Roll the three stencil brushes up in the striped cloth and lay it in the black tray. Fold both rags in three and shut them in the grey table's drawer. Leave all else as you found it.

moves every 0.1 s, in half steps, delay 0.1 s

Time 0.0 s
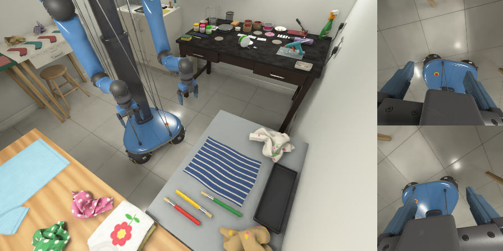C550 R415678411500600500417500444094e364645467 L491677451500600500417500444094e455643518

hold
R500494500 L500494500
R500480500e500482500 L500480500e500482500
R500464500e500464500 L500464500e500464500
R500454500e500456500 L500452500e500456500
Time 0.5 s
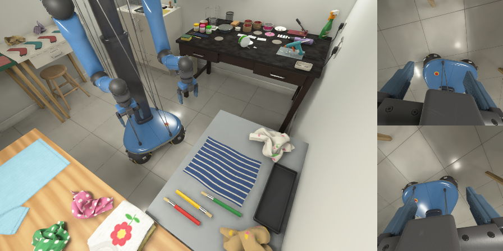C550 R415674411500600500417500444094e364641467 L491672451500600500417500444094e455639518

R498448501e502458499 L498448501e501458497
R500452500e502458499 L500452500e502458499
R500460500e500460500 L500460500e500460500
R500468500e498460501 L500468500e499462503
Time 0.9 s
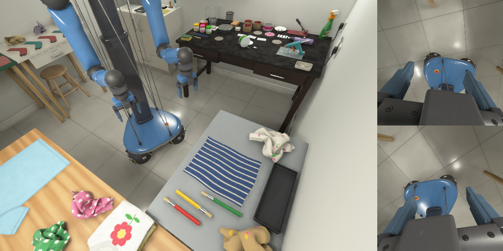C550 R415663411500600500417500444094e364631467 L491662451500600500417500444094e455629517

R500480500e498466504 L500480500e498468504
hold
hold
hold
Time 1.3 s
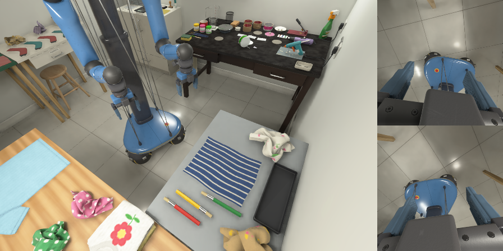C550 R415661411500600500417500444094e364627467 L491660451500600500417500444094e455625518

hold
hold
R489480491490500492500 L506482513490500492500
R479462480479500488500 L513466525479500488500
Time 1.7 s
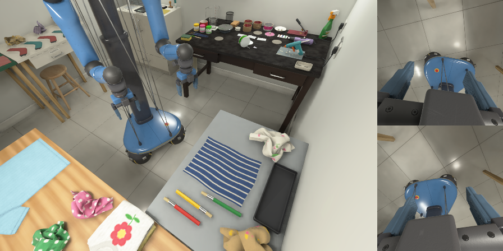C550 R414659410502600497417500444094e363627468 L492658451502600497417500444094e454626520

R474456477477500484500 L512460531477500484500
R474454477477500484500 L512458531477500484500
R476456475475500485500 L515460529477500484500
R476458475475500485500 L515460526477500484500
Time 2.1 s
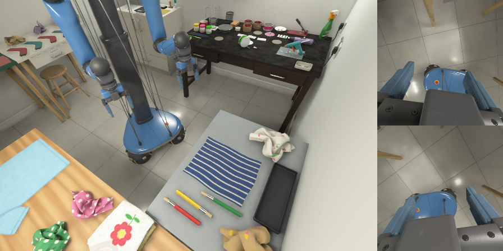C550 R409649405514597479417500444094e357628474 L495649458514597479417500444094e448628531

R476458475477500484500 L515460526477500484500
R477458477478500486500 L513462525478500486500
R485474486486500490500 L506476515486500490500
L502492506
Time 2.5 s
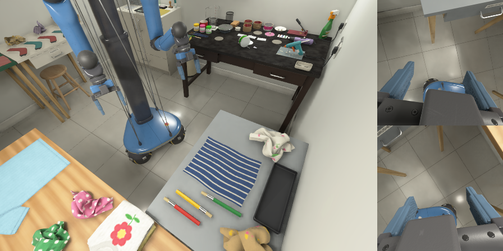C550 R404641401523591466417500444094e354628479 L497642463523591465417499444094e443628539

hold
hold
R502500499
hold
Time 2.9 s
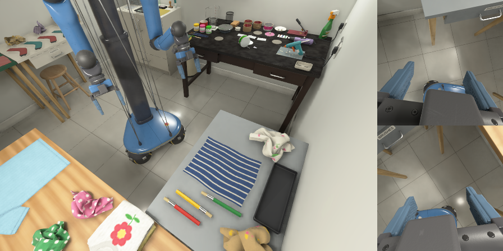C550 R404641400524591465417500444094e353628480 L497642463524590465417500444094e442628540

B501499501
B504498503
B508495505
B513492508
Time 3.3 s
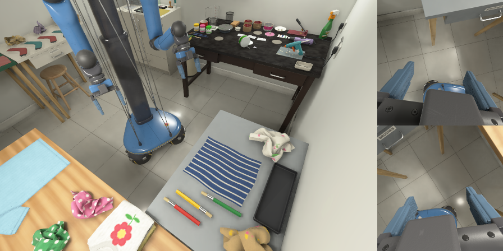C550 R405641399524590465418500443094e354628477 L498641463524590465418500443094e442628539

B517490511
B521488513
B524486516
B527484518
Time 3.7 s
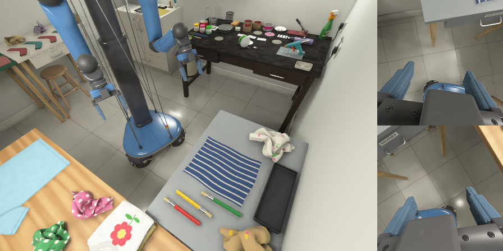C550 R411641389526591466420500440094e357628465 L501641456525590466420500440094e442628530

B530482520
B533481522
B536480523
B538478525
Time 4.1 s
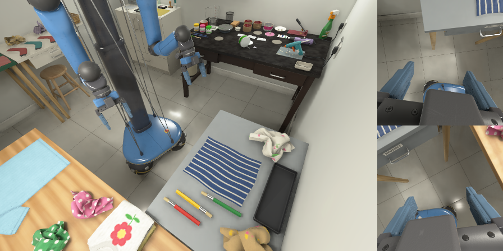C550 R421641374528591468424500435094e362628447 L507641447528590468424500435094e443628517

B540477526
B541477527
B542477527
B541476527
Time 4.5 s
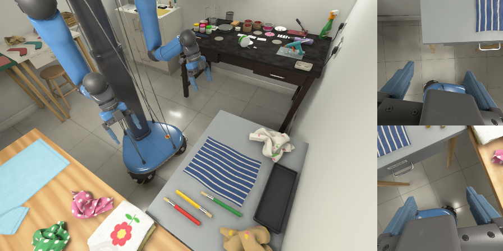C550 R436641356530591470430500429094e370628424 L515641436530590470430500429094e446628501

B541476527
B541477527
B540477526
B538478525
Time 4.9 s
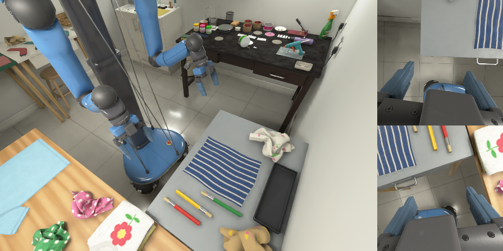C550 R452641339533591473436500423094e381628401 L523641426533590473436500423094e449628484

B537479524
B535480522
B531482520
B528484519
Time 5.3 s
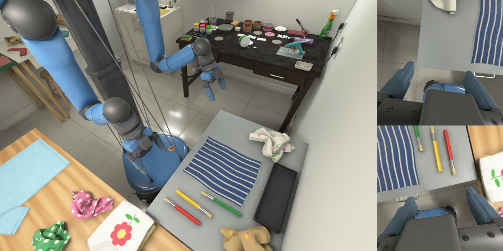C550 R466642326534591476442500419094e391628383 L532642417534591475442500419094e453628471

B525485517
B522487514
B518490512
B513492509
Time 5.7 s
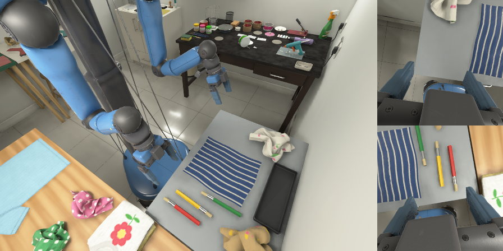C550 R476642318536591477446500416094e398628372 L537642413536591477445500416094e457628462

B509494506
B505497503
hold
hold
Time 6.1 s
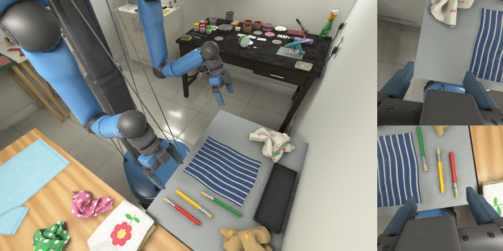C550 R479641316536591478447500415094e400628369 L539642411536591477447500416094e458628460

hold
hold
hold
E499500
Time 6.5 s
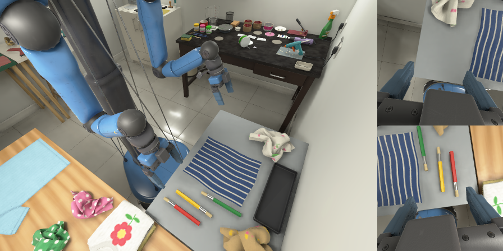C550 R479641317536591477447500415094e400628369 L539641412536590477446500416094e457628460

E486501
E460503
E434505
E422506
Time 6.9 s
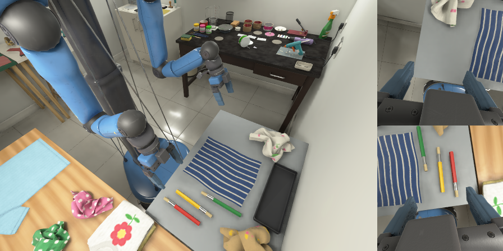C550 R479641317536591477447500415094e400628369 L539642412536590477446500416094e457628460

E434505
E459503
hold
hold
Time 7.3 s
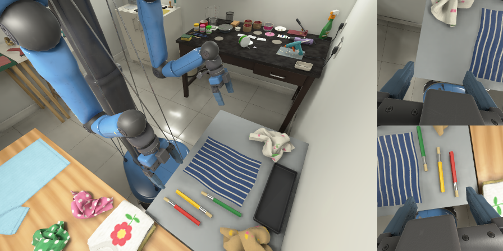C550 R479641317536591478447500415094e400628369 L539642412536591477446500416094e457628460

hold
hold
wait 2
R500502500 L500502500
R500512500e500512500 L500512500e500512500
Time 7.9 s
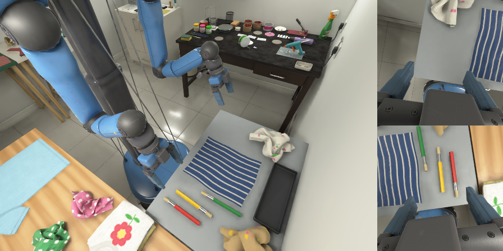C550 R479642317536591477447500415094e400628369 L539642412536590477446500416094e457628460

R500528500e500530500 L500528500e500530500
R500542500e498540501 L500542500e498540501
R500550500e495540503 L500550500e495540503
R500548500e497540502 L500546500e495540503
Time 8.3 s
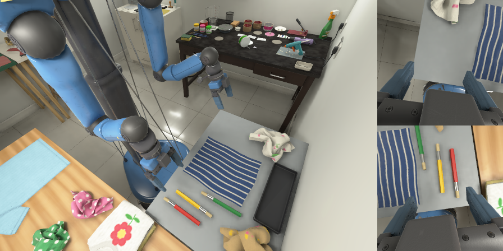C550 R479651317536591477447500415094e400635369 L539651412536590477446500416094e457635460

R498540501e498540501 L498540501e498540501
R498536501e502540499 L500536500e502540499
R500536500e502540499 L500538500e502540499
R500534500e503540498 L500534500e502540499
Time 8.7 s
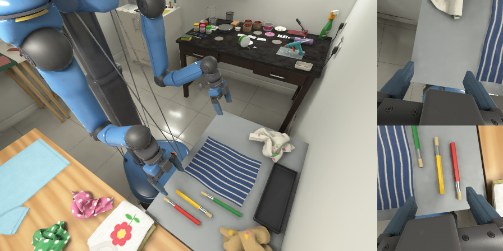C550 R479659317536591477447500415094e399642370 L539659412536590477446500416094e457642460

R500524500e507536496 L500524500e505536497
L500508500
hold
hold
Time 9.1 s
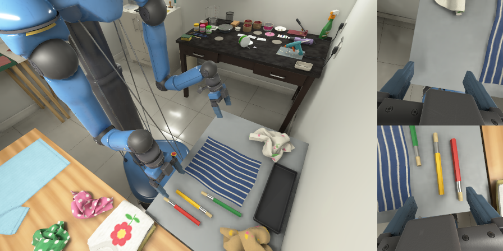C550 R479662317536591477447500415094e400649369 L539663412536590477446500416094e458649460

hold
hold
R504504483504500507487
R508508469507500512475
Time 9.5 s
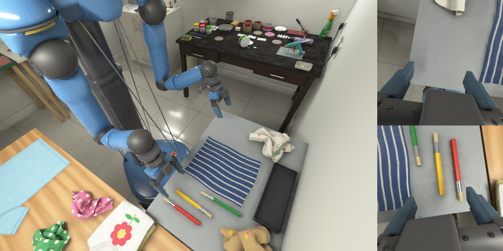C550 R479663315534592479447500415094e402649368 L539663412536590477446500416094e457649460

R510510463509500514500
R510512463510500515463
R510510463510502515500
R509510466509502514480
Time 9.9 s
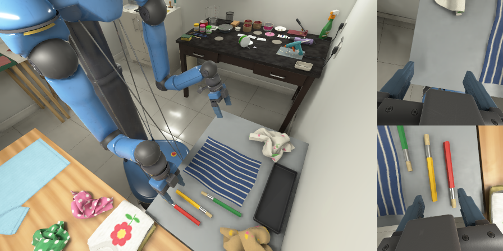C550 R481665307523596485446500416056e413648359 L539663412536591477446500416094e457649460

R509510466509500514500
R507508467509500514500
R503504479
R500500493499500503500
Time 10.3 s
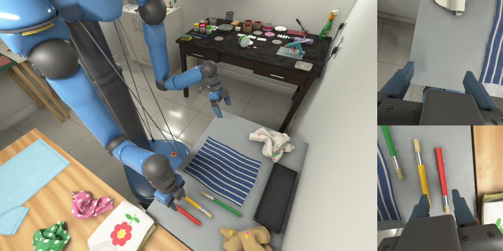C550 R483667300515598491446500416044e420646352 L539663412536591477446500416094e457649460

hold
R499498503500500500500
R500504500501500502496
R504526495504502507500
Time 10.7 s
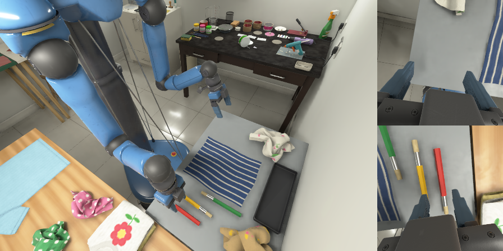C550 R483667300514599491446500416044e421646352 L539663412536590477446500416094e457649460

R506546491509504514500
R505554490511506517496
R505550490510506515500
R503538493506502510500
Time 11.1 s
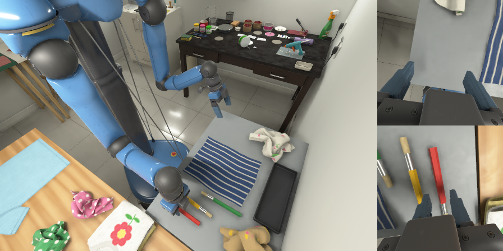C550 R484679298502600498443500418036e425645349 L539663412536591477446500416094e457649460

R501526497503500505500
R498522501
R498520501
R498512501
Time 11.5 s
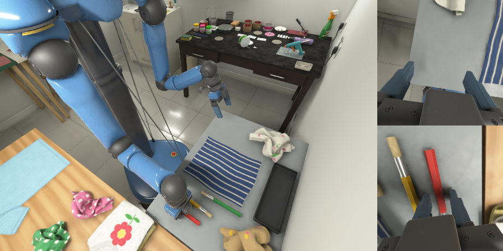C550 R484684298500600499443500418036e425645349 L539663412536590477446500416094e457649460

R500504500501500502500
hold
R500498500500500500496
hold
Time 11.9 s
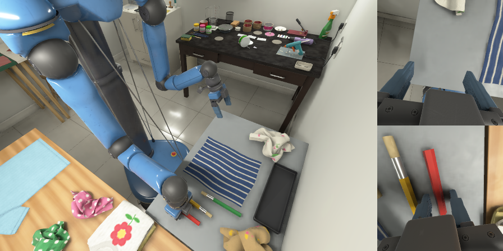C550 R484685298499600500443499418036e425644348 L539663412536591477446500416094e457649460

hold
R500500500500500500496
hold
R500500500500500500496
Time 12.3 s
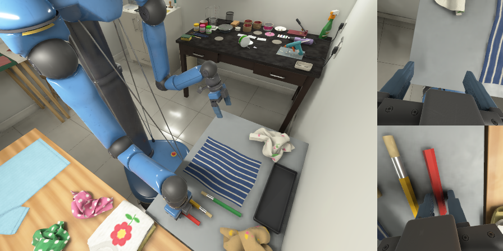C550 R484685298499600500443500418028e425645348 L539663412536590477446500416094e457649460

hold
R500498500500500500496
hold
R500500500500500500496
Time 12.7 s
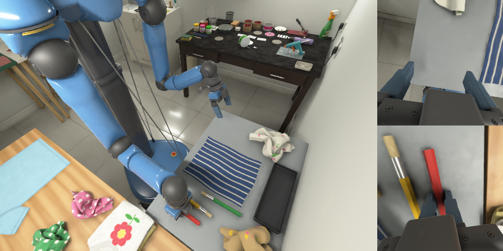C550 R484684298499600500443500418020e425644348 L539663412536590477446500416094e457649460

hold
R498500501500500500496
hold
hold
hold
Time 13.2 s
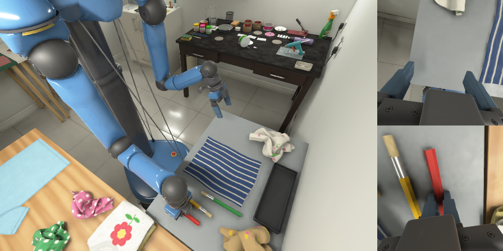C550 R484684298499600500443500418015e425645348 L539663412536590477446500416094e457649460

R500498500500500500496
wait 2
R500500500500500500505
R506492501499498498500
R513474501497492495500
R517464504497488495500
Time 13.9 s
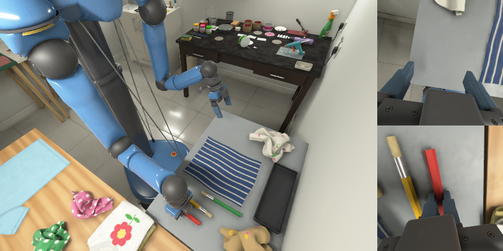C550 R485682298501600499445500416015e425644348 L539663412536591477446500416094e457649460

R521466508497488495500
R528474511498484497500
R534482516499474498500
R539490525500468500500
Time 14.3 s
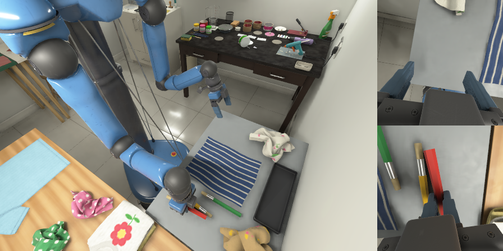C550 R491676301504600497458499409015e429643348 L539663412536590477446500416094e457649460

R542496528500466500500
R544500529500464500500
R544500529501466502500
R544498529501466502500
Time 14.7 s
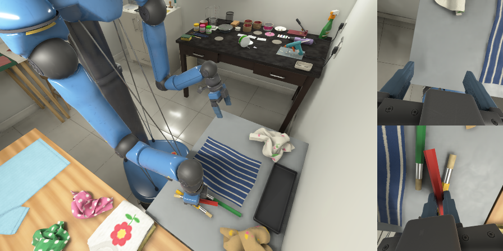C550 R501676307504600499483499401015e434642348 L539663412536590477446500416094e457649460

R544498529500466500500
R544500529498466501500
R543500527498466501500
R543498527500466500500
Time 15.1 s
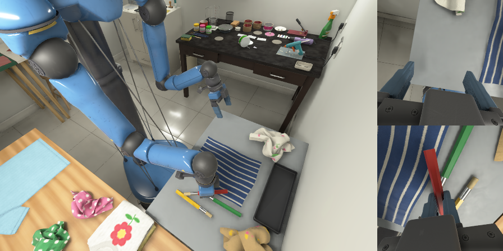C550 R511676313503600499510498401015e441639348 L539663412536590477446500416094e457649460

R544498529500466500500
R544498529500466500500
R544500529501466502500
R546500528501466502500
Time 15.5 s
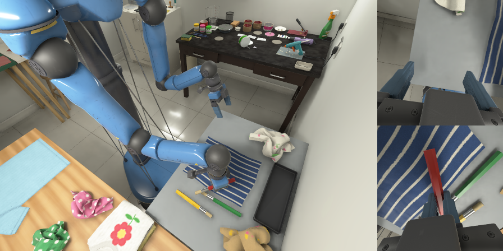C550 R521676320502600500536499407015e448635349 L539663412536590477446500416094e457649460

R543498527500466500500
R543498527500466500500
R544498529500464500500
R544498529498466501500
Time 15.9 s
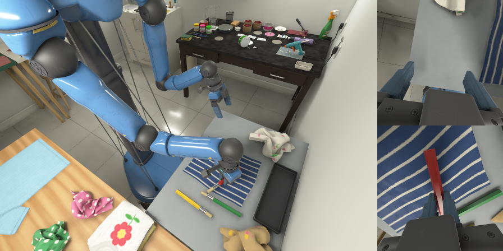C550 R531676326501600500560500420015e456631350 L539663412536590477446500416094e457649460

R544498529498466501500
R542500525500466500500
R538502523500466500500
R529506520500474500500
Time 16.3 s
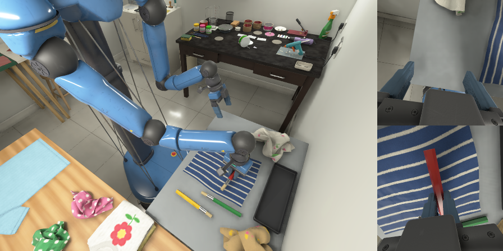C550 R541676332500600500579500439015e463625352 L539663412536590477446500416094e457649460

R517514513500486500500
R508520505500494500500
R501522502
R500524500500498500500
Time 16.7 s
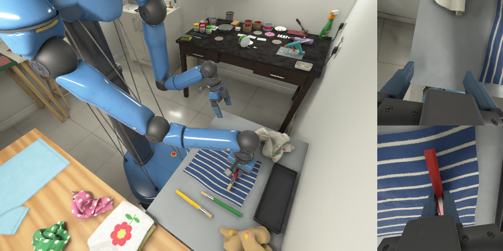C550 R543680334500600500583500445015e465623352 L539663412536590477446500416094e457649460

R500524500500496500500
R500518500
hold
hold
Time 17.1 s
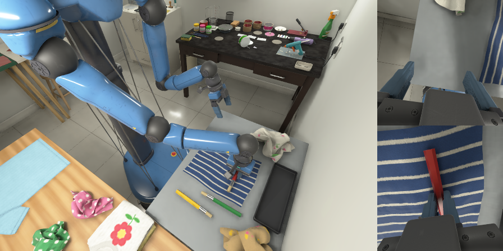C550 R543684334500600500584500446015e465623352 L539663412536591477446500416094e457649460

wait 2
R500500500500500500511
hold
R500498500
hold
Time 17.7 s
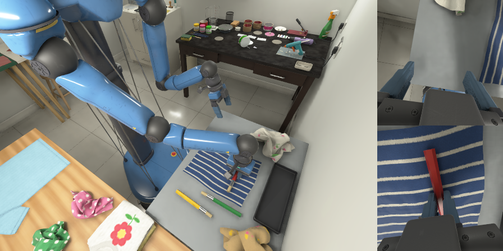C550 R543684334500600500584500446022e465623352 L539663412536591477446500416094e457649460

hold
hold
R499496498
R493474497
R488456496
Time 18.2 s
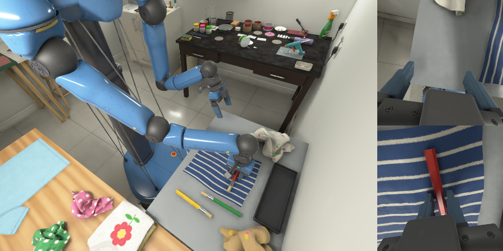C550 R543683333500600500584500446026e465623352 L539663412536591477446500416094e457649460

R491468496500500500503
hold
hold
R500500500
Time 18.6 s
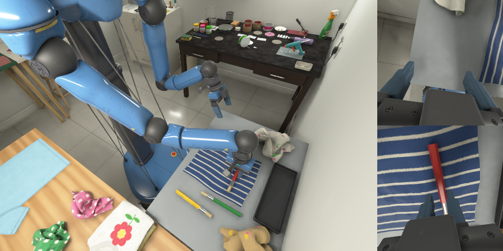C550 R541678333500600500584500446026e464624352 L539663412536590477446500416094e457649460

hold
hold
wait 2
R485498491500516500500
R468498480500532500500
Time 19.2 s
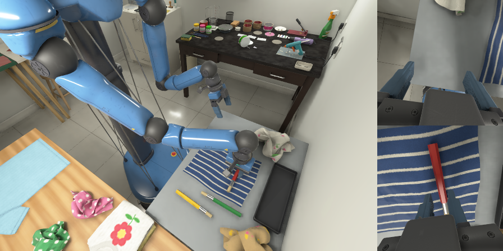C550 R541677333500600500583500445029e463625352 L539663412536590477446500416094e457649460

R462500477502538499500
R462500477502538499500
R463498476500538500500
R464498478498536501503
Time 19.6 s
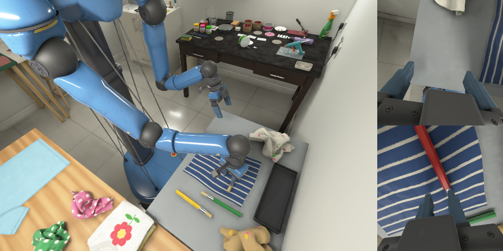C550 R533677327501600500564500423029e456630350 L539663412536590477446500416094e457649460

R463500479500536500500
R463500479500538500500
R463498476500538500500
R462498477500536500500
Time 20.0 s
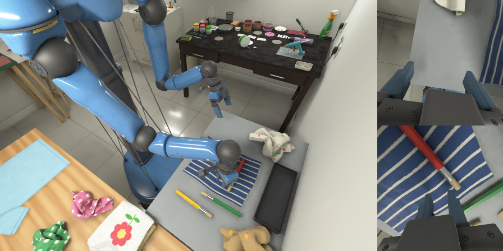C550 R524677322501600500539500408032e450634349 L539663412536591477446500416094e457649460

R463500479500536500500
R464500478500538500500
R464498478500538500500
R463498479500536500500
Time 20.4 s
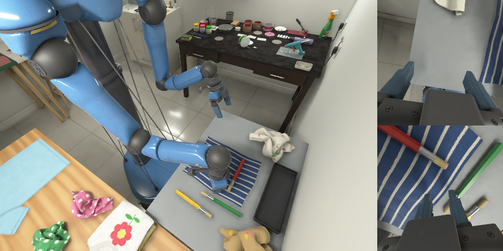C550 R516677317501600500511500401032e444637349 L539663412536590477446500416094e457649460

R462500477500536500503
R463500476500538500500
R464498478500538500500
R463498479500536500500
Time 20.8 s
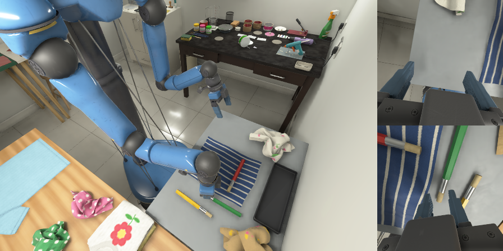C550 R508677312501600499481500402035e438640348 L539663412536590477446500416094e457649460

R462498477500536500500
R463500479500536500500
R467502478500538500500
R472508482500536500500
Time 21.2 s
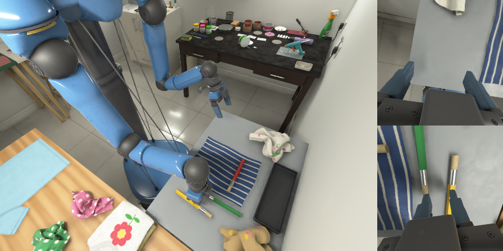C550 R500677307502600499454500411035e433642348 L539663412536590477446500416094e457649460

R481516488501522502500
R489524493501510502500
R493530497501504502500
R498532501501502502500
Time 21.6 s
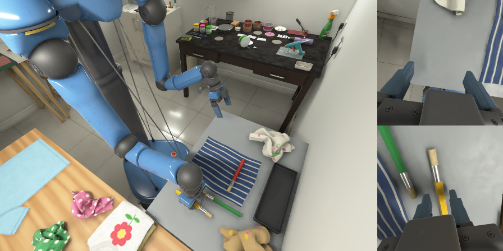C550 R496681304501600500441500419035e431643348 L539663412536590477446500416094e457649460

R499520503
hold
hold
R500498500500500500496
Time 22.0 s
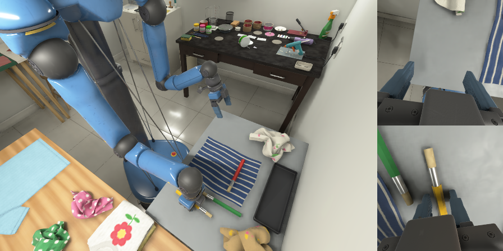C550 R496685305500600500441500419035e431643348 L539663412536590477446500416094e457649460

hold
hold
R500500500500500500496
hold
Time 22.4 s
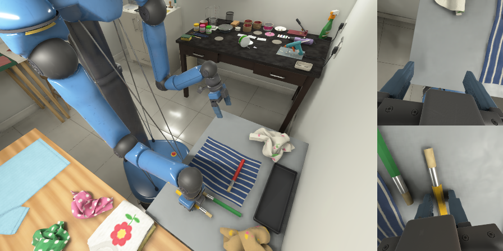C550 R496685305500600500441500419027e431643348 L539663412536590477446500416094e457649460

R500500500500500500496
hold
R500500500500500500496
hold
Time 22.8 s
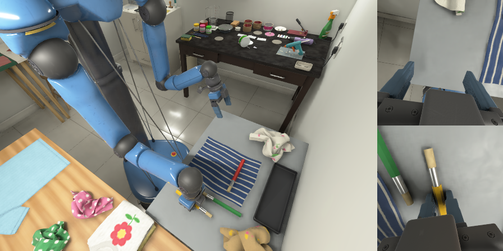C550 R496685305500600500441500419019e431643348 L539663412536590477446500416094e457649460

R500498500500500500496
hold
R500500500500500500496
hold
R500500500500500500496
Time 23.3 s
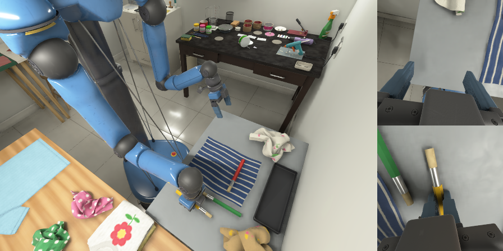C550 R496685305500600500441500419015e431643348 L539663412536590477446500416094e457649460

hold
R500498500500500500505
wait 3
R504484502499494498500
R509466504499488498500
R513462506499484498500
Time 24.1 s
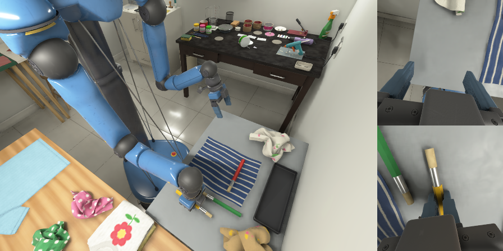C550 R496682305501600500443500418015e432642348 L539663412536591477446500416094e457649460

R514468508499482498500
R520478513499476498500
R526488519500470500500
R531496523499466503500
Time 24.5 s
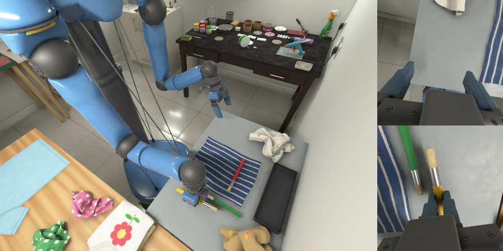C550 R501676307502600499458500409015e435641348 L539663412536590477446500416094e457649460

R532498525500466500500
R533498526500466500500
R532500525500466500500
R532500525500466500500
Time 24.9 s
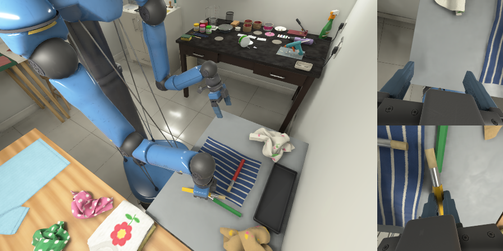C550 R508676313501600499483499401015e440639348 L539663412536591477446500416094e457649460

R535498525500466500500
R534498524500466500500
R532498525500466500500
R532500525500466500500
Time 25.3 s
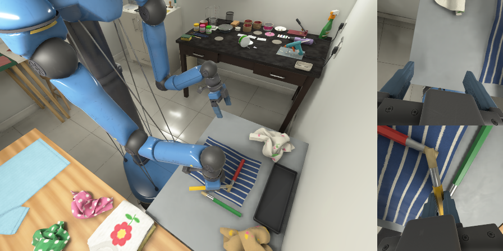C550 R514676318501600500507499400015e443638349 L539663412536590477446500416094e457649460

R532500525500464500500
R532498525500466500500
R533498526500466500500
R532498525500466500500
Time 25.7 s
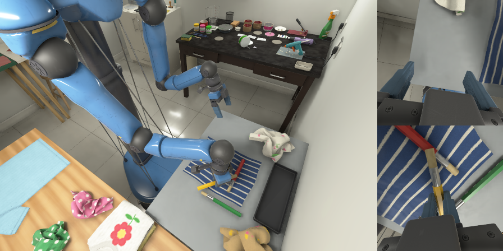C550 R523676324500600500536500407015e450635351 L539663412536590477446500416094e457649460

R532500525500466500500
R532500525500466500500
R532498525500466500500
R532498525500466500500
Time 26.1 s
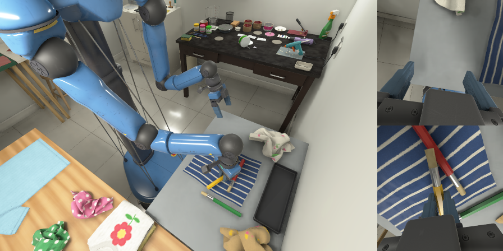C550 R530676329500600500560500420015e455631352 L539663412536590477446500416094e457649460

R532500525500466500500
R531500523500466500500
R526504519500468500500
R519510512502478499500
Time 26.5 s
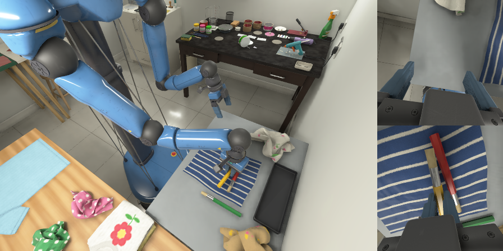C550 R537676335500600500579500439015e461627353 L539663412536590477446500416094e457649460

R509516506502490499500
R506518501499496498500
R503520501499496498500
R500512500
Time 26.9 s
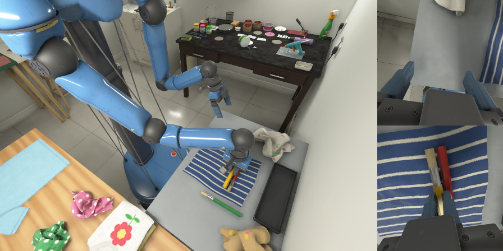C550 R539680336500600500584500445015e461627354 L539663412536590477446500416094e457649460

R500504500
hold
hold
R500498500501500502510
R500498500501500502509
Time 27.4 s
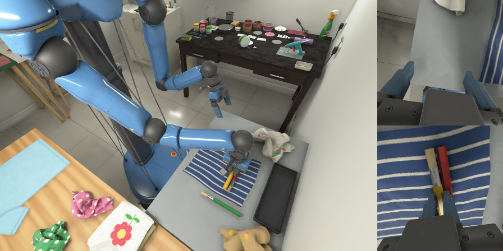C550 R540681336500600500584500446015e462627354 L539663412536590477446500416094e457649460

hold
hold
hold
hold
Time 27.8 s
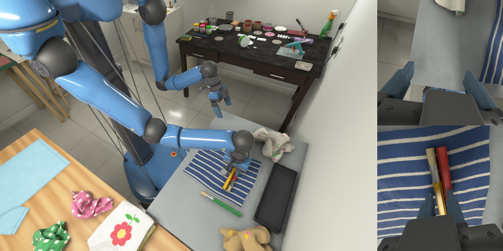C550 R540681336500600500584500446024e462626353 L539663412536590477446500416094e457649460

R497496499500500500504
R497480495
R495464492
R497472492
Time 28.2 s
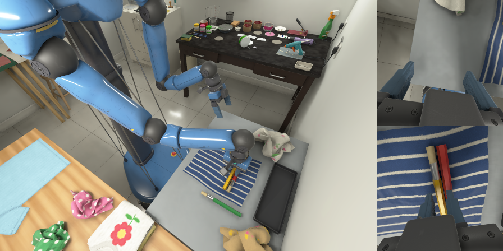C550 R539677335500600500584500446028e462627353 L539663412536591477446500416094e457649460

hold
hold
hold
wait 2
R494500490500516500500
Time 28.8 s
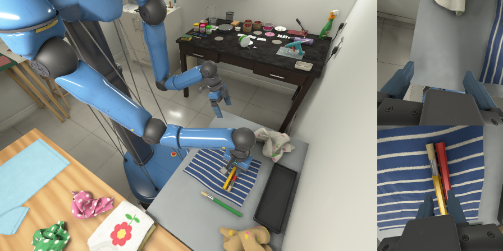C550 R539676334500600500584500446028e462626353 L539663412536591477446500416094e457649460

R487500480500532500500
R485500476500536500500
R485500476500536500500
R485500476500536500500
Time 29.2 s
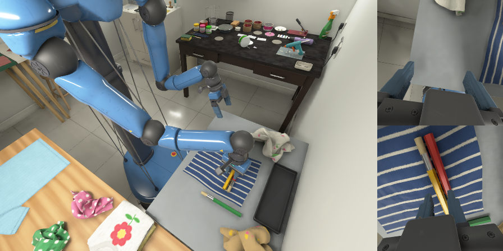C550 R536676330500600500570500429028e460628351 L539663412536590477446500416094e457649460

R485500476498536501500
R485500476498536501500
R487500475500536500500
R487500475500536500500
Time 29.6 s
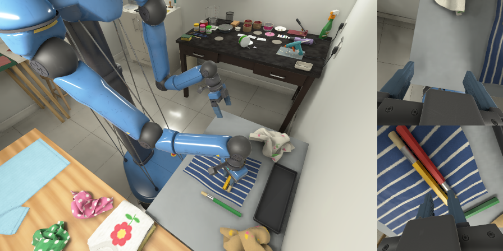C550 R533676325500600500547500412028e458629349 L539663412536590477446500416094e457649460

R486500478500536500503
R485500476500536500500
R485500476500536500500
R485500476500536500500
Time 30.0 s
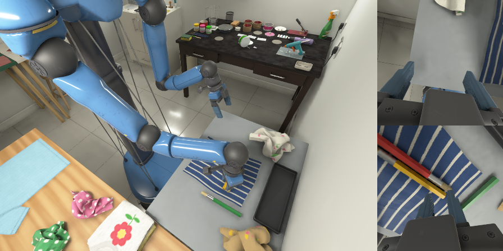C550 R530676319500600500520500402028e456630347 L539663412536590477446500416094e457649460

R485500476500536500500
R485502476500534500500
R485502476500534500500
R487500475500536500500
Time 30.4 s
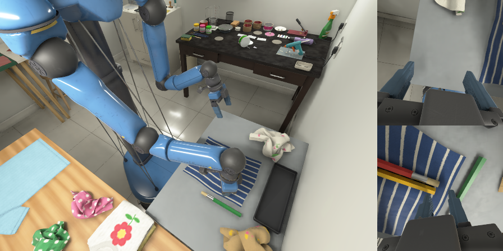C550 R527676314500600500493500400031e454630345 L539663412536590477446500416094e457649460

R488498477500536500500
R486500478500536500500
R485500476500536500500
R488502477500536500500
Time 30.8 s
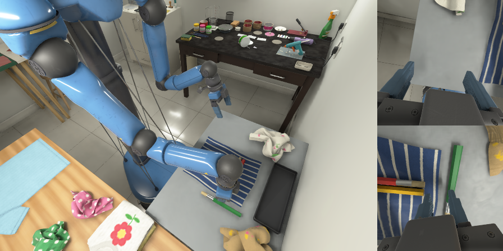C550 R524677309500600500465500406031e452631343 L539663412536590477446500416094e457649460

R490508480498534501500
R494518487498522501500
R497524492
R500530496500502500500
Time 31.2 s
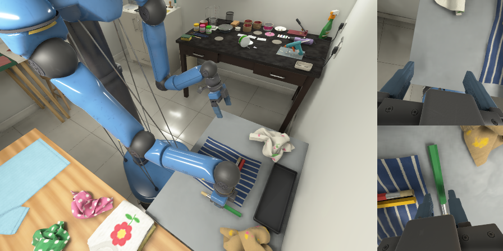C550 R522679305500600500447500415031e452631342 L539663412536590477446500416094e457649460

R501532497
R501520497
hold
hold
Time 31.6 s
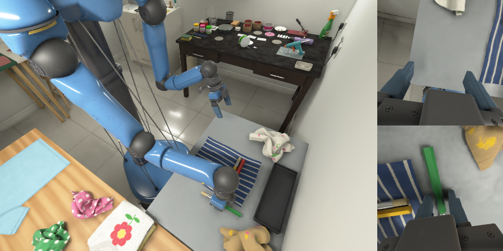C550 R522685304499600500446500416031e452631341 L539663412536591477446500416094e457649460

R498498501500500500496
hold
hold
hold
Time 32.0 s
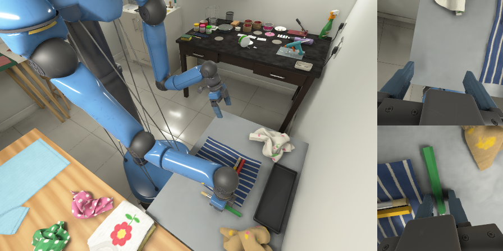C550 R522684304499600500446500416029e452631341 L539663412536590477446500416094e457649460

R500500500500500500496
R500500500500500500496
R501498502500500500496
R500498500500500500496
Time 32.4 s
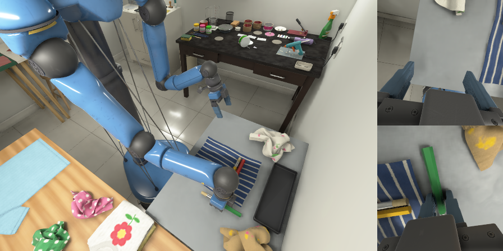C550 R522685304499600500446500416021e452631341 L539663412536590477446500416094e457649460

R500500500499500498496
R500500500499500498496
R500500500500500500496
hold
R500500500500500500496
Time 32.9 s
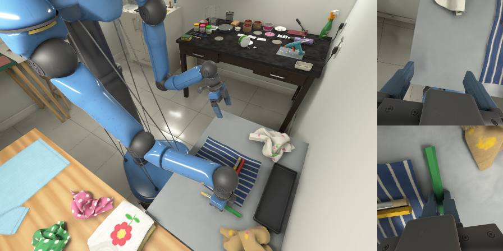C550 R522685304500600500446500416015e451631342 L539663412536590477446500416094e457649460

hold
R498500501500500500505
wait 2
R500482504500498500500
R502464506500494500500
R503458508500494500500
R505464511500492500500
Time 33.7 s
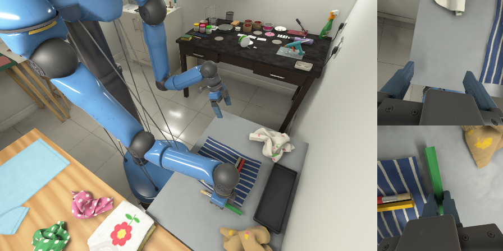C550 R522678305500600500449500414015e452631342 L539663412536591477446500416094e457649460

R508476516501480502500
R510488520501470502500
R513494520500466500500
R516498521500466500500
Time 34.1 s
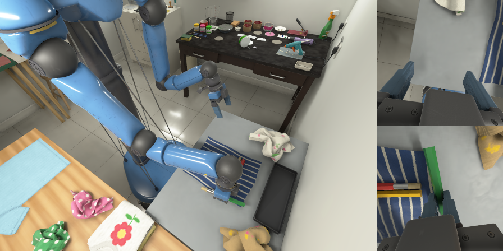C550 R524675309500600500467500406015e453630343 L539663412536591477446500416094e457649460

R515500524500466500500
R515500524500466500500
R515498524502466499500
R515498524502466499500
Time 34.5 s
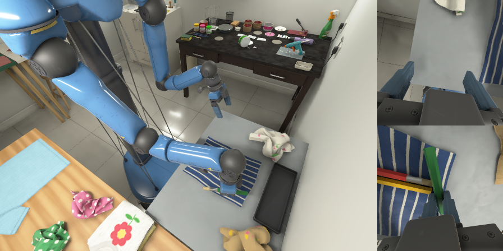C550 R528675315500600500493500400015e455629345 L539663412536590477446500416094e457649460

R514500522500466500500
R514500522500466500500
R515500524499466498500
R515498524499466498500
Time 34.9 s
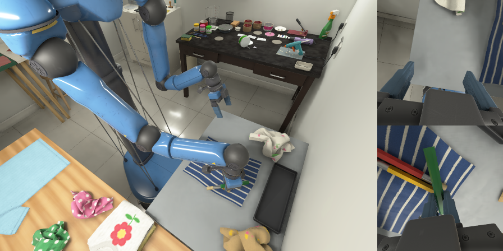C550 R531675320500600500520500402015e457629347 L539663412536591477446500416094e457649460

R515498524500466500500
R515498524500466500500
R514500522500466500500
R514500522500464500500
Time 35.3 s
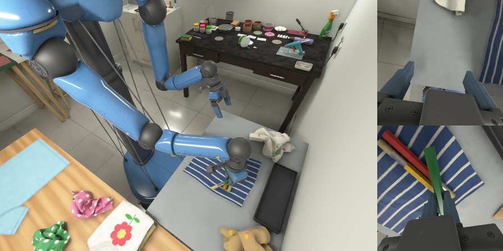C550 R535675325500600500545500411015e459628349 L539663412536590477446500416094e457649460

R515500524500466500500
R515500524500466500500
R515498524500466500500
R514498522500466500500
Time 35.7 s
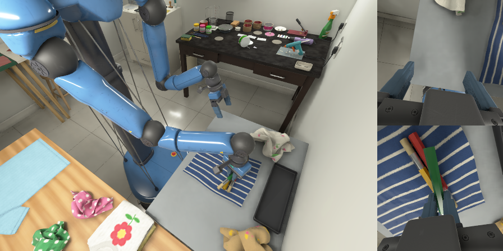C550 R538675330500600500568500426015e461626351 L539663412536590477446500416094e457649460

R513500520500466500500
R512504519500468500500
R509508514500480500500
R504510507502492499500
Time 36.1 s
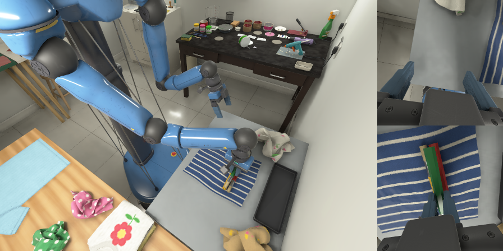C550 R541676334500600500582500443015e463625353 L539663412536590477446500416094e457649460

R501512502502496499500
R500516500500498500500
R500516500500498500500
R500514500500496500500
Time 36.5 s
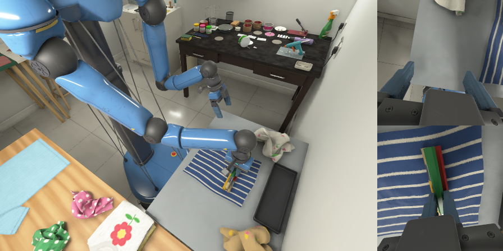C550 R541679334500600500584500445015e463625353 L539663412536590477446500416094e457649460

R500508500
hold
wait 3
R499500498500500500510
R499500498500500500508
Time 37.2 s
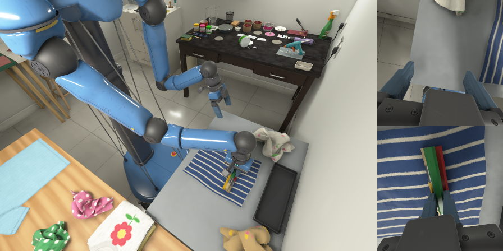C550 R541681334500600500584500446015e463625353 L539663412536590477446500416094e457649460

R498500501
hold
R499488498500500500503
R498470494
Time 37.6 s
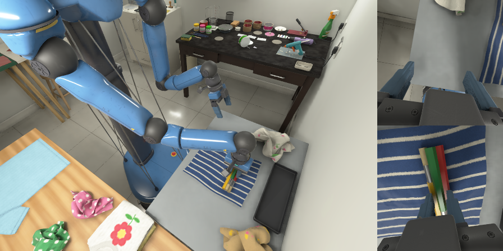C550 R541680334500600500584500446023e463625353 L539663412536591477446500416094e457649460

R495460477500500500517
R489462453
R490474450
R496490474
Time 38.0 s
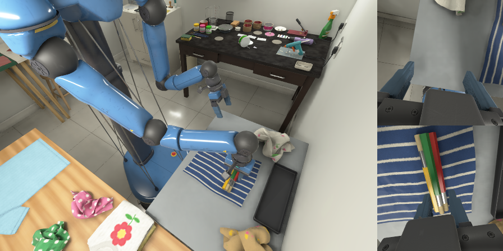C550 R539672326500600500584500446040e463624349 L539663412536590477446500416094e457649460

R500498496
hold
hold
hold
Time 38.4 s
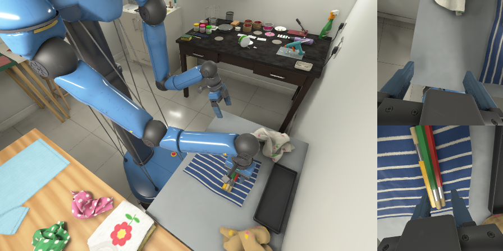C550 R539672326500600500584500446040e463624349 L539663412536590477446500416094e457649460

hold
R507500481500500500496 L508502476506514501494
R518500465 L515506453508528502489
R523500457 L519506443509534504500
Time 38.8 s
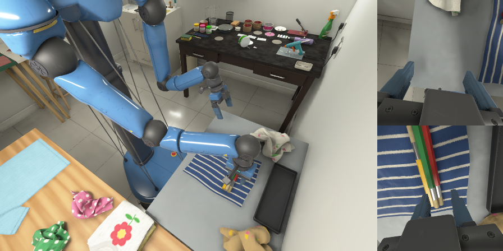C550 R541672322500600500584500446040e465621346 L540663407533591476438502422094e462649457

R522500460 L519506443511534502483
R520498461 L518506446510534501500
R518496465 L518506446508532502494
R510496479 L518506446509532504500
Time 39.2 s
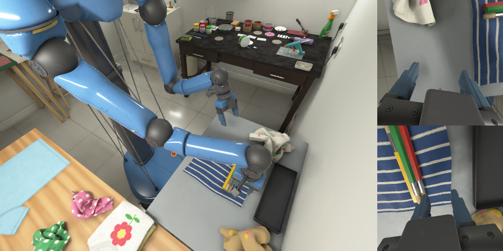C550 R545672313500600500584501446039e471613341 L545665394525594476420506441072e473648449

R505498492 L516506447511534502495
R501500497499500498496 L517506449510534501500
L519506448508532502494
R498500501500500500496 L519504448508532502500
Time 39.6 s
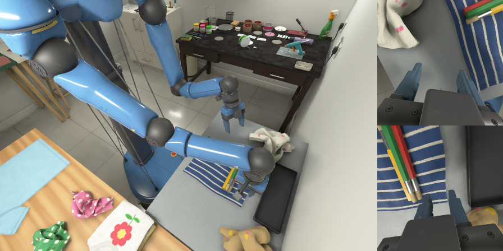C550 R546672312501600500584499446032e471613341 L549667382517596479407509464061e483645440

L518504446510532501495
L518506446511532502500
L519506448509534504494
L519506448508534502500
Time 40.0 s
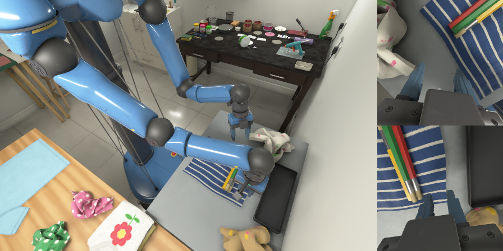C550 R546672312500600500584500446028e471613341 L553668370510598483401508490050e492639430

L519504448508532502495
L517504449510532501500
L519504448510532501494
L519506448508532502500
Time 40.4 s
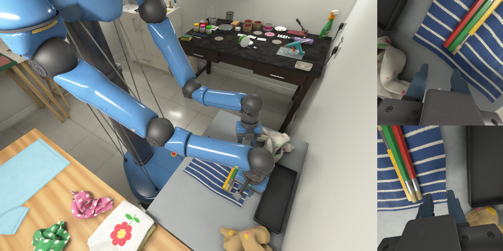C550 R546672312500600500584500446028e471613341 L557670358505599489401507516039e500631419

L519506448508534502495
L520504449510534501500
L520504449510532501494
L518504450508530502500
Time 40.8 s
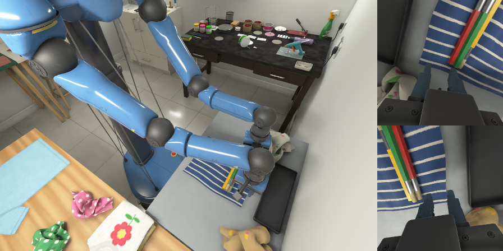C550 R546672312500600500584500446028e471613341 L562671346501600496409503541028e507618408

L517504456508528502500
L510504470506520501500
L502502489
hold
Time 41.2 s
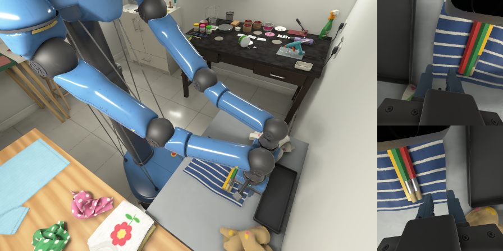C550 R546672312500600500584500446028e471613341 L564672340500600500416500554028e512605400

hold
hold
hold
hold
hold
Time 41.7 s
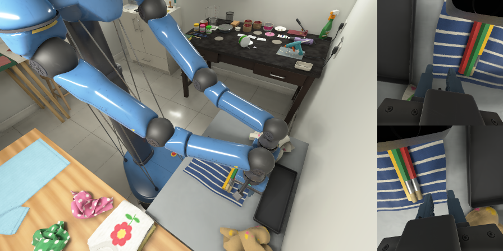C550 R546672312500600500584500446028e471613341 L564672340500600500416500554028e512606400

R500502500 L499500503
R498512501e500514500 L499512503e498516501
R498528501e500532500 L498530501e500532500
R500540500e500540500 L500540500e499540498
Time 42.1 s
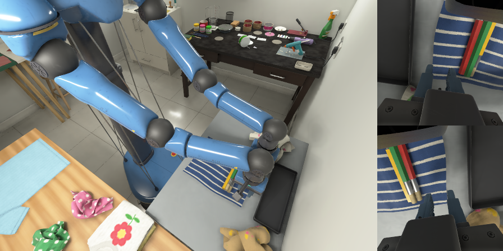C550 R546675312500600500584500446028e471616341 L564676340500600500416500554028e512609400

R502538499e502540499 L502538499e499540498
R500530500e500534500 L500530500e500536500
Re500518500 L498514501e500518500
R498500501 Le501504497
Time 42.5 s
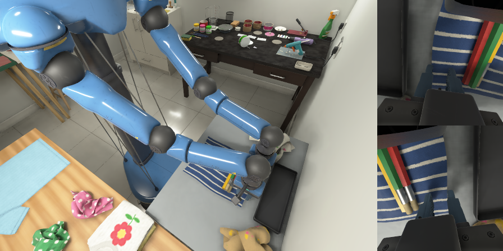C550 R546682312500600500584500446028e471623341 L564682340500600500416500554028e512616400

hold
hold
hold
R498512501 L500510500
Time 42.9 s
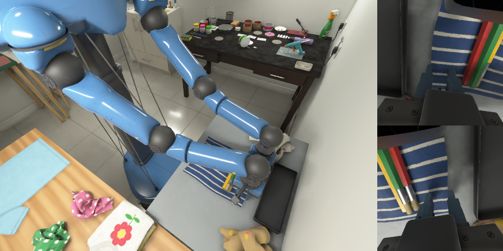C550 R546682312500600500584500446028e471623341 L564682340500600500416500554028e512616400

R495520503500502500500 L497518499502500499500
R497518502 L497516499
R500510500500500500500 L500508500
R500508500 L500508500
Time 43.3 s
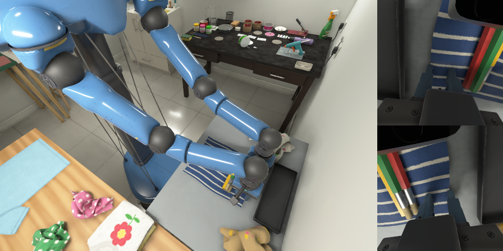C550 R545685312500600500584500446028e471623341 L564684340501600500416500554028e512615399

hold
hold
R498508501501500502492 L500508500500500500492
L498508501
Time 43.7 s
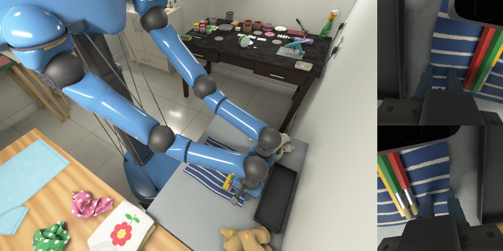C550 R545685312500600500584500446028e471623341 L564684340501600500416501554028e512615399

hold
hold
hold
R498508501
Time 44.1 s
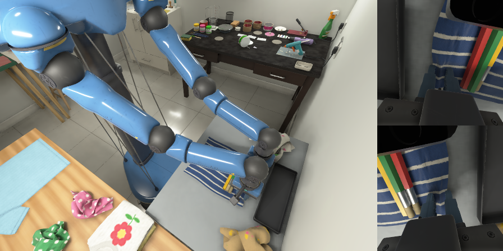C550 R545685312500600500584500446020e471623341 L564684340501600500416501554020e512616400

R498508501501500502492 L499508503501500502492
R495508503 L498508504
R493508504500500500495 L494508506501500502495
R492508505 L493508507
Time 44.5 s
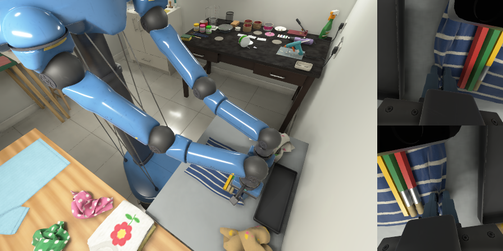C550 R545685313501600500584499446006e470625341 L564684340500600500416500554005e511617400

R492508505499500503497 L493508507500500500497
R493508504 L492508505
R493508504501500502500 L492508505
R490508504 L493508504
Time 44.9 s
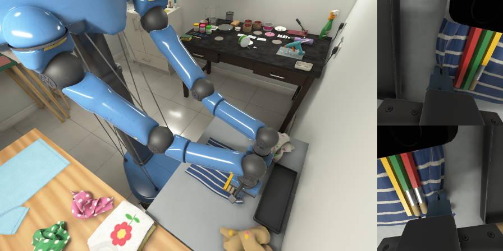C550 R544685314500600499584499446002e469626342 L562684341501600499416501554002e510620402

R492508503501500502497 L494508506
hold
hold
hold
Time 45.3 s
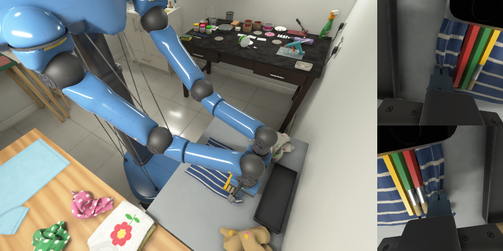C550 R543685314500600500584499446002e468627342 L562684341501600499416501554002e509621402

hold
R498498501498500497500 L497498502498500497500
R498488501495500492500 L497488502495500492500
R498480501490500485500 L497478502490500485500
R495474503486500478500 L493474504487500480500
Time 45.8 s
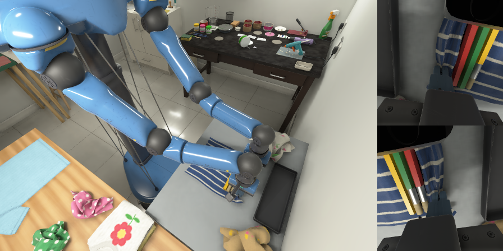C550 R543682314507600496584492446002e464632344 L562682342507600495416509553002e505628406

R488474507484500475500 L486474509484500475500
R485476510484500475500 L485476510485500472500
R481480512483500473500 L483482511483500473500
R480486513483500473500 L480486513484500475500
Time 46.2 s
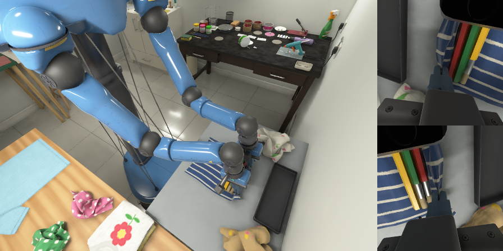C550 R540677316527595483580469449002e452644351 L558677344527595483420532551002e495641415

R480494513481500474500 L479492516484500475500
R480498513481500474500 L481498515483500473500
R480502513483500473500 L480504513483500473500
R481506512484500475500 L481506512483500473500
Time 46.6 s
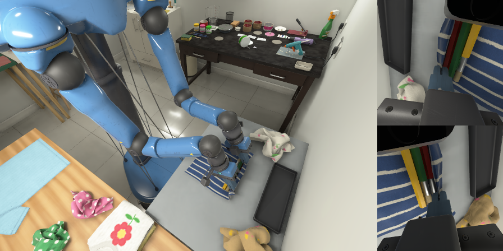C550 R535676319545584471571446454002e436653357 L554676347545585471429553545002e483650426

R485508510485500476500 L485508510484500475500
R486508509486500478500 L486508509486500478500
R492506505491500486500 L493506504491500486500
L498502501
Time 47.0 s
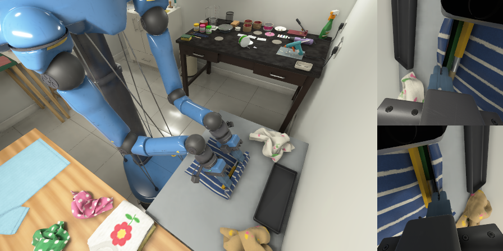C550 R532678321557574463562432460002e425657361 L551678349557573463438568539002e475655435

hold
hold
hold
hold
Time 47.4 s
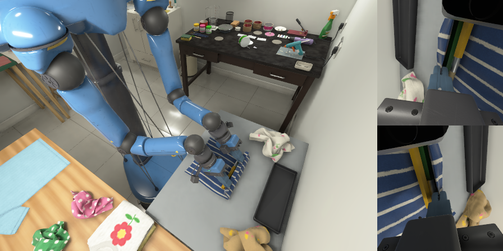C550 R533678321557574463562432460002e425657361 L551678348557573463438568539002e475655435

hold
R498498501
hold
R500500500499500498500
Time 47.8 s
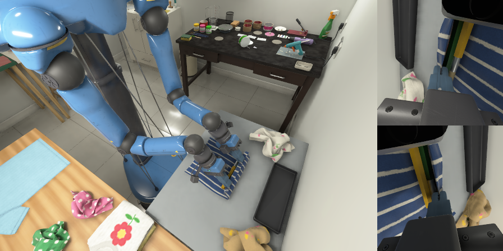C550 R532678321557574463562432460002e425657361 L551678349557573464438568539002e476655435

hold
hold
hold
hold
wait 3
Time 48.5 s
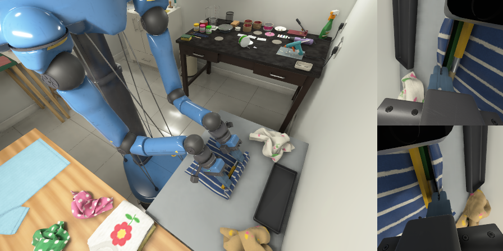C550 R532678321557573463562432461002e424657362 L551678349557573464438568539002e476655435

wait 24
R493500504498500497500 L493500504498500497500
R486500509496500493500 L486500509496500493500
R481500512495500492500 L481502512495500492500
R481500512495500492500 L481500512495500492500
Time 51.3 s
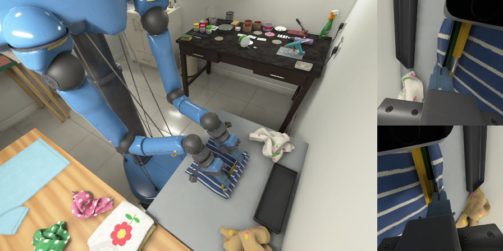C550 R531678322560571462559429462002e420658363 L549678350560571462440571538002e473656439

R483502511496500493500 L483502511495500492500
R483504511496500493500 L485502510495500492500
R483504511496500493500 L483504511496500493500
R485504510497500495500 L484504512
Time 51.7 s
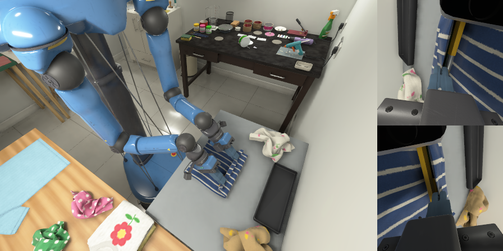C550 R527679325563566459555425464002e413659365 L545678352564565459445576535002e469658444

R490500506 L490502506499500498500
R497500502
hold
hold
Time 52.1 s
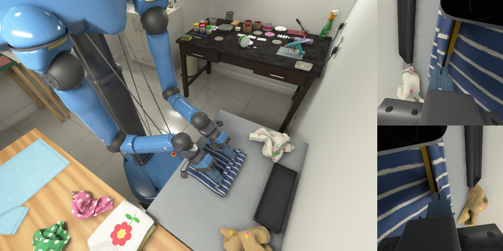C550 R525679326564564459554424465002e411659365 L543679353565564459446577535002e468658446

hold
hold
hold
L500498500
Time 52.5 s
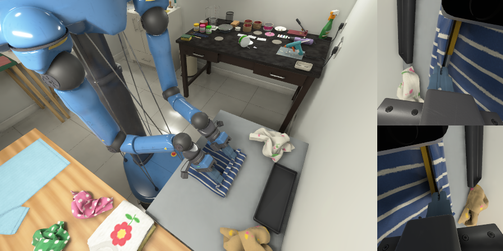C550 R525679326564564459554424465002e411659365 L544679353565564459446577535002e468658446

hold
hold
hold
hold
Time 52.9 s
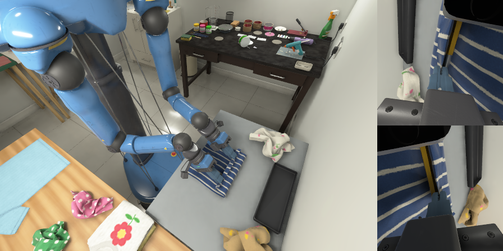C550 R525679326564565459554424465002e411659365 L544679353565564459446577535002e468658446

hold
hold
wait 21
R493500504499500498500 L493502504499500498500
R486504509498500497500 L486504509498500497500
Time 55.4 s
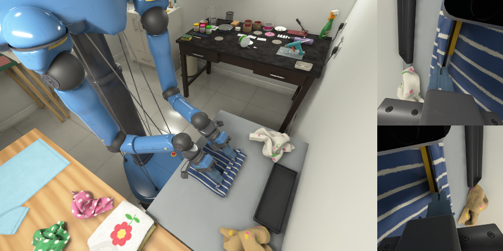C550 R525679326564564459554423465002e410659366 L543679353565564459446577534002e467658446

R485508510497500495500 L485506510497500495500
R486508509 L486508509
R492504505499500498500 L492504505499500498500
hold
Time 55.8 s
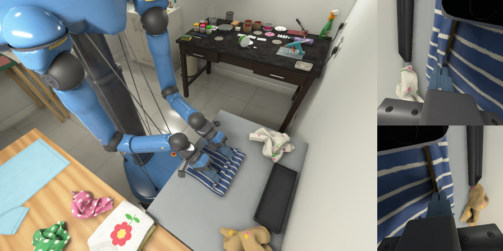C550 R522681328566562458552422466002e406659367 L540680355566562458448579533002e465659450

L500502500
hold
hold
hold
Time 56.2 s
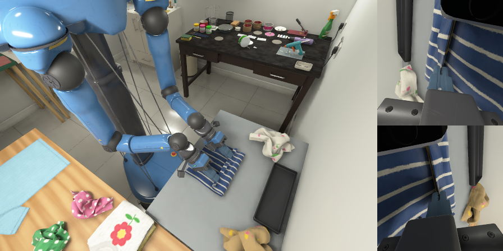C550 R522681328566562458552422466002e406659367 L540681355566562458448579533002e465659450

R500500500
hold
R500500500500500500514
hold
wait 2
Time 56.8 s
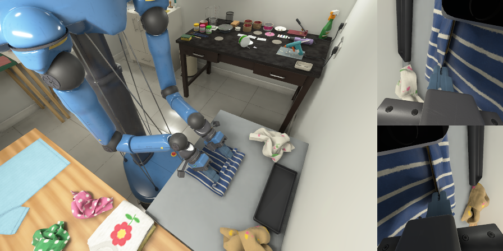C550 R522681328566562458552422466008e406659366 L540681355566562458448579533002e465659450

R500500500500500500507
R493494504
R481486512500500500509
R478478514503500505500
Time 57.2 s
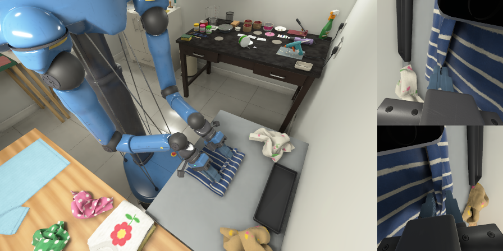C550 R521680328566562458552422466022e405659367 L540681355566562458448579533002e465659450

R477476512510500515500
R485482510510500515500
R496492505505500508500
hold
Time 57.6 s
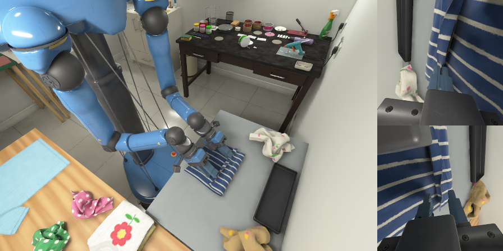C550 R517675331561569461558428463030e406659366 L540681355566562458448579533002e465659450

hold
R497500499 L500498500499500498514
hold
R500500500 L500500500500500500500
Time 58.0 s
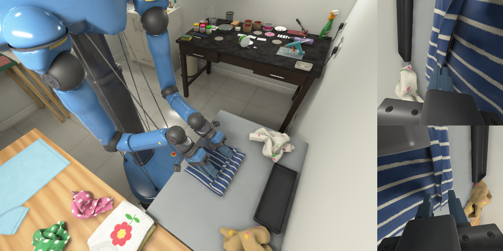C550 R517675331560570461559428462030e406659366 L540681355567561458448579533002e465659450

hold
L500500500500500500506
L492494505
L480488513501500502508
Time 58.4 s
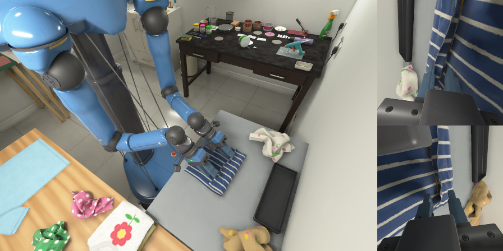C550 R517675331560570461559428462030e406659366 L540680355567561458448579533022e465659451

L478478514504500507500
L481472512510500515500
L487478506510500515500
L494490502
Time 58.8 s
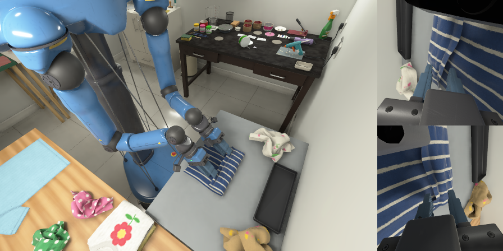C550 R517675331560570461559428462030e406659366 L536676358563567460444575536030e465659450

hold
hold
hold
hold
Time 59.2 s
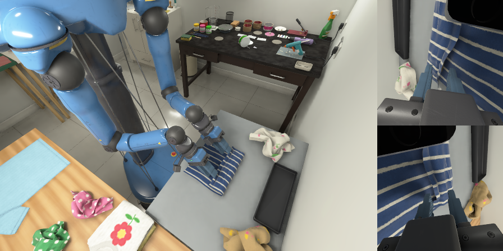C550 R517675331560570461559428462030e406659366 L535675358561569461442572537030e465659449

hold
R500502500
Re496488500 L500500500e499488503
Re491476501 Le497478507
Re491470501 L500502500e497472507
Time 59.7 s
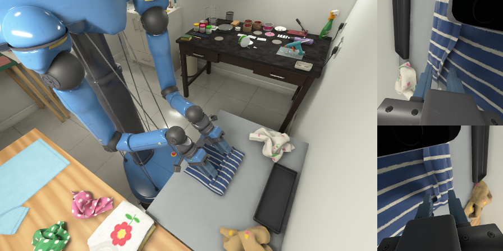C550 R517676331560570461559428462030e406657367 L535675358561569461442572537030e465656450

Re491468501 Le495468508
Re491464501 Le495464508
Re491462501 Le497462507
Re491462501 Le497462507
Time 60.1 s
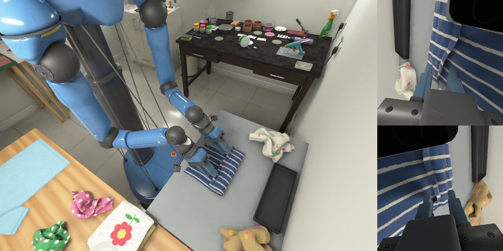C550 R517676331560570461559428462030e404649367 L535675358561569461442572537030e464648451

Re494464502 Le498464504
Re496466500 Le498468504
R500498500e496472500 L499498503e499472503
Re497478499 Le499478503
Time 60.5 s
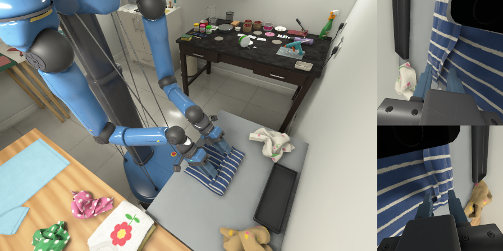C550 R517676331560570461559428462030e403641367 L535675358561569461442572537030e464641452

R500498500 L500498500
Re498492501 Le500492500
hold
hold
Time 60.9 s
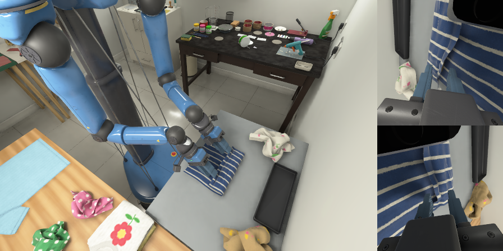C550 R517676331560570461559428462030e403639367 L535675358561569461442572537030e464639452

hold
hold
R507494496507500512505 L505496497507500512505
R515488493515500524510 L511490491516500525510
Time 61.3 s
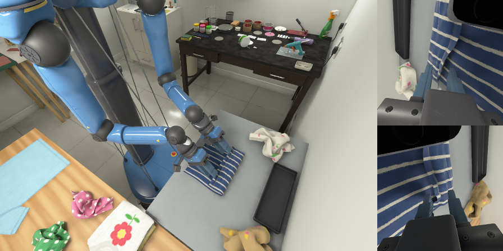C550 R517675330558573463561431461030e405639367 L536675358558572463439569539030e465639450

R517486494517500527500 L514486484518500529500
R517486494518500529515 L513488487518500529515
R515484493518500529500 L511488488518500529500
R515484493517500527505 L510486489518500529506
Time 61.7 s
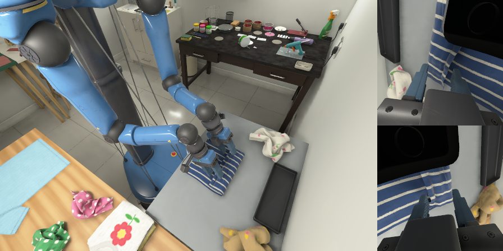C550 R521672329541588474574452453045e421637363 L539672355540588474426548547045e474636437

R515492493518500529500 L511492491518500529500
R515500490519500530505 L515500490519500530505
R515502490519500530500 L517502489519500530500
R517502489519500530505 L519502488519500530505
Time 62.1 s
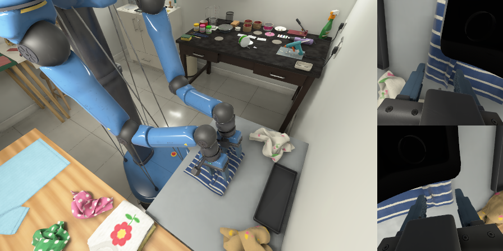C550 R524671327519597487582477447055e438632357 L542672353519597488418523552055e485629424

R515502490519500530500 L516502488519500530500
R514500491517500527500 L514500491517500527500
R508498495511500517500 L507498496511500517500
hold
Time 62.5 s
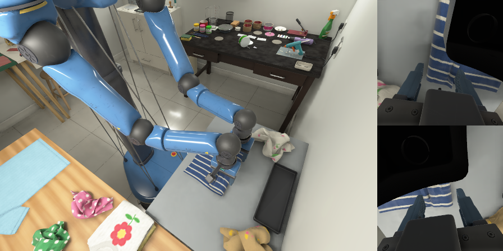C550 R527672325500600500584500446060e452623351 L545672351500600500416500554060e496620414

hold
hold
hold
L502500499
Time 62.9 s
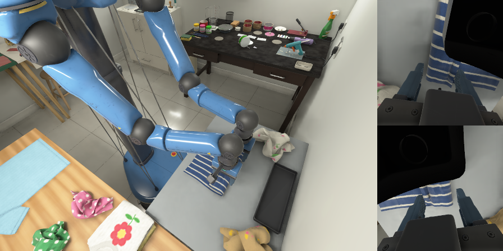C550 R527672325500600500584500446060e452623351 L544672351500600500416500554060e496620414

hold
R502500499
hold
hold
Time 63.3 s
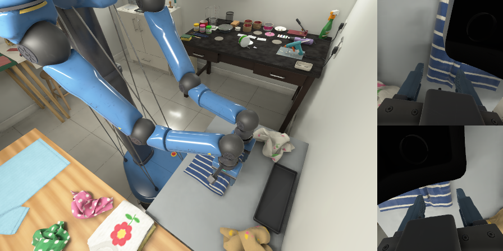C550 R528672325500600500584500446060e452623351 L545672351500600500416500554060e496619414

hold
R499530506500504500504 L494528499500504500504
R499556510500506500500 L492554495500506500500
R500546507 L494548499
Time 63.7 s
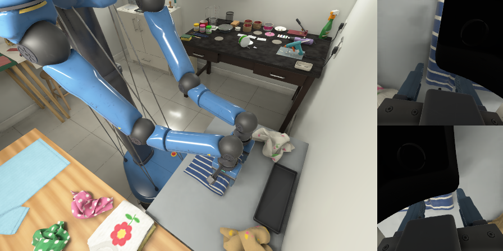C550 R527678326500600500583500444064e451624351 L544678350500600500417500556060e495620414

R501524502 L499526498
R500518500 L500518500
R500516500500500500496 L498514501500500500496
R498508501 L498508501
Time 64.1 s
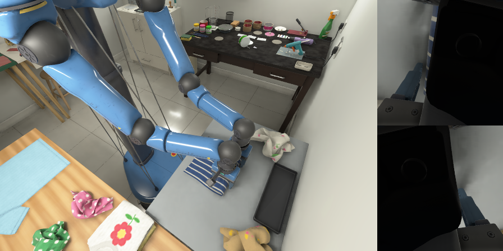C550 R527683326500600500583500444064e451624351 L544683350500600500417500556064e495620413

R497500502 L497502502
R495500503500500500496 L495500503500500500496
R493500504 L493500504
R493498504500500500496 L493498504500500500496
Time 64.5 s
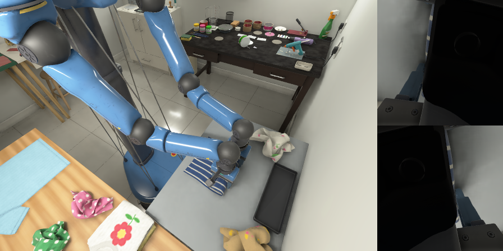C550 R526684327500600500583500444056e450625352 L543684351499600500417499556056e494621414

L495498503
R498500501500500500496 L497500502500500500496
hold
R500500500500500500496 L500500500500500500496
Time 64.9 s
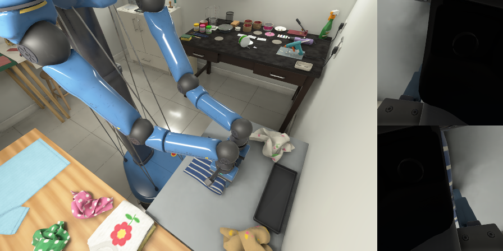C550 R526683327500600500583500444049e450625352 L542683351500600500417500556049e494621415

hold
R500500500500500500496 L500498500500500500496
hold
R498498501500500500496 L500500500500500500496
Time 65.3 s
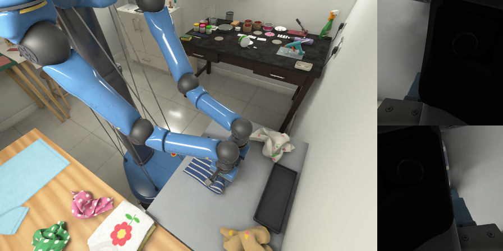C550 R526684327500600500583500444041e450625352 L542683351500600500417499556041e494621415

hold
R500500500500500500497 L500498500500500500497
hold
R500498500500500500496 L500500500500500500496
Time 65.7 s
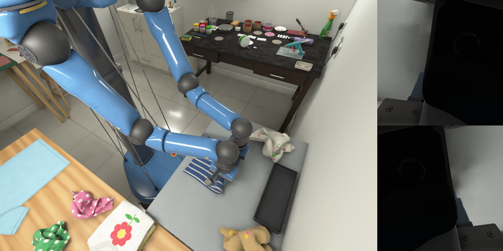C550 R526684327500600500583500444034e450625352 L542683351500600500417499556034e494621415

hold
hold
R500500500498500497500 L498498501498500497500
R498496501491500486500 L497496502491500486500
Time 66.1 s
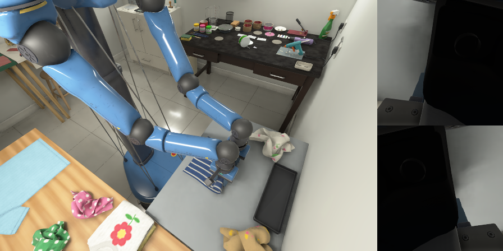C550 R526683327501600499583499444030e449625352 L542683351501600500417501556031e493622415

R497492502484500475500 L497492502484500475500
R497490502481500470500 L495490503481500470500
R497490502481500470500 L495490503481500470500
R497492502481500470500 L497492502481500470500
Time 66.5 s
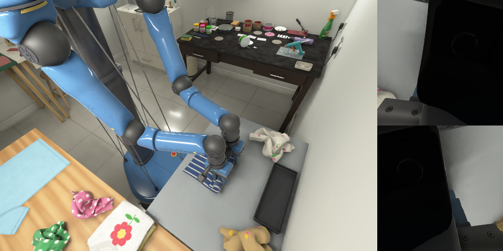C550 R525682327522597486580474446030e436633358 L541682352521597486420525554030e483630425

R497492502480500468500 L498494501480500468500
R497492502480500468500 L498494501480500468500
R497494502481500470500 L497492502481500470500
R497494502481500470500 L497492502481500470500
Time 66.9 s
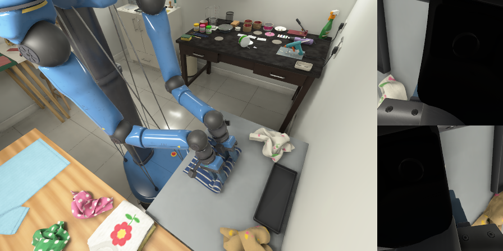C550 R525680328544585472571448452030e422637363 L541680352543586472429551548030e474636437

R497492502481500470500 L497492502481500470500
R498492504481500470500 L497492502481500470500
R497494502480500468500 L497494502480500468500
R496494500480500468500 L498494504480500468500
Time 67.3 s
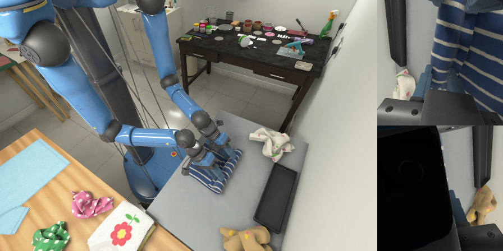C550 R524679328562567460555426461030e409639366 L540678353562568461444573539030e467638447

R496492500481500470500 L496492505481500470500
R497492502481500470500 L495492503481500470500
R498494504482500471500 L497494502482500471500
R498496504488500481500 L498498501488500481500
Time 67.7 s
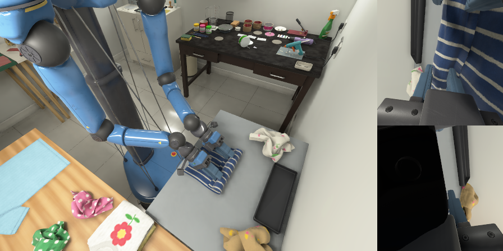C550 R523677329575545452536411473030e401639367 L539677353575545452463589527030e463639454

hold
hold
hold
hold
hold
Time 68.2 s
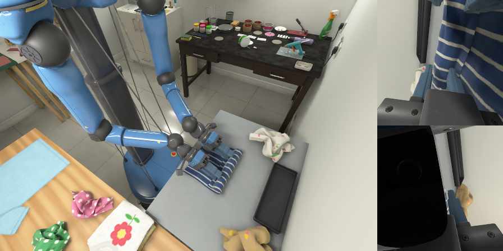C550 R523677329576542451534409475030e400639367 L539677353577542451466591525030e463639454

R499498498 L500498500
hold
L500498500
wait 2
R500496500509500514508 L501496502509500514508
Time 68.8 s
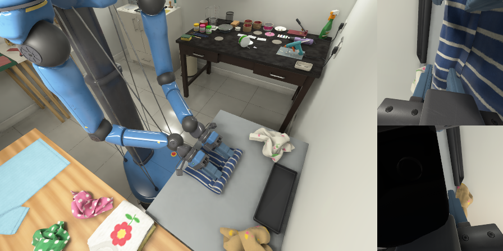C550 R523677329576542451534409475030e400639367 L539677353577542452466591525030e463639454

R500492500517500527514 L501492502517500527514
R501490502520500532500 L499492498520500532500
R498492501520500532520 L499492498520500532511
R498492501520500532500 L498490501520500532500
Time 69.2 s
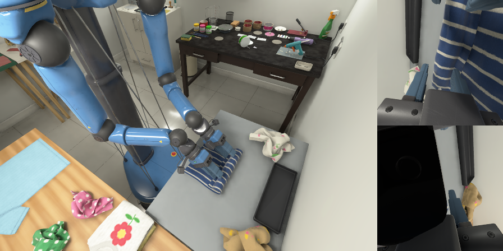C550 R523675329564564458553423463047e406639366 L539675353565565459447576537051e465639449

R499492503520500532506 L498492501520500532500
R503494498520500532500 L503496498520500532500
R507500496519500530503 L507502496520500532505
R508504495519500530500 L508502495519500530500
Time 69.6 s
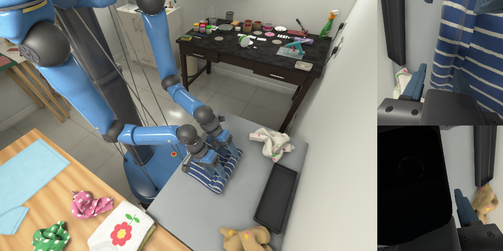C550 R523674329547583470569445453056e419638363 L540674353546584471431554547056e472636438

R507504493519500530503 L510502494519500530503
R508500495519500530500 L508502495519500530500
R508500495519500530503 L508500495519500530503
R508500495519500530500 L508498495519500530500
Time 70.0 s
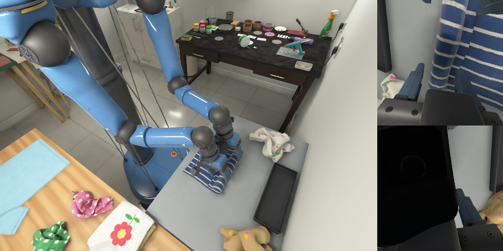C550 R525674328525595484579470447062e435633358 L542675352525596484421529554062e483631426

R507500496519502530500 L507498496521500529503
R507498496519502530500 L507498496521500529500
R507496496518500529500 L507498496518500529500
R503496498511500517500 L505498497511500517500
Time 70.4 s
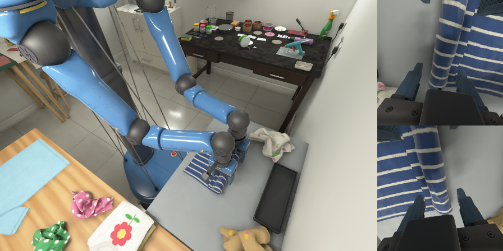C550 R527674327502600498583497444062e450625352 L543674351502600499417502556065e494621415

R500498500503500505503
hold
hold
L498498501
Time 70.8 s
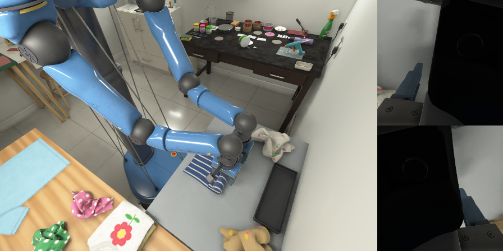C550 R527674327500600500583500444065e451624351 L543674350500600501417500556065e495620413

hold
hold
hold
hold
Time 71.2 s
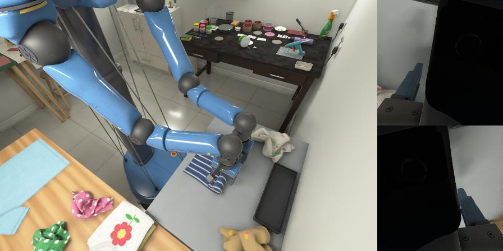C550 R527674326500600500583500444065e451624351 L544674350500600501417500556065e495620414

hold
hold
R499524503502500503497 L496526500502500503497
R498548504504500507500 L493548500504500507500
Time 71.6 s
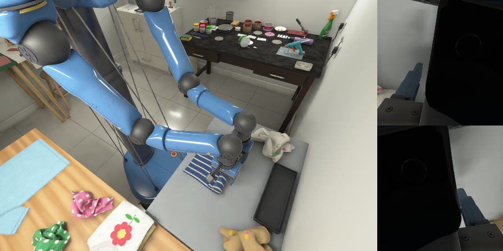C550 R527676327499600500583501444065e452624351 L543676351499600501417499556065e495620413

R499540503503500505500 L497540499
R500522500502500503500 L500520500499500503497
R498514501501500502497 L498514501499500503500
R498512501 L498512501501500502497
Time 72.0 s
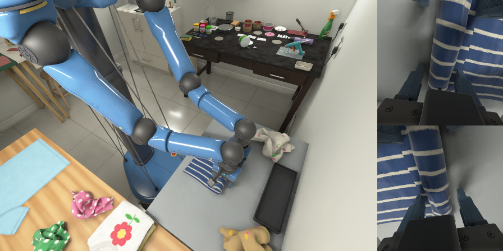C550 R527683327496600502582505444059e453623351 L543683350496600502417495556059e496619412

R498508501500500500497
L500502500500500500497
R500498500500500500497
L500500500500500500497
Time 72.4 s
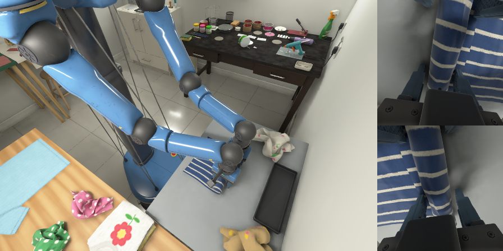C550 R527684327496600502582505444053e453623351 L543684350495600503417495556053e496618412

R500498500500500500497
L498498501500500500497
R500500500500500500497
L500500500500500500497
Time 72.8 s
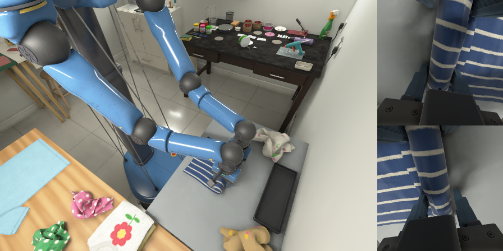C550 R527684327496600502582505444047e453622351 L542684351495600503417495556047e496618412

R500500500500500500497
L500498500500500500497
R500498500500500500497
L500500500500500500497
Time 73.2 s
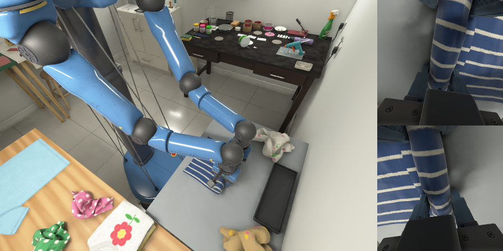C550 R527684327496600502582505444041e453622351 L542684350495600503417495556041e496618412

R500498500500500500497
L500500500500500500497
R500500500500500500497
L500498500500500500497
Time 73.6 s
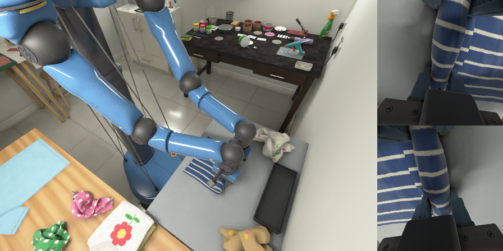C550 R527684327495600503582505444035e453622350 L543684350495600503417494556035e497618412

R500500500500500500497
L498500501500500500497
R498500501500500500497
L498500501500500500497
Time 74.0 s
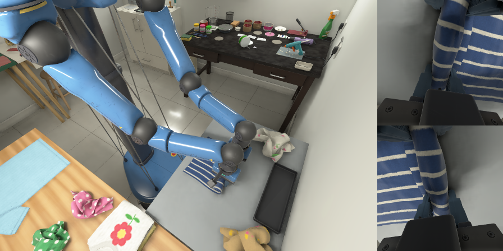C550 R527684327495600503583505444031e453622350 L543684350495600503417495556030e497618412

R500500500500500500497
hold
R500500500500500500497 L500502500500500500497
hold
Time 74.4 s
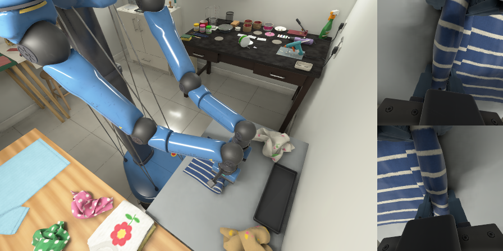C550 R527684327496600503583505444030e453622351 L542684350495600503417495556030e496618412

hold
R502496499494500490500 L500496500494500490500
R502490499487500480500 L502490499487500480500
R503484498483500473500 L503484498483500473500
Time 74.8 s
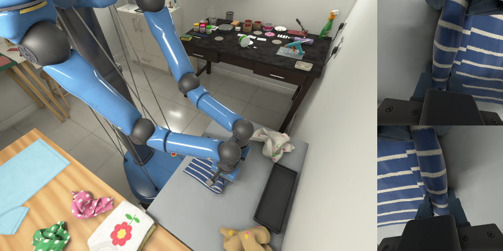C550 R527683327503600498583496444029e449626353 L542683351503600498417503556029e493622416

R502482499481500470497 L502482499482500471497
R498484501481500470497 L498484501481500470497
R497484502481500470500 L497484502481500470500
R497484502481500470497 L497484502481500470497
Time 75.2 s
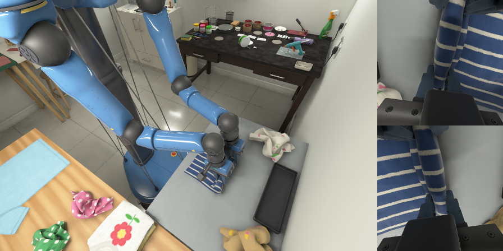C550 R527679327526595483579469447024e435633358 L542679351525595484421530553024e483631426

R497486502481500470500 L497486502481500470500
R495490503481500470497 L497490502481500470497
R495492503481502470500 L495492503481500470500
R495494503481502470497 L495494503481500470497
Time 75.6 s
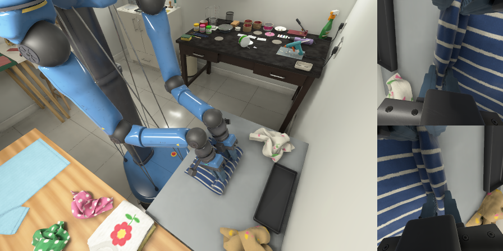C550 R526677328547583470568444453018e421637363 L542677351546584471431555547018e473636437

R495496503481500470500 L495494503480500468500
R495498503485500476497 L495496503485500476497
L498500501494500490500
R500500500499500498497 L502500499498500497497
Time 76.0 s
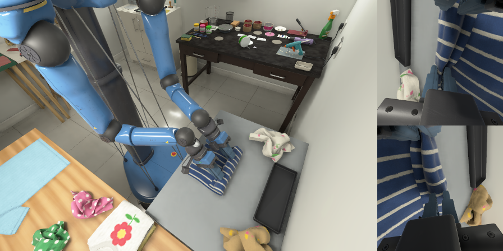C550 R525676329559571462558429459012e411639365 L540676352560571462442570540012e468638444

L502502499500500500500
R500500500500500500497 L500500500500500500497
hold
hold
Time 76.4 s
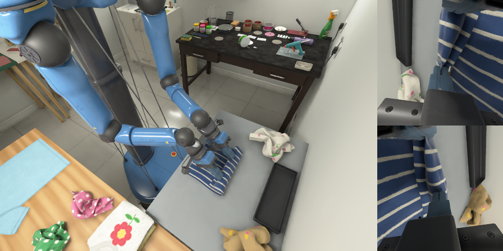C550 R525676328559571462558429459001e411639365 L541676352560571462442571540003e468638445

hold
hold
L493510504495498496500
R500500500500500500517 L486518509491498494516
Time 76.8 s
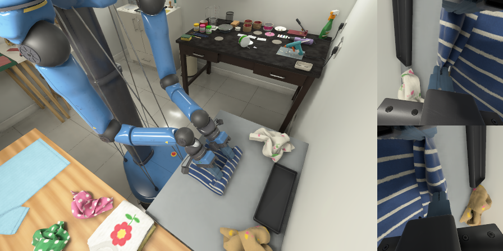C550 R525676328559571462558429459001e411639365 L540677352561569461443572539003e467638446

L488512507
L495502503497498499500
R500500500
L502500499500500500500
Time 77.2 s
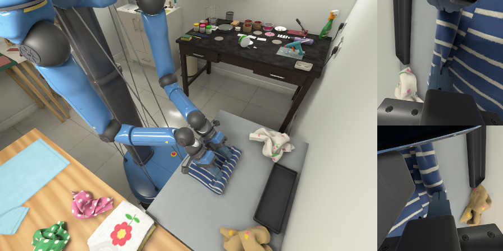C550 R525676329559571462558429459012e411639365 L538678353562567460443574536015e466639448

L502500499
L500500500
hold
hold
R476488515499498503509 L482482513502500503508
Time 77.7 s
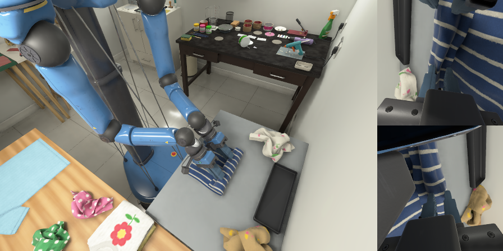C550 R525676329559571462558429459018e411639365 L539678353562567460443574536019e466639448

R456478528500494507500 L467468526504500507500
R452484528505496516500 L464476530510500515500
R457496525514498522510 L466492533517500523509
R462504522516500525500 L470500531518500529500
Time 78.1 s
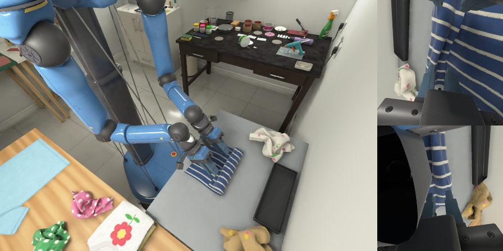C550 R516673334554576465564436459028e406639366 L532674358556574464437567540028e464639451

R463504521516500525500 L470502528518500529500
R462504522516500525500 L470500528518500529500
R462504522517500527500 L469500529518500529500
R465508520518500529500 L472506530518500529500
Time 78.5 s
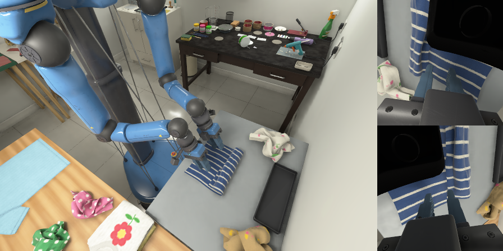C550 R507674339538589476575455452028e409639366 L525674365538589475425546548028e466639448

R470514517519500530500 L477512527519500530500
R472518515519500530500 L477518524522500531500
R472516515519500530500 L477518524521500529500
R472516515519500530500 L478516526519500530500
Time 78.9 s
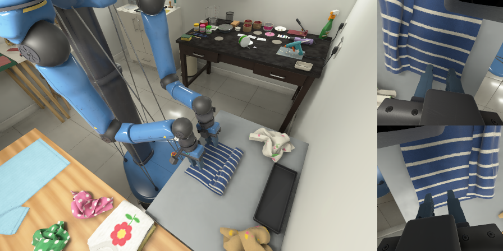C550 R500677343516598490583480447028e416638364 L520677371517598490417519553028e470638443

R473514517518500529500 L479512523518500529500
R483506511512500519500 L486506516511500517500
L496502505503500505500
hold
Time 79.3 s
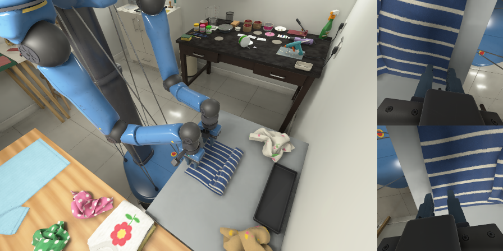C550 R496679345500600500584500446028e420638363 L516679375500600500416500554028e473637440

hold
hold
hold
hold
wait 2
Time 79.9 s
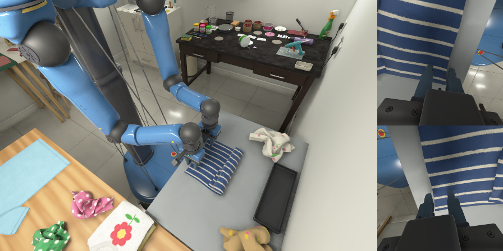C550 R496679345500600500584500446028e420638363 L516680375500600500416500554028e473637440

R502518499 L501516497
R503532498 L502532496
R503526498 L503528498
R502514499 L503516501
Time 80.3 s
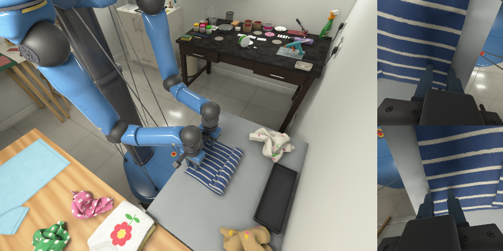C550 R497684345500600500584501446028e420638363 L517684374500600500416500554028e473637440

R500506500
hold
hold
R503506498500500500496 L502506499501500502496
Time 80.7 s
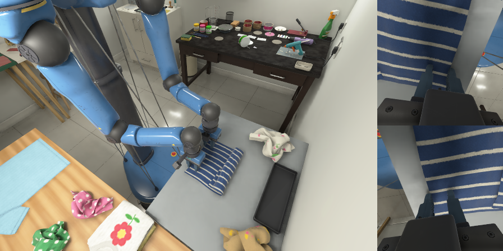C550 R497685345500600500584500446028e420638363 L517684374500600500416500554028e473637440

R505506497 L505506497
R507506496500500500494 L507506496500500500494
R507506496 L507506496
R507506496 L508506497
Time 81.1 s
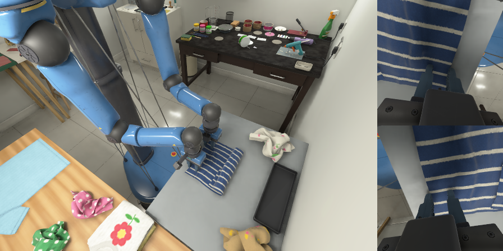C550 R498685344500600500584500446022e421637363 L517684374500600500416500554022e473636439

R506506494500500500494 L508506497500500500494
R506506494 L507506496
R505506497500500500494 L505506497500500500494
hold
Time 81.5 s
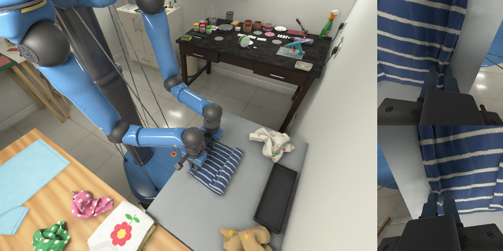C550 R498685344500600500584500446011e422637362 L518684373500600500416500554010e474636439

R503506498500500500497 L502506499500500500497
hold
R502506499500500500497 L503506501500500500497
hold
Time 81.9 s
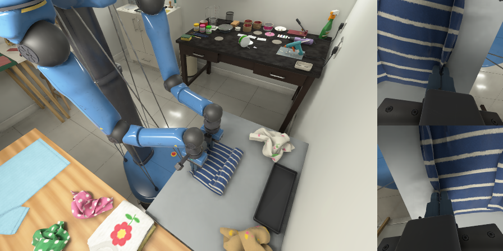C550 R499684344500600500584500446002e422637362 L519684373500600500416500554003e474636439

hold
hold
hold
L500506500500498500504
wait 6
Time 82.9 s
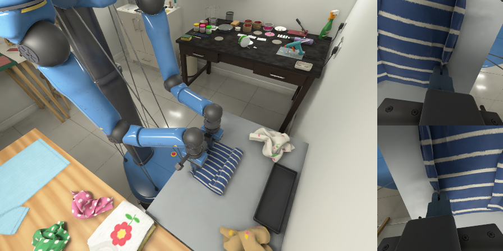C550 R499684344500600500584500446002e422637362 L519684373500600500416500554003e474636439

R501492497 L503494498
R502478496 L507480496
R509466492498500497500 L511466491498500497500
R514456489496500493500 L514456489496500493500
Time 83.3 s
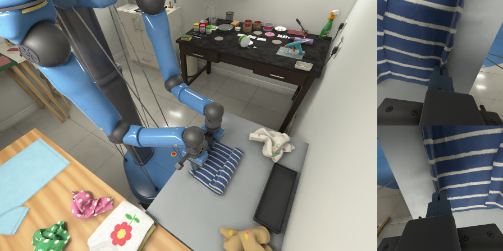C550 R500680342501600500584499446002e423637362 L520680372501600499416501554002e475636438

R519452485496500493500 L521450484497500492500
R528450480496500493500 L529450479497500492500
R537454472494500494500 L538454474496500493500
R543460468 L543460470
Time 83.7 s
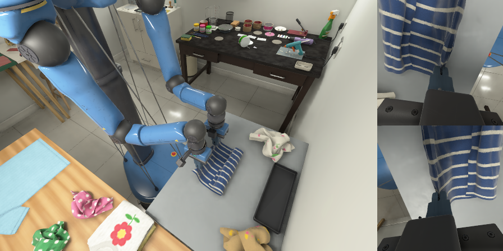C550 R504671339506600497584493446002e426636361 L525671368506600496416507553002e477635434

R548468467499500498500 L548468467499500498500
R550476466 L551476465
R551486465501500502500 L551486465501500502500
R553492464503500505500 L551494465503500505500
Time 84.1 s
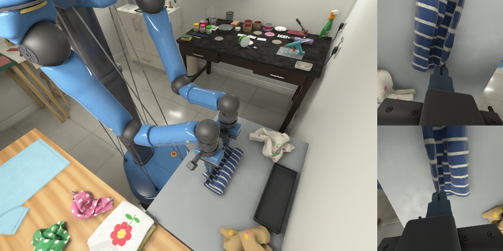C550 R517664330506600496584493446002e441630355 L537664360506600496416507553002e487628423

R550502463505500508500 L551504465505500508500
R550512466506500510500 L551512465506500510500
R548522467505500508500 L548520467505500508500
R545528469504500507500 L545528469504500507500
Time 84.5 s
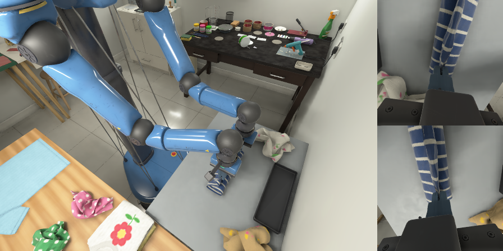C550 R528667323499600501584502446002e455621349 L549667352499600501416498554002e499618413

R538534474503500505500 L538534474503500505500
R533538477502500503500 L533538477502500503500
R528540480 L528540480
R521536484 L522536486
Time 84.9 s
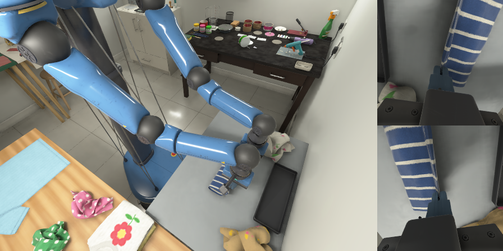C550 R536675317495600503584506446002e464612344 L556675347495600503416494554002e507605405

R511522491 L512522493
hold
hold
hold
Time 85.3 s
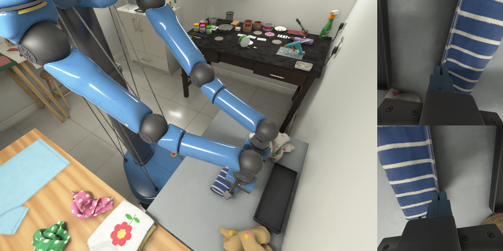C550 R537678316496600503584505446002e466610343 L558678346496600503416495554002e509602403

hold
hold
R505510497498500497500 L505510497498500497500
R510518494497500495500 L510518494496500493500
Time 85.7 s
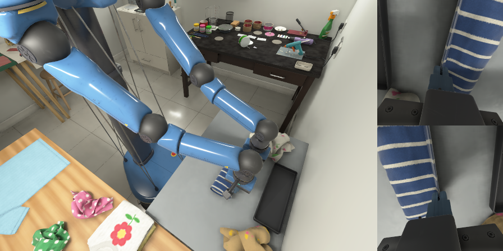C550 R538679316497600502584504446002e466610343 L558679345497600502416496554002e509602403

R510522494497500495500 L510522494497500495500
R508518495497500495500 L508520495498500497500
R505510497 L505512497498500497500
hold
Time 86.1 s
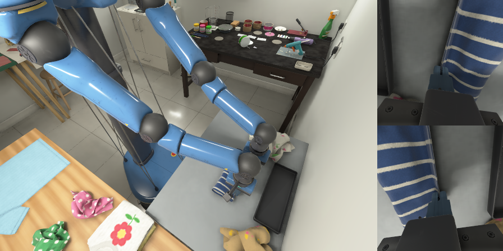C550 R540683315500600500584501446002e467609343 L560683344500600500416500554002e510599401

R500500500
hold
R500500500500500500518 L499500503500500500518
hold
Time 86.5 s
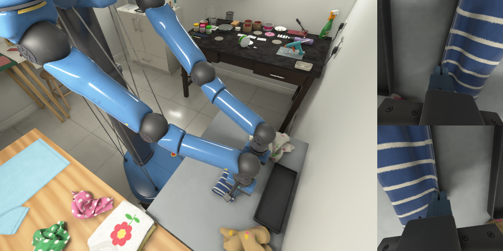C550 R540683315500600500584500446002e467609343 L560683344500600500416500554002e510600402

L500500500
hold
hold
hold
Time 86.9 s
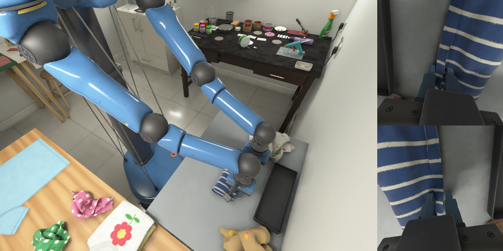C550 R540683315500600500584500446020e467609343 L560683344500600500416500554020e510600402

R502498499499500498500 L502500499499500498500
R512498493493500488500 L512498493494500490500
R522498486486500478500 L522498486486500478500
R527496483483500473500 L527496483483500473500
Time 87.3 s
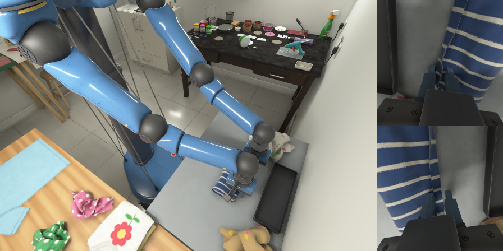C550 R542683313508600495584490447020e463613344 L563683342509599495416510553020e507606405

R527490483484500475510 L527490483484500475510
R519478488490500485500 L518476487490500485500
R506464498498500497535 L503466493498500497535
R483456518505500508500 L477458508505500508500
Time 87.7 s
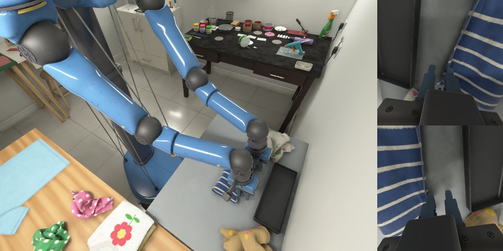C550 R546678311520597488582477448020e460616346 L567678340520597487418524552023e504611408

R463456535511500517540 L452456521512500519540
R456472539512500519528 L444470524512500519500
R458488538510500515521 L447488522509500514518
R460498535509500514500 L452498521507500512500
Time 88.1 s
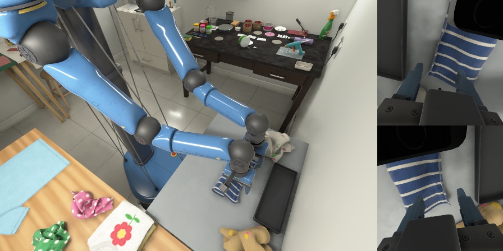C550 R538672318508600495584490446070e458619348 L556672344509599494416510553070e500614410

R465498531507500512500 L455498519507500512500
R478498518 L473498510505500508500
L490500504
R498500501
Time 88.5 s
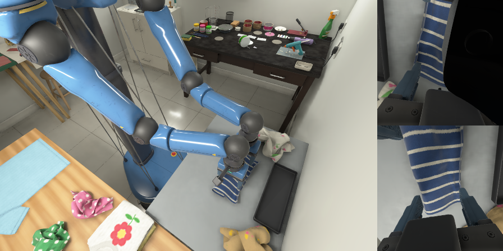C550 R533671323503600498584496446070e456621349 L550671347503600498416503554070e498616411

hold
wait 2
R500498500
Re504508500 L500498500e501510497
R500498500e506518498 Le502522499
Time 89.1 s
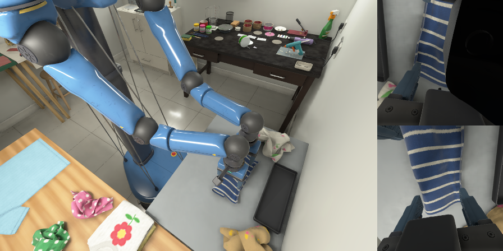C550 R533671323503600498584496446070e456621349 L550671347503600498416503554070e499617410

Re506526498 Le502528499
Re506528498 Le501530497
R500498500e508530497 Le502532496
Re508532497 Le502534496
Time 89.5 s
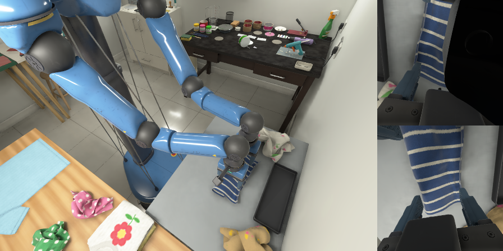C550 R533671323503600498584496446070e457628349 L550671347503600498416503554070e499624410

Re508532497 Le504532495
Re508528497 Le504530495
R500500500e508524497 Le504526495
Re508520497 L500500500e502522496
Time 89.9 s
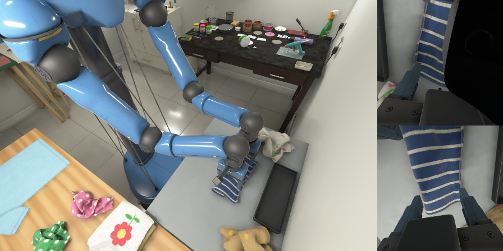C550 R533671323503600498584496446070e458634348 L550671347503600498416504554070e500630409

Re506514498 Le502516496
hold
hold
hold
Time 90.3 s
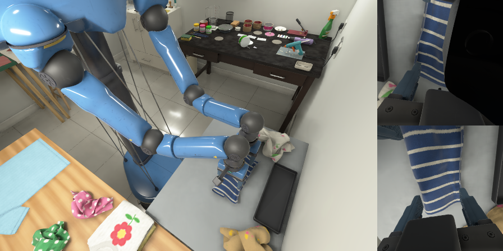C550 R533671323503600498584496446070e459636348 L550671347503600498416503554070e500632409

hold
R480510487 L502510525
R460518474 L505516549
R453518471 L506518555
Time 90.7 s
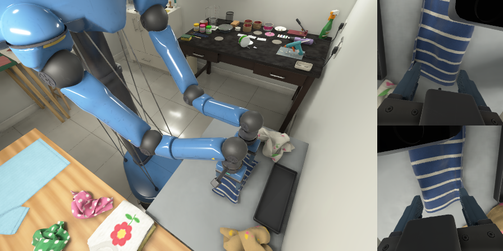C550 R529673320503600498584496446070e455639347 L550673352503600498416503554070e499636412

R458516472 L506514551
R475510483499500503500 L503510531500502500500
L502504511
R500500500
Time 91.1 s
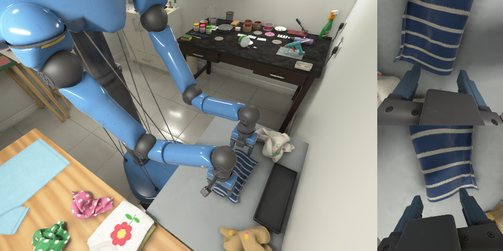C550 R523675316502600498584497446070e451641347 L551676359503600498416504554070e498639417

hold
R498504501 L499502498502500499503
R498522501502500503500 L499522498504500502500
R499540503503500505500 L502540499503500505500
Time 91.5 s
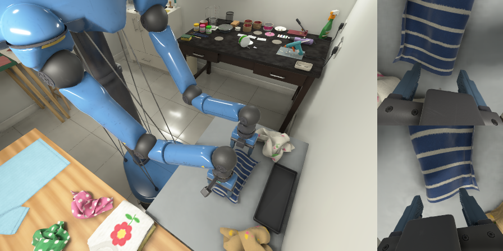C550 R523678316501600499584498446070e451641347 L551678359502600499416502554070e498639417

R501536502502500503500 L504536500
R500522500 L502520499501500502500
R500512500 L500512500
R498510501 L500510500
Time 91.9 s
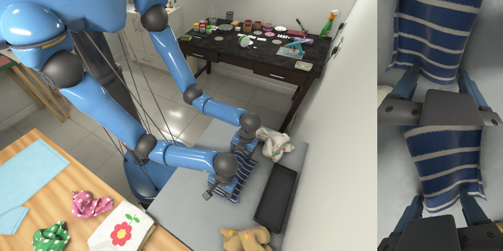C550 R523684316499600500584500446070e451641347 L552684359500600500416500554073e499638417

R498506501 L498506501
hold
L500502500
R500500500500500500494 L500502500500500500494
hold
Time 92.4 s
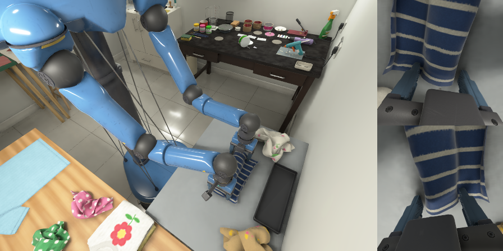C550 R523684316500600500584500446070e451642347 L552684359500600500416500554073e498639417

L498500501500500500494
L498500501500500500495
R500500500500500500497 L500500500
hold
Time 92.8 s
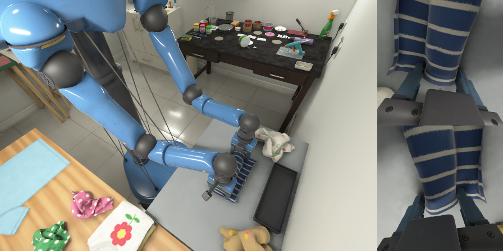C550 R523684316500600500584500446061e451642347 L552684359501600500416501554063e498639417

hold
R498500501500500500494 L500500500500500500494
hold
R500500500501500502495 L498500501500500500494
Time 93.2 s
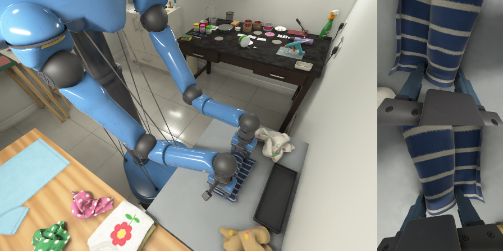C550 R523684316500600500584500446055e451642347 L552684359501600500416501554057e498639417

R500500500
hold
hold
R500500500500500500494 L500500500501500502494
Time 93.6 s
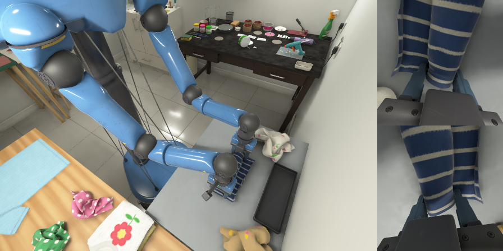C550 R523684316499600500584501446050e451641347 L552684359501600500416501554051e498639417

hold
R498500501500500500497 L498500501500500500497
hold
hold
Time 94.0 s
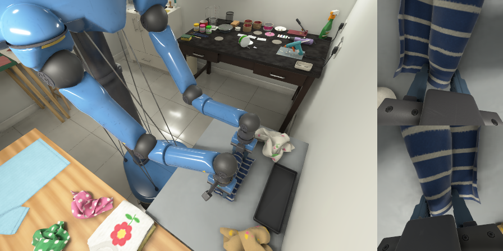C550 R523684316499600500584500446042e451642347 L551684359500600500416500554042e498639417

R500500500500500500494 L500500500500500500494
hold
R500500500500500500496 L498500501500500500496
hold
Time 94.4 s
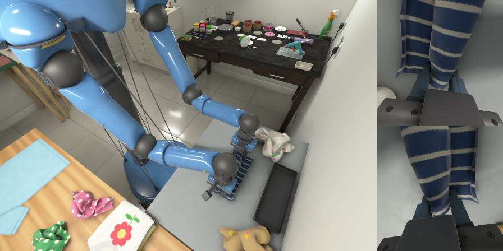C550 R523684316499600500584500446032e451642347 L551684359501600500416500554032e498639417

hold
hold
R500500500500500500494 L500500500500500500494
hold
R500500500500500500496 L498500501500500500496
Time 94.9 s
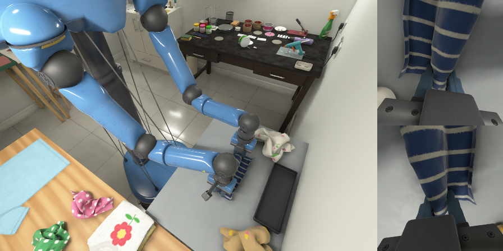C550 R523684316500600500584500446026e451642347 L551684359501600500416501554027e498639417

hold
hold
R498500501500500500494 L500502500501500502494
hold
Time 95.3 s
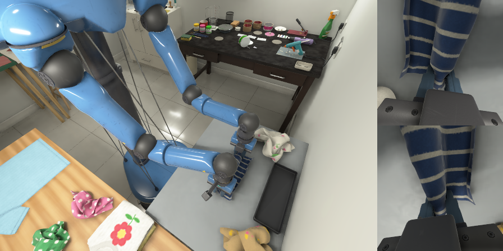C550 R523684316500600500584500446018e451642347 L551684359501600500416500554019e498639417

R500500500500500500495 L498502501500500500494
hold
L500502500500500500493
R501500502500500500494 L500502500500500500495
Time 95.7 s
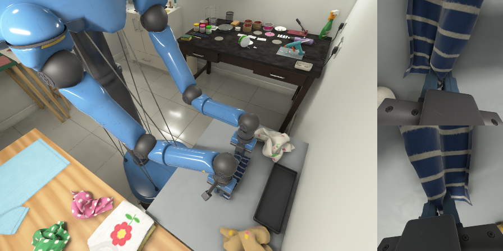C550 R523684316500600500584500446015e451642347 L551684359500600500416500554010e498639417

L498502501500500500497
R500502500500500500496
hold
hold
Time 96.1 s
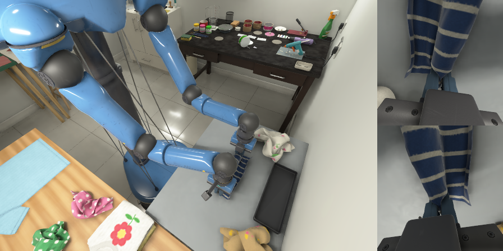C550 R523684316500600500584500446010e451642347 L551684359501600500416501554011e498639418

hold
R501500502500500500497
hold
R500502500500500500497
R500502500500500500497
R500500500500500500497
hold
R500502500500500500497
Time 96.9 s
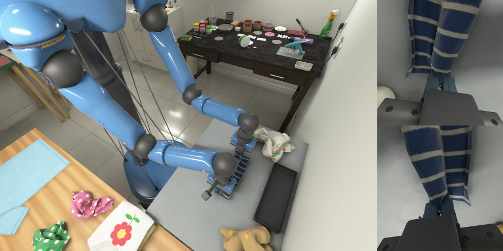C550 R523684316500600500584500446010e451642347 L551684359501600500416501554009e498639418

R501500502 L500500500
R503494501 L500494500
R503486498 L501486497
R505476497502500499497 L502476496
R505468497 L505470497
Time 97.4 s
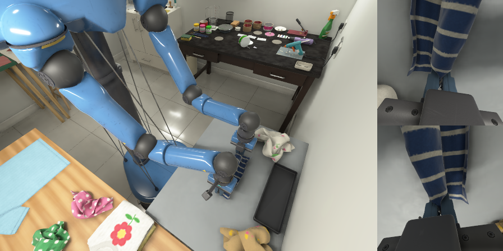C550 R523682316500600500584500446009e452641346 L551681359500600500416500554009e498639417

R511462495500500500500 L510464494
R515460493 L514460491500500500497
R520462490500500500497 L519462488500500500504
R520466487 L519466485
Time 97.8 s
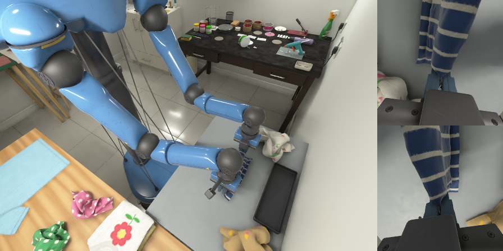C550 R526673314500600500584500446008e456637344 L555673357501600500416501554009e502635414

R512478493 L511478491
hold
L500498500
hold
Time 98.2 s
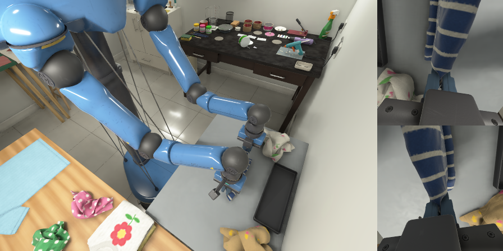C550 R528671313500600500584500446008e458635343 L556671356501600500416501554009e503633413

hold
hold
hold
hold
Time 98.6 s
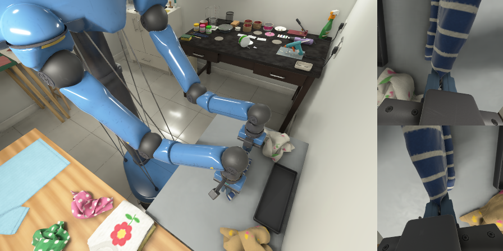C550 R528671313500600500584500446008e458635343 L556671356501600500416501554009e503633413

hold
hold
hold
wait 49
R525500487 L521500484
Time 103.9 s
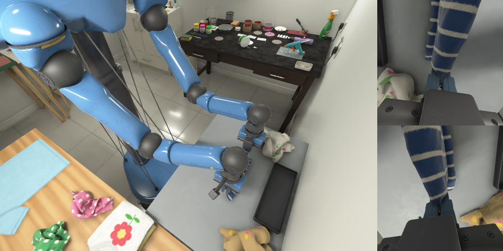C550 R528671313500600500584500446008e458635343 L556671356501600500416501554009e503633413

R547502473 L544502472
R557502466497500495500 L554502466498500497500
R559504463494500490500 L556504462494500490500
R557504464490500485500 L556504462490500485500
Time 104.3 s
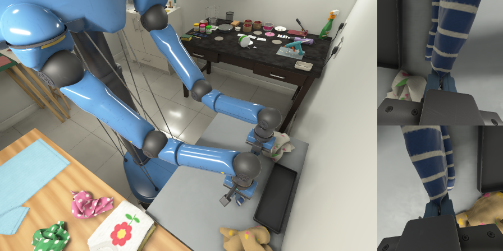C550 R538671307502600498584498446008e464629340 L566671350502600499416503554009e509626408

R554506466488500481500 L555506463488500481500
R552508467487500480500 L551508465485500481500
R552510470486500478500 L548510467485500481500
R548512472487500480500 L547510470487500480500
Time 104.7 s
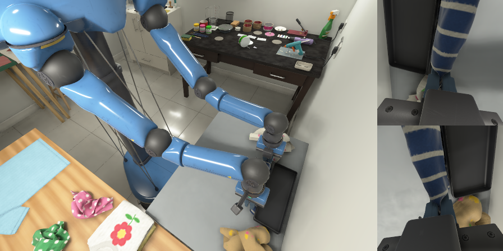C550 R551674298517598489583480448008e468623338 L579674342517598489417520553009e513619405

R545510474489500479500 L544510472487500480500
R541508474489500479500 L539510473488502481500
R537510476489502483500 L536510475488502481500
R537510479489502483500 L534510479489500483500
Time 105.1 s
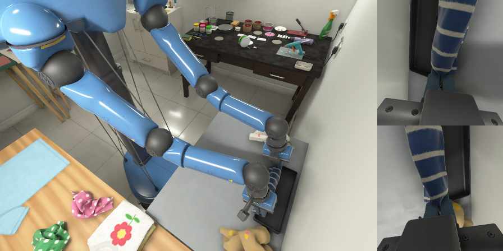C550 R560676292530594481579465449008e470621337 L588676336531593481422536551009e514617404

R533512481489500483500 L530512481490500485500
R528514485491500486500 L526512481491500486500
R522512486494500490500 L521514484494500490500
R515514490496500493500 L516514488496500493500
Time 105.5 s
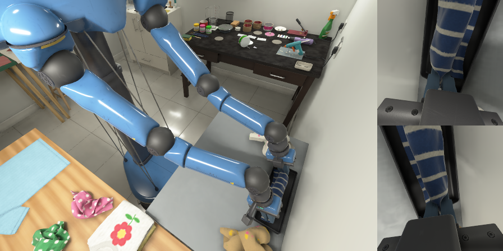C550 R566679289538589475575454452008e471619336 L594679332539589475426546548009e516614403

R511514495497500495500 L510514494497500495500
R506506498 L505508497
hold
hold
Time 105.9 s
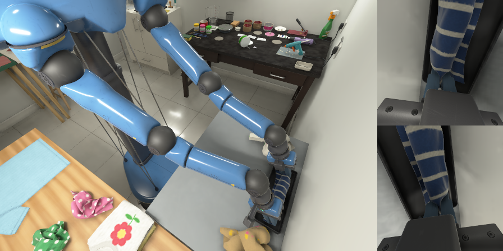C550 R568681288540588474574452453008e472618336 L596681331541587474427549547008e517611402

hold
hold
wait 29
R498500501493500488500 L496498500494500490500
R495500503486500478500 L492498503486500478500
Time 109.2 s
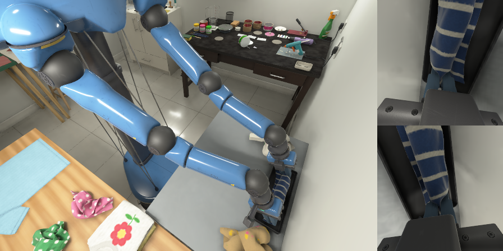C550 R568681288543586472572449454008e470621337 L596681331544586473428552546008e515615403

R491500508485500472500 L490500506483500473500
R489498509483500473500 L488498507484500475500
R492498505489500483500 L490500504489502483500
R498500501
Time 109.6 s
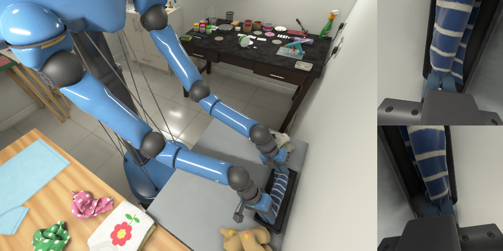C550 R565681289557574463562433460008e459634343 L594681333557573464438568540008e505631412

hold
hold
hold
hold
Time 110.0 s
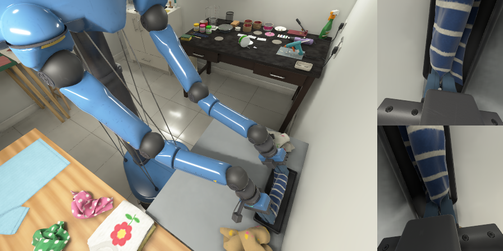C550 R566681289557574463562432460008e459634343 L594681333558573463439568540008e505631412

hold
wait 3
R503498501501500502510 L500500500501500502510
R504496500502500503517 L501496497502500503517
R503494501503498505500 L501494497503500505500
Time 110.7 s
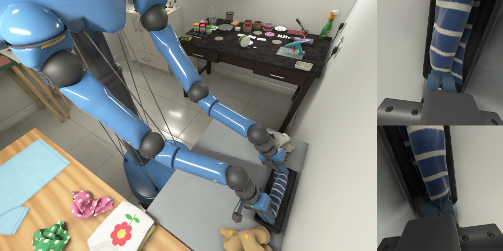C550 R566681289556574464562433460008e460633342 L594681333557574464438568540008e506631411

R500490500504498507500 L500492500504500507500
R490488499505500508500 L498484508505500508500
R485476498505500508500 L495476515505500508500
R477460501506500510500 L490458521506500510500
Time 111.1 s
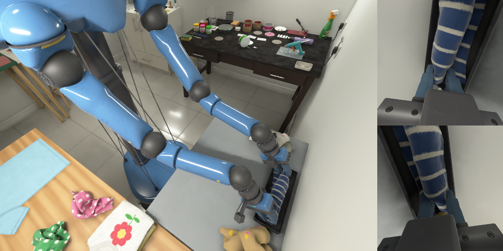C550 R565678289552578466566438458025e461632341 L594678333553578466435563543025e507629411

R466446503509500514500 L482446531510500515500
R450436508512500519500 L472436542512500519500
R445434511513500520500 L468436546513500520500
R465458508509500514500 L479460530509500514500
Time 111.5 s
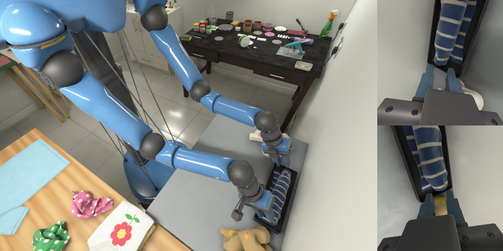C550 R558668290544585471572447454025e461632340 L590668339545585471429553546025e507630412

R488486503 L493486511
hold
hold
hold
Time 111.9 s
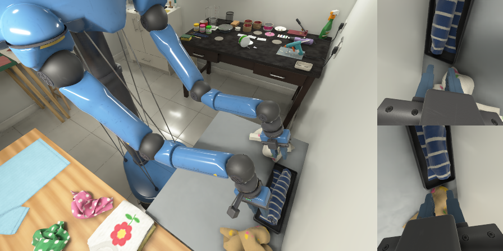C550 R553663291539588475575453453025e461631339 L587663343540588475426547548025e508630412

hold
hold
L500498500
hold
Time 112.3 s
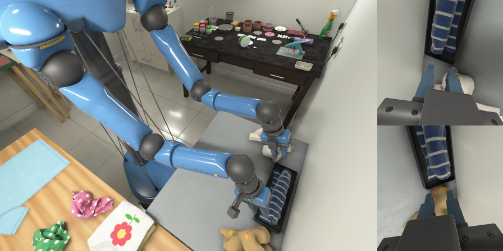C550 R553663291539588475575453453025e461631339 L587662343540588475426547548025e508630412

hold
hold
R499498532508510497500 L503496517496484505500
R497496566517520497503 L509492532492470510503
R498496579519522497500 L512492537490466511500
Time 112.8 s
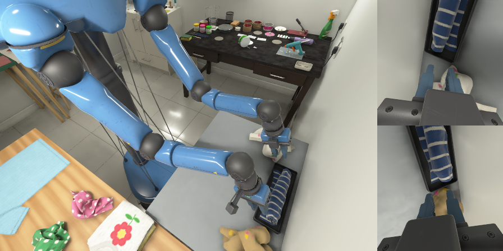C550 R553662298539589477570456444025e460633342 L588662347539589477419546538025e508630413

R498496579518522498505 L513492539490466511504
R499496577518522498500 L512492537492466510500
R498498575519522497504 L513492535492466510500
R498498575518522495500 L511494533491466513500
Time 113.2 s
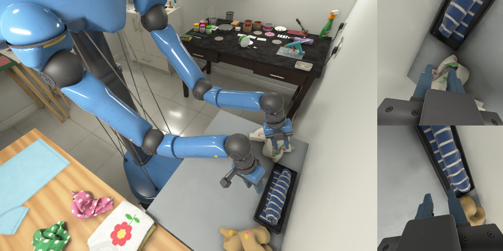C550 R553662315537591484558463427031e460636348 L591660355538590480409541512029e510630416

R499496577518522495500 L511492536491466513503
R499496577519520497500 L512492537492466510500
R499496577519520497504 L511492536492466510500
R499494577519522497500 L511492536490466511500
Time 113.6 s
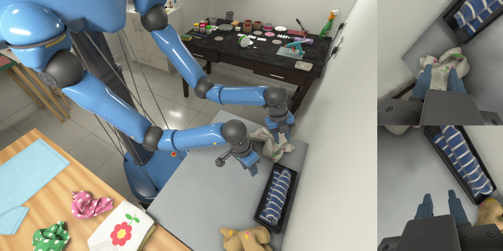C550 R553661332538592491544473414035e459638354 L594659363535592484407532484032e513630418

R498494575519522497500 L511492536490466511500
R498496575519522497500 L513492535492466510500
R499496577519520497503 L513492535492466510504
R499496577518520495500 L510492534490466511500
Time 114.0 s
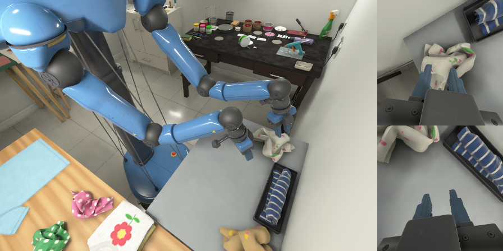C550 R552660349539592498528486405038e457639360 L596657371531594486412523458032e516629421

R499496577518522495500 L511492536490466511505
R499496577518522498500 L513492535490466511500
R499494569518520498500 L513492535490466511506
R501496542511512498500 L510492534493468511500
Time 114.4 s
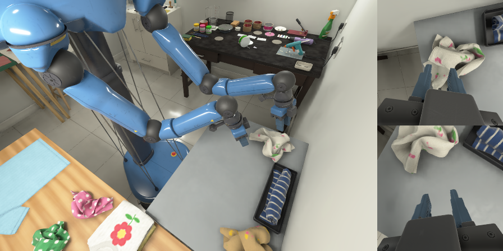C550 R552659366541591503511499401038e456641366 L599655379527595486425512435032e519628424

L510492534493468511508
L511492533490466511500
R499500498 L510492531492468510500
L506494520496482505500
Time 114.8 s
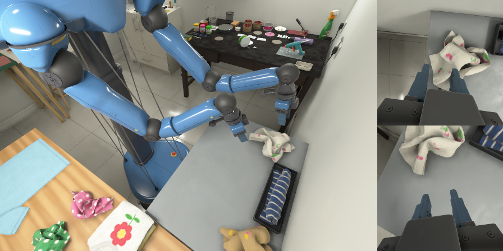C550 R552659367542591504509500400038e456641366 L601654386522597486444501417040e522627427

L500498507498494501500
hold
hold
hold
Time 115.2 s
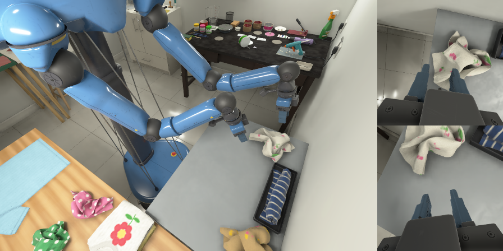C550 R552659368542591504509500400038e456641366 L601654387522597486446500416040e522627428

hold
L502508499504516502500
L502516499507532503497
L501520502507536503500
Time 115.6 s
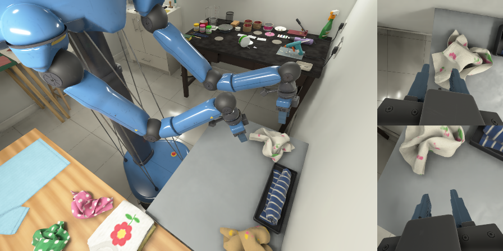C550 R552659368542591504509500400038e456641366 L602655387519597486436502423040e523626428

L501520502507534503500
L502518499507534503500
L502518499508536502500
L501518502508536502500
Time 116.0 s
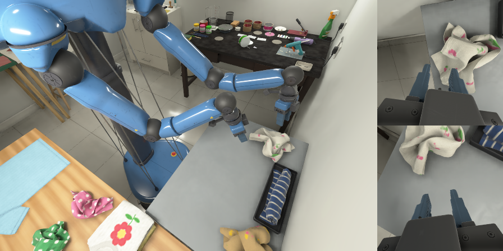C550 R552659368542591504509500400038e456641366 L602660387513598488418504444037e525624427

L501520502507536503497
L503518501507536503500
L503518501507534503500
L500518500508534502500
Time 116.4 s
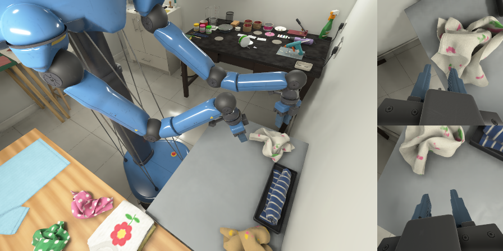C550 R552659368542591504509500400038e456641366 L603665387507599490405504469034e527621427

L501518502508536502500
L503518501507536503500
L501518502507534503497
L501518502508534502500
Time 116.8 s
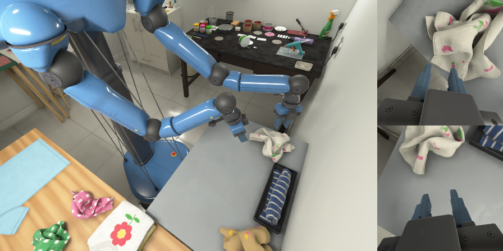C550 R552659368542591504509500400038e456641366 L603669387503600494400503496034e529617425

L501520502508536502496
L503518501507536503500
L503520501507532503500
L502528499503520501500
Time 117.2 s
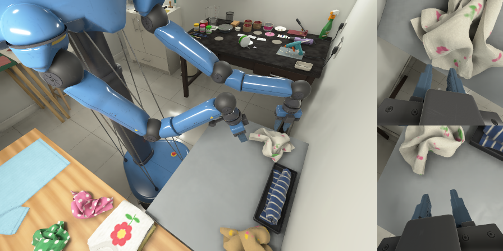C550 R552659368542591504509500400038e456641366 L604674387500600500403500523030e532611423

L501538497
L502542499500500500500
L503538498
L502530499
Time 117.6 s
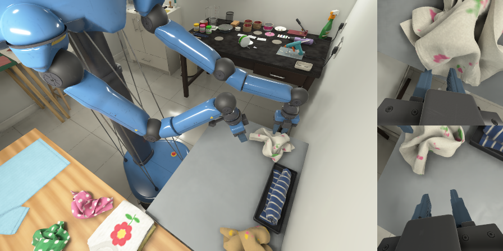C550 R552659368542591504509500400038e456641366 L604682387500600500403500526030e533609422

L499518498
hold
L498506501
hold
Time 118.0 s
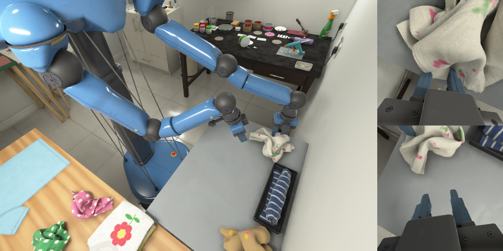C550 R552659368542591504510500400038e456641366 L604684387500600500403500526030e535604421

hold
L498506501500500500496
L496506500500500500492
hold
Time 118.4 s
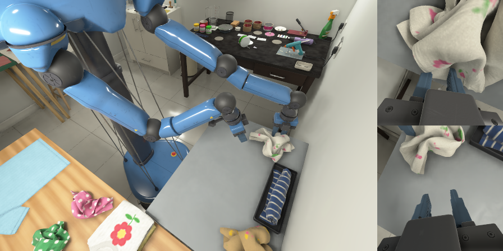C550 R552659368542591504509500400038e456641366 L604684387501600500403501526030e534606421

L494506502
L494506502500500500492
hold
L497506502500500500493
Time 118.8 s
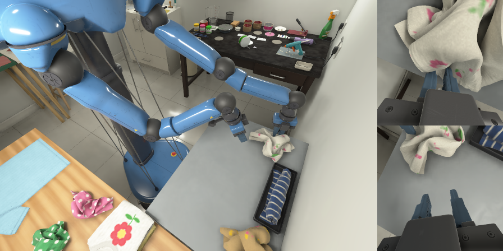C550 R552659368542591504510500400038e456641366 L603684387501600500403501526016e533608422

L494506502
L497506502501500502497
L497506502
L497506502500500500504
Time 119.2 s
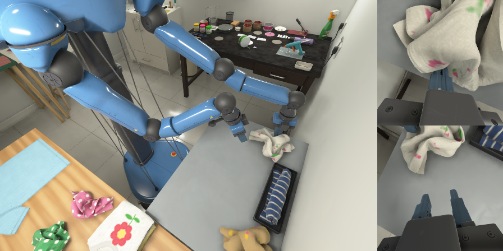C550 R552659368542591504509500400038e456641366 L603684387500600500403500526002e533609422

hold
hold
hold
L497506502501498502497
hold
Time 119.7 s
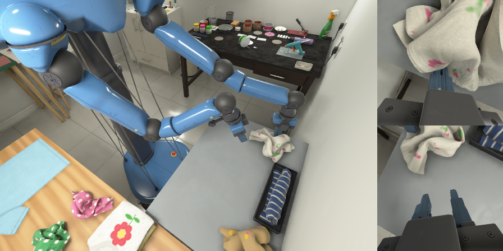C550 R552659368542591504509500400038e456641366 L603684387501600500403501526003e532610422

hold
hold
hold
hold
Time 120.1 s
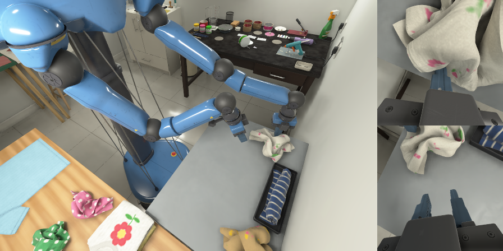C550 R552659368542591504510500400038e456641366 L603684387500600500403500525000e533610422

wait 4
L497492502
L496478500500500500540
L493476500500500500540
L489482502500500500540
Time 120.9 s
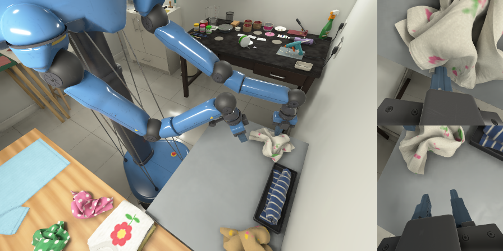C550 R552659368542591504510500400038e456641366 L602681387500600500403500525000e531613423

L492490503500500500540
L497496502500500500536
L500500500
hold
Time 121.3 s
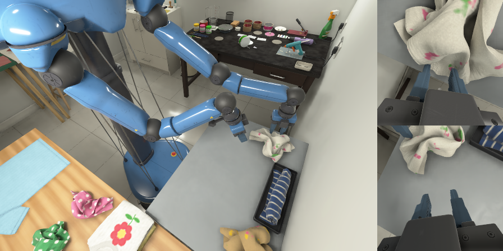C550 R552659368542591504509500400038e456641366 L601680388501600500403500525044e529615423

hold
hold
L496512500500512500500
L492522503500522500500
L494520502500516500500
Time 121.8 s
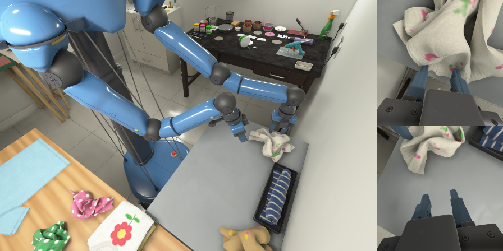C550 R552659368542591504509500400038e456641366 L600682388500600500405500531044e529616424

L498512501
L500510500
L500510500
hold
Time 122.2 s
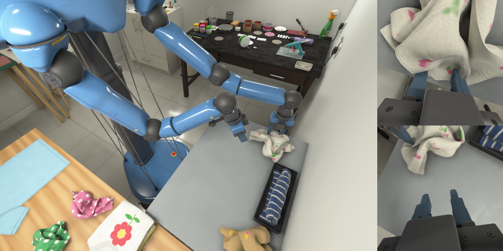C550 R552659368542591504509500400038e456641366 L600684388500600500407500536044e529616424

hold
hold
L498508501500500500496
hold
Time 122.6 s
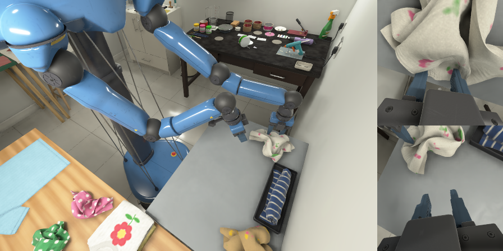C550 R552659368542591504510500400038e456641366 L600684388500600500407500536044e529616423

hold
hold
hold
hold
L500508500500500500494
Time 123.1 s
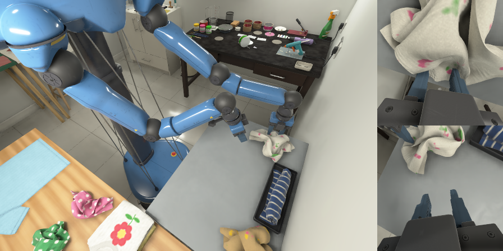C550 R552659368542591504509500400038e456641366 L600684388501600500407500536040e529616423

hold
hold
hold
L500508500500500500494
hold
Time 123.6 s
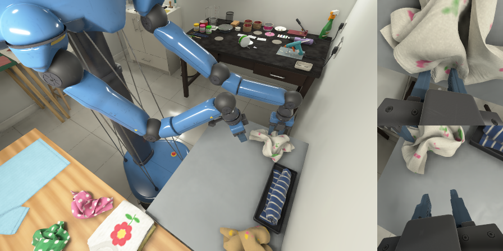C550 R552659368542591504510500400038e456641366 L600684388501600500407500536034e529616423

hold
hold
L498508501500500500494
hold
L498508501500500500497
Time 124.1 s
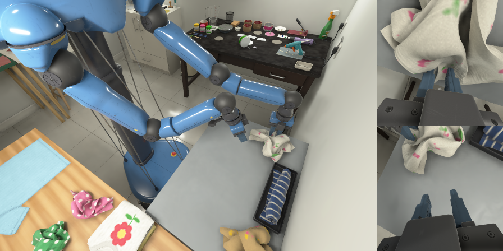C550 R552659368542591504509500400038e456641366 L600684388501600500407501536023e529616423

hold
L500508500499498503494
hold
L498508501500500500500
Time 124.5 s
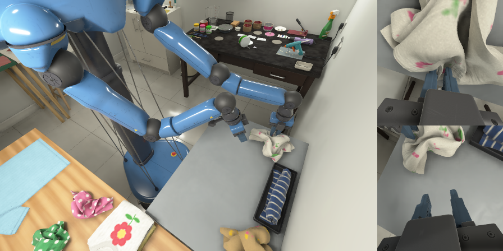C550 R552659368542591504509500400038e456641366 L600684388500600500406500535015e530615423

hold
L498508501500500500495
hold
hold
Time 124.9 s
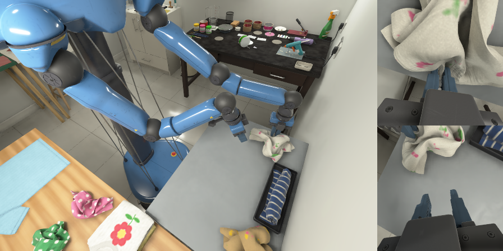C550 R552659368542591504509500400038e456641366 L600684388501600500407501536010e529616423

L499508503500500500497
hold
L498508501501500502497
hold
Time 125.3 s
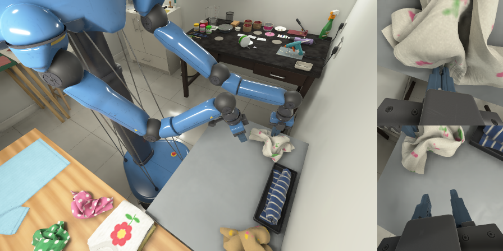C550 R552659367542591504509500400038e456641366 L600684387501600500407501536003e529616423

hold
hold
hold
L498508501500500500504
hold
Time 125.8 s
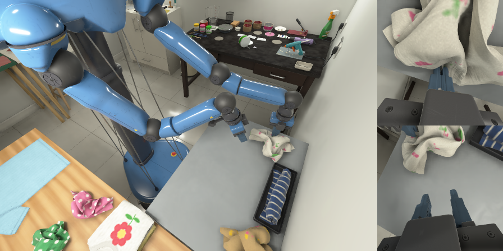C550 R552659368542591504510500400038e456641366 L600684387501600500407501536003e529616423

hold
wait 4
L499482510501484502500
L501458516501468502500
L504458521497464499500
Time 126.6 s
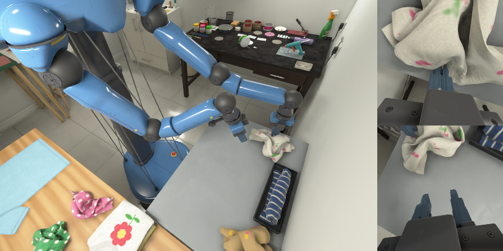C550 R552659367542591504509500400038e456641366 L600681389500600500404500528003e528618425

L503472527497466499500
L505476530496468500500
L507478529496468500500
L507480529497466499500
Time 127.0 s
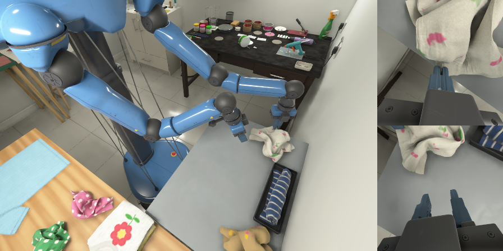C550 R552659368542591504510500400038e456641366 L601675395501600497400501502003e528621429

L508480528497466499500
L505480527497468499500
L507478529496468498500
L507478529494466499500
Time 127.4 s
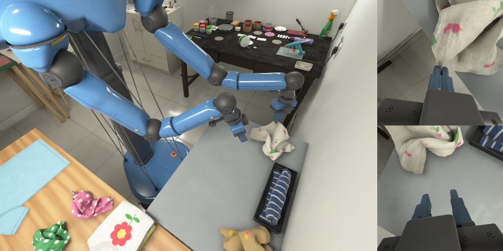C550 R552659368542591504510500400038e456641366 L603671400502600496402501479003e528623432

L507480529496466500500
L507480529497468499500
L507480529497468499500
L507480529497466499500
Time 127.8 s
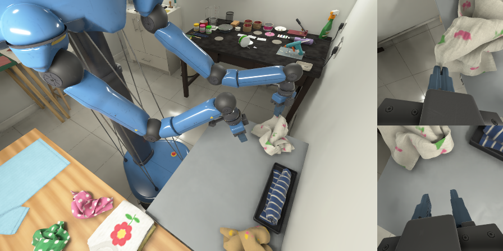C550 R552659368542591504510500400038e456641366 L605666407505600493412501452003e528625436

L505480527497468499500
L502486515497482499500
hold
L500500500
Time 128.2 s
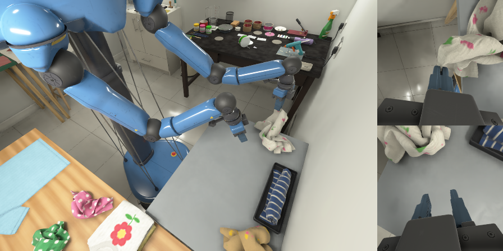C550 R552659368542591504510500400038e456641366 L605662412507599492422500437003e528625438

hold
hold
hold
hold
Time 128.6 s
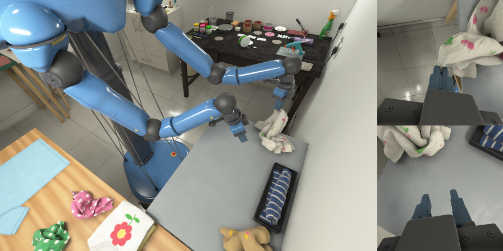C550 R552659368542591504509500400038e456641366 L606662412507599492422500437003e528625438

hold
R500496500 L500496500
R500486500e502488499 L500486500e500488500
R500472500e500474500 L500472500e500474500
R498460501e500462500 L500460500e500462500
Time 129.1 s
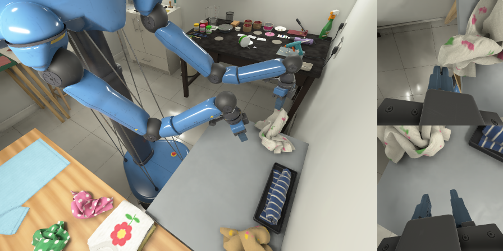C550 R552656367542591504510500400038e456638366 L606659412507599492422500437003e528622438

R497450499e502458499 L498450501e502458499
R500450500e503458498 L498450501e502458499
R500458500e502460499 L500458500500498500500e500460500
R500462500e500462500 L500462500e500460500
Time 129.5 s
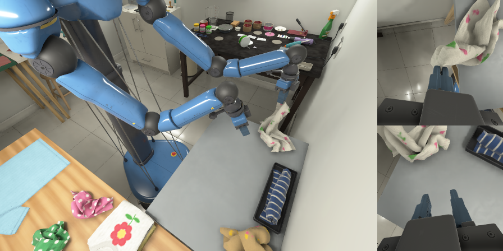C550 R552645368542591504510500400038e457629366 L606649412507599492423500437003e528613438

R500462500e499462498 L500462500e500462500
R500462500e500462500 L500460500e500462500
R498462501e499462498 L500460500e500462500
R498460501e500462500 L498460501e500462500
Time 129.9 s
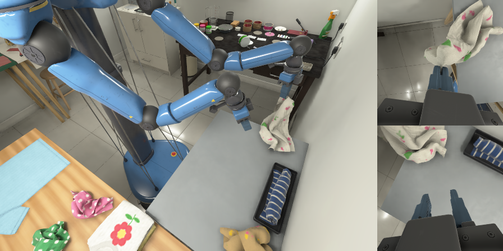C550 R552637368542591504509500400038e457620366 L606640412507599492423500437003e528604438

R500462500e499462498 L498462501e498462501
R500462500e499460498 L500462500e500462500
R500464500e497462499 L500464500e500462500
R500472500e494464499 L500472500e497464499
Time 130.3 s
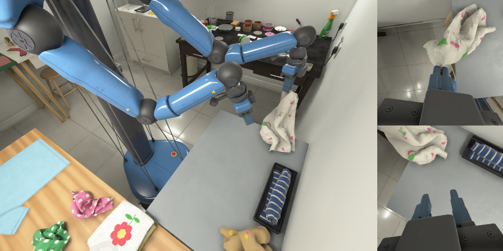C550 R552628368542591504510500400038e457611366 L606632412507599492423500437003e528596438

R497486499e494478499 L499486498e497478499
hold
R500500500 L498500501
hold
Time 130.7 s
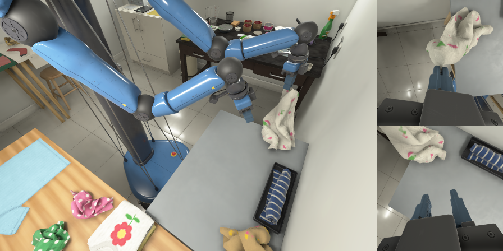C550 R552627367542591504510500400038e456609366 L605630412507599492423500437003e528593438

hold
L500498500
hold
hold
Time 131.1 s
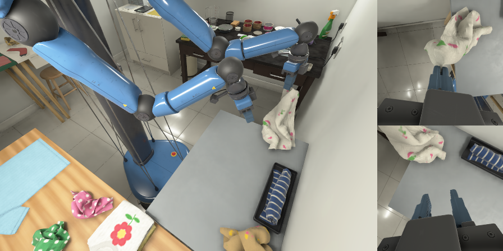C550 R552627368542591504509500400038e456609366 L606630412507599492423500437003e528593438

hold
hold
hold
hold
R477502486502494496500 L479476485494500494500
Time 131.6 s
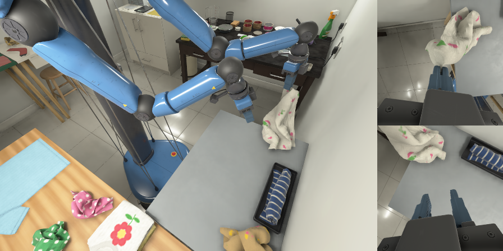C550 R552627368542591504509500400038e456609366 L606630412507599492423500437003e528593438

R455506474504490491500 L458454472485500488500
R445508469504488488500 L448448467483500487500
R446508468504488488500 L447448465483500487500
R450508470502488489500 L451448467484500486500
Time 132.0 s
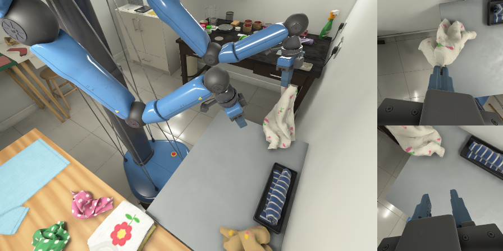C550 R541628361548587510518502402038e444616363 L596619405516597480423500437003e520601439

R451510472502488489500 L454450468484500486500
R450510470504488491500 L455452467483502487500
R450510470504488491500 L453456466484500489500
R449508471502488489500 L449460464485500491500
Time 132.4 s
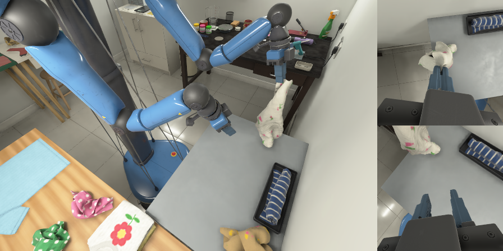C550 R530630354554582517528502404038e431621360 L585609398526591469423500436003e513607438

R447508469502488489500 L445466462486500490500
R449508468502488489500 L444470464489500490500
R450510470504488491500 L445472462489500490500
R449510471504488491500 L445474462487500491500
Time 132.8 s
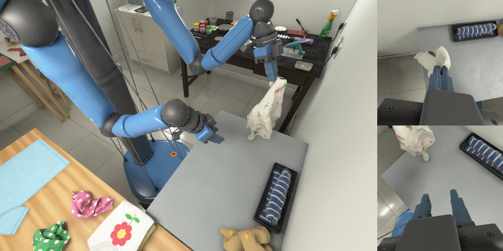C550 R519632347559577525537502407038e419624360 L573602389533586460423501436003e505611436

R449508471502488489500 L446474463487500491500
R450508470502488489500 L446472463487502491500
R452508473504488491500 L443472463487502491500
R470506483 L443472463489500490500
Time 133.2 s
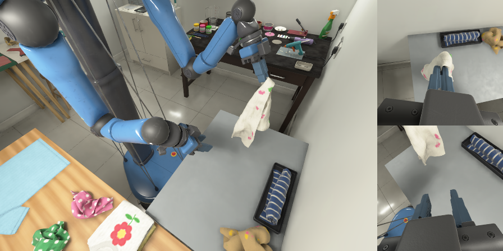C550 R508634341562571532545500411038e410625362 L560596381539579452422500437003e498614434

R491502494501498497500 L447476465489500490500
L470484479492500495500
L491496494
hold
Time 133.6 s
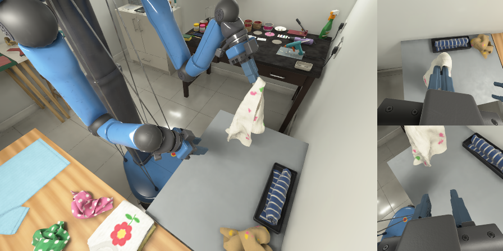C550 R506635340563570533546500411038e409625363 L553592376542574448423500437003e494615433

R501500502
hold
hold
hold
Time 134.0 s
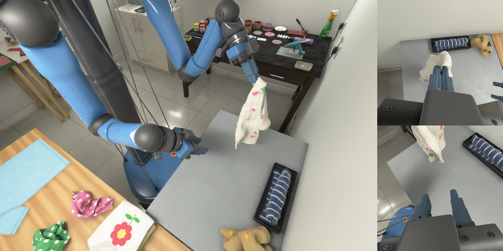C550 R507635340563570533546500411038e409625363 L553592376542575448423500437003e494615433

hold
hold
hold
hold
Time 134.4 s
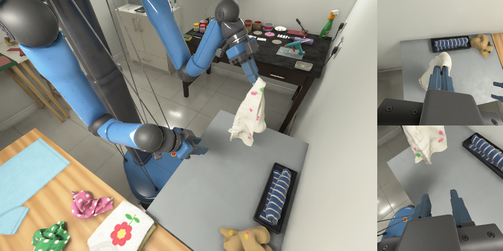C550 R507635340563570533546500411038e409625363 L553592376542575448423500437003e494615433

hold
hold
hold
hold
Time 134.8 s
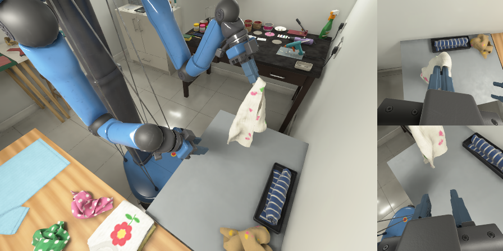C550 R506635340563570533546500411038e409625363 L553592376542575448423500437003e494615433

hold
hold
hold
hold
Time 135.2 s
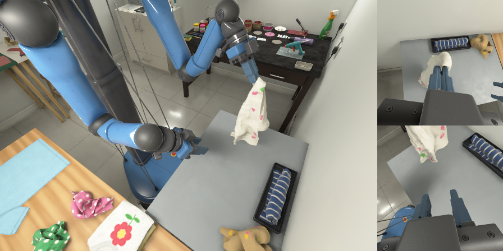C550 R507635340563570533546500411038e409625363 L553592376542575448423500437003e494615433

hold
hold
hold
hold
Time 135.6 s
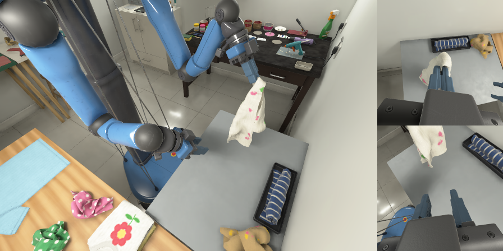C550 R506635340563570533546500411038e409625363 L553592376542575448423500437003e494615433

hold
hold
hold
hold
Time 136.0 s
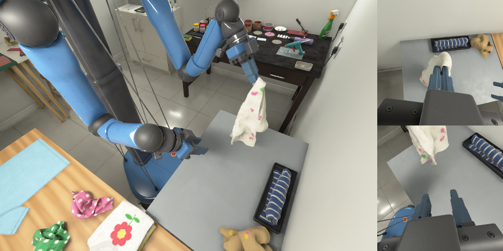C550 R506635340563570533546500411038e409625363 L553592376542575448423500437003e494615433

hold
hold
hold
hold
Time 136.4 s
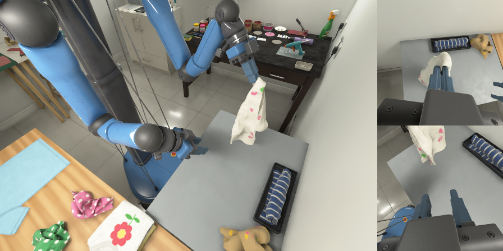C550 R506635340563570533546500411038e409625363 L553592376542575448423500437003e494615433

hold
hold
hold
hold
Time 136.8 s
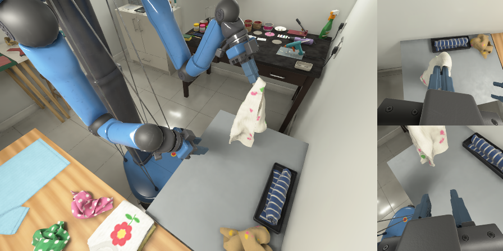C550 R506635340563570533546500411038e409625363 L553592376542575448423500437003e494615433

hold
hold
hold
hold
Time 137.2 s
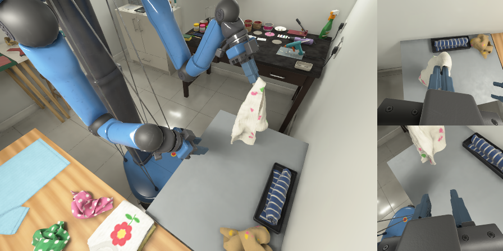C550 R506635340563570533546500411038e409625363 L553592376542575448423500437003e494615433

hold
hold
hold
hold
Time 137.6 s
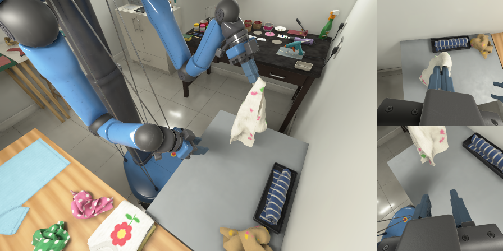C550 R506635340563570533546500411038e409625363 L553592376542575448423500437003e494615433

hold
hold
hold
hold
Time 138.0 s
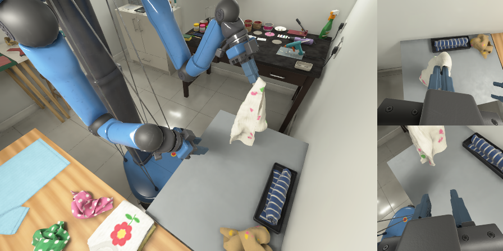C550 R506635340563570533546500411038e409625363 L553592376542575448423500437003e494615433

hold
hold
hold
hold
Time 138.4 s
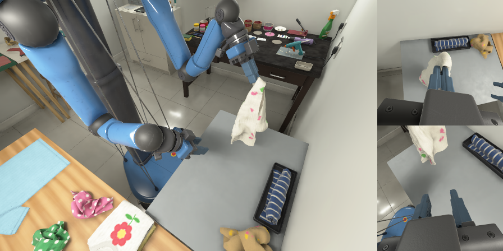C550 R506635340563570533546500411038e409625363 L553592376542575448423500437003e494615433

hold
hold
hold
hold
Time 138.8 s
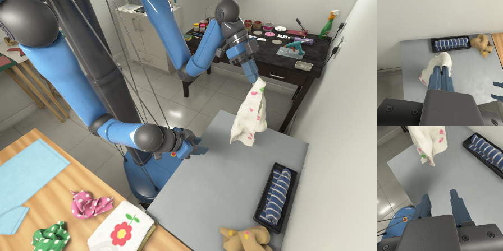C550 R506635340563570533546500411038e409625363 L553592376542575448423500437003e494615433

hold
R510504496503492498500 L501496502506508491500
R517510494506484494500 L504494502515516483500
R520512490507482493500 L504494502519518481500
R520514490507482493500 L503494501519518481500
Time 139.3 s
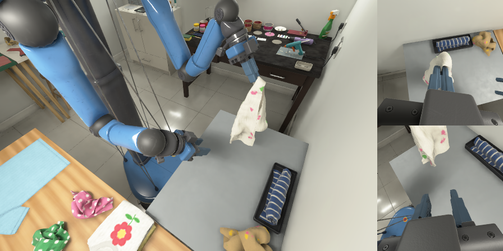C550 R508636340562568538552501414038e412625361 L553591376544575450419509442003e494615432

R519514493505482492500 L503492501516520480500
R517512494505482492500 L504492502516520480500
R517512494506482491500 L502492503518518479500
R519512493507482493500 L502492503519518481500
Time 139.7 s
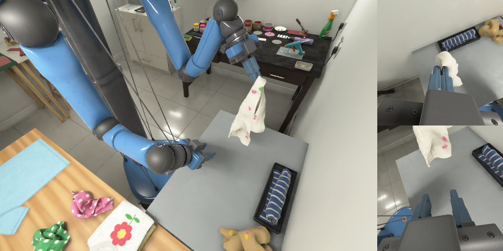C550 R513639337559562552565502424038e419623355 L554590376548574454414530459003e494615430

R518512491506482494500 L504492502517518482500
R518512491505482492500 L504492500517520482500
R518512491505482492500 L503492501518520479500
R517510494506482494500 L504492502518518479500
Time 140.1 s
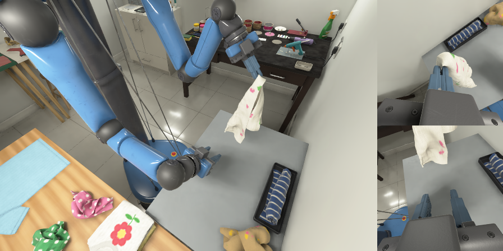C550 R518642336555556563575501434038e426621348 L555588377552573456415547477003e493614429

R510506496504490495500 L502492503517518482500
L502492503517518482500
L501492502516518480500
L503492501518520479500
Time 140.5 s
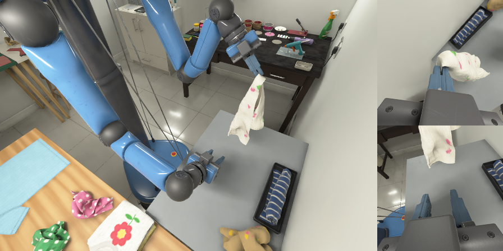C550 R519643335552553567579500439038e428620346 L556587377557571458421561496003e493615429

L503492501519520481500
L503492501517518482500
L504492502517518482500
L504492502519518481500
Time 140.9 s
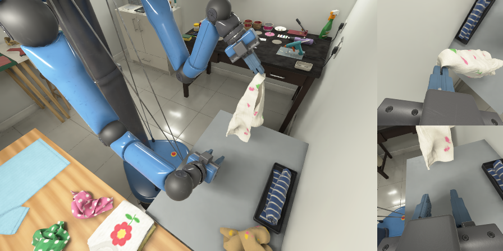C550 R519643335552553567579500439038e428620346 L556585377561568459432571517003e492615429

L503490501516518480500
L501492502514518481500
L501496502510512489500
L500498500
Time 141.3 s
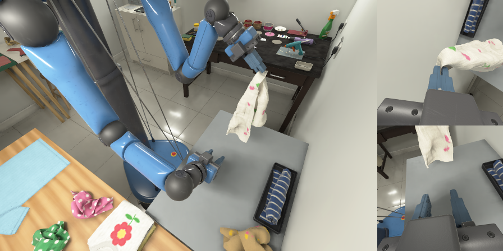C550 R519643335552553567579500439038e428620346 L557584378564564459445577534003e491615429

hold
hold
hold
hold
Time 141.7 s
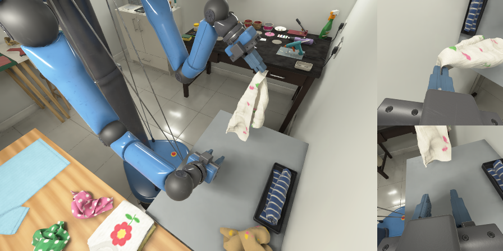C550 R519643335552553567579500439038e428620346 L557584377564564459446577535003e491615429

hold
hold
hold
hold
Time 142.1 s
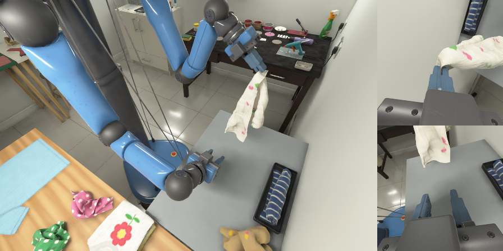C550 R519643335552553567579500439038e428620346 L557583378564564459446577535003e491615429

hold
hold
hold
hold
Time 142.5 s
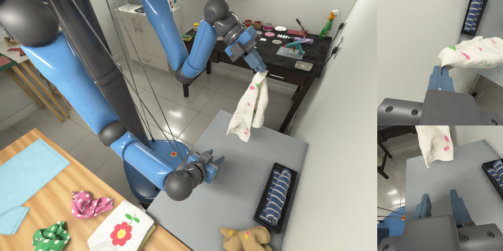C550 R519643335552553567579500439038e428620346 L557583377564564459446577535003e491615429

hold
hold
hold
hold
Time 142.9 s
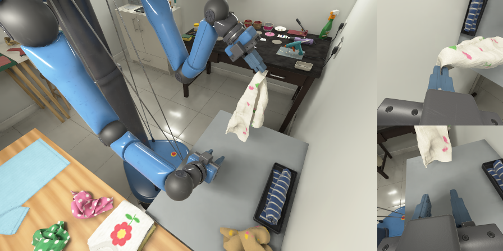C550 R519643335552553567579500439038e428620346 L557583377564564459446577535003e491615429

hold
hold
hold
hold
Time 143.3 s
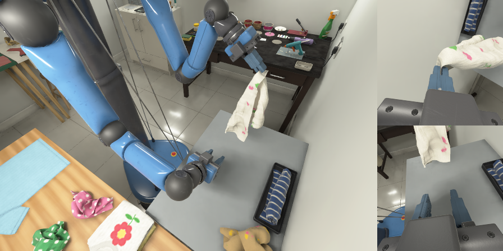C550 R519643335552553567579500439038e428620346 L557583377564564459446577535003e491615429

hold
hold
hold
hold
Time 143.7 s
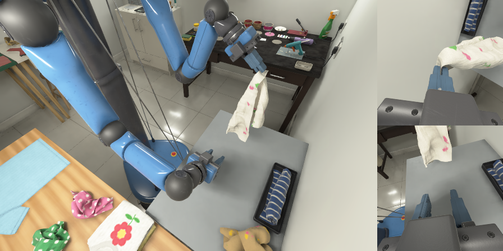C550 R519643335552553567579500439038e428620346 L557583377564564459446577535003e491615429

hold
hold
hold
hold
hold
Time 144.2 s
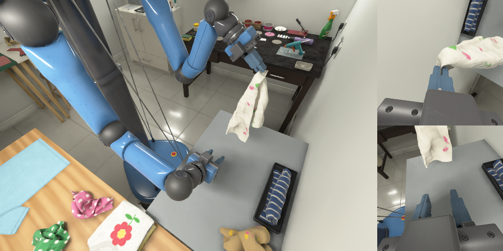C550 R519643335552553567579500439038e428620346 L557583377564564459446577535003e491615429

hold
hold
L501496497510508494500
L503494493519518488500
L505494492520520487500
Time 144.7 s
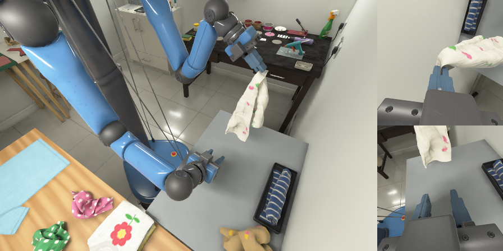C550 R519643335552553567579500439038e428620346 L557583377565564459450576541003e491615428

L503494493519520488500
L503494493519520488500
L503494493519520485500
L503494493519520485500
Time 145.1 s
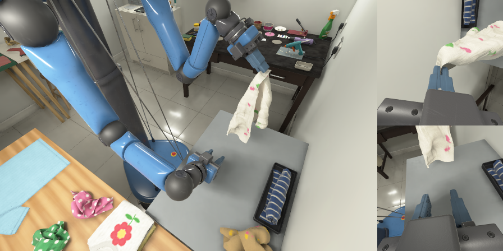C550 R519643335552553567579500439038e428620346 L558582375564565459465573559003e493614427

L503492493520520487500
L503492493520520487500
L505494492520520487500
L505494492520520487500
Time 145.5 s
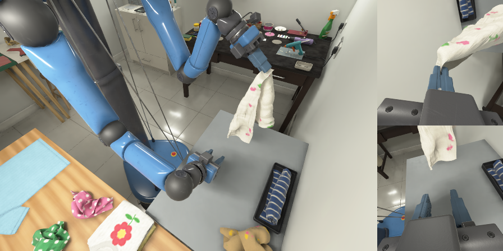C550 R519643335552553567579500439038e428620346 L559581374564564459483565574003e494613425

L503494493519520488500
L503494493519518488500
L503494493519518485500
L503492493519520485500
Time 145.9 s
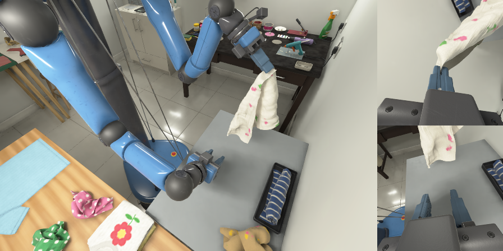C550 R519643335552553567579500439038e428620346 L560579372565564459500554584003e495611424

L503494493519520488500
L502496496
L500498500503502498500
hold
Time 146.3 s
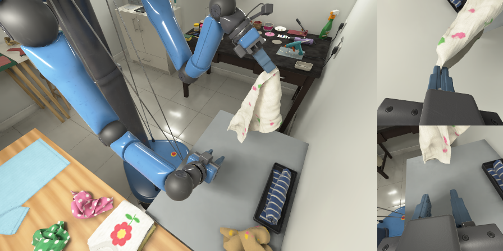C550 R519643335552553567579500439038e428620346 L561578371565564459513544589003e496611423

hold
hold
hold
hold
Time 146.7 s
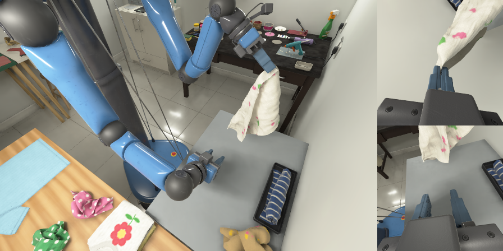C550 R519643335552553567579500439038e428620346 L560578371565564459513544589003e495611423

hold
hold
hold
hold
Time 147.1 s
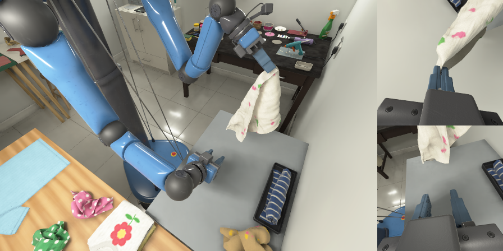C550 R519643335552553567579500439038e428620346 L561578371565564459513544589003e495611423

hold
hold
hold
hold
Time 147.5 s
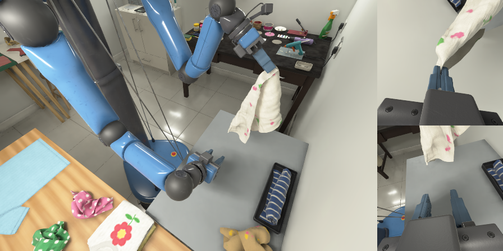C550 R519643335552553567579500439038e428620346 L561578371565564459513544589003e495611423

hold
hold
hold
hold
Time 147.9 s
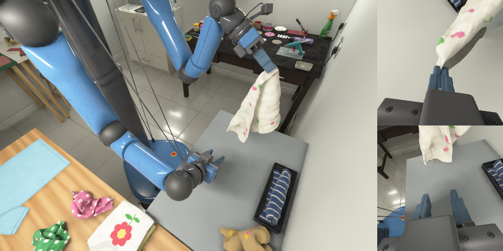C550 R519643335552553567579500439038e428620346 L561578371565564459513544589003e495611423

hold
hold
hold
hold
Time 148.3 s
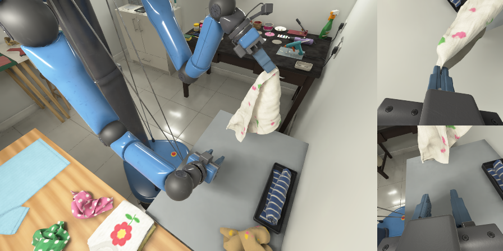C550 R519643335552553567579500439038e428620346 L561578371565564459513544589003e495611423

hold
hold
hold
hold
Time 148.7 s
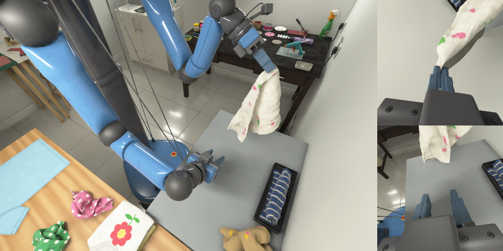C550 R519643335552553567579500439038e428620346 L561578371565564459513544589003e495611423

hold
hold
hold
hold
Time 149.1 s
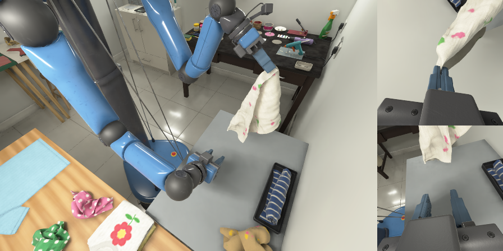C550 R519643335552553567579500439038e428620346 L561578371565564459513544589003e495611423

hold
hold
hold
R485500476493498507500 L487504482493492507500
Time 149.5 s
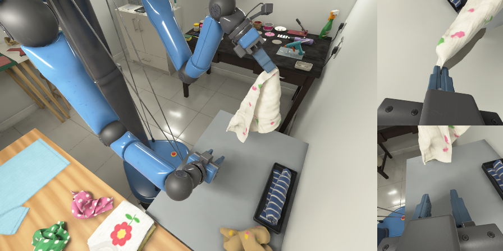C550 R519643335552553567579500439038e428620346 L561578371565564459513544589003e495611423

R469502451482496513500 L474510467484484512500
R463504441480494513500 L470510460482482513500
R462504444481494515500 L467510459484482515500
R464504443481496515500 L468510461484480515500
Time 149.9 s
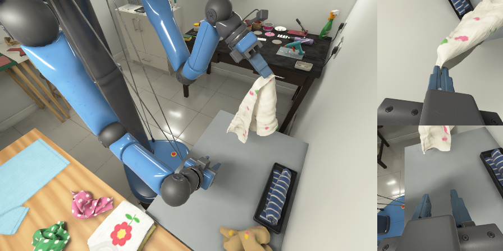C550 R513644325545565562581500441038e429618342 L555580364564565459499554584003e492611419

R470504448481496515500 L471512462484480515500
R486508471481496515500 L474524462484480515500
R506512494480498513500 L475536464484480515500
R515516505480498513500 L477542467484480515500
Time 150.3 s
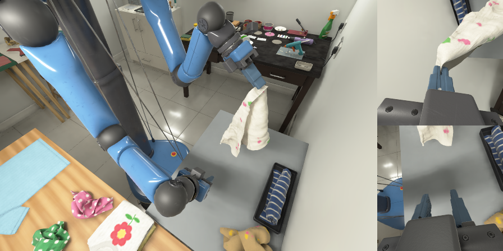C550 R508646316535577553583500444038e432617340 L549585355562568461479562575003e487611417

R516516506480498513500 L482544471484482515500
R518514505480498513500 L489546483487484513500
R517514504480498513500 L496548498490486511500
R515514505480498513500 L503550508490488511500
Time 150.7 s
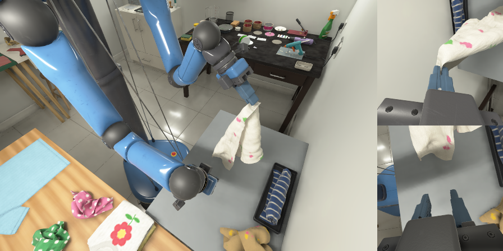C550 R512649317526588540583500445038e436616342 L546595350560570462463567564003e483614420

R515514505480500513500 L509550514493488511500
R515514505481500512500 L515546524495488510500
R514514503481498512500 L519542530495490510500
R508508502488498507500 L521540534496492509500
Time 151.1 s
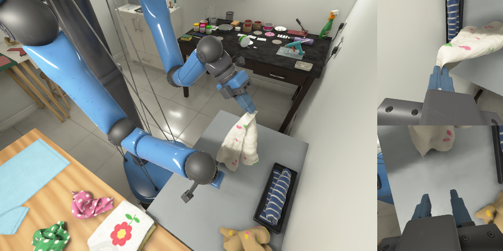C550 R515653318517595526584500446038e440615344 L548606354558573463451567557003e482617426

L522540535496492509500
L521540537496490509500
L520538535496490509500
L521540537498492508500
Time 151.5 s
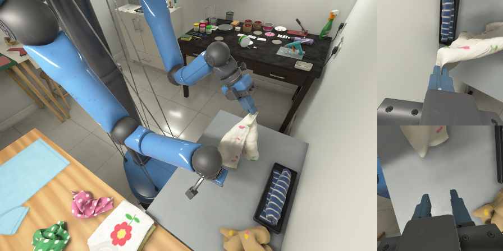C550 R516653318515596523584500446038e440614345 L553615362554576465443564551003e481619433

L524540537500492507500
L524540537501494509500
L524538537499494510500
L524540537499492510500
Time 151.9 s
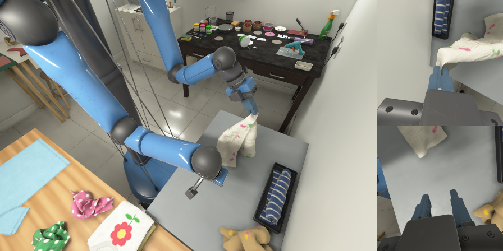C550 R516653318515596523584500446038e440614345 L558624370551580467436560548003e481621438

L524540537501492509500
L521538534502496506500
L517540530502498506500
L517540530504500507500
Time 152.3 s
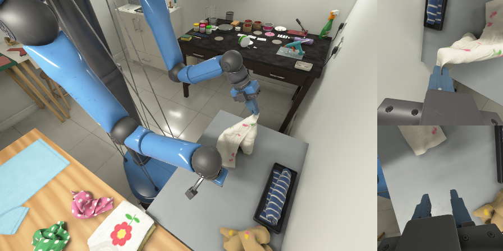C550 R516653318515596523584500446038e440614345 L563634378547583470430556545003e481622442

L518540529504500507500
L518540529504500507500
L514536526503500505500
L508522516502500503500
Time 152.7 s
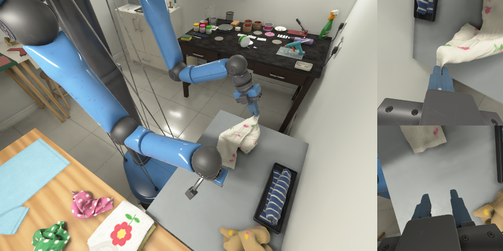C550 R516653318515596523584500446038e440614345 L567643384543586472428551547003e482622444

hold
L500498500
hold
hold
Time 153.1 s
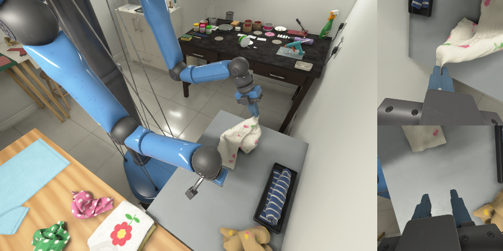C550 R516653318515596523584500446038e440614345 L568645385542587473427550547003e482622444

hold
hold
hold
hold
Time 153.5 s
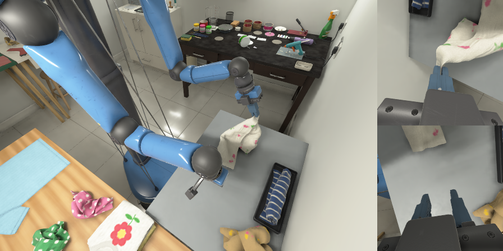C550 R516653318515596523584500446038e440614345 L568645385542587473427550547003e482622444

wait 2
R516520521495498503503
R531538542490496506504
R538544552488496507500
R538544552488496507500
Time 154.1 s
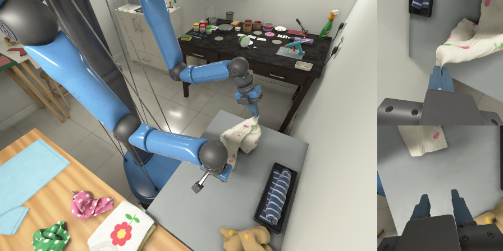C550 R522660325511598518585500448042e444614348 L568645385542587473427550547003e482622444

R537544550490496506500
R535542549489496505500
R534542547487496506500
R531542545488496507500
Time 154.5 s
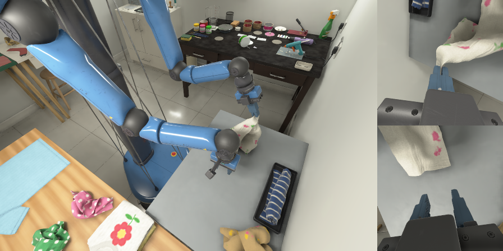C550 R530670336505599509587500451042e450611353 L568645385542587473427550547003e482622444

R527536539492496505500
R522534535492496503500
R520532532492498503500
R517528527492498503500
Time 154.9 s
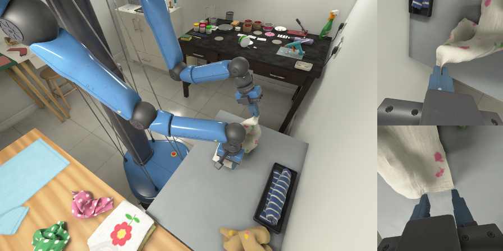C550 R535678344501600502588501453042e457607357 L568645385542587473427550547003e482622444

R509516518
R502504506498500501500
hold
hold
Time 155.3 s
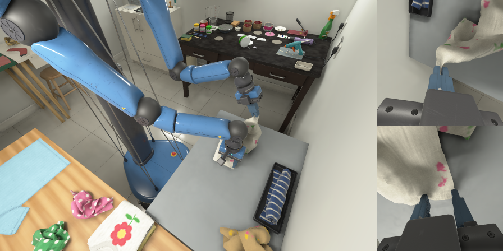C550 R536681347499600500589501453042e459606358 L568645385542587473427550547003e482622444

R503508501500500500496
R504518502
R504516502
R501510502
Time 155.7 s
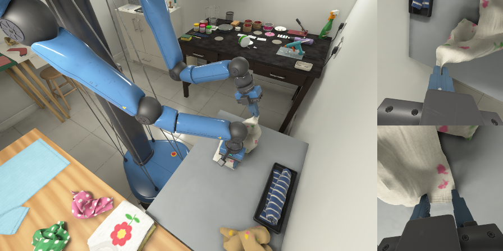C550 R537683347499600500589501453040e461604358 L568645385542587473427550547003e482622444

R500508500
R498508501
hold
R500506500
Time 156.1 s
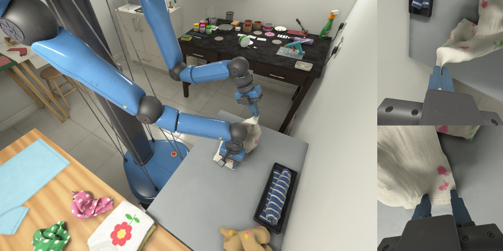C550 R537684347499600500589501454038e461604358 L568645385542587473427550547003e482622444

hold
hold
R498506501499500498495
hold
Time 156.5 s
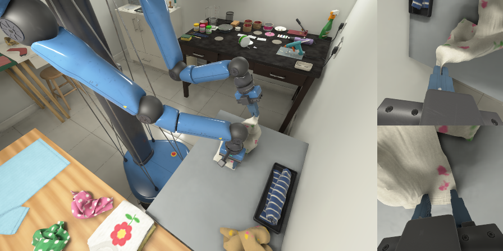C550 R537684347499600500589501454038e461604358 L568645385542587473427550547003e482622444

hold
hold
hold
hold
R499506498500500500494
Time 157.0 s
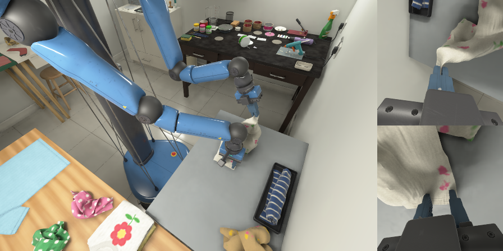C550 R537684347500600500589501454034e461604358 L568645385542587473427550547003e482622444

R497506499
R497506499499502498494
hold
R498506501500500500494
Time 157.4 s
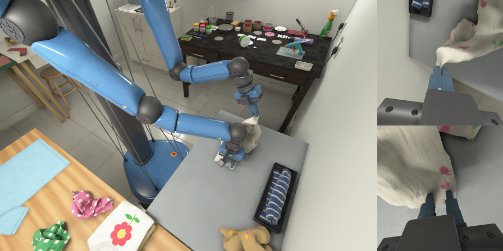C550 R537684347500600501588501453022e461605358 L568645385542587473427550547003e482622444

hold
R499506498497500499497
hold
hold
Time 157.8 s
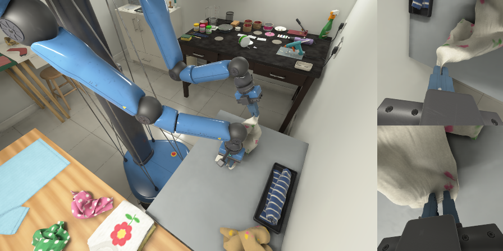C550 R537684348500600500589500453014e461605359 L568645385542587473427550547003e482622444

R497506499500500500495
hold
hold
hold
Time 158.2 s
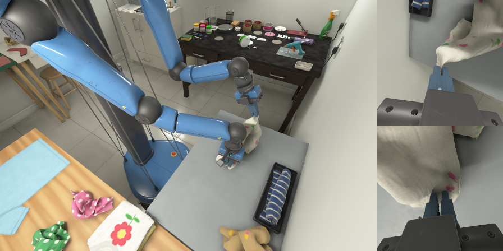C550 R537684348500600501589500454009e460605359 L568645385542587473427550547003e482622444

R497506499500500500497
hold
hold
hold
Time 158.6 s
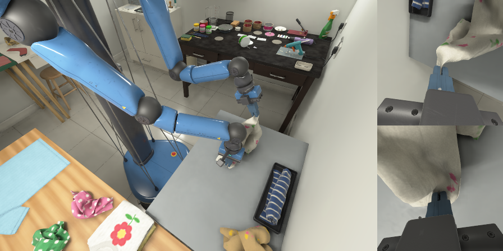C550 R536684348500600501589501454003e460605358 L568645385542587473427550547003e482622444

R497506499498500501497
hold
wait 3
R497506499500500500504
hold
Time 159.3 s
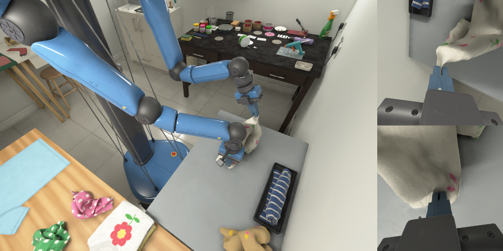C550 R536684348500600500589500454002e460605359 L568645385542587473427550547003e482622444

hold
hold
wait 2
R497474499493502493500 L501488509499500498500
R494442499490504485500 L500474519497500495500
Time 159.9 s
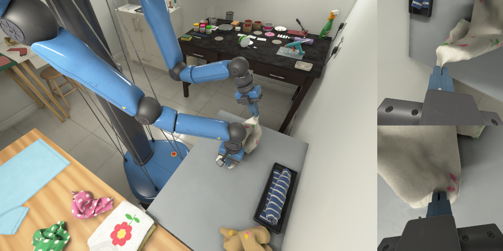C550 R536682348502600499588497453002e457607359 L568644386542586473427550547003e481622444

R491424501488504481500 L498468523497500495500
R490416499487502480500 L496466524497500495500
R493414500487502480500 L496466524497500495500
R493414500487504480500 L498468523497500495500
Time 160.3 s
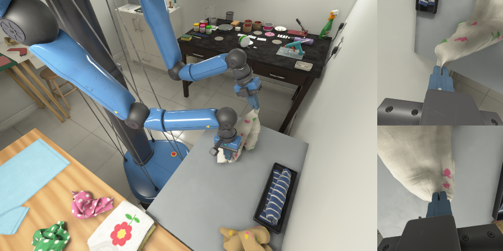C550 R535664348518598490585480452002e445615362 L568636391546584470430555545003e480623446

R494414499486504478500 L501468523496500493500
R494414499486504478500 L501466523496500493500
R491420501487502480500 L498464523496500493500
R489430505488502481500 L494464520496500493500
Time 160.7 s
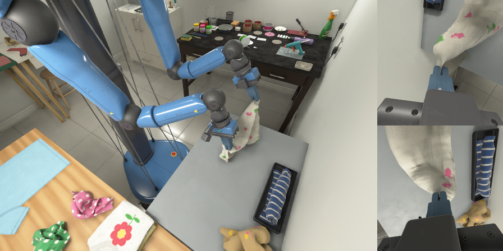C550 R533646347533592479579461453002e439618365 L568629396550580467433560544003e478623449

R488436507489502483500 L492464521495500492500
R487438506489502483500 L493462519495500492500
R489438505490502480500 L493462519495498492500
R490438506490500480500 L494464520495498492500
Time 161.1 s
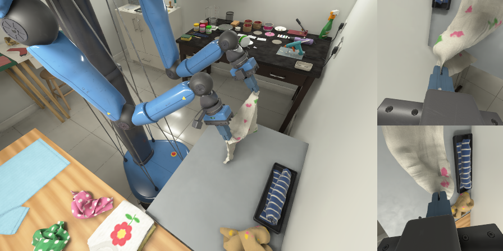C550 R531631349545585472572447456002e434620367 L566620401555575465436566541003e476624450

R490438506489500483500 L494464520495500492500
R490436506489502483500 L493462519494500490500
R487436506488502481500 L491462520494500490500
R487438506488502481500 L491464520495500492500
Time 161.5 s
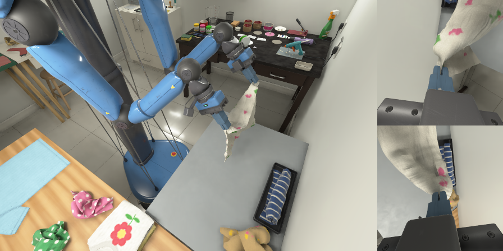C550 R528617350556575465564434460002e431621368 L564612405560570461441572538003e474624452

R490436506489502483500 L494464520495500492500
R490438506491502482500 L494464520495500492500
R493456504494500487500 L494474513496500493500
R497482502497500495500 L498488504
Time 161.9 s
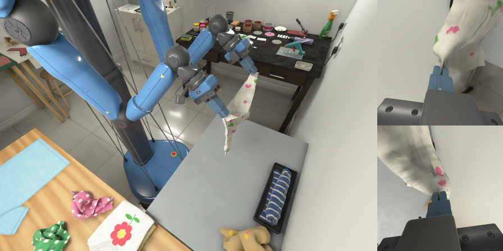C550 R526605352564565460555424464002e430621370 L563605410564564459446577535003e473624454

hold
hold
hold
hold
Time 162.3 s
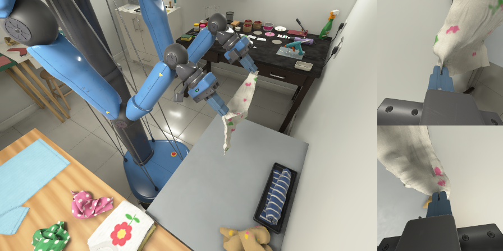C550 R526605352564565459554424465002e430621370 L563605409565564459446577535003e473624453

hold
hold
hold
hold
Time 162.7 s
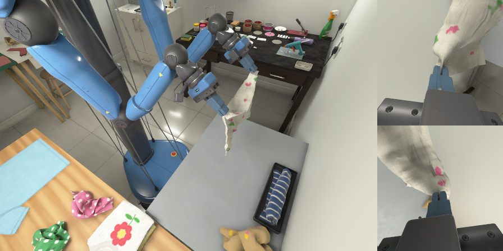C550 R526605352564565459554424465002e430621370 L563605409565564459446577535003e473624453

hold
hold
hold
hold
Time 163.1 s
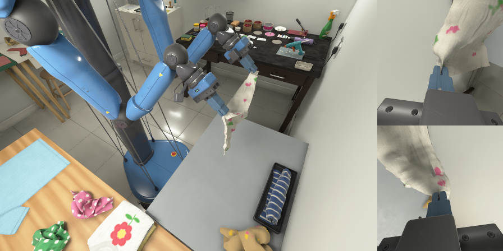C550 R526605352564565459554424465002e430621370 L563605409565564459446577535003e473624453

hold
hold
hold
R483514511504500507500 L484514512504500507500
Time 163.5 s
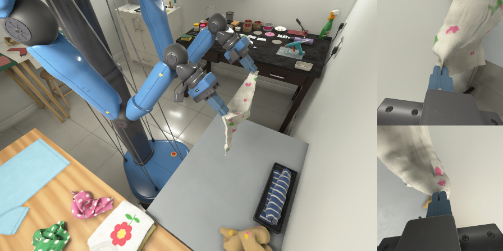C550 R526605352564565459554424465002e430621370 L563605409565564459446577535003e473624453

R465530520507500512500 L466530524509500514500
R452542528509500514500 L454542532510500515500
R443552534510500515500 L447552536510500515500
R443560536511500517500 L444560538510500515500
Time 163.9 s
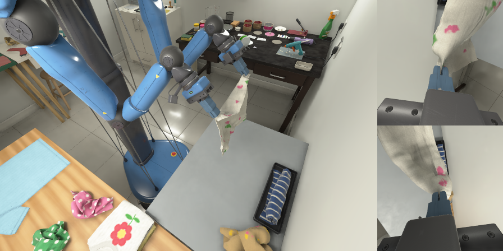C550 R516614357557573463562432460002e423623370 L554614416557574463438568540003e465625457

R444564535511500517500 L443564536510500515500
R447570531510500515500 L448570533510500515500
R453576527510500515500 L457576530511500514500
R462578522510500515500 L466578524511500517500
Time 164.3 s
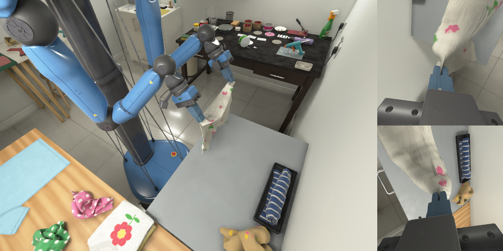C550 R504629365548582469569443455002e411625369 L542630423548582469431557545003e450625462

R473578517510500515500 L474576519510500515500
R485578510509500514500 L486578511507500512500
R497576499505500508500 L498578504505500508500
R511572491503500505500 L513572494503500505500
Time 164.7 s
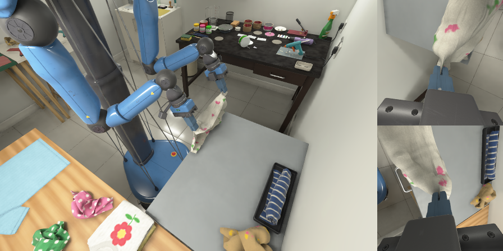C550 R500647367540588474574453452002e405625367 L539647426540588474426548548003e444624463

R523568483 L524566485
R534564476 L534562479
R541558472 L543558475
R549554469 L552556470
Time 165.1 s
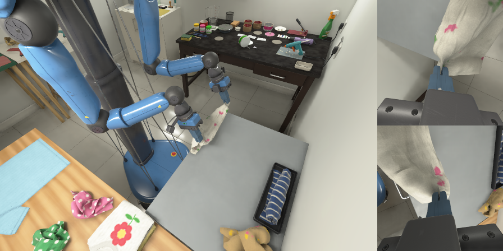C550 R507662362539589475574454452002e407625367 L546662422539588475426547548003e449624462

R554550466 L555550467
R556542462 L557544466
R553534464 L552536467
R531518478 L530518481
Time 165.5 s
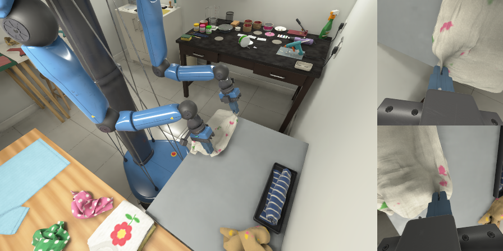C550 R520672354539589475574454452002e417624367 L558672414539588475426547548003e461625458

R508504495 L508504495
R498498501
hold
hold
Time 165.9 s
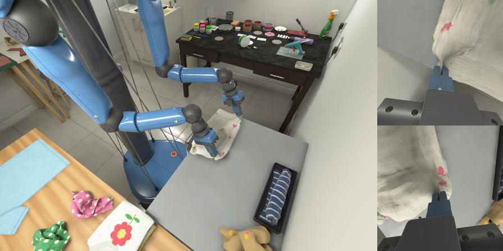C550 R521673353539588475574453452002e418624367 L559673414539588474426547548003e462625458

hold
hold
R502500499 L502502499
R500500500
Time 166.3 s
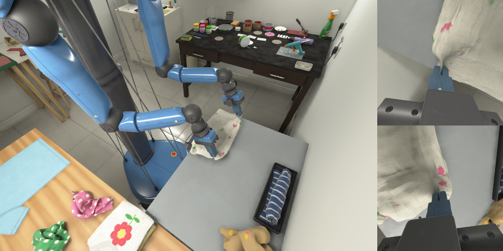C550 R521673353539589475574454452002e418624367 L560673413539588475426547548003e462625458

hold
hold
hold
R520500487 L520500487
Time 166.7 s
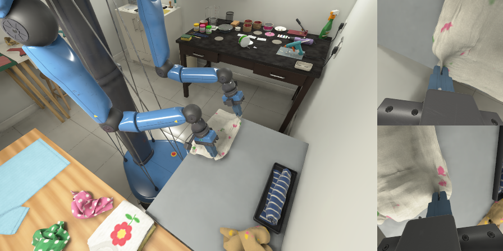C550 R521673353539588475574453452002e418624367 L560673413539588474426547548003e462625458

R541500472 L541500474
R548502467 L549502469
R547504470 L549504469
R547506470 L546504468
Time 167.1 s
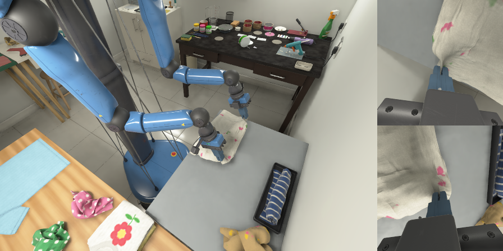C550 R531673347539589475574454452002e428622366 L570674407539588475426547548003e473625453

R545506469 L545506469
R543508470 L544508472
R541510472 L542510473
R542512473 L541512474
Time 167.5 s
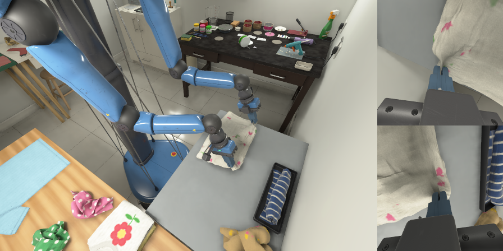C550 R540675340539589475574454452002e438618363 L579676400539588474426547548003e483622448

R539512475 L537512476
R521506484 L523506483
hold
R498498501 L498498501
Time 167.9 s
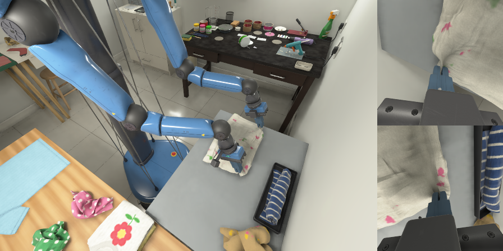C550 R546677336539589475575454452002e444616362 L585678397539588475426547548003e489620445

hold
hold
L500500500
hold
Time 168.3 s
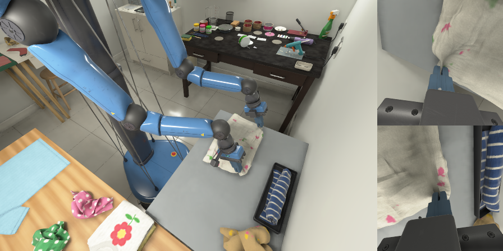C550 R546677336539588475574453452002e444616362 L585677397539588474426547548003e489620445

hold
R511500491500500496500 L512500493498500497500
R520502480496500493500 L525502487496500493500
R523504476496500493500 L530504483496500493500
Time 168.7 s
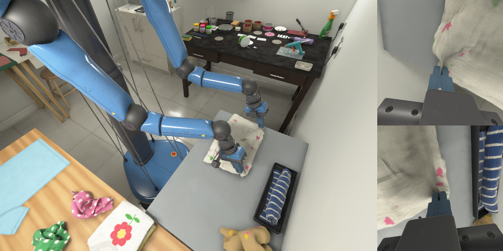C550 R548678334541587473573451453002e446615361 L587678396542587473427550547003e491619444

R526504477495500492500 L530506483496500493500
R526502477495500492500 L529502482495500492500
R524502478496500493500 L527500483495500492500
R520500480496500493500 L523500488496500493500
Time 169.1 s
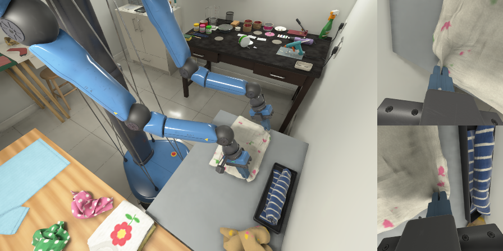C550 R554679329546584471570445455002e450612359 L594679392547583470430555545003e495617442

R515498483497500495500 L518500491
L510498494499500498500
R502500496
hold
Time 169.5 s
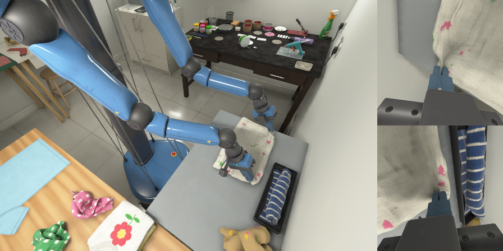C550 R556679327548582469569443455002e451611358 L597679390548582469431557544003e497616441

hold
R498498501
hold
hold
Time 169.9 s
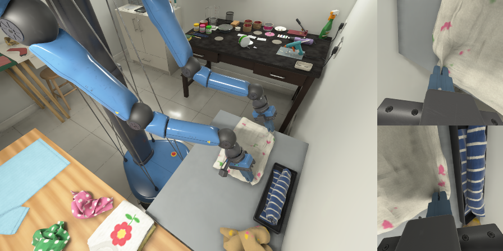C550 R556679327548582469569443455002e451611358 L597679390548582469431557544003e497616441

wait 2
R497470499499500498500 L498470501499500498500
R497440499498500497500 L496440500498500497500
R496426500498500497500 L493426500498500497500
R494424502498500497500 L493422500497500495500
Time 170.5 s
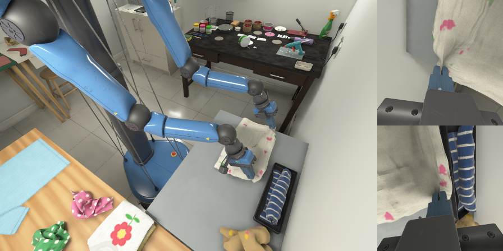C550 R555668327550581469568441456002e448613359 L596668390550581468432559544003e494618443

R494422502497500495500 L494422502
R494422502 L496422500498500497500
R496422500498500497500 L496422500498500497500
R497424502497500495500 L494424502498500497500
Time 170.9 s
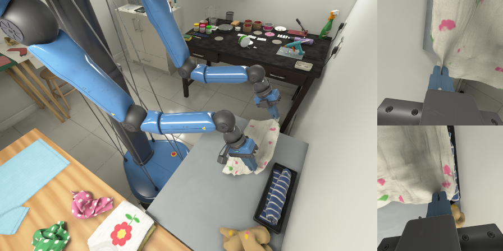C550 R554650327552579467566438457002e445615360 L594650391552579467434562543003e492618443

R494428502 L494426502497500495500
R492432503498500497500 L491432501
R492444503 L491446501499500498500
R494458502 L496458500
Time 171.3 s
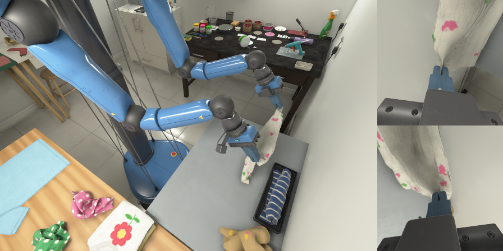C550 R552636328554577466564436458002e445615360 L593636391554577466435564542003e493618443

R498478501 L498478501
R500494500 L500494500
hold
hold
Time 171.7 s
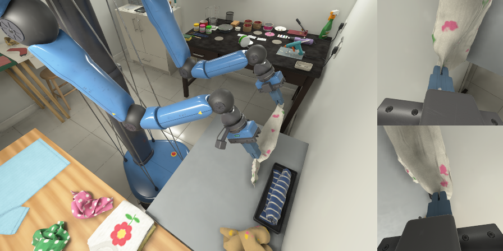C550 R552633328554577466565436458002e446614360 L593633391554577465435564542003e494618443

hold
hold
hold
hold
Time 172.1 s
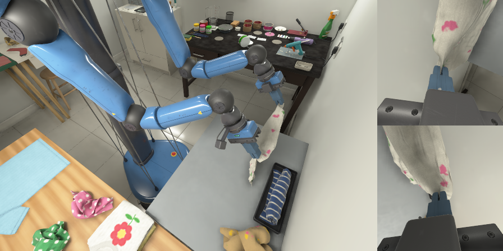C550 R552633328554577466565436458002e446614360 L592633391554577465436564542003e494618443

hold
hold
hold
hold
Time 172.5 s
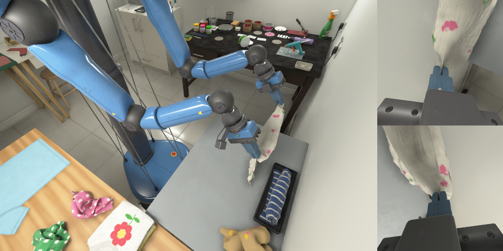C550 R552633328554577466565436458002e446614360 L593633391554577465436564542003e494618443

hold
hold
hold
hold
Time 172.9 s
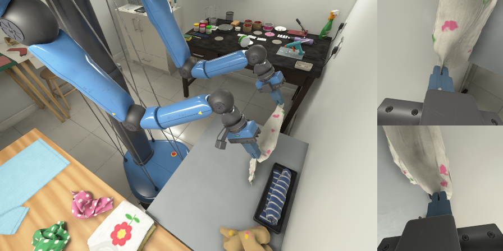C550 R552633328554577466565436458002e446614360 L593633391554577465436564542003e494618443

hold
hold
R500518500 L498518501
R498538501 L498538501
R492546505499500503500 L493544504501500502500
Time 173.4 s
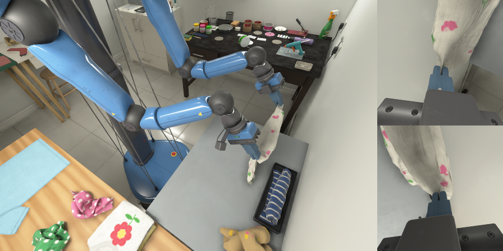C550 R552637328554577466565436458002e445615360 L592637391554577465436564542003e492619443

R485544510 L486544509502500503500
R478546514502500503500 L478546514502500503500
R470546517 L469546518502500503500
R463548521502500503500 L462548522502500503500
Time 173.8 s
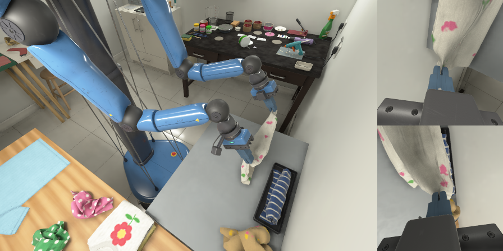C550 R548648330552579467566438458002e439618362 L588648394552579467434562543003e487621446

R459552526503500505500 L459552526502500503500
R454552529 L456552528502500503500
R451552531502500503500 L451552531502500503500
R449552532503500505500 L449552532502500503500
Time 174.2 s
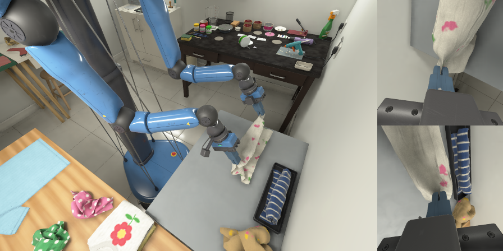C550 R539658336550580468568441457002e432621363 L579658399550581468432559544003e479623450

R448550533503500505500 L448550533502500503500
R448548533502500503500 L448548533502500503500
R448544533502500503500 L446544534503500505500
R448538533502500503500 L448538533503500505500
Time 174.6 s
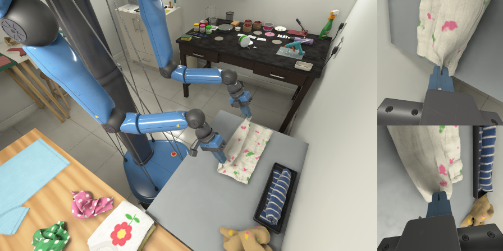C550 R526670344547583470570444455002e418624366 L566670407547583470431556545003e465625456

R449534532502500503500 L449534532502500503500
R451526531505500504500 L451526531502500503500
R454520529505500504500 L453520530502500503500
R458512527502500503500 L458512527503500505500
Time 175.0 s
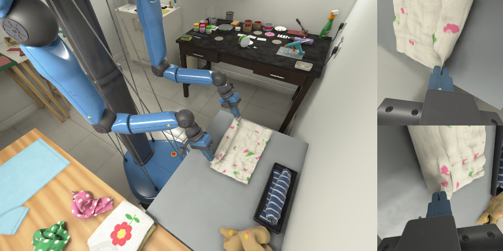C550 R515676351545585472571447454002e409625367 L555677414545584471429554546003e454625461

R461506525502500503500 L463506524
R466502521503500505500 L468502520502500503500
R472502515503500505500 L472500515503500505500
R484500508 L485500510
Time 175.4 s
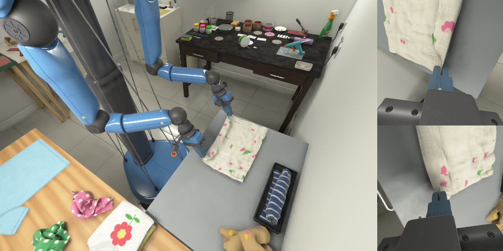C550 R507677356542587473573450453002e402625367 L548677419542586473427550547003e448624463

R495500503 L495502503
L500500500
hold
hold
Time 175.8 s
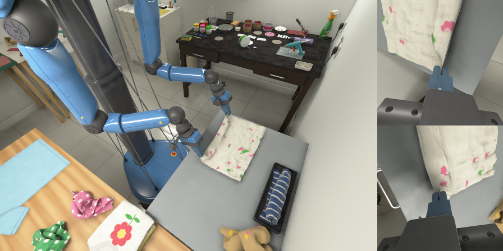C550 R506677356542587473573450453002e402625367 L547677419542587473427550547003e447624463

hold
R508488495506500510500 L507488496506500510500
R518476491513500520500 L515476490512500519500
R525474487515500524500 L526474486515500524500
R529478482515500524500 L531478482515500524500
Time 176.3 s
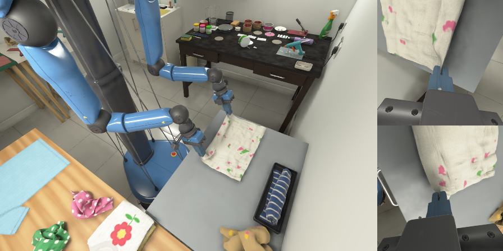C550 R509674355534592479577460450002e412625367 L549674418534591478423540550003e457625459

R535484478515500524500 L537484479515500524500
R539490475514500522500 L537490476515500524500
R539500475514500522500 L539498475515500524500
R537508476513500525500 L539508475514500522500
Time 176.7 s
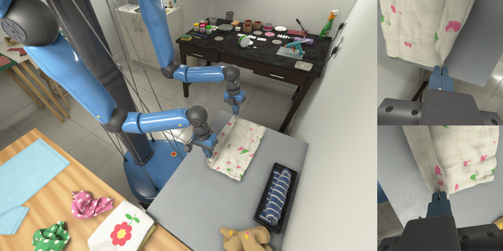C550 R516671351519598489582478447002e426623365 L556671414519597488418522553003e472625453

R535516478512500523500 L537518476514500522500
R534522479514500522500 L532524480514500522500
R527528483513500518500 L526528486512500519500
R520530487510500515500 L521530489510500515500
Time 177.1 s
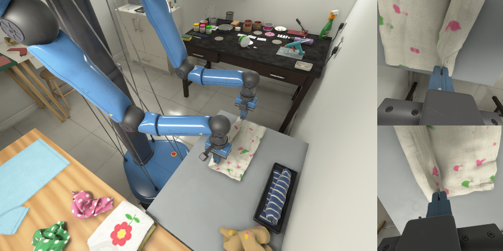C550 R524675345501600499584499446002e445615360 L564675409501600499416501554003e491619444

R510528494507500512500 L512528493507500512500
R507522496504500507500 L507522496505500508500
R502514499502500503500 L502512499
L500504500
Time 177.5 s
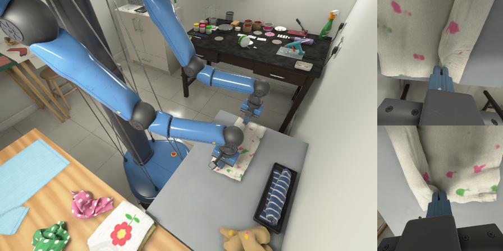C550 R527681343491599506584511446002e456608356 L568681407491599505416489554003e502613438

hold
hold
R500500500
R500498500 L500496500
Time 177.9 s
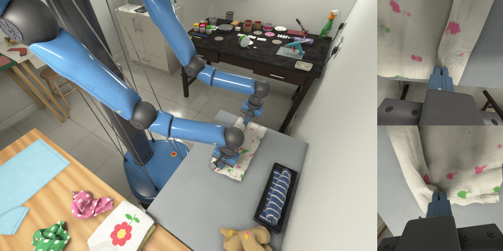C550 R527682344491599506584511446002e456608356 L568682407491599505416490554003e502613438

R502484499 L502484499
R502470499 L502470499
R503464498 L503464498
R507464496 L507466496
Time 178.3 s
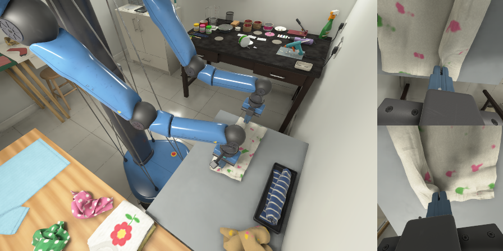C550 R528676343491599506584511446002e455608356 L568677407491599505416490554003e502613438

R512470493 L512470493
R515478490 L515478490
R517490489 L517490489
R517498489 L515498490
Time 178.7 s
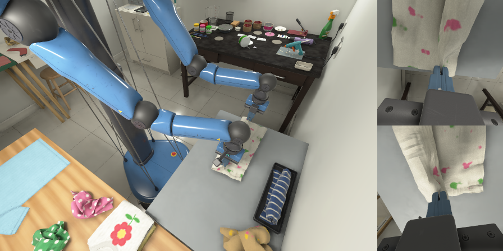C550 R531671341491599506584511446002e459606355 L572672405491599505416489554003e505611437

L510500494
R502498499
hold
hold
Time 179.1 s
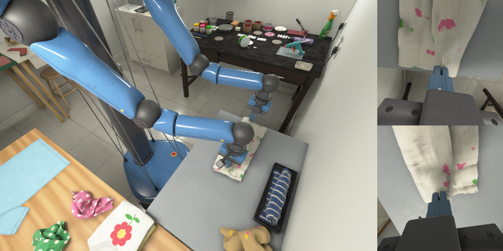C550 R532672340491599506584511446002e460604354 L573672404491599505416490554003e506610436

R500500500
hold
hold
R495510503 L495508503
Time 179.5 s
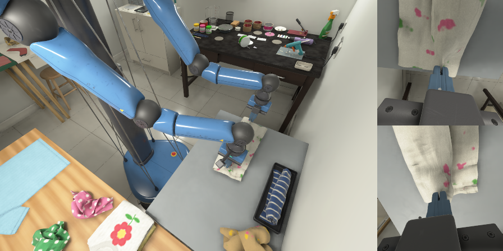C550 R532672340491599506584511446002e460604354 L573672404491599505416490554003e506610436

R490518506 L488518507
R486522509 L486522509
R486522509 L486524509
R486524509 L486524509
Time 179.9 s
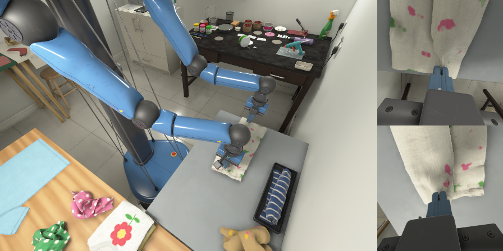C550 R530676342491599506584511446002e458606355 L570677405491599505416490554003e504612437

R486524509 L486524509
R486524509 L486524509
R486520509 L486520509
R492512505 L492510505
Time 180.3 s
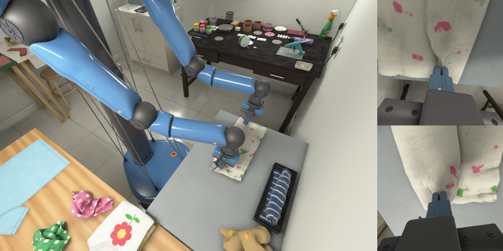C550 R527682344491599506584511446002e455608356 L567682407491599505416490554003e501614439

hold
L500500500
hold
hold
hold
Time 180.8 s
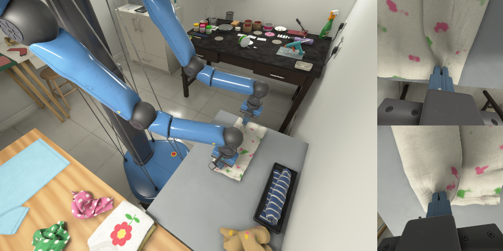C550 R527682344491599506584511446002e455609356 L567682407491599505416490554003e501614439

hold
R495488503498500497500 L497488502498500497500
R490476506496500493500 L493476504496500493500
R483478511496500493500 L486476509496500493500
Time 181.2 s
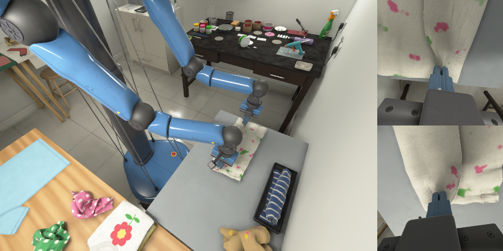C550 R526680345494600504584508446002e451611358 L567680408494600504416493554003e498616440

R481484512496500493500 L483484511496500493500
R485494510496500493500 L485494510496500493500
R488504507496500493500 L488504507496500493500
R493514504 L493514504
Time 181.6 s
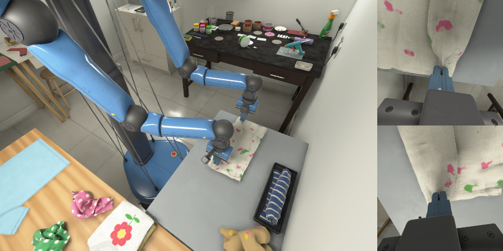C550 R522678347499600501584501446002e444615360 L563678410499600500416499554003e491619444

R498520501 L497518502499500498500
R502518499 L502518499
R502514499 L503516498
R502508499 L502508499
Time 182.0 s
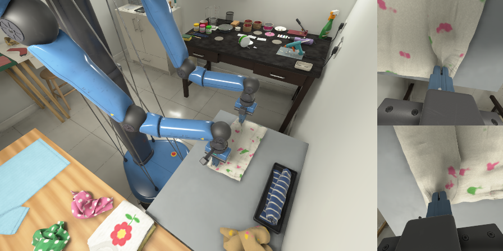C550 R522682347499600501584501446002e444615360 L563682410500600500416500554003e491619444

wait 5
R498500501
hold
hold
hold
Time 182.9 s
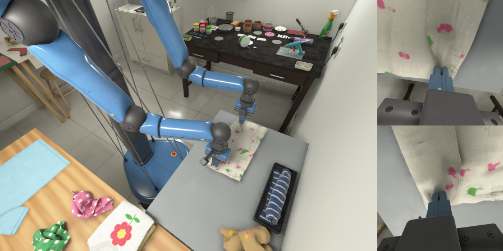C550 R522682347499600501584501446002e444615360 L563683410500600500416500554003e491619444

R507500496499500498512 L505500497500500500511
R515500490499500498524 L512500493500500500523
R518500487 L517500489
R520498487500500500528 L519500488500500500527
R520498487 L519498485
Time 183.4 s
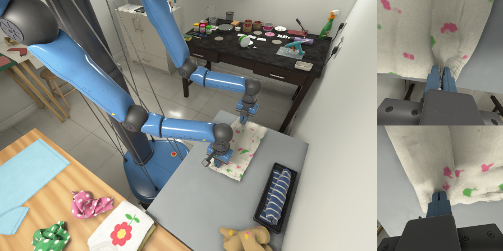C550 R525683345500600500584500446010e448613359 L566683408500600500416500554024e495617442

R520498487500500500515 L521498484
R524498485 L524498485
R525496484500500500504 L524496485500500500506
R524486485 L525486484
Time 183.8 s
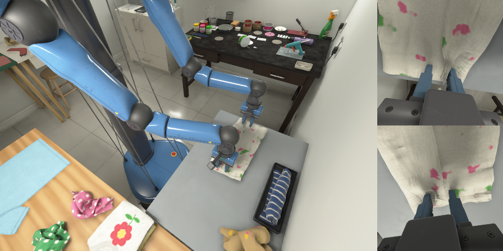C550 R530682341500600500584500446036e454609357 L571682405500600500416500554035e500614439

R522478486 L522478486
R514484491 L512486493
L503494498
hold
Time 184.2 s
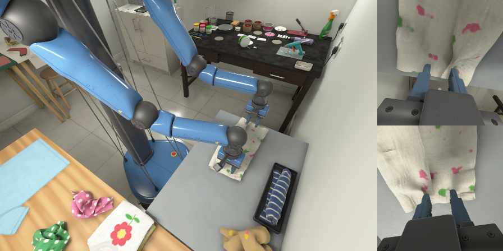C550 R534679339500600500584500446036e457607355 L575680402500600500416500554036e503612437

hold
hold
R505488497502516499500 L503490498498486501503
R508478495503530498504 L508478495497470502504
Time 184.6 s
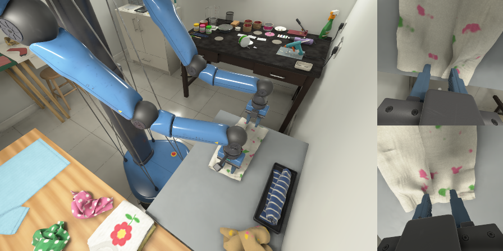C550 R534679339500600500584500446036e457607355 L575679402500600500416500554036e503612437

R510474494503534498500 L510472494497466502500
R508476495503534498500 L510474494497466502500
R508484495502534496500 L510484494496464500500
R511494495501536494500 L509494492496462498500
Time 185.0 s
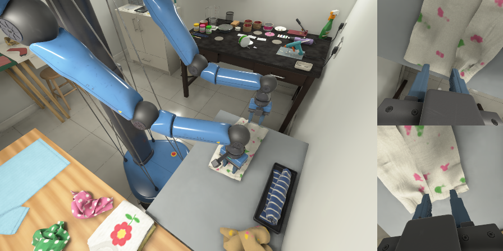C550 R537674338502600503566500425040e458606354 L577674401499600496404500529040e506611437

R511498495500538496500 L511498491496462498500
R511498495500538496500 L511498491497464499500
R511498495500536496500 L511498491497464499500
R511498495501536497500 L510498489494464499500
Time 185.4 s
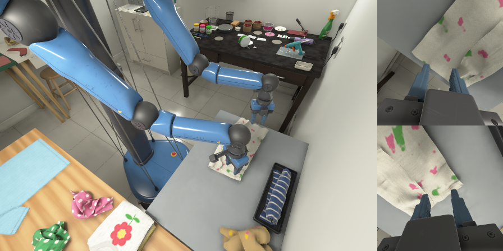C550 R539673337507600501541498409040e458606354 L580673399501600494400501500040e507610436

R513498494501536494500 L511498491494464499500
R513498494501536494500 L511498491496462498500
R510498494500538496500 L511498491496462498500
R510498494500538496500 L511498491496464498500
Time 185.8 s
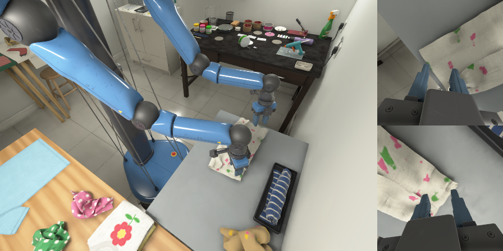C550 R542673335510599500514498401040e459605354 L582673397505600491404502471040e507610436

R511498495500536496500 L511498491496464498500
R511498495500536496500 L511498491496464498500
R511498495501536494500 L511498491494464499500
R511498495502536496500 L511498491494464499500
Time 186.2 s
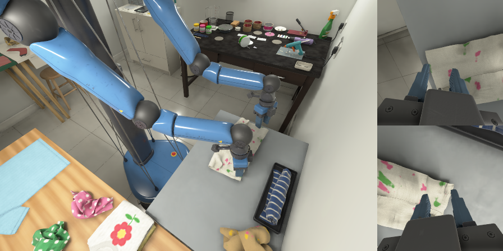C550 R544673334513599496485498401040e459605354 L585673395509599490416502445040e508609435

R512498493501536497500 L509498492497464499500
R512498493500536496500 L511498491497462499503
R511498495500538496500 L512498493496462498500
R510498496500534496500 L510498494496466498500
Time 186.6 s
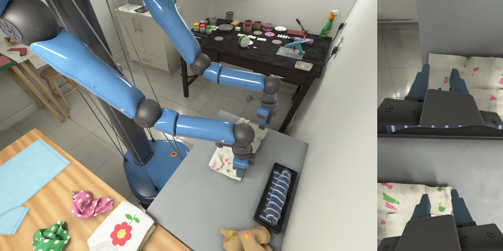C550 R547673333514599493457499410040e462603354 L587673393513599490436501423040e508608434

R505498497501520497500 L507498496497480499500
hold
hold
hold
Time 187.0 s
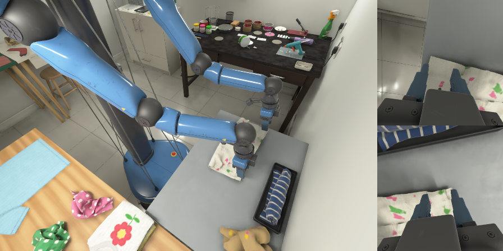C550 R548672332515599491446500416040e462603354 L588672392514599491446500416043e509608434

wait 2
R502516496 L504516495500500500497
R506534494 L511534491
R507540493 L516540488
R507538493 L516538488
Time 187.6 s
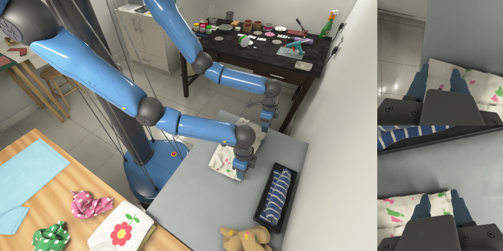C550 R549677331515599491446500416040e465600353 L590677391514599491446500416043e512604431

R504530495 L509530492
R500520500 L502520499
R498514501 L498514501
R498510501 L498510501
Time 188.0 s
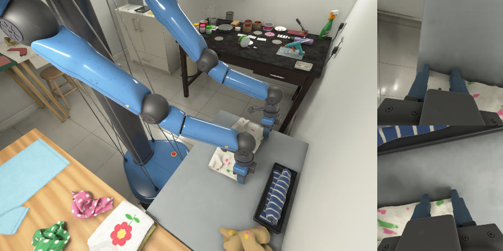C550 R550684330515599491446500416040e469596352 L592684389514599491446500416040e516601430

R500504500500500500497 L498508501500500500497
hold
hold
hold
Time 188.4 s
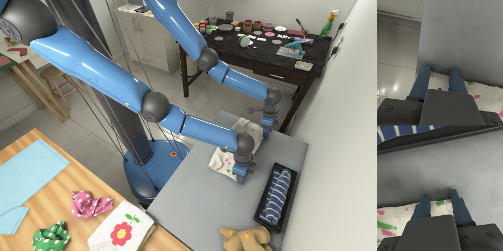C550 R550684330515598491446500416038e469595352 L592684389515598490446500416037e516601429

hold
R502506503500500500497 L496508498500500500497
R504506507500500500504 L494508494500500500504
R504506510500500500504 L494508494500500500504
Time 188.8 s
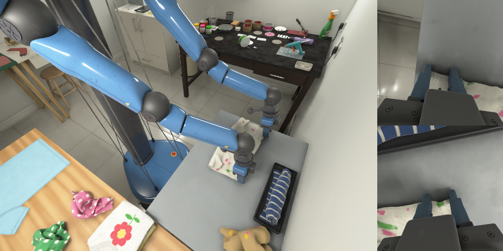C550 R550684331515598491446500416032e470594352 L591684389515598490446500416031e516601429

R503506508500500500504 L494508494500500500504
R503506508500500500504 L493508493501500502504
R504506507500500500504 L493508493501500502504
R504506507501500502504 L494508494500500500504
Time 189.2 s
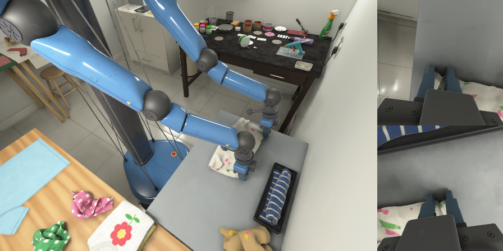C550 R551684332515598490446500416020e471594353 L590684387515598491446500416019e515601429

R503506508501500502504 L494508494500500500504
R503506508500500500504 L495508492498500501504
R502506506500500500504 L495508492499500503504
R502506506500500500504 L494508494501500502504
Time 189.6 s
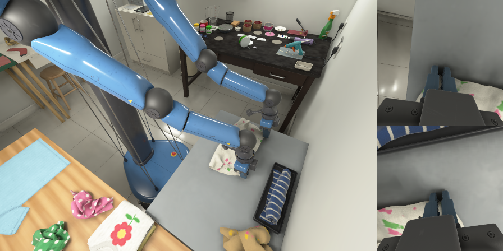C550 R552684334515598491446500416008e472592353 L590684386515598491446500416007e515601428

R503506505500500500504 L495508496500500500504
L496508498500500500508
hold
hold
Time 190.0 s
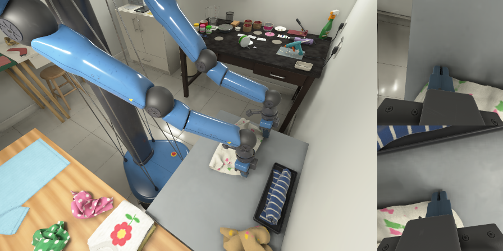C550 R552684334515598490446500416003e473591353 L589684385515598491446501416003e514601428

R498506501501500502504 L497508499498500501504
hold
hold
L497508499
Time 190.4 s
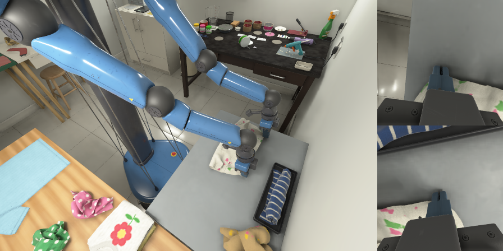C550 R552684334515598491446500416003e474591353 L589684385515598490446500416003e514602428

hold
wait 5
R500492500498500497500 L497494499499500498500
R498478501496500493500 L497480499496500493500
R492466505494500490500 L493466504493500488500
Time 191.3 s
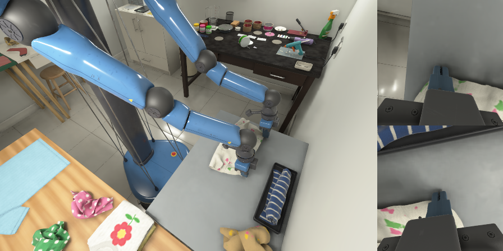C550 R552683334517598490446500416003e468597355 L589683385516598490446500416003e511605430

R485460510490500485500 L485460510491500486500
R476460515489500483500 L476460515489500483500
R471462518488500481500 L471462521488500481500
R465466522487500480500 L464468525488500481500
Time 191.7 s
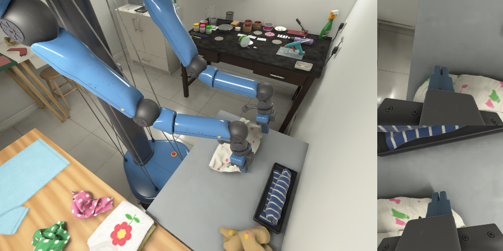C550 R549674337528595483446501416003e452611360 L585674388528595483446500416003e497615438

R458472527488500481500 L457472530488500481500
R453482530488500481500 L454480532488500481500
R451490531488500481500 L452490533488500481500
R451504531488500481500 L450504534488500481500
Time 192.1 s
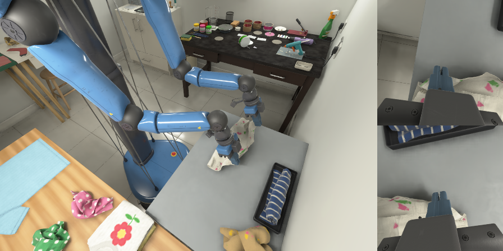C550 R539669343541588475446501416003e433620365 L576669394541588474446500416003e479623448

R453516530488500484500 L450516534489500483500
R458524527490500488500 L455524531491500486500
R466526524494500490500 L464526525494500490500
R479518516497500492500 L478518514496500493500
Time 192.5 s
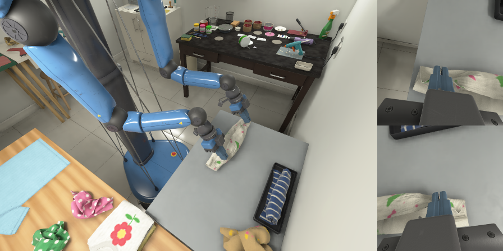C550 R529672349551580468446500416003e419624367 L565673401550580468446500416003e463625457

hold
L500502500
hold
hold
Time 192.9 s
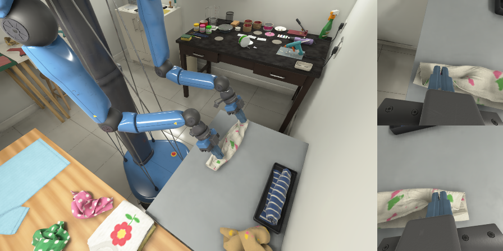C550 R528674350553578467446501416003e417624367 L564674402552579467446501416003e461625458

hold
hold
R494510502498500497500 L495510503498500497500
R490520504496500493500 L493520507496500493500
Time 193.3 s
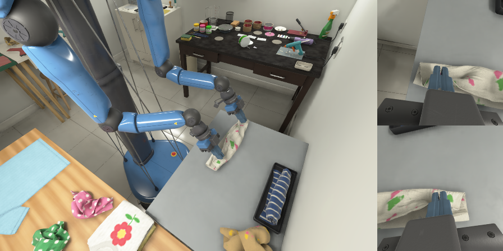C550 R528674350553578467446501416003e416624367 L564674402553578467446500416003e461625458

R490522504496500493500 L494522509496500493500
R492520503496500493500 L494520506496500493500
R496512500 L495514503
R498504501
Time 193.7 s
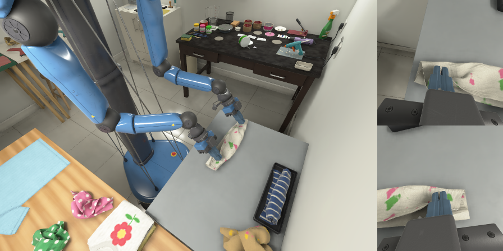C550 R526679351557575465446501416003e413625368 L562679404556575464446500416003e458625460

hold
R500500500
hold
R499500498500500500512 L501500502499500498512
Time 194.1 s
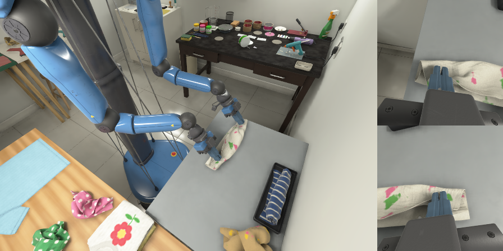C550 R526679351557574465446501416003e413625368 L562679404556575464446500416003e458625460

R496498493 L504498507
R494498490500500500526 L506498510500500500526
R490498488 L507498515
R488498489500500500529 L505498516500500500534
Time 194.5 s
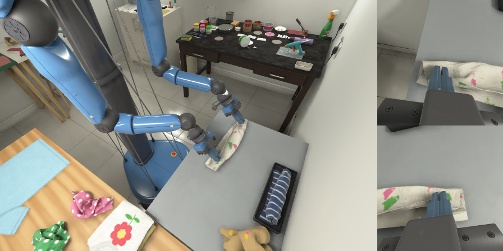C550 R525679350557574465446501416017e412625367 L563679406557574464446500416011e457625460

R486498492501500502500 L501496516501500502500
R485496498502500503500 L496496517502500503500
R482498502502500506500 L491498515503500505500
R478498507504500507500 L484500515505500508500
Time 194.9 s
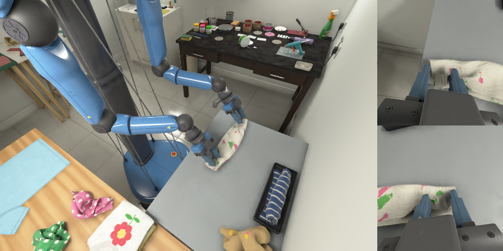C550 R521678348555576466446501416038e409625367 L563678409555576465446500416038e456625460

R476496511506500510500 L480496517507500512500
R474492512509500514500 L480492520509500514500
R474480512511502517500 L480480520511500517500
R475466509512500519500 L480468517512500519500
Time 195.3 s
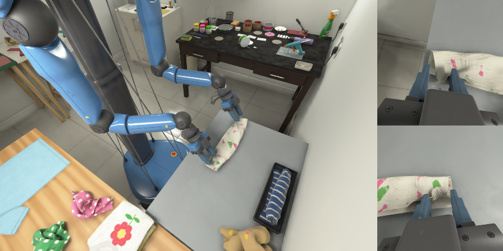C550 R516677351548582470446501416038e408625367 L558677413548582469446500416038e456625460

R483450506513500520500 L487450513513500520500
R488442503514500522500 L492442510514500522500
R494462502509500514500 L496460505509500514500
R500488500
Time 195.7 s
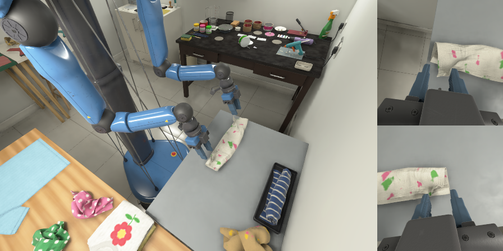C550 R512666352536591478446501416038e412625367 L556666416535591477446500416038e462625458

hold
hold
R523506488506500510494 L513512487506500510494
R548514474513500520500 L528524473513500520500
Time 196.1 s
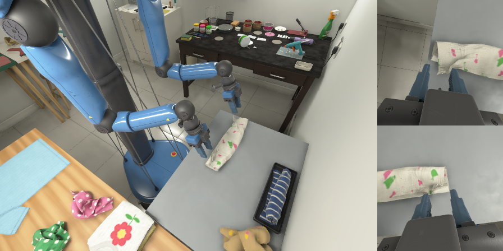C550 R512666352534592479446501416038e416624366 L556666416533592478446500416038e465625456

R561516469515500524500 L536528468515500524500
R559518470515500524500 L535528469515500524494
R543520478513500520494 L524522478513500520500
R527522487510500515500 L513516487510500515494
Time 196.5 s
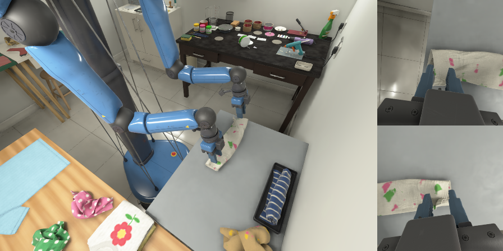C550 R525670345517598490446501416027e438619362 L563673409517598489446500416026e482622448

R521524492509500514494 L508514490509500514500
R519526493509500514500 L508516490509500514494
R507530500510500515494 L504522495510500515500
R491532508509500514500 L497526502510500515495
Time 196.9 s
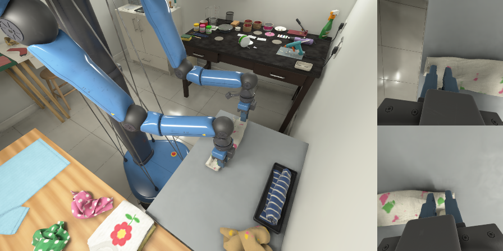C550 R529676343506600497446500416015e449613359 L565677407505600496446500416014e491619443

R478528514505500508495 L487522506
R470520519 L481516507501500502497
R466510521500500500497 L482512509
R466510521 L485510510
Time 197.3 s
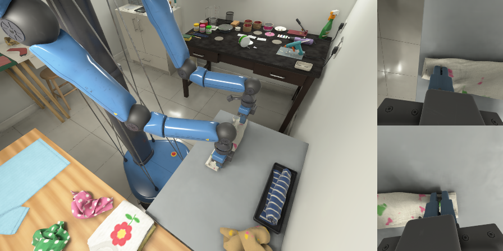C550 R525682347500600500446500416002e445615360 L563682408500600500446500416000e490619444

R471508518 L490508506
R476508515 L493508504
R485508510 L495510503
R493506504 L498508504
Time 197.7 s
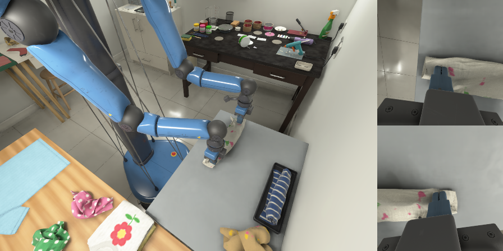C550 R519683350500600500446500416001e440618362 L560683410500600500446500416000e488620445

R492506498 L502506506
R490506492500500500500 L506506510
R491504489 L510506512
R493504488 L512506511
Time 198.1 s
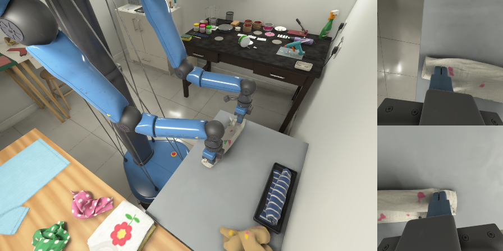C550 R517684350501600500446501416001e438618361 L561684411500600499446500416000e489620445

R490504488 L512506511
R490502488 L512504511
R493492493 L509494511
R495478496499500498497 L504480507501500497500
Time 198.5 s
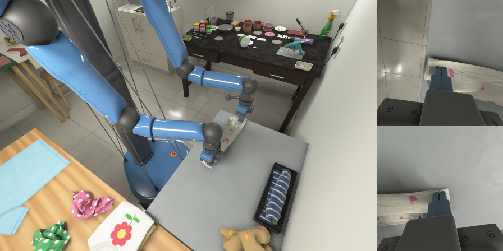C550 R515683347500600500446501416001e437619361 L563683413500600499446499416000e490620445

R494456499493500488500 L495458503493500488500
R490436499486500478500 L483438503486500478500
R482426497481500474500 L469424508483500473500
R479426492481500474500 L463424509483500473500
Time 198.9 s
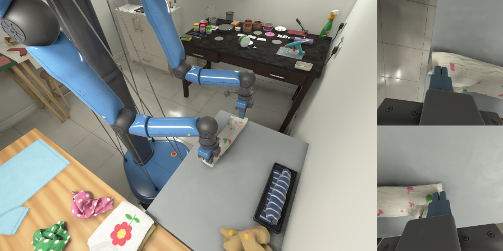C550 R514673347512599493446501416000e426622364 L561673414511599492446500416000e479623450

R486454492489500483500 L475454506489500483500
hold
L503502498
R506502498500500500500 L504502500500500500500
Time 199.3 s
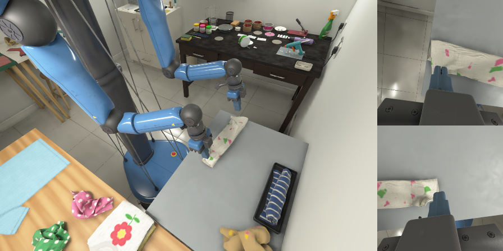C550 R511664346522597487446501416000e421624365 L557665415522597486446500416000e472625453

hold
R497498502
hold
hold
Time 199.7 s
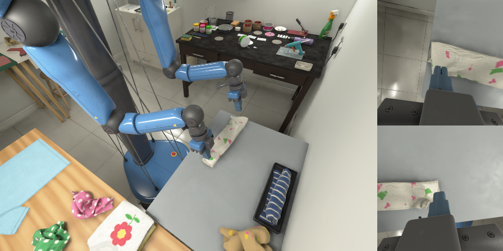C550 R512665346522597487446501416000e421624365 L557665415522597486446500416000e472625453

hold
L502502499
hold
R500500500 L500500500
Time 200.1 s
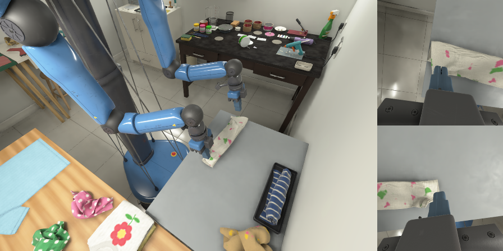C550 R512665346522597487446501416000e421624365 L557665415522597486446500416000e472625453

R502500499 L500500500
hold
L502500499
hold
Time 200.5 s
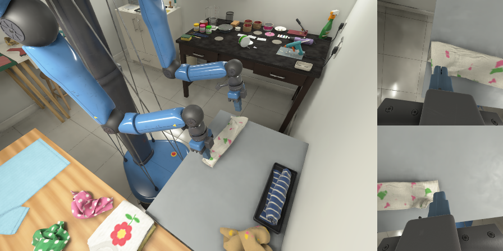C550 R512665346522597487446501416000e421624364 L557665415522597486446500416000e472625453

hold
R500502504499486503510 L497502499503514501506
R501504509499472506508 L496504500506528501508
R501504509499466506500 L497506502506534501500
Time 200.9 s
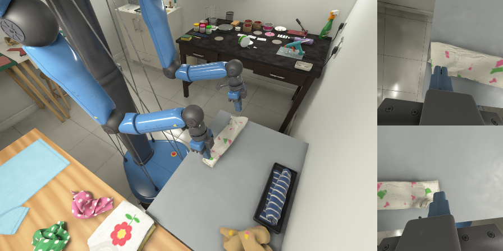C550 R512665346522597488452499412000e422623364 L557665414520597486440501420000e473624453

R503504508499466506510 L497506502506534501509
R504504510499468506500 L497506502506534501500
R502504511499466506503 L497506502506534501504
R501506509499466506500 L497504502506532501500
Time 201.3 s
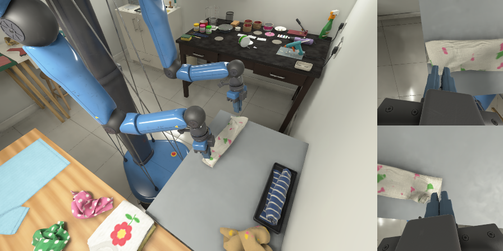C550 R513666349520598492477497403006e423623364 L556667415516598485421503439013e474624453

R501506509497468507510 L496504500507532500503
R501504509497468507500 L496506500508534502500
R501504509499466506513 L497506502507534503503
R501504509500466507500 L497506502506532501500
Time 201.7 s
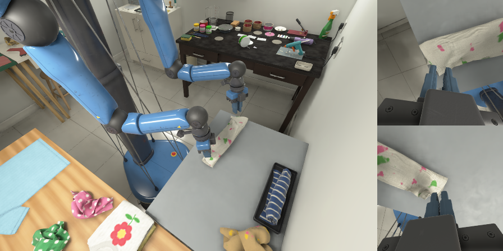C550 R513667350517598495503495400019e425623364 L556668415511599487408505462019e476624452

R501504509500468507503 L497506502506532501504
R501504509499468506500 L497504502506532501500
R501506509499466506503 L497504502506532501503
R503504508499466506500 L495506503506534501500
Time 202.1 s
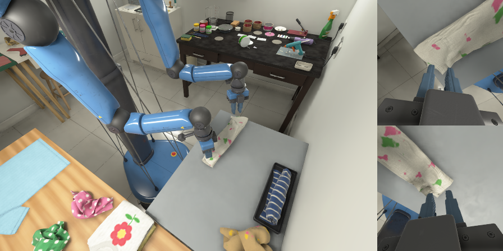C550 R513669352512599499529495404025e428622364 L555670416507599489401505486026e478624451

R503504508499468506503 L495506503506534501503
R500506507499468506500 L497506502507532500500
R500504507499468506504 L498504501507532500503
R501504509499466506500 L497504502506534501500
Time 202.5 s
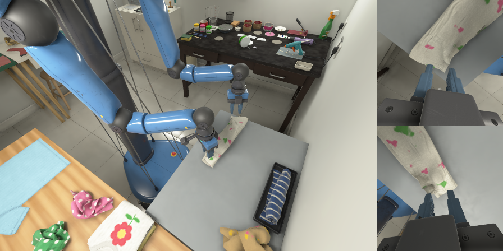C550 R513670354508600500553496415032e430621364 L554671416504600493401504513032e479623451

R501504509499466506503 L498504504506534501503
R500504507499468506500 L498506504506532501500
R500504507497468507503 L497506502506532501503
R502504506497466507500 L497506502507534503500
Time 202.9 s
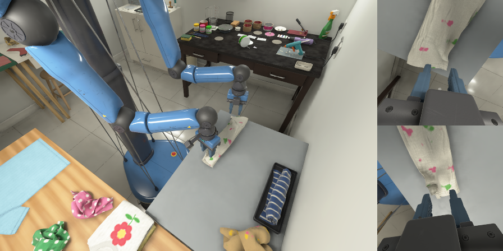C550 R514671356504600501573498432038e433620364 L554672417501600496407502538038e480623450

R502504506499470506500 L497504502506532501500
R500502504500482504500 L498502501504518500500
hold
L500500500500500500500
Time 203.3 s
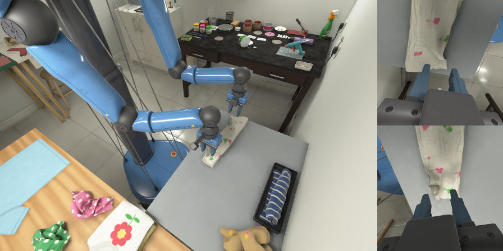C550 R514672357499600500584501446038e435620364 L553673417500600500416500554038e480623449

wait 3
L498498501
L498496501
R498498501
hold
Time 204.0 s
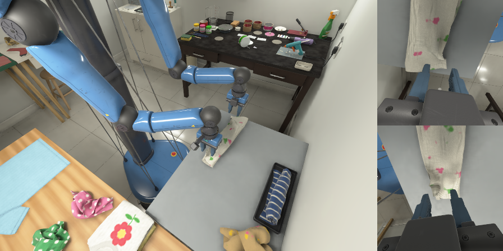C550 R514672357499600500584501446038e435620364 L553673417500600500416500554038e480623449

hold
hold
R496508500 L498514504500500500497
R493516500 L494526506
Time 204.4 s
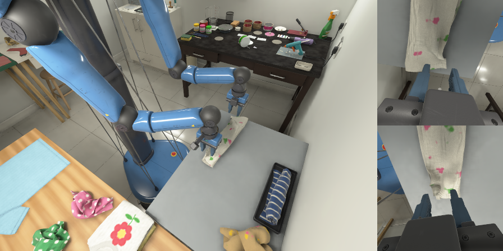C550 R513672357499600500584501446038e434620364 L553674418500600500416500554038e480623450

R491518501 L492532505
R494518502 L492530505
R496522500 L496532505
R498524501 L499530503500500500496
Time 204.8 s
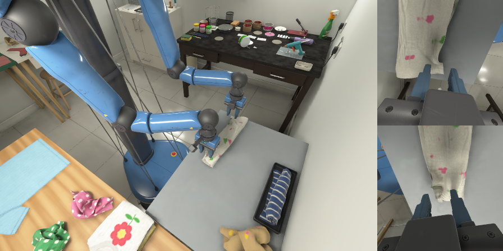C550 R512677357499600500584501446038e433620364 L551681419500600500416500554035e478623451

R500522500 L500522500
R502516499 L500514500
R500508500
hold
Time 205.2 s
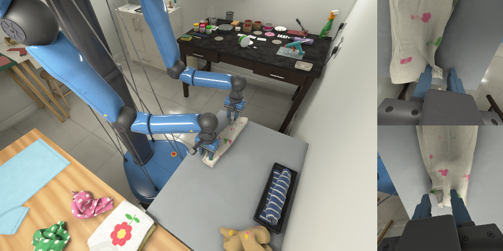C550 R512681357499600500584501446038e433620364 L552684419500600500416500554031e478623450

R500500500 L500506500
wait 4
R503500501
hold
hold
R502500499
hold
R502500499500500500497 L500504500501500502497
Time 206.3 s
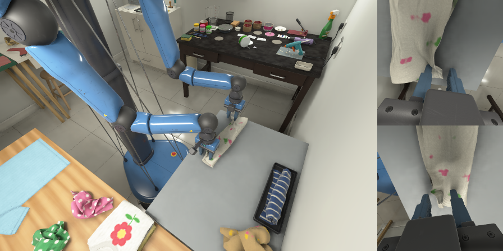C550 R512681357500600500584501446038e433620364 L552684419500600500416500554030e478623451

L503504498
R502500499500500500494 L505504497500500500494
L505506497
R500500500500500500494 L505504497501500502494
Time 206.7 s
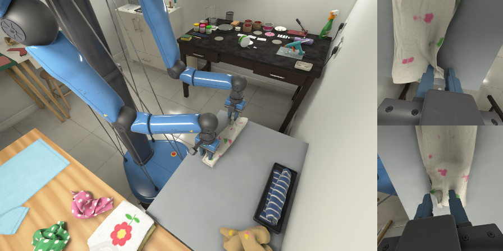C550 R512681357500600500584500446032e433620364 L553684418501600500416501554024e479623450

L505504497
R501500502500500500494 L503504498501500502494
R503500501 L503504498
R502500499500500500494 L503504498500500500496
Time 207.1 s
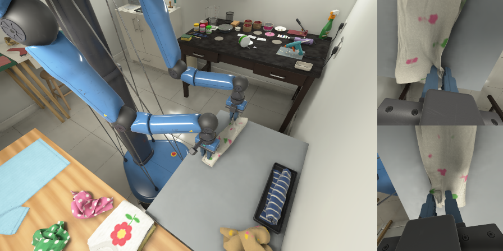C550 R512681357500600500584500446020e433620364 L554684417500600500416500554012e480623449

L503504498
R500500500500500500495 L501506497501500502497
hold
R502500499500500500497 L499506498
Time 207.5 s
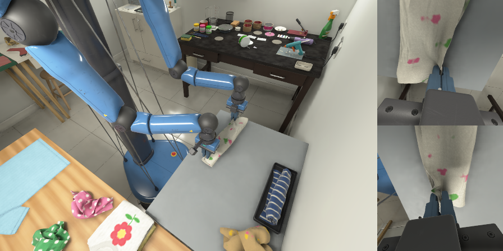C550 R512681357500600500584500446009e433620364 L554684417500600500416500554005e481623449

hold
R502500499500500500497 L500508500498500501497
hold
hold
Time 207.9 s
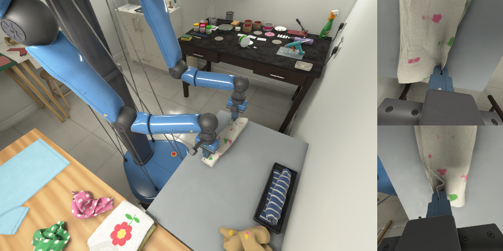C550 R512681357500600500584500446002e433620364 L554684417500600500416501554002e481623449

R501500502500500500504
hold
L497504499501500502504
hold
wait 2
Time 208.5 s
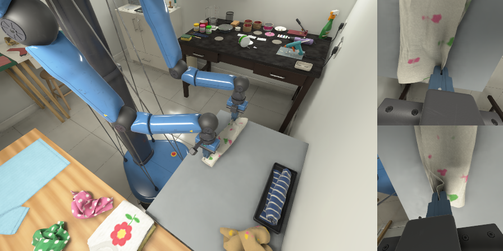C550 R512681357500600500584500446002e433620364 L554684417500600500416500554002e481623449

hold
R504486495497500495500 L503486498497500495500
R510472486494500490500 L510468494494500490500
R516464480491500486500 L518454487493500488500
R521462473490500485500 L522448482491500486500
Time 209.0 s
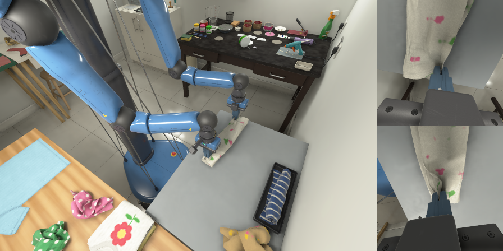C550 R515675354506600496584492446002e431621364 L557678415506600496416507554002e480623450

R529458467489500483500 L529446475489500483500
R532460465489500483500 L531450474489500483500
R521476477494500490500 L520470483493500488500
R506492491 L506490494
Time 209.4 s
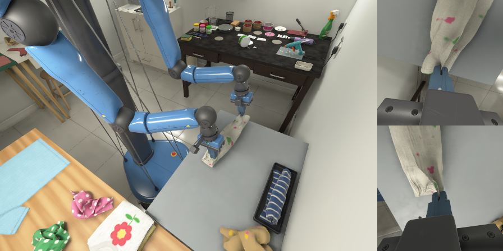C550 R520668348517598490582480447002e432621364 L562668410517598489418520553002e480623449

R502498499
hold
hold
hold
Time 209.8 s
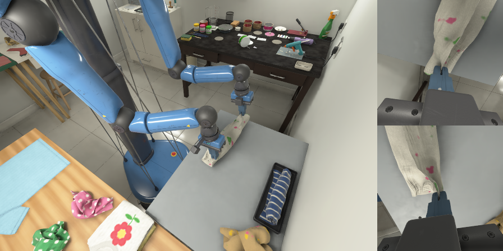C550 R520668348517598490582480447002e432621364 L562668410518598489418521553002e480623450

R498500501
hold
R498500501 L500500500
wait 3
R521474484493500493500 L517472489495500492500
R539446468488500484500 L533442481489500483500
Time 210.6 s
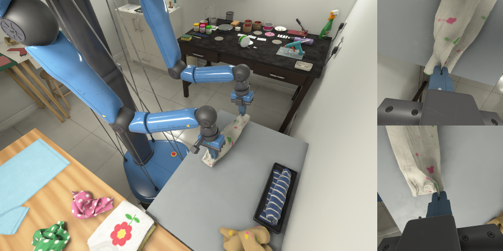C550 R522666347520597487582477447002e432621363 L564666409520597487418524552002e480623449

R541432467487500480500 L538430478488500481500
R536428470487500480500 L538428478488500481500
R532426472488500481500 L537424479488500481500
R531424474488500481500 L535424480488500481500
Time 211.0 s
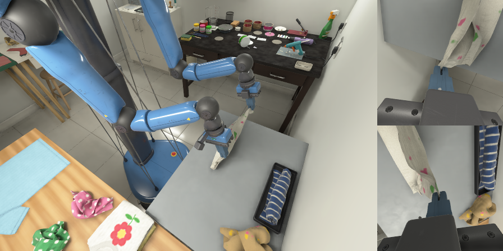C550 R531650340534592479577460450002e435620363 L572650405534592479423540549002e483622448

R529424475488500481500 L533424481487500480500
R527424476487500480500 L531424482487500480500
R524426478487500480500 L528426485488500481500
R518430479488500481500 L525428487488500481500
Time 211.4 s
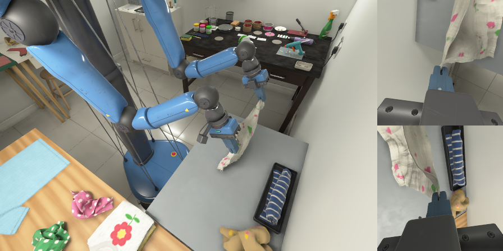C550 R537633334547583470570445455002e438618362 L579633401547583470430555545002e487621447

R514434481489500483500 L521432492488500481500
R512440485490500485500 L516442492490500485500
R507462493494500490500 L508466495495500492500
L502488499
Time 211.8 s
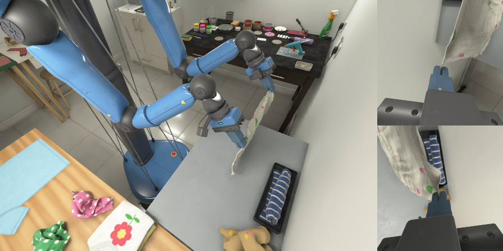C550 R539621331555576465564435459002e439618362 L583621399555576465436565541002e489620446

hold
hold
L500500500
hold
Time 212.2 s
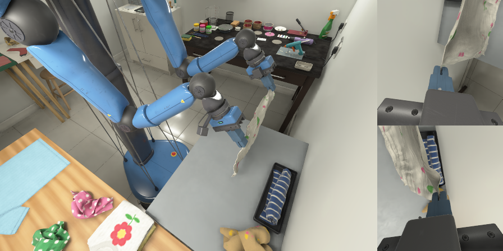C550 R539621331555576465563434459002e439618362 L583621399555576465436565541002e489620446

hold
hold
hold
hold
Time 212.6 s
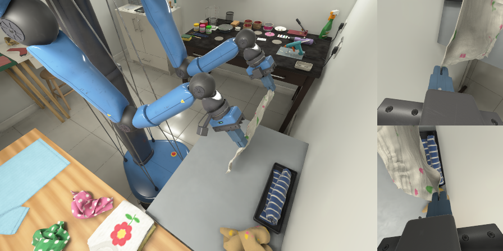C550 R539621331555576465563435459002e439618362 L583621399555576465436565541002e489620446

hold
hold
hold
hold
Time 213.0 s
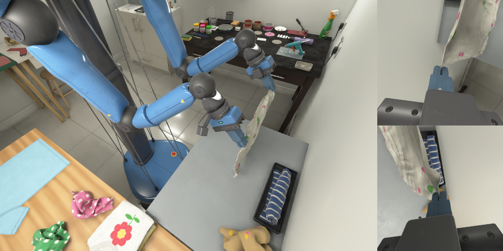C550 R539621331555576465563435459002e439618362 L583621399555576465436565541002e489620446

hold
hold
hold
hold
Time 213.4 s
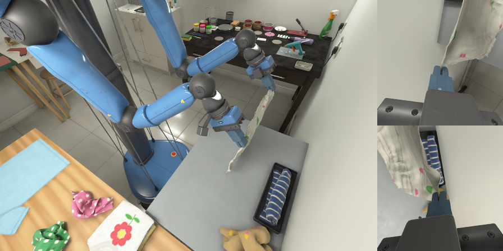C550 R539621331555576465563435459002e439618362 L583621399555576465436565541002e489620446

hold
hold
hold
hold
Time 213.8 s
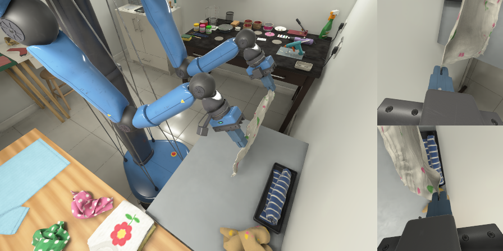C550 R539621331555576465563435459002e439618362 L583621399555576465436565541002e489620446

hold
hold
hold
hold
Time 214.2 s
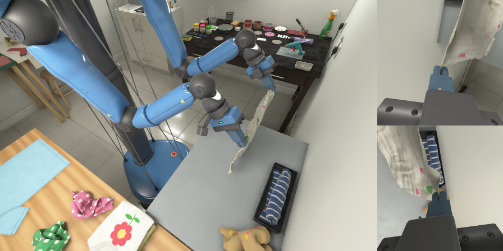C550 R539621331555576465563435459002e439618362 L583621399555576465436565541002e489620446

hold
hold
hold
hold
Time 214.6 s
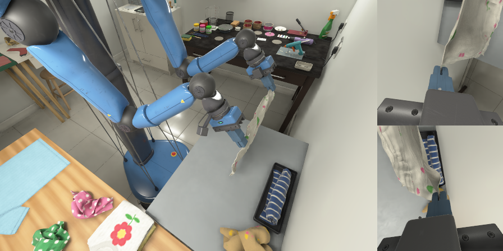C550 R539621331555576465563435459002e439618362 L583621399555576465436565541002e489620446

hold
hold
hold
hold
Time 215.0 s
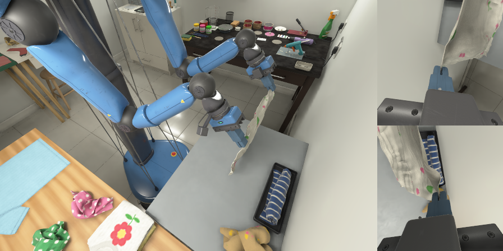C550 R539621331555576465563435459002e439618362 L583621399555576465436565541002e489620446

hold
hold
hold
hold
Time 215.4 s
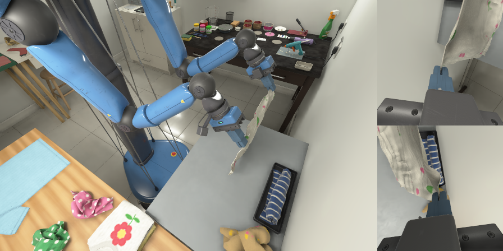C550 R539621331555576465563435459002e439618362 L583621399555576465436565541002e489620446

hold
hold
hold
hold
hold
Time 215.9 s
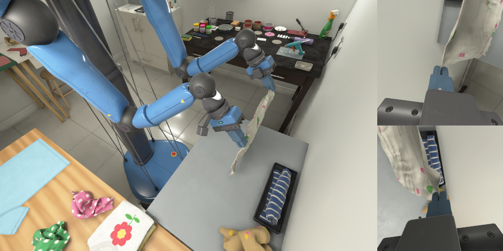C550 R539621331555576465563435459002e439618362 L583621399555576465436565541002e489620446

hold
hold
R480500517 L480500520
R460500537 L458500538
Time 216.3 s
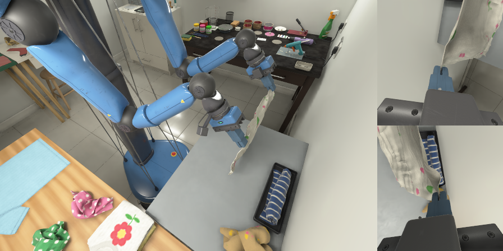C550 R539621332555576465563435459002e438619362 L582621399555576465436565541002e487621447

R447498548 L447498548
R444498550 L447500550
R449504547501500502500 L449506547
R456512542502500503500 L456510542502500503500
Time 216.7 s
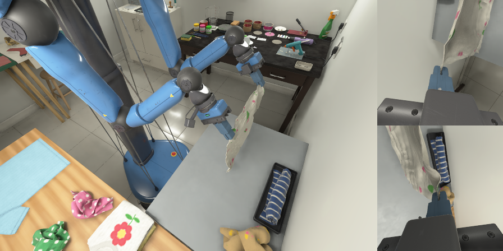C550 R527621342556575465563434459002e428622366 L571621410555575465437566541002e476624453

R465518534503500505500 L466516536503500505500
R475522528503500505500 L476522529503500505500
R490526514502500503500 L491528515502500503500
R504530500502500503500 L504530500502500503500
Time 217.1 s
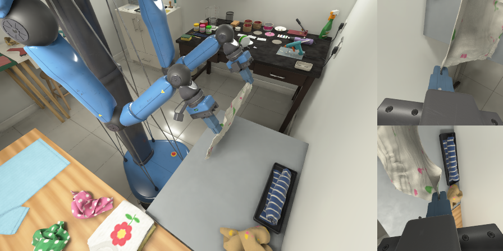C550 R520625349553578467565437458002e422623367 L564625417553578466435563542002e469625456

R519534488503500505500 L519534488503500505500
R530534481503500505500 L530534481
R539534475502500503500 L539536475502500503500
R541536474502500503500 L542534473502500503500
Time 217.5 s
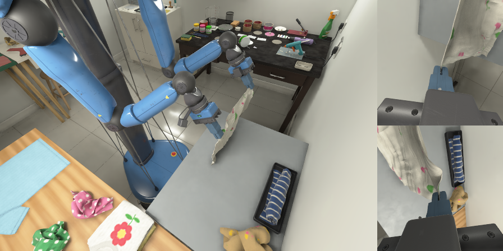C550 R525633346550580468568441456002e426623366 L569633414551580468433560543002e473624454

R541534474502500503500 L541534474502500503500
R539534473502500503500 L539534475502500503500
R538532474502500503500 L538532474502500503500
R535530478 L534528476502500503500
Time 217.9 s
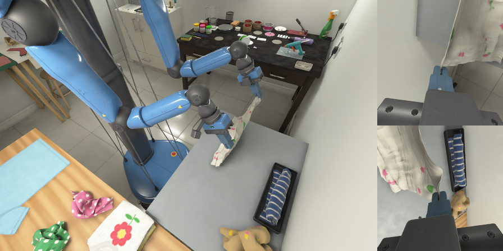C550 R534641340548583470569444455002e433620364 L578641408548582469431557544002e481623451

R520518487501500502500 L520518487
R505504497
hold
hold
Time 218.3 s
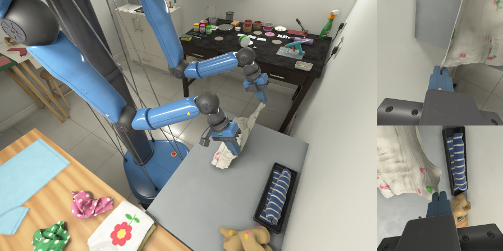C550 R538644338547583470570445455002e435620364 L582644406547583470430556545002e483622450

hold
hold
hold
hold
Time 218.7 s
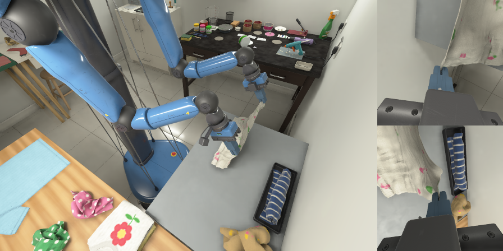C550 R538644338547583470570445455002e435620364 L582644406547583470430556545002e483622450

hold
hold
R481500512 L478500514
R463504524 L458504527
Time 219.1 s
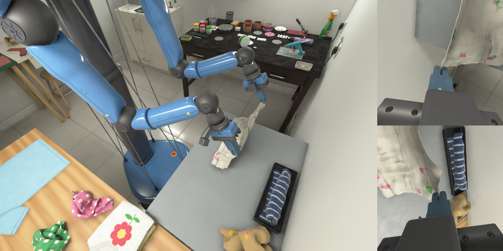C550 R538644338547583470570445455002e434620364 L581644406547583470430556545002e482623451

R454508529 L448508533
R453510530 L446510534
R453518530501500502500 L448518533501500502500
R456526528502500503500 L449526532502500503500
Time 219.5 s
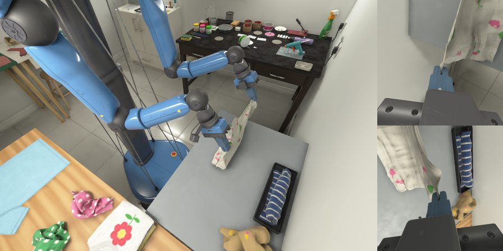C550 R528646345547583470570445455002e423623366 L570646414547583470430556545002e469625455

R459534526502500503500 L451532531503500505500
R459538526502500503500 L454538529
R459542526503500505500 L456544528502500503500
R461546525 L458548527503500505500
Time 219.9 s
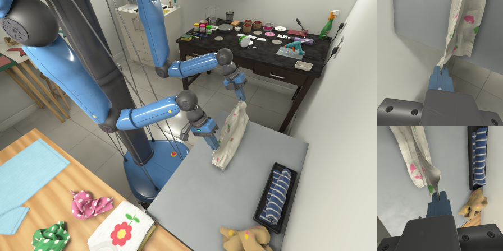C550 R518654350544585472571447454002e414625367 L559654420545585471429553546002e457625459

R463550524502500503500 L463550524503500505500
R466554521503500505500 L466552521502500503500
R470554519 L471554518
R476550515 L476550515
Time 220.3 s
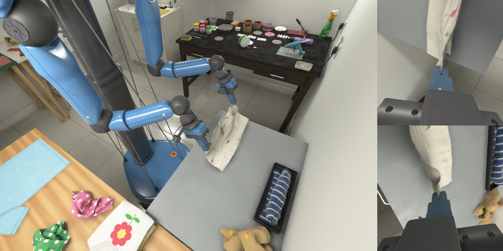C550 R510666356542587473573450453002e406625367 L551666426542586473427550547002e448625461

R486530509 L485530510
R495508503
hold
hold
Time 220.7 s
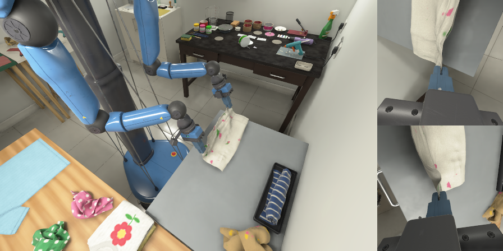C550 R508671357542587473573450453002e404625367 L548671427542586473427550547002e446624462

hold
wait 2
R500498500
hold
hold
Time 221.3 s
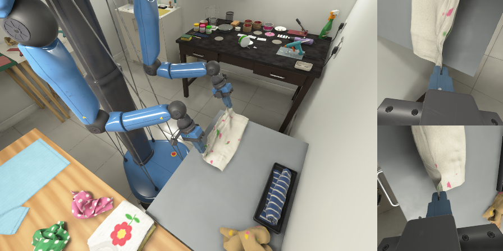C550 R508671357542587473573451453002e404625367 L549671427542586473427550547002e446624462

hold
R489516505497500495500 L492516505498500497500
R479532511494500490500 L481532512495500492500
R475534513493500488500 L479534511493500488500
R478532514493500488500 L482530509493500488500
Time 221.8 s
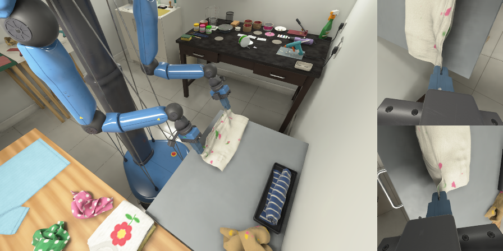C550 R504676359547583470570445455002e398625366 L546677429547583470430556545002e440623462

R483530511494498490500 L486530509494500490500
R490524506495498492500 L492526505495500492500
R495514503 L495514503
hold
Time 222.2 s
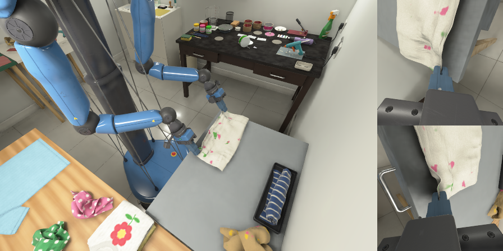C550 R502681361552579467567439458002e394625365 L543682430551579467433561543002e436622462

hold
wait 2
R498496501500500500510 L498496501501500502510
R497494502500502500518 L497494502504500507518
R493492504501500502500 L495492503506500510500
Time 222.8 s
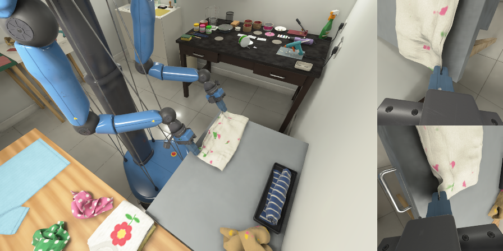C550 R501681361552579467567439457002e393625365 L543681431550580467433560543002e436622462

R492490505502500503500 L493490504509500514500
R488488507503500505500 L490488506511500517500
R485484510504500507500 L488484507512500519500
R484470505507500512500 L492470505511500517500
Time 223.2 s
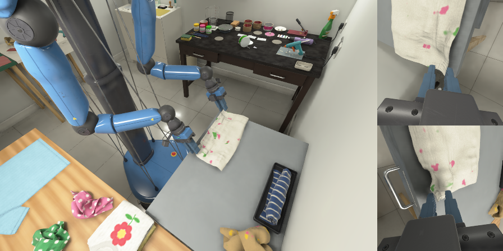C550 R499679363549581469568442456020e392625365 L541679432541587473427549547020e439623462

R487454499510500515500 L494454502510500515500
R494442487510500515500 L501442490509500514500
R498438478509500514500 L506438480506500510500
R501460483505500508500 L505460485
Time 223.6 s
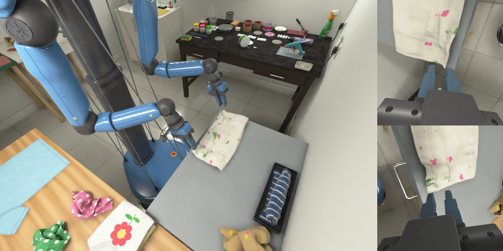C550 R497670362541587474573451453020e394625366 L540670431532592479422538550020e444624462

R500488493 L502488496
hold
hold
R506498480504512500500 L501492490498496501500
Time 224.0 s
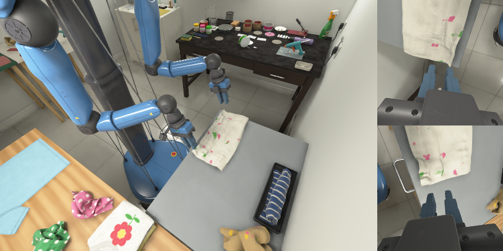C550 R497665359538589476575455452020e396625366 L541665429530593481421536550020e448624462

R513498456510526496503 L502486480497492502503
R516498447511530495500 L501486476496492500500
R516496447511530498505 L501486476496490500505
R515496448511530498500 L502484477496490500500
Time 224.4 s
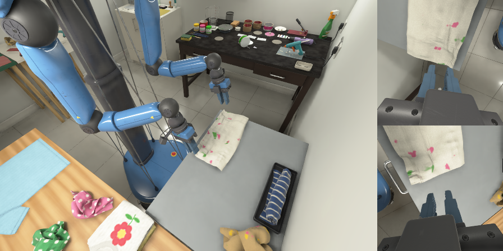C550 R499664350536590476564458436025e401625367 L541662425531593480418536545020e449625462

R513496449510528496500 L502482480496492500506
R511496450511528495500 L501482478496490500500
R513496449511530495504 L501484478497490502500
R514498451511530498500 L501486478497492502500
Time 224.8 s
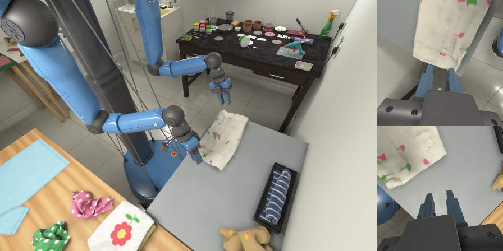C550 R502664339533591476547462420029e407625366 L542658420532593480415537537026e452625462

R514498451511528498500 L502486477496492500503
R513496449510528496500 L502484477496490500500
R513496449510530496503 L501484478496490500500
R514496451511530498500 L501484478496490500500
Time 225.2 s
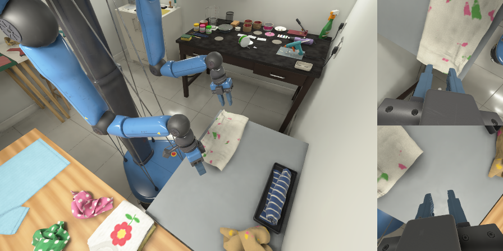C550 R505663328529593477526469409032e414625363 L542655415532592479412538530029e455625461

R514496451512528497500 L501484478496490500503
R514496451511528495500 L502484477497492502500
R513496449510530496503 L501484476495492503500
R514498451511530498500 L501484478494490502500
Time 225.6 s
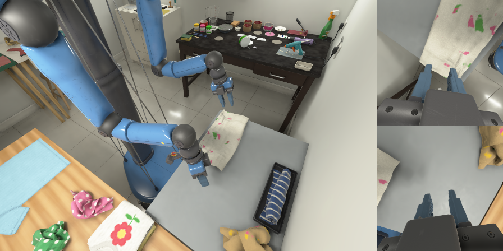C550 R509662317527594479504477403035e422623359 L542652410533592479410537523032e458625460

R514498451511528498500 L501484478496490500503
R514496451510528496500 L501484478496490500500
R514496451511528495504 L501484478497492502500
R514496451511528495500 L501484478497492502500
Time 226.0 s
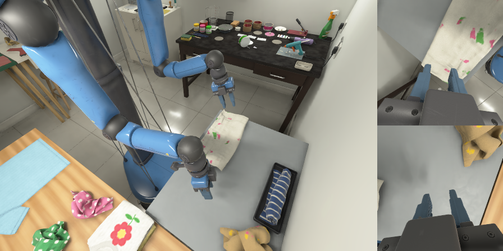C550 R512662305524595481482485403039e429620353 L542648406534591478408537514035e461625458

R513496449511530498500 L502484477496490500503
R514496451511530498500 L502486477496490500500
R515496453510528496503 L502484480496490500500
R514496451510528496500 L501484478496492500500
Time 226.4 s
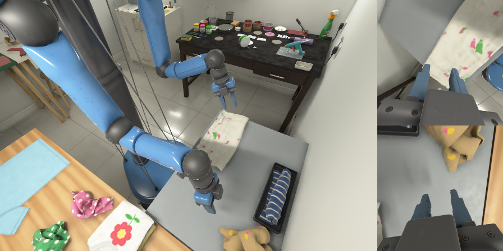C550 R515661294522596484460494409042e436616345 L543645400535591478407537506038e464625456

R513496454510526496500 L501486478497492502500
R508496471506516498500 L500492488498494501500
R502498492502506499500 L501496497500498500503
hold
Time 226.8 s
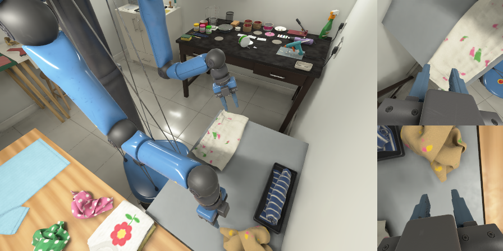C550 R517661286522597487446500416042e440613341 L543642397536591478407537500038e466625454

hold
hold
hold
hold
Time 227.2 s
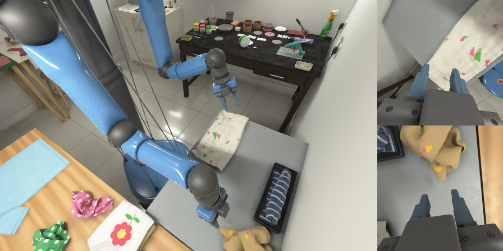C550 R517661287522597486446500416042e440614341 L543642397536591478407537501041e466625454

hold
R506520494504500507500
R510540486507500512500
R514546484509500514500
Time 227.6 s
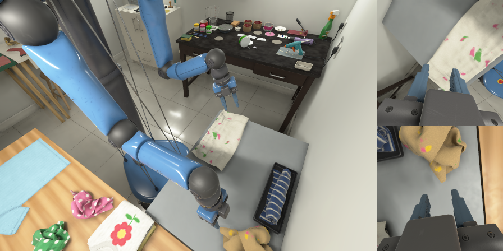C550 R518664285519597488446500416042e443611338 L543642397536591478407537501041e466625454

R514548484509500514500
R514548484509500514500
R512546485509500514500
R508544490
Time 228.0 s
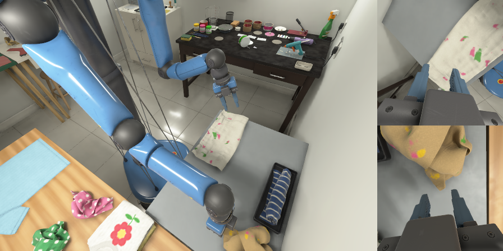C550 R521675282508600495446500416042e455600330 L543642397536591478407537501041e466625454

R503544498
R498536501
R500524500
R500512500
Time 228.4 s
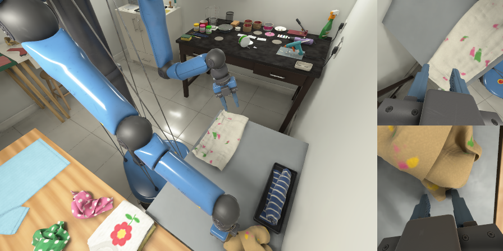C550 R522684281506600496446500416042e459593326 L543642397536591478407537501041e466625454

hold
hold
R499500503500500500497
hold
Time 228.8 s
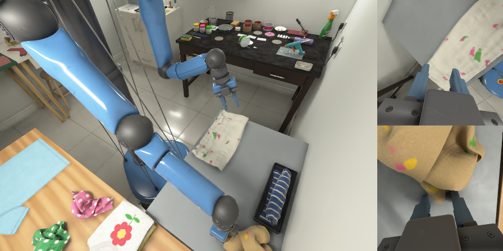C550 R522685281506600496446500416042e459594326 L543642397535591478407537501041e466625454

hold
hold
R501500502500500500494
hold
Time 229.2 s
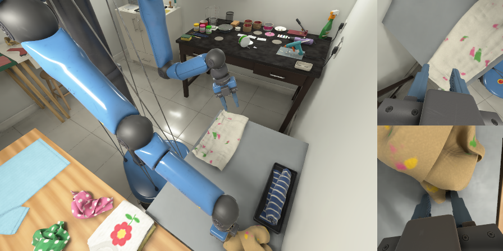C550 R522685281506600496446500416034e459594326 L543642397536591478407537501041e466625454

R501500502500500500497
hold
hold
hold
R500500500500500500494
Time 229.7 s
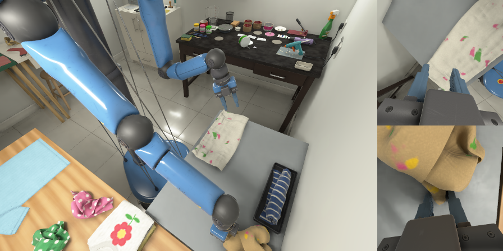C550 R522685281506600496446500416030e459594326 L543642397536591478407537501041e466625454

hold
hold
hold
R500500500500500500494
hold
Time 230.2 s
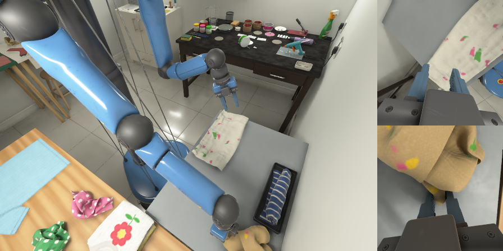C550 R522685281506600496446500416019e460593326 L543642397536591478407537501041e466625454

R501500502500500500497
hold
R500500500500500500494
R500500500
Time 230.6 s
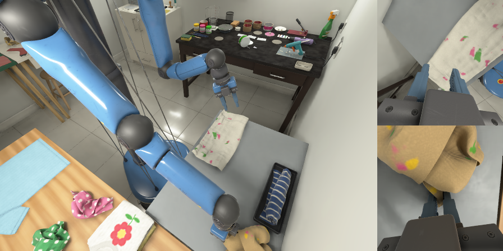C550 R522685282506600496446500416010e460593326 L543642397536591478407537501041e466625454

hold
hold
R500500500500500500497
hold
R501500502500500500504
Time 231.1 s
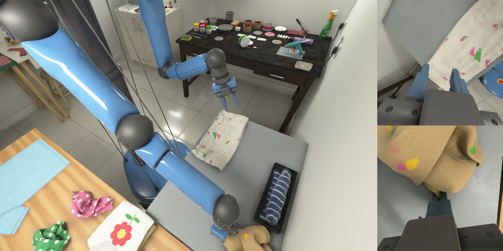C550 R522685282506600496446500416003e460593326 L543642397536591478407537501041e466625454

hold
R500500500500500500497
hold
hold
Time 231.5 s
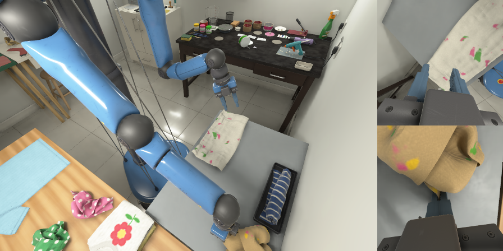C550 R523685282506600496446500416003e460593326 L543642397536591478407537501041e466625454

R500500500500500500504
hold
hold
hold
hold
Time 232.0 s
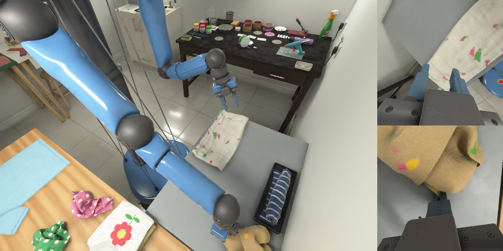C550 R523685282506600496446500416003e460593326 L543642397536591478407537501041e466625454

hold
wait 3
R497488502500500496500
R492474505496500493500
R486468509495500492500
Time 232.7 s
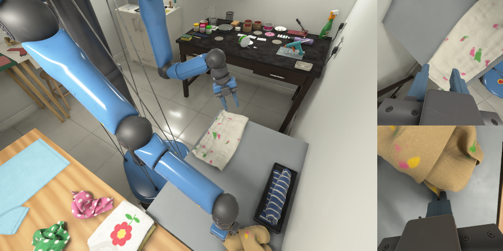C550 R522682282509599495446500416003e455600330 L543642397535591478407536501041e466625454

R485464510495494492500
R481454515490482492500
R475446521487474491500
R472446523487470491500
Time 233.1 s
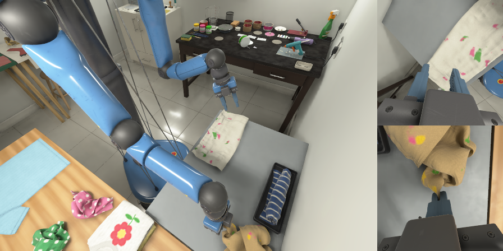C550 R518672285516598489456498410003e443611338 L543642397535591478407536501041e466625454

R473444522489468493500
R477444519487468494500
R481444519484470494500
R482444521481470493500
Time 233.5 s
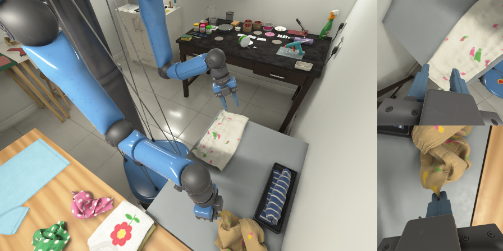C550 R512659290525595484478489403003e434617345 L543642397535591478407537501041e466625454

R482444521482470495500
R482446521484470494500
R484446520484472494500
R491444515482474495500
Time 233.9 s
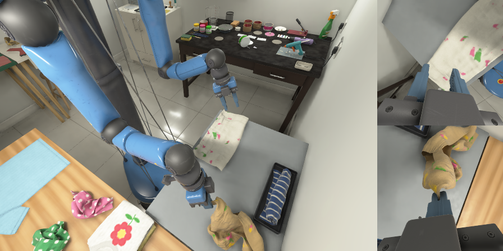C550 R509647294534591478499477403003e427621350 L543642397535591478407537501041e466625454

R496444512481476493500
R498446511480478494500
R499446510480478494500
R498444511482478495500
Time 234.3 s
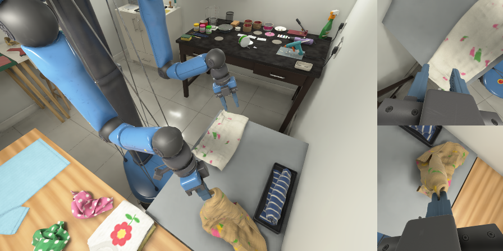C550 R508635297543586471515462409003e424622353 L543642397535591478407537501041e466625454

R498444511482478495500
R499444513480478494500
R500444512480480494500
R501446509480482494500
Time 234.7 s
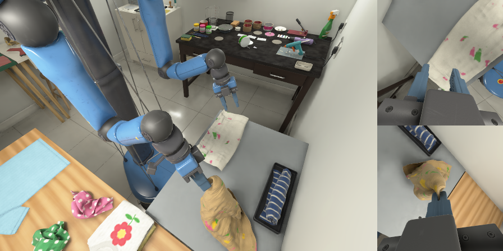C550 R507622300552579467527448419003e423622354 L543642397535591478407537501041e466625454

R503446508478484495500
R504444507478484495500
R506444506479484497500
R506444506479484497500
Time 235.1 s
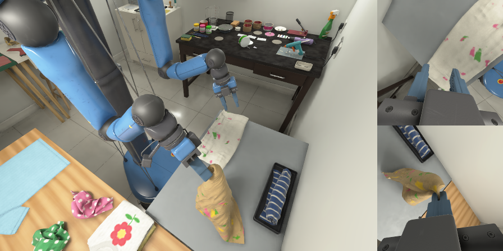C550 R508610301559571461535435433003e424622354 L543642397536591478407537501041e466625454

R504444507478484495500
R504444507478484495500
R505444508478486495500
R507444507480488494500
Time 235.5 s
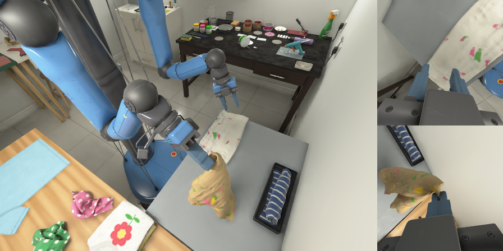C550 R509597303566562457540423450003e426622354 L543642397536591478407537501041e466625454

R508444505480490494500
R507444503479490497500
R507444503479490497500
R508444505480490494500
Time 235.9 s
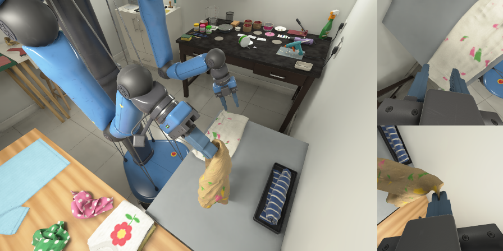C550 R511585304571553454541415466003e430620352 L543642397535591478407537501041e466625454

R505452504482492495500
R502476503
R501492502497498499500
hold
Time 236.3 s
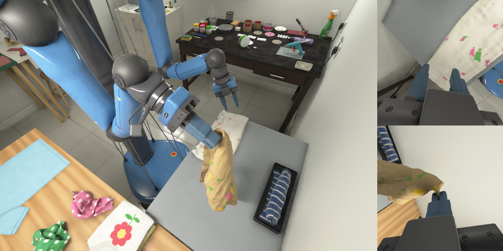C550 R512578304574547453540412474003e432619351 L543642397535591478407537501041e466625454

R499500498
hold
hold
hold
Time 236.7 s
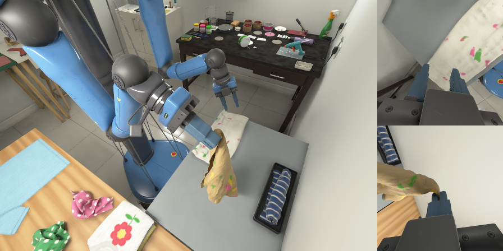C550 R512578304574547453540412474003e432619351 L543642397535591478407537501041e466625454

hold
hold
hold
hold
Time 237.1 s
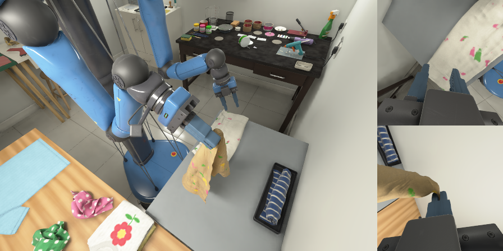C550 R512578304574547453540412474003e432619351 L543642397535591478407537501041e466625454

hold
hold
hold
hold
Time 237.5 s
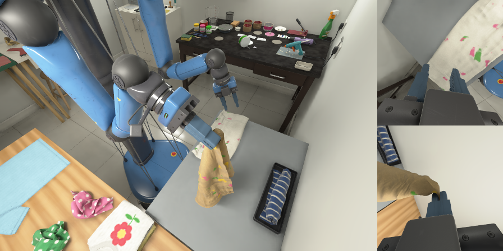C550 R512578304574547453540412474003e432619351 L543642397535591478407537501041e466625454

hold
hold
hold
hold
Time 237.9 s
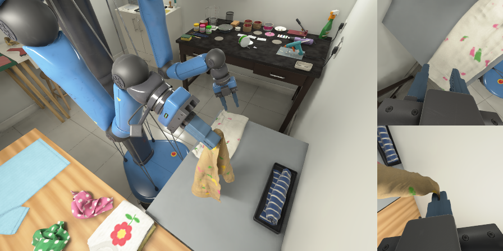C550 R512578304574547453540412474003e432619351 L543642397535591478407537501041e466625454

hold
hold
hold
hold
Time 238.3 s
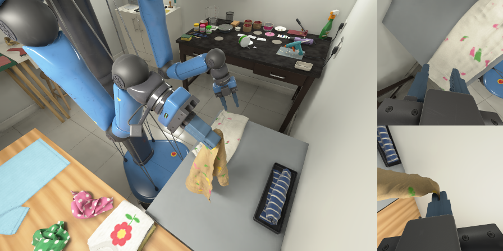C550 R512578304574547453540412474003e432619351 L543642397535591478407537501041e466625454

hold
hold
hold
hold
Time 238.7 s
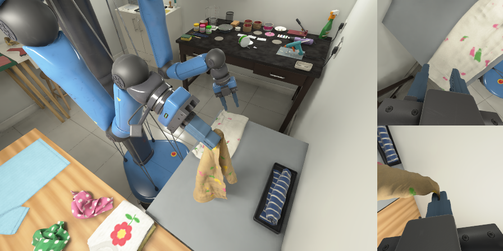C550 R512578304574547453540412474003e432619351 L543642397535591478407537501041e466625454

hold
hold
hold
hold
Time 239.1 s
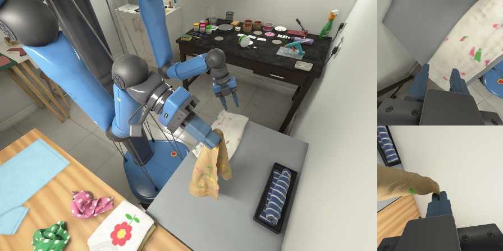C550 R512578304574547453540412474003e432619351 L543642397535591478407537501041e466625454

hold
hold
hold
hold
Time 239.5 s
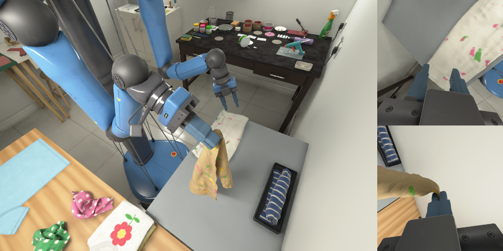C550 R512578304574547453540412474003e432619351 L543642397535591478407537501041e466625454

hold
hold
hold
hold
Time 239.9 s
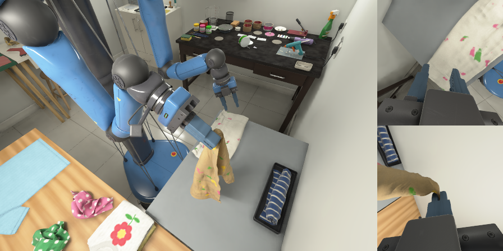C550 R512578304574547453540412474003e432619351 L543642397535591478407537501041e466625454

hold
hold
hold
hold
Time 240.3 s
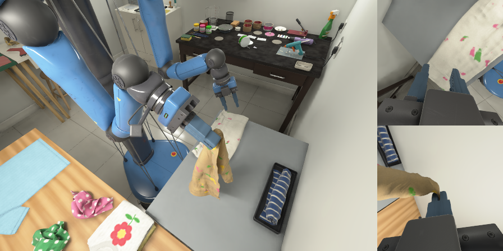C550 R512578304574547453540412474003e432619351 L543642397535591478407537501041e466625454

hold
hold
hold
hold
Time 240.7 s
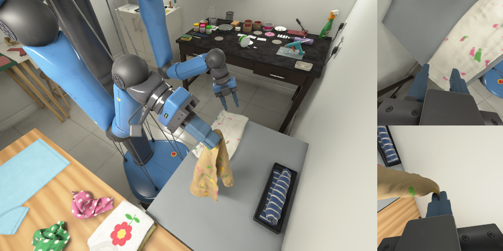C550 R512578304574547453540412474003e432619351 L543642397535591478407537501041e466625454

hold
hold
hold
hold
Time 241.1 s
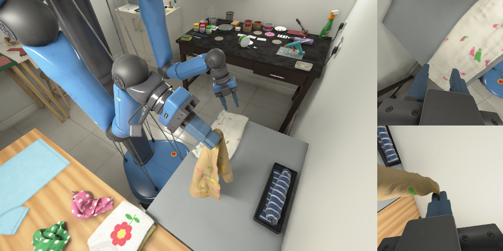C550 R512578304574547453540412474003e432619351 L543642397535591478407537501041e466625454

hold
hold
hold
hold
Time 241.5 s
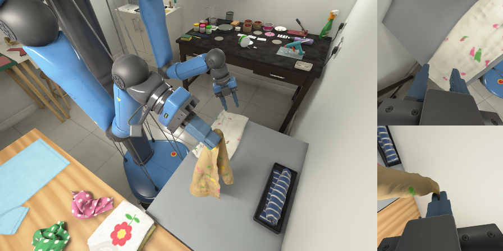C550 R512578304574547453540412474003e432619351 L543642397535591478407537501041e466625454

hold
L502498480493508507500
L503494460485518514500
L504492455482520516500
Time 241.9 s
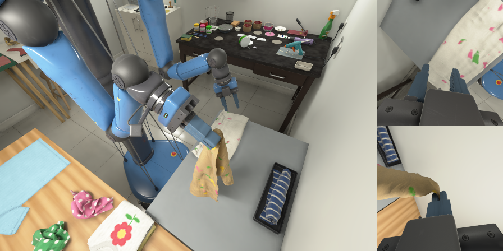C550 R512578304574547453540412474003e432619351 L543642393529591470405532505041e469625452

L504492455482520516500
L503490456484520515500
L503490456484520515503
L502490454482520516500
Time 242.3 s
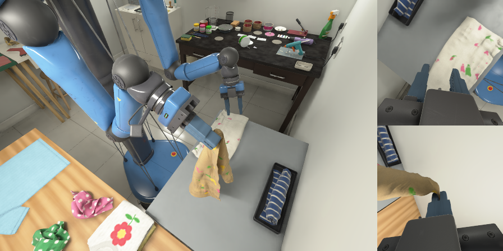C550 R512578304574547453540412474003e432619351 L544640383512589456404521516041e477623448

L503490456482520516500
L504490457482520516500
L502490458484520515504
L502490458484520515500
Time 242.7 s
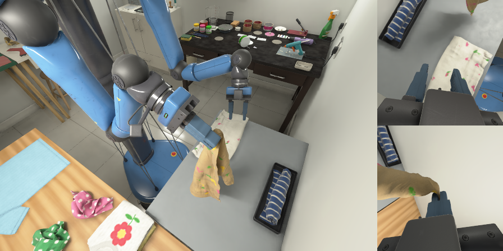C550 R512578304574547453540412474003e432619351 L545638373493582444405512529045e485621444

L502488458482520516500
L502488458482520516500
L502488458484520515500
L502488458484520515500
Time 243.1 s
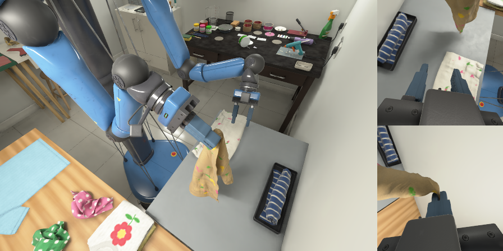C550 R512578304574547453540412474003e432619351 L545636363474572436410506543045e494617439

L502488458484520515503
L503488460482518516500
L503488460482518516500
L503488460484520515500
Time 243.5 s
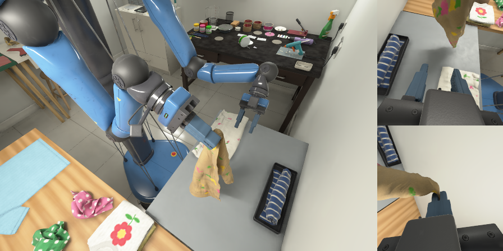C550 R512578304574547453540412474003e432619351 L546633354456559432417501555047e504611433

L503486460484520515500
L504486462484520515500
L504488462484518515500
L504488465485518514500
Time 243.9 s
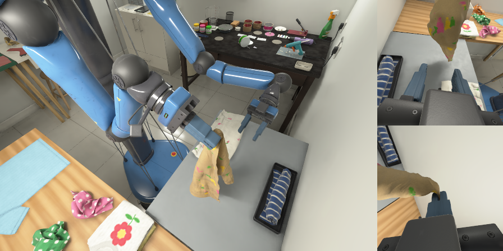C550 R512578304574547453540412474003e432619351 L547630345439544434426500568048e515600425

L504490469486516511500
L502492477489512509503
hold
hold
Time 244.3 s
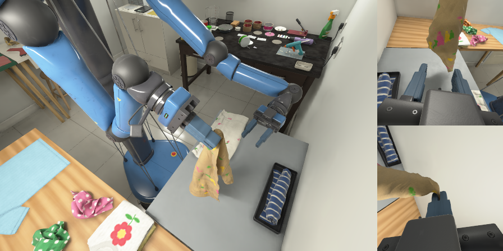C550 R512579304574547453540412474003e432619351 L548628340430534437433500574051e523587418

hold
hold
hold
hold
R498500501500488500500
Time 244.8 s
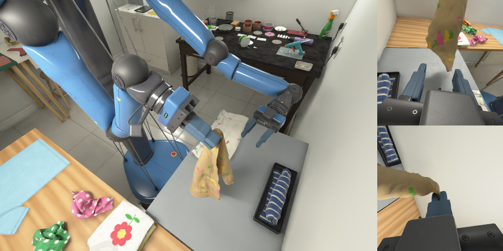C550 R512578304574547453540412474003e432619351 L548629340430534437433500574051e523588419

R497500502501476497500
R494498502501472497500
R494498502499470498500
R495500503499470498500
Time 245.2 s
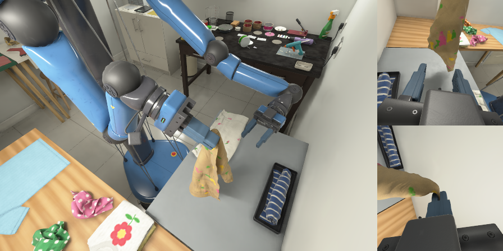C550 R511578305582546466543411482003e429620348 L548629340430534437433500574051e523588419

R497500502501472497500
R497498502502472499500
R494498502500472500500
R492500503499472498500
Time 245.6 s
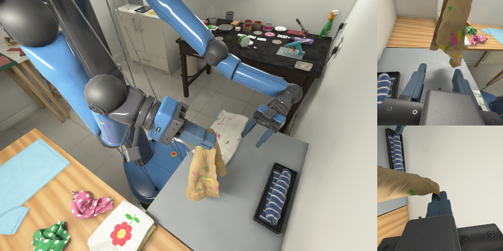C550 R510578305588545485545411491003e427619343 L548629340430534437433500574051e523588419

R492500503501470497500
R492498503501470497500
R492500503499472498500
R492500503500472500500
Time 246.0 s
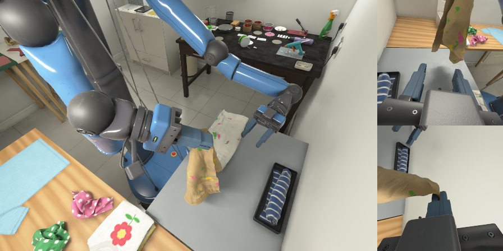C550 R508578305590544505544410501003e427617338 L547629340430534437433500574051e523588419

R492498503502472499500
R492498503501472497500
R490500504499472498500
R490500504499472498500
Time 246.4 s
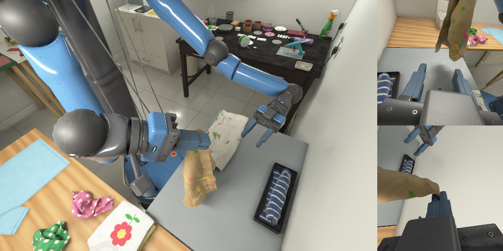C550 R507578306587543525541410510003e427615332 L548629340430534437433500574051e523588419

R489500502502472499500
R489498502502470499500
R489500502499472498500
R491500501499472498500
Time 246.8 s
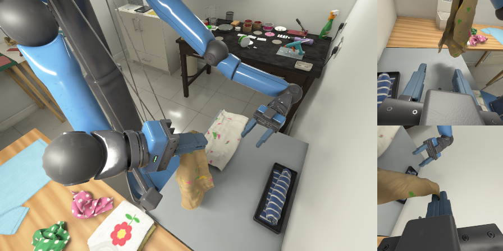C550 R505578306580542544537409519003e429612326 L548629340430534437433500574051e523588419

R491498501499474498500
R494498502500484500500
hold
L498498501
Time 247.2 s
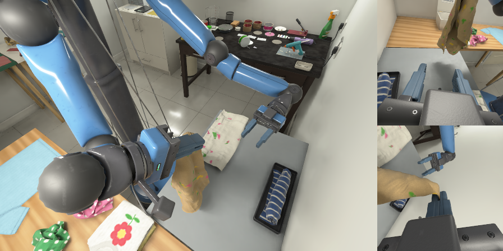C550 R503578307572541556533409525003e430609323 L548629340430534437433500574051e523588419

hold
hold
hold
hold
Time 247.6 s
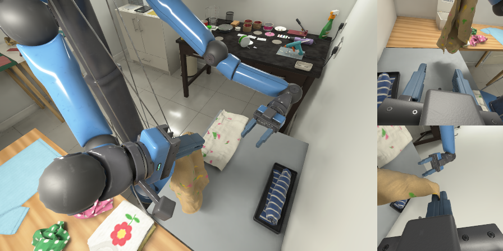C550 R503578307572541555533409525003e430609323 L547629340430534437433500574051e523588419

hold
hold
hold
hold
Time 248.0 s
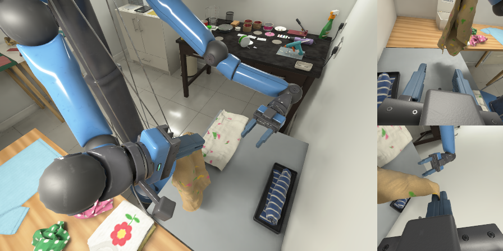C550 R503578307572541555533409525003e430609323 L547629340430534437433500574051e523588419

hold
hold
hold
hold
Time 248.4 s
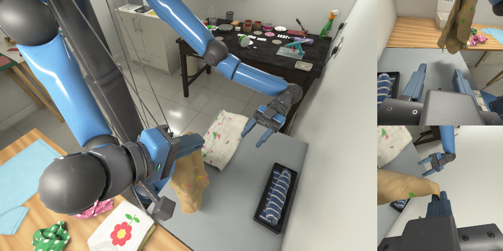C550 R503578307572541555533409524003e430609323 L547629340430534437433500574051e523588419

hold
hold
hold
hold
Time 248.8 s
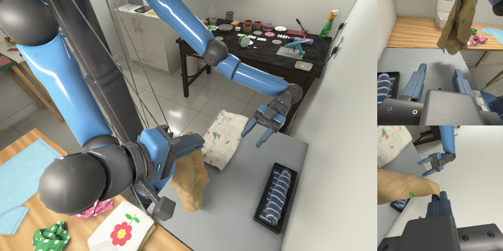C550 R503578307572541555533409524003e430609323 L547629340430534437433500574051e523588419

hold
hold
hold
hold
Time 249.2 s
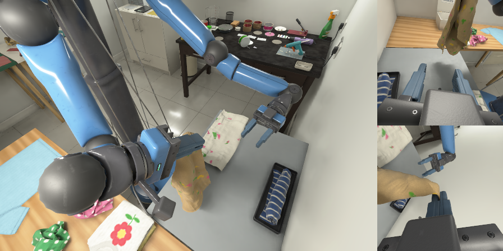C550 R503578307572541555533409524003e430609323 L547629340430534437433500574051e523588419

hold
hold
hold
hold
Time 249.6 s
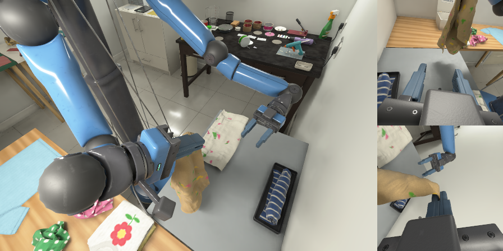C550 R503578307572541555533409525003e430609323 L547629340430534437433500574051e523588419

hold
hold
hold
hold
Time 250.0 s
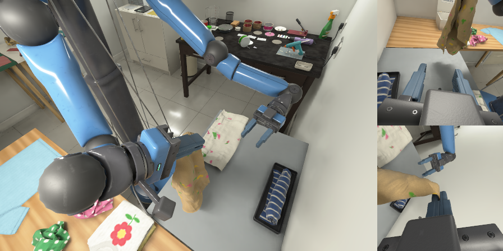C550 R503578307572541555533409525003e430609323 L547629340430534437433500574051e523588419

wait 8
L469496489502510496500
L438494477503520493500
L428494472505522492500
L428494472505522492500
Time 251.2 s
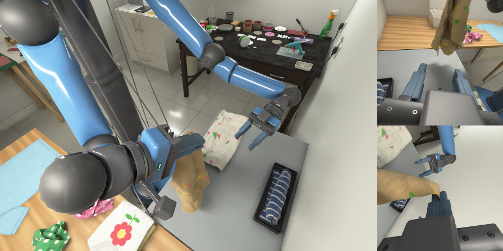C550 R503578307572541555533409525003e430609323 L537628336425539446442501581051e518591415

L428492472505522492500
L430494476505522492500
L430494476506522494500
L436494477506522494500
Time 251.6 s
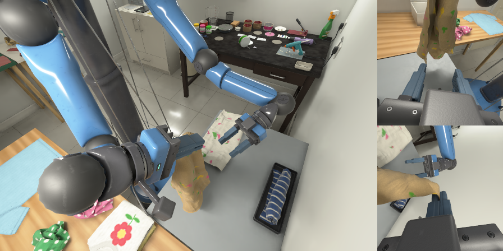C550 R503578307572541555533409525003e430609323 L521627330420545461457500590051e511592409

L461496487
L486498497
hold
hold
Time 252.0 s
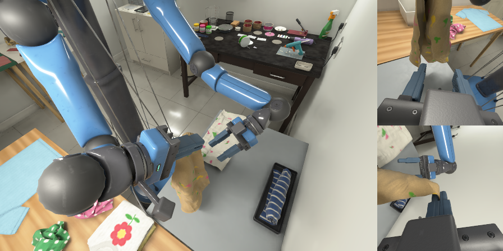C550 R503578307572541555533409524003e430609323 L516626328418547466462500592051e509592406

L501500502500502500500
hold
hold
L500498500
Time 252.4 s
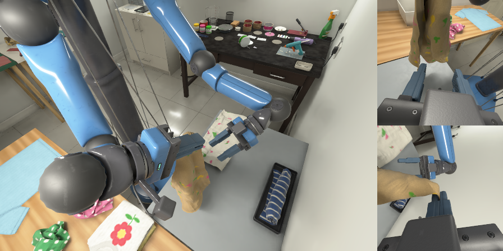C550 R503578307572541555533409524003e430609323 L516626328418547467463500593051e510591406

hold
hold
hold
hold
hold
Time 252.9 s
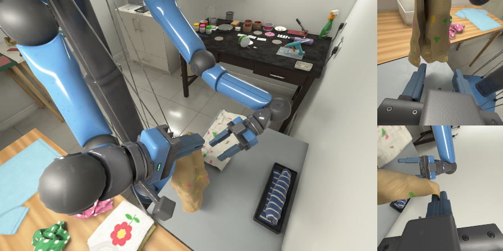C550 R503578307572541555533409524003e430609323 L516626328418547467462500593051e510591406

hold
hold
hold
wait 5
L482502490500500500503
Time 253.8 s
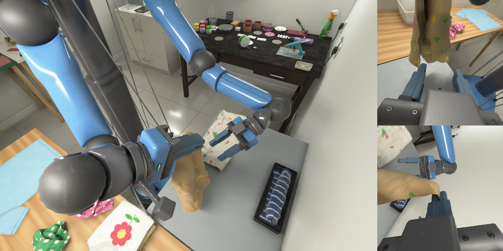C550 R503578307572541555533409524003e430609323 L516626328418547467462500593051e510591406

L463504483500500500506
L455506481
L457508480
L457514480
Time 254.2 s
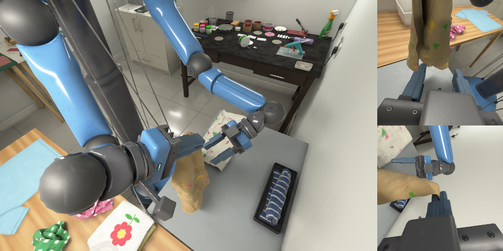C550 R503578307572541555533409524003e430609323 L508627325418547467462500593057e505594405

L456520483
L463520486
L471516488
L484508494
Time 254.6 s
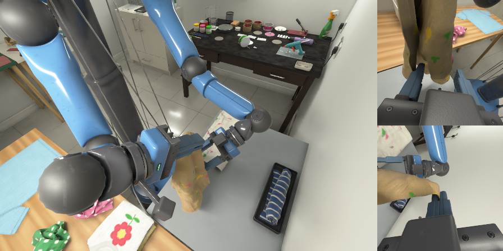C550 R503578307572541555533409525003e430609323 L500631321418547467462500593057e500597404

L494502499
hold
hold
L502498499500500500494
hold
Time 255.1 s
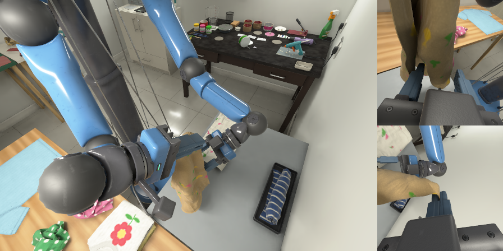C550 R503578307572541555533409525003e430609323 L498632320418547467462500593057e500597404

L501500497
L501500497500500500494
hold
L502500499500498500494
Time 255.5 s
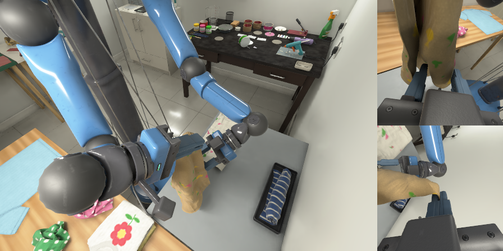C550 R503578307572541555533409524003e430609323 L499632320418547467463500593046e500596404

hold
L500500500500500500494
L498498501
L498498501500500500494
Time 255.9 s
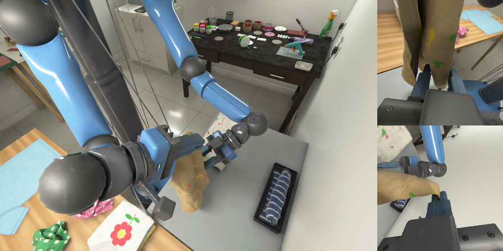C550 R503578307572541555533409525003e430609323 L499632319418547466462500592034e500596404

hold
L500500500500500500494
hold
L500500500500500500494
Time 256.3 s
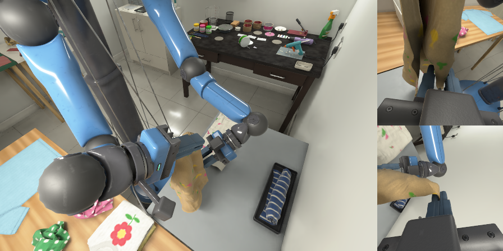C550 R503578307572541555533409524003e430609323 L499632319418547466462500592022e500596404

hold
L501498502500500500494
hold
L498500501500500500497
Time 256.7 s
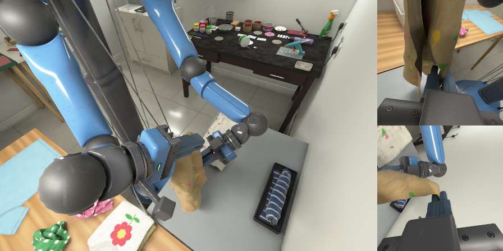C550 R503578307572541555533409524003e430609323 L499632320418547466462500592010e500596404

hold
L500500500499500498497
L500498500
hold
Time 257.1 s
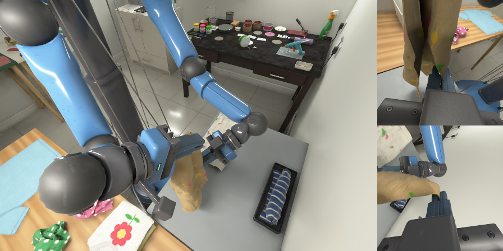C550 R503578307572541555533409524003e430609323 L499632320419547466462500592007e500596404

hold
hold
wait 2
R495502496498510501500 L506494506501490490500
R491502489499520503500 L511486510502480480500
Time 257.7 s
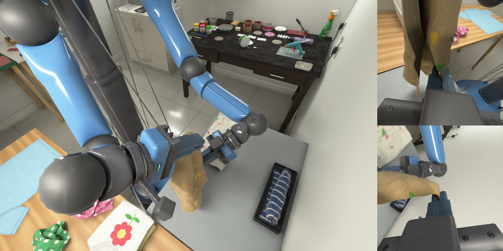C550 R503579306574542553534409524003e430610324 L500632320421550464459501591007e499599406

R489502486499524503500 L511480514501476476500
R487502487498524504500 L511480514500476474500
R489502486498524504500 L513482513501476476500
R490504485498524504500 L513480513501476476500
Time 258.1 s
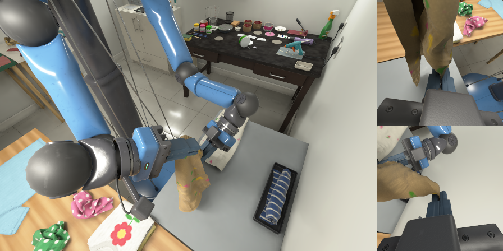C550 R500579303581544538541410518003e426613327 L502627323440564451444510582007e492608415

R490504485499524506500 L515480512503476475500
R490502485499524506500 L515482512503476475500
R489504486498524504500 L513480513501476476500
R489504486498522504500 L514480515501476476500
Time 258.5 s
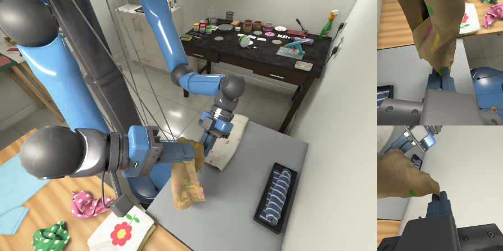C550 R498580299585548522546412511003e424615330 L506623326464574443432521571007e486613420

R488502484498524504500 L517480515501476476500
R488502484499524506500 L516478514501476476500
R489506486500524504500 L514478510503478475500
R490508488499524503500 L510478505506482475500
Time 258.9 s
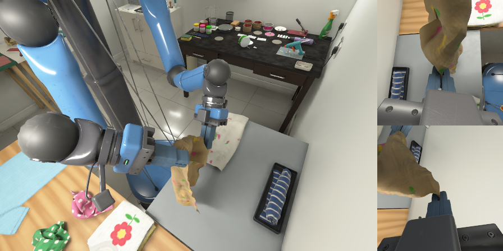C550 R495581296586551505551414502003e422617333 L509618329490579440426534558007e482615422

R490506488499524503500 L509478504506486475500
R490506488500524504500 L509476504506486475500
R490508488502524503500 L510478505507484477500
R491506489502524503500 L510476505507484477500
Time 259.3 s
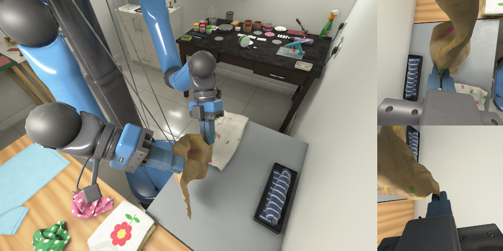C550 R493583293584553490552415492003e421618337 L511613330512582444427545551007e478615420

R490506488500524504500 L510476505506486475500
R488506489499524503500 L510476505506486475500
R488508489501524502500 L509476504506484475500
R488506489502524503500 L508474505506484475500
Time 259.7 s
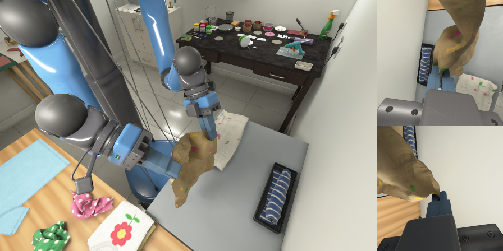C550 R491584290580555475552416482003e420620341 L514608331533580450431557545007e475614417

R488506489500526504500 L509474506506486475500
R488506489499524503500 L511474507506486475500
R488508489499524503500 L511474507506484475500
R489506490500524504500 L508476505505484478500
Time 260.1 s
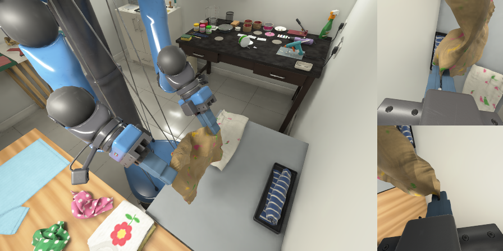C550 R488586288572557460549418472003e420621344 L516602332553574459438567540007e471613414

R493504493501514502500 L504484502503492486500
L501494502500498496500
hold
hold
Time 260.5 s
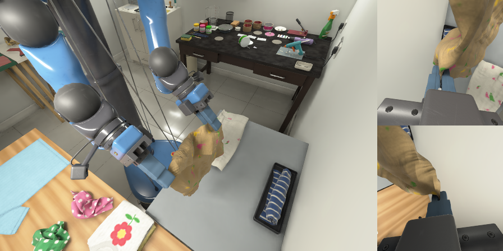C550 R487587287569557456548418469003e421621345 L517600333559571462440571538007e470613413

hold
hold
hold
hold
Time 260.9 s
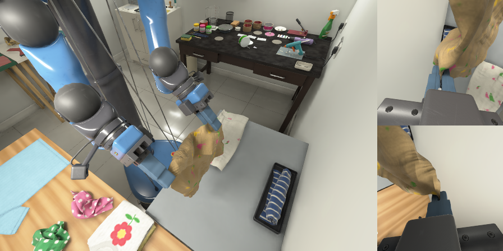C550 R487587287569557456548418469003e421621345 L517600333559571462440570538007e470613413

hold
hold
hold
hold
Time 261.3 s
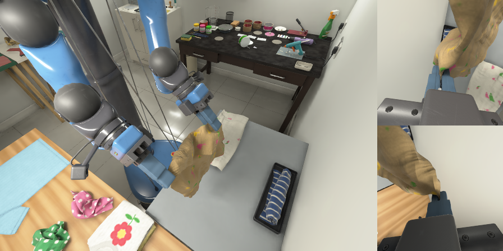C550 R487587287569557456548418469003e421621345 L517600333559571462440570538007e470613413

hold
hold
hold
hold
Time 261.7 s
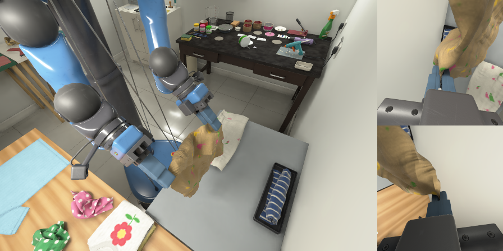C550 R487587287569557456548418469003e421621345 L517600333559571462440570538007e470613413

hold
R493512504502500503500 L491534501
R486526509504500507500 L482568502
R481536512505500508500 L476582503503500501500
R481542515505500508500 L476584503503500505500
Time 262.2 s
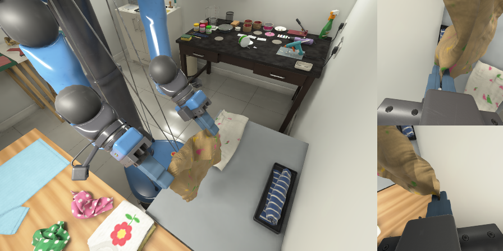C550 R485591288567560457551420467003e418622348 L514610333559571462440570539007e467617419

R481544512505500508500 L477578505505500508500
R485544510505500508500 L482566505505500508500
R493542504504502507500 L491552501504500507500
R505540497504500507500 L503542498505500508500
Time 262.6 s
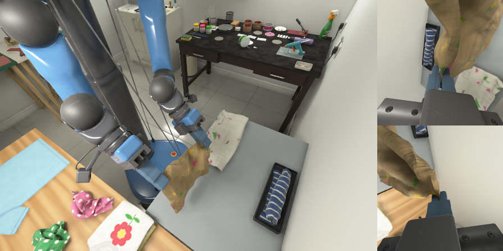C550 R482600290563566460556425464003e413624354 L510627333555576465436565541007e466619424

R522538486505500508500 L523538488507500512500
R539536475505500508500 L539536475507500512500
R547538470505500508500 L547538470505500508500
R549542469504500507500 L549540469
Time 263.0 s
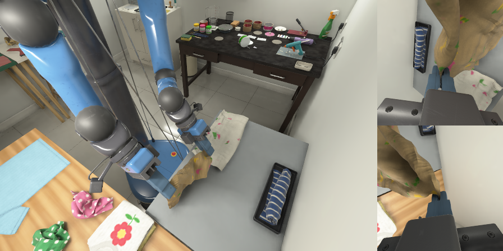C550 R486608287560571462559429462003e415623352 L514634331550581469432559544007e469617421

R549544469504500507500 L549544469500500504500
R547546470504500507500 L547548470502500506500
R546550471504500507500 L547550470504500507500
R547552470504500507500 L547550470504500507500
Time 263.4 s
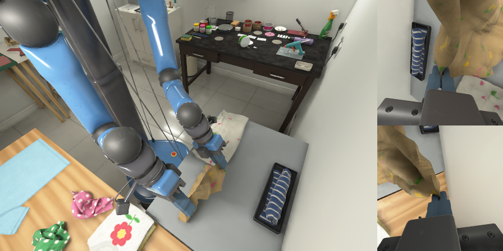C550 R499620279555576465564435459003e423621347 L527646323546584471429554545007e476612413

R547550470504500507500 L547548470504500507500
R542544473504500507500 L542544473504502507500
R524526485 L523526483
R505506497 L507506496501500502500
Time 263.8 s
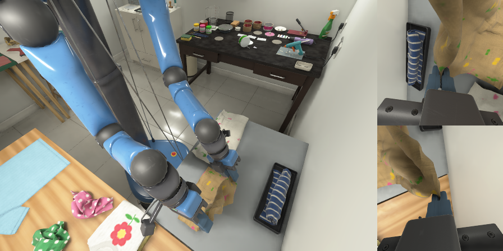C550 R509630273551580468567440457003e428619342 L536657317541587474427549548007e482606406

R497498502500500500500 L498496501
R497496502
hold
hold
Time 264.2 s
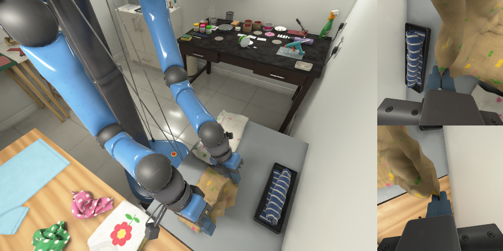C550 R508630273551580468567440457003e428618342 L536656317541587474427549547007e482606406

L502502499
R502500499
L500500500
hold
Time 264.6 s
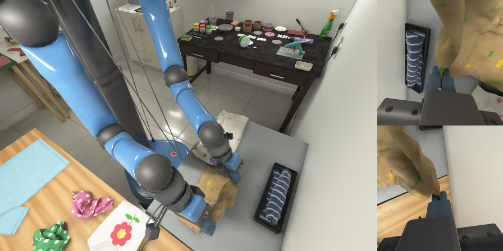C550 R509631273551580468567440457003e428618342 L537657316541587474427548548007e482606406

hold
hold
hold
R482508516501500502500 L487502525
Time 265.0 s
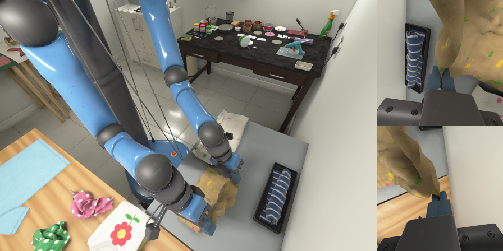C550 R509631273551580468567440457003e428618342 L537657316541587474427548548007e482606406

R460514530502500503500 L476502551
R440514543502500503500 L469504553
R425514550502500503500 L467504545
R422522549 L464510537
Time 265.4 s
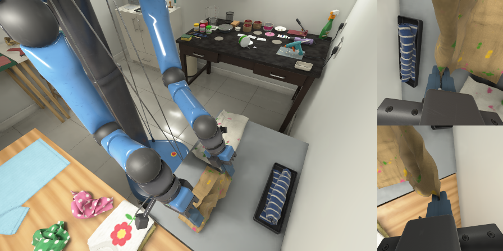C550 R497634281549582469569442456003e419623351 L530658327541587474427549548007e477613416

R426532547502500503500 L463518528
R431540544 L465522522
R434548542502500503500 L466526521
R437556540502500503500 L469530522
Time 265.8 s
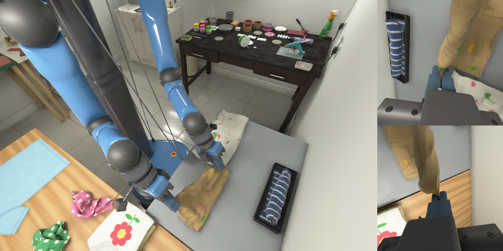C550 R481643291547583470570444455003e405625365 L522663332541587474427549547007e473618423

R441560537502500503500 L468532520
R449564532502502503500 L473532517
R456568528502502503500 L478534514
R465568522502500503500 L481536512
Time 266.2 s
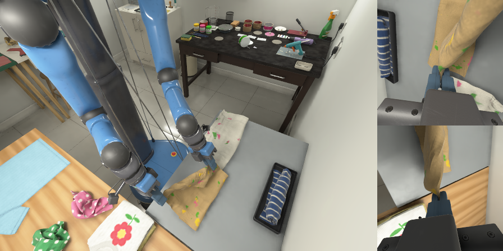C550 R469657299545584471571446454003e395624378 L516670336541587474427549547007e470620428

R471568518 L485536510
R476564515502500503500 L488534507
R481556512 L490530506
R490532506 L493516504
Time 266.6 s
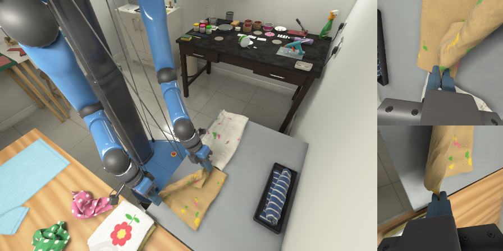C550 R464671302544586473572448453003e391623383 L514678338541587474427549548007e468621430

L498504501
hold
hold
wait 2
L499498503
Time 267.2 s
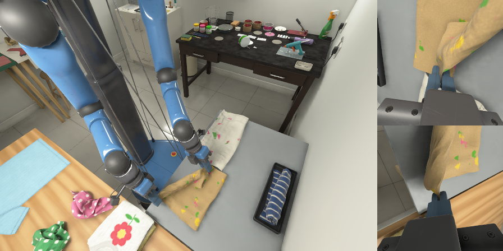C550 R463673303544586473572448453003e391623384 L513678338541587474427548548007e468621430

hold
hold
hold
L498504501502500503518
L497508502504500507538
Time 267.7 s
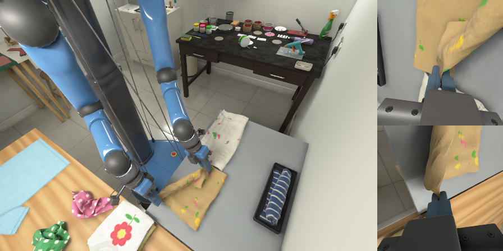C550 R463672303544586472572448453003e391623384 L513678339540588475426547548007e468621430

L497502502506500510500
L497492502507500512540
L495476503511500517500
L493464504513500520500
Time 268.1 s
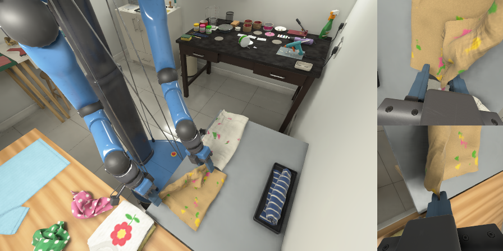C550 R463672303544586472572448453003e391623384 L512677339531593480422537550050e470619427

L494462502512500519500
L494468499511500517500
L493470497510500515500
L495470496510500515500
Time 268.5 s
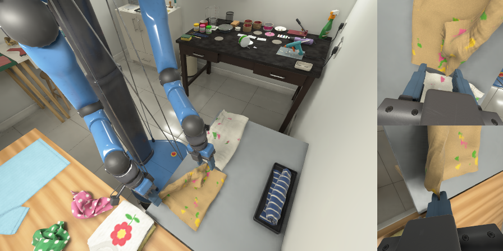C550 R463672303544586472572448453003e391623384 L511669339519598488418522553050e474617422

L496468493512500519500
L495468492513500520500
L496478493509500514500
hold
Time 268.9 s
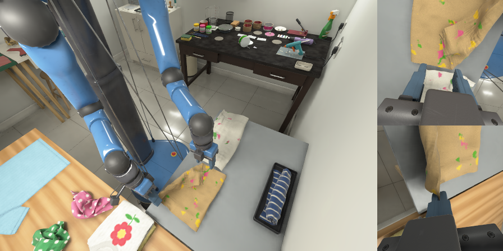C550 R463673302544586472572448453003e391623384 L510663337506600496416507554050e478612414

hold
hold
hold
L491512486501492502500
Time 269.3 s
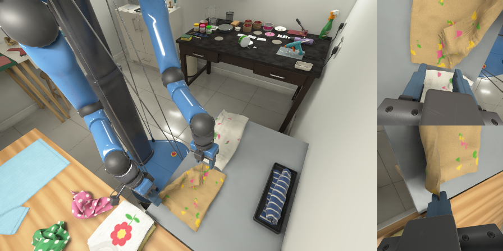C550 R463672303544586472572448453003e391623384 L510663338506600496416507554050e478612414

L483526470503484505497
R500500500 L482530464503482505500
L482528464502482506500
L480528465502482506500
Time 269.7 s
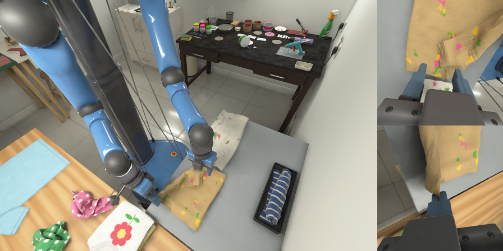C550 R463673303544586472572448453003e391623384 L506669330502600499410502543050e479607407

L482526469502484503500
L491514482501490502500
L497504495
L500500500
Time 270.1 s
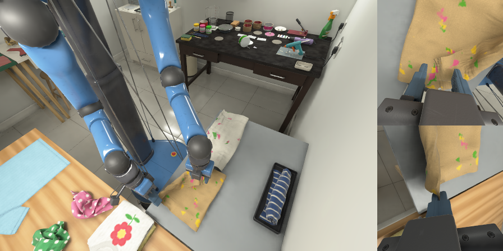C550 R463672303544586473572448453003e391623384 L504673326500600501406500535047e479603401

hold
hold
hold
L498522494500500500494
L500544488
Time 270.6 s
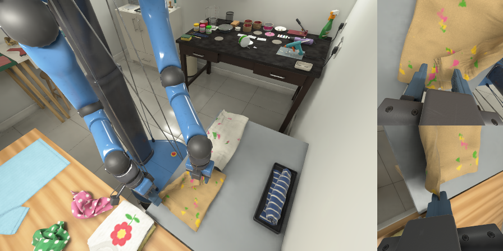C550 R463672303544586472572448453003e391623384 L504674326500600500406500535047e479602400

L501542490
L500530496
L500520500498500501497
L500512500
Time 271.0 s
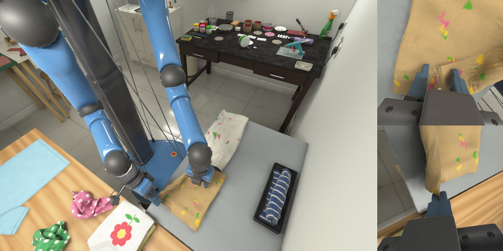C550 R463673303544586473572448453003e391623384 L504682324500600501406500535041e480599397

hold
hold
hold
L501500502500500500496
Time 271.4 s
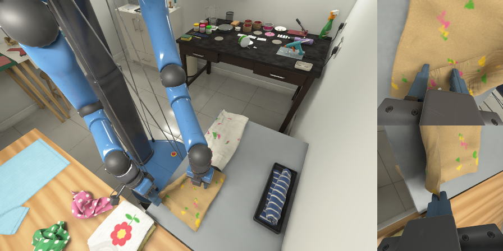C550 R463672303544586472572448453003e391623384 L504683324500600500406500535040e481598396

L503500501500500500494
L502500499500500500494
L502498499
hold
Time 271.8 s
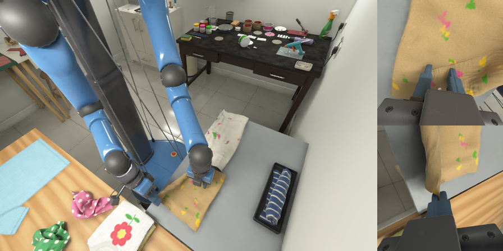C550 R463672303544586472572448453003e391623384 L504683324500600500406500535031e481598396

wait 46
L500500500500500500494
hold
L502500499
hold
L500498500500500500497
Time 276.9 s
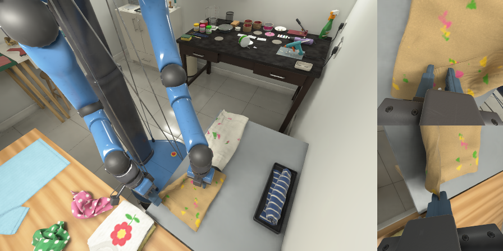C550 R463672303544586472572448453003e391623384 L504683324499600500406500535025e481597396

hold
hold
L500500500500500500494
hold
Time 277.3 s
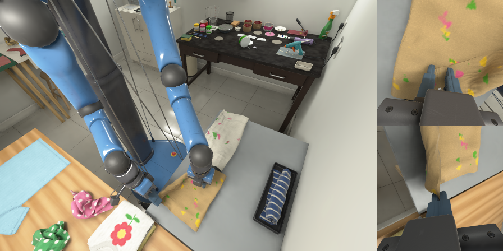C550 R463672303544586472572448453003e391623384 L504683324499600500406499535016e481597396

hold
L502498499500500500494
hold
L503500501
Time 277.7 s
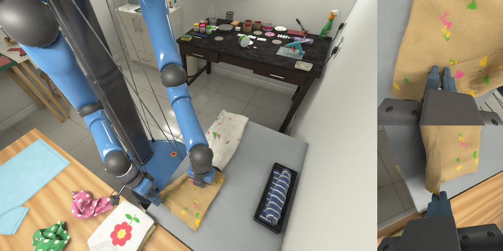C550 R463672303544586472572448453003e391623384 L504683324499600500406499535009e481597395

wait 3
L500498500500500500503
L500498500500500500503
L500500500500500500503
L500500500500500500503
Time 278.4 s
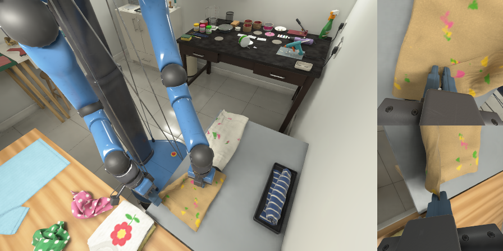C550 R463672303544586472572448453003e391623384 L505683324499600500406499535009e482597395

L500500500500500500497
L500500500500500500496
L500500500500500500503
hold
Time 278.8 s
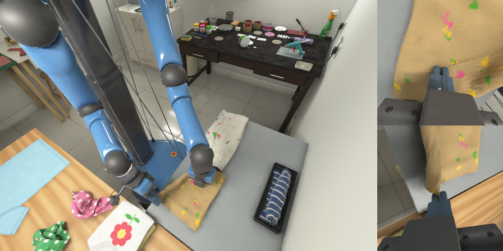C550 R463672303544586472572448453003e391623384 L505683324499600500406499535004e482597395

hold
L500498500500500500497
hold
hold
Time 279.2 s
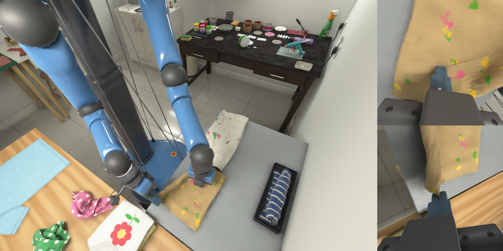C550 R463672303544586472572448453003e391623384 L505683324499600500406499535000e482597395

hold
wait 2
L497482507497504495500
L495462515493508488500
L496452527492510484500
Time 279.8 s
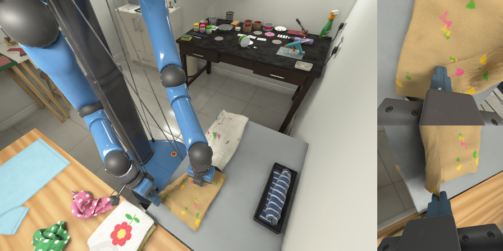C550 R463673302544586473572449453003e391623384 L504679325504600497408504538000e479604402

L496446538491512482500
L496444545489514479500
L495446548489512479500
R500500500 L497464533493508485500
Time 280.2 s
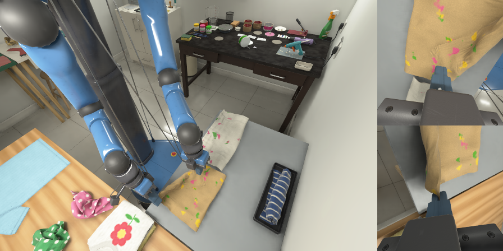C550 R463672303544586473572448453003e391623384 L503667334518598488414521546000e472616418

hold
L500498500
hold
L500502500501500502520
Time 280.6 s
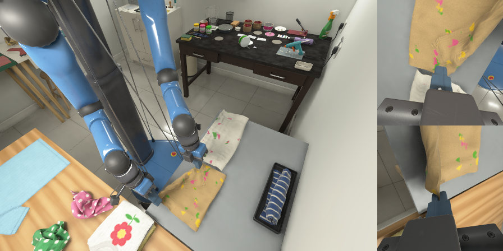C550 R463673303544586473572448453003e391623384 L503665336520597487415524547000e471617420

L501514516506504510500
L501528532515508519540
L503536538518508524500
L504538536516508525500
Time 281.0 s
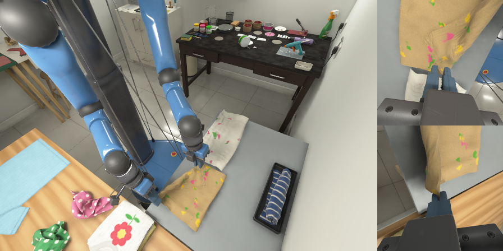C550 R463672303544586472572448453003e391623384 L504671341507600495415509552025e474616420

L504548528511506517500
L505558518
L501548509
L499530503
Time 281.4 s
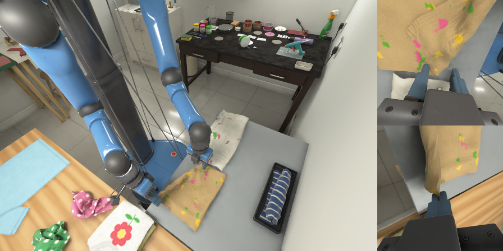C550 R463673303544586473572449453003e391623384 L504682346499600500416499554040e476616420

L500516500
L500510500
hold
hold
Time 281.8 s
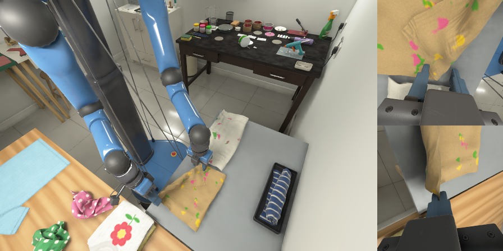C550 R463672303544586472572448453003e391623384 L504684346500600500416500554040e476616420

L502506499500500500497
L506506498501500502494
L508504497503500501500
L506506498503500501494
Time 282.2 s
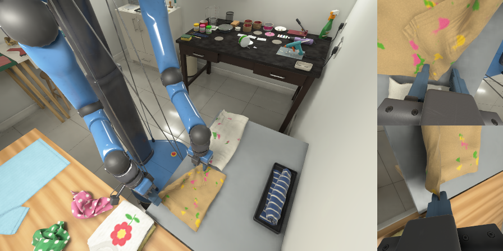C550 R463672303544586472572448453003e391623384 L505684345500600500416500554040e476615419

L505506497
L504506500501500502494
L504506500
L504506500502500499494
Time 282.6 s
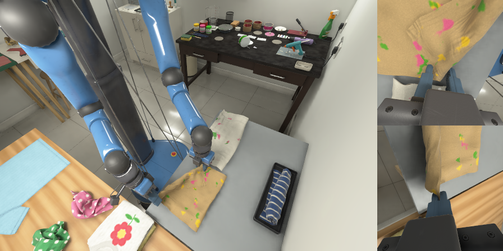C550 R463672303544586472572448453003e391623384 L506684344500600499416500554027e477615418

L506506498
L504506500501500502494
L504506500
L503506501503500501494
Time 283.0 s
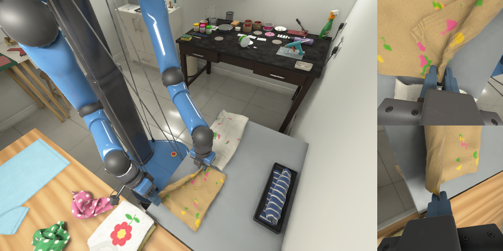C550 R463672303544586472572448453003e391623384 L507684344500600499416500554015e477614417

L503506501
L501506502500500500497
hold
L498506504503500501497
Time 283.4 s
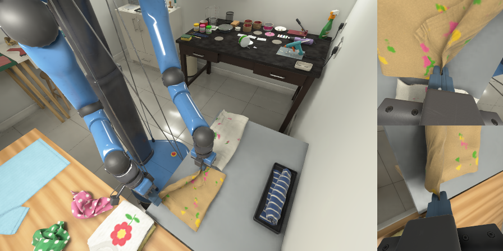C550 R463672303544586472572448453003e391623384 L508684343500600499416501554004e478614417

hold
hold
L498506504500500500504
hold
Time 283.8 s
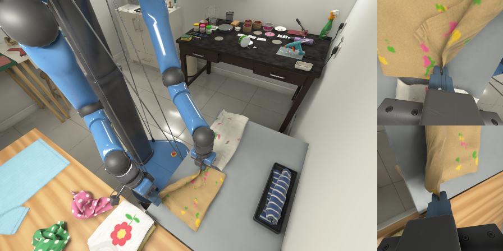C550 R463672303544586472572448453003e391623384 L508684343500600499416501554003e478614417

hold
hold
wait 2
R502478496499500498500 L498492501498500494500
R506452494496498493500 L500476500494500487500
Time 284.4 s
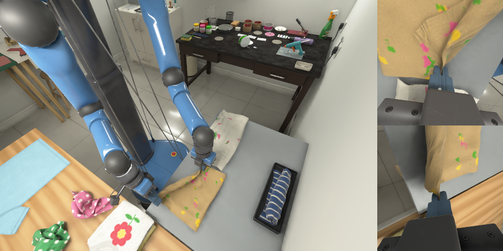C550 R463671302544585472572448454003e391623384 L508683343502600499416503554003e477615418

R507430493495492492500 L500456496488500481500
R508416490494486490500 L497442495486500478500
R509408487493480488500 L492434495486500478500
R510406486494478487500 L488430496486500478500
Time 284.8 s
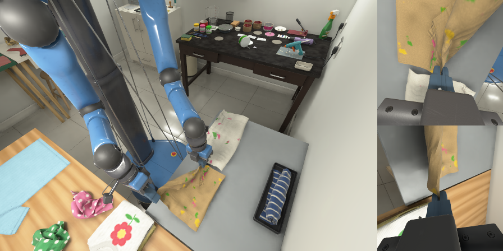C550 R465655301552581472571441461003e392623384 L507673342515598490417518553003e473618423

R513404483494476487500 L485426495486500478500
R513404483495474489500 L485426498487500480500
R510406486497472488500 L481426500489500483500
R508408490499472487500 L479424501492500484500
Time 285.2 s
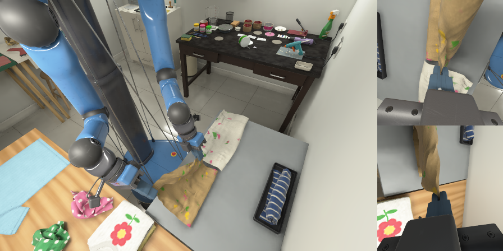C550 R468631297565573482571432480003e401625372 L503655342532592479422538550003e467621430

R505406492499472487500 L479424504493500485500
R500408496499474487500 L478426507493500488500
R490414504497476488500 L476430511494498490500
R483426511499478491500 L474440514495498492500
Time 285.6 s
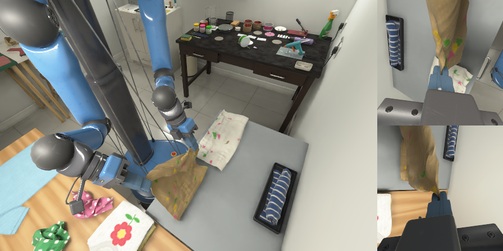C550 R467611296575566495566425495003e406625357 L498638343540588474426548547003e465621430

R478446514500480493500 L473456517497500495500
R478470514501486494500 L477472517500500496500
R488488510502492496500 L488488510
L496498505
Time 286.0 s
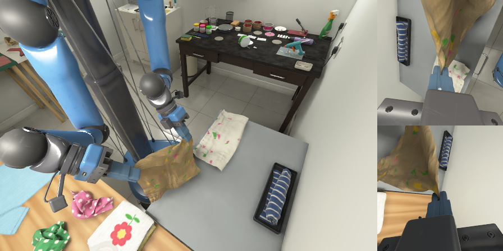C550 R463603299577563503563423502003e407624351 L493631346543586472428551546003e463621431

hold
hold
hold
hold
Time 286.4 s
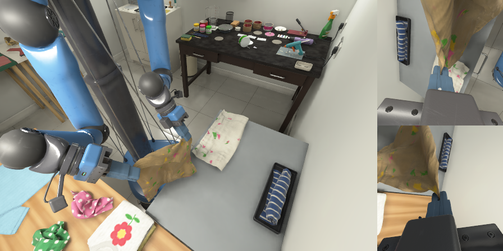C550 R464604299577563504563422502003e407624351 L493631346543586473428551546003e463621431

L500500500
hold
hold
hold
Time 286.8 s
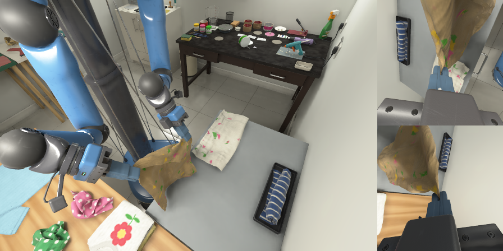C550 R464604299577563504563422502003e407624351 L493631346543586473428551546003e463621431

hold
hold
hold
hold
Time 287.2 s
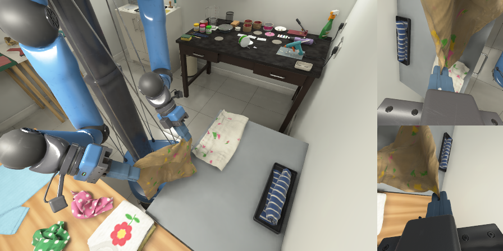C550 R464604299577563504563422502003e407624351 L493631346543586472428551546003e463621431

hold
hold
hold
hold
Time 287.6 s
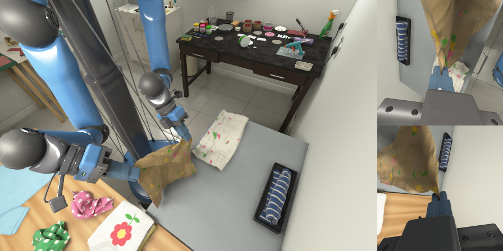C550 R464604299577563504563422502003e407624351 L493631346543586472428551546003e463621431

hold
hold
hold
hold
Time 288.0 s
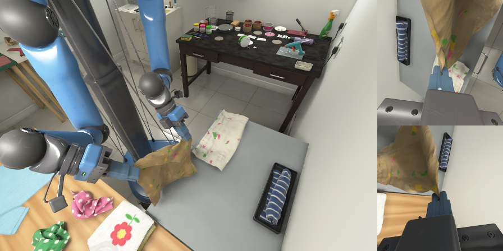C550 R464604299577563504563422502003e407624351 L493631346543586472428551546003e463621431

hold
hold
hold
hold
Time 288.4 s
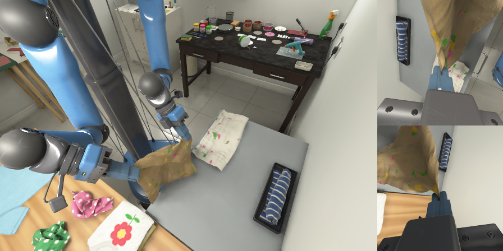C550 R464604299577563504563422502003e407624351 L493631346543586472428551546003e463621431

hold
hold
hold
hold
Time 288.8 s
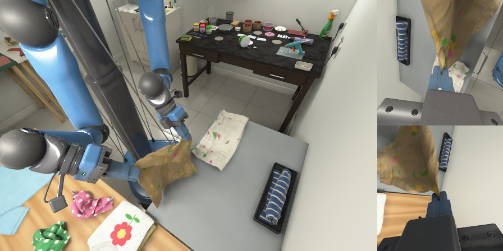C550 R464604299577563504563422502003e407624351 L493631346543586472428551546003e463621431

hold
hold
hold
hold
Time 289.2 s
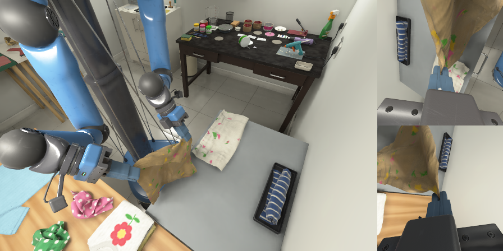C550 R464604299577563504563422502003e407624351 L493631346543586472428551546003e463621431

hold
hold
hold
hold
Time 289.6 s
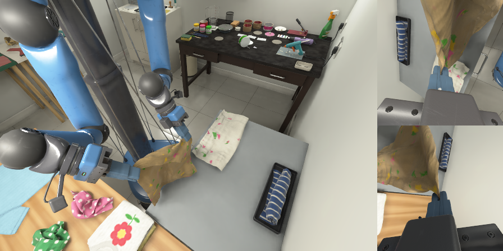C550 R464604299577563504563422502003e407624351 L493631346543586472428551546003e463621431

hold
hold
R502510496499510503500 L506514498
R508524490499520506500 L514528496
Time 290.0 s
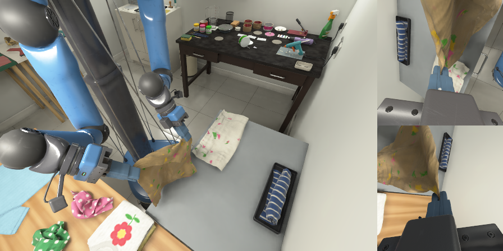C550 R464605299577564501564423500003e406624352 L494632346543586472428551546003e463621432

R525534484500524507500 L527534490
R541538474501526509500 L539536480
R556546465502528511500 L548542472
R563554458502530511500 L551546468
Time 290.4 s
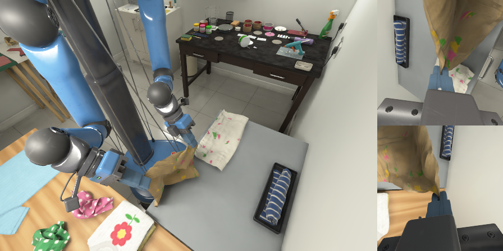C550 R472614293571569487568428486003e407625357 L501641342543586473428551547003e465621431

R556550462501526509500 L543540470
R546542468502520506500 L534532479
R541538474500518504500 L529530482
R541538474500516504500 L527530483
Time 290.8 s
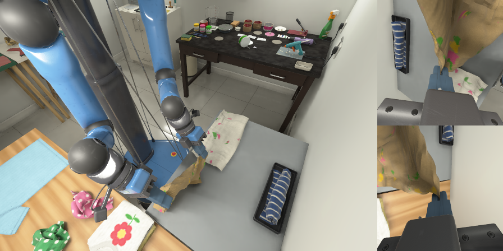C550 R484624286564573476568432474003e410625356 L510649336543586473428551547003e468620428

R544542472502514506500 L527532483
R546546471503514505500 L527534483
R547548470502514503500 L529534482
R544544472502512503500 L527530483
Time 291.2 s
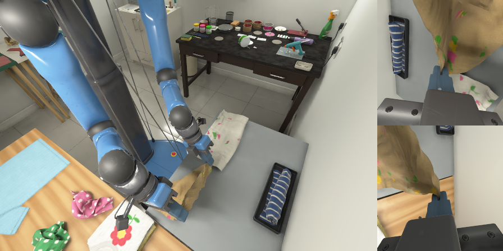C550 R494634279558576471568435466003e415624353 L516657332543586473428551547003e470619425

R525526484502508503500 L515518490
R507506496
hold
hold
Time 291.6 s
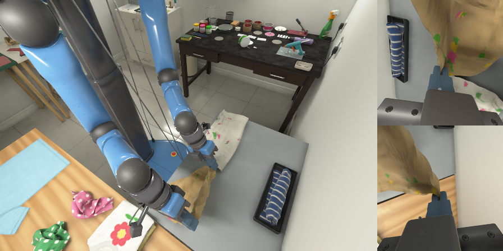C550 R498638277556577470567436463003e417623351 L518659331543586473428551547003e471618424

hold
hold
hold
hold
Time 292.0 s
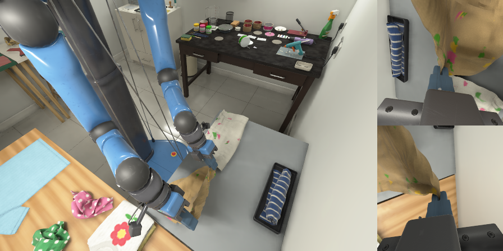C550 R497638277556577470567436463003e417623351 L518659331543586473428551547003e471618424

L500500500
hold
R488484507499496498500 L493486504
R475464516498492497500 L485470510
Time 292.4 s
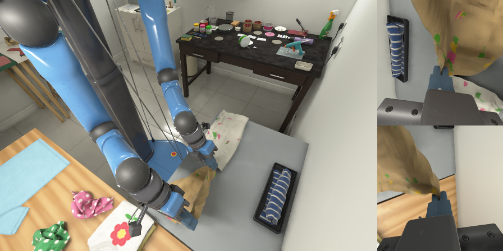C550 R496636278557577470568436464003e416623352 L517658331543586473428551547003e470618424

R466452524498490497500 L478462514501500502500
R464450525498488497500 L477460517
R464452525501486497500 L479460516501500502500
R466452524501488497500 L480462513501500502500
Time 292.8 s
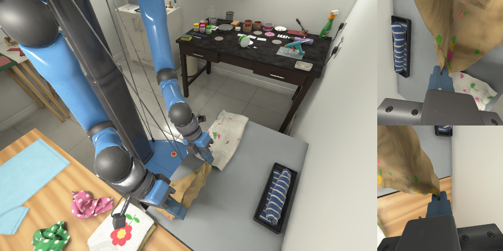C550 R488626283562575475569433471003e413624353 L513649335542586473427550547003e469619426

R467450523498488497500 L480462513502500503500
R467450523498488497500 L480460513
R466450524501488497500 L478460514501500502500
R466450524501488497500 L478462514
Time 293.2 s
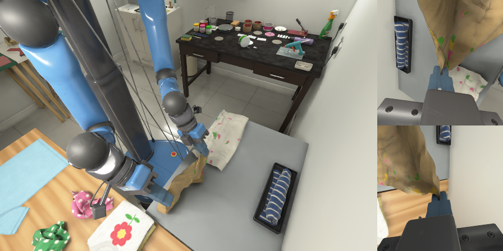C550 R481615288565573479569431478003e412624353 L508641338541588474426548547003e468619426

R466450524500488496500 L478462514503500501500
R466452524498488497500 L480460513
R475468516499490498500 L486472509501500502500
R490486506
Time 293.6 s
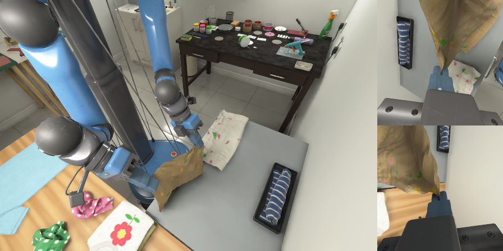C550 R474605293569571484569430484003e411623350 L504633340540588474426547548003e467619425

L501500502
hold
R502500499
hold
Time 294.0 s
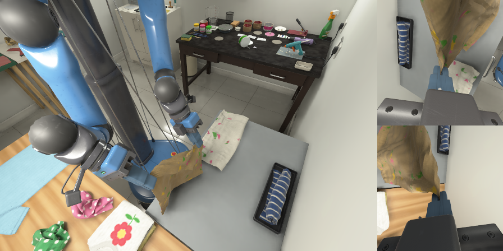C550 R474605293569571485569430484003e411623350 L504633340539588474426547548003e467619425

hold
hold
hold
hold
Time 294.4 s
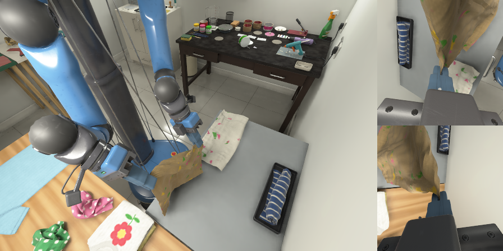C550 R474605293569571485569430484003e411623350 L504633340540588474426547548003e467619425

hold
hold
hold
hold
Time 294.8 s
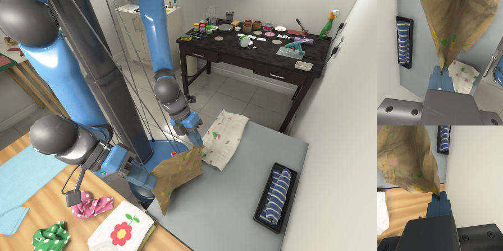C550 R474605293569571485569430484003e411623350 L504633340540588474426547548003e467619425

hold
hold
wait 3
B498500500
B488500500
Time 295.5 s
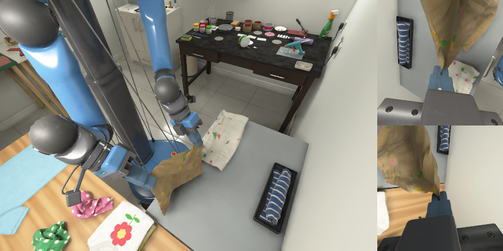C550 R474605293569571485569430484003e411623350 L504633340540588474426547548003e467619425

B473500500
B459500500
B449500500
B444500500
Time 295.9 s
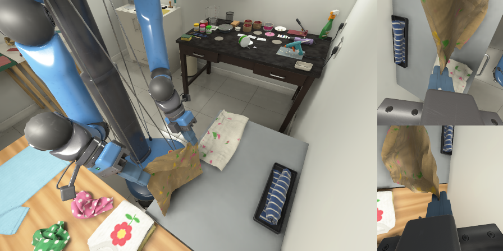C550 R464606300568571485570430484003e397623358 L494634347539589475426546548003e453619433

B445500500
B451500500
B461500500
B474500500
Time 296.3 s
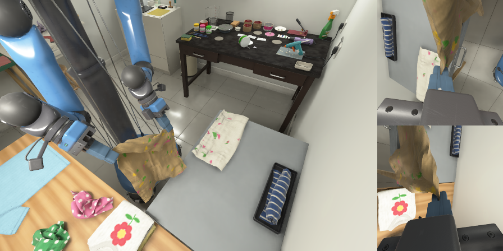C550 R443604313569571485569429485003e382623368 L473632360540588474426548548003e438619443

B489500500
hold
hold
hold
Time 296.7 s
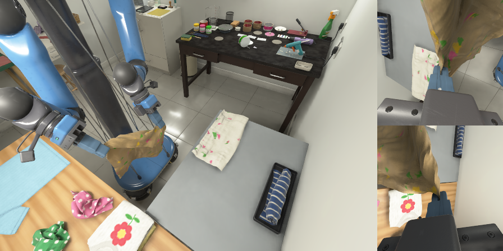C550 R438605316569571485569429484003e376623372 L468633363540588474426547548003e432619447

hold
hold
B500500500
hold
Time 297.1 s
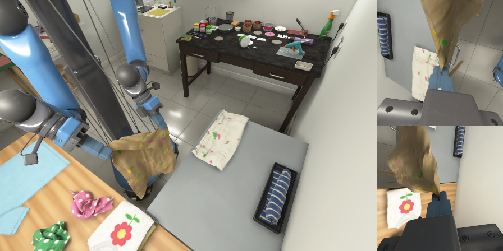C550 R439605316569571485569430484003e376623372 L468633363540588474426547548003e432619447

hold
hold
hold
hold
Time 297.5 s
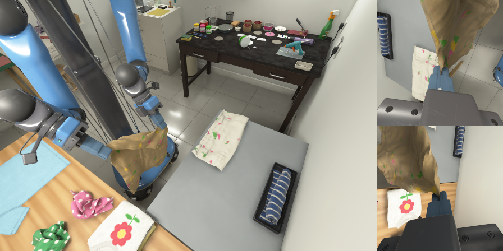C550 R439605315569571485569430484003e376623372 L469633362539588475426547548003e432619447

hold
hold
hold
hold
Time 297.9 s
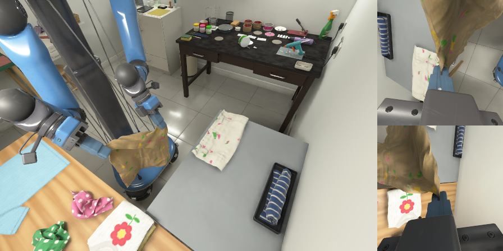C550 R439605316569571485569430484003e376623372 L469633363540588474426547548003e432619447

hold
hold
hold
hold
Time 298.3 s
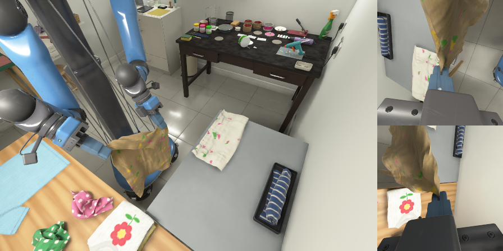C550 R439605315569571485569430484003e376623372 L469633362540588474426547548003e432619447

hold
hold
hold
hold
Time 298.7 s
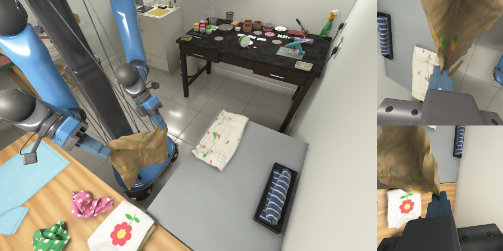C550 R439605315569571485569430484003e376623372 L469633362540588474426547548003e432619447

hold
hold
hold
hold
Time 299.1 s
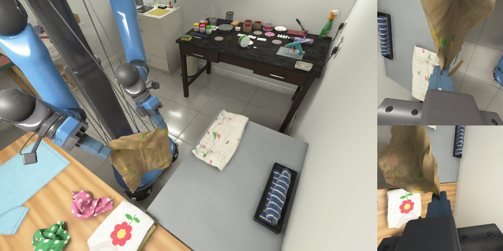C550 R439605315569571485569430484003e376623372 L469633362540588474426547548003e432619447

hold
hold
hold
hold
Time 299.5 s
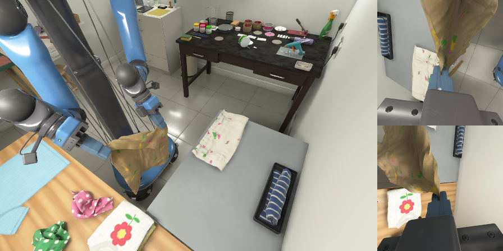C550 R439605315569571485569430484003e376623372 L469633362540588474426547548003e432619447

hold
hold
hold
hold
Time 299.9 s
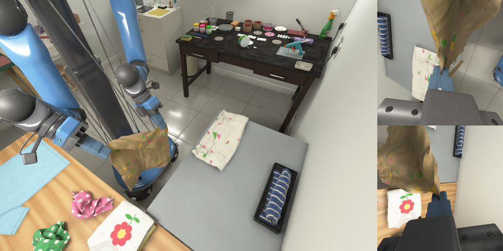C550 R439605315569571485569430484003e376623372 L469633362540588474426547548003e432619447

hold
hold
hold
hold
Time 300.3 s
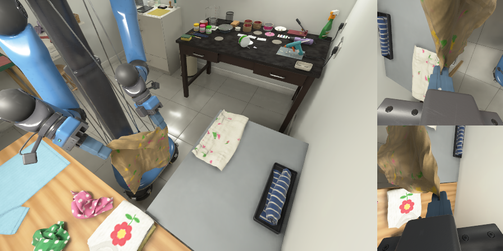C550 R439605315569571485569430484003e376623372 L469633362540588474426547548003e432619447

hold
hold
hold
hold
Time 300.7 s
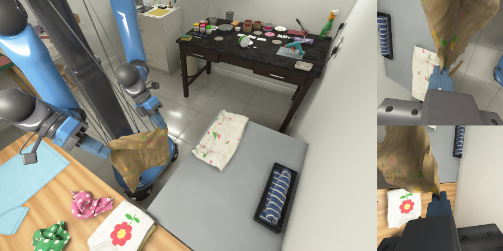C550 R439605315569571485569430484003e376623372 L469633362540588474426547548003e432619447

hold
hold
hold
hold
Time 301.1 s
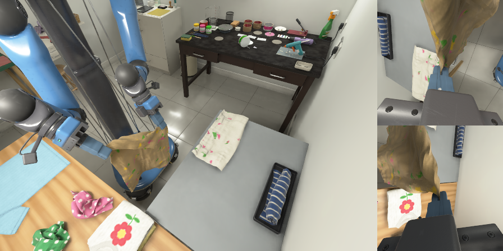C550 R439605315569571485569430484003e376623372 L469633362540588474426547548003e432619447

hold
hold
hold
hold
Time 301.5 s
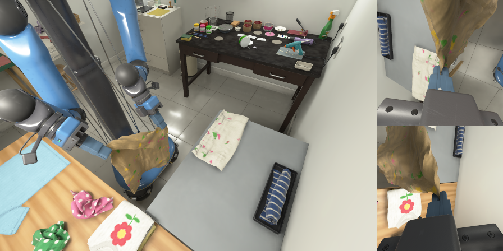C550 R439605315569571485569430484003e376623372 L469633362540588474426547548003e432619447

hold
hold
hold
hold
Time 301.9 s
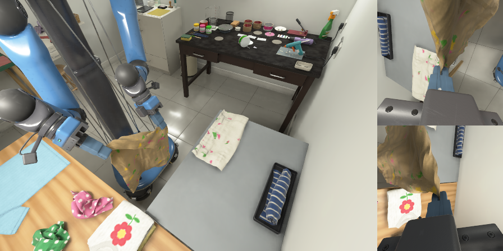C550 R439605315569571485569430484003e376623372 L469633362540588474426547548003e432619447

hold
hold
hold
R505512497 L505512497
R508526495 L512524493
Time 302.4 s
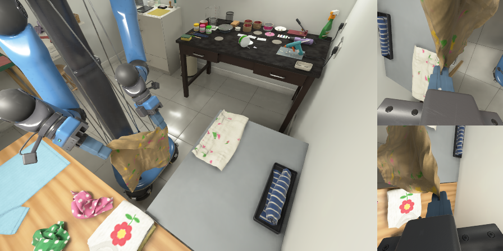C550 R439605315569571485569430484003e376624372 L469633362540588474426547548003e432619447

R510532494499500498500 L515530493
R511530491 L516528492
R519522485499504498500 L522524486
R529518482500506500500 L527518483
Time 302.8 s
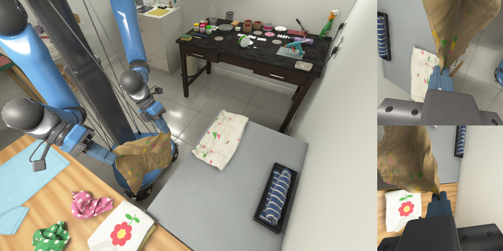C550 R442612313569570484569429484003e375624376 L472639360540588475426547548003e433619447

R532516480500506500500 L530514481
R532514480500508500500 L532514480
R534512479500508500500 L532512480
R535512478500506500500 L530512481
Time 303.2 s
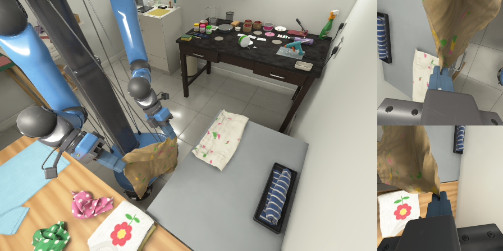C550 R449616309568571481568429481003e378624374 L479643356539588475426547548003e436617443

R537512476500506500500 L532510480
R539512475499506498500 L532510480
R546516471499508498500 L535514478
R552522467500510500500 L538518478
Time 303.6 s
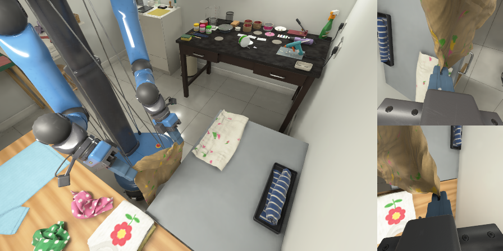C550 R458619303567570477567429477003e382622370 L486646351539588475426547548003e440614439

R554524466500510500500 L537518476
R554524466500508500500 L535518478
R549524469500508500500 L532518480499500498500
R541524472497508499500 L527518483498500497500
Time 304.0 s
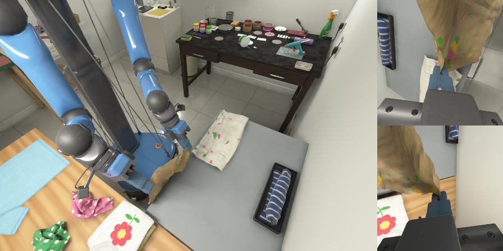C550 R470625295565571473565429473003e388620365 L495650346540588475426547548003e444611434

R539524475497506499500 L525518484
R537526476500506500500 L525518484498500497500
R539526475500506500500 L525516484
R541526474500506500500 L525518484498500497500
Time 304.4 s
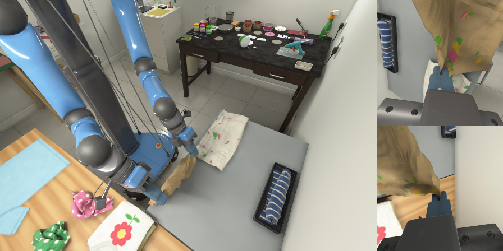C550 R479631289564571470564429470003e393618362 L501655342541587474427549547003e446608431

R539528475 L525518484
R537534476500504500500 L524522485498500497500
R537534476500504500500 L524520485496500498500
R537534476499504498500 L522520486496500498500
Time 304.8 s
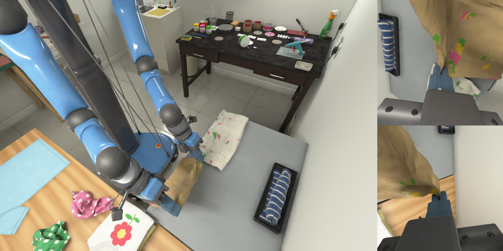C550 R488638284563571468563429468003e398615358 L506659338543586473428551547003e449605427

R537534476 L522520486498500497500
R535532478500502500500 L520520487
R522518486 L514510491499500498500
R505504497500502500500
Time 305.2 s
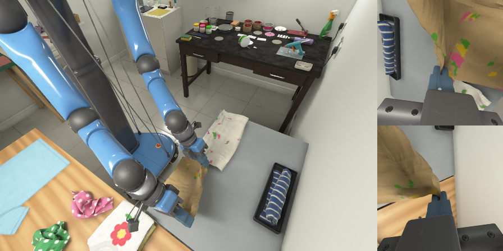C550 R496645279562570466562429467003e403611354 L511664335545585472429553546003e452601424

hold
R497498502
hold
hold
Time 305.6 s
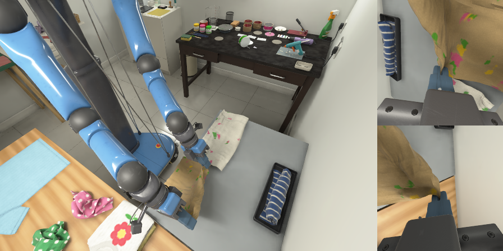C550 R496645279562570466562429466003e403611355 L511664335545585471429553546003e452601424

hold
hold
hold
R498498501
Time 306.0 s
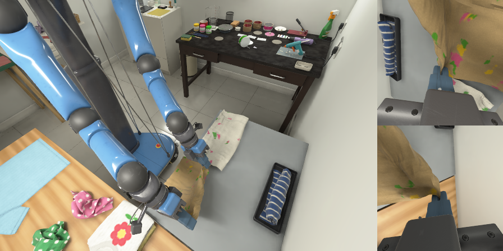C550 R496646278562570466562429466003e403611355 L511664335545585471429553546003e452601424

hold
L500500500
hold
hold
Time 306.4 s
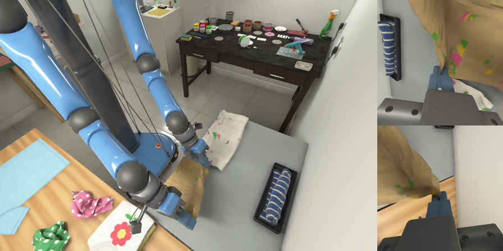C550 R496645278562570466562429466003e403611355 L511664335545585471429553546003e452601424

hold
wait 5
Re500508500 Le499510503
hold
Re502516499 L500498500e498520504
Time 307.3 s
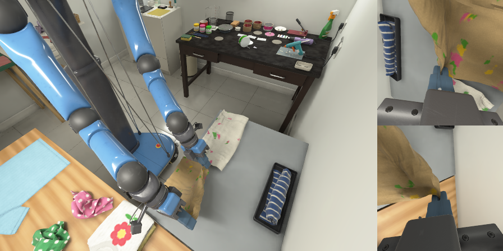C550 R496646279562570466562429466003e403612355 L511664335545585471429553546003e452602424

R500496500e501522497 Le498526504
Re502524496 Le498530504
Re502524496 Le499530503
Re502526496 Le499532503
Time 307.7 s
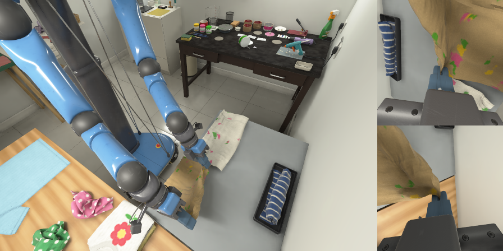C550 R496645278562570466562429466003e404617354 L511664335545585471429553546003e452608425

Re504530495 Le499536503
R500496500e506532494 Le500538500
Re506532494 Le500538500
Re507532493 Le500538500
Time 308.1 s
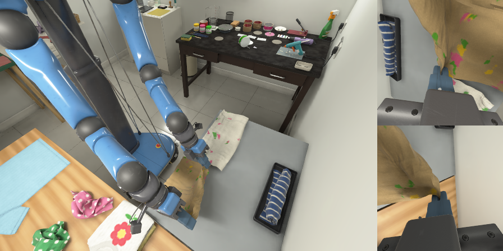C550 R496645279562570466562429466003e405624353 L511664335545585471429553546003e451617425

Re507532493 Le501538497
Re507532493 Le501536497
Re509530492 Le502536496
Re508530490 Le502536496
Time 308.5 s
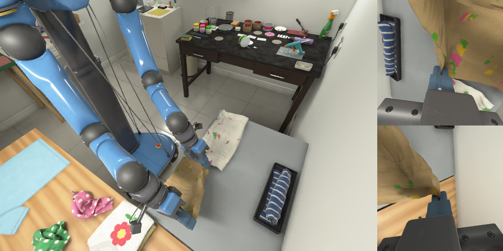C550 R496645279562570466562429466003e406632351 L511664335545585471429553546003e452625424

Re508530490 Le503534493
Re508530490 Le503532493
Re510528489 Le503532493
Re510528489 Le503532493
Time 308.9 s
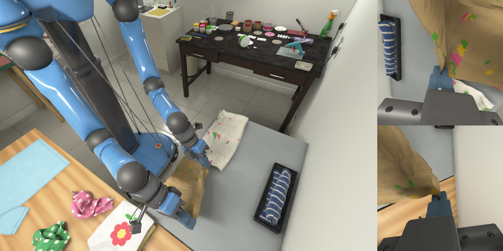C550 R496645279562570466562429466003e408638349 L511664335545585471429553546003e452632423

Re510528489 Le503532493
Re510528489 Le505532492
R500500500e511528488 Le504530491
Re510526489 Le504530491
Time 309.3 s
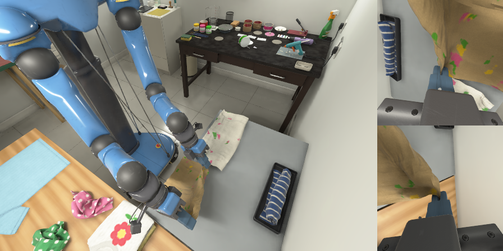C550 R496645279562570466562429466003e411645347 L511664335545585471429553546003e453640421

Re508522490 Le503524493
Re507516493 Le503518493
Re506512494 Le502514496
Re504510495 Le501512497
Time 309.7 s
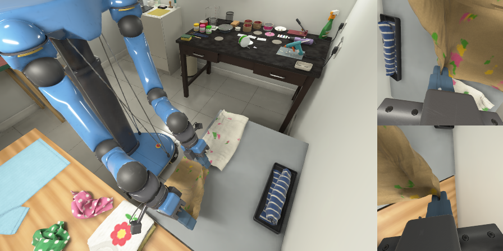C550 R496645278562570466562429466003e413649345 L511664335545585471429553546003e454644419

R500502500
Re502506499 L500502500e500508500
hold
R498500501
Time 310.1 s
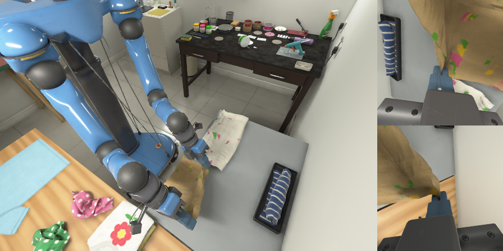C550 R496646278562570466562429466003e413650345 L511664335545585471429553546003e454646419

hold
hold
hold
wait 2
R514516491 L510508496
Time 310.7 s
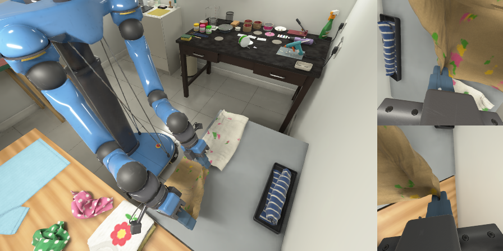C550 R496645278562570466562429466003e413650345 L511664335545585471429553546003e454645419

R529534482499502498500 L518518491499500498500
R534540479499504498500 L520522487
R534540479499504498500 L520522487499500498500
R532538480 L520520487
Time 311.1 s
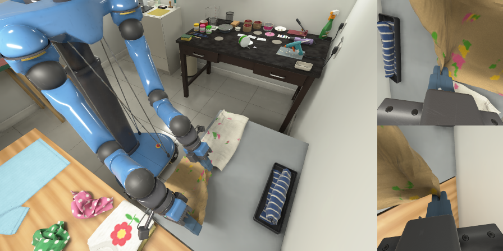C550 R502653275562570465561429465003e415648344 L515668333545584471429554545003e456644418

R530538481499504498500 L519518488499500498500
R527536483499504498500 L517516489
R524534485498504497500 L516516492498500497500
R520534487 L515516493
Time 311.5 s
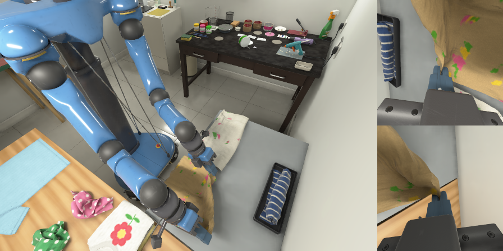C550 R509661270562569463559428465003e417646344 L519672330546584471430555545003e457642417

R520536487498502497500 L514516491498500497500
R522534486498504497500 L515514490498500497500
R522532486 L514516491
R518528487499502498500 L514514491499500498500
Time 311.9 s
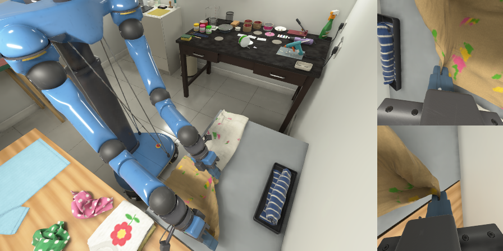C550 R514669267563567461557426464003e419644343 L523676328548582470431557544003e459640416

R512526490 L512512493
R512524493 L510510494
R514522491 L510510494
R514524491 L510510494
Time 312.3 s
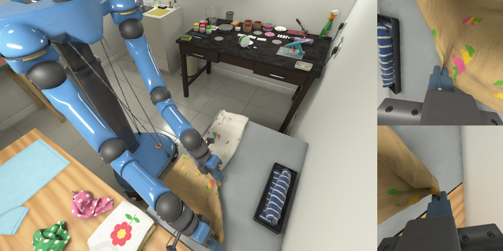C550 R517675265563567460556426464003e421641341 L526679326549582469431557544003e460638415

R512522493 L508510495
R507514496 L505506497
hold
hold
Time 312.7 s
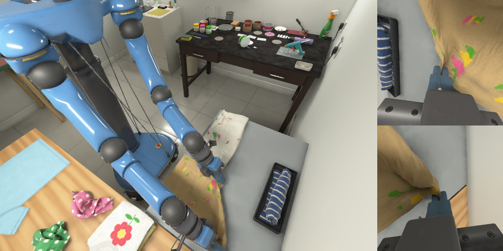C550 R519680263563567460556426464003e423638340 L527681325549582469431557544003e461636414

hold
hold
hold
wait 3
R505512497 L502510499
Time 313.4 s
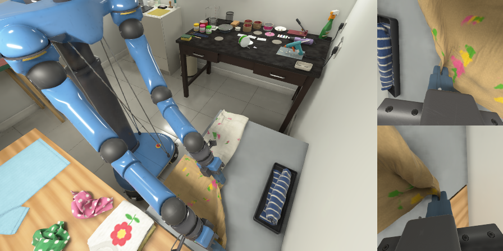C550 R519679263563567460556426464003e423638340 L527680325549582469431558544003e461636414

R508522495500500500510 L505518497500500500510
R507516496500500500507 L504512500500500500507
L501508502
hold
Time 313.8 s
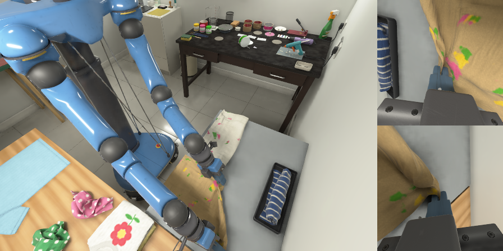C550 R521683263563567460557426464003e424636339 L528682325549581469431558544012e461635414

hold
hold
hold
hold
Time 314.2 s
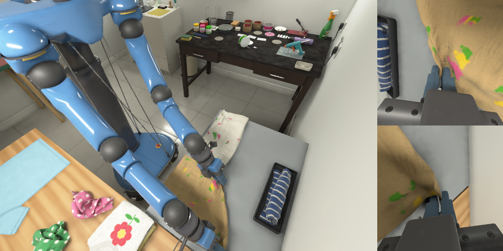C550 R521682263563567460556425464009e424636339 L528682325549582469431558544009e461635414

R498504501500500500511 L500506500500500500511
hold
hold
hold
hold
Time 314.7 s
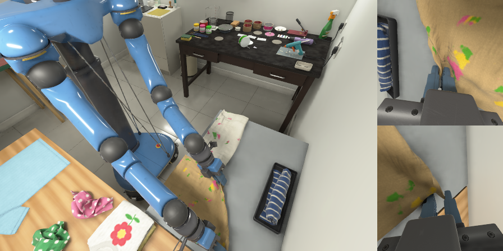C550 R521681262564566459555424465018e424636339 L528682325549581469432558544015e461635414

hold
R495508503 L495508503
R483496511 L486494509
R471482518 L478476514
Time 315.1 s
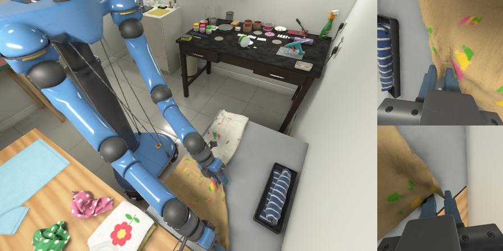C550 R520681263564566460556425465019e423639340 L527681325549581469432558544020e461637414

R468468520 L475458516
R471464521 L475458516
R481478515 L485476510
hold
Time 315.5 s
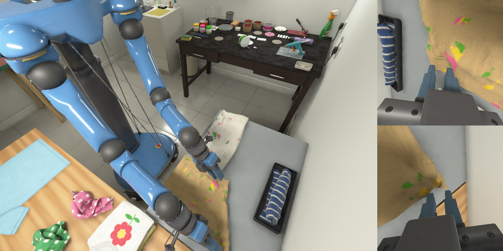C550 R514675267563566460556425464020e418646344 L522674328549581469431558544020e458641417

L503500501
hold
R497498502501500502503 L498498504500500500503
R484486512505500508500 L479488523499500498500
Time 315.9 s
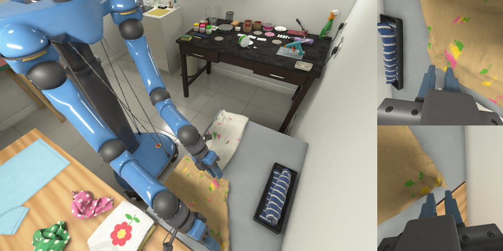C550 R514675267563567460556426464020e418646344 L523674329549582469431558544020e458641417

R472476523509500514505 L461476543498500497505
R468474528510500515500 L455472552498500497500
R468474528511500517508 L453474553498500497507
R468474528512500519500 L453480553498500497500
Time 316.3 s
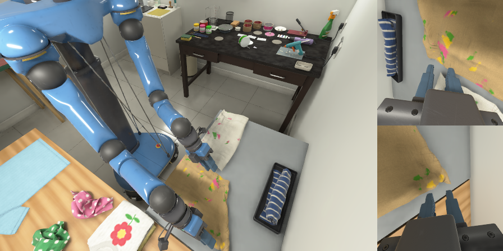C550 R508671272556575465563434460028e418647345 L514669338550580468433560543028e452652425

R468474528512500519500 L452484554498500497500
R468476528511500517500 L450494560498500497500
R468480528511500517504 L445506563497500495504
R468488528510500515500 L443514567497500495500
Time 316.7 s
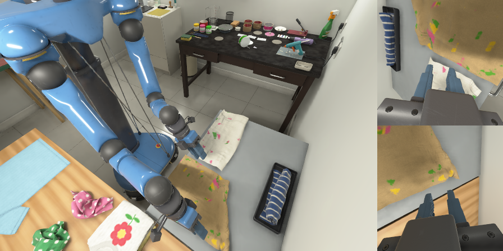C550 R500665278545585471571447454032e419645344 L503666350553578466434563542032e444662436

R468496528509500514500 L442518570498498494500
R468504528509500514500 L442520565498500494500
R468506528509500514504 L444524561497500495500
R468508528507500512500 L452532554497498495500
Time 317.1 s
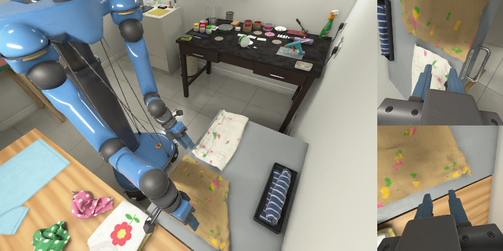C550 R493665284535591477576458451036e418647345 L490670365556575464437567541032e435671452

R468506528507500512500 L456538547497500495503
R468506528509500514500 L464542540497500495500
R467506526509500514504 L468544532497500495500
R467506526507500512500 L474546523
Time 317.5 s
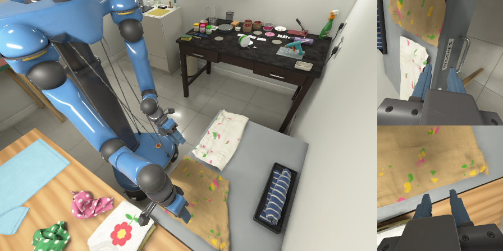C550 R486666290527595483580468449040e417649347 L481679375559571462440570538035e429674468

R468506525507500512500 L482546516
R482504516 L486548509
L490544506
R500500500 L495526503
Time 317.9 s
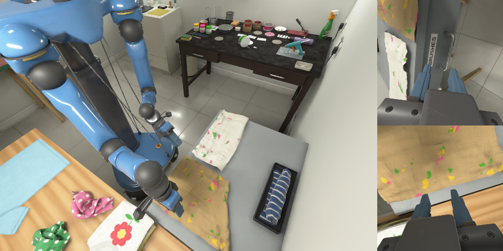C550 R480667295521597486582475448040e416650348 L477690378560571462441571538035e427675475

L498508501
hold
hold
L514524489500500500496
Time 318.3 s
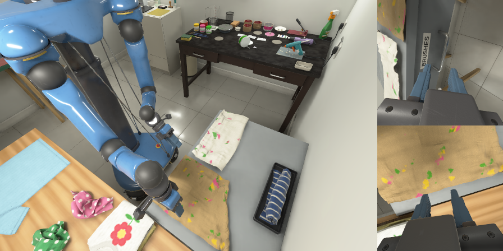C550 R480667295521597486582475448040e416650348 L477692379560571462440571538035e427675476

L531550478500500500493
L536558475
R500500500 L534554476
L527540483
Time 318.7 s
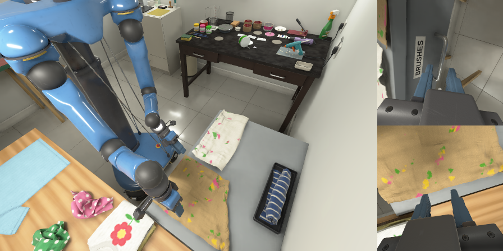C550 R481667295521597486582475448040e416650348 L484704373560571462440571538028e428675472

L517524489
L514518491
L515516490
L515516490
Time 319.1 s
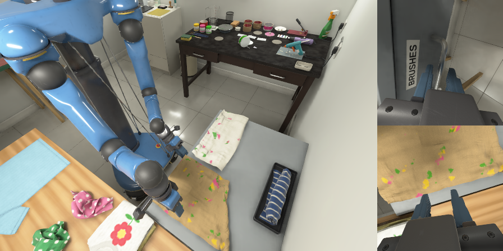C550 R480667295521597486582475448040e416650348 L488709371560571462441571538028e429675469

L514516491
L508510495
hold
hold
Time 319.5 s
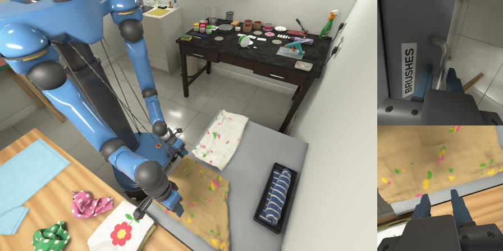C550 R480667295521597486582475448040e416650348 L490711370560571462440571538028e430674468

L498498501500500500472
hold
L500500500
hold
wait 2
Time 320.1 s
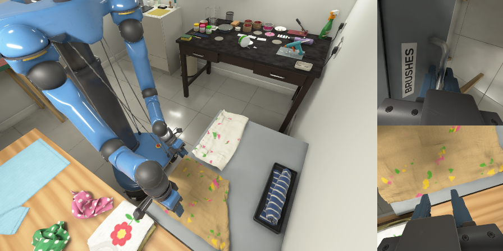C550 R480667295521597486582475448040e416650348 L490711370560571462440571538010e430674468

hold
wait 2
L493500504
L488500507
L481500512
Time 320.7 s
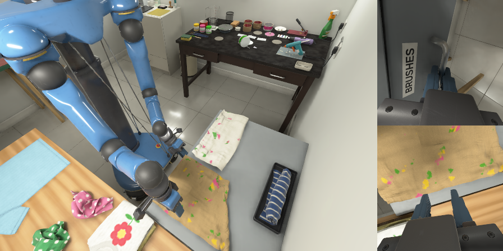C550 R481668294520597487582476448040e416650348 L490711370560570462440571538010e430674468

L478500514
L476500515
L476500515
L468500520502500503500
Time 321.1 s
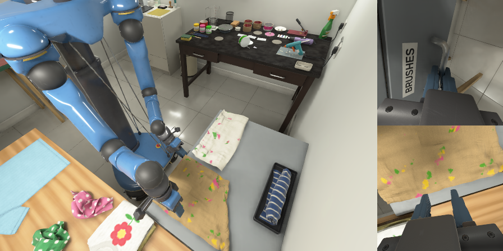C550 R481668295520597487582476448040e416650348 L487711372560570462440571538010e429675471

L458500527504500507500
L453500530506500510500
L453500530506502510500
L454500529506502510500
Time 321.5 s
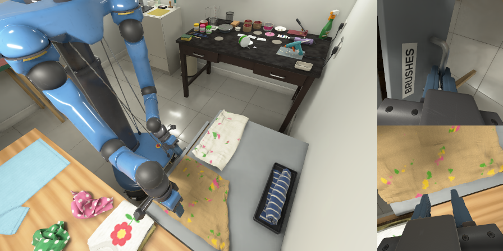C550 R481668294520597487582476448040e416650348 L478711377556575464437567540010e427675476

L454500529506500510500
L453500530506500510500
L453502530506500510500
L454502529506502510500
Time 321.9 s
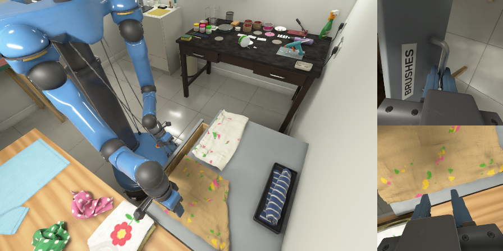C550 R481668295520597487582476448040e416650348 L470711383551579467433561542010e426675480

L453502530506502510500
L453502530508500509500
L453502530508500509500
L454502529506502510500
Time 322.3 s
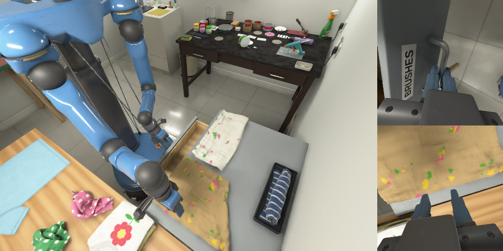C550 R481668295520597487582476448040e416650348 L462711387547583470430556544010e425675483

L454502529507502512500
L453502530507502512500
L455502526508502509500
L469502518
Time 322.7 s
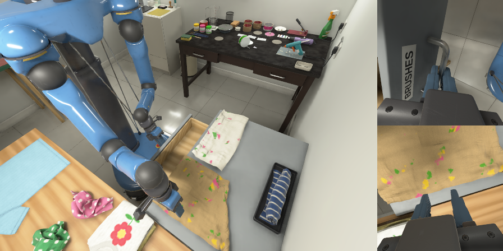C550 R481668295520597486582476448040e416650348 L453711393541587474426549546010e425675488

hold
hold
hold
L484502508503500505500
L475502513
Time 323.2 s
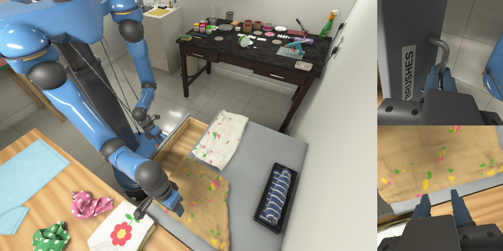C550 R481668295520597486582476448040e416650348 L452711394541588474426548547010e426675488

L472502515503502505500
L472502515504502507500
L480502510
hold
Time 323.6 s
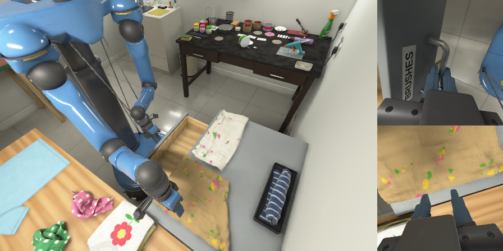C550 R481668295520597486582475448040e416650348 L448711397538589476425545547010e426675490

hold
L484502508502502503500
L475502513503502505500
L470502517504502507500
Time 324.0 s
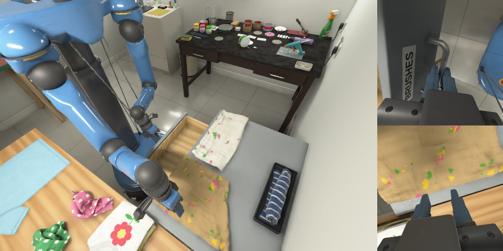C550 R481668295520597486582476448040e416650348 L447711398538589476424545548010e426675490

L472502515504502507500
L480502510
hold
hold
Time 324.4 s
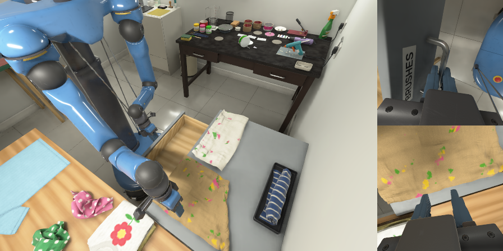C550 R481668295520597486582475448040e416650348 L443711400536591477423542548010e426675491

L484502508503502505500
L477502512
L479502511503502505500
L484502508
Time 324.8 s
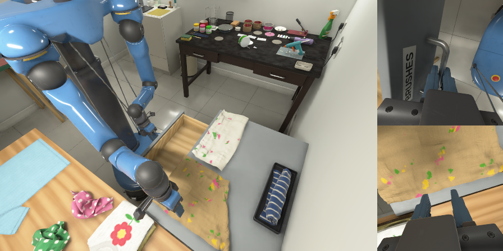C550 R481668295520597486582476448040e416650348 L442711401534591478423541549010e427675492

hold
L490502504
hold
hold
L484502508505502508500
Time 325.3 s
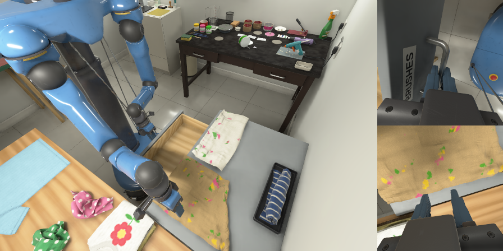C550 R481668295520597486582476448040e416650348 L441711401534592478423540549010e427675492

L477502512509502514500
L475502513510502515500
L475502513511502514500
L482502509508502509500
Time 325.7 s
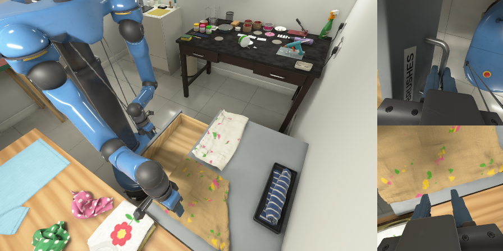C550 R481668295520597486582475448040e416650348 L438711403526595483420531551010e426675491

L489502505503502505500
hold
hold
L485502507503502505500
L477502512505502508500
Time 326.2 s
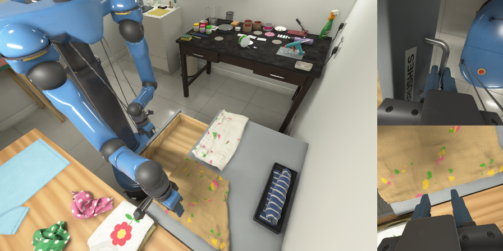C550 R481668295520597486582476448040e416650348 L437711404524596485419528551010e426675491

L475502513506502510500
L477502512506502510500
L482502509
hold
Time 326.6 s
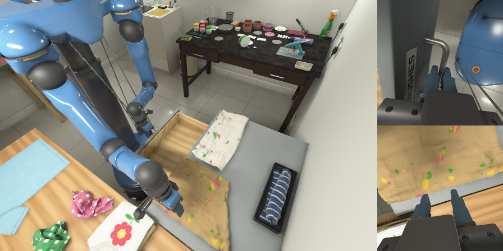C550 R481668295520597486582475448040e416650348 L433711406519597488418522552010e426675491

L492504503502502503500
hold
L492504503
L485504507503502505500
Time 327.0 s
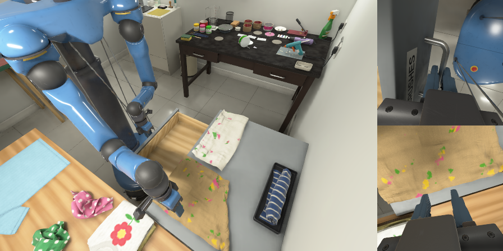C550 R481667295520597486582475448040e416650348 L433711406518598488417522552010e426675491

L479504511504502507500
L475504513507502507500
L477504512507502507500
L484504508504502507500
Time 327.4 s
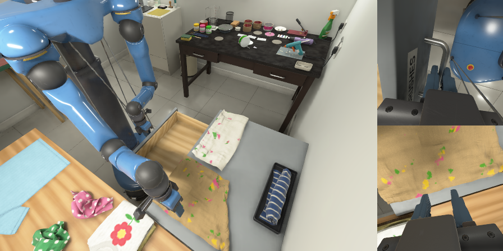C550 R481667295520597486582475448040e416650348 L430711408515598491417518552010e427675491

hold
hold
L492504503501502502510
hold
L494504502501502502513
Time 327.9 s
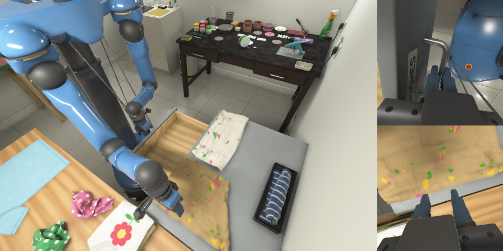C550 R481668295520597486582475448040e416650348 L429712409514599491417516553015e427675491

hold
L500498500501500502500
L502498499
L502500499
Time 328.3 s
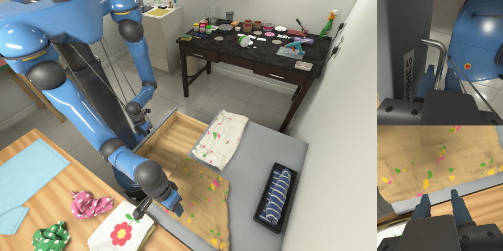C550 R480667295521597486582475448040e416650348 L429712409513599492417515553023e426675491

hold
hold
R500498500 L500498500
R500490500e501488497 L500490500e500490500
R500474500e499472498 L500474500e500474500
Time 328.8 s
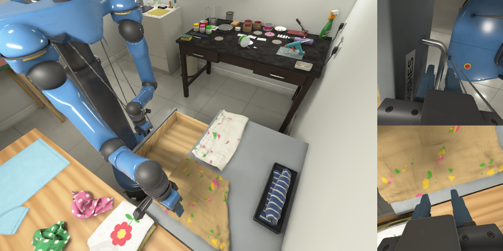C550 R481666295520597487582476448040e416649348 L429711409513599492417515553023e426674490

R498458501e501460497 L500460500e500462500
R498452501e501456497 L500452500e500460500
R500454500e501456497 L500454500e499460498
R500462500e500460500 L500462500e501460502
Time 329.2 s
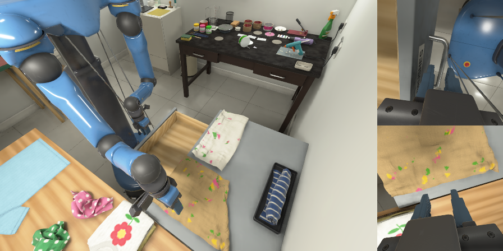C550 R480656295521597486582475448040e416640348 L429701409513599492417515553023e426665490

R500478500e498470501 L500476500e500468504
hold
hold
hold
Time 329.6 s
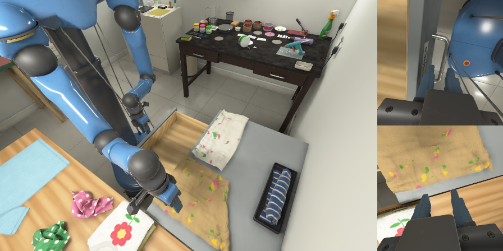C550 R480654295520597487582476448040e416636348 L429698409513599492417515553023e426661491

hold
hold
L504482510495500503500
L509466518490500506500
L513462520488500507500
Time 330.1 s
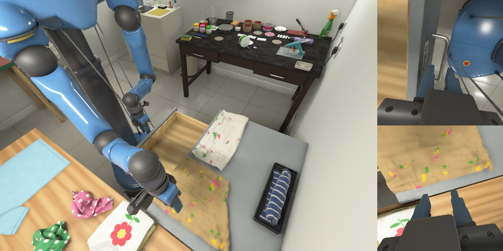C550 R480654294521597487582475448040e416636348 L430695410511599489416515553023e426661494

L518464517489500505500
L535472499493500500500
L555484479494500494500
L565486468495498492500
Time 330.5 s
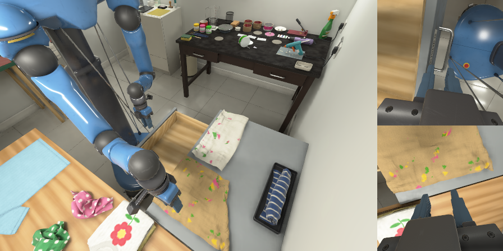C550 R480654295521597486582475448040e416636348 L436689411509598482416517552023e424660495

L566484463496498490504
L568482457499500491500
L571480451499500491508
L572476445501498490500
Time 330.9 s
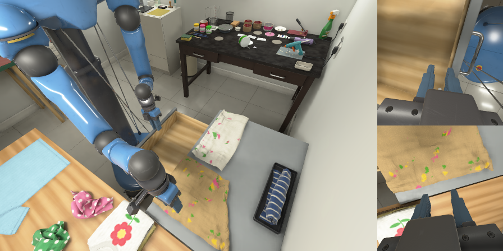C550 R480654295521597486582475448040e416636348 L452685402515597480417524551023e425662483

L571474441501498490509
L571474441501500490500
L566476447501500490500
L539486468500500493500
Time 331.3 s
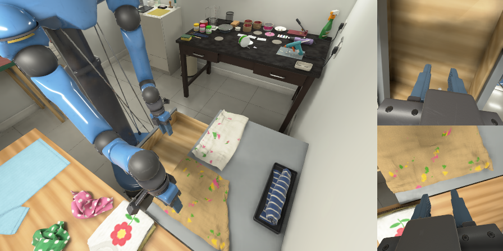C550 R480654294521597486582475448040e416636348 L468680389522596481419529551034e431660466

L511494491
L500498500
hold
hold
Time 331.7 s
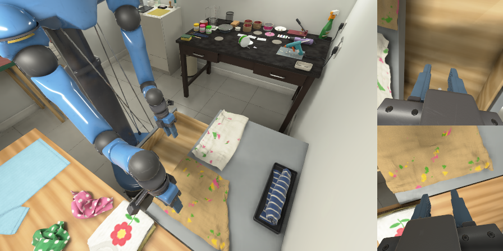C550 R480654295521597486582475448040e416636348 L471679387524595481419531551034e432660464

hold
hold
L497500499
hold
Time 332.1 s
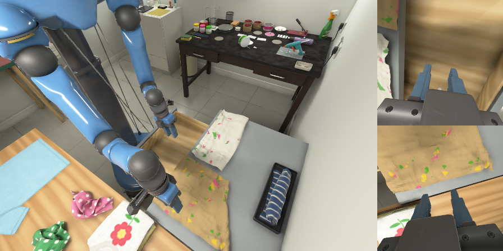C550 R481654294521597486582475448040e416636348 L471679387524595481419531551034e432660464

hold
hold
R500506500503500501500 L521494473501500502500
R501514502 L541488445504500502503
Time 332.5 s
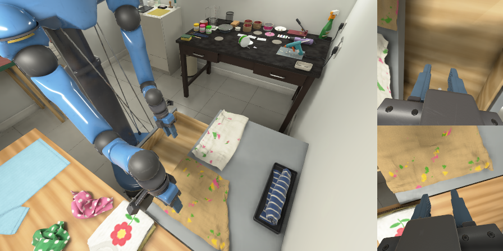C550 R480654295520597487582476448040e416636348 L472678384524595481419531551034e433659461

R500518500501500502500 L548486437504500502500
R500520500 L546488438504500502504
R500518500501500502500 L546486438504500502500
R499518503 L544486439504500502505
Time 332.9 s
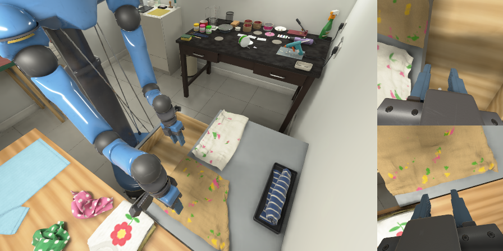C550 R481659295519597488582477447040e415637348 L483676370522596484419527552038e441653445

R498522504502500503500 L544486439504500502500
R498530504504498507500 L545490441504500502500
R497532502505498508500 L545494443505500504500
R497532502505500508500 L544500446504500507500
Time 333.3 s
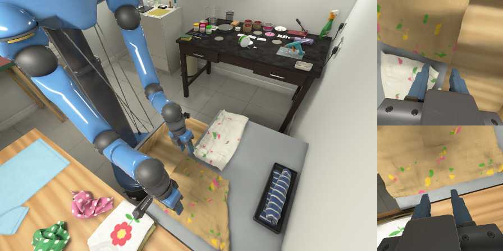C550 R480665295515598491583483448040e415637349 L493674357519597488418522553040e449644431

R498532504504502507500 L544502446504500510500
R496532505504500507500 L544504446505500508500
R496532505504500507500 L544504446504500507500
R497530502504500507500 L538504452503500508500
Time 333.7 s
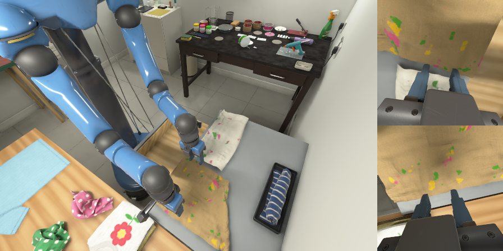C550 R479672296509599495584489447040e416637349 L503675344513599493417515553040e459629418

R497518502 L522502472
R498504501501500502500
L500500500500500500500
hold
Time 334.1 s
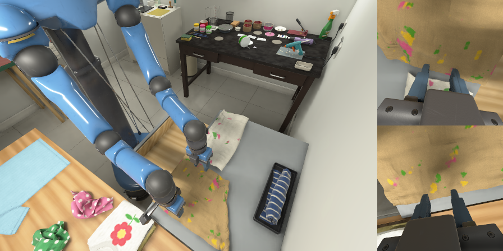C550 R479675296507600496584492447040e416637349 L506675341510599494416512554040e462622414

hold
R500514500502500503500 L501514502502500503500
R498528501504500507500 L503528501505500508500
R498534501504500507500 L504532500507500512500
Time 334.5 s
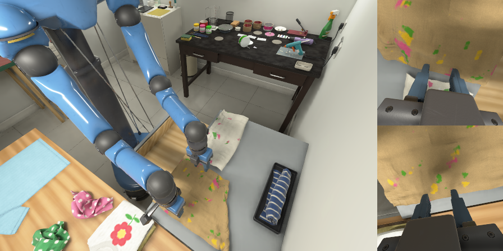C550 R479678296505600498584495446040e417636348 L507678341507600496416508554040e463619413

R500532500504500507500 L504530500507500512500
R500522500503500505500 L501522502504500507500
R501514502 L501514502502500503500
R499512503501500502500 L500512500
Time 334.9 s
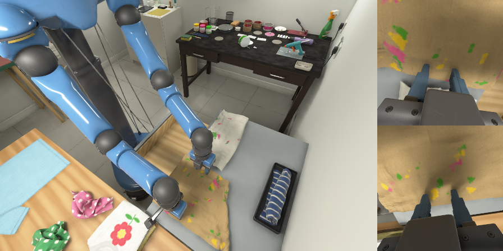C550 R479683296501600500584499446040e418635348 L507684341501600500416501554040e467609409

R498510501 L500508500
R500506500 L498506501
L498506501501500502500
hold
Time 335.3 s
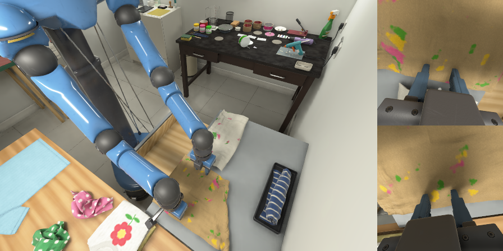C550 R479684297500600500584500446040e418634347 L507684341500600500416500554040e468605407

hold
hold
R500504500500500500496 L498506501500500500496
hold
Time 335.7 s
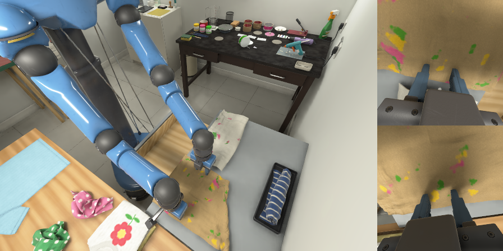C550 R479684297500600500584500446040e418634347 L507684341500600500416500554040e468605407

L498506501500500500496
hold
hold
L500506500
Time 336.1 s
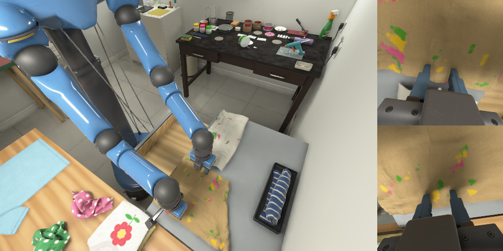C550 R479684297500600500584500446036e418634347 L507684341501600500416500554036e468606408

R500504500501500502494 L500506500500500500494
hold
hold
hold
R500504500502500499494 L500506500500500500494
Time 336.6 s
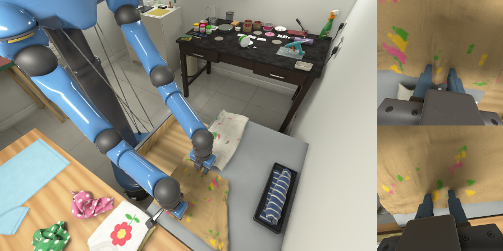C550 R479684297500600500584500446030e418634347 L507684341501600500416500554030e468606407

hold
R500504500500500500497 L500506500500500500497
hold
hold
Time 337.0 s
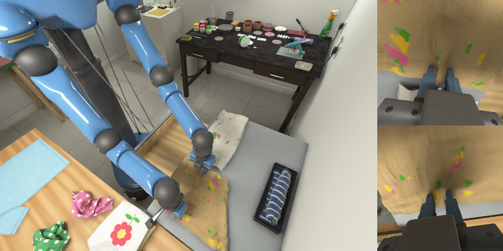C550 R479684297500600500584500446022e418634347 L507684341501600500416500554022e468605407

R500504500500500500494 L500506500500500500494
hold
hold
R500504500500500500494 L498506501500500500494
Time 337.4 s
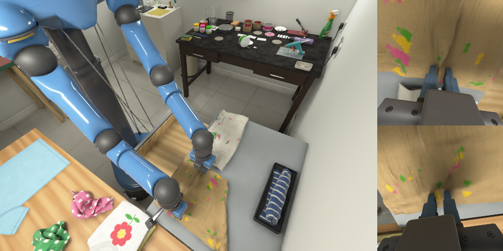C550 R479684297500600500584500446016e418634347 L507684341501600500416501554016e468605407

hold
R500504500502500499497
hold
R498504501501500502504
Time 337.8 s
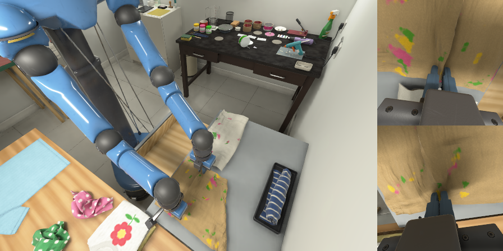C550 R479684296501600500584500446006e418634347 L507684341501600500416501554011e468606408

hold
R500504500 L501506502
hold
hold
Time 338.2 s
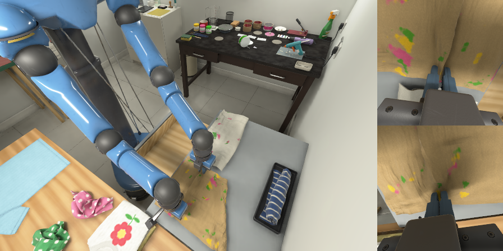C550 R479684297500600500584500446010e418634347 L507684341501600500416501554011e468606407

hold
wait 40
R500504500500500500497 L499506503500500500497
L499506503500500500497
L500506500501500502497
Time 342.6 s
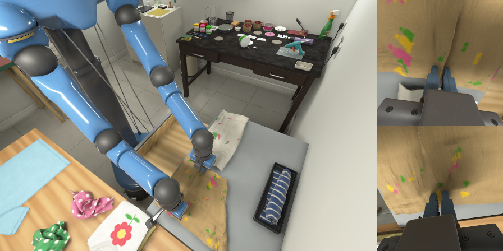C550 R479684297500600500584500446010e418634347 L507684341501600500416501554010e468607408

L500506500501500502497
R500504500500500500497
L499506503500500500504
R500504500502500499505
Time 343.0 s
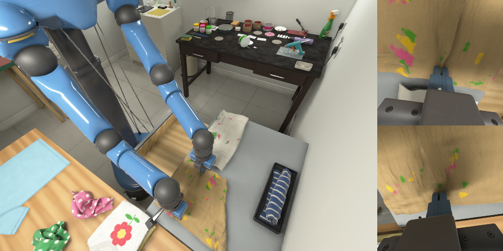C550 R479684296500600500584500446002e418634347 L507684341500600500416500554003e468604407

hold
hold
R498504501500500500497 L498506501500500500497
hold
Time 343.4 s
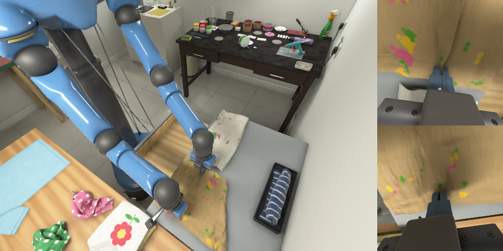C550 R479684296501600501584500446004e418635347 L507684341500600500416501554004e468606408

hold
R500504500 L499506503501500502504
hold
L498506501500500500504
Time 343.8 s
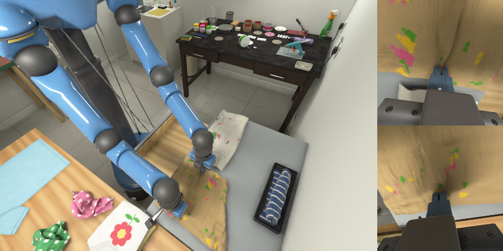C550 R479684297501600500584500446002e418635347 L507684341500600500416500554003e468605407

hold
R500504500501500502504
hold
R500504500500500500500
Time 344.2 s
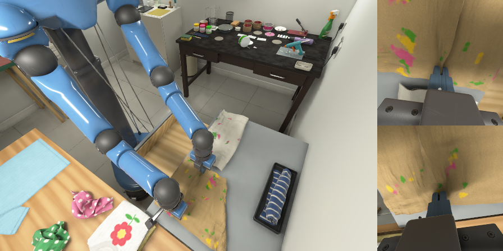C550 R479684297500600501584500446002e418634347 L507684341501600500416501554003e468606408

hold
hold
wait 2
R500502500 L498504501
R500494500e498490501 L498496501e502486499
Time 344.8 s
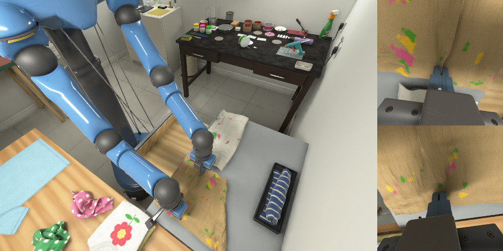C550 R479684297500600500584500446002e418634347 L507684341501600500416501554003e468606408

R500482500e498478501 L498484501e502472499
R500468500e500468500 L500468500e500466500
R498458501e500462500 L499458503e499470503
R498450501e500458500 L499448503e498470504
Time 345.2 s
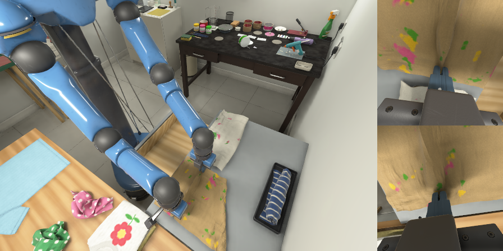C550 R479679296500600501584500446002e418628347 L507679340500600500416500554003e468600408

R498446501e500456500 L499446503e496470505
R500450500e502456499 L500450500e499464503
R500458500e502458499 L500458500e500458500
R500460500e500460500 L500460500e500458500
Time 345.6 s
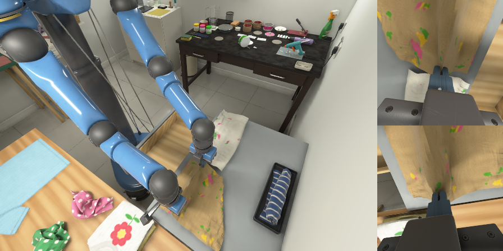C550 R479668297500600501584500446002e418618347 L507668341500600500416500554003e468592408

R500462500e500460500 L500462500e500458500
R498460501e500460500 L498460501e500460500
R498458501e500460500 L498458501e500458500
R500458500e500458500 L500458500e500458500
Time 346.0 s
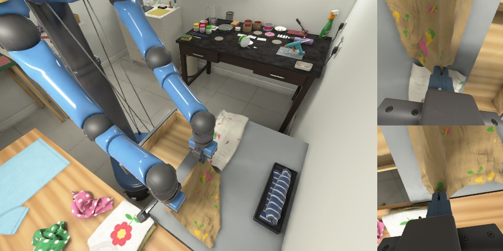C550 R479659296500600501584500446002e418609347 L507659341500600500416500554003e468582408

R500460500e500460500 L500458500e500460500
R500460500e500460500 L500458500e500462500
R500460500e500460500 L498462501e500460500
R498458501e500460500 L498460501e500460500
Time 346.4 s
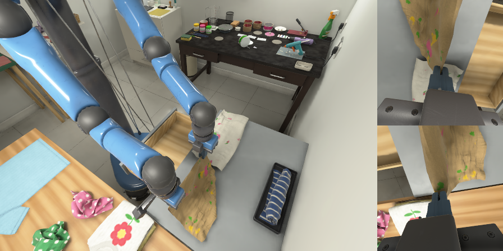C550 R479650296500600501584500446002e418600347 L507650341500600500416500554003e468573408

R498458501e500460500 L500458500e500458500
R500460500e500460500 L501460502e500458500
R500460500e500460500 L501460502e500460500
R500462500e500460500 L500462500e502458499
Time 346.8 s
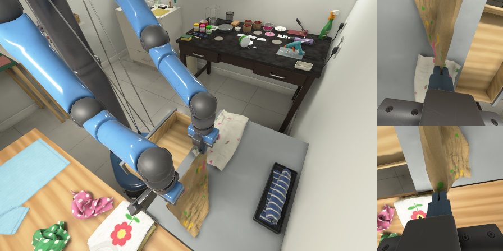C550 R479641296500600501584500446002e418590347 L507641341500600500416500554003e468564408

R500470500e498462501 L498470501e502448496
R498480501e498470501 L498480501e503454493
R498490501 L500490500
hold
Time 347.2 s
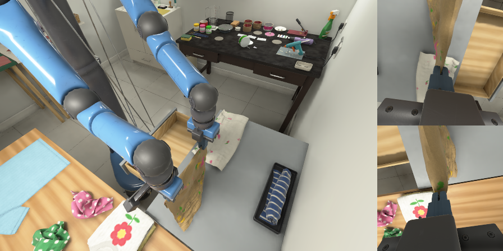C550 R479635297500600501584500446002e418584347 L507635341500600500416500554003e468556408

hold
hold
hold
hold
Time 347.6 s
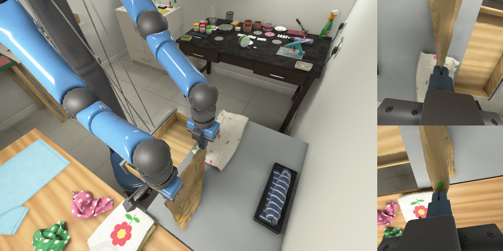C550 R479635296500600501584500446002e418584347 L507635341500600500416500554003e468556408

hold
hold
hold
L500498500
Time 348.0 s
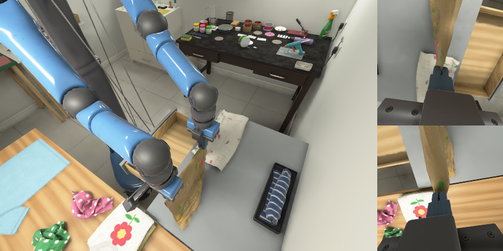C550 R479635296500600501584500446002e418584347 L507635341500600500416500554003e468556408

hold
hold
hold
hold
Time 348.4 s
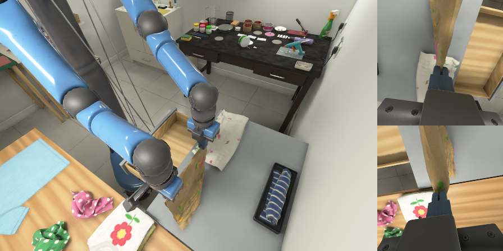C550 R479635296500600501584500446002e418584347 L507635341500600500416500554003e468556408

hold
hold
hold
hold
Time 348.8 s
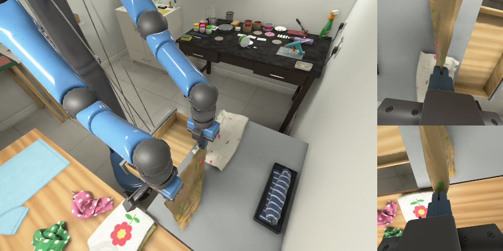C550 R479635296500600501584500446002e418584347 L507635341500600500416500554003e468556408

hold
hold
hold
hold
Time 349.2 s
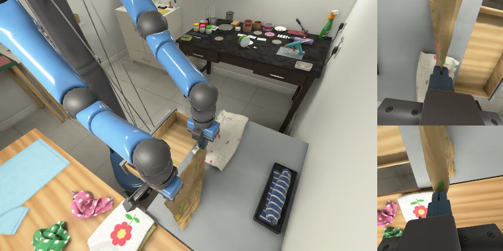C550 R479635296500600501584500446002e418584347 L507635341500600500416500554003e468556408

hold
hold
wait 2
R498488501498500497500 L498490501498500497500
R498478504495500492500 L497478502496500493500
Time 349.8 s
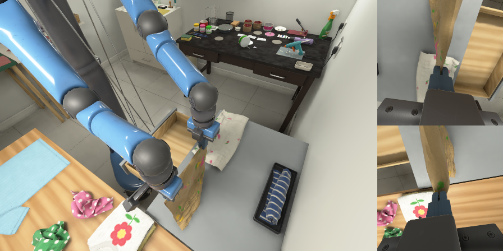C550 R479634296501600500584499446002e417585348 L507634341501600499416501554003e467560409

R494474506494500490500 L493474504494500490500
R492470505494500490500 L492468505493500488500
R492466505491500489500 L491466508493500488500
R489468509491500489500 L490468511493500488500
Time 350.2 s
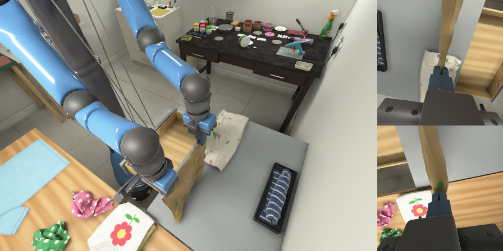C550 R477628298510599494584489447002e413590351 L506628342509599494416511554003e462574415

R486474516493500488500 L486474516493500488500
R479482527494500490500 L478480528494500490500
R471488540495500492500 L470488543496500490500
R464492551496500493500 L466494550496500493500
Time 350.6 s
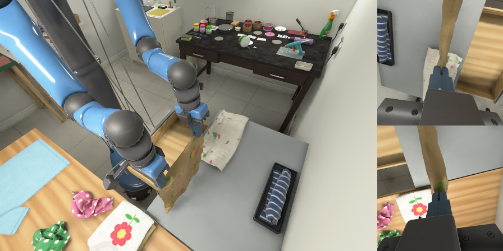C550 R473623303517598489582479447002e406597357 L501623348518598489418521553003e455586424

R462496555496500493500 L463496554496500493500
R463498557496500493500 L462496555496500493500
R462498555496500493500 L462498555496500493500
R463500554496500493500 L464500556497498492500
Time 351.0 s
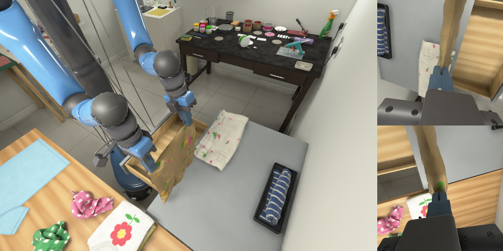C550 R464622316523596485581473448002e396605368 L493622360523596485419527552003e447597436

R469502555496500493500 L467502556497498492500
R473508558497500495500 L472508556497500495500
R475514561498500497500 L476514560497500495500
R477516562498500497500 L479516563
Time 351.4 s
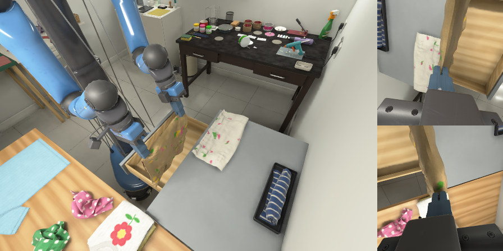C550 R458624329527595482580468449002e385609378 L486624373528594482420533550003e440605449

R480518562498498497500 L480518562498500497500
R480520562500498496500 L480520562498500497500
R480520562498500494500 L479520561498500497500
R481520559 L483520558498500497500
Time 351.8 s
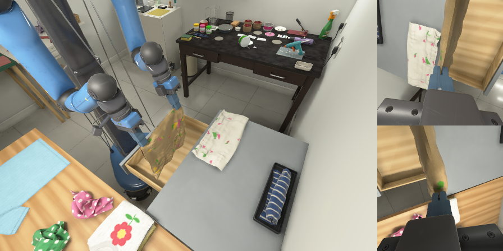C550 R453628343530593481579464450002e373611387 L481628387530593480421536550003e434610463

R482522554498500497500 L483522556500500496500
R485528547 L486528549
R487532544 L486532542
R489534538 L488534536
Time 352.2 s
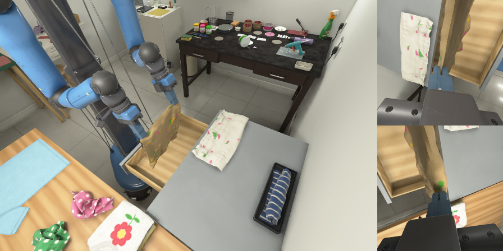C550 R450634354532593480578462450002e362611391 L478634398532593480422537550003e428612476

R489536535 L489536535
R489536535 L489536535
R489536535 L489534535
R489536535 L489534535
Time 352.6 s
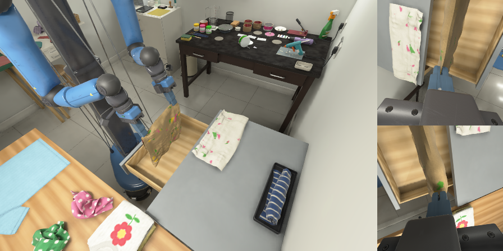C550 R447643362532593480578462450002e354611393 L476643406532593480422537550003e423611486

R489532531 L491532531
R495518518 L495520518
hold
L500500500
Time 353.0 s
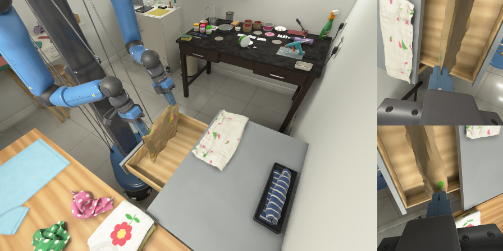C550 R446647366532593480578462450002e351610392 L474647411532593480422537550003e420611491

hold
hold
hold
hold
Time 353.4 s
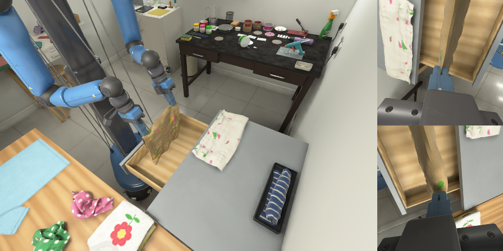C550 R446647366532593480578463450002e351610392 L474647411532593480422537550003e420611491

R501496502
hold
hold
hold
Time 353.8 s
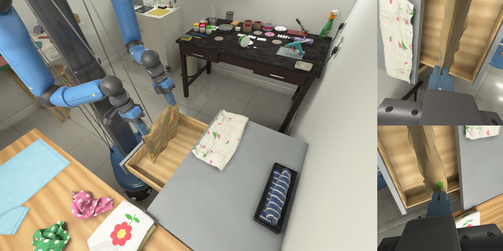C550 R446647366532593480578462450002e351610392 L474647411532593480422537550003e420611491

hold
hold
hold
hold
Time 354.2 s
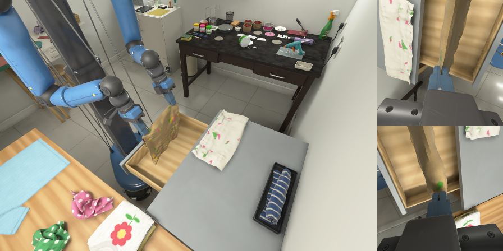C550 R446647366532593480578462450002e351610392 L474647411532593480422537550003e420611491

hold
hold
hold
hold
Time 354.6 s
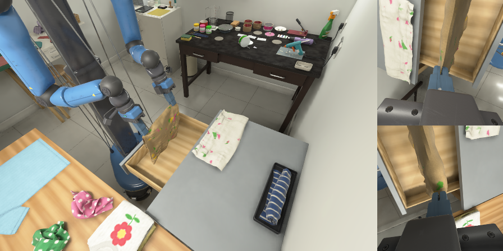C550 R446647366532593480578462450002e351610392 L474647411532593480422537550003e420611491

hold
hold
hold
hold
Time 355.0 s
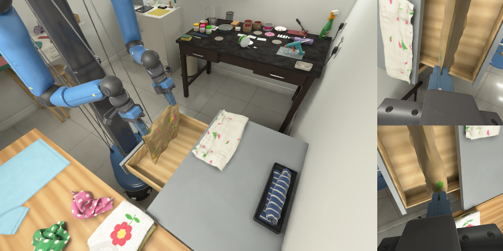C550 R446647366532593480578462450002e351610392 L474647411532593480422537550003e420611491

hold
hold
hold
hold
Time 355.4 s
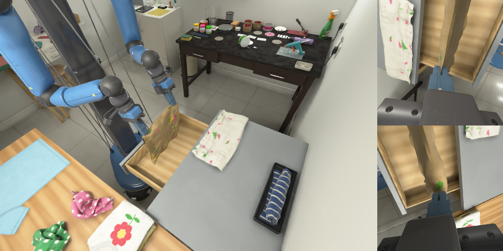C550 R446647366532593480578462450002e351610392 L474647411532593480422537550003e420611491

hold
hold
hold
hold
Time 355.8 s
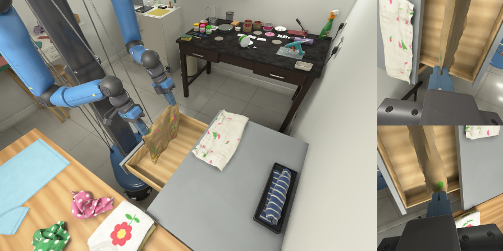C550 R446647366532593480578462450002e351610392 L474647411532593480422537550003e420611491

hold
R488512507 L488510507
R476524515 L478522514
R471526518 L473526517
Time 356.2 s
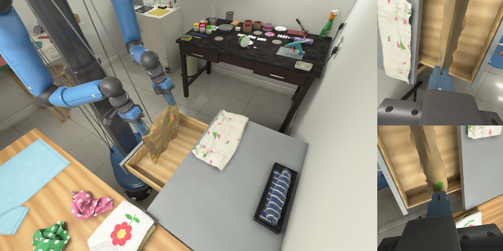C550 R444650368532593480578463450002e348609392 L472650412532593480422537550003e419610494

R473526517 L473524517
R481532512 L483530511
R493534504 L493534504
R507530496 L505532497
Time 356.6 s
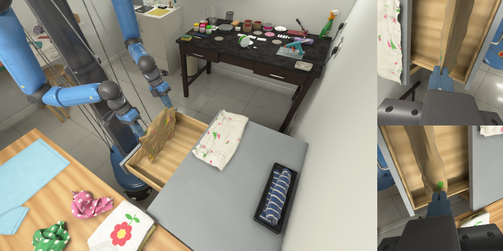C550 R440656370532593480578462450002e342608392 L468656415532593480422537550003e418609499

R516526492 L515526490
R520524490 L519522488
R519522488 L519522488
R519516485 L522518486
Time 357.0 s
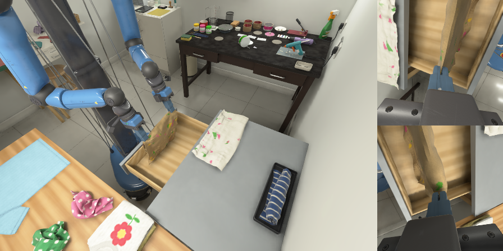C550 R444662368532593480578463450002e346609393 L472662412531593480422537550003e418610496

R524514482 L525512484
R529512482 L527512483
R529512482 L529512482
R530510481 L530510481
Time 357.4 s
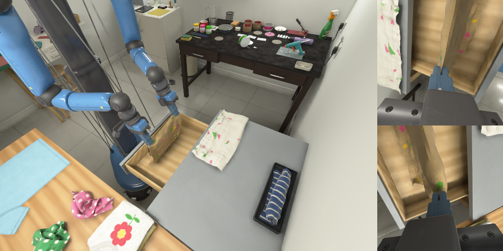C550 R450665364532593480578463450002e353610392 L478665408532593480422537550003e420611490

R530506481 L532506480
R530504481 L530506481
R530506481 L530506481
R527514483 L527512483
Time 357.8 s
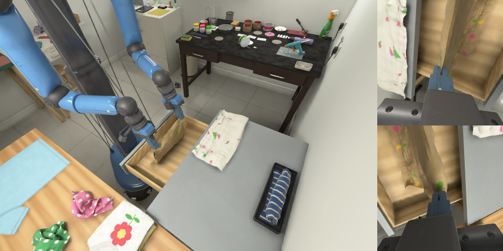C550 R457667360532593480578462450002e361611391 L485667404532593480422537550003e424612483

R524520485 L524520485
R522522486 L522522486
R522522486 L522522486
R522524486 L522524486
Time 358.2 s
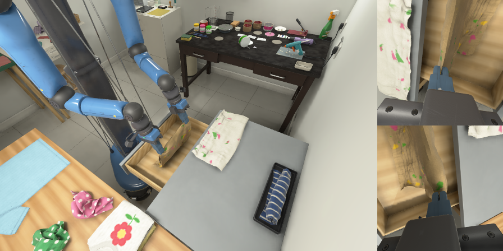C550 R462672356532593480578462450002e367612390 L490672400532593480422537550003e427612478

R520526487 L520526487
R522526486 L520526487
R520526487 L522526486
R520526487 L520526487
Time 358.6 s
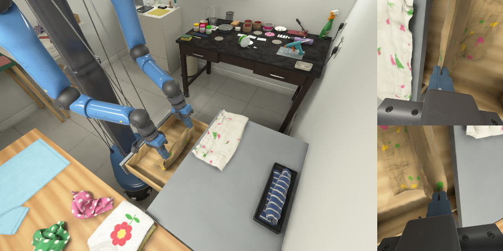C550 R467678353532593480578463450002e373612388 L495678397532593480422537550003e431611473

R519524488 L519524488
R517524489 L517524489
R514524489 L517522489
R512520490 L514520491
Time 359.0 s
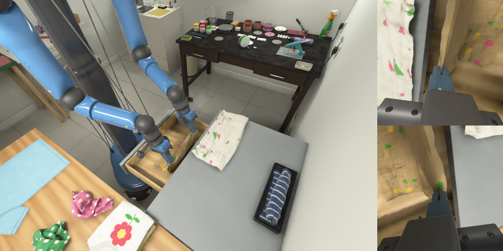C550 R471684351532593480578462450002e378611386 L499684395532593480422537550003e434611469

R512516493 L512516493
R512514493 L510516494
R510514494 L510514494
R507508496 L505508497
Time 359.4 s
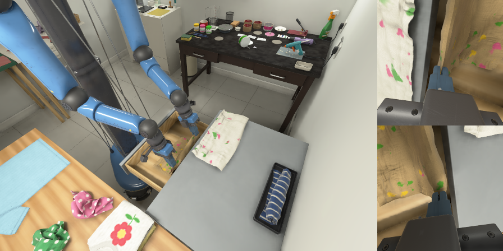C550 R473687349532593480578463450002e382610385 L502687393532593480422537550003e437610466

R502502499
hold
hold
hold
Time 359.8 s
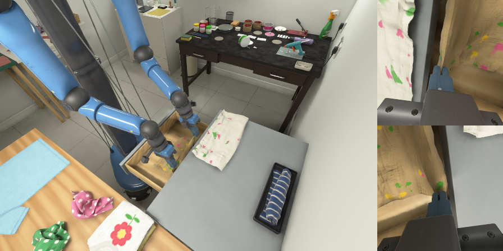C550 R474688349532593480578462450002e382610384 L502688393532593480422537550003e437610466

hold
R493502504 L495500503
R486502509 L488502507
R485504510 L485504510
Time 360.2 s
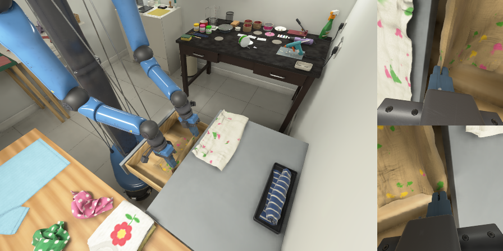C550 R472688350532593480578463450002e381611385 L500688394532593480422537550003e436610467

R485506510501500502500 L486508509
R485510510 L486510509501500502500
R485510510501500502500 L486510509
R483512511501500502500 L485512510501500502500
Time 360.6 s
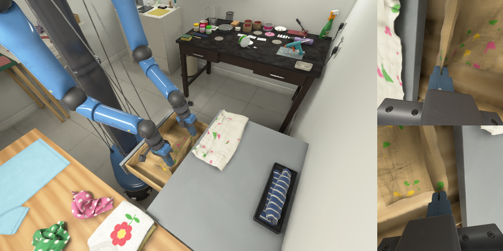C550 R469690352531593481579464450002e378611386 L497690396531593481421536550003e434610468

R481512512501500502500 L483512511501500502500
R480512513501500502500 L481512512502500503500
R480512513501500502500 L481512512
R480516513501500502500 L481516512
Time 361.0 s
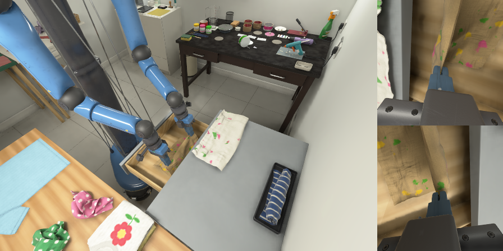C550 R464693355529594481579465450002e375611387 L493693398529594482421534551003e433611470

R479520516501500502500 L480518513501500502500
R476520515501500502500 L480520513
R476520515502500503500 L481520512499500503500
R478520514 L481520512500500504500
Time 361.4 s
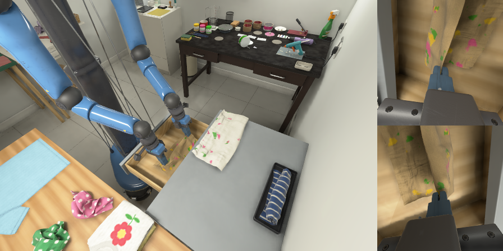C550 R459698358527595482580467449002e372612388 L489697401528594482420533551003e431611472

R480520513502500503500 L481522512502500503500
R480522513502500503500 L481522512502500503500
R480522513502500503500 L483520511502500503500
R483520511502500503500 L485520510502500503500
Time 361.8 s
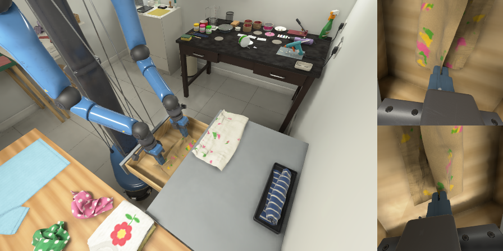C550 R455703361525595484581470449002e370612388 L485702404525595484419530551003e431611473

R486518509 L488518507502500503500
R488516507501500502500 L490516506
R488516507 L490516506501500502500
R492510505501500502500
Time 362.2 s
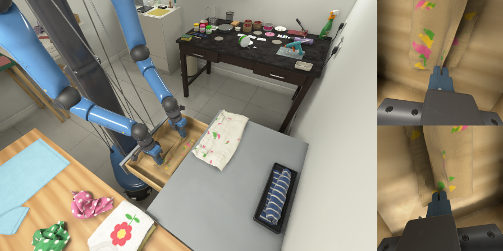C550 R452707363524596485581472449002e370612389 L483706405523596485419528551003e431611473

L498502501
hold
hold
R497506502 L495506503
R493514507 L492514505499500498500
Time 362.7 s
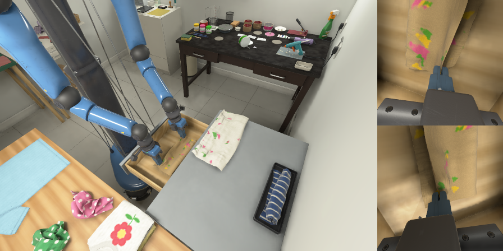C550 R452707363523596485581472448002e370612389 L482707405523596485419528551003e431611473

R489518509 L490516506
R488516507 L492514505499500498500
R493510504 L495508503499500498500
L498502501
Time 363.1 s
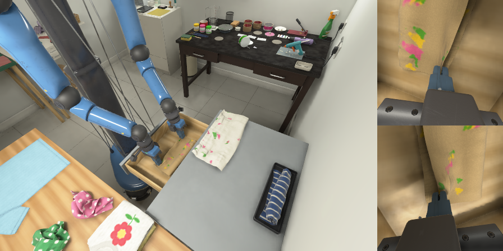C550 R449711365523596485581472448002e370612389 L480710407524596484419529551003e430611473

hold
R500498500
R500498500500500500510 L500500500500500500510
R498500501500500500508 L500500500500500500507
hold
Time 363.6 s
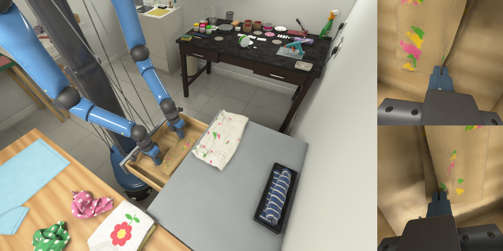C550 R449711365523596485581472448002e370612389 L480711407525596484419529551003e430611473

R500500500
hold
hold
R500500500500500500510 L500500500500500500511
hold
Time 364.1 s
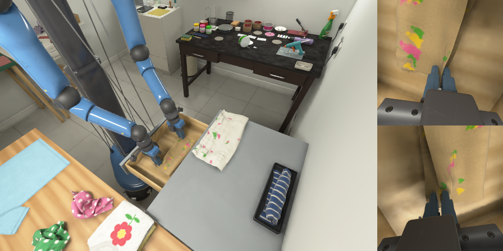C550 R449711365523596485581472448010e370612389 L480711407525596484419529551009e430611473

R500498500
hold
hold
hold
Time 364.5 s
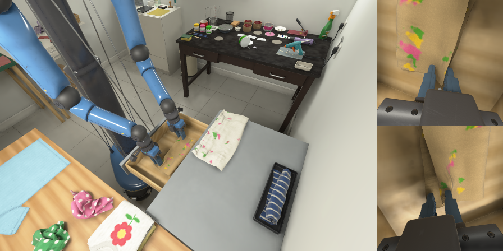C550 R449711365523596485581472448020e370612389 L480711407525596484419529551020e430611473

R498498501 L498496501
R495484503 L495482503
R492468505 L492468505
R490462506 L490464506
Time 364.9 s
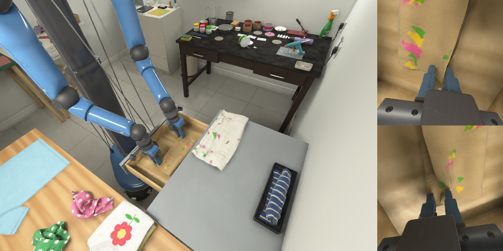C550 R448707365523596485581472448020e367612389 L479707407524596484419529551020e428611476

R492462505500500500503 L493462507500500500503
R499456503501500502500 L499456506501500502500
R507450500503500505507 L505450504503500505507
R510448501503500505500 L510450505504500507500
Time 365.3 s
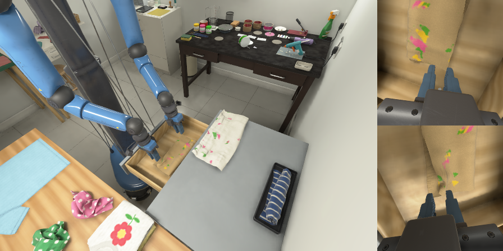C550 R448697366522597486582474448027e363611390 L479697409523596485419527552027e426612480

R512446500503500505503 L512450504504500507503
R510446501503500505500 L509448504504500507500
R509450499503500505500 L508450505504500507500
R504470500 L504470502
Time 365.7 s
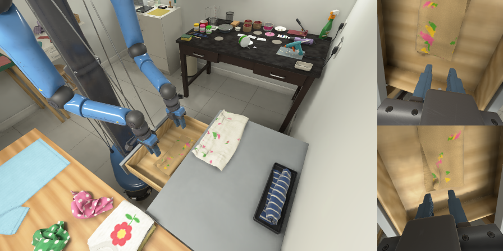C550 R450685366518598488582479448030e363611390 L481686410518598488418521552030e425612481

hold
hold
hold
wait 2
R512536485
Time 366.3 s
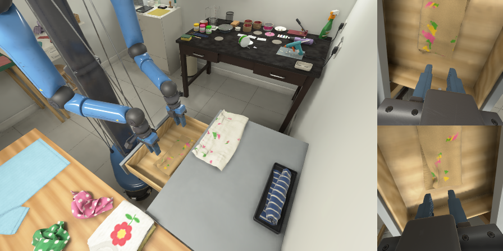C550 R450684366518598489583479448030e364612390 L481685410517598489417521552030e426612481

R524572471
R527584464
R526578467 L503500501
R518556479
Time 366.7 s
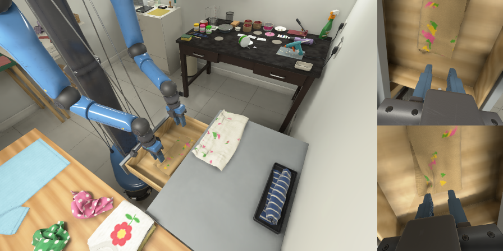C550 R455700360517598489583479448030e376611387 L481685410517598489417521552030e426612481

R506534491
R501524497
R500520500
R493514504
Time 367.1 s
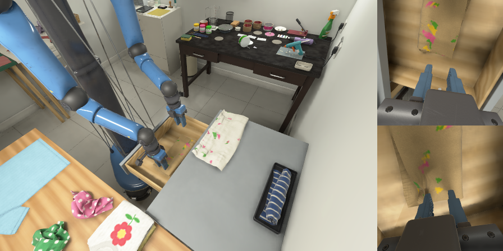C550 R457708358518598489583479448030e381611385 L481684410517598489417521552030e426612481

R486508509
R481506512
R480504513
R483504511
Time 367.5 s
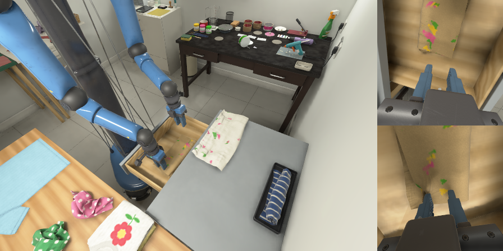C550 R454710360518598489583479448030e377611386 L481685410517598489417521552030e426612481

R485504510
R485506510
R488504507
R492492505
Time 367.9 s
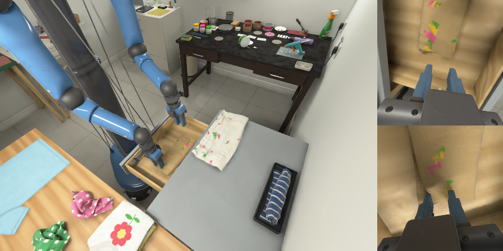C550 R450711362518598489583479448030e374611387 L481685410517598489417521552030e426612481

R493480504
R497476502
R498472501
R500458504
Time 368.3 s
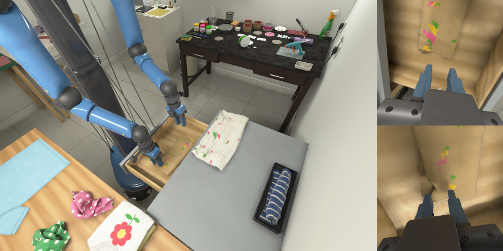C550 R449707363518598489583479448030e371612388 L481685410517598489417521552030e426612481

R504444507
R507438507
R508438509
R508438509
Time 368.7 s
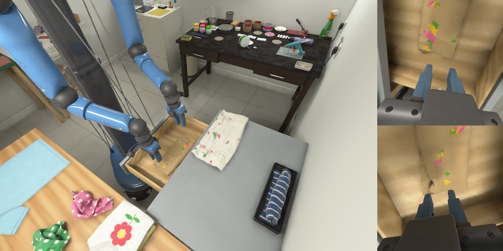C550 R450694364518598489583479448030e366612390 L481685410517598489417521552030e426612481

R505442508
R505464504
hold
hold
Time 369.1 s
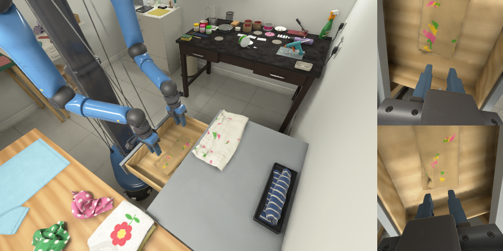C550 R451684365518598489583479448030e365612390 L481685410517598489417521552030e426612481

hold
hold
hold
R519484497499500498503 L528484511499500498503
R542468495499500498505 L557466523499500498505
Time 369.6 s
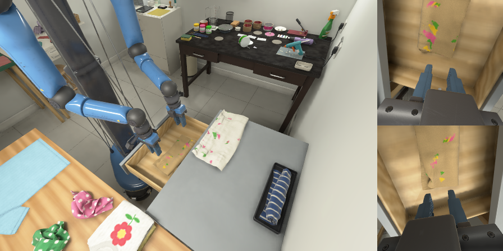C550 R452684365518598489583479448030e366612390 L482684410517598489418521553030e426612480

R552462496499500498500 L568462528499500498500
R552462496499500498504 L568464528498500497503
R551466494499500498500 L567466527
R551470494498500497500 L568470525501500497500
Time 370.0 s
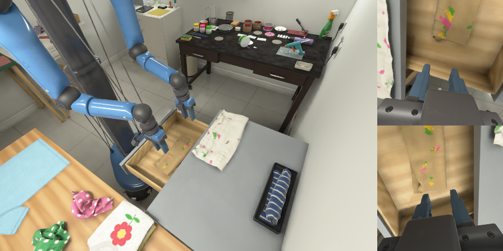C550 R463676364519597488582477448038e375611388 L497676416519597487418523552038e428612478

R553478495 L569476520501500497500
R558486494 L571486514
R562490494 L572492513
R562494494500500500503 L574494512500500500503
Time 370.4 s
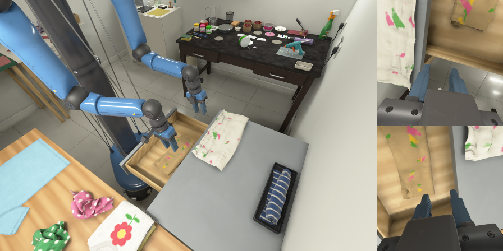C550 R476671363521597487582476448038e387610385 L513671420520597487418524552038e437611473

R561494495 L573494511
R561494495 L571494512
R561494495 L571494512
R561494495 L573494511
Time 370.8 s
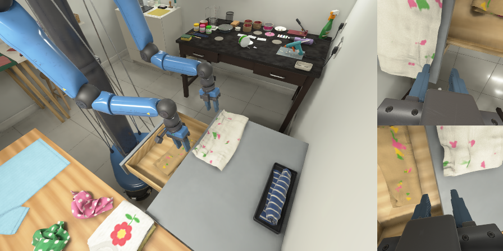C550 R490670361520597487582476448041e401605383 L529671423520597487418524552041e449608468

R562494494 L573494511
R558494494 L567496512
R536496496 L540498508
L513498501
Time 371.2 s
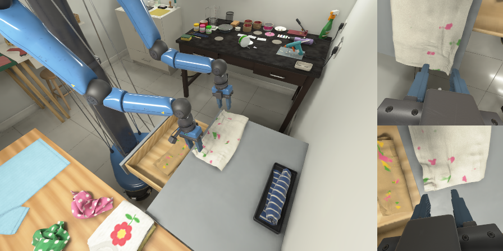C550 R502670360520597487582476448041e412600382 L543670425520597487418524552041e459604466

hold
L496496500
hold
hold
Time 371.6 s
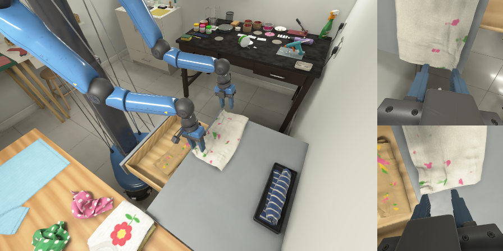C550 R503669360521597487582475448041e413599381 L545669426520597487418524552041e460604465

R502502499
R502502499
hold
hold
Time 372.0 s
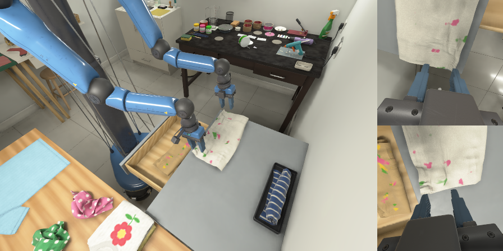C550 R503670360521597487582476448041e413599381 L545670426520597487418524552041e460604465

hold
hold
R500498500
Re500510500 L500498500e498510501
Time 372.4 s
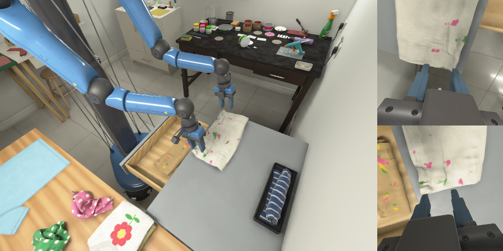C550 R503670360521597487582475448041e413599381 L545669426520597487418524552041e460604465

Re498518501 L500498500e498518501
Re497522499 Le498522501
Re498524501 Le498524501
Re498528501 Le498528501
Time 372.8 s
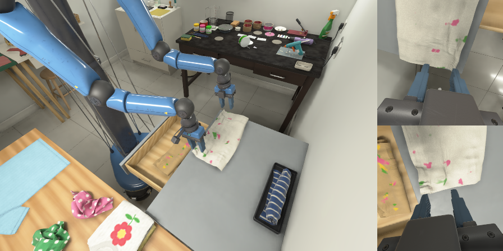C550 R503669360521597487582475448041e413604381 L545669426520597487418524552041e460608465

Re498532501 L500498500e498530501
Re500534500 Le500534500
R500498500e500536500 Le500536500
Re502538499 Le502538499
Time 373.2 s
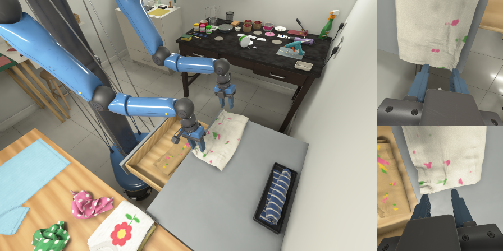C550 R503669360521597487582475448041e412612381 L545669426520597487418524552041e460616465

Re502538499 Le502538499
Re504538500 Le503538498
Re504538500 Le503538498
Re506538498 Le505538497
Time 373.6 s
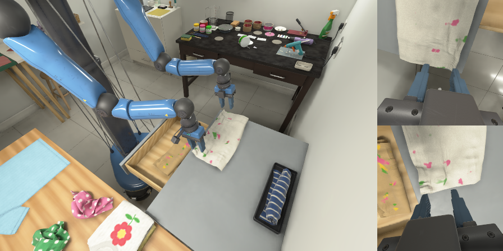C550 R503669360521597487582475448041e412618381 L545669426520597487418524552041e460622465

Re506536498 Le505538497
Re506536498 Le507536496
Re508534497 Le507536496
R500500500e509534499 Le510536496
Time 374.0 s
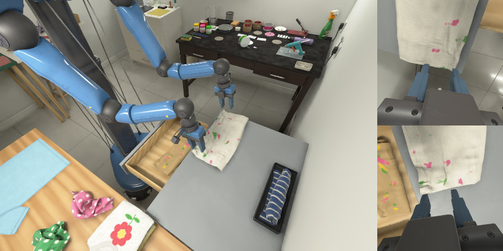C550 R503669360521597487582475448041e414629381 L545669425520597487418524552041e462632464

Re511534498 L500500500e510536496
Re511534498 Le510536496
Re511532498 L500500500e511534495
Re511528498 Le510528496
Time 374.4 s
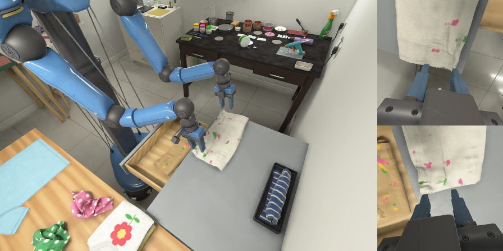C550 R503669360521597487582475448041e416637381 L545669426520597487418524552041e464640463

R500500500e509522499 Le507522496
Re506516498 Le505518497
Re504514500 Le503514498
L500502500
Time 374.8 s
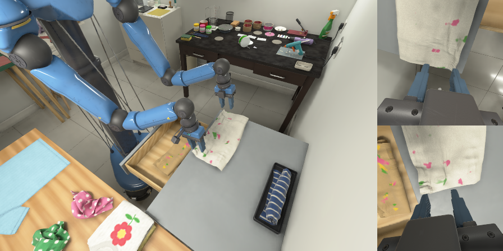C550 R503669360521597487582475448041e417641381 L545669425520597487418524552041e466644463

Re502506499 Le502508499
hold
hold
R500500500
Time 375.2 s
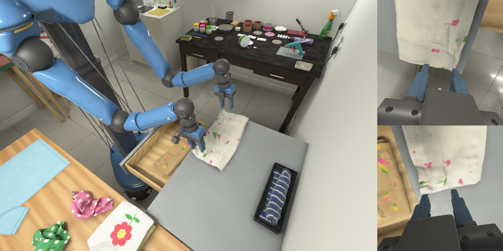C550 R503669360521597487582475448041e418642380 L545669425520597487418524552041e466645463

hold
hold
R512514493504500507500 L513512494503500505500
R525526487509500514500 L526524486507500512500
R531530482509500514500 L533530481509500514500
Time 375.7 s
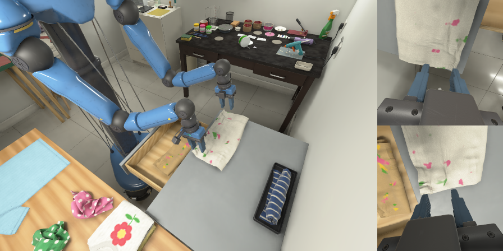C550 R505671359517598489583479447041e422638379 L547671425517598489418521553041e470643461

R530530483509500514500 L535532480510500512500
R525528484509500514500 L530530483510500512500
R522528486509500514500 L525526487509500514500
R515528490509500511500 L518526491507500512500
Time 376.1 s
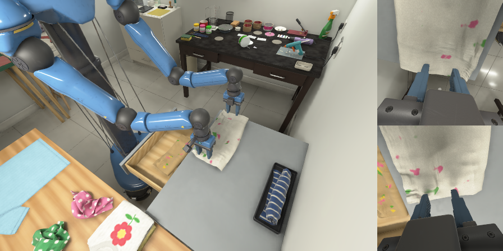C550 R511678355506600496584493447041e432629375 L554678421507600496416508554041e480634455

R510526494508500509500 L510526494506500510500
R505520497504500507500 L505520497
R502512499 L502512499
R498510501 L500510500
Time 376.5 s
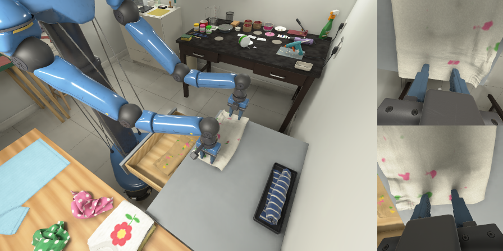C550 R513684354499600501584501446041e436624373 L556684419500600500416500554041e484631453

R498508501499500498497 L498508501500500500500
R498508501 L498506501500500500497
hold
R498508501501500502509
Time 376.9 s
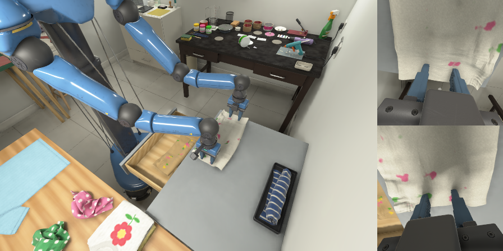C550 R513684354501600500584499446041e436625373 L556684419501600500416501554041e483631453

L500506500501500502509
hold
hold
hold
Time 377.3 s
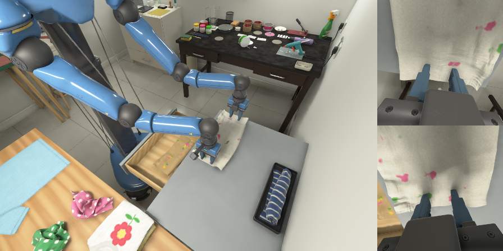C550 R513684354501600500584499446040e436625373 L556684419501600500416501554038e484630453

hold
hold
hold
R500506500501500502495 L500506500501500502496
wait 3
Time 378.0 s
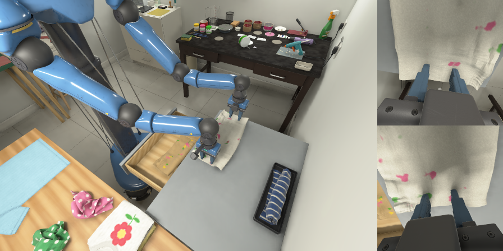C550 R513684354501600500584499446040e436624373 L556684419501600500416501554036e484630453

R498508501
hold
R498508501501500502494 L498506501501500502494
hold
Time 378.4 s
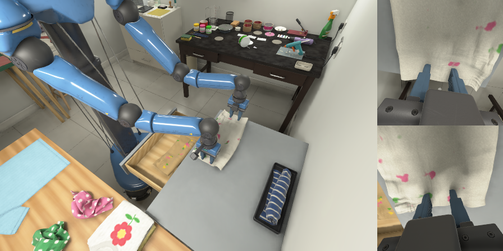C550 R514684354501600500584499446030e436624373 L556684419501600500416501554030e484630453

hold
hold
R497508502501500502494 L498506501501500502494
hold
R497508502501500502497 L498506501500500500497
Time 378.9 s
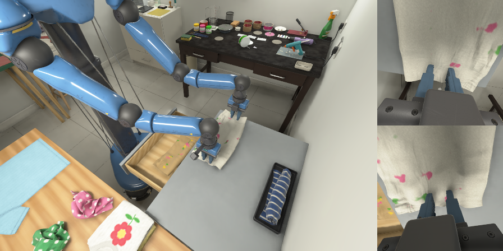C550 R514684354501600500584499446024e436625373 L556684419501600500416501554025e484630453

hold
R497508502501500502494 L497506502499500503494
hold
R497508499 L499506503501500502500
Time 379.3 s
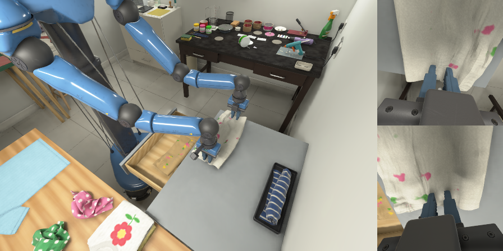C550 R514684354501600500584499446017e436625373 L556684419501600499416501554017e484630453

hold
R497508499501500502494 L500506500501500502494
hold
R498508501501500502497 L498506501500500500497
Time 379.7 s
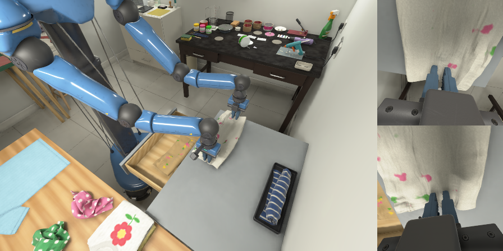C550 R513684354501600500584499446012e436625373 L556684419501600500416501554012e484630453

hold
L498506501501500502500
hold
hold
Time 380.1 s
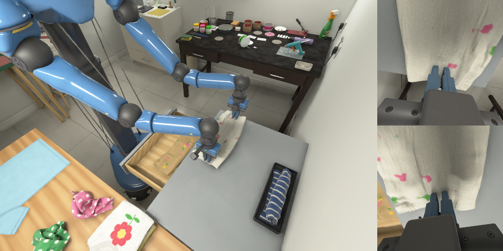C550 R514684354501600500584499446008e436624373 L556684419501600500416501554008e484630453

R502500499500500500500 L502500499500500500500
R502500499500500500505 L502502499500500500505
R500502500 L500502500
hold
hold
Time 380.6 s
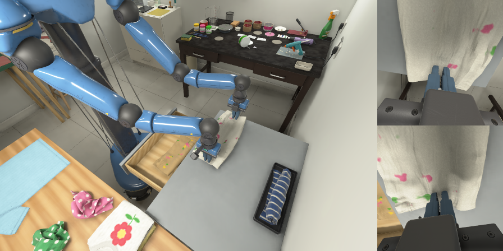C550 R514684354501600500584499446008e436625373 L556684419501600500416501554013e484630453

R500502500500500500505 L500502500500500500497
R500502500500500500496
L500502500500500500497
hold
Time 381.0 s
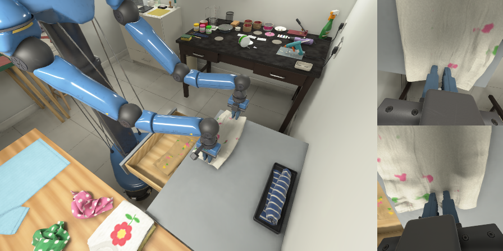C550 R514684354501600500584499446009e436625373 L556684419501600500416501554010e484630453

hold
R498492501501500502503 L500504500501500502497
R497484499501500502516 L499504503
R497486499 L499504503501500502497
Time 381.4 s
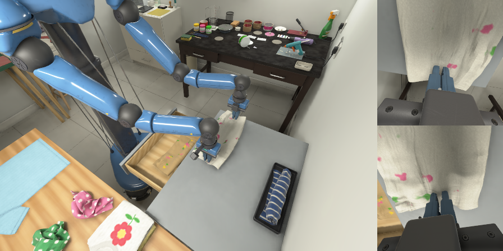C550 R513683354500600500584500446008e436625373 L556684419500600500416500554005e484630453

R497492502497500499530
R499492503
R498494504499500498500
R498496501
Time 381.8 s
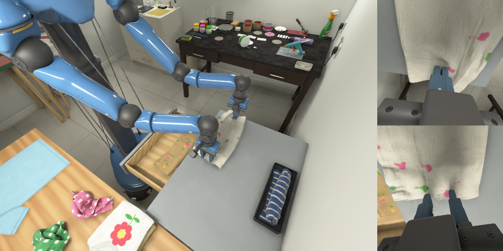C550 R513681354501600499584499446038e434626373 L557684419500600500416500554002e484630453

L498504501500500500504
hold
hold
hold
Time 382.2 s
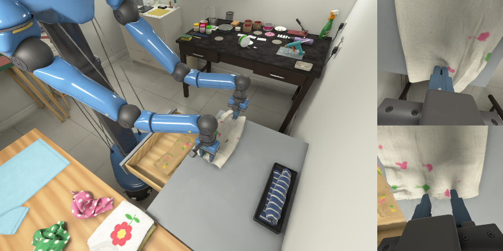C550 R513681354501600499584498446038e434626373 L556684419500600500416500554002e484630453

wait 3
R502504506500500500497
R500508512500500500496
R500510514
R501510513499500498500
R500512507
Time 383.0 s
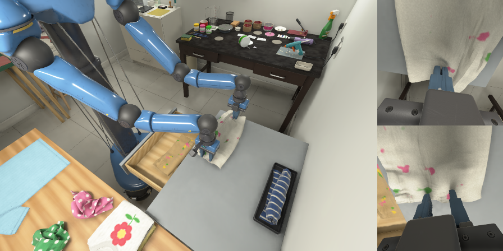C550 R513682357502600499584498446034e434627375 L556684419500600500416500554002e484630453

R499512503
R498512501
R498512501
hold
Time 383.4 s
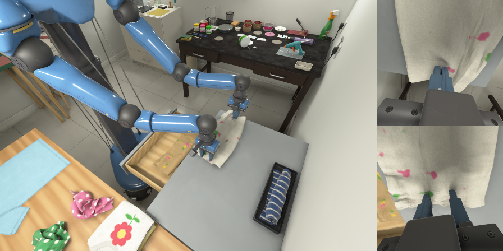C550 R513684357502600499584497446034e433627375 L556684419500600500416500554002e484630453

R498510501
hold
hold
R498510501500500500495
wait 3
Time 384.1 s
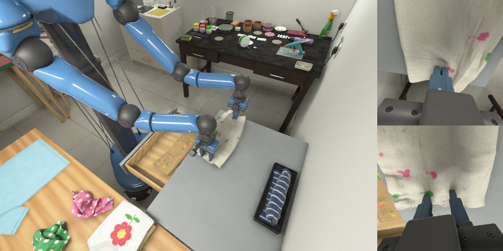C550 R513684357502600499584497446030e433628375 L556684419500600500416501554002e484630453

hold
hold
R500510500501500502494
hold
hold
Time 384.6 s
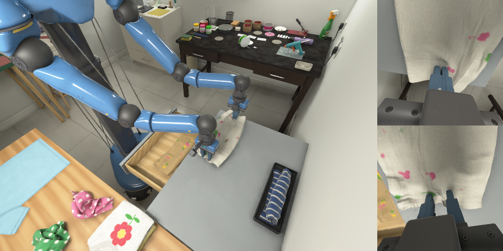C550 R513684357502600499584498446024e434627375 L556684419500600500416501554002e484630453

hold
R497510499500500500494
hold
R497510499500500500497
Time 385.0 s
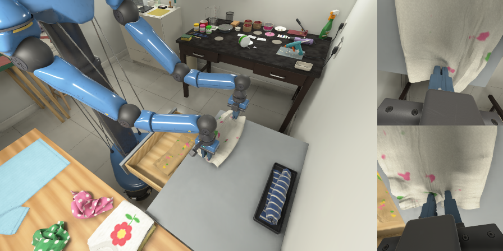C550 R513684357503600499584497446018e433628375 L556684419500600500416500554002e484630453

hold
R497510499501500502494
hold
hold
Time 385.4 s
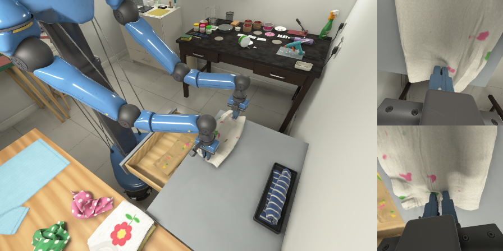C550 R513684357503600499584497446011e433628375 L556684419500600500416500554002e484630453

hold
R498510501501500502497
R498510501501500502504
R497510499501500502504
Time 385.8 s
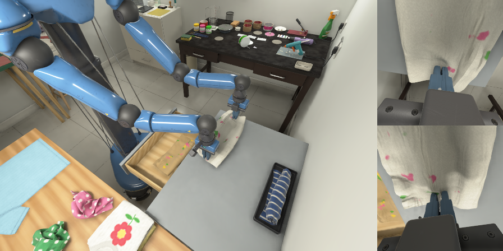C550 R513684357503600499584497446007e433627375 L556684419500600500416500554002e484630453

hold
R497510499499500503508
hold
R497510499500502500504
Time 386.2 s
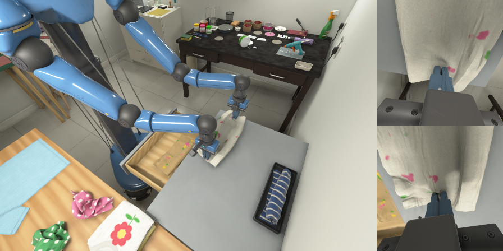C550 R513684357502600498584497447005e434627375 L556684419500600500416500554002e484630453

hold
R497510499501500502500
R497510499501500502504
hold
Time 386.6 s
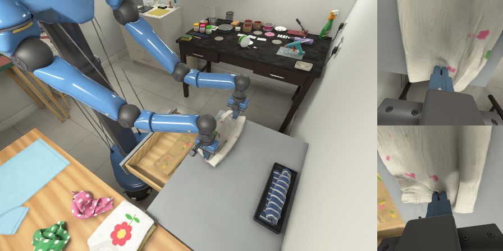C550 R513684357503600499584497446003e433628375 L556684419500600500416500554002e484630453

hold
R497510499499500503500
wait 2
R497508499 L500502500
R497500499e500490500 L500494500e502488499
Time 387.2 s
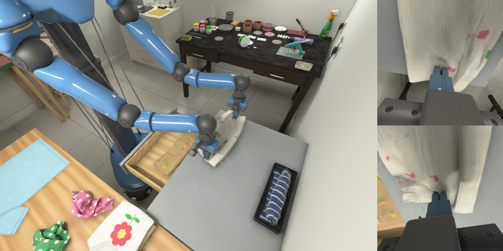C550 R513684357503600498584497446003e433628375 L556684419500600500416500554002e484630453

R497486499e500478500 L500482500e502476499
R498470501e500466500 L500468500e502464499
R498458501e500460500 L498456501e502458499
R498448501e500456500 L498448501e502456499
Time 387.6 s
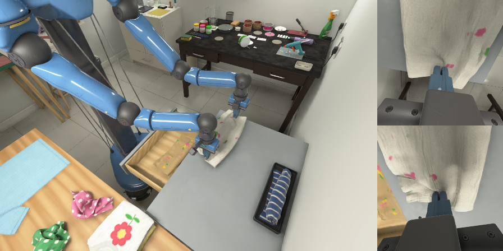C550 R513680357502600498584498446002e433621375 L556679419500600500416500554002e484623453

R499448498e500458500 L500448500e502456499
R500456500e500458500 L500456500e502458499
R500458500e500458500 L500458500e500458500
R500456500e500458500 L500458500e500458500
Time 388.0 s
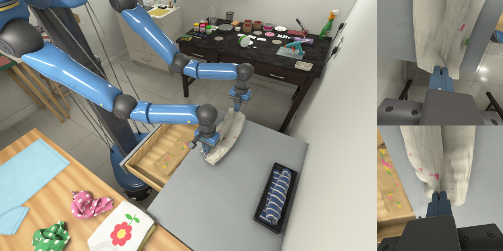C550 R513669357502600498584497446002e433611375 L556668419500600500416500554002e484614453

R500458500e500458500 L500456500e502458499
R500458500e500460500 L500456500e502458499
R500460500e500460500 L500460500e500460500
R500462500e500462500 L498462501e500460500
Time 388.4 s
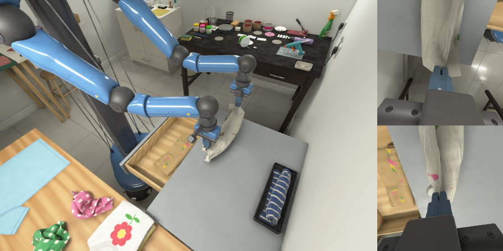C550 R513659357502600498584497446002e433602375 L557658419500600500416500554002e484604453

R500460500e500460500 L498462501e500460500
R498460501e500460500 L500462500e500458500
R498460501e500460500 L500460500e502458499
R498460501e500460500 L500458500e502458499
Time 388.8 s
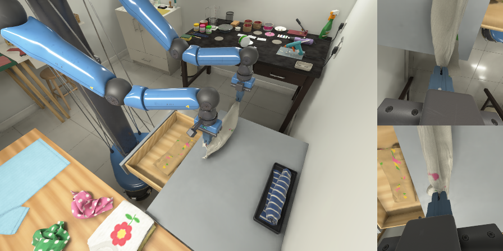C550 R513650357502600498584498446002e433593375 L557650419500600500416500554002e484595453

R500460500e500460500 L498458501e500458500
R500458500e500458500 L498458501e500458500
R499462498e500458500 L500462500e500458500
R499470498e500460500 L500472500e500458500
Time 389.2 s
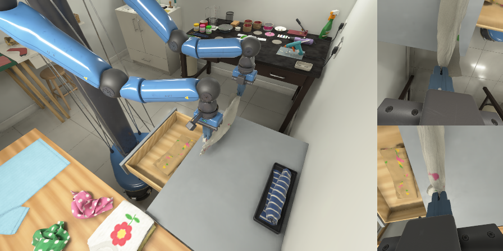C550 R513641357502600498584497446002e433584375 L556640419500600500416500554002e484586453

R500482500e500474500 L500482500e500472500
hold
hold
R500498500 L500498500
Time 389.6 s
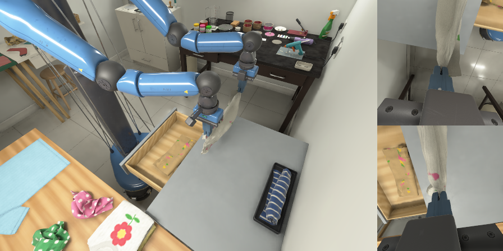C550 R513638357502600498584497446002e433580375 L556637419500600500416500554002e484583453

hold
hold
hold
hold
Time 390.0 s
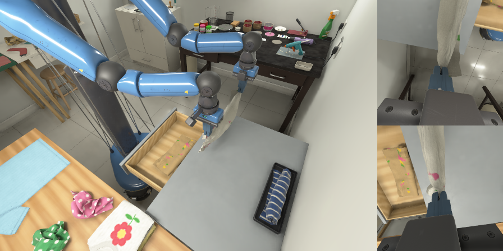C550 R513638357502600498584498446002e433580375 L557637419500600500416500554002e484583453

hold
hold
hold
hold
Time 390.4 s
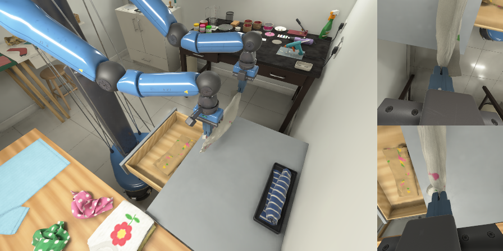C550 R513638357502600498584498446002e433580375 L557637419500600500416500554002e484583453

hold
hold
hold
hold
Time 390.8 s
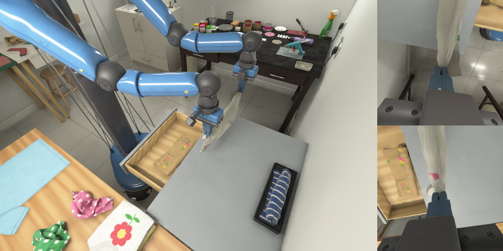C550 R513638357502600498584497446002e433580375 L556637419500600500416500554002e484583453

hold
hold
R473498495498500497500 L472498497498500497500
R448498488496500493500 L445498492495500492500
R435498487495500492500 L433498491494500490500
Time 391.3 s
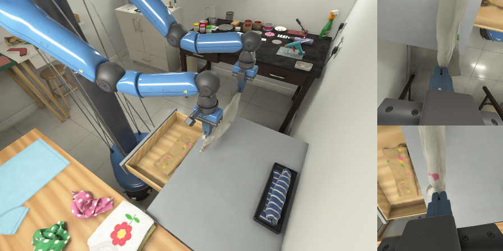C550 R509638357504600497584495446002e427587376 L553638419502600499416502554002e477589455

R435494487495500492500 L431496492494500490500
R438498487495500492500 L434500492494500490500
R439502486496500493500 L437504490495500492500
R438506485496500493500 L438506487494500494500
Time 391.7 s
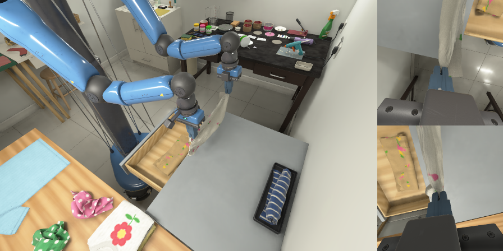C550 R495638354511599493584487447002e411597377 L538637417511599494416512553002e462599459

R436508481496500493500 L434508485494500494500
R432510479497500495500 L431510485496500493500
R431510480497500495500 L428512484496500493500
R433514481496500493500 L430514483497500495500
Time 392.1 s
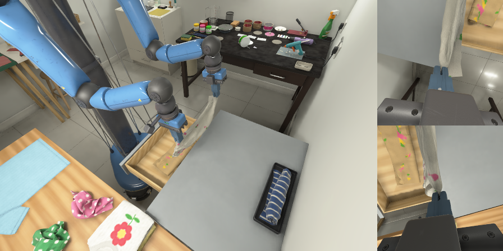C550 R481639349516598491583482447002e396604379 L523639413516598490417519553002e449605464

R439518479494500494500 L435518484497500495500
R448528478 L447528484
R458540479499500498500 L456540483499500498500
R467546481499500498500 L465546482499500498500
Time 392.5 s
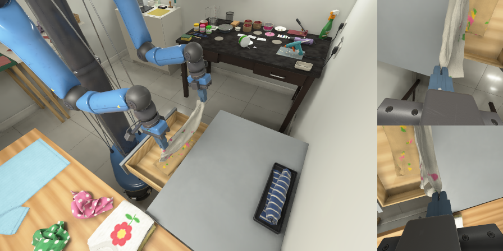C550 R467645345519597488582477448002e384607382 L510644410519597488418522552002e439607468

R472548482499500498500 L472548485498500497500
R481546488 L479546490
R488544496 L486544497
R493542500 L493542500
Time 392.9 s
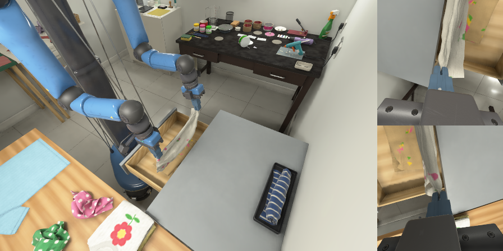C550 R462655342520597488582476448002e379608384 L504655407521597487418524552002e435608471

R496542500 L498542501
R498542501 L498542501
R498538501 L498538501
R498522501 L498522501
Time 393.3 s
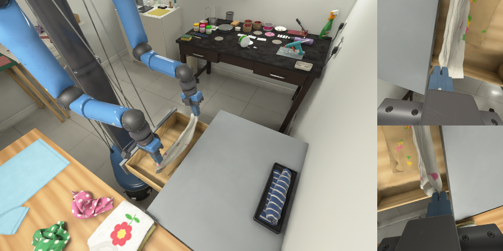C550 R461665342520597488582476448002e378608384 L503665407520597487418524552002e435608471

R500506500
hold
L500500500
hold
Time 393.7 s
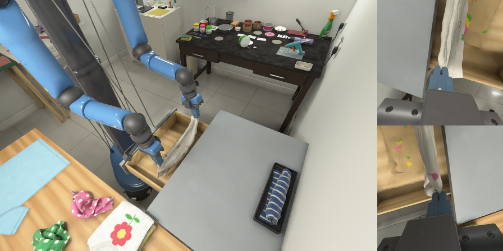C550 R461667342520597488582476448002e378608384 L503667407521597487418524552002e435608471

hold
hold
hold
hold
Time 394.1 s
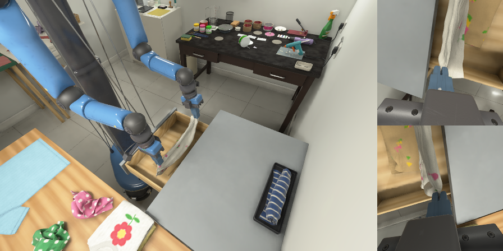C550 R461667342520597488582476448002e378608384 L503667407521597487418524552002e435608471

hold
hold
hold
hold
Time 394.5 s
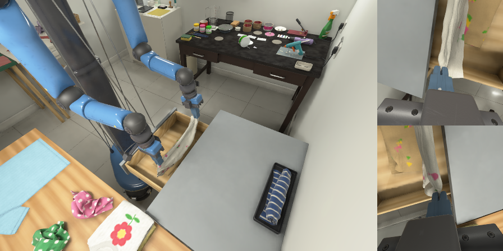C550 R461667342520597488582476448002e378608384 L503667407521597487418524552002e435608471

hold
R493514504498500497500 L494514506498500497500
R486530509496500493500 L488530510496500493500
R475534516495500492500 L475534516495500492500
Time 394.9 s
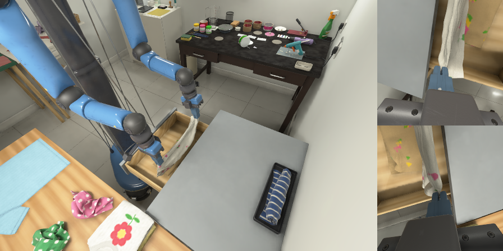C550 R461669342522597487582474448002e375609386 L502669408522597486419526552002e432609473

R466532521495500492500 L466530521496500493500
R465524522 L465524522495500496500
R468518520499500498500 L468518520
R471516521 L471516518500500500500
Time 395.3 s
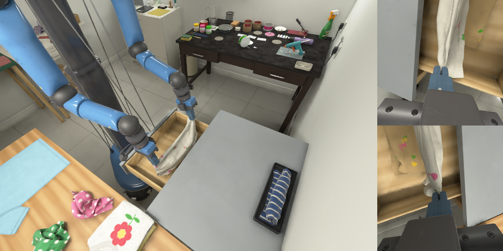C550 R453676347526595484580469449002e366609390 L495675412526595483420531551002e425609481

R472514520 L471514518
R471510518 L471510518501500502500
R469506518501500502500 L471506518501500502500
R470504519502500503500 L470504519501500502500
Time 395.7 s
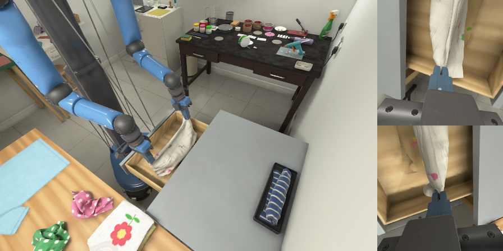C550 R448678350526595484580469449002e361609392 L490678416525595484420530551002e422609484

R471504518 L471504518502500503500
R471504518502500503500 L471504518
R473504517 L471504518502500503500
R471504518502500503500 L471504518502500503500
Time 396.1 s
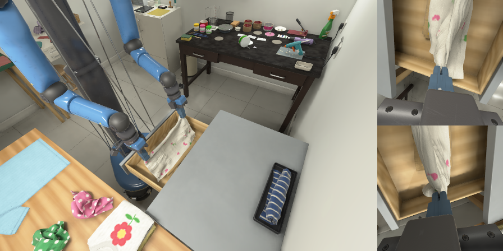C550 R441679355524596486581472448002e354608395 L482679420523596485419528551002e418608490

R471502518503500505500 L471502518503500505500
R470502519503500505500 L470502519503500505500
R471502518503500505500 L471502518503500505500
R471504518503500505500 L472504520503500505500
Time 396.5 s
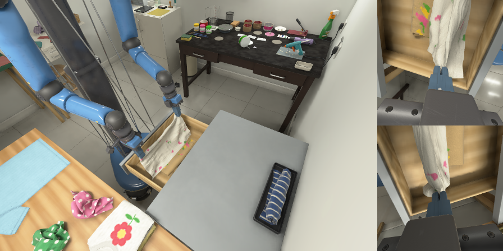C550 R434680359521597487582476448002e349607397 L476680424520597487418524552002e415607494

R475504516503500505500 L475502516503500505500
R485502510 L485500510
R495500503 L495500503
hold
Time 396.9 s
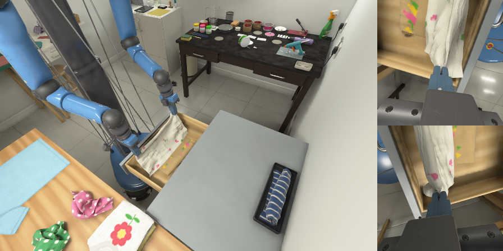C550 R429681362518598489582479447002e347606398 L471680427517598489417521552002e414607496

hold
hold
hold
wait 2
R492500505501500502500 L492502505501500502500
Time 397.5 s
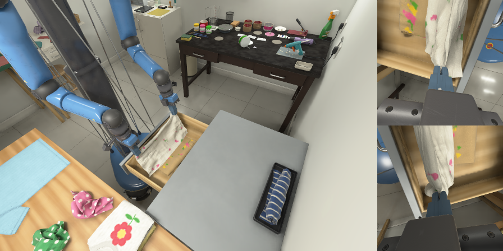C550 R430681362518598489582479447002e347606398 L471680427517598489417520552002e414607496

R483500511503500505500 L483502511503500505500
R480502513504500507500 L480502513504500507500
R480504513504500507500 L480504513504500507500
R483516511506500510500 L483514511506500510500
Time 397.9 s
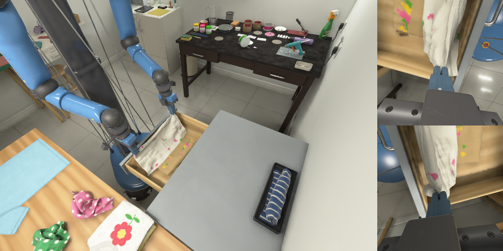C550 R426681364514599492583483447002e345606398 L468681429514599491417516553002e413607498

R486528509509500514500 L486526509509500514500
R493526504509500514500 L493526504507500512500
R497520502506500510500 L497522502506500510500
R497518502506500510500 L498520504506500510500
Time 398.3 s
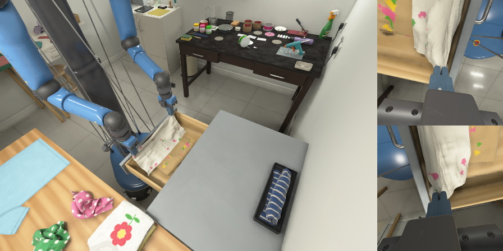C550 R424686366505600497584494446002e350607397 L465686431505600497416506553002e415607494

R497518502506500510500 L498516501506500510500
R498518501505500508500 L498516501505500508500
R502518499504500507500 L500518500505500508500
R502518499505500508500 L502520499505500508500
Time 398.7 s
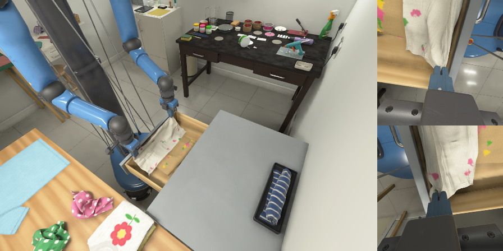C550 R423690366499600501584501446002e354608395 L465689431499600500416499553002e417608491

R502516499504500507500 L503516498504500507500
R502510499502500503500 L502510499
L500502500
hold
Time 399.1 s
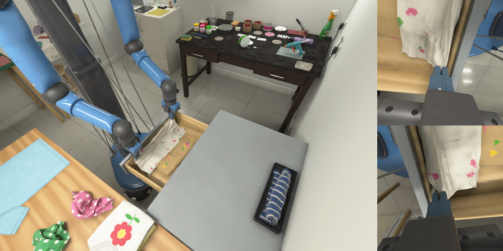C550 R424693366495600504584507446002e358608394 L465693431494600504416493553002e420609487

hold
hold
hold
hold
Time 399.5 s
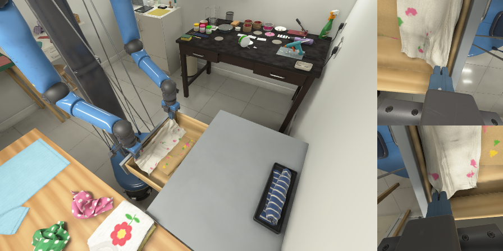C550 R424693366495600504584507446002e358608394 L465693431494600503416493553002e420609487

R500498500e498506501 Le500508500
Re497516502 Le498516504
Re494524502 L498498501e496524505
Re492528503 Le496528505
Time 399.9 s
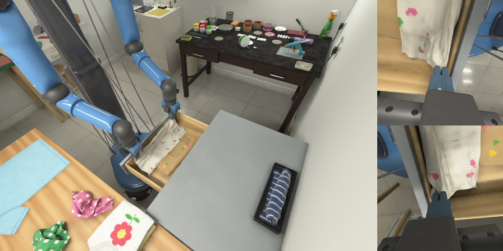C550 R424693366495600504584507446002e357611394 L465693431494600503416493553002e419612488

Re492532503 Le496532505
Re492536503 Le496536505
Re494538502 Le496538505
Re494538502 Le498538504
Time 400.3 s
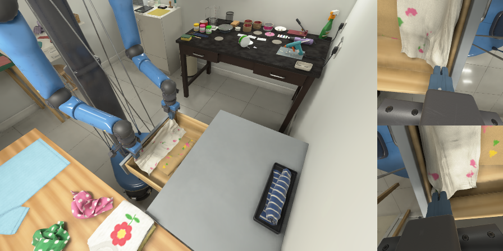C550 R424693366495600504584506446002e355619395 L465693431494600503416493553002e418619489

Re497536502 Le498536501
R500500500e498532501 Le498532501
Re500526500 L500500500e500526500
Re500520500 L500502500e500520500
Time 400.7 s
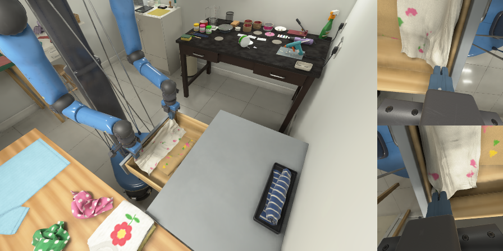C550 R424693366495600504584507446002e354626395 L465693431494600503416493553002e418627490

R500502500 Le502512499
hold
hold
R500500500501500502500 L500500500501500502500
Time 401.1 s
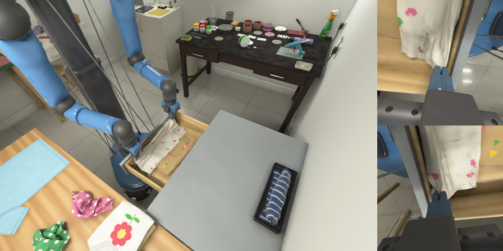C550 R424693366495600504584507446002e354628395 L465693431494600503416493553002e418628490

R503502498503500508500 L505502497503500505500
R508504495505500511500 L513504494508502509500
R512504493507500512500 L516504492509502511500
R514504491507500512500 L514504491507500512500
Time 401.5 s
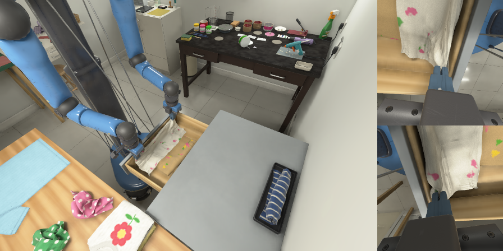C550 R425694365488599508583514447002e360629393 L467694430488599508417486554002e422629485

R511506491507500512500 L512508493507500512500
R511510491509500514500 L512510493509500514500
R512512493509500514500 L512512493509500514500
R515512493509500514500 L514512491507500512500
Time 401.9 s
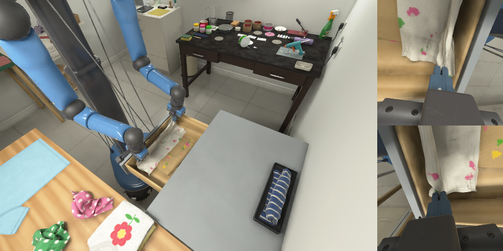C550 R428696363478597514581526448002e369629389 L470696428478597514419474552002e428629477

R515512490507500512500 L515512490507500512500
R517514489507500512500 L517514489507500512500
R515514490507500512500 L517514489507500512500
R515514490506500510500 L515514490506500510500
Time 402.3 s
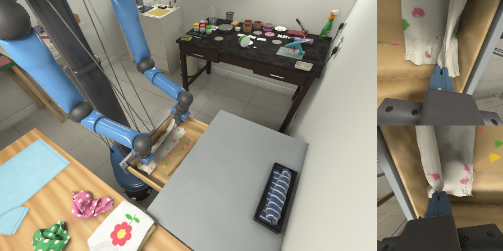C550 R432699361469593520578537450002e379628384 L474699426469593520422463550002e436628470

R515516490506500510500 L515516490506500510500
R515516490506500510500 L515516490506500510500
R517516489505500508500 L517516489505500508500
R517516489505500508500 L517516489505500508500
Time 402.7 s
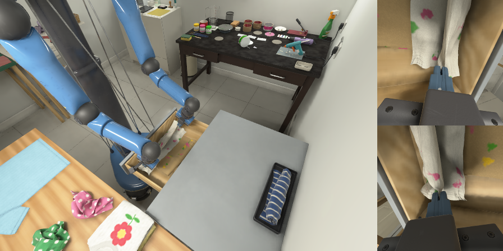C550 R435703359462589524575545452002e389626378 L477703424462589524425455548002e445625462

R514516491504500507500 L515516490504500507500
R512516493502500503500 L514516491502500503500
R512514493502500503500 L512514493502500503500
R512512493 L510512494
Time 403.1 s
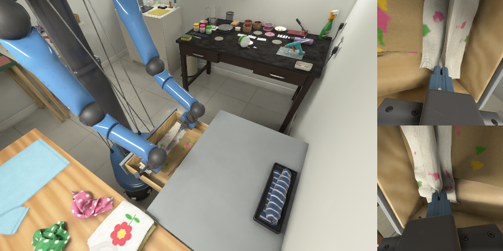C550 R438707357458587527573550453002e398623374 L480707422458587527427450547002e452622456

R507506496501500502500 L507506496501500502500
hold
hold
hold
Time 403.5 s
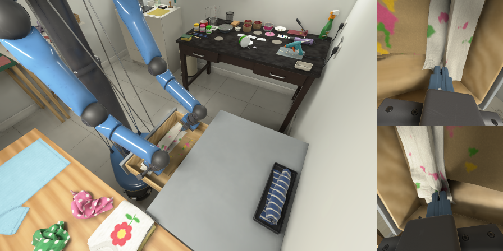C550 R439708356458586527573550454002e400622373 L481707421458586527427450547002e454620454

hold
L500500500
R503504498 L503504498
R508510495 L510508494
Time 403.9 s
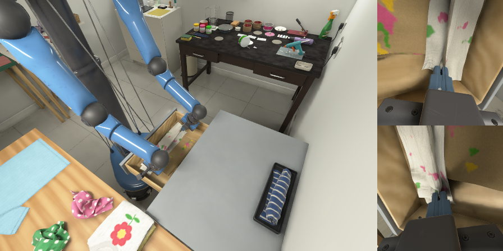C550 R439708356458586527573550454002e400621373 L481708421458586527427450547002e454620453

R514512491 L514512491
R512512490 L514514491
R509508492 L510510494
R505504497 L505502497
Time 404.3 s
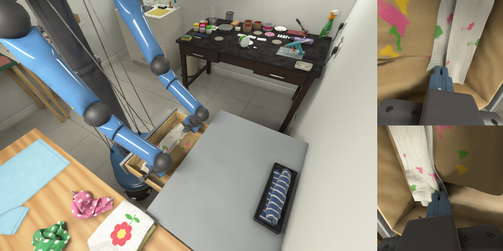C550 R442711354457586527573551454002e406619370 L484710419457586527428449547002e460617449

hold
hold
hold
hold
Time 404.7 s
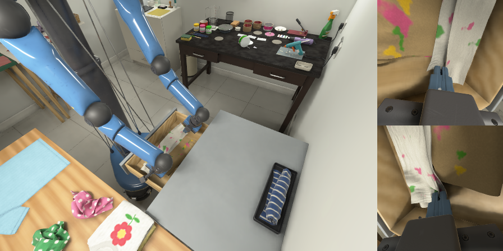C550 R442711354458586527573550454003e406618369 L484710419458586527427450547002e460616449

hold
R500500500498500501510 L500500500500500500510
R500500500498500501507 L500500500500500500508
hold
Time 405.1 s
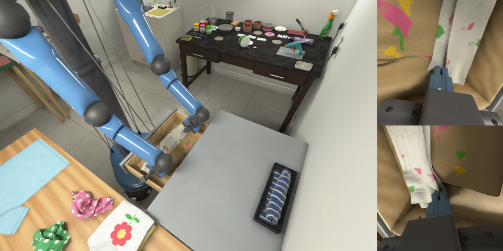C550 R442711354457586527573550453005e406618370 L484710419458586527427450547002e460616449

hold
hold
hold
R498498501
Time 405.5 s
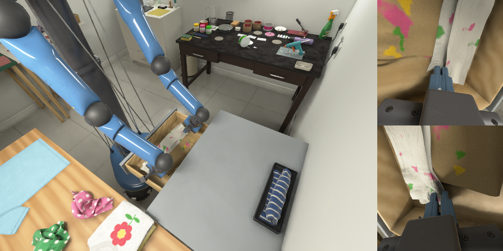C550 R442711354457586527573550453009e406618369 L484710419458586527427450547002e460616449

hold
R500500500500500500509 L500500500500500500508
hold
hold
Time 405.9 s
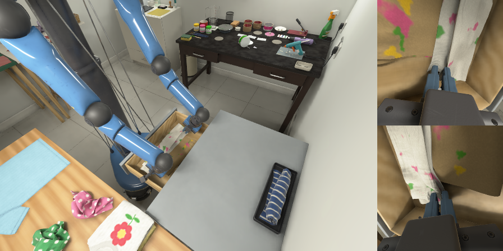C550 R442711354457586527573550453009e406618370 L484710419458586527427450547010e460616449

hold
hold
hold
R500496500 L500496500
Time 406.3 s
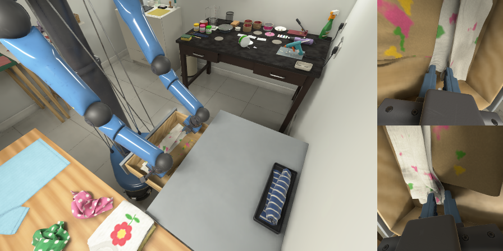C550 R442711354457586527573551453018e406618370 L484711419458586527427450547018e460616449

R507484496 L507484496
R514472491 L514472491
R515466490 L517466489
R514466491499500498500 L514466491499500498500
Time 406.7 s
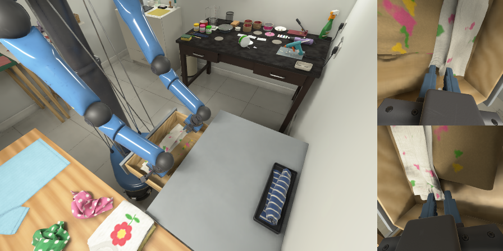C550 R444705353457586527573550453018e406618370 L487705417458586527427450547018e460616449

R507466496495500492500 L504466495495500492500
R497464502490500485500 L493464500490500485500
R491460508487500480500 L486460504487500480500
R491458508486500478500 L486460504488500477500
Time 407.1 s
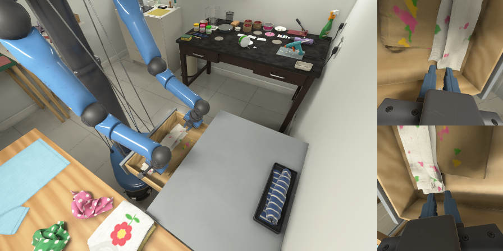C550 R445697352467592521577539450018e395624375 L487697417467592521423461550018e449623458

R493460507487500480500 L488460503487500480500
R494460506487500480500 L489460502487500480500
R494460506487500480500 L489462502487500480500
R493462504488500481500 L489462502488500481500
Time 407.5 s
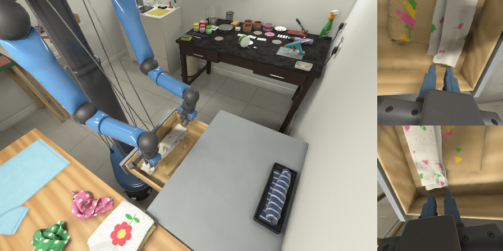C550 R443688354482598511582521447018e382628382 L484688417483598511418479553018e438627468

R495476503493498488500 L494476502493500488500
L497492499
R500500500500500500500
hold
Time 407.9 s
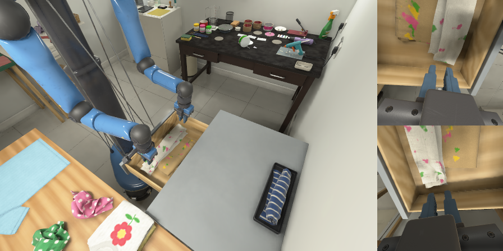C550 R443685354488599507584514447018e378628384 L483685417488599508417486553018e435628471

L500500500500500500500
hold
hold
R498498501
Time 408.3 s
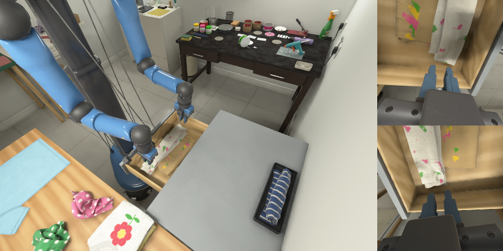C550 R443685354487599507583515447018e378628384 L483685417488599508417486553018e435628471

hold
hold
R493488497497500495505 L466496498496500493496
R484476494494500490511 L431492499491500486500
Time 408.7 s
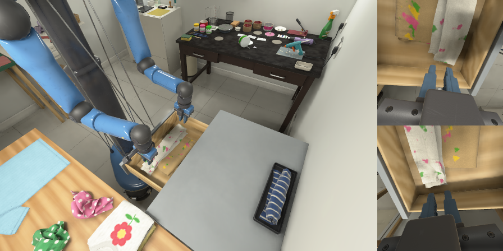C550 R442684354489599506584513447018e377629385 L480685417490599507416488553018e432628473

R480470494493500488500 L416490501490500485494
R480470494493500488515 L417490500490500485500
R483472492494500490500 L421494498489500486500
R486474492494500490505 L426496495490500488496
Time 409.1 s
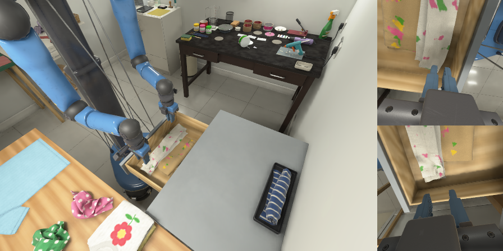C550 R438677352498600501584502446034e369629388 L462683417503600499416503554012e422629487

R486474492494500490500 L429502493493500488500
R483474492494500490506 L433508491495500492500
R483472492494500490500 L434510490493500493500
R484472494493500488505 L436512489493500493497
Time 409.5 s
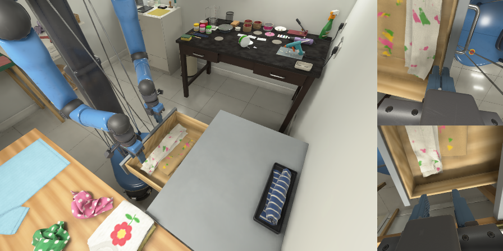C550 R435671350506600496584493446045e363629392 L447684415511599494416513553006e422627496

R484472494493500488500 L441516490493500493500
R483472492494500490505 L450522489495500492500
R485472491494500490500 L464534492496502493500
R484472494494500490505 L479546492494502494500
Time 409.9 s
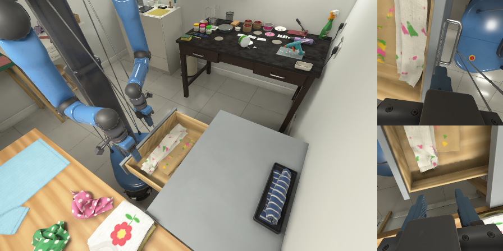C550 R431665349515598490583482447055e357628396 L436689413518598490418520553000e426627499

R484472494494500490500 L490552495494500494500
R484474494494500490500 L493552497496500493500
R491484496 L497532499
R496496498497500499500
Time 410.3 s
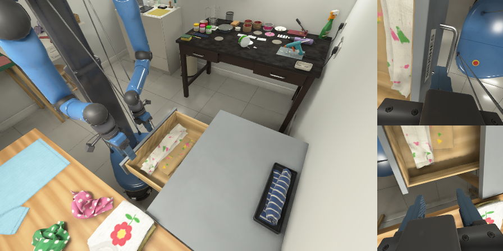C550 R428660348521597487582475448060e353627400 L434699412522597487419526552000e427627498

L502500499
hold
hold
hold
L507498496499500498500
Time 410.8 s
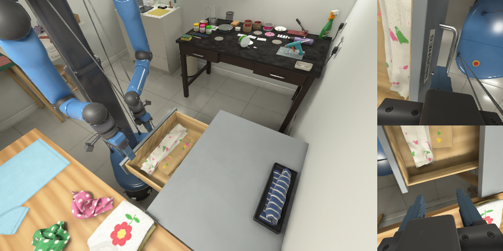C550 R428660347521597486582475448060e353627400 L434700412522597487419526553000e427627498

L514500491498500497500
L517502489498500497500
L517500489498500497500
L522500486496500493500
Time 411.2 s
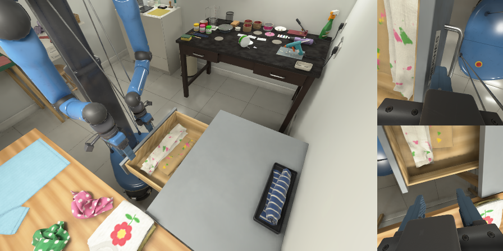C550 R428660347521597486582475448060e353627400 L437700410524596485419528552000e426627497

L530500481495500492500
L542500473495500492500
L547500470494498490500
L547500470494498490500
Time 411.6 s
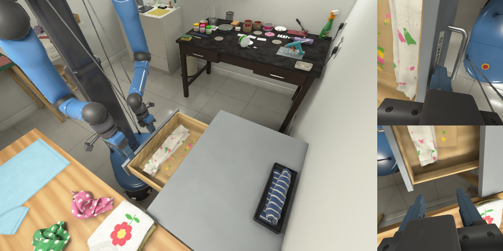C550 R427660348521597486582474448060e353627400 L443700406528594482421533551000e425628494

L547500470494500490500
L547500470493500488500
L547500470493500488500
L547500470494500490500
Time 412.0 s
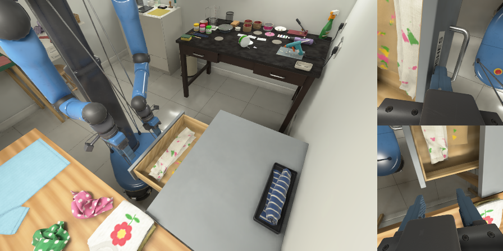C550 R427660347521597486582474448060e353627400 L452700400535591478423541550000e425628490

L549500469494498490500
L549498469493498488500
L547498470493500488500
L547498470494500490500
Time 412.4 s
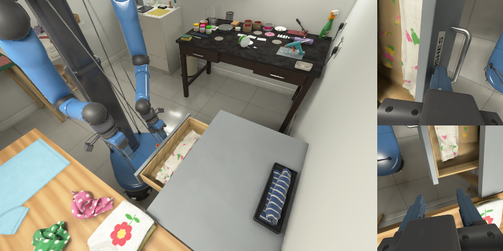C550 R427660347521597486582474448060e353627400 L461700395541588474426548548000e425629485

L547498470494498490500
L547498470493498488500
L547498470493500488500
L549498469493500488500
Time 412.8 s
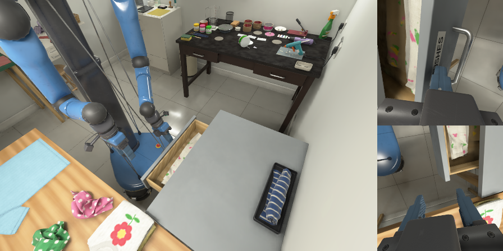C550 R427660347521597486582474448060e353627400 L470700389546584471430555546000e426629480

L549498469494498490500
L547496470494498490500
L547496470493500488500
L547496470493500488500
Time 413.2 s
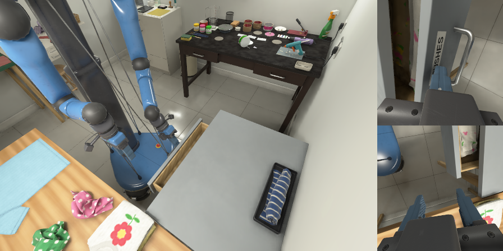C550 R427660347521597486582474448060e353627400 L479700383552579467434561543000e428629474

L547496470494498490500
L549496469494498490500
L548496472493500488500
L540496477
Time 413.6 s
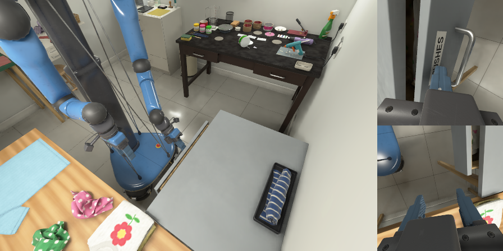C550 R427660347521597486582474448060e353627400 L487700378556575465437566541000e430628469

L533494481497498495500
L530494483497498495500
L528494485
L525494487
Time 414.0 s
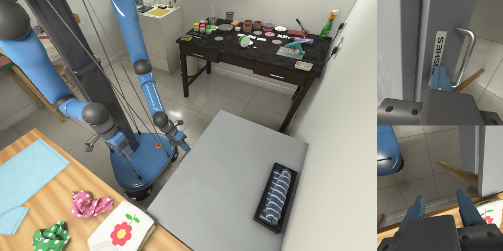C550 R427660347521597486582474448060e353627400 L493701374559572463440569540000e432627464

L521494489
L518494491
L516494492
hold
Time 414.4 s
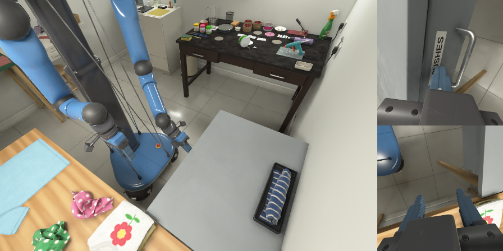C550 R427660347521597486582474448060e353627400 L496701372559572463440569540000e433627462

L511494495
hold
hold
L492478510499498498509
L474460523500498500515
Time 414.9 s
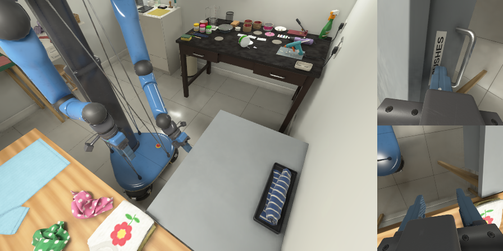C550 R428660347521597486582475448060e353627400 L496700372559572463440570539000e433627463

L463460535502500503500
L464460540502500503521
L472460549505500508500
L481462557509500514509
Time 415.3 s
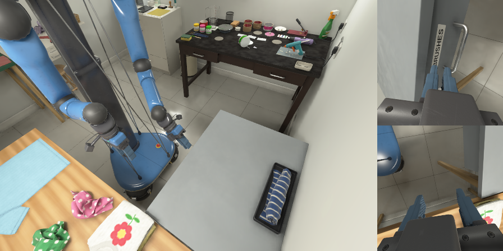C550 R428660347521597486582475448060e353627400 L489691380557574464438567540021e428629476

L491462565510500515500
L495462567510500515506
L494462570510500515500
L493462571510498515507
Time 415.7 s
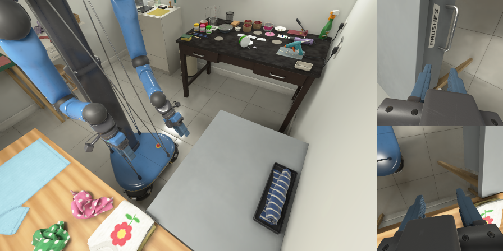C550 R428660347521597486582475448060e353627400 L486682394547583470431556545034e423629486

L493462568510498515500
L493460568511500514506
L494460570511500514500
L494462570510500515506
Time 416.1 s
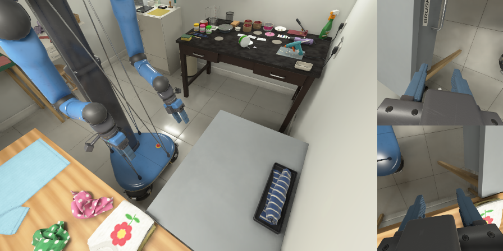C550 R428660347521597486582475448060e353627400 L485673410538590476425544549047e418628491

L494462570510500515500
L494460570511500514507
L494460570511498514500
L495464563510498515500
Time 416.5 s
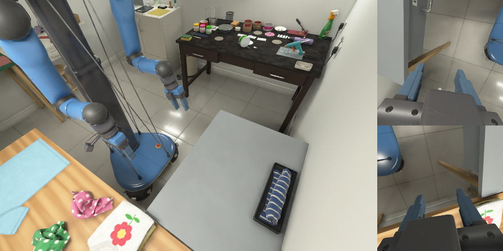C550 R428660347521597486582475448060e353627400 L483665424528594482421534551060e415627493

L497478537
L501492513
hold
hold
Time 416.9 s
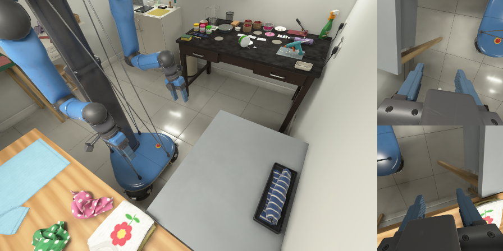C550 R428660347521597486582475448060e353627400 L482660433522597486419526552060e413627492

hold
hold
L502500499
hold
hold
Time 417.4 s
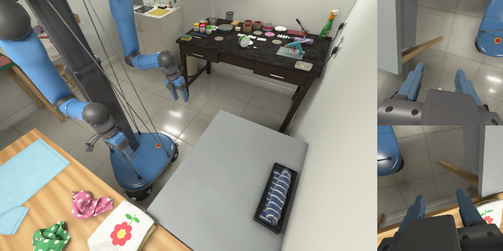C550 R428660347521597486582475448060e353627400 L483660433522597486419526552060e413627492

hold
hold
hold
hold
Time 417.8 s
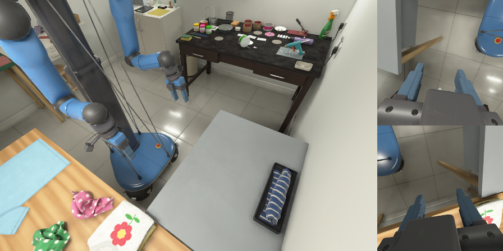C550 R428660347521597486582475448060e353627400 L483660433522597486419526552060e413627492

hold
hold
hold
hold
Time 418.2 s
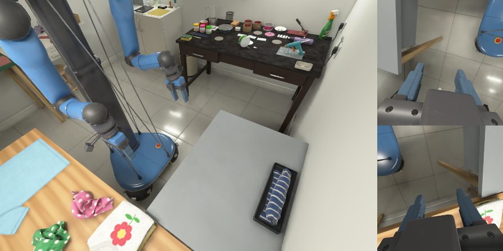C550 R428660347521597486582475448060e353627400 L483660433522597486419526552060e413627492

done
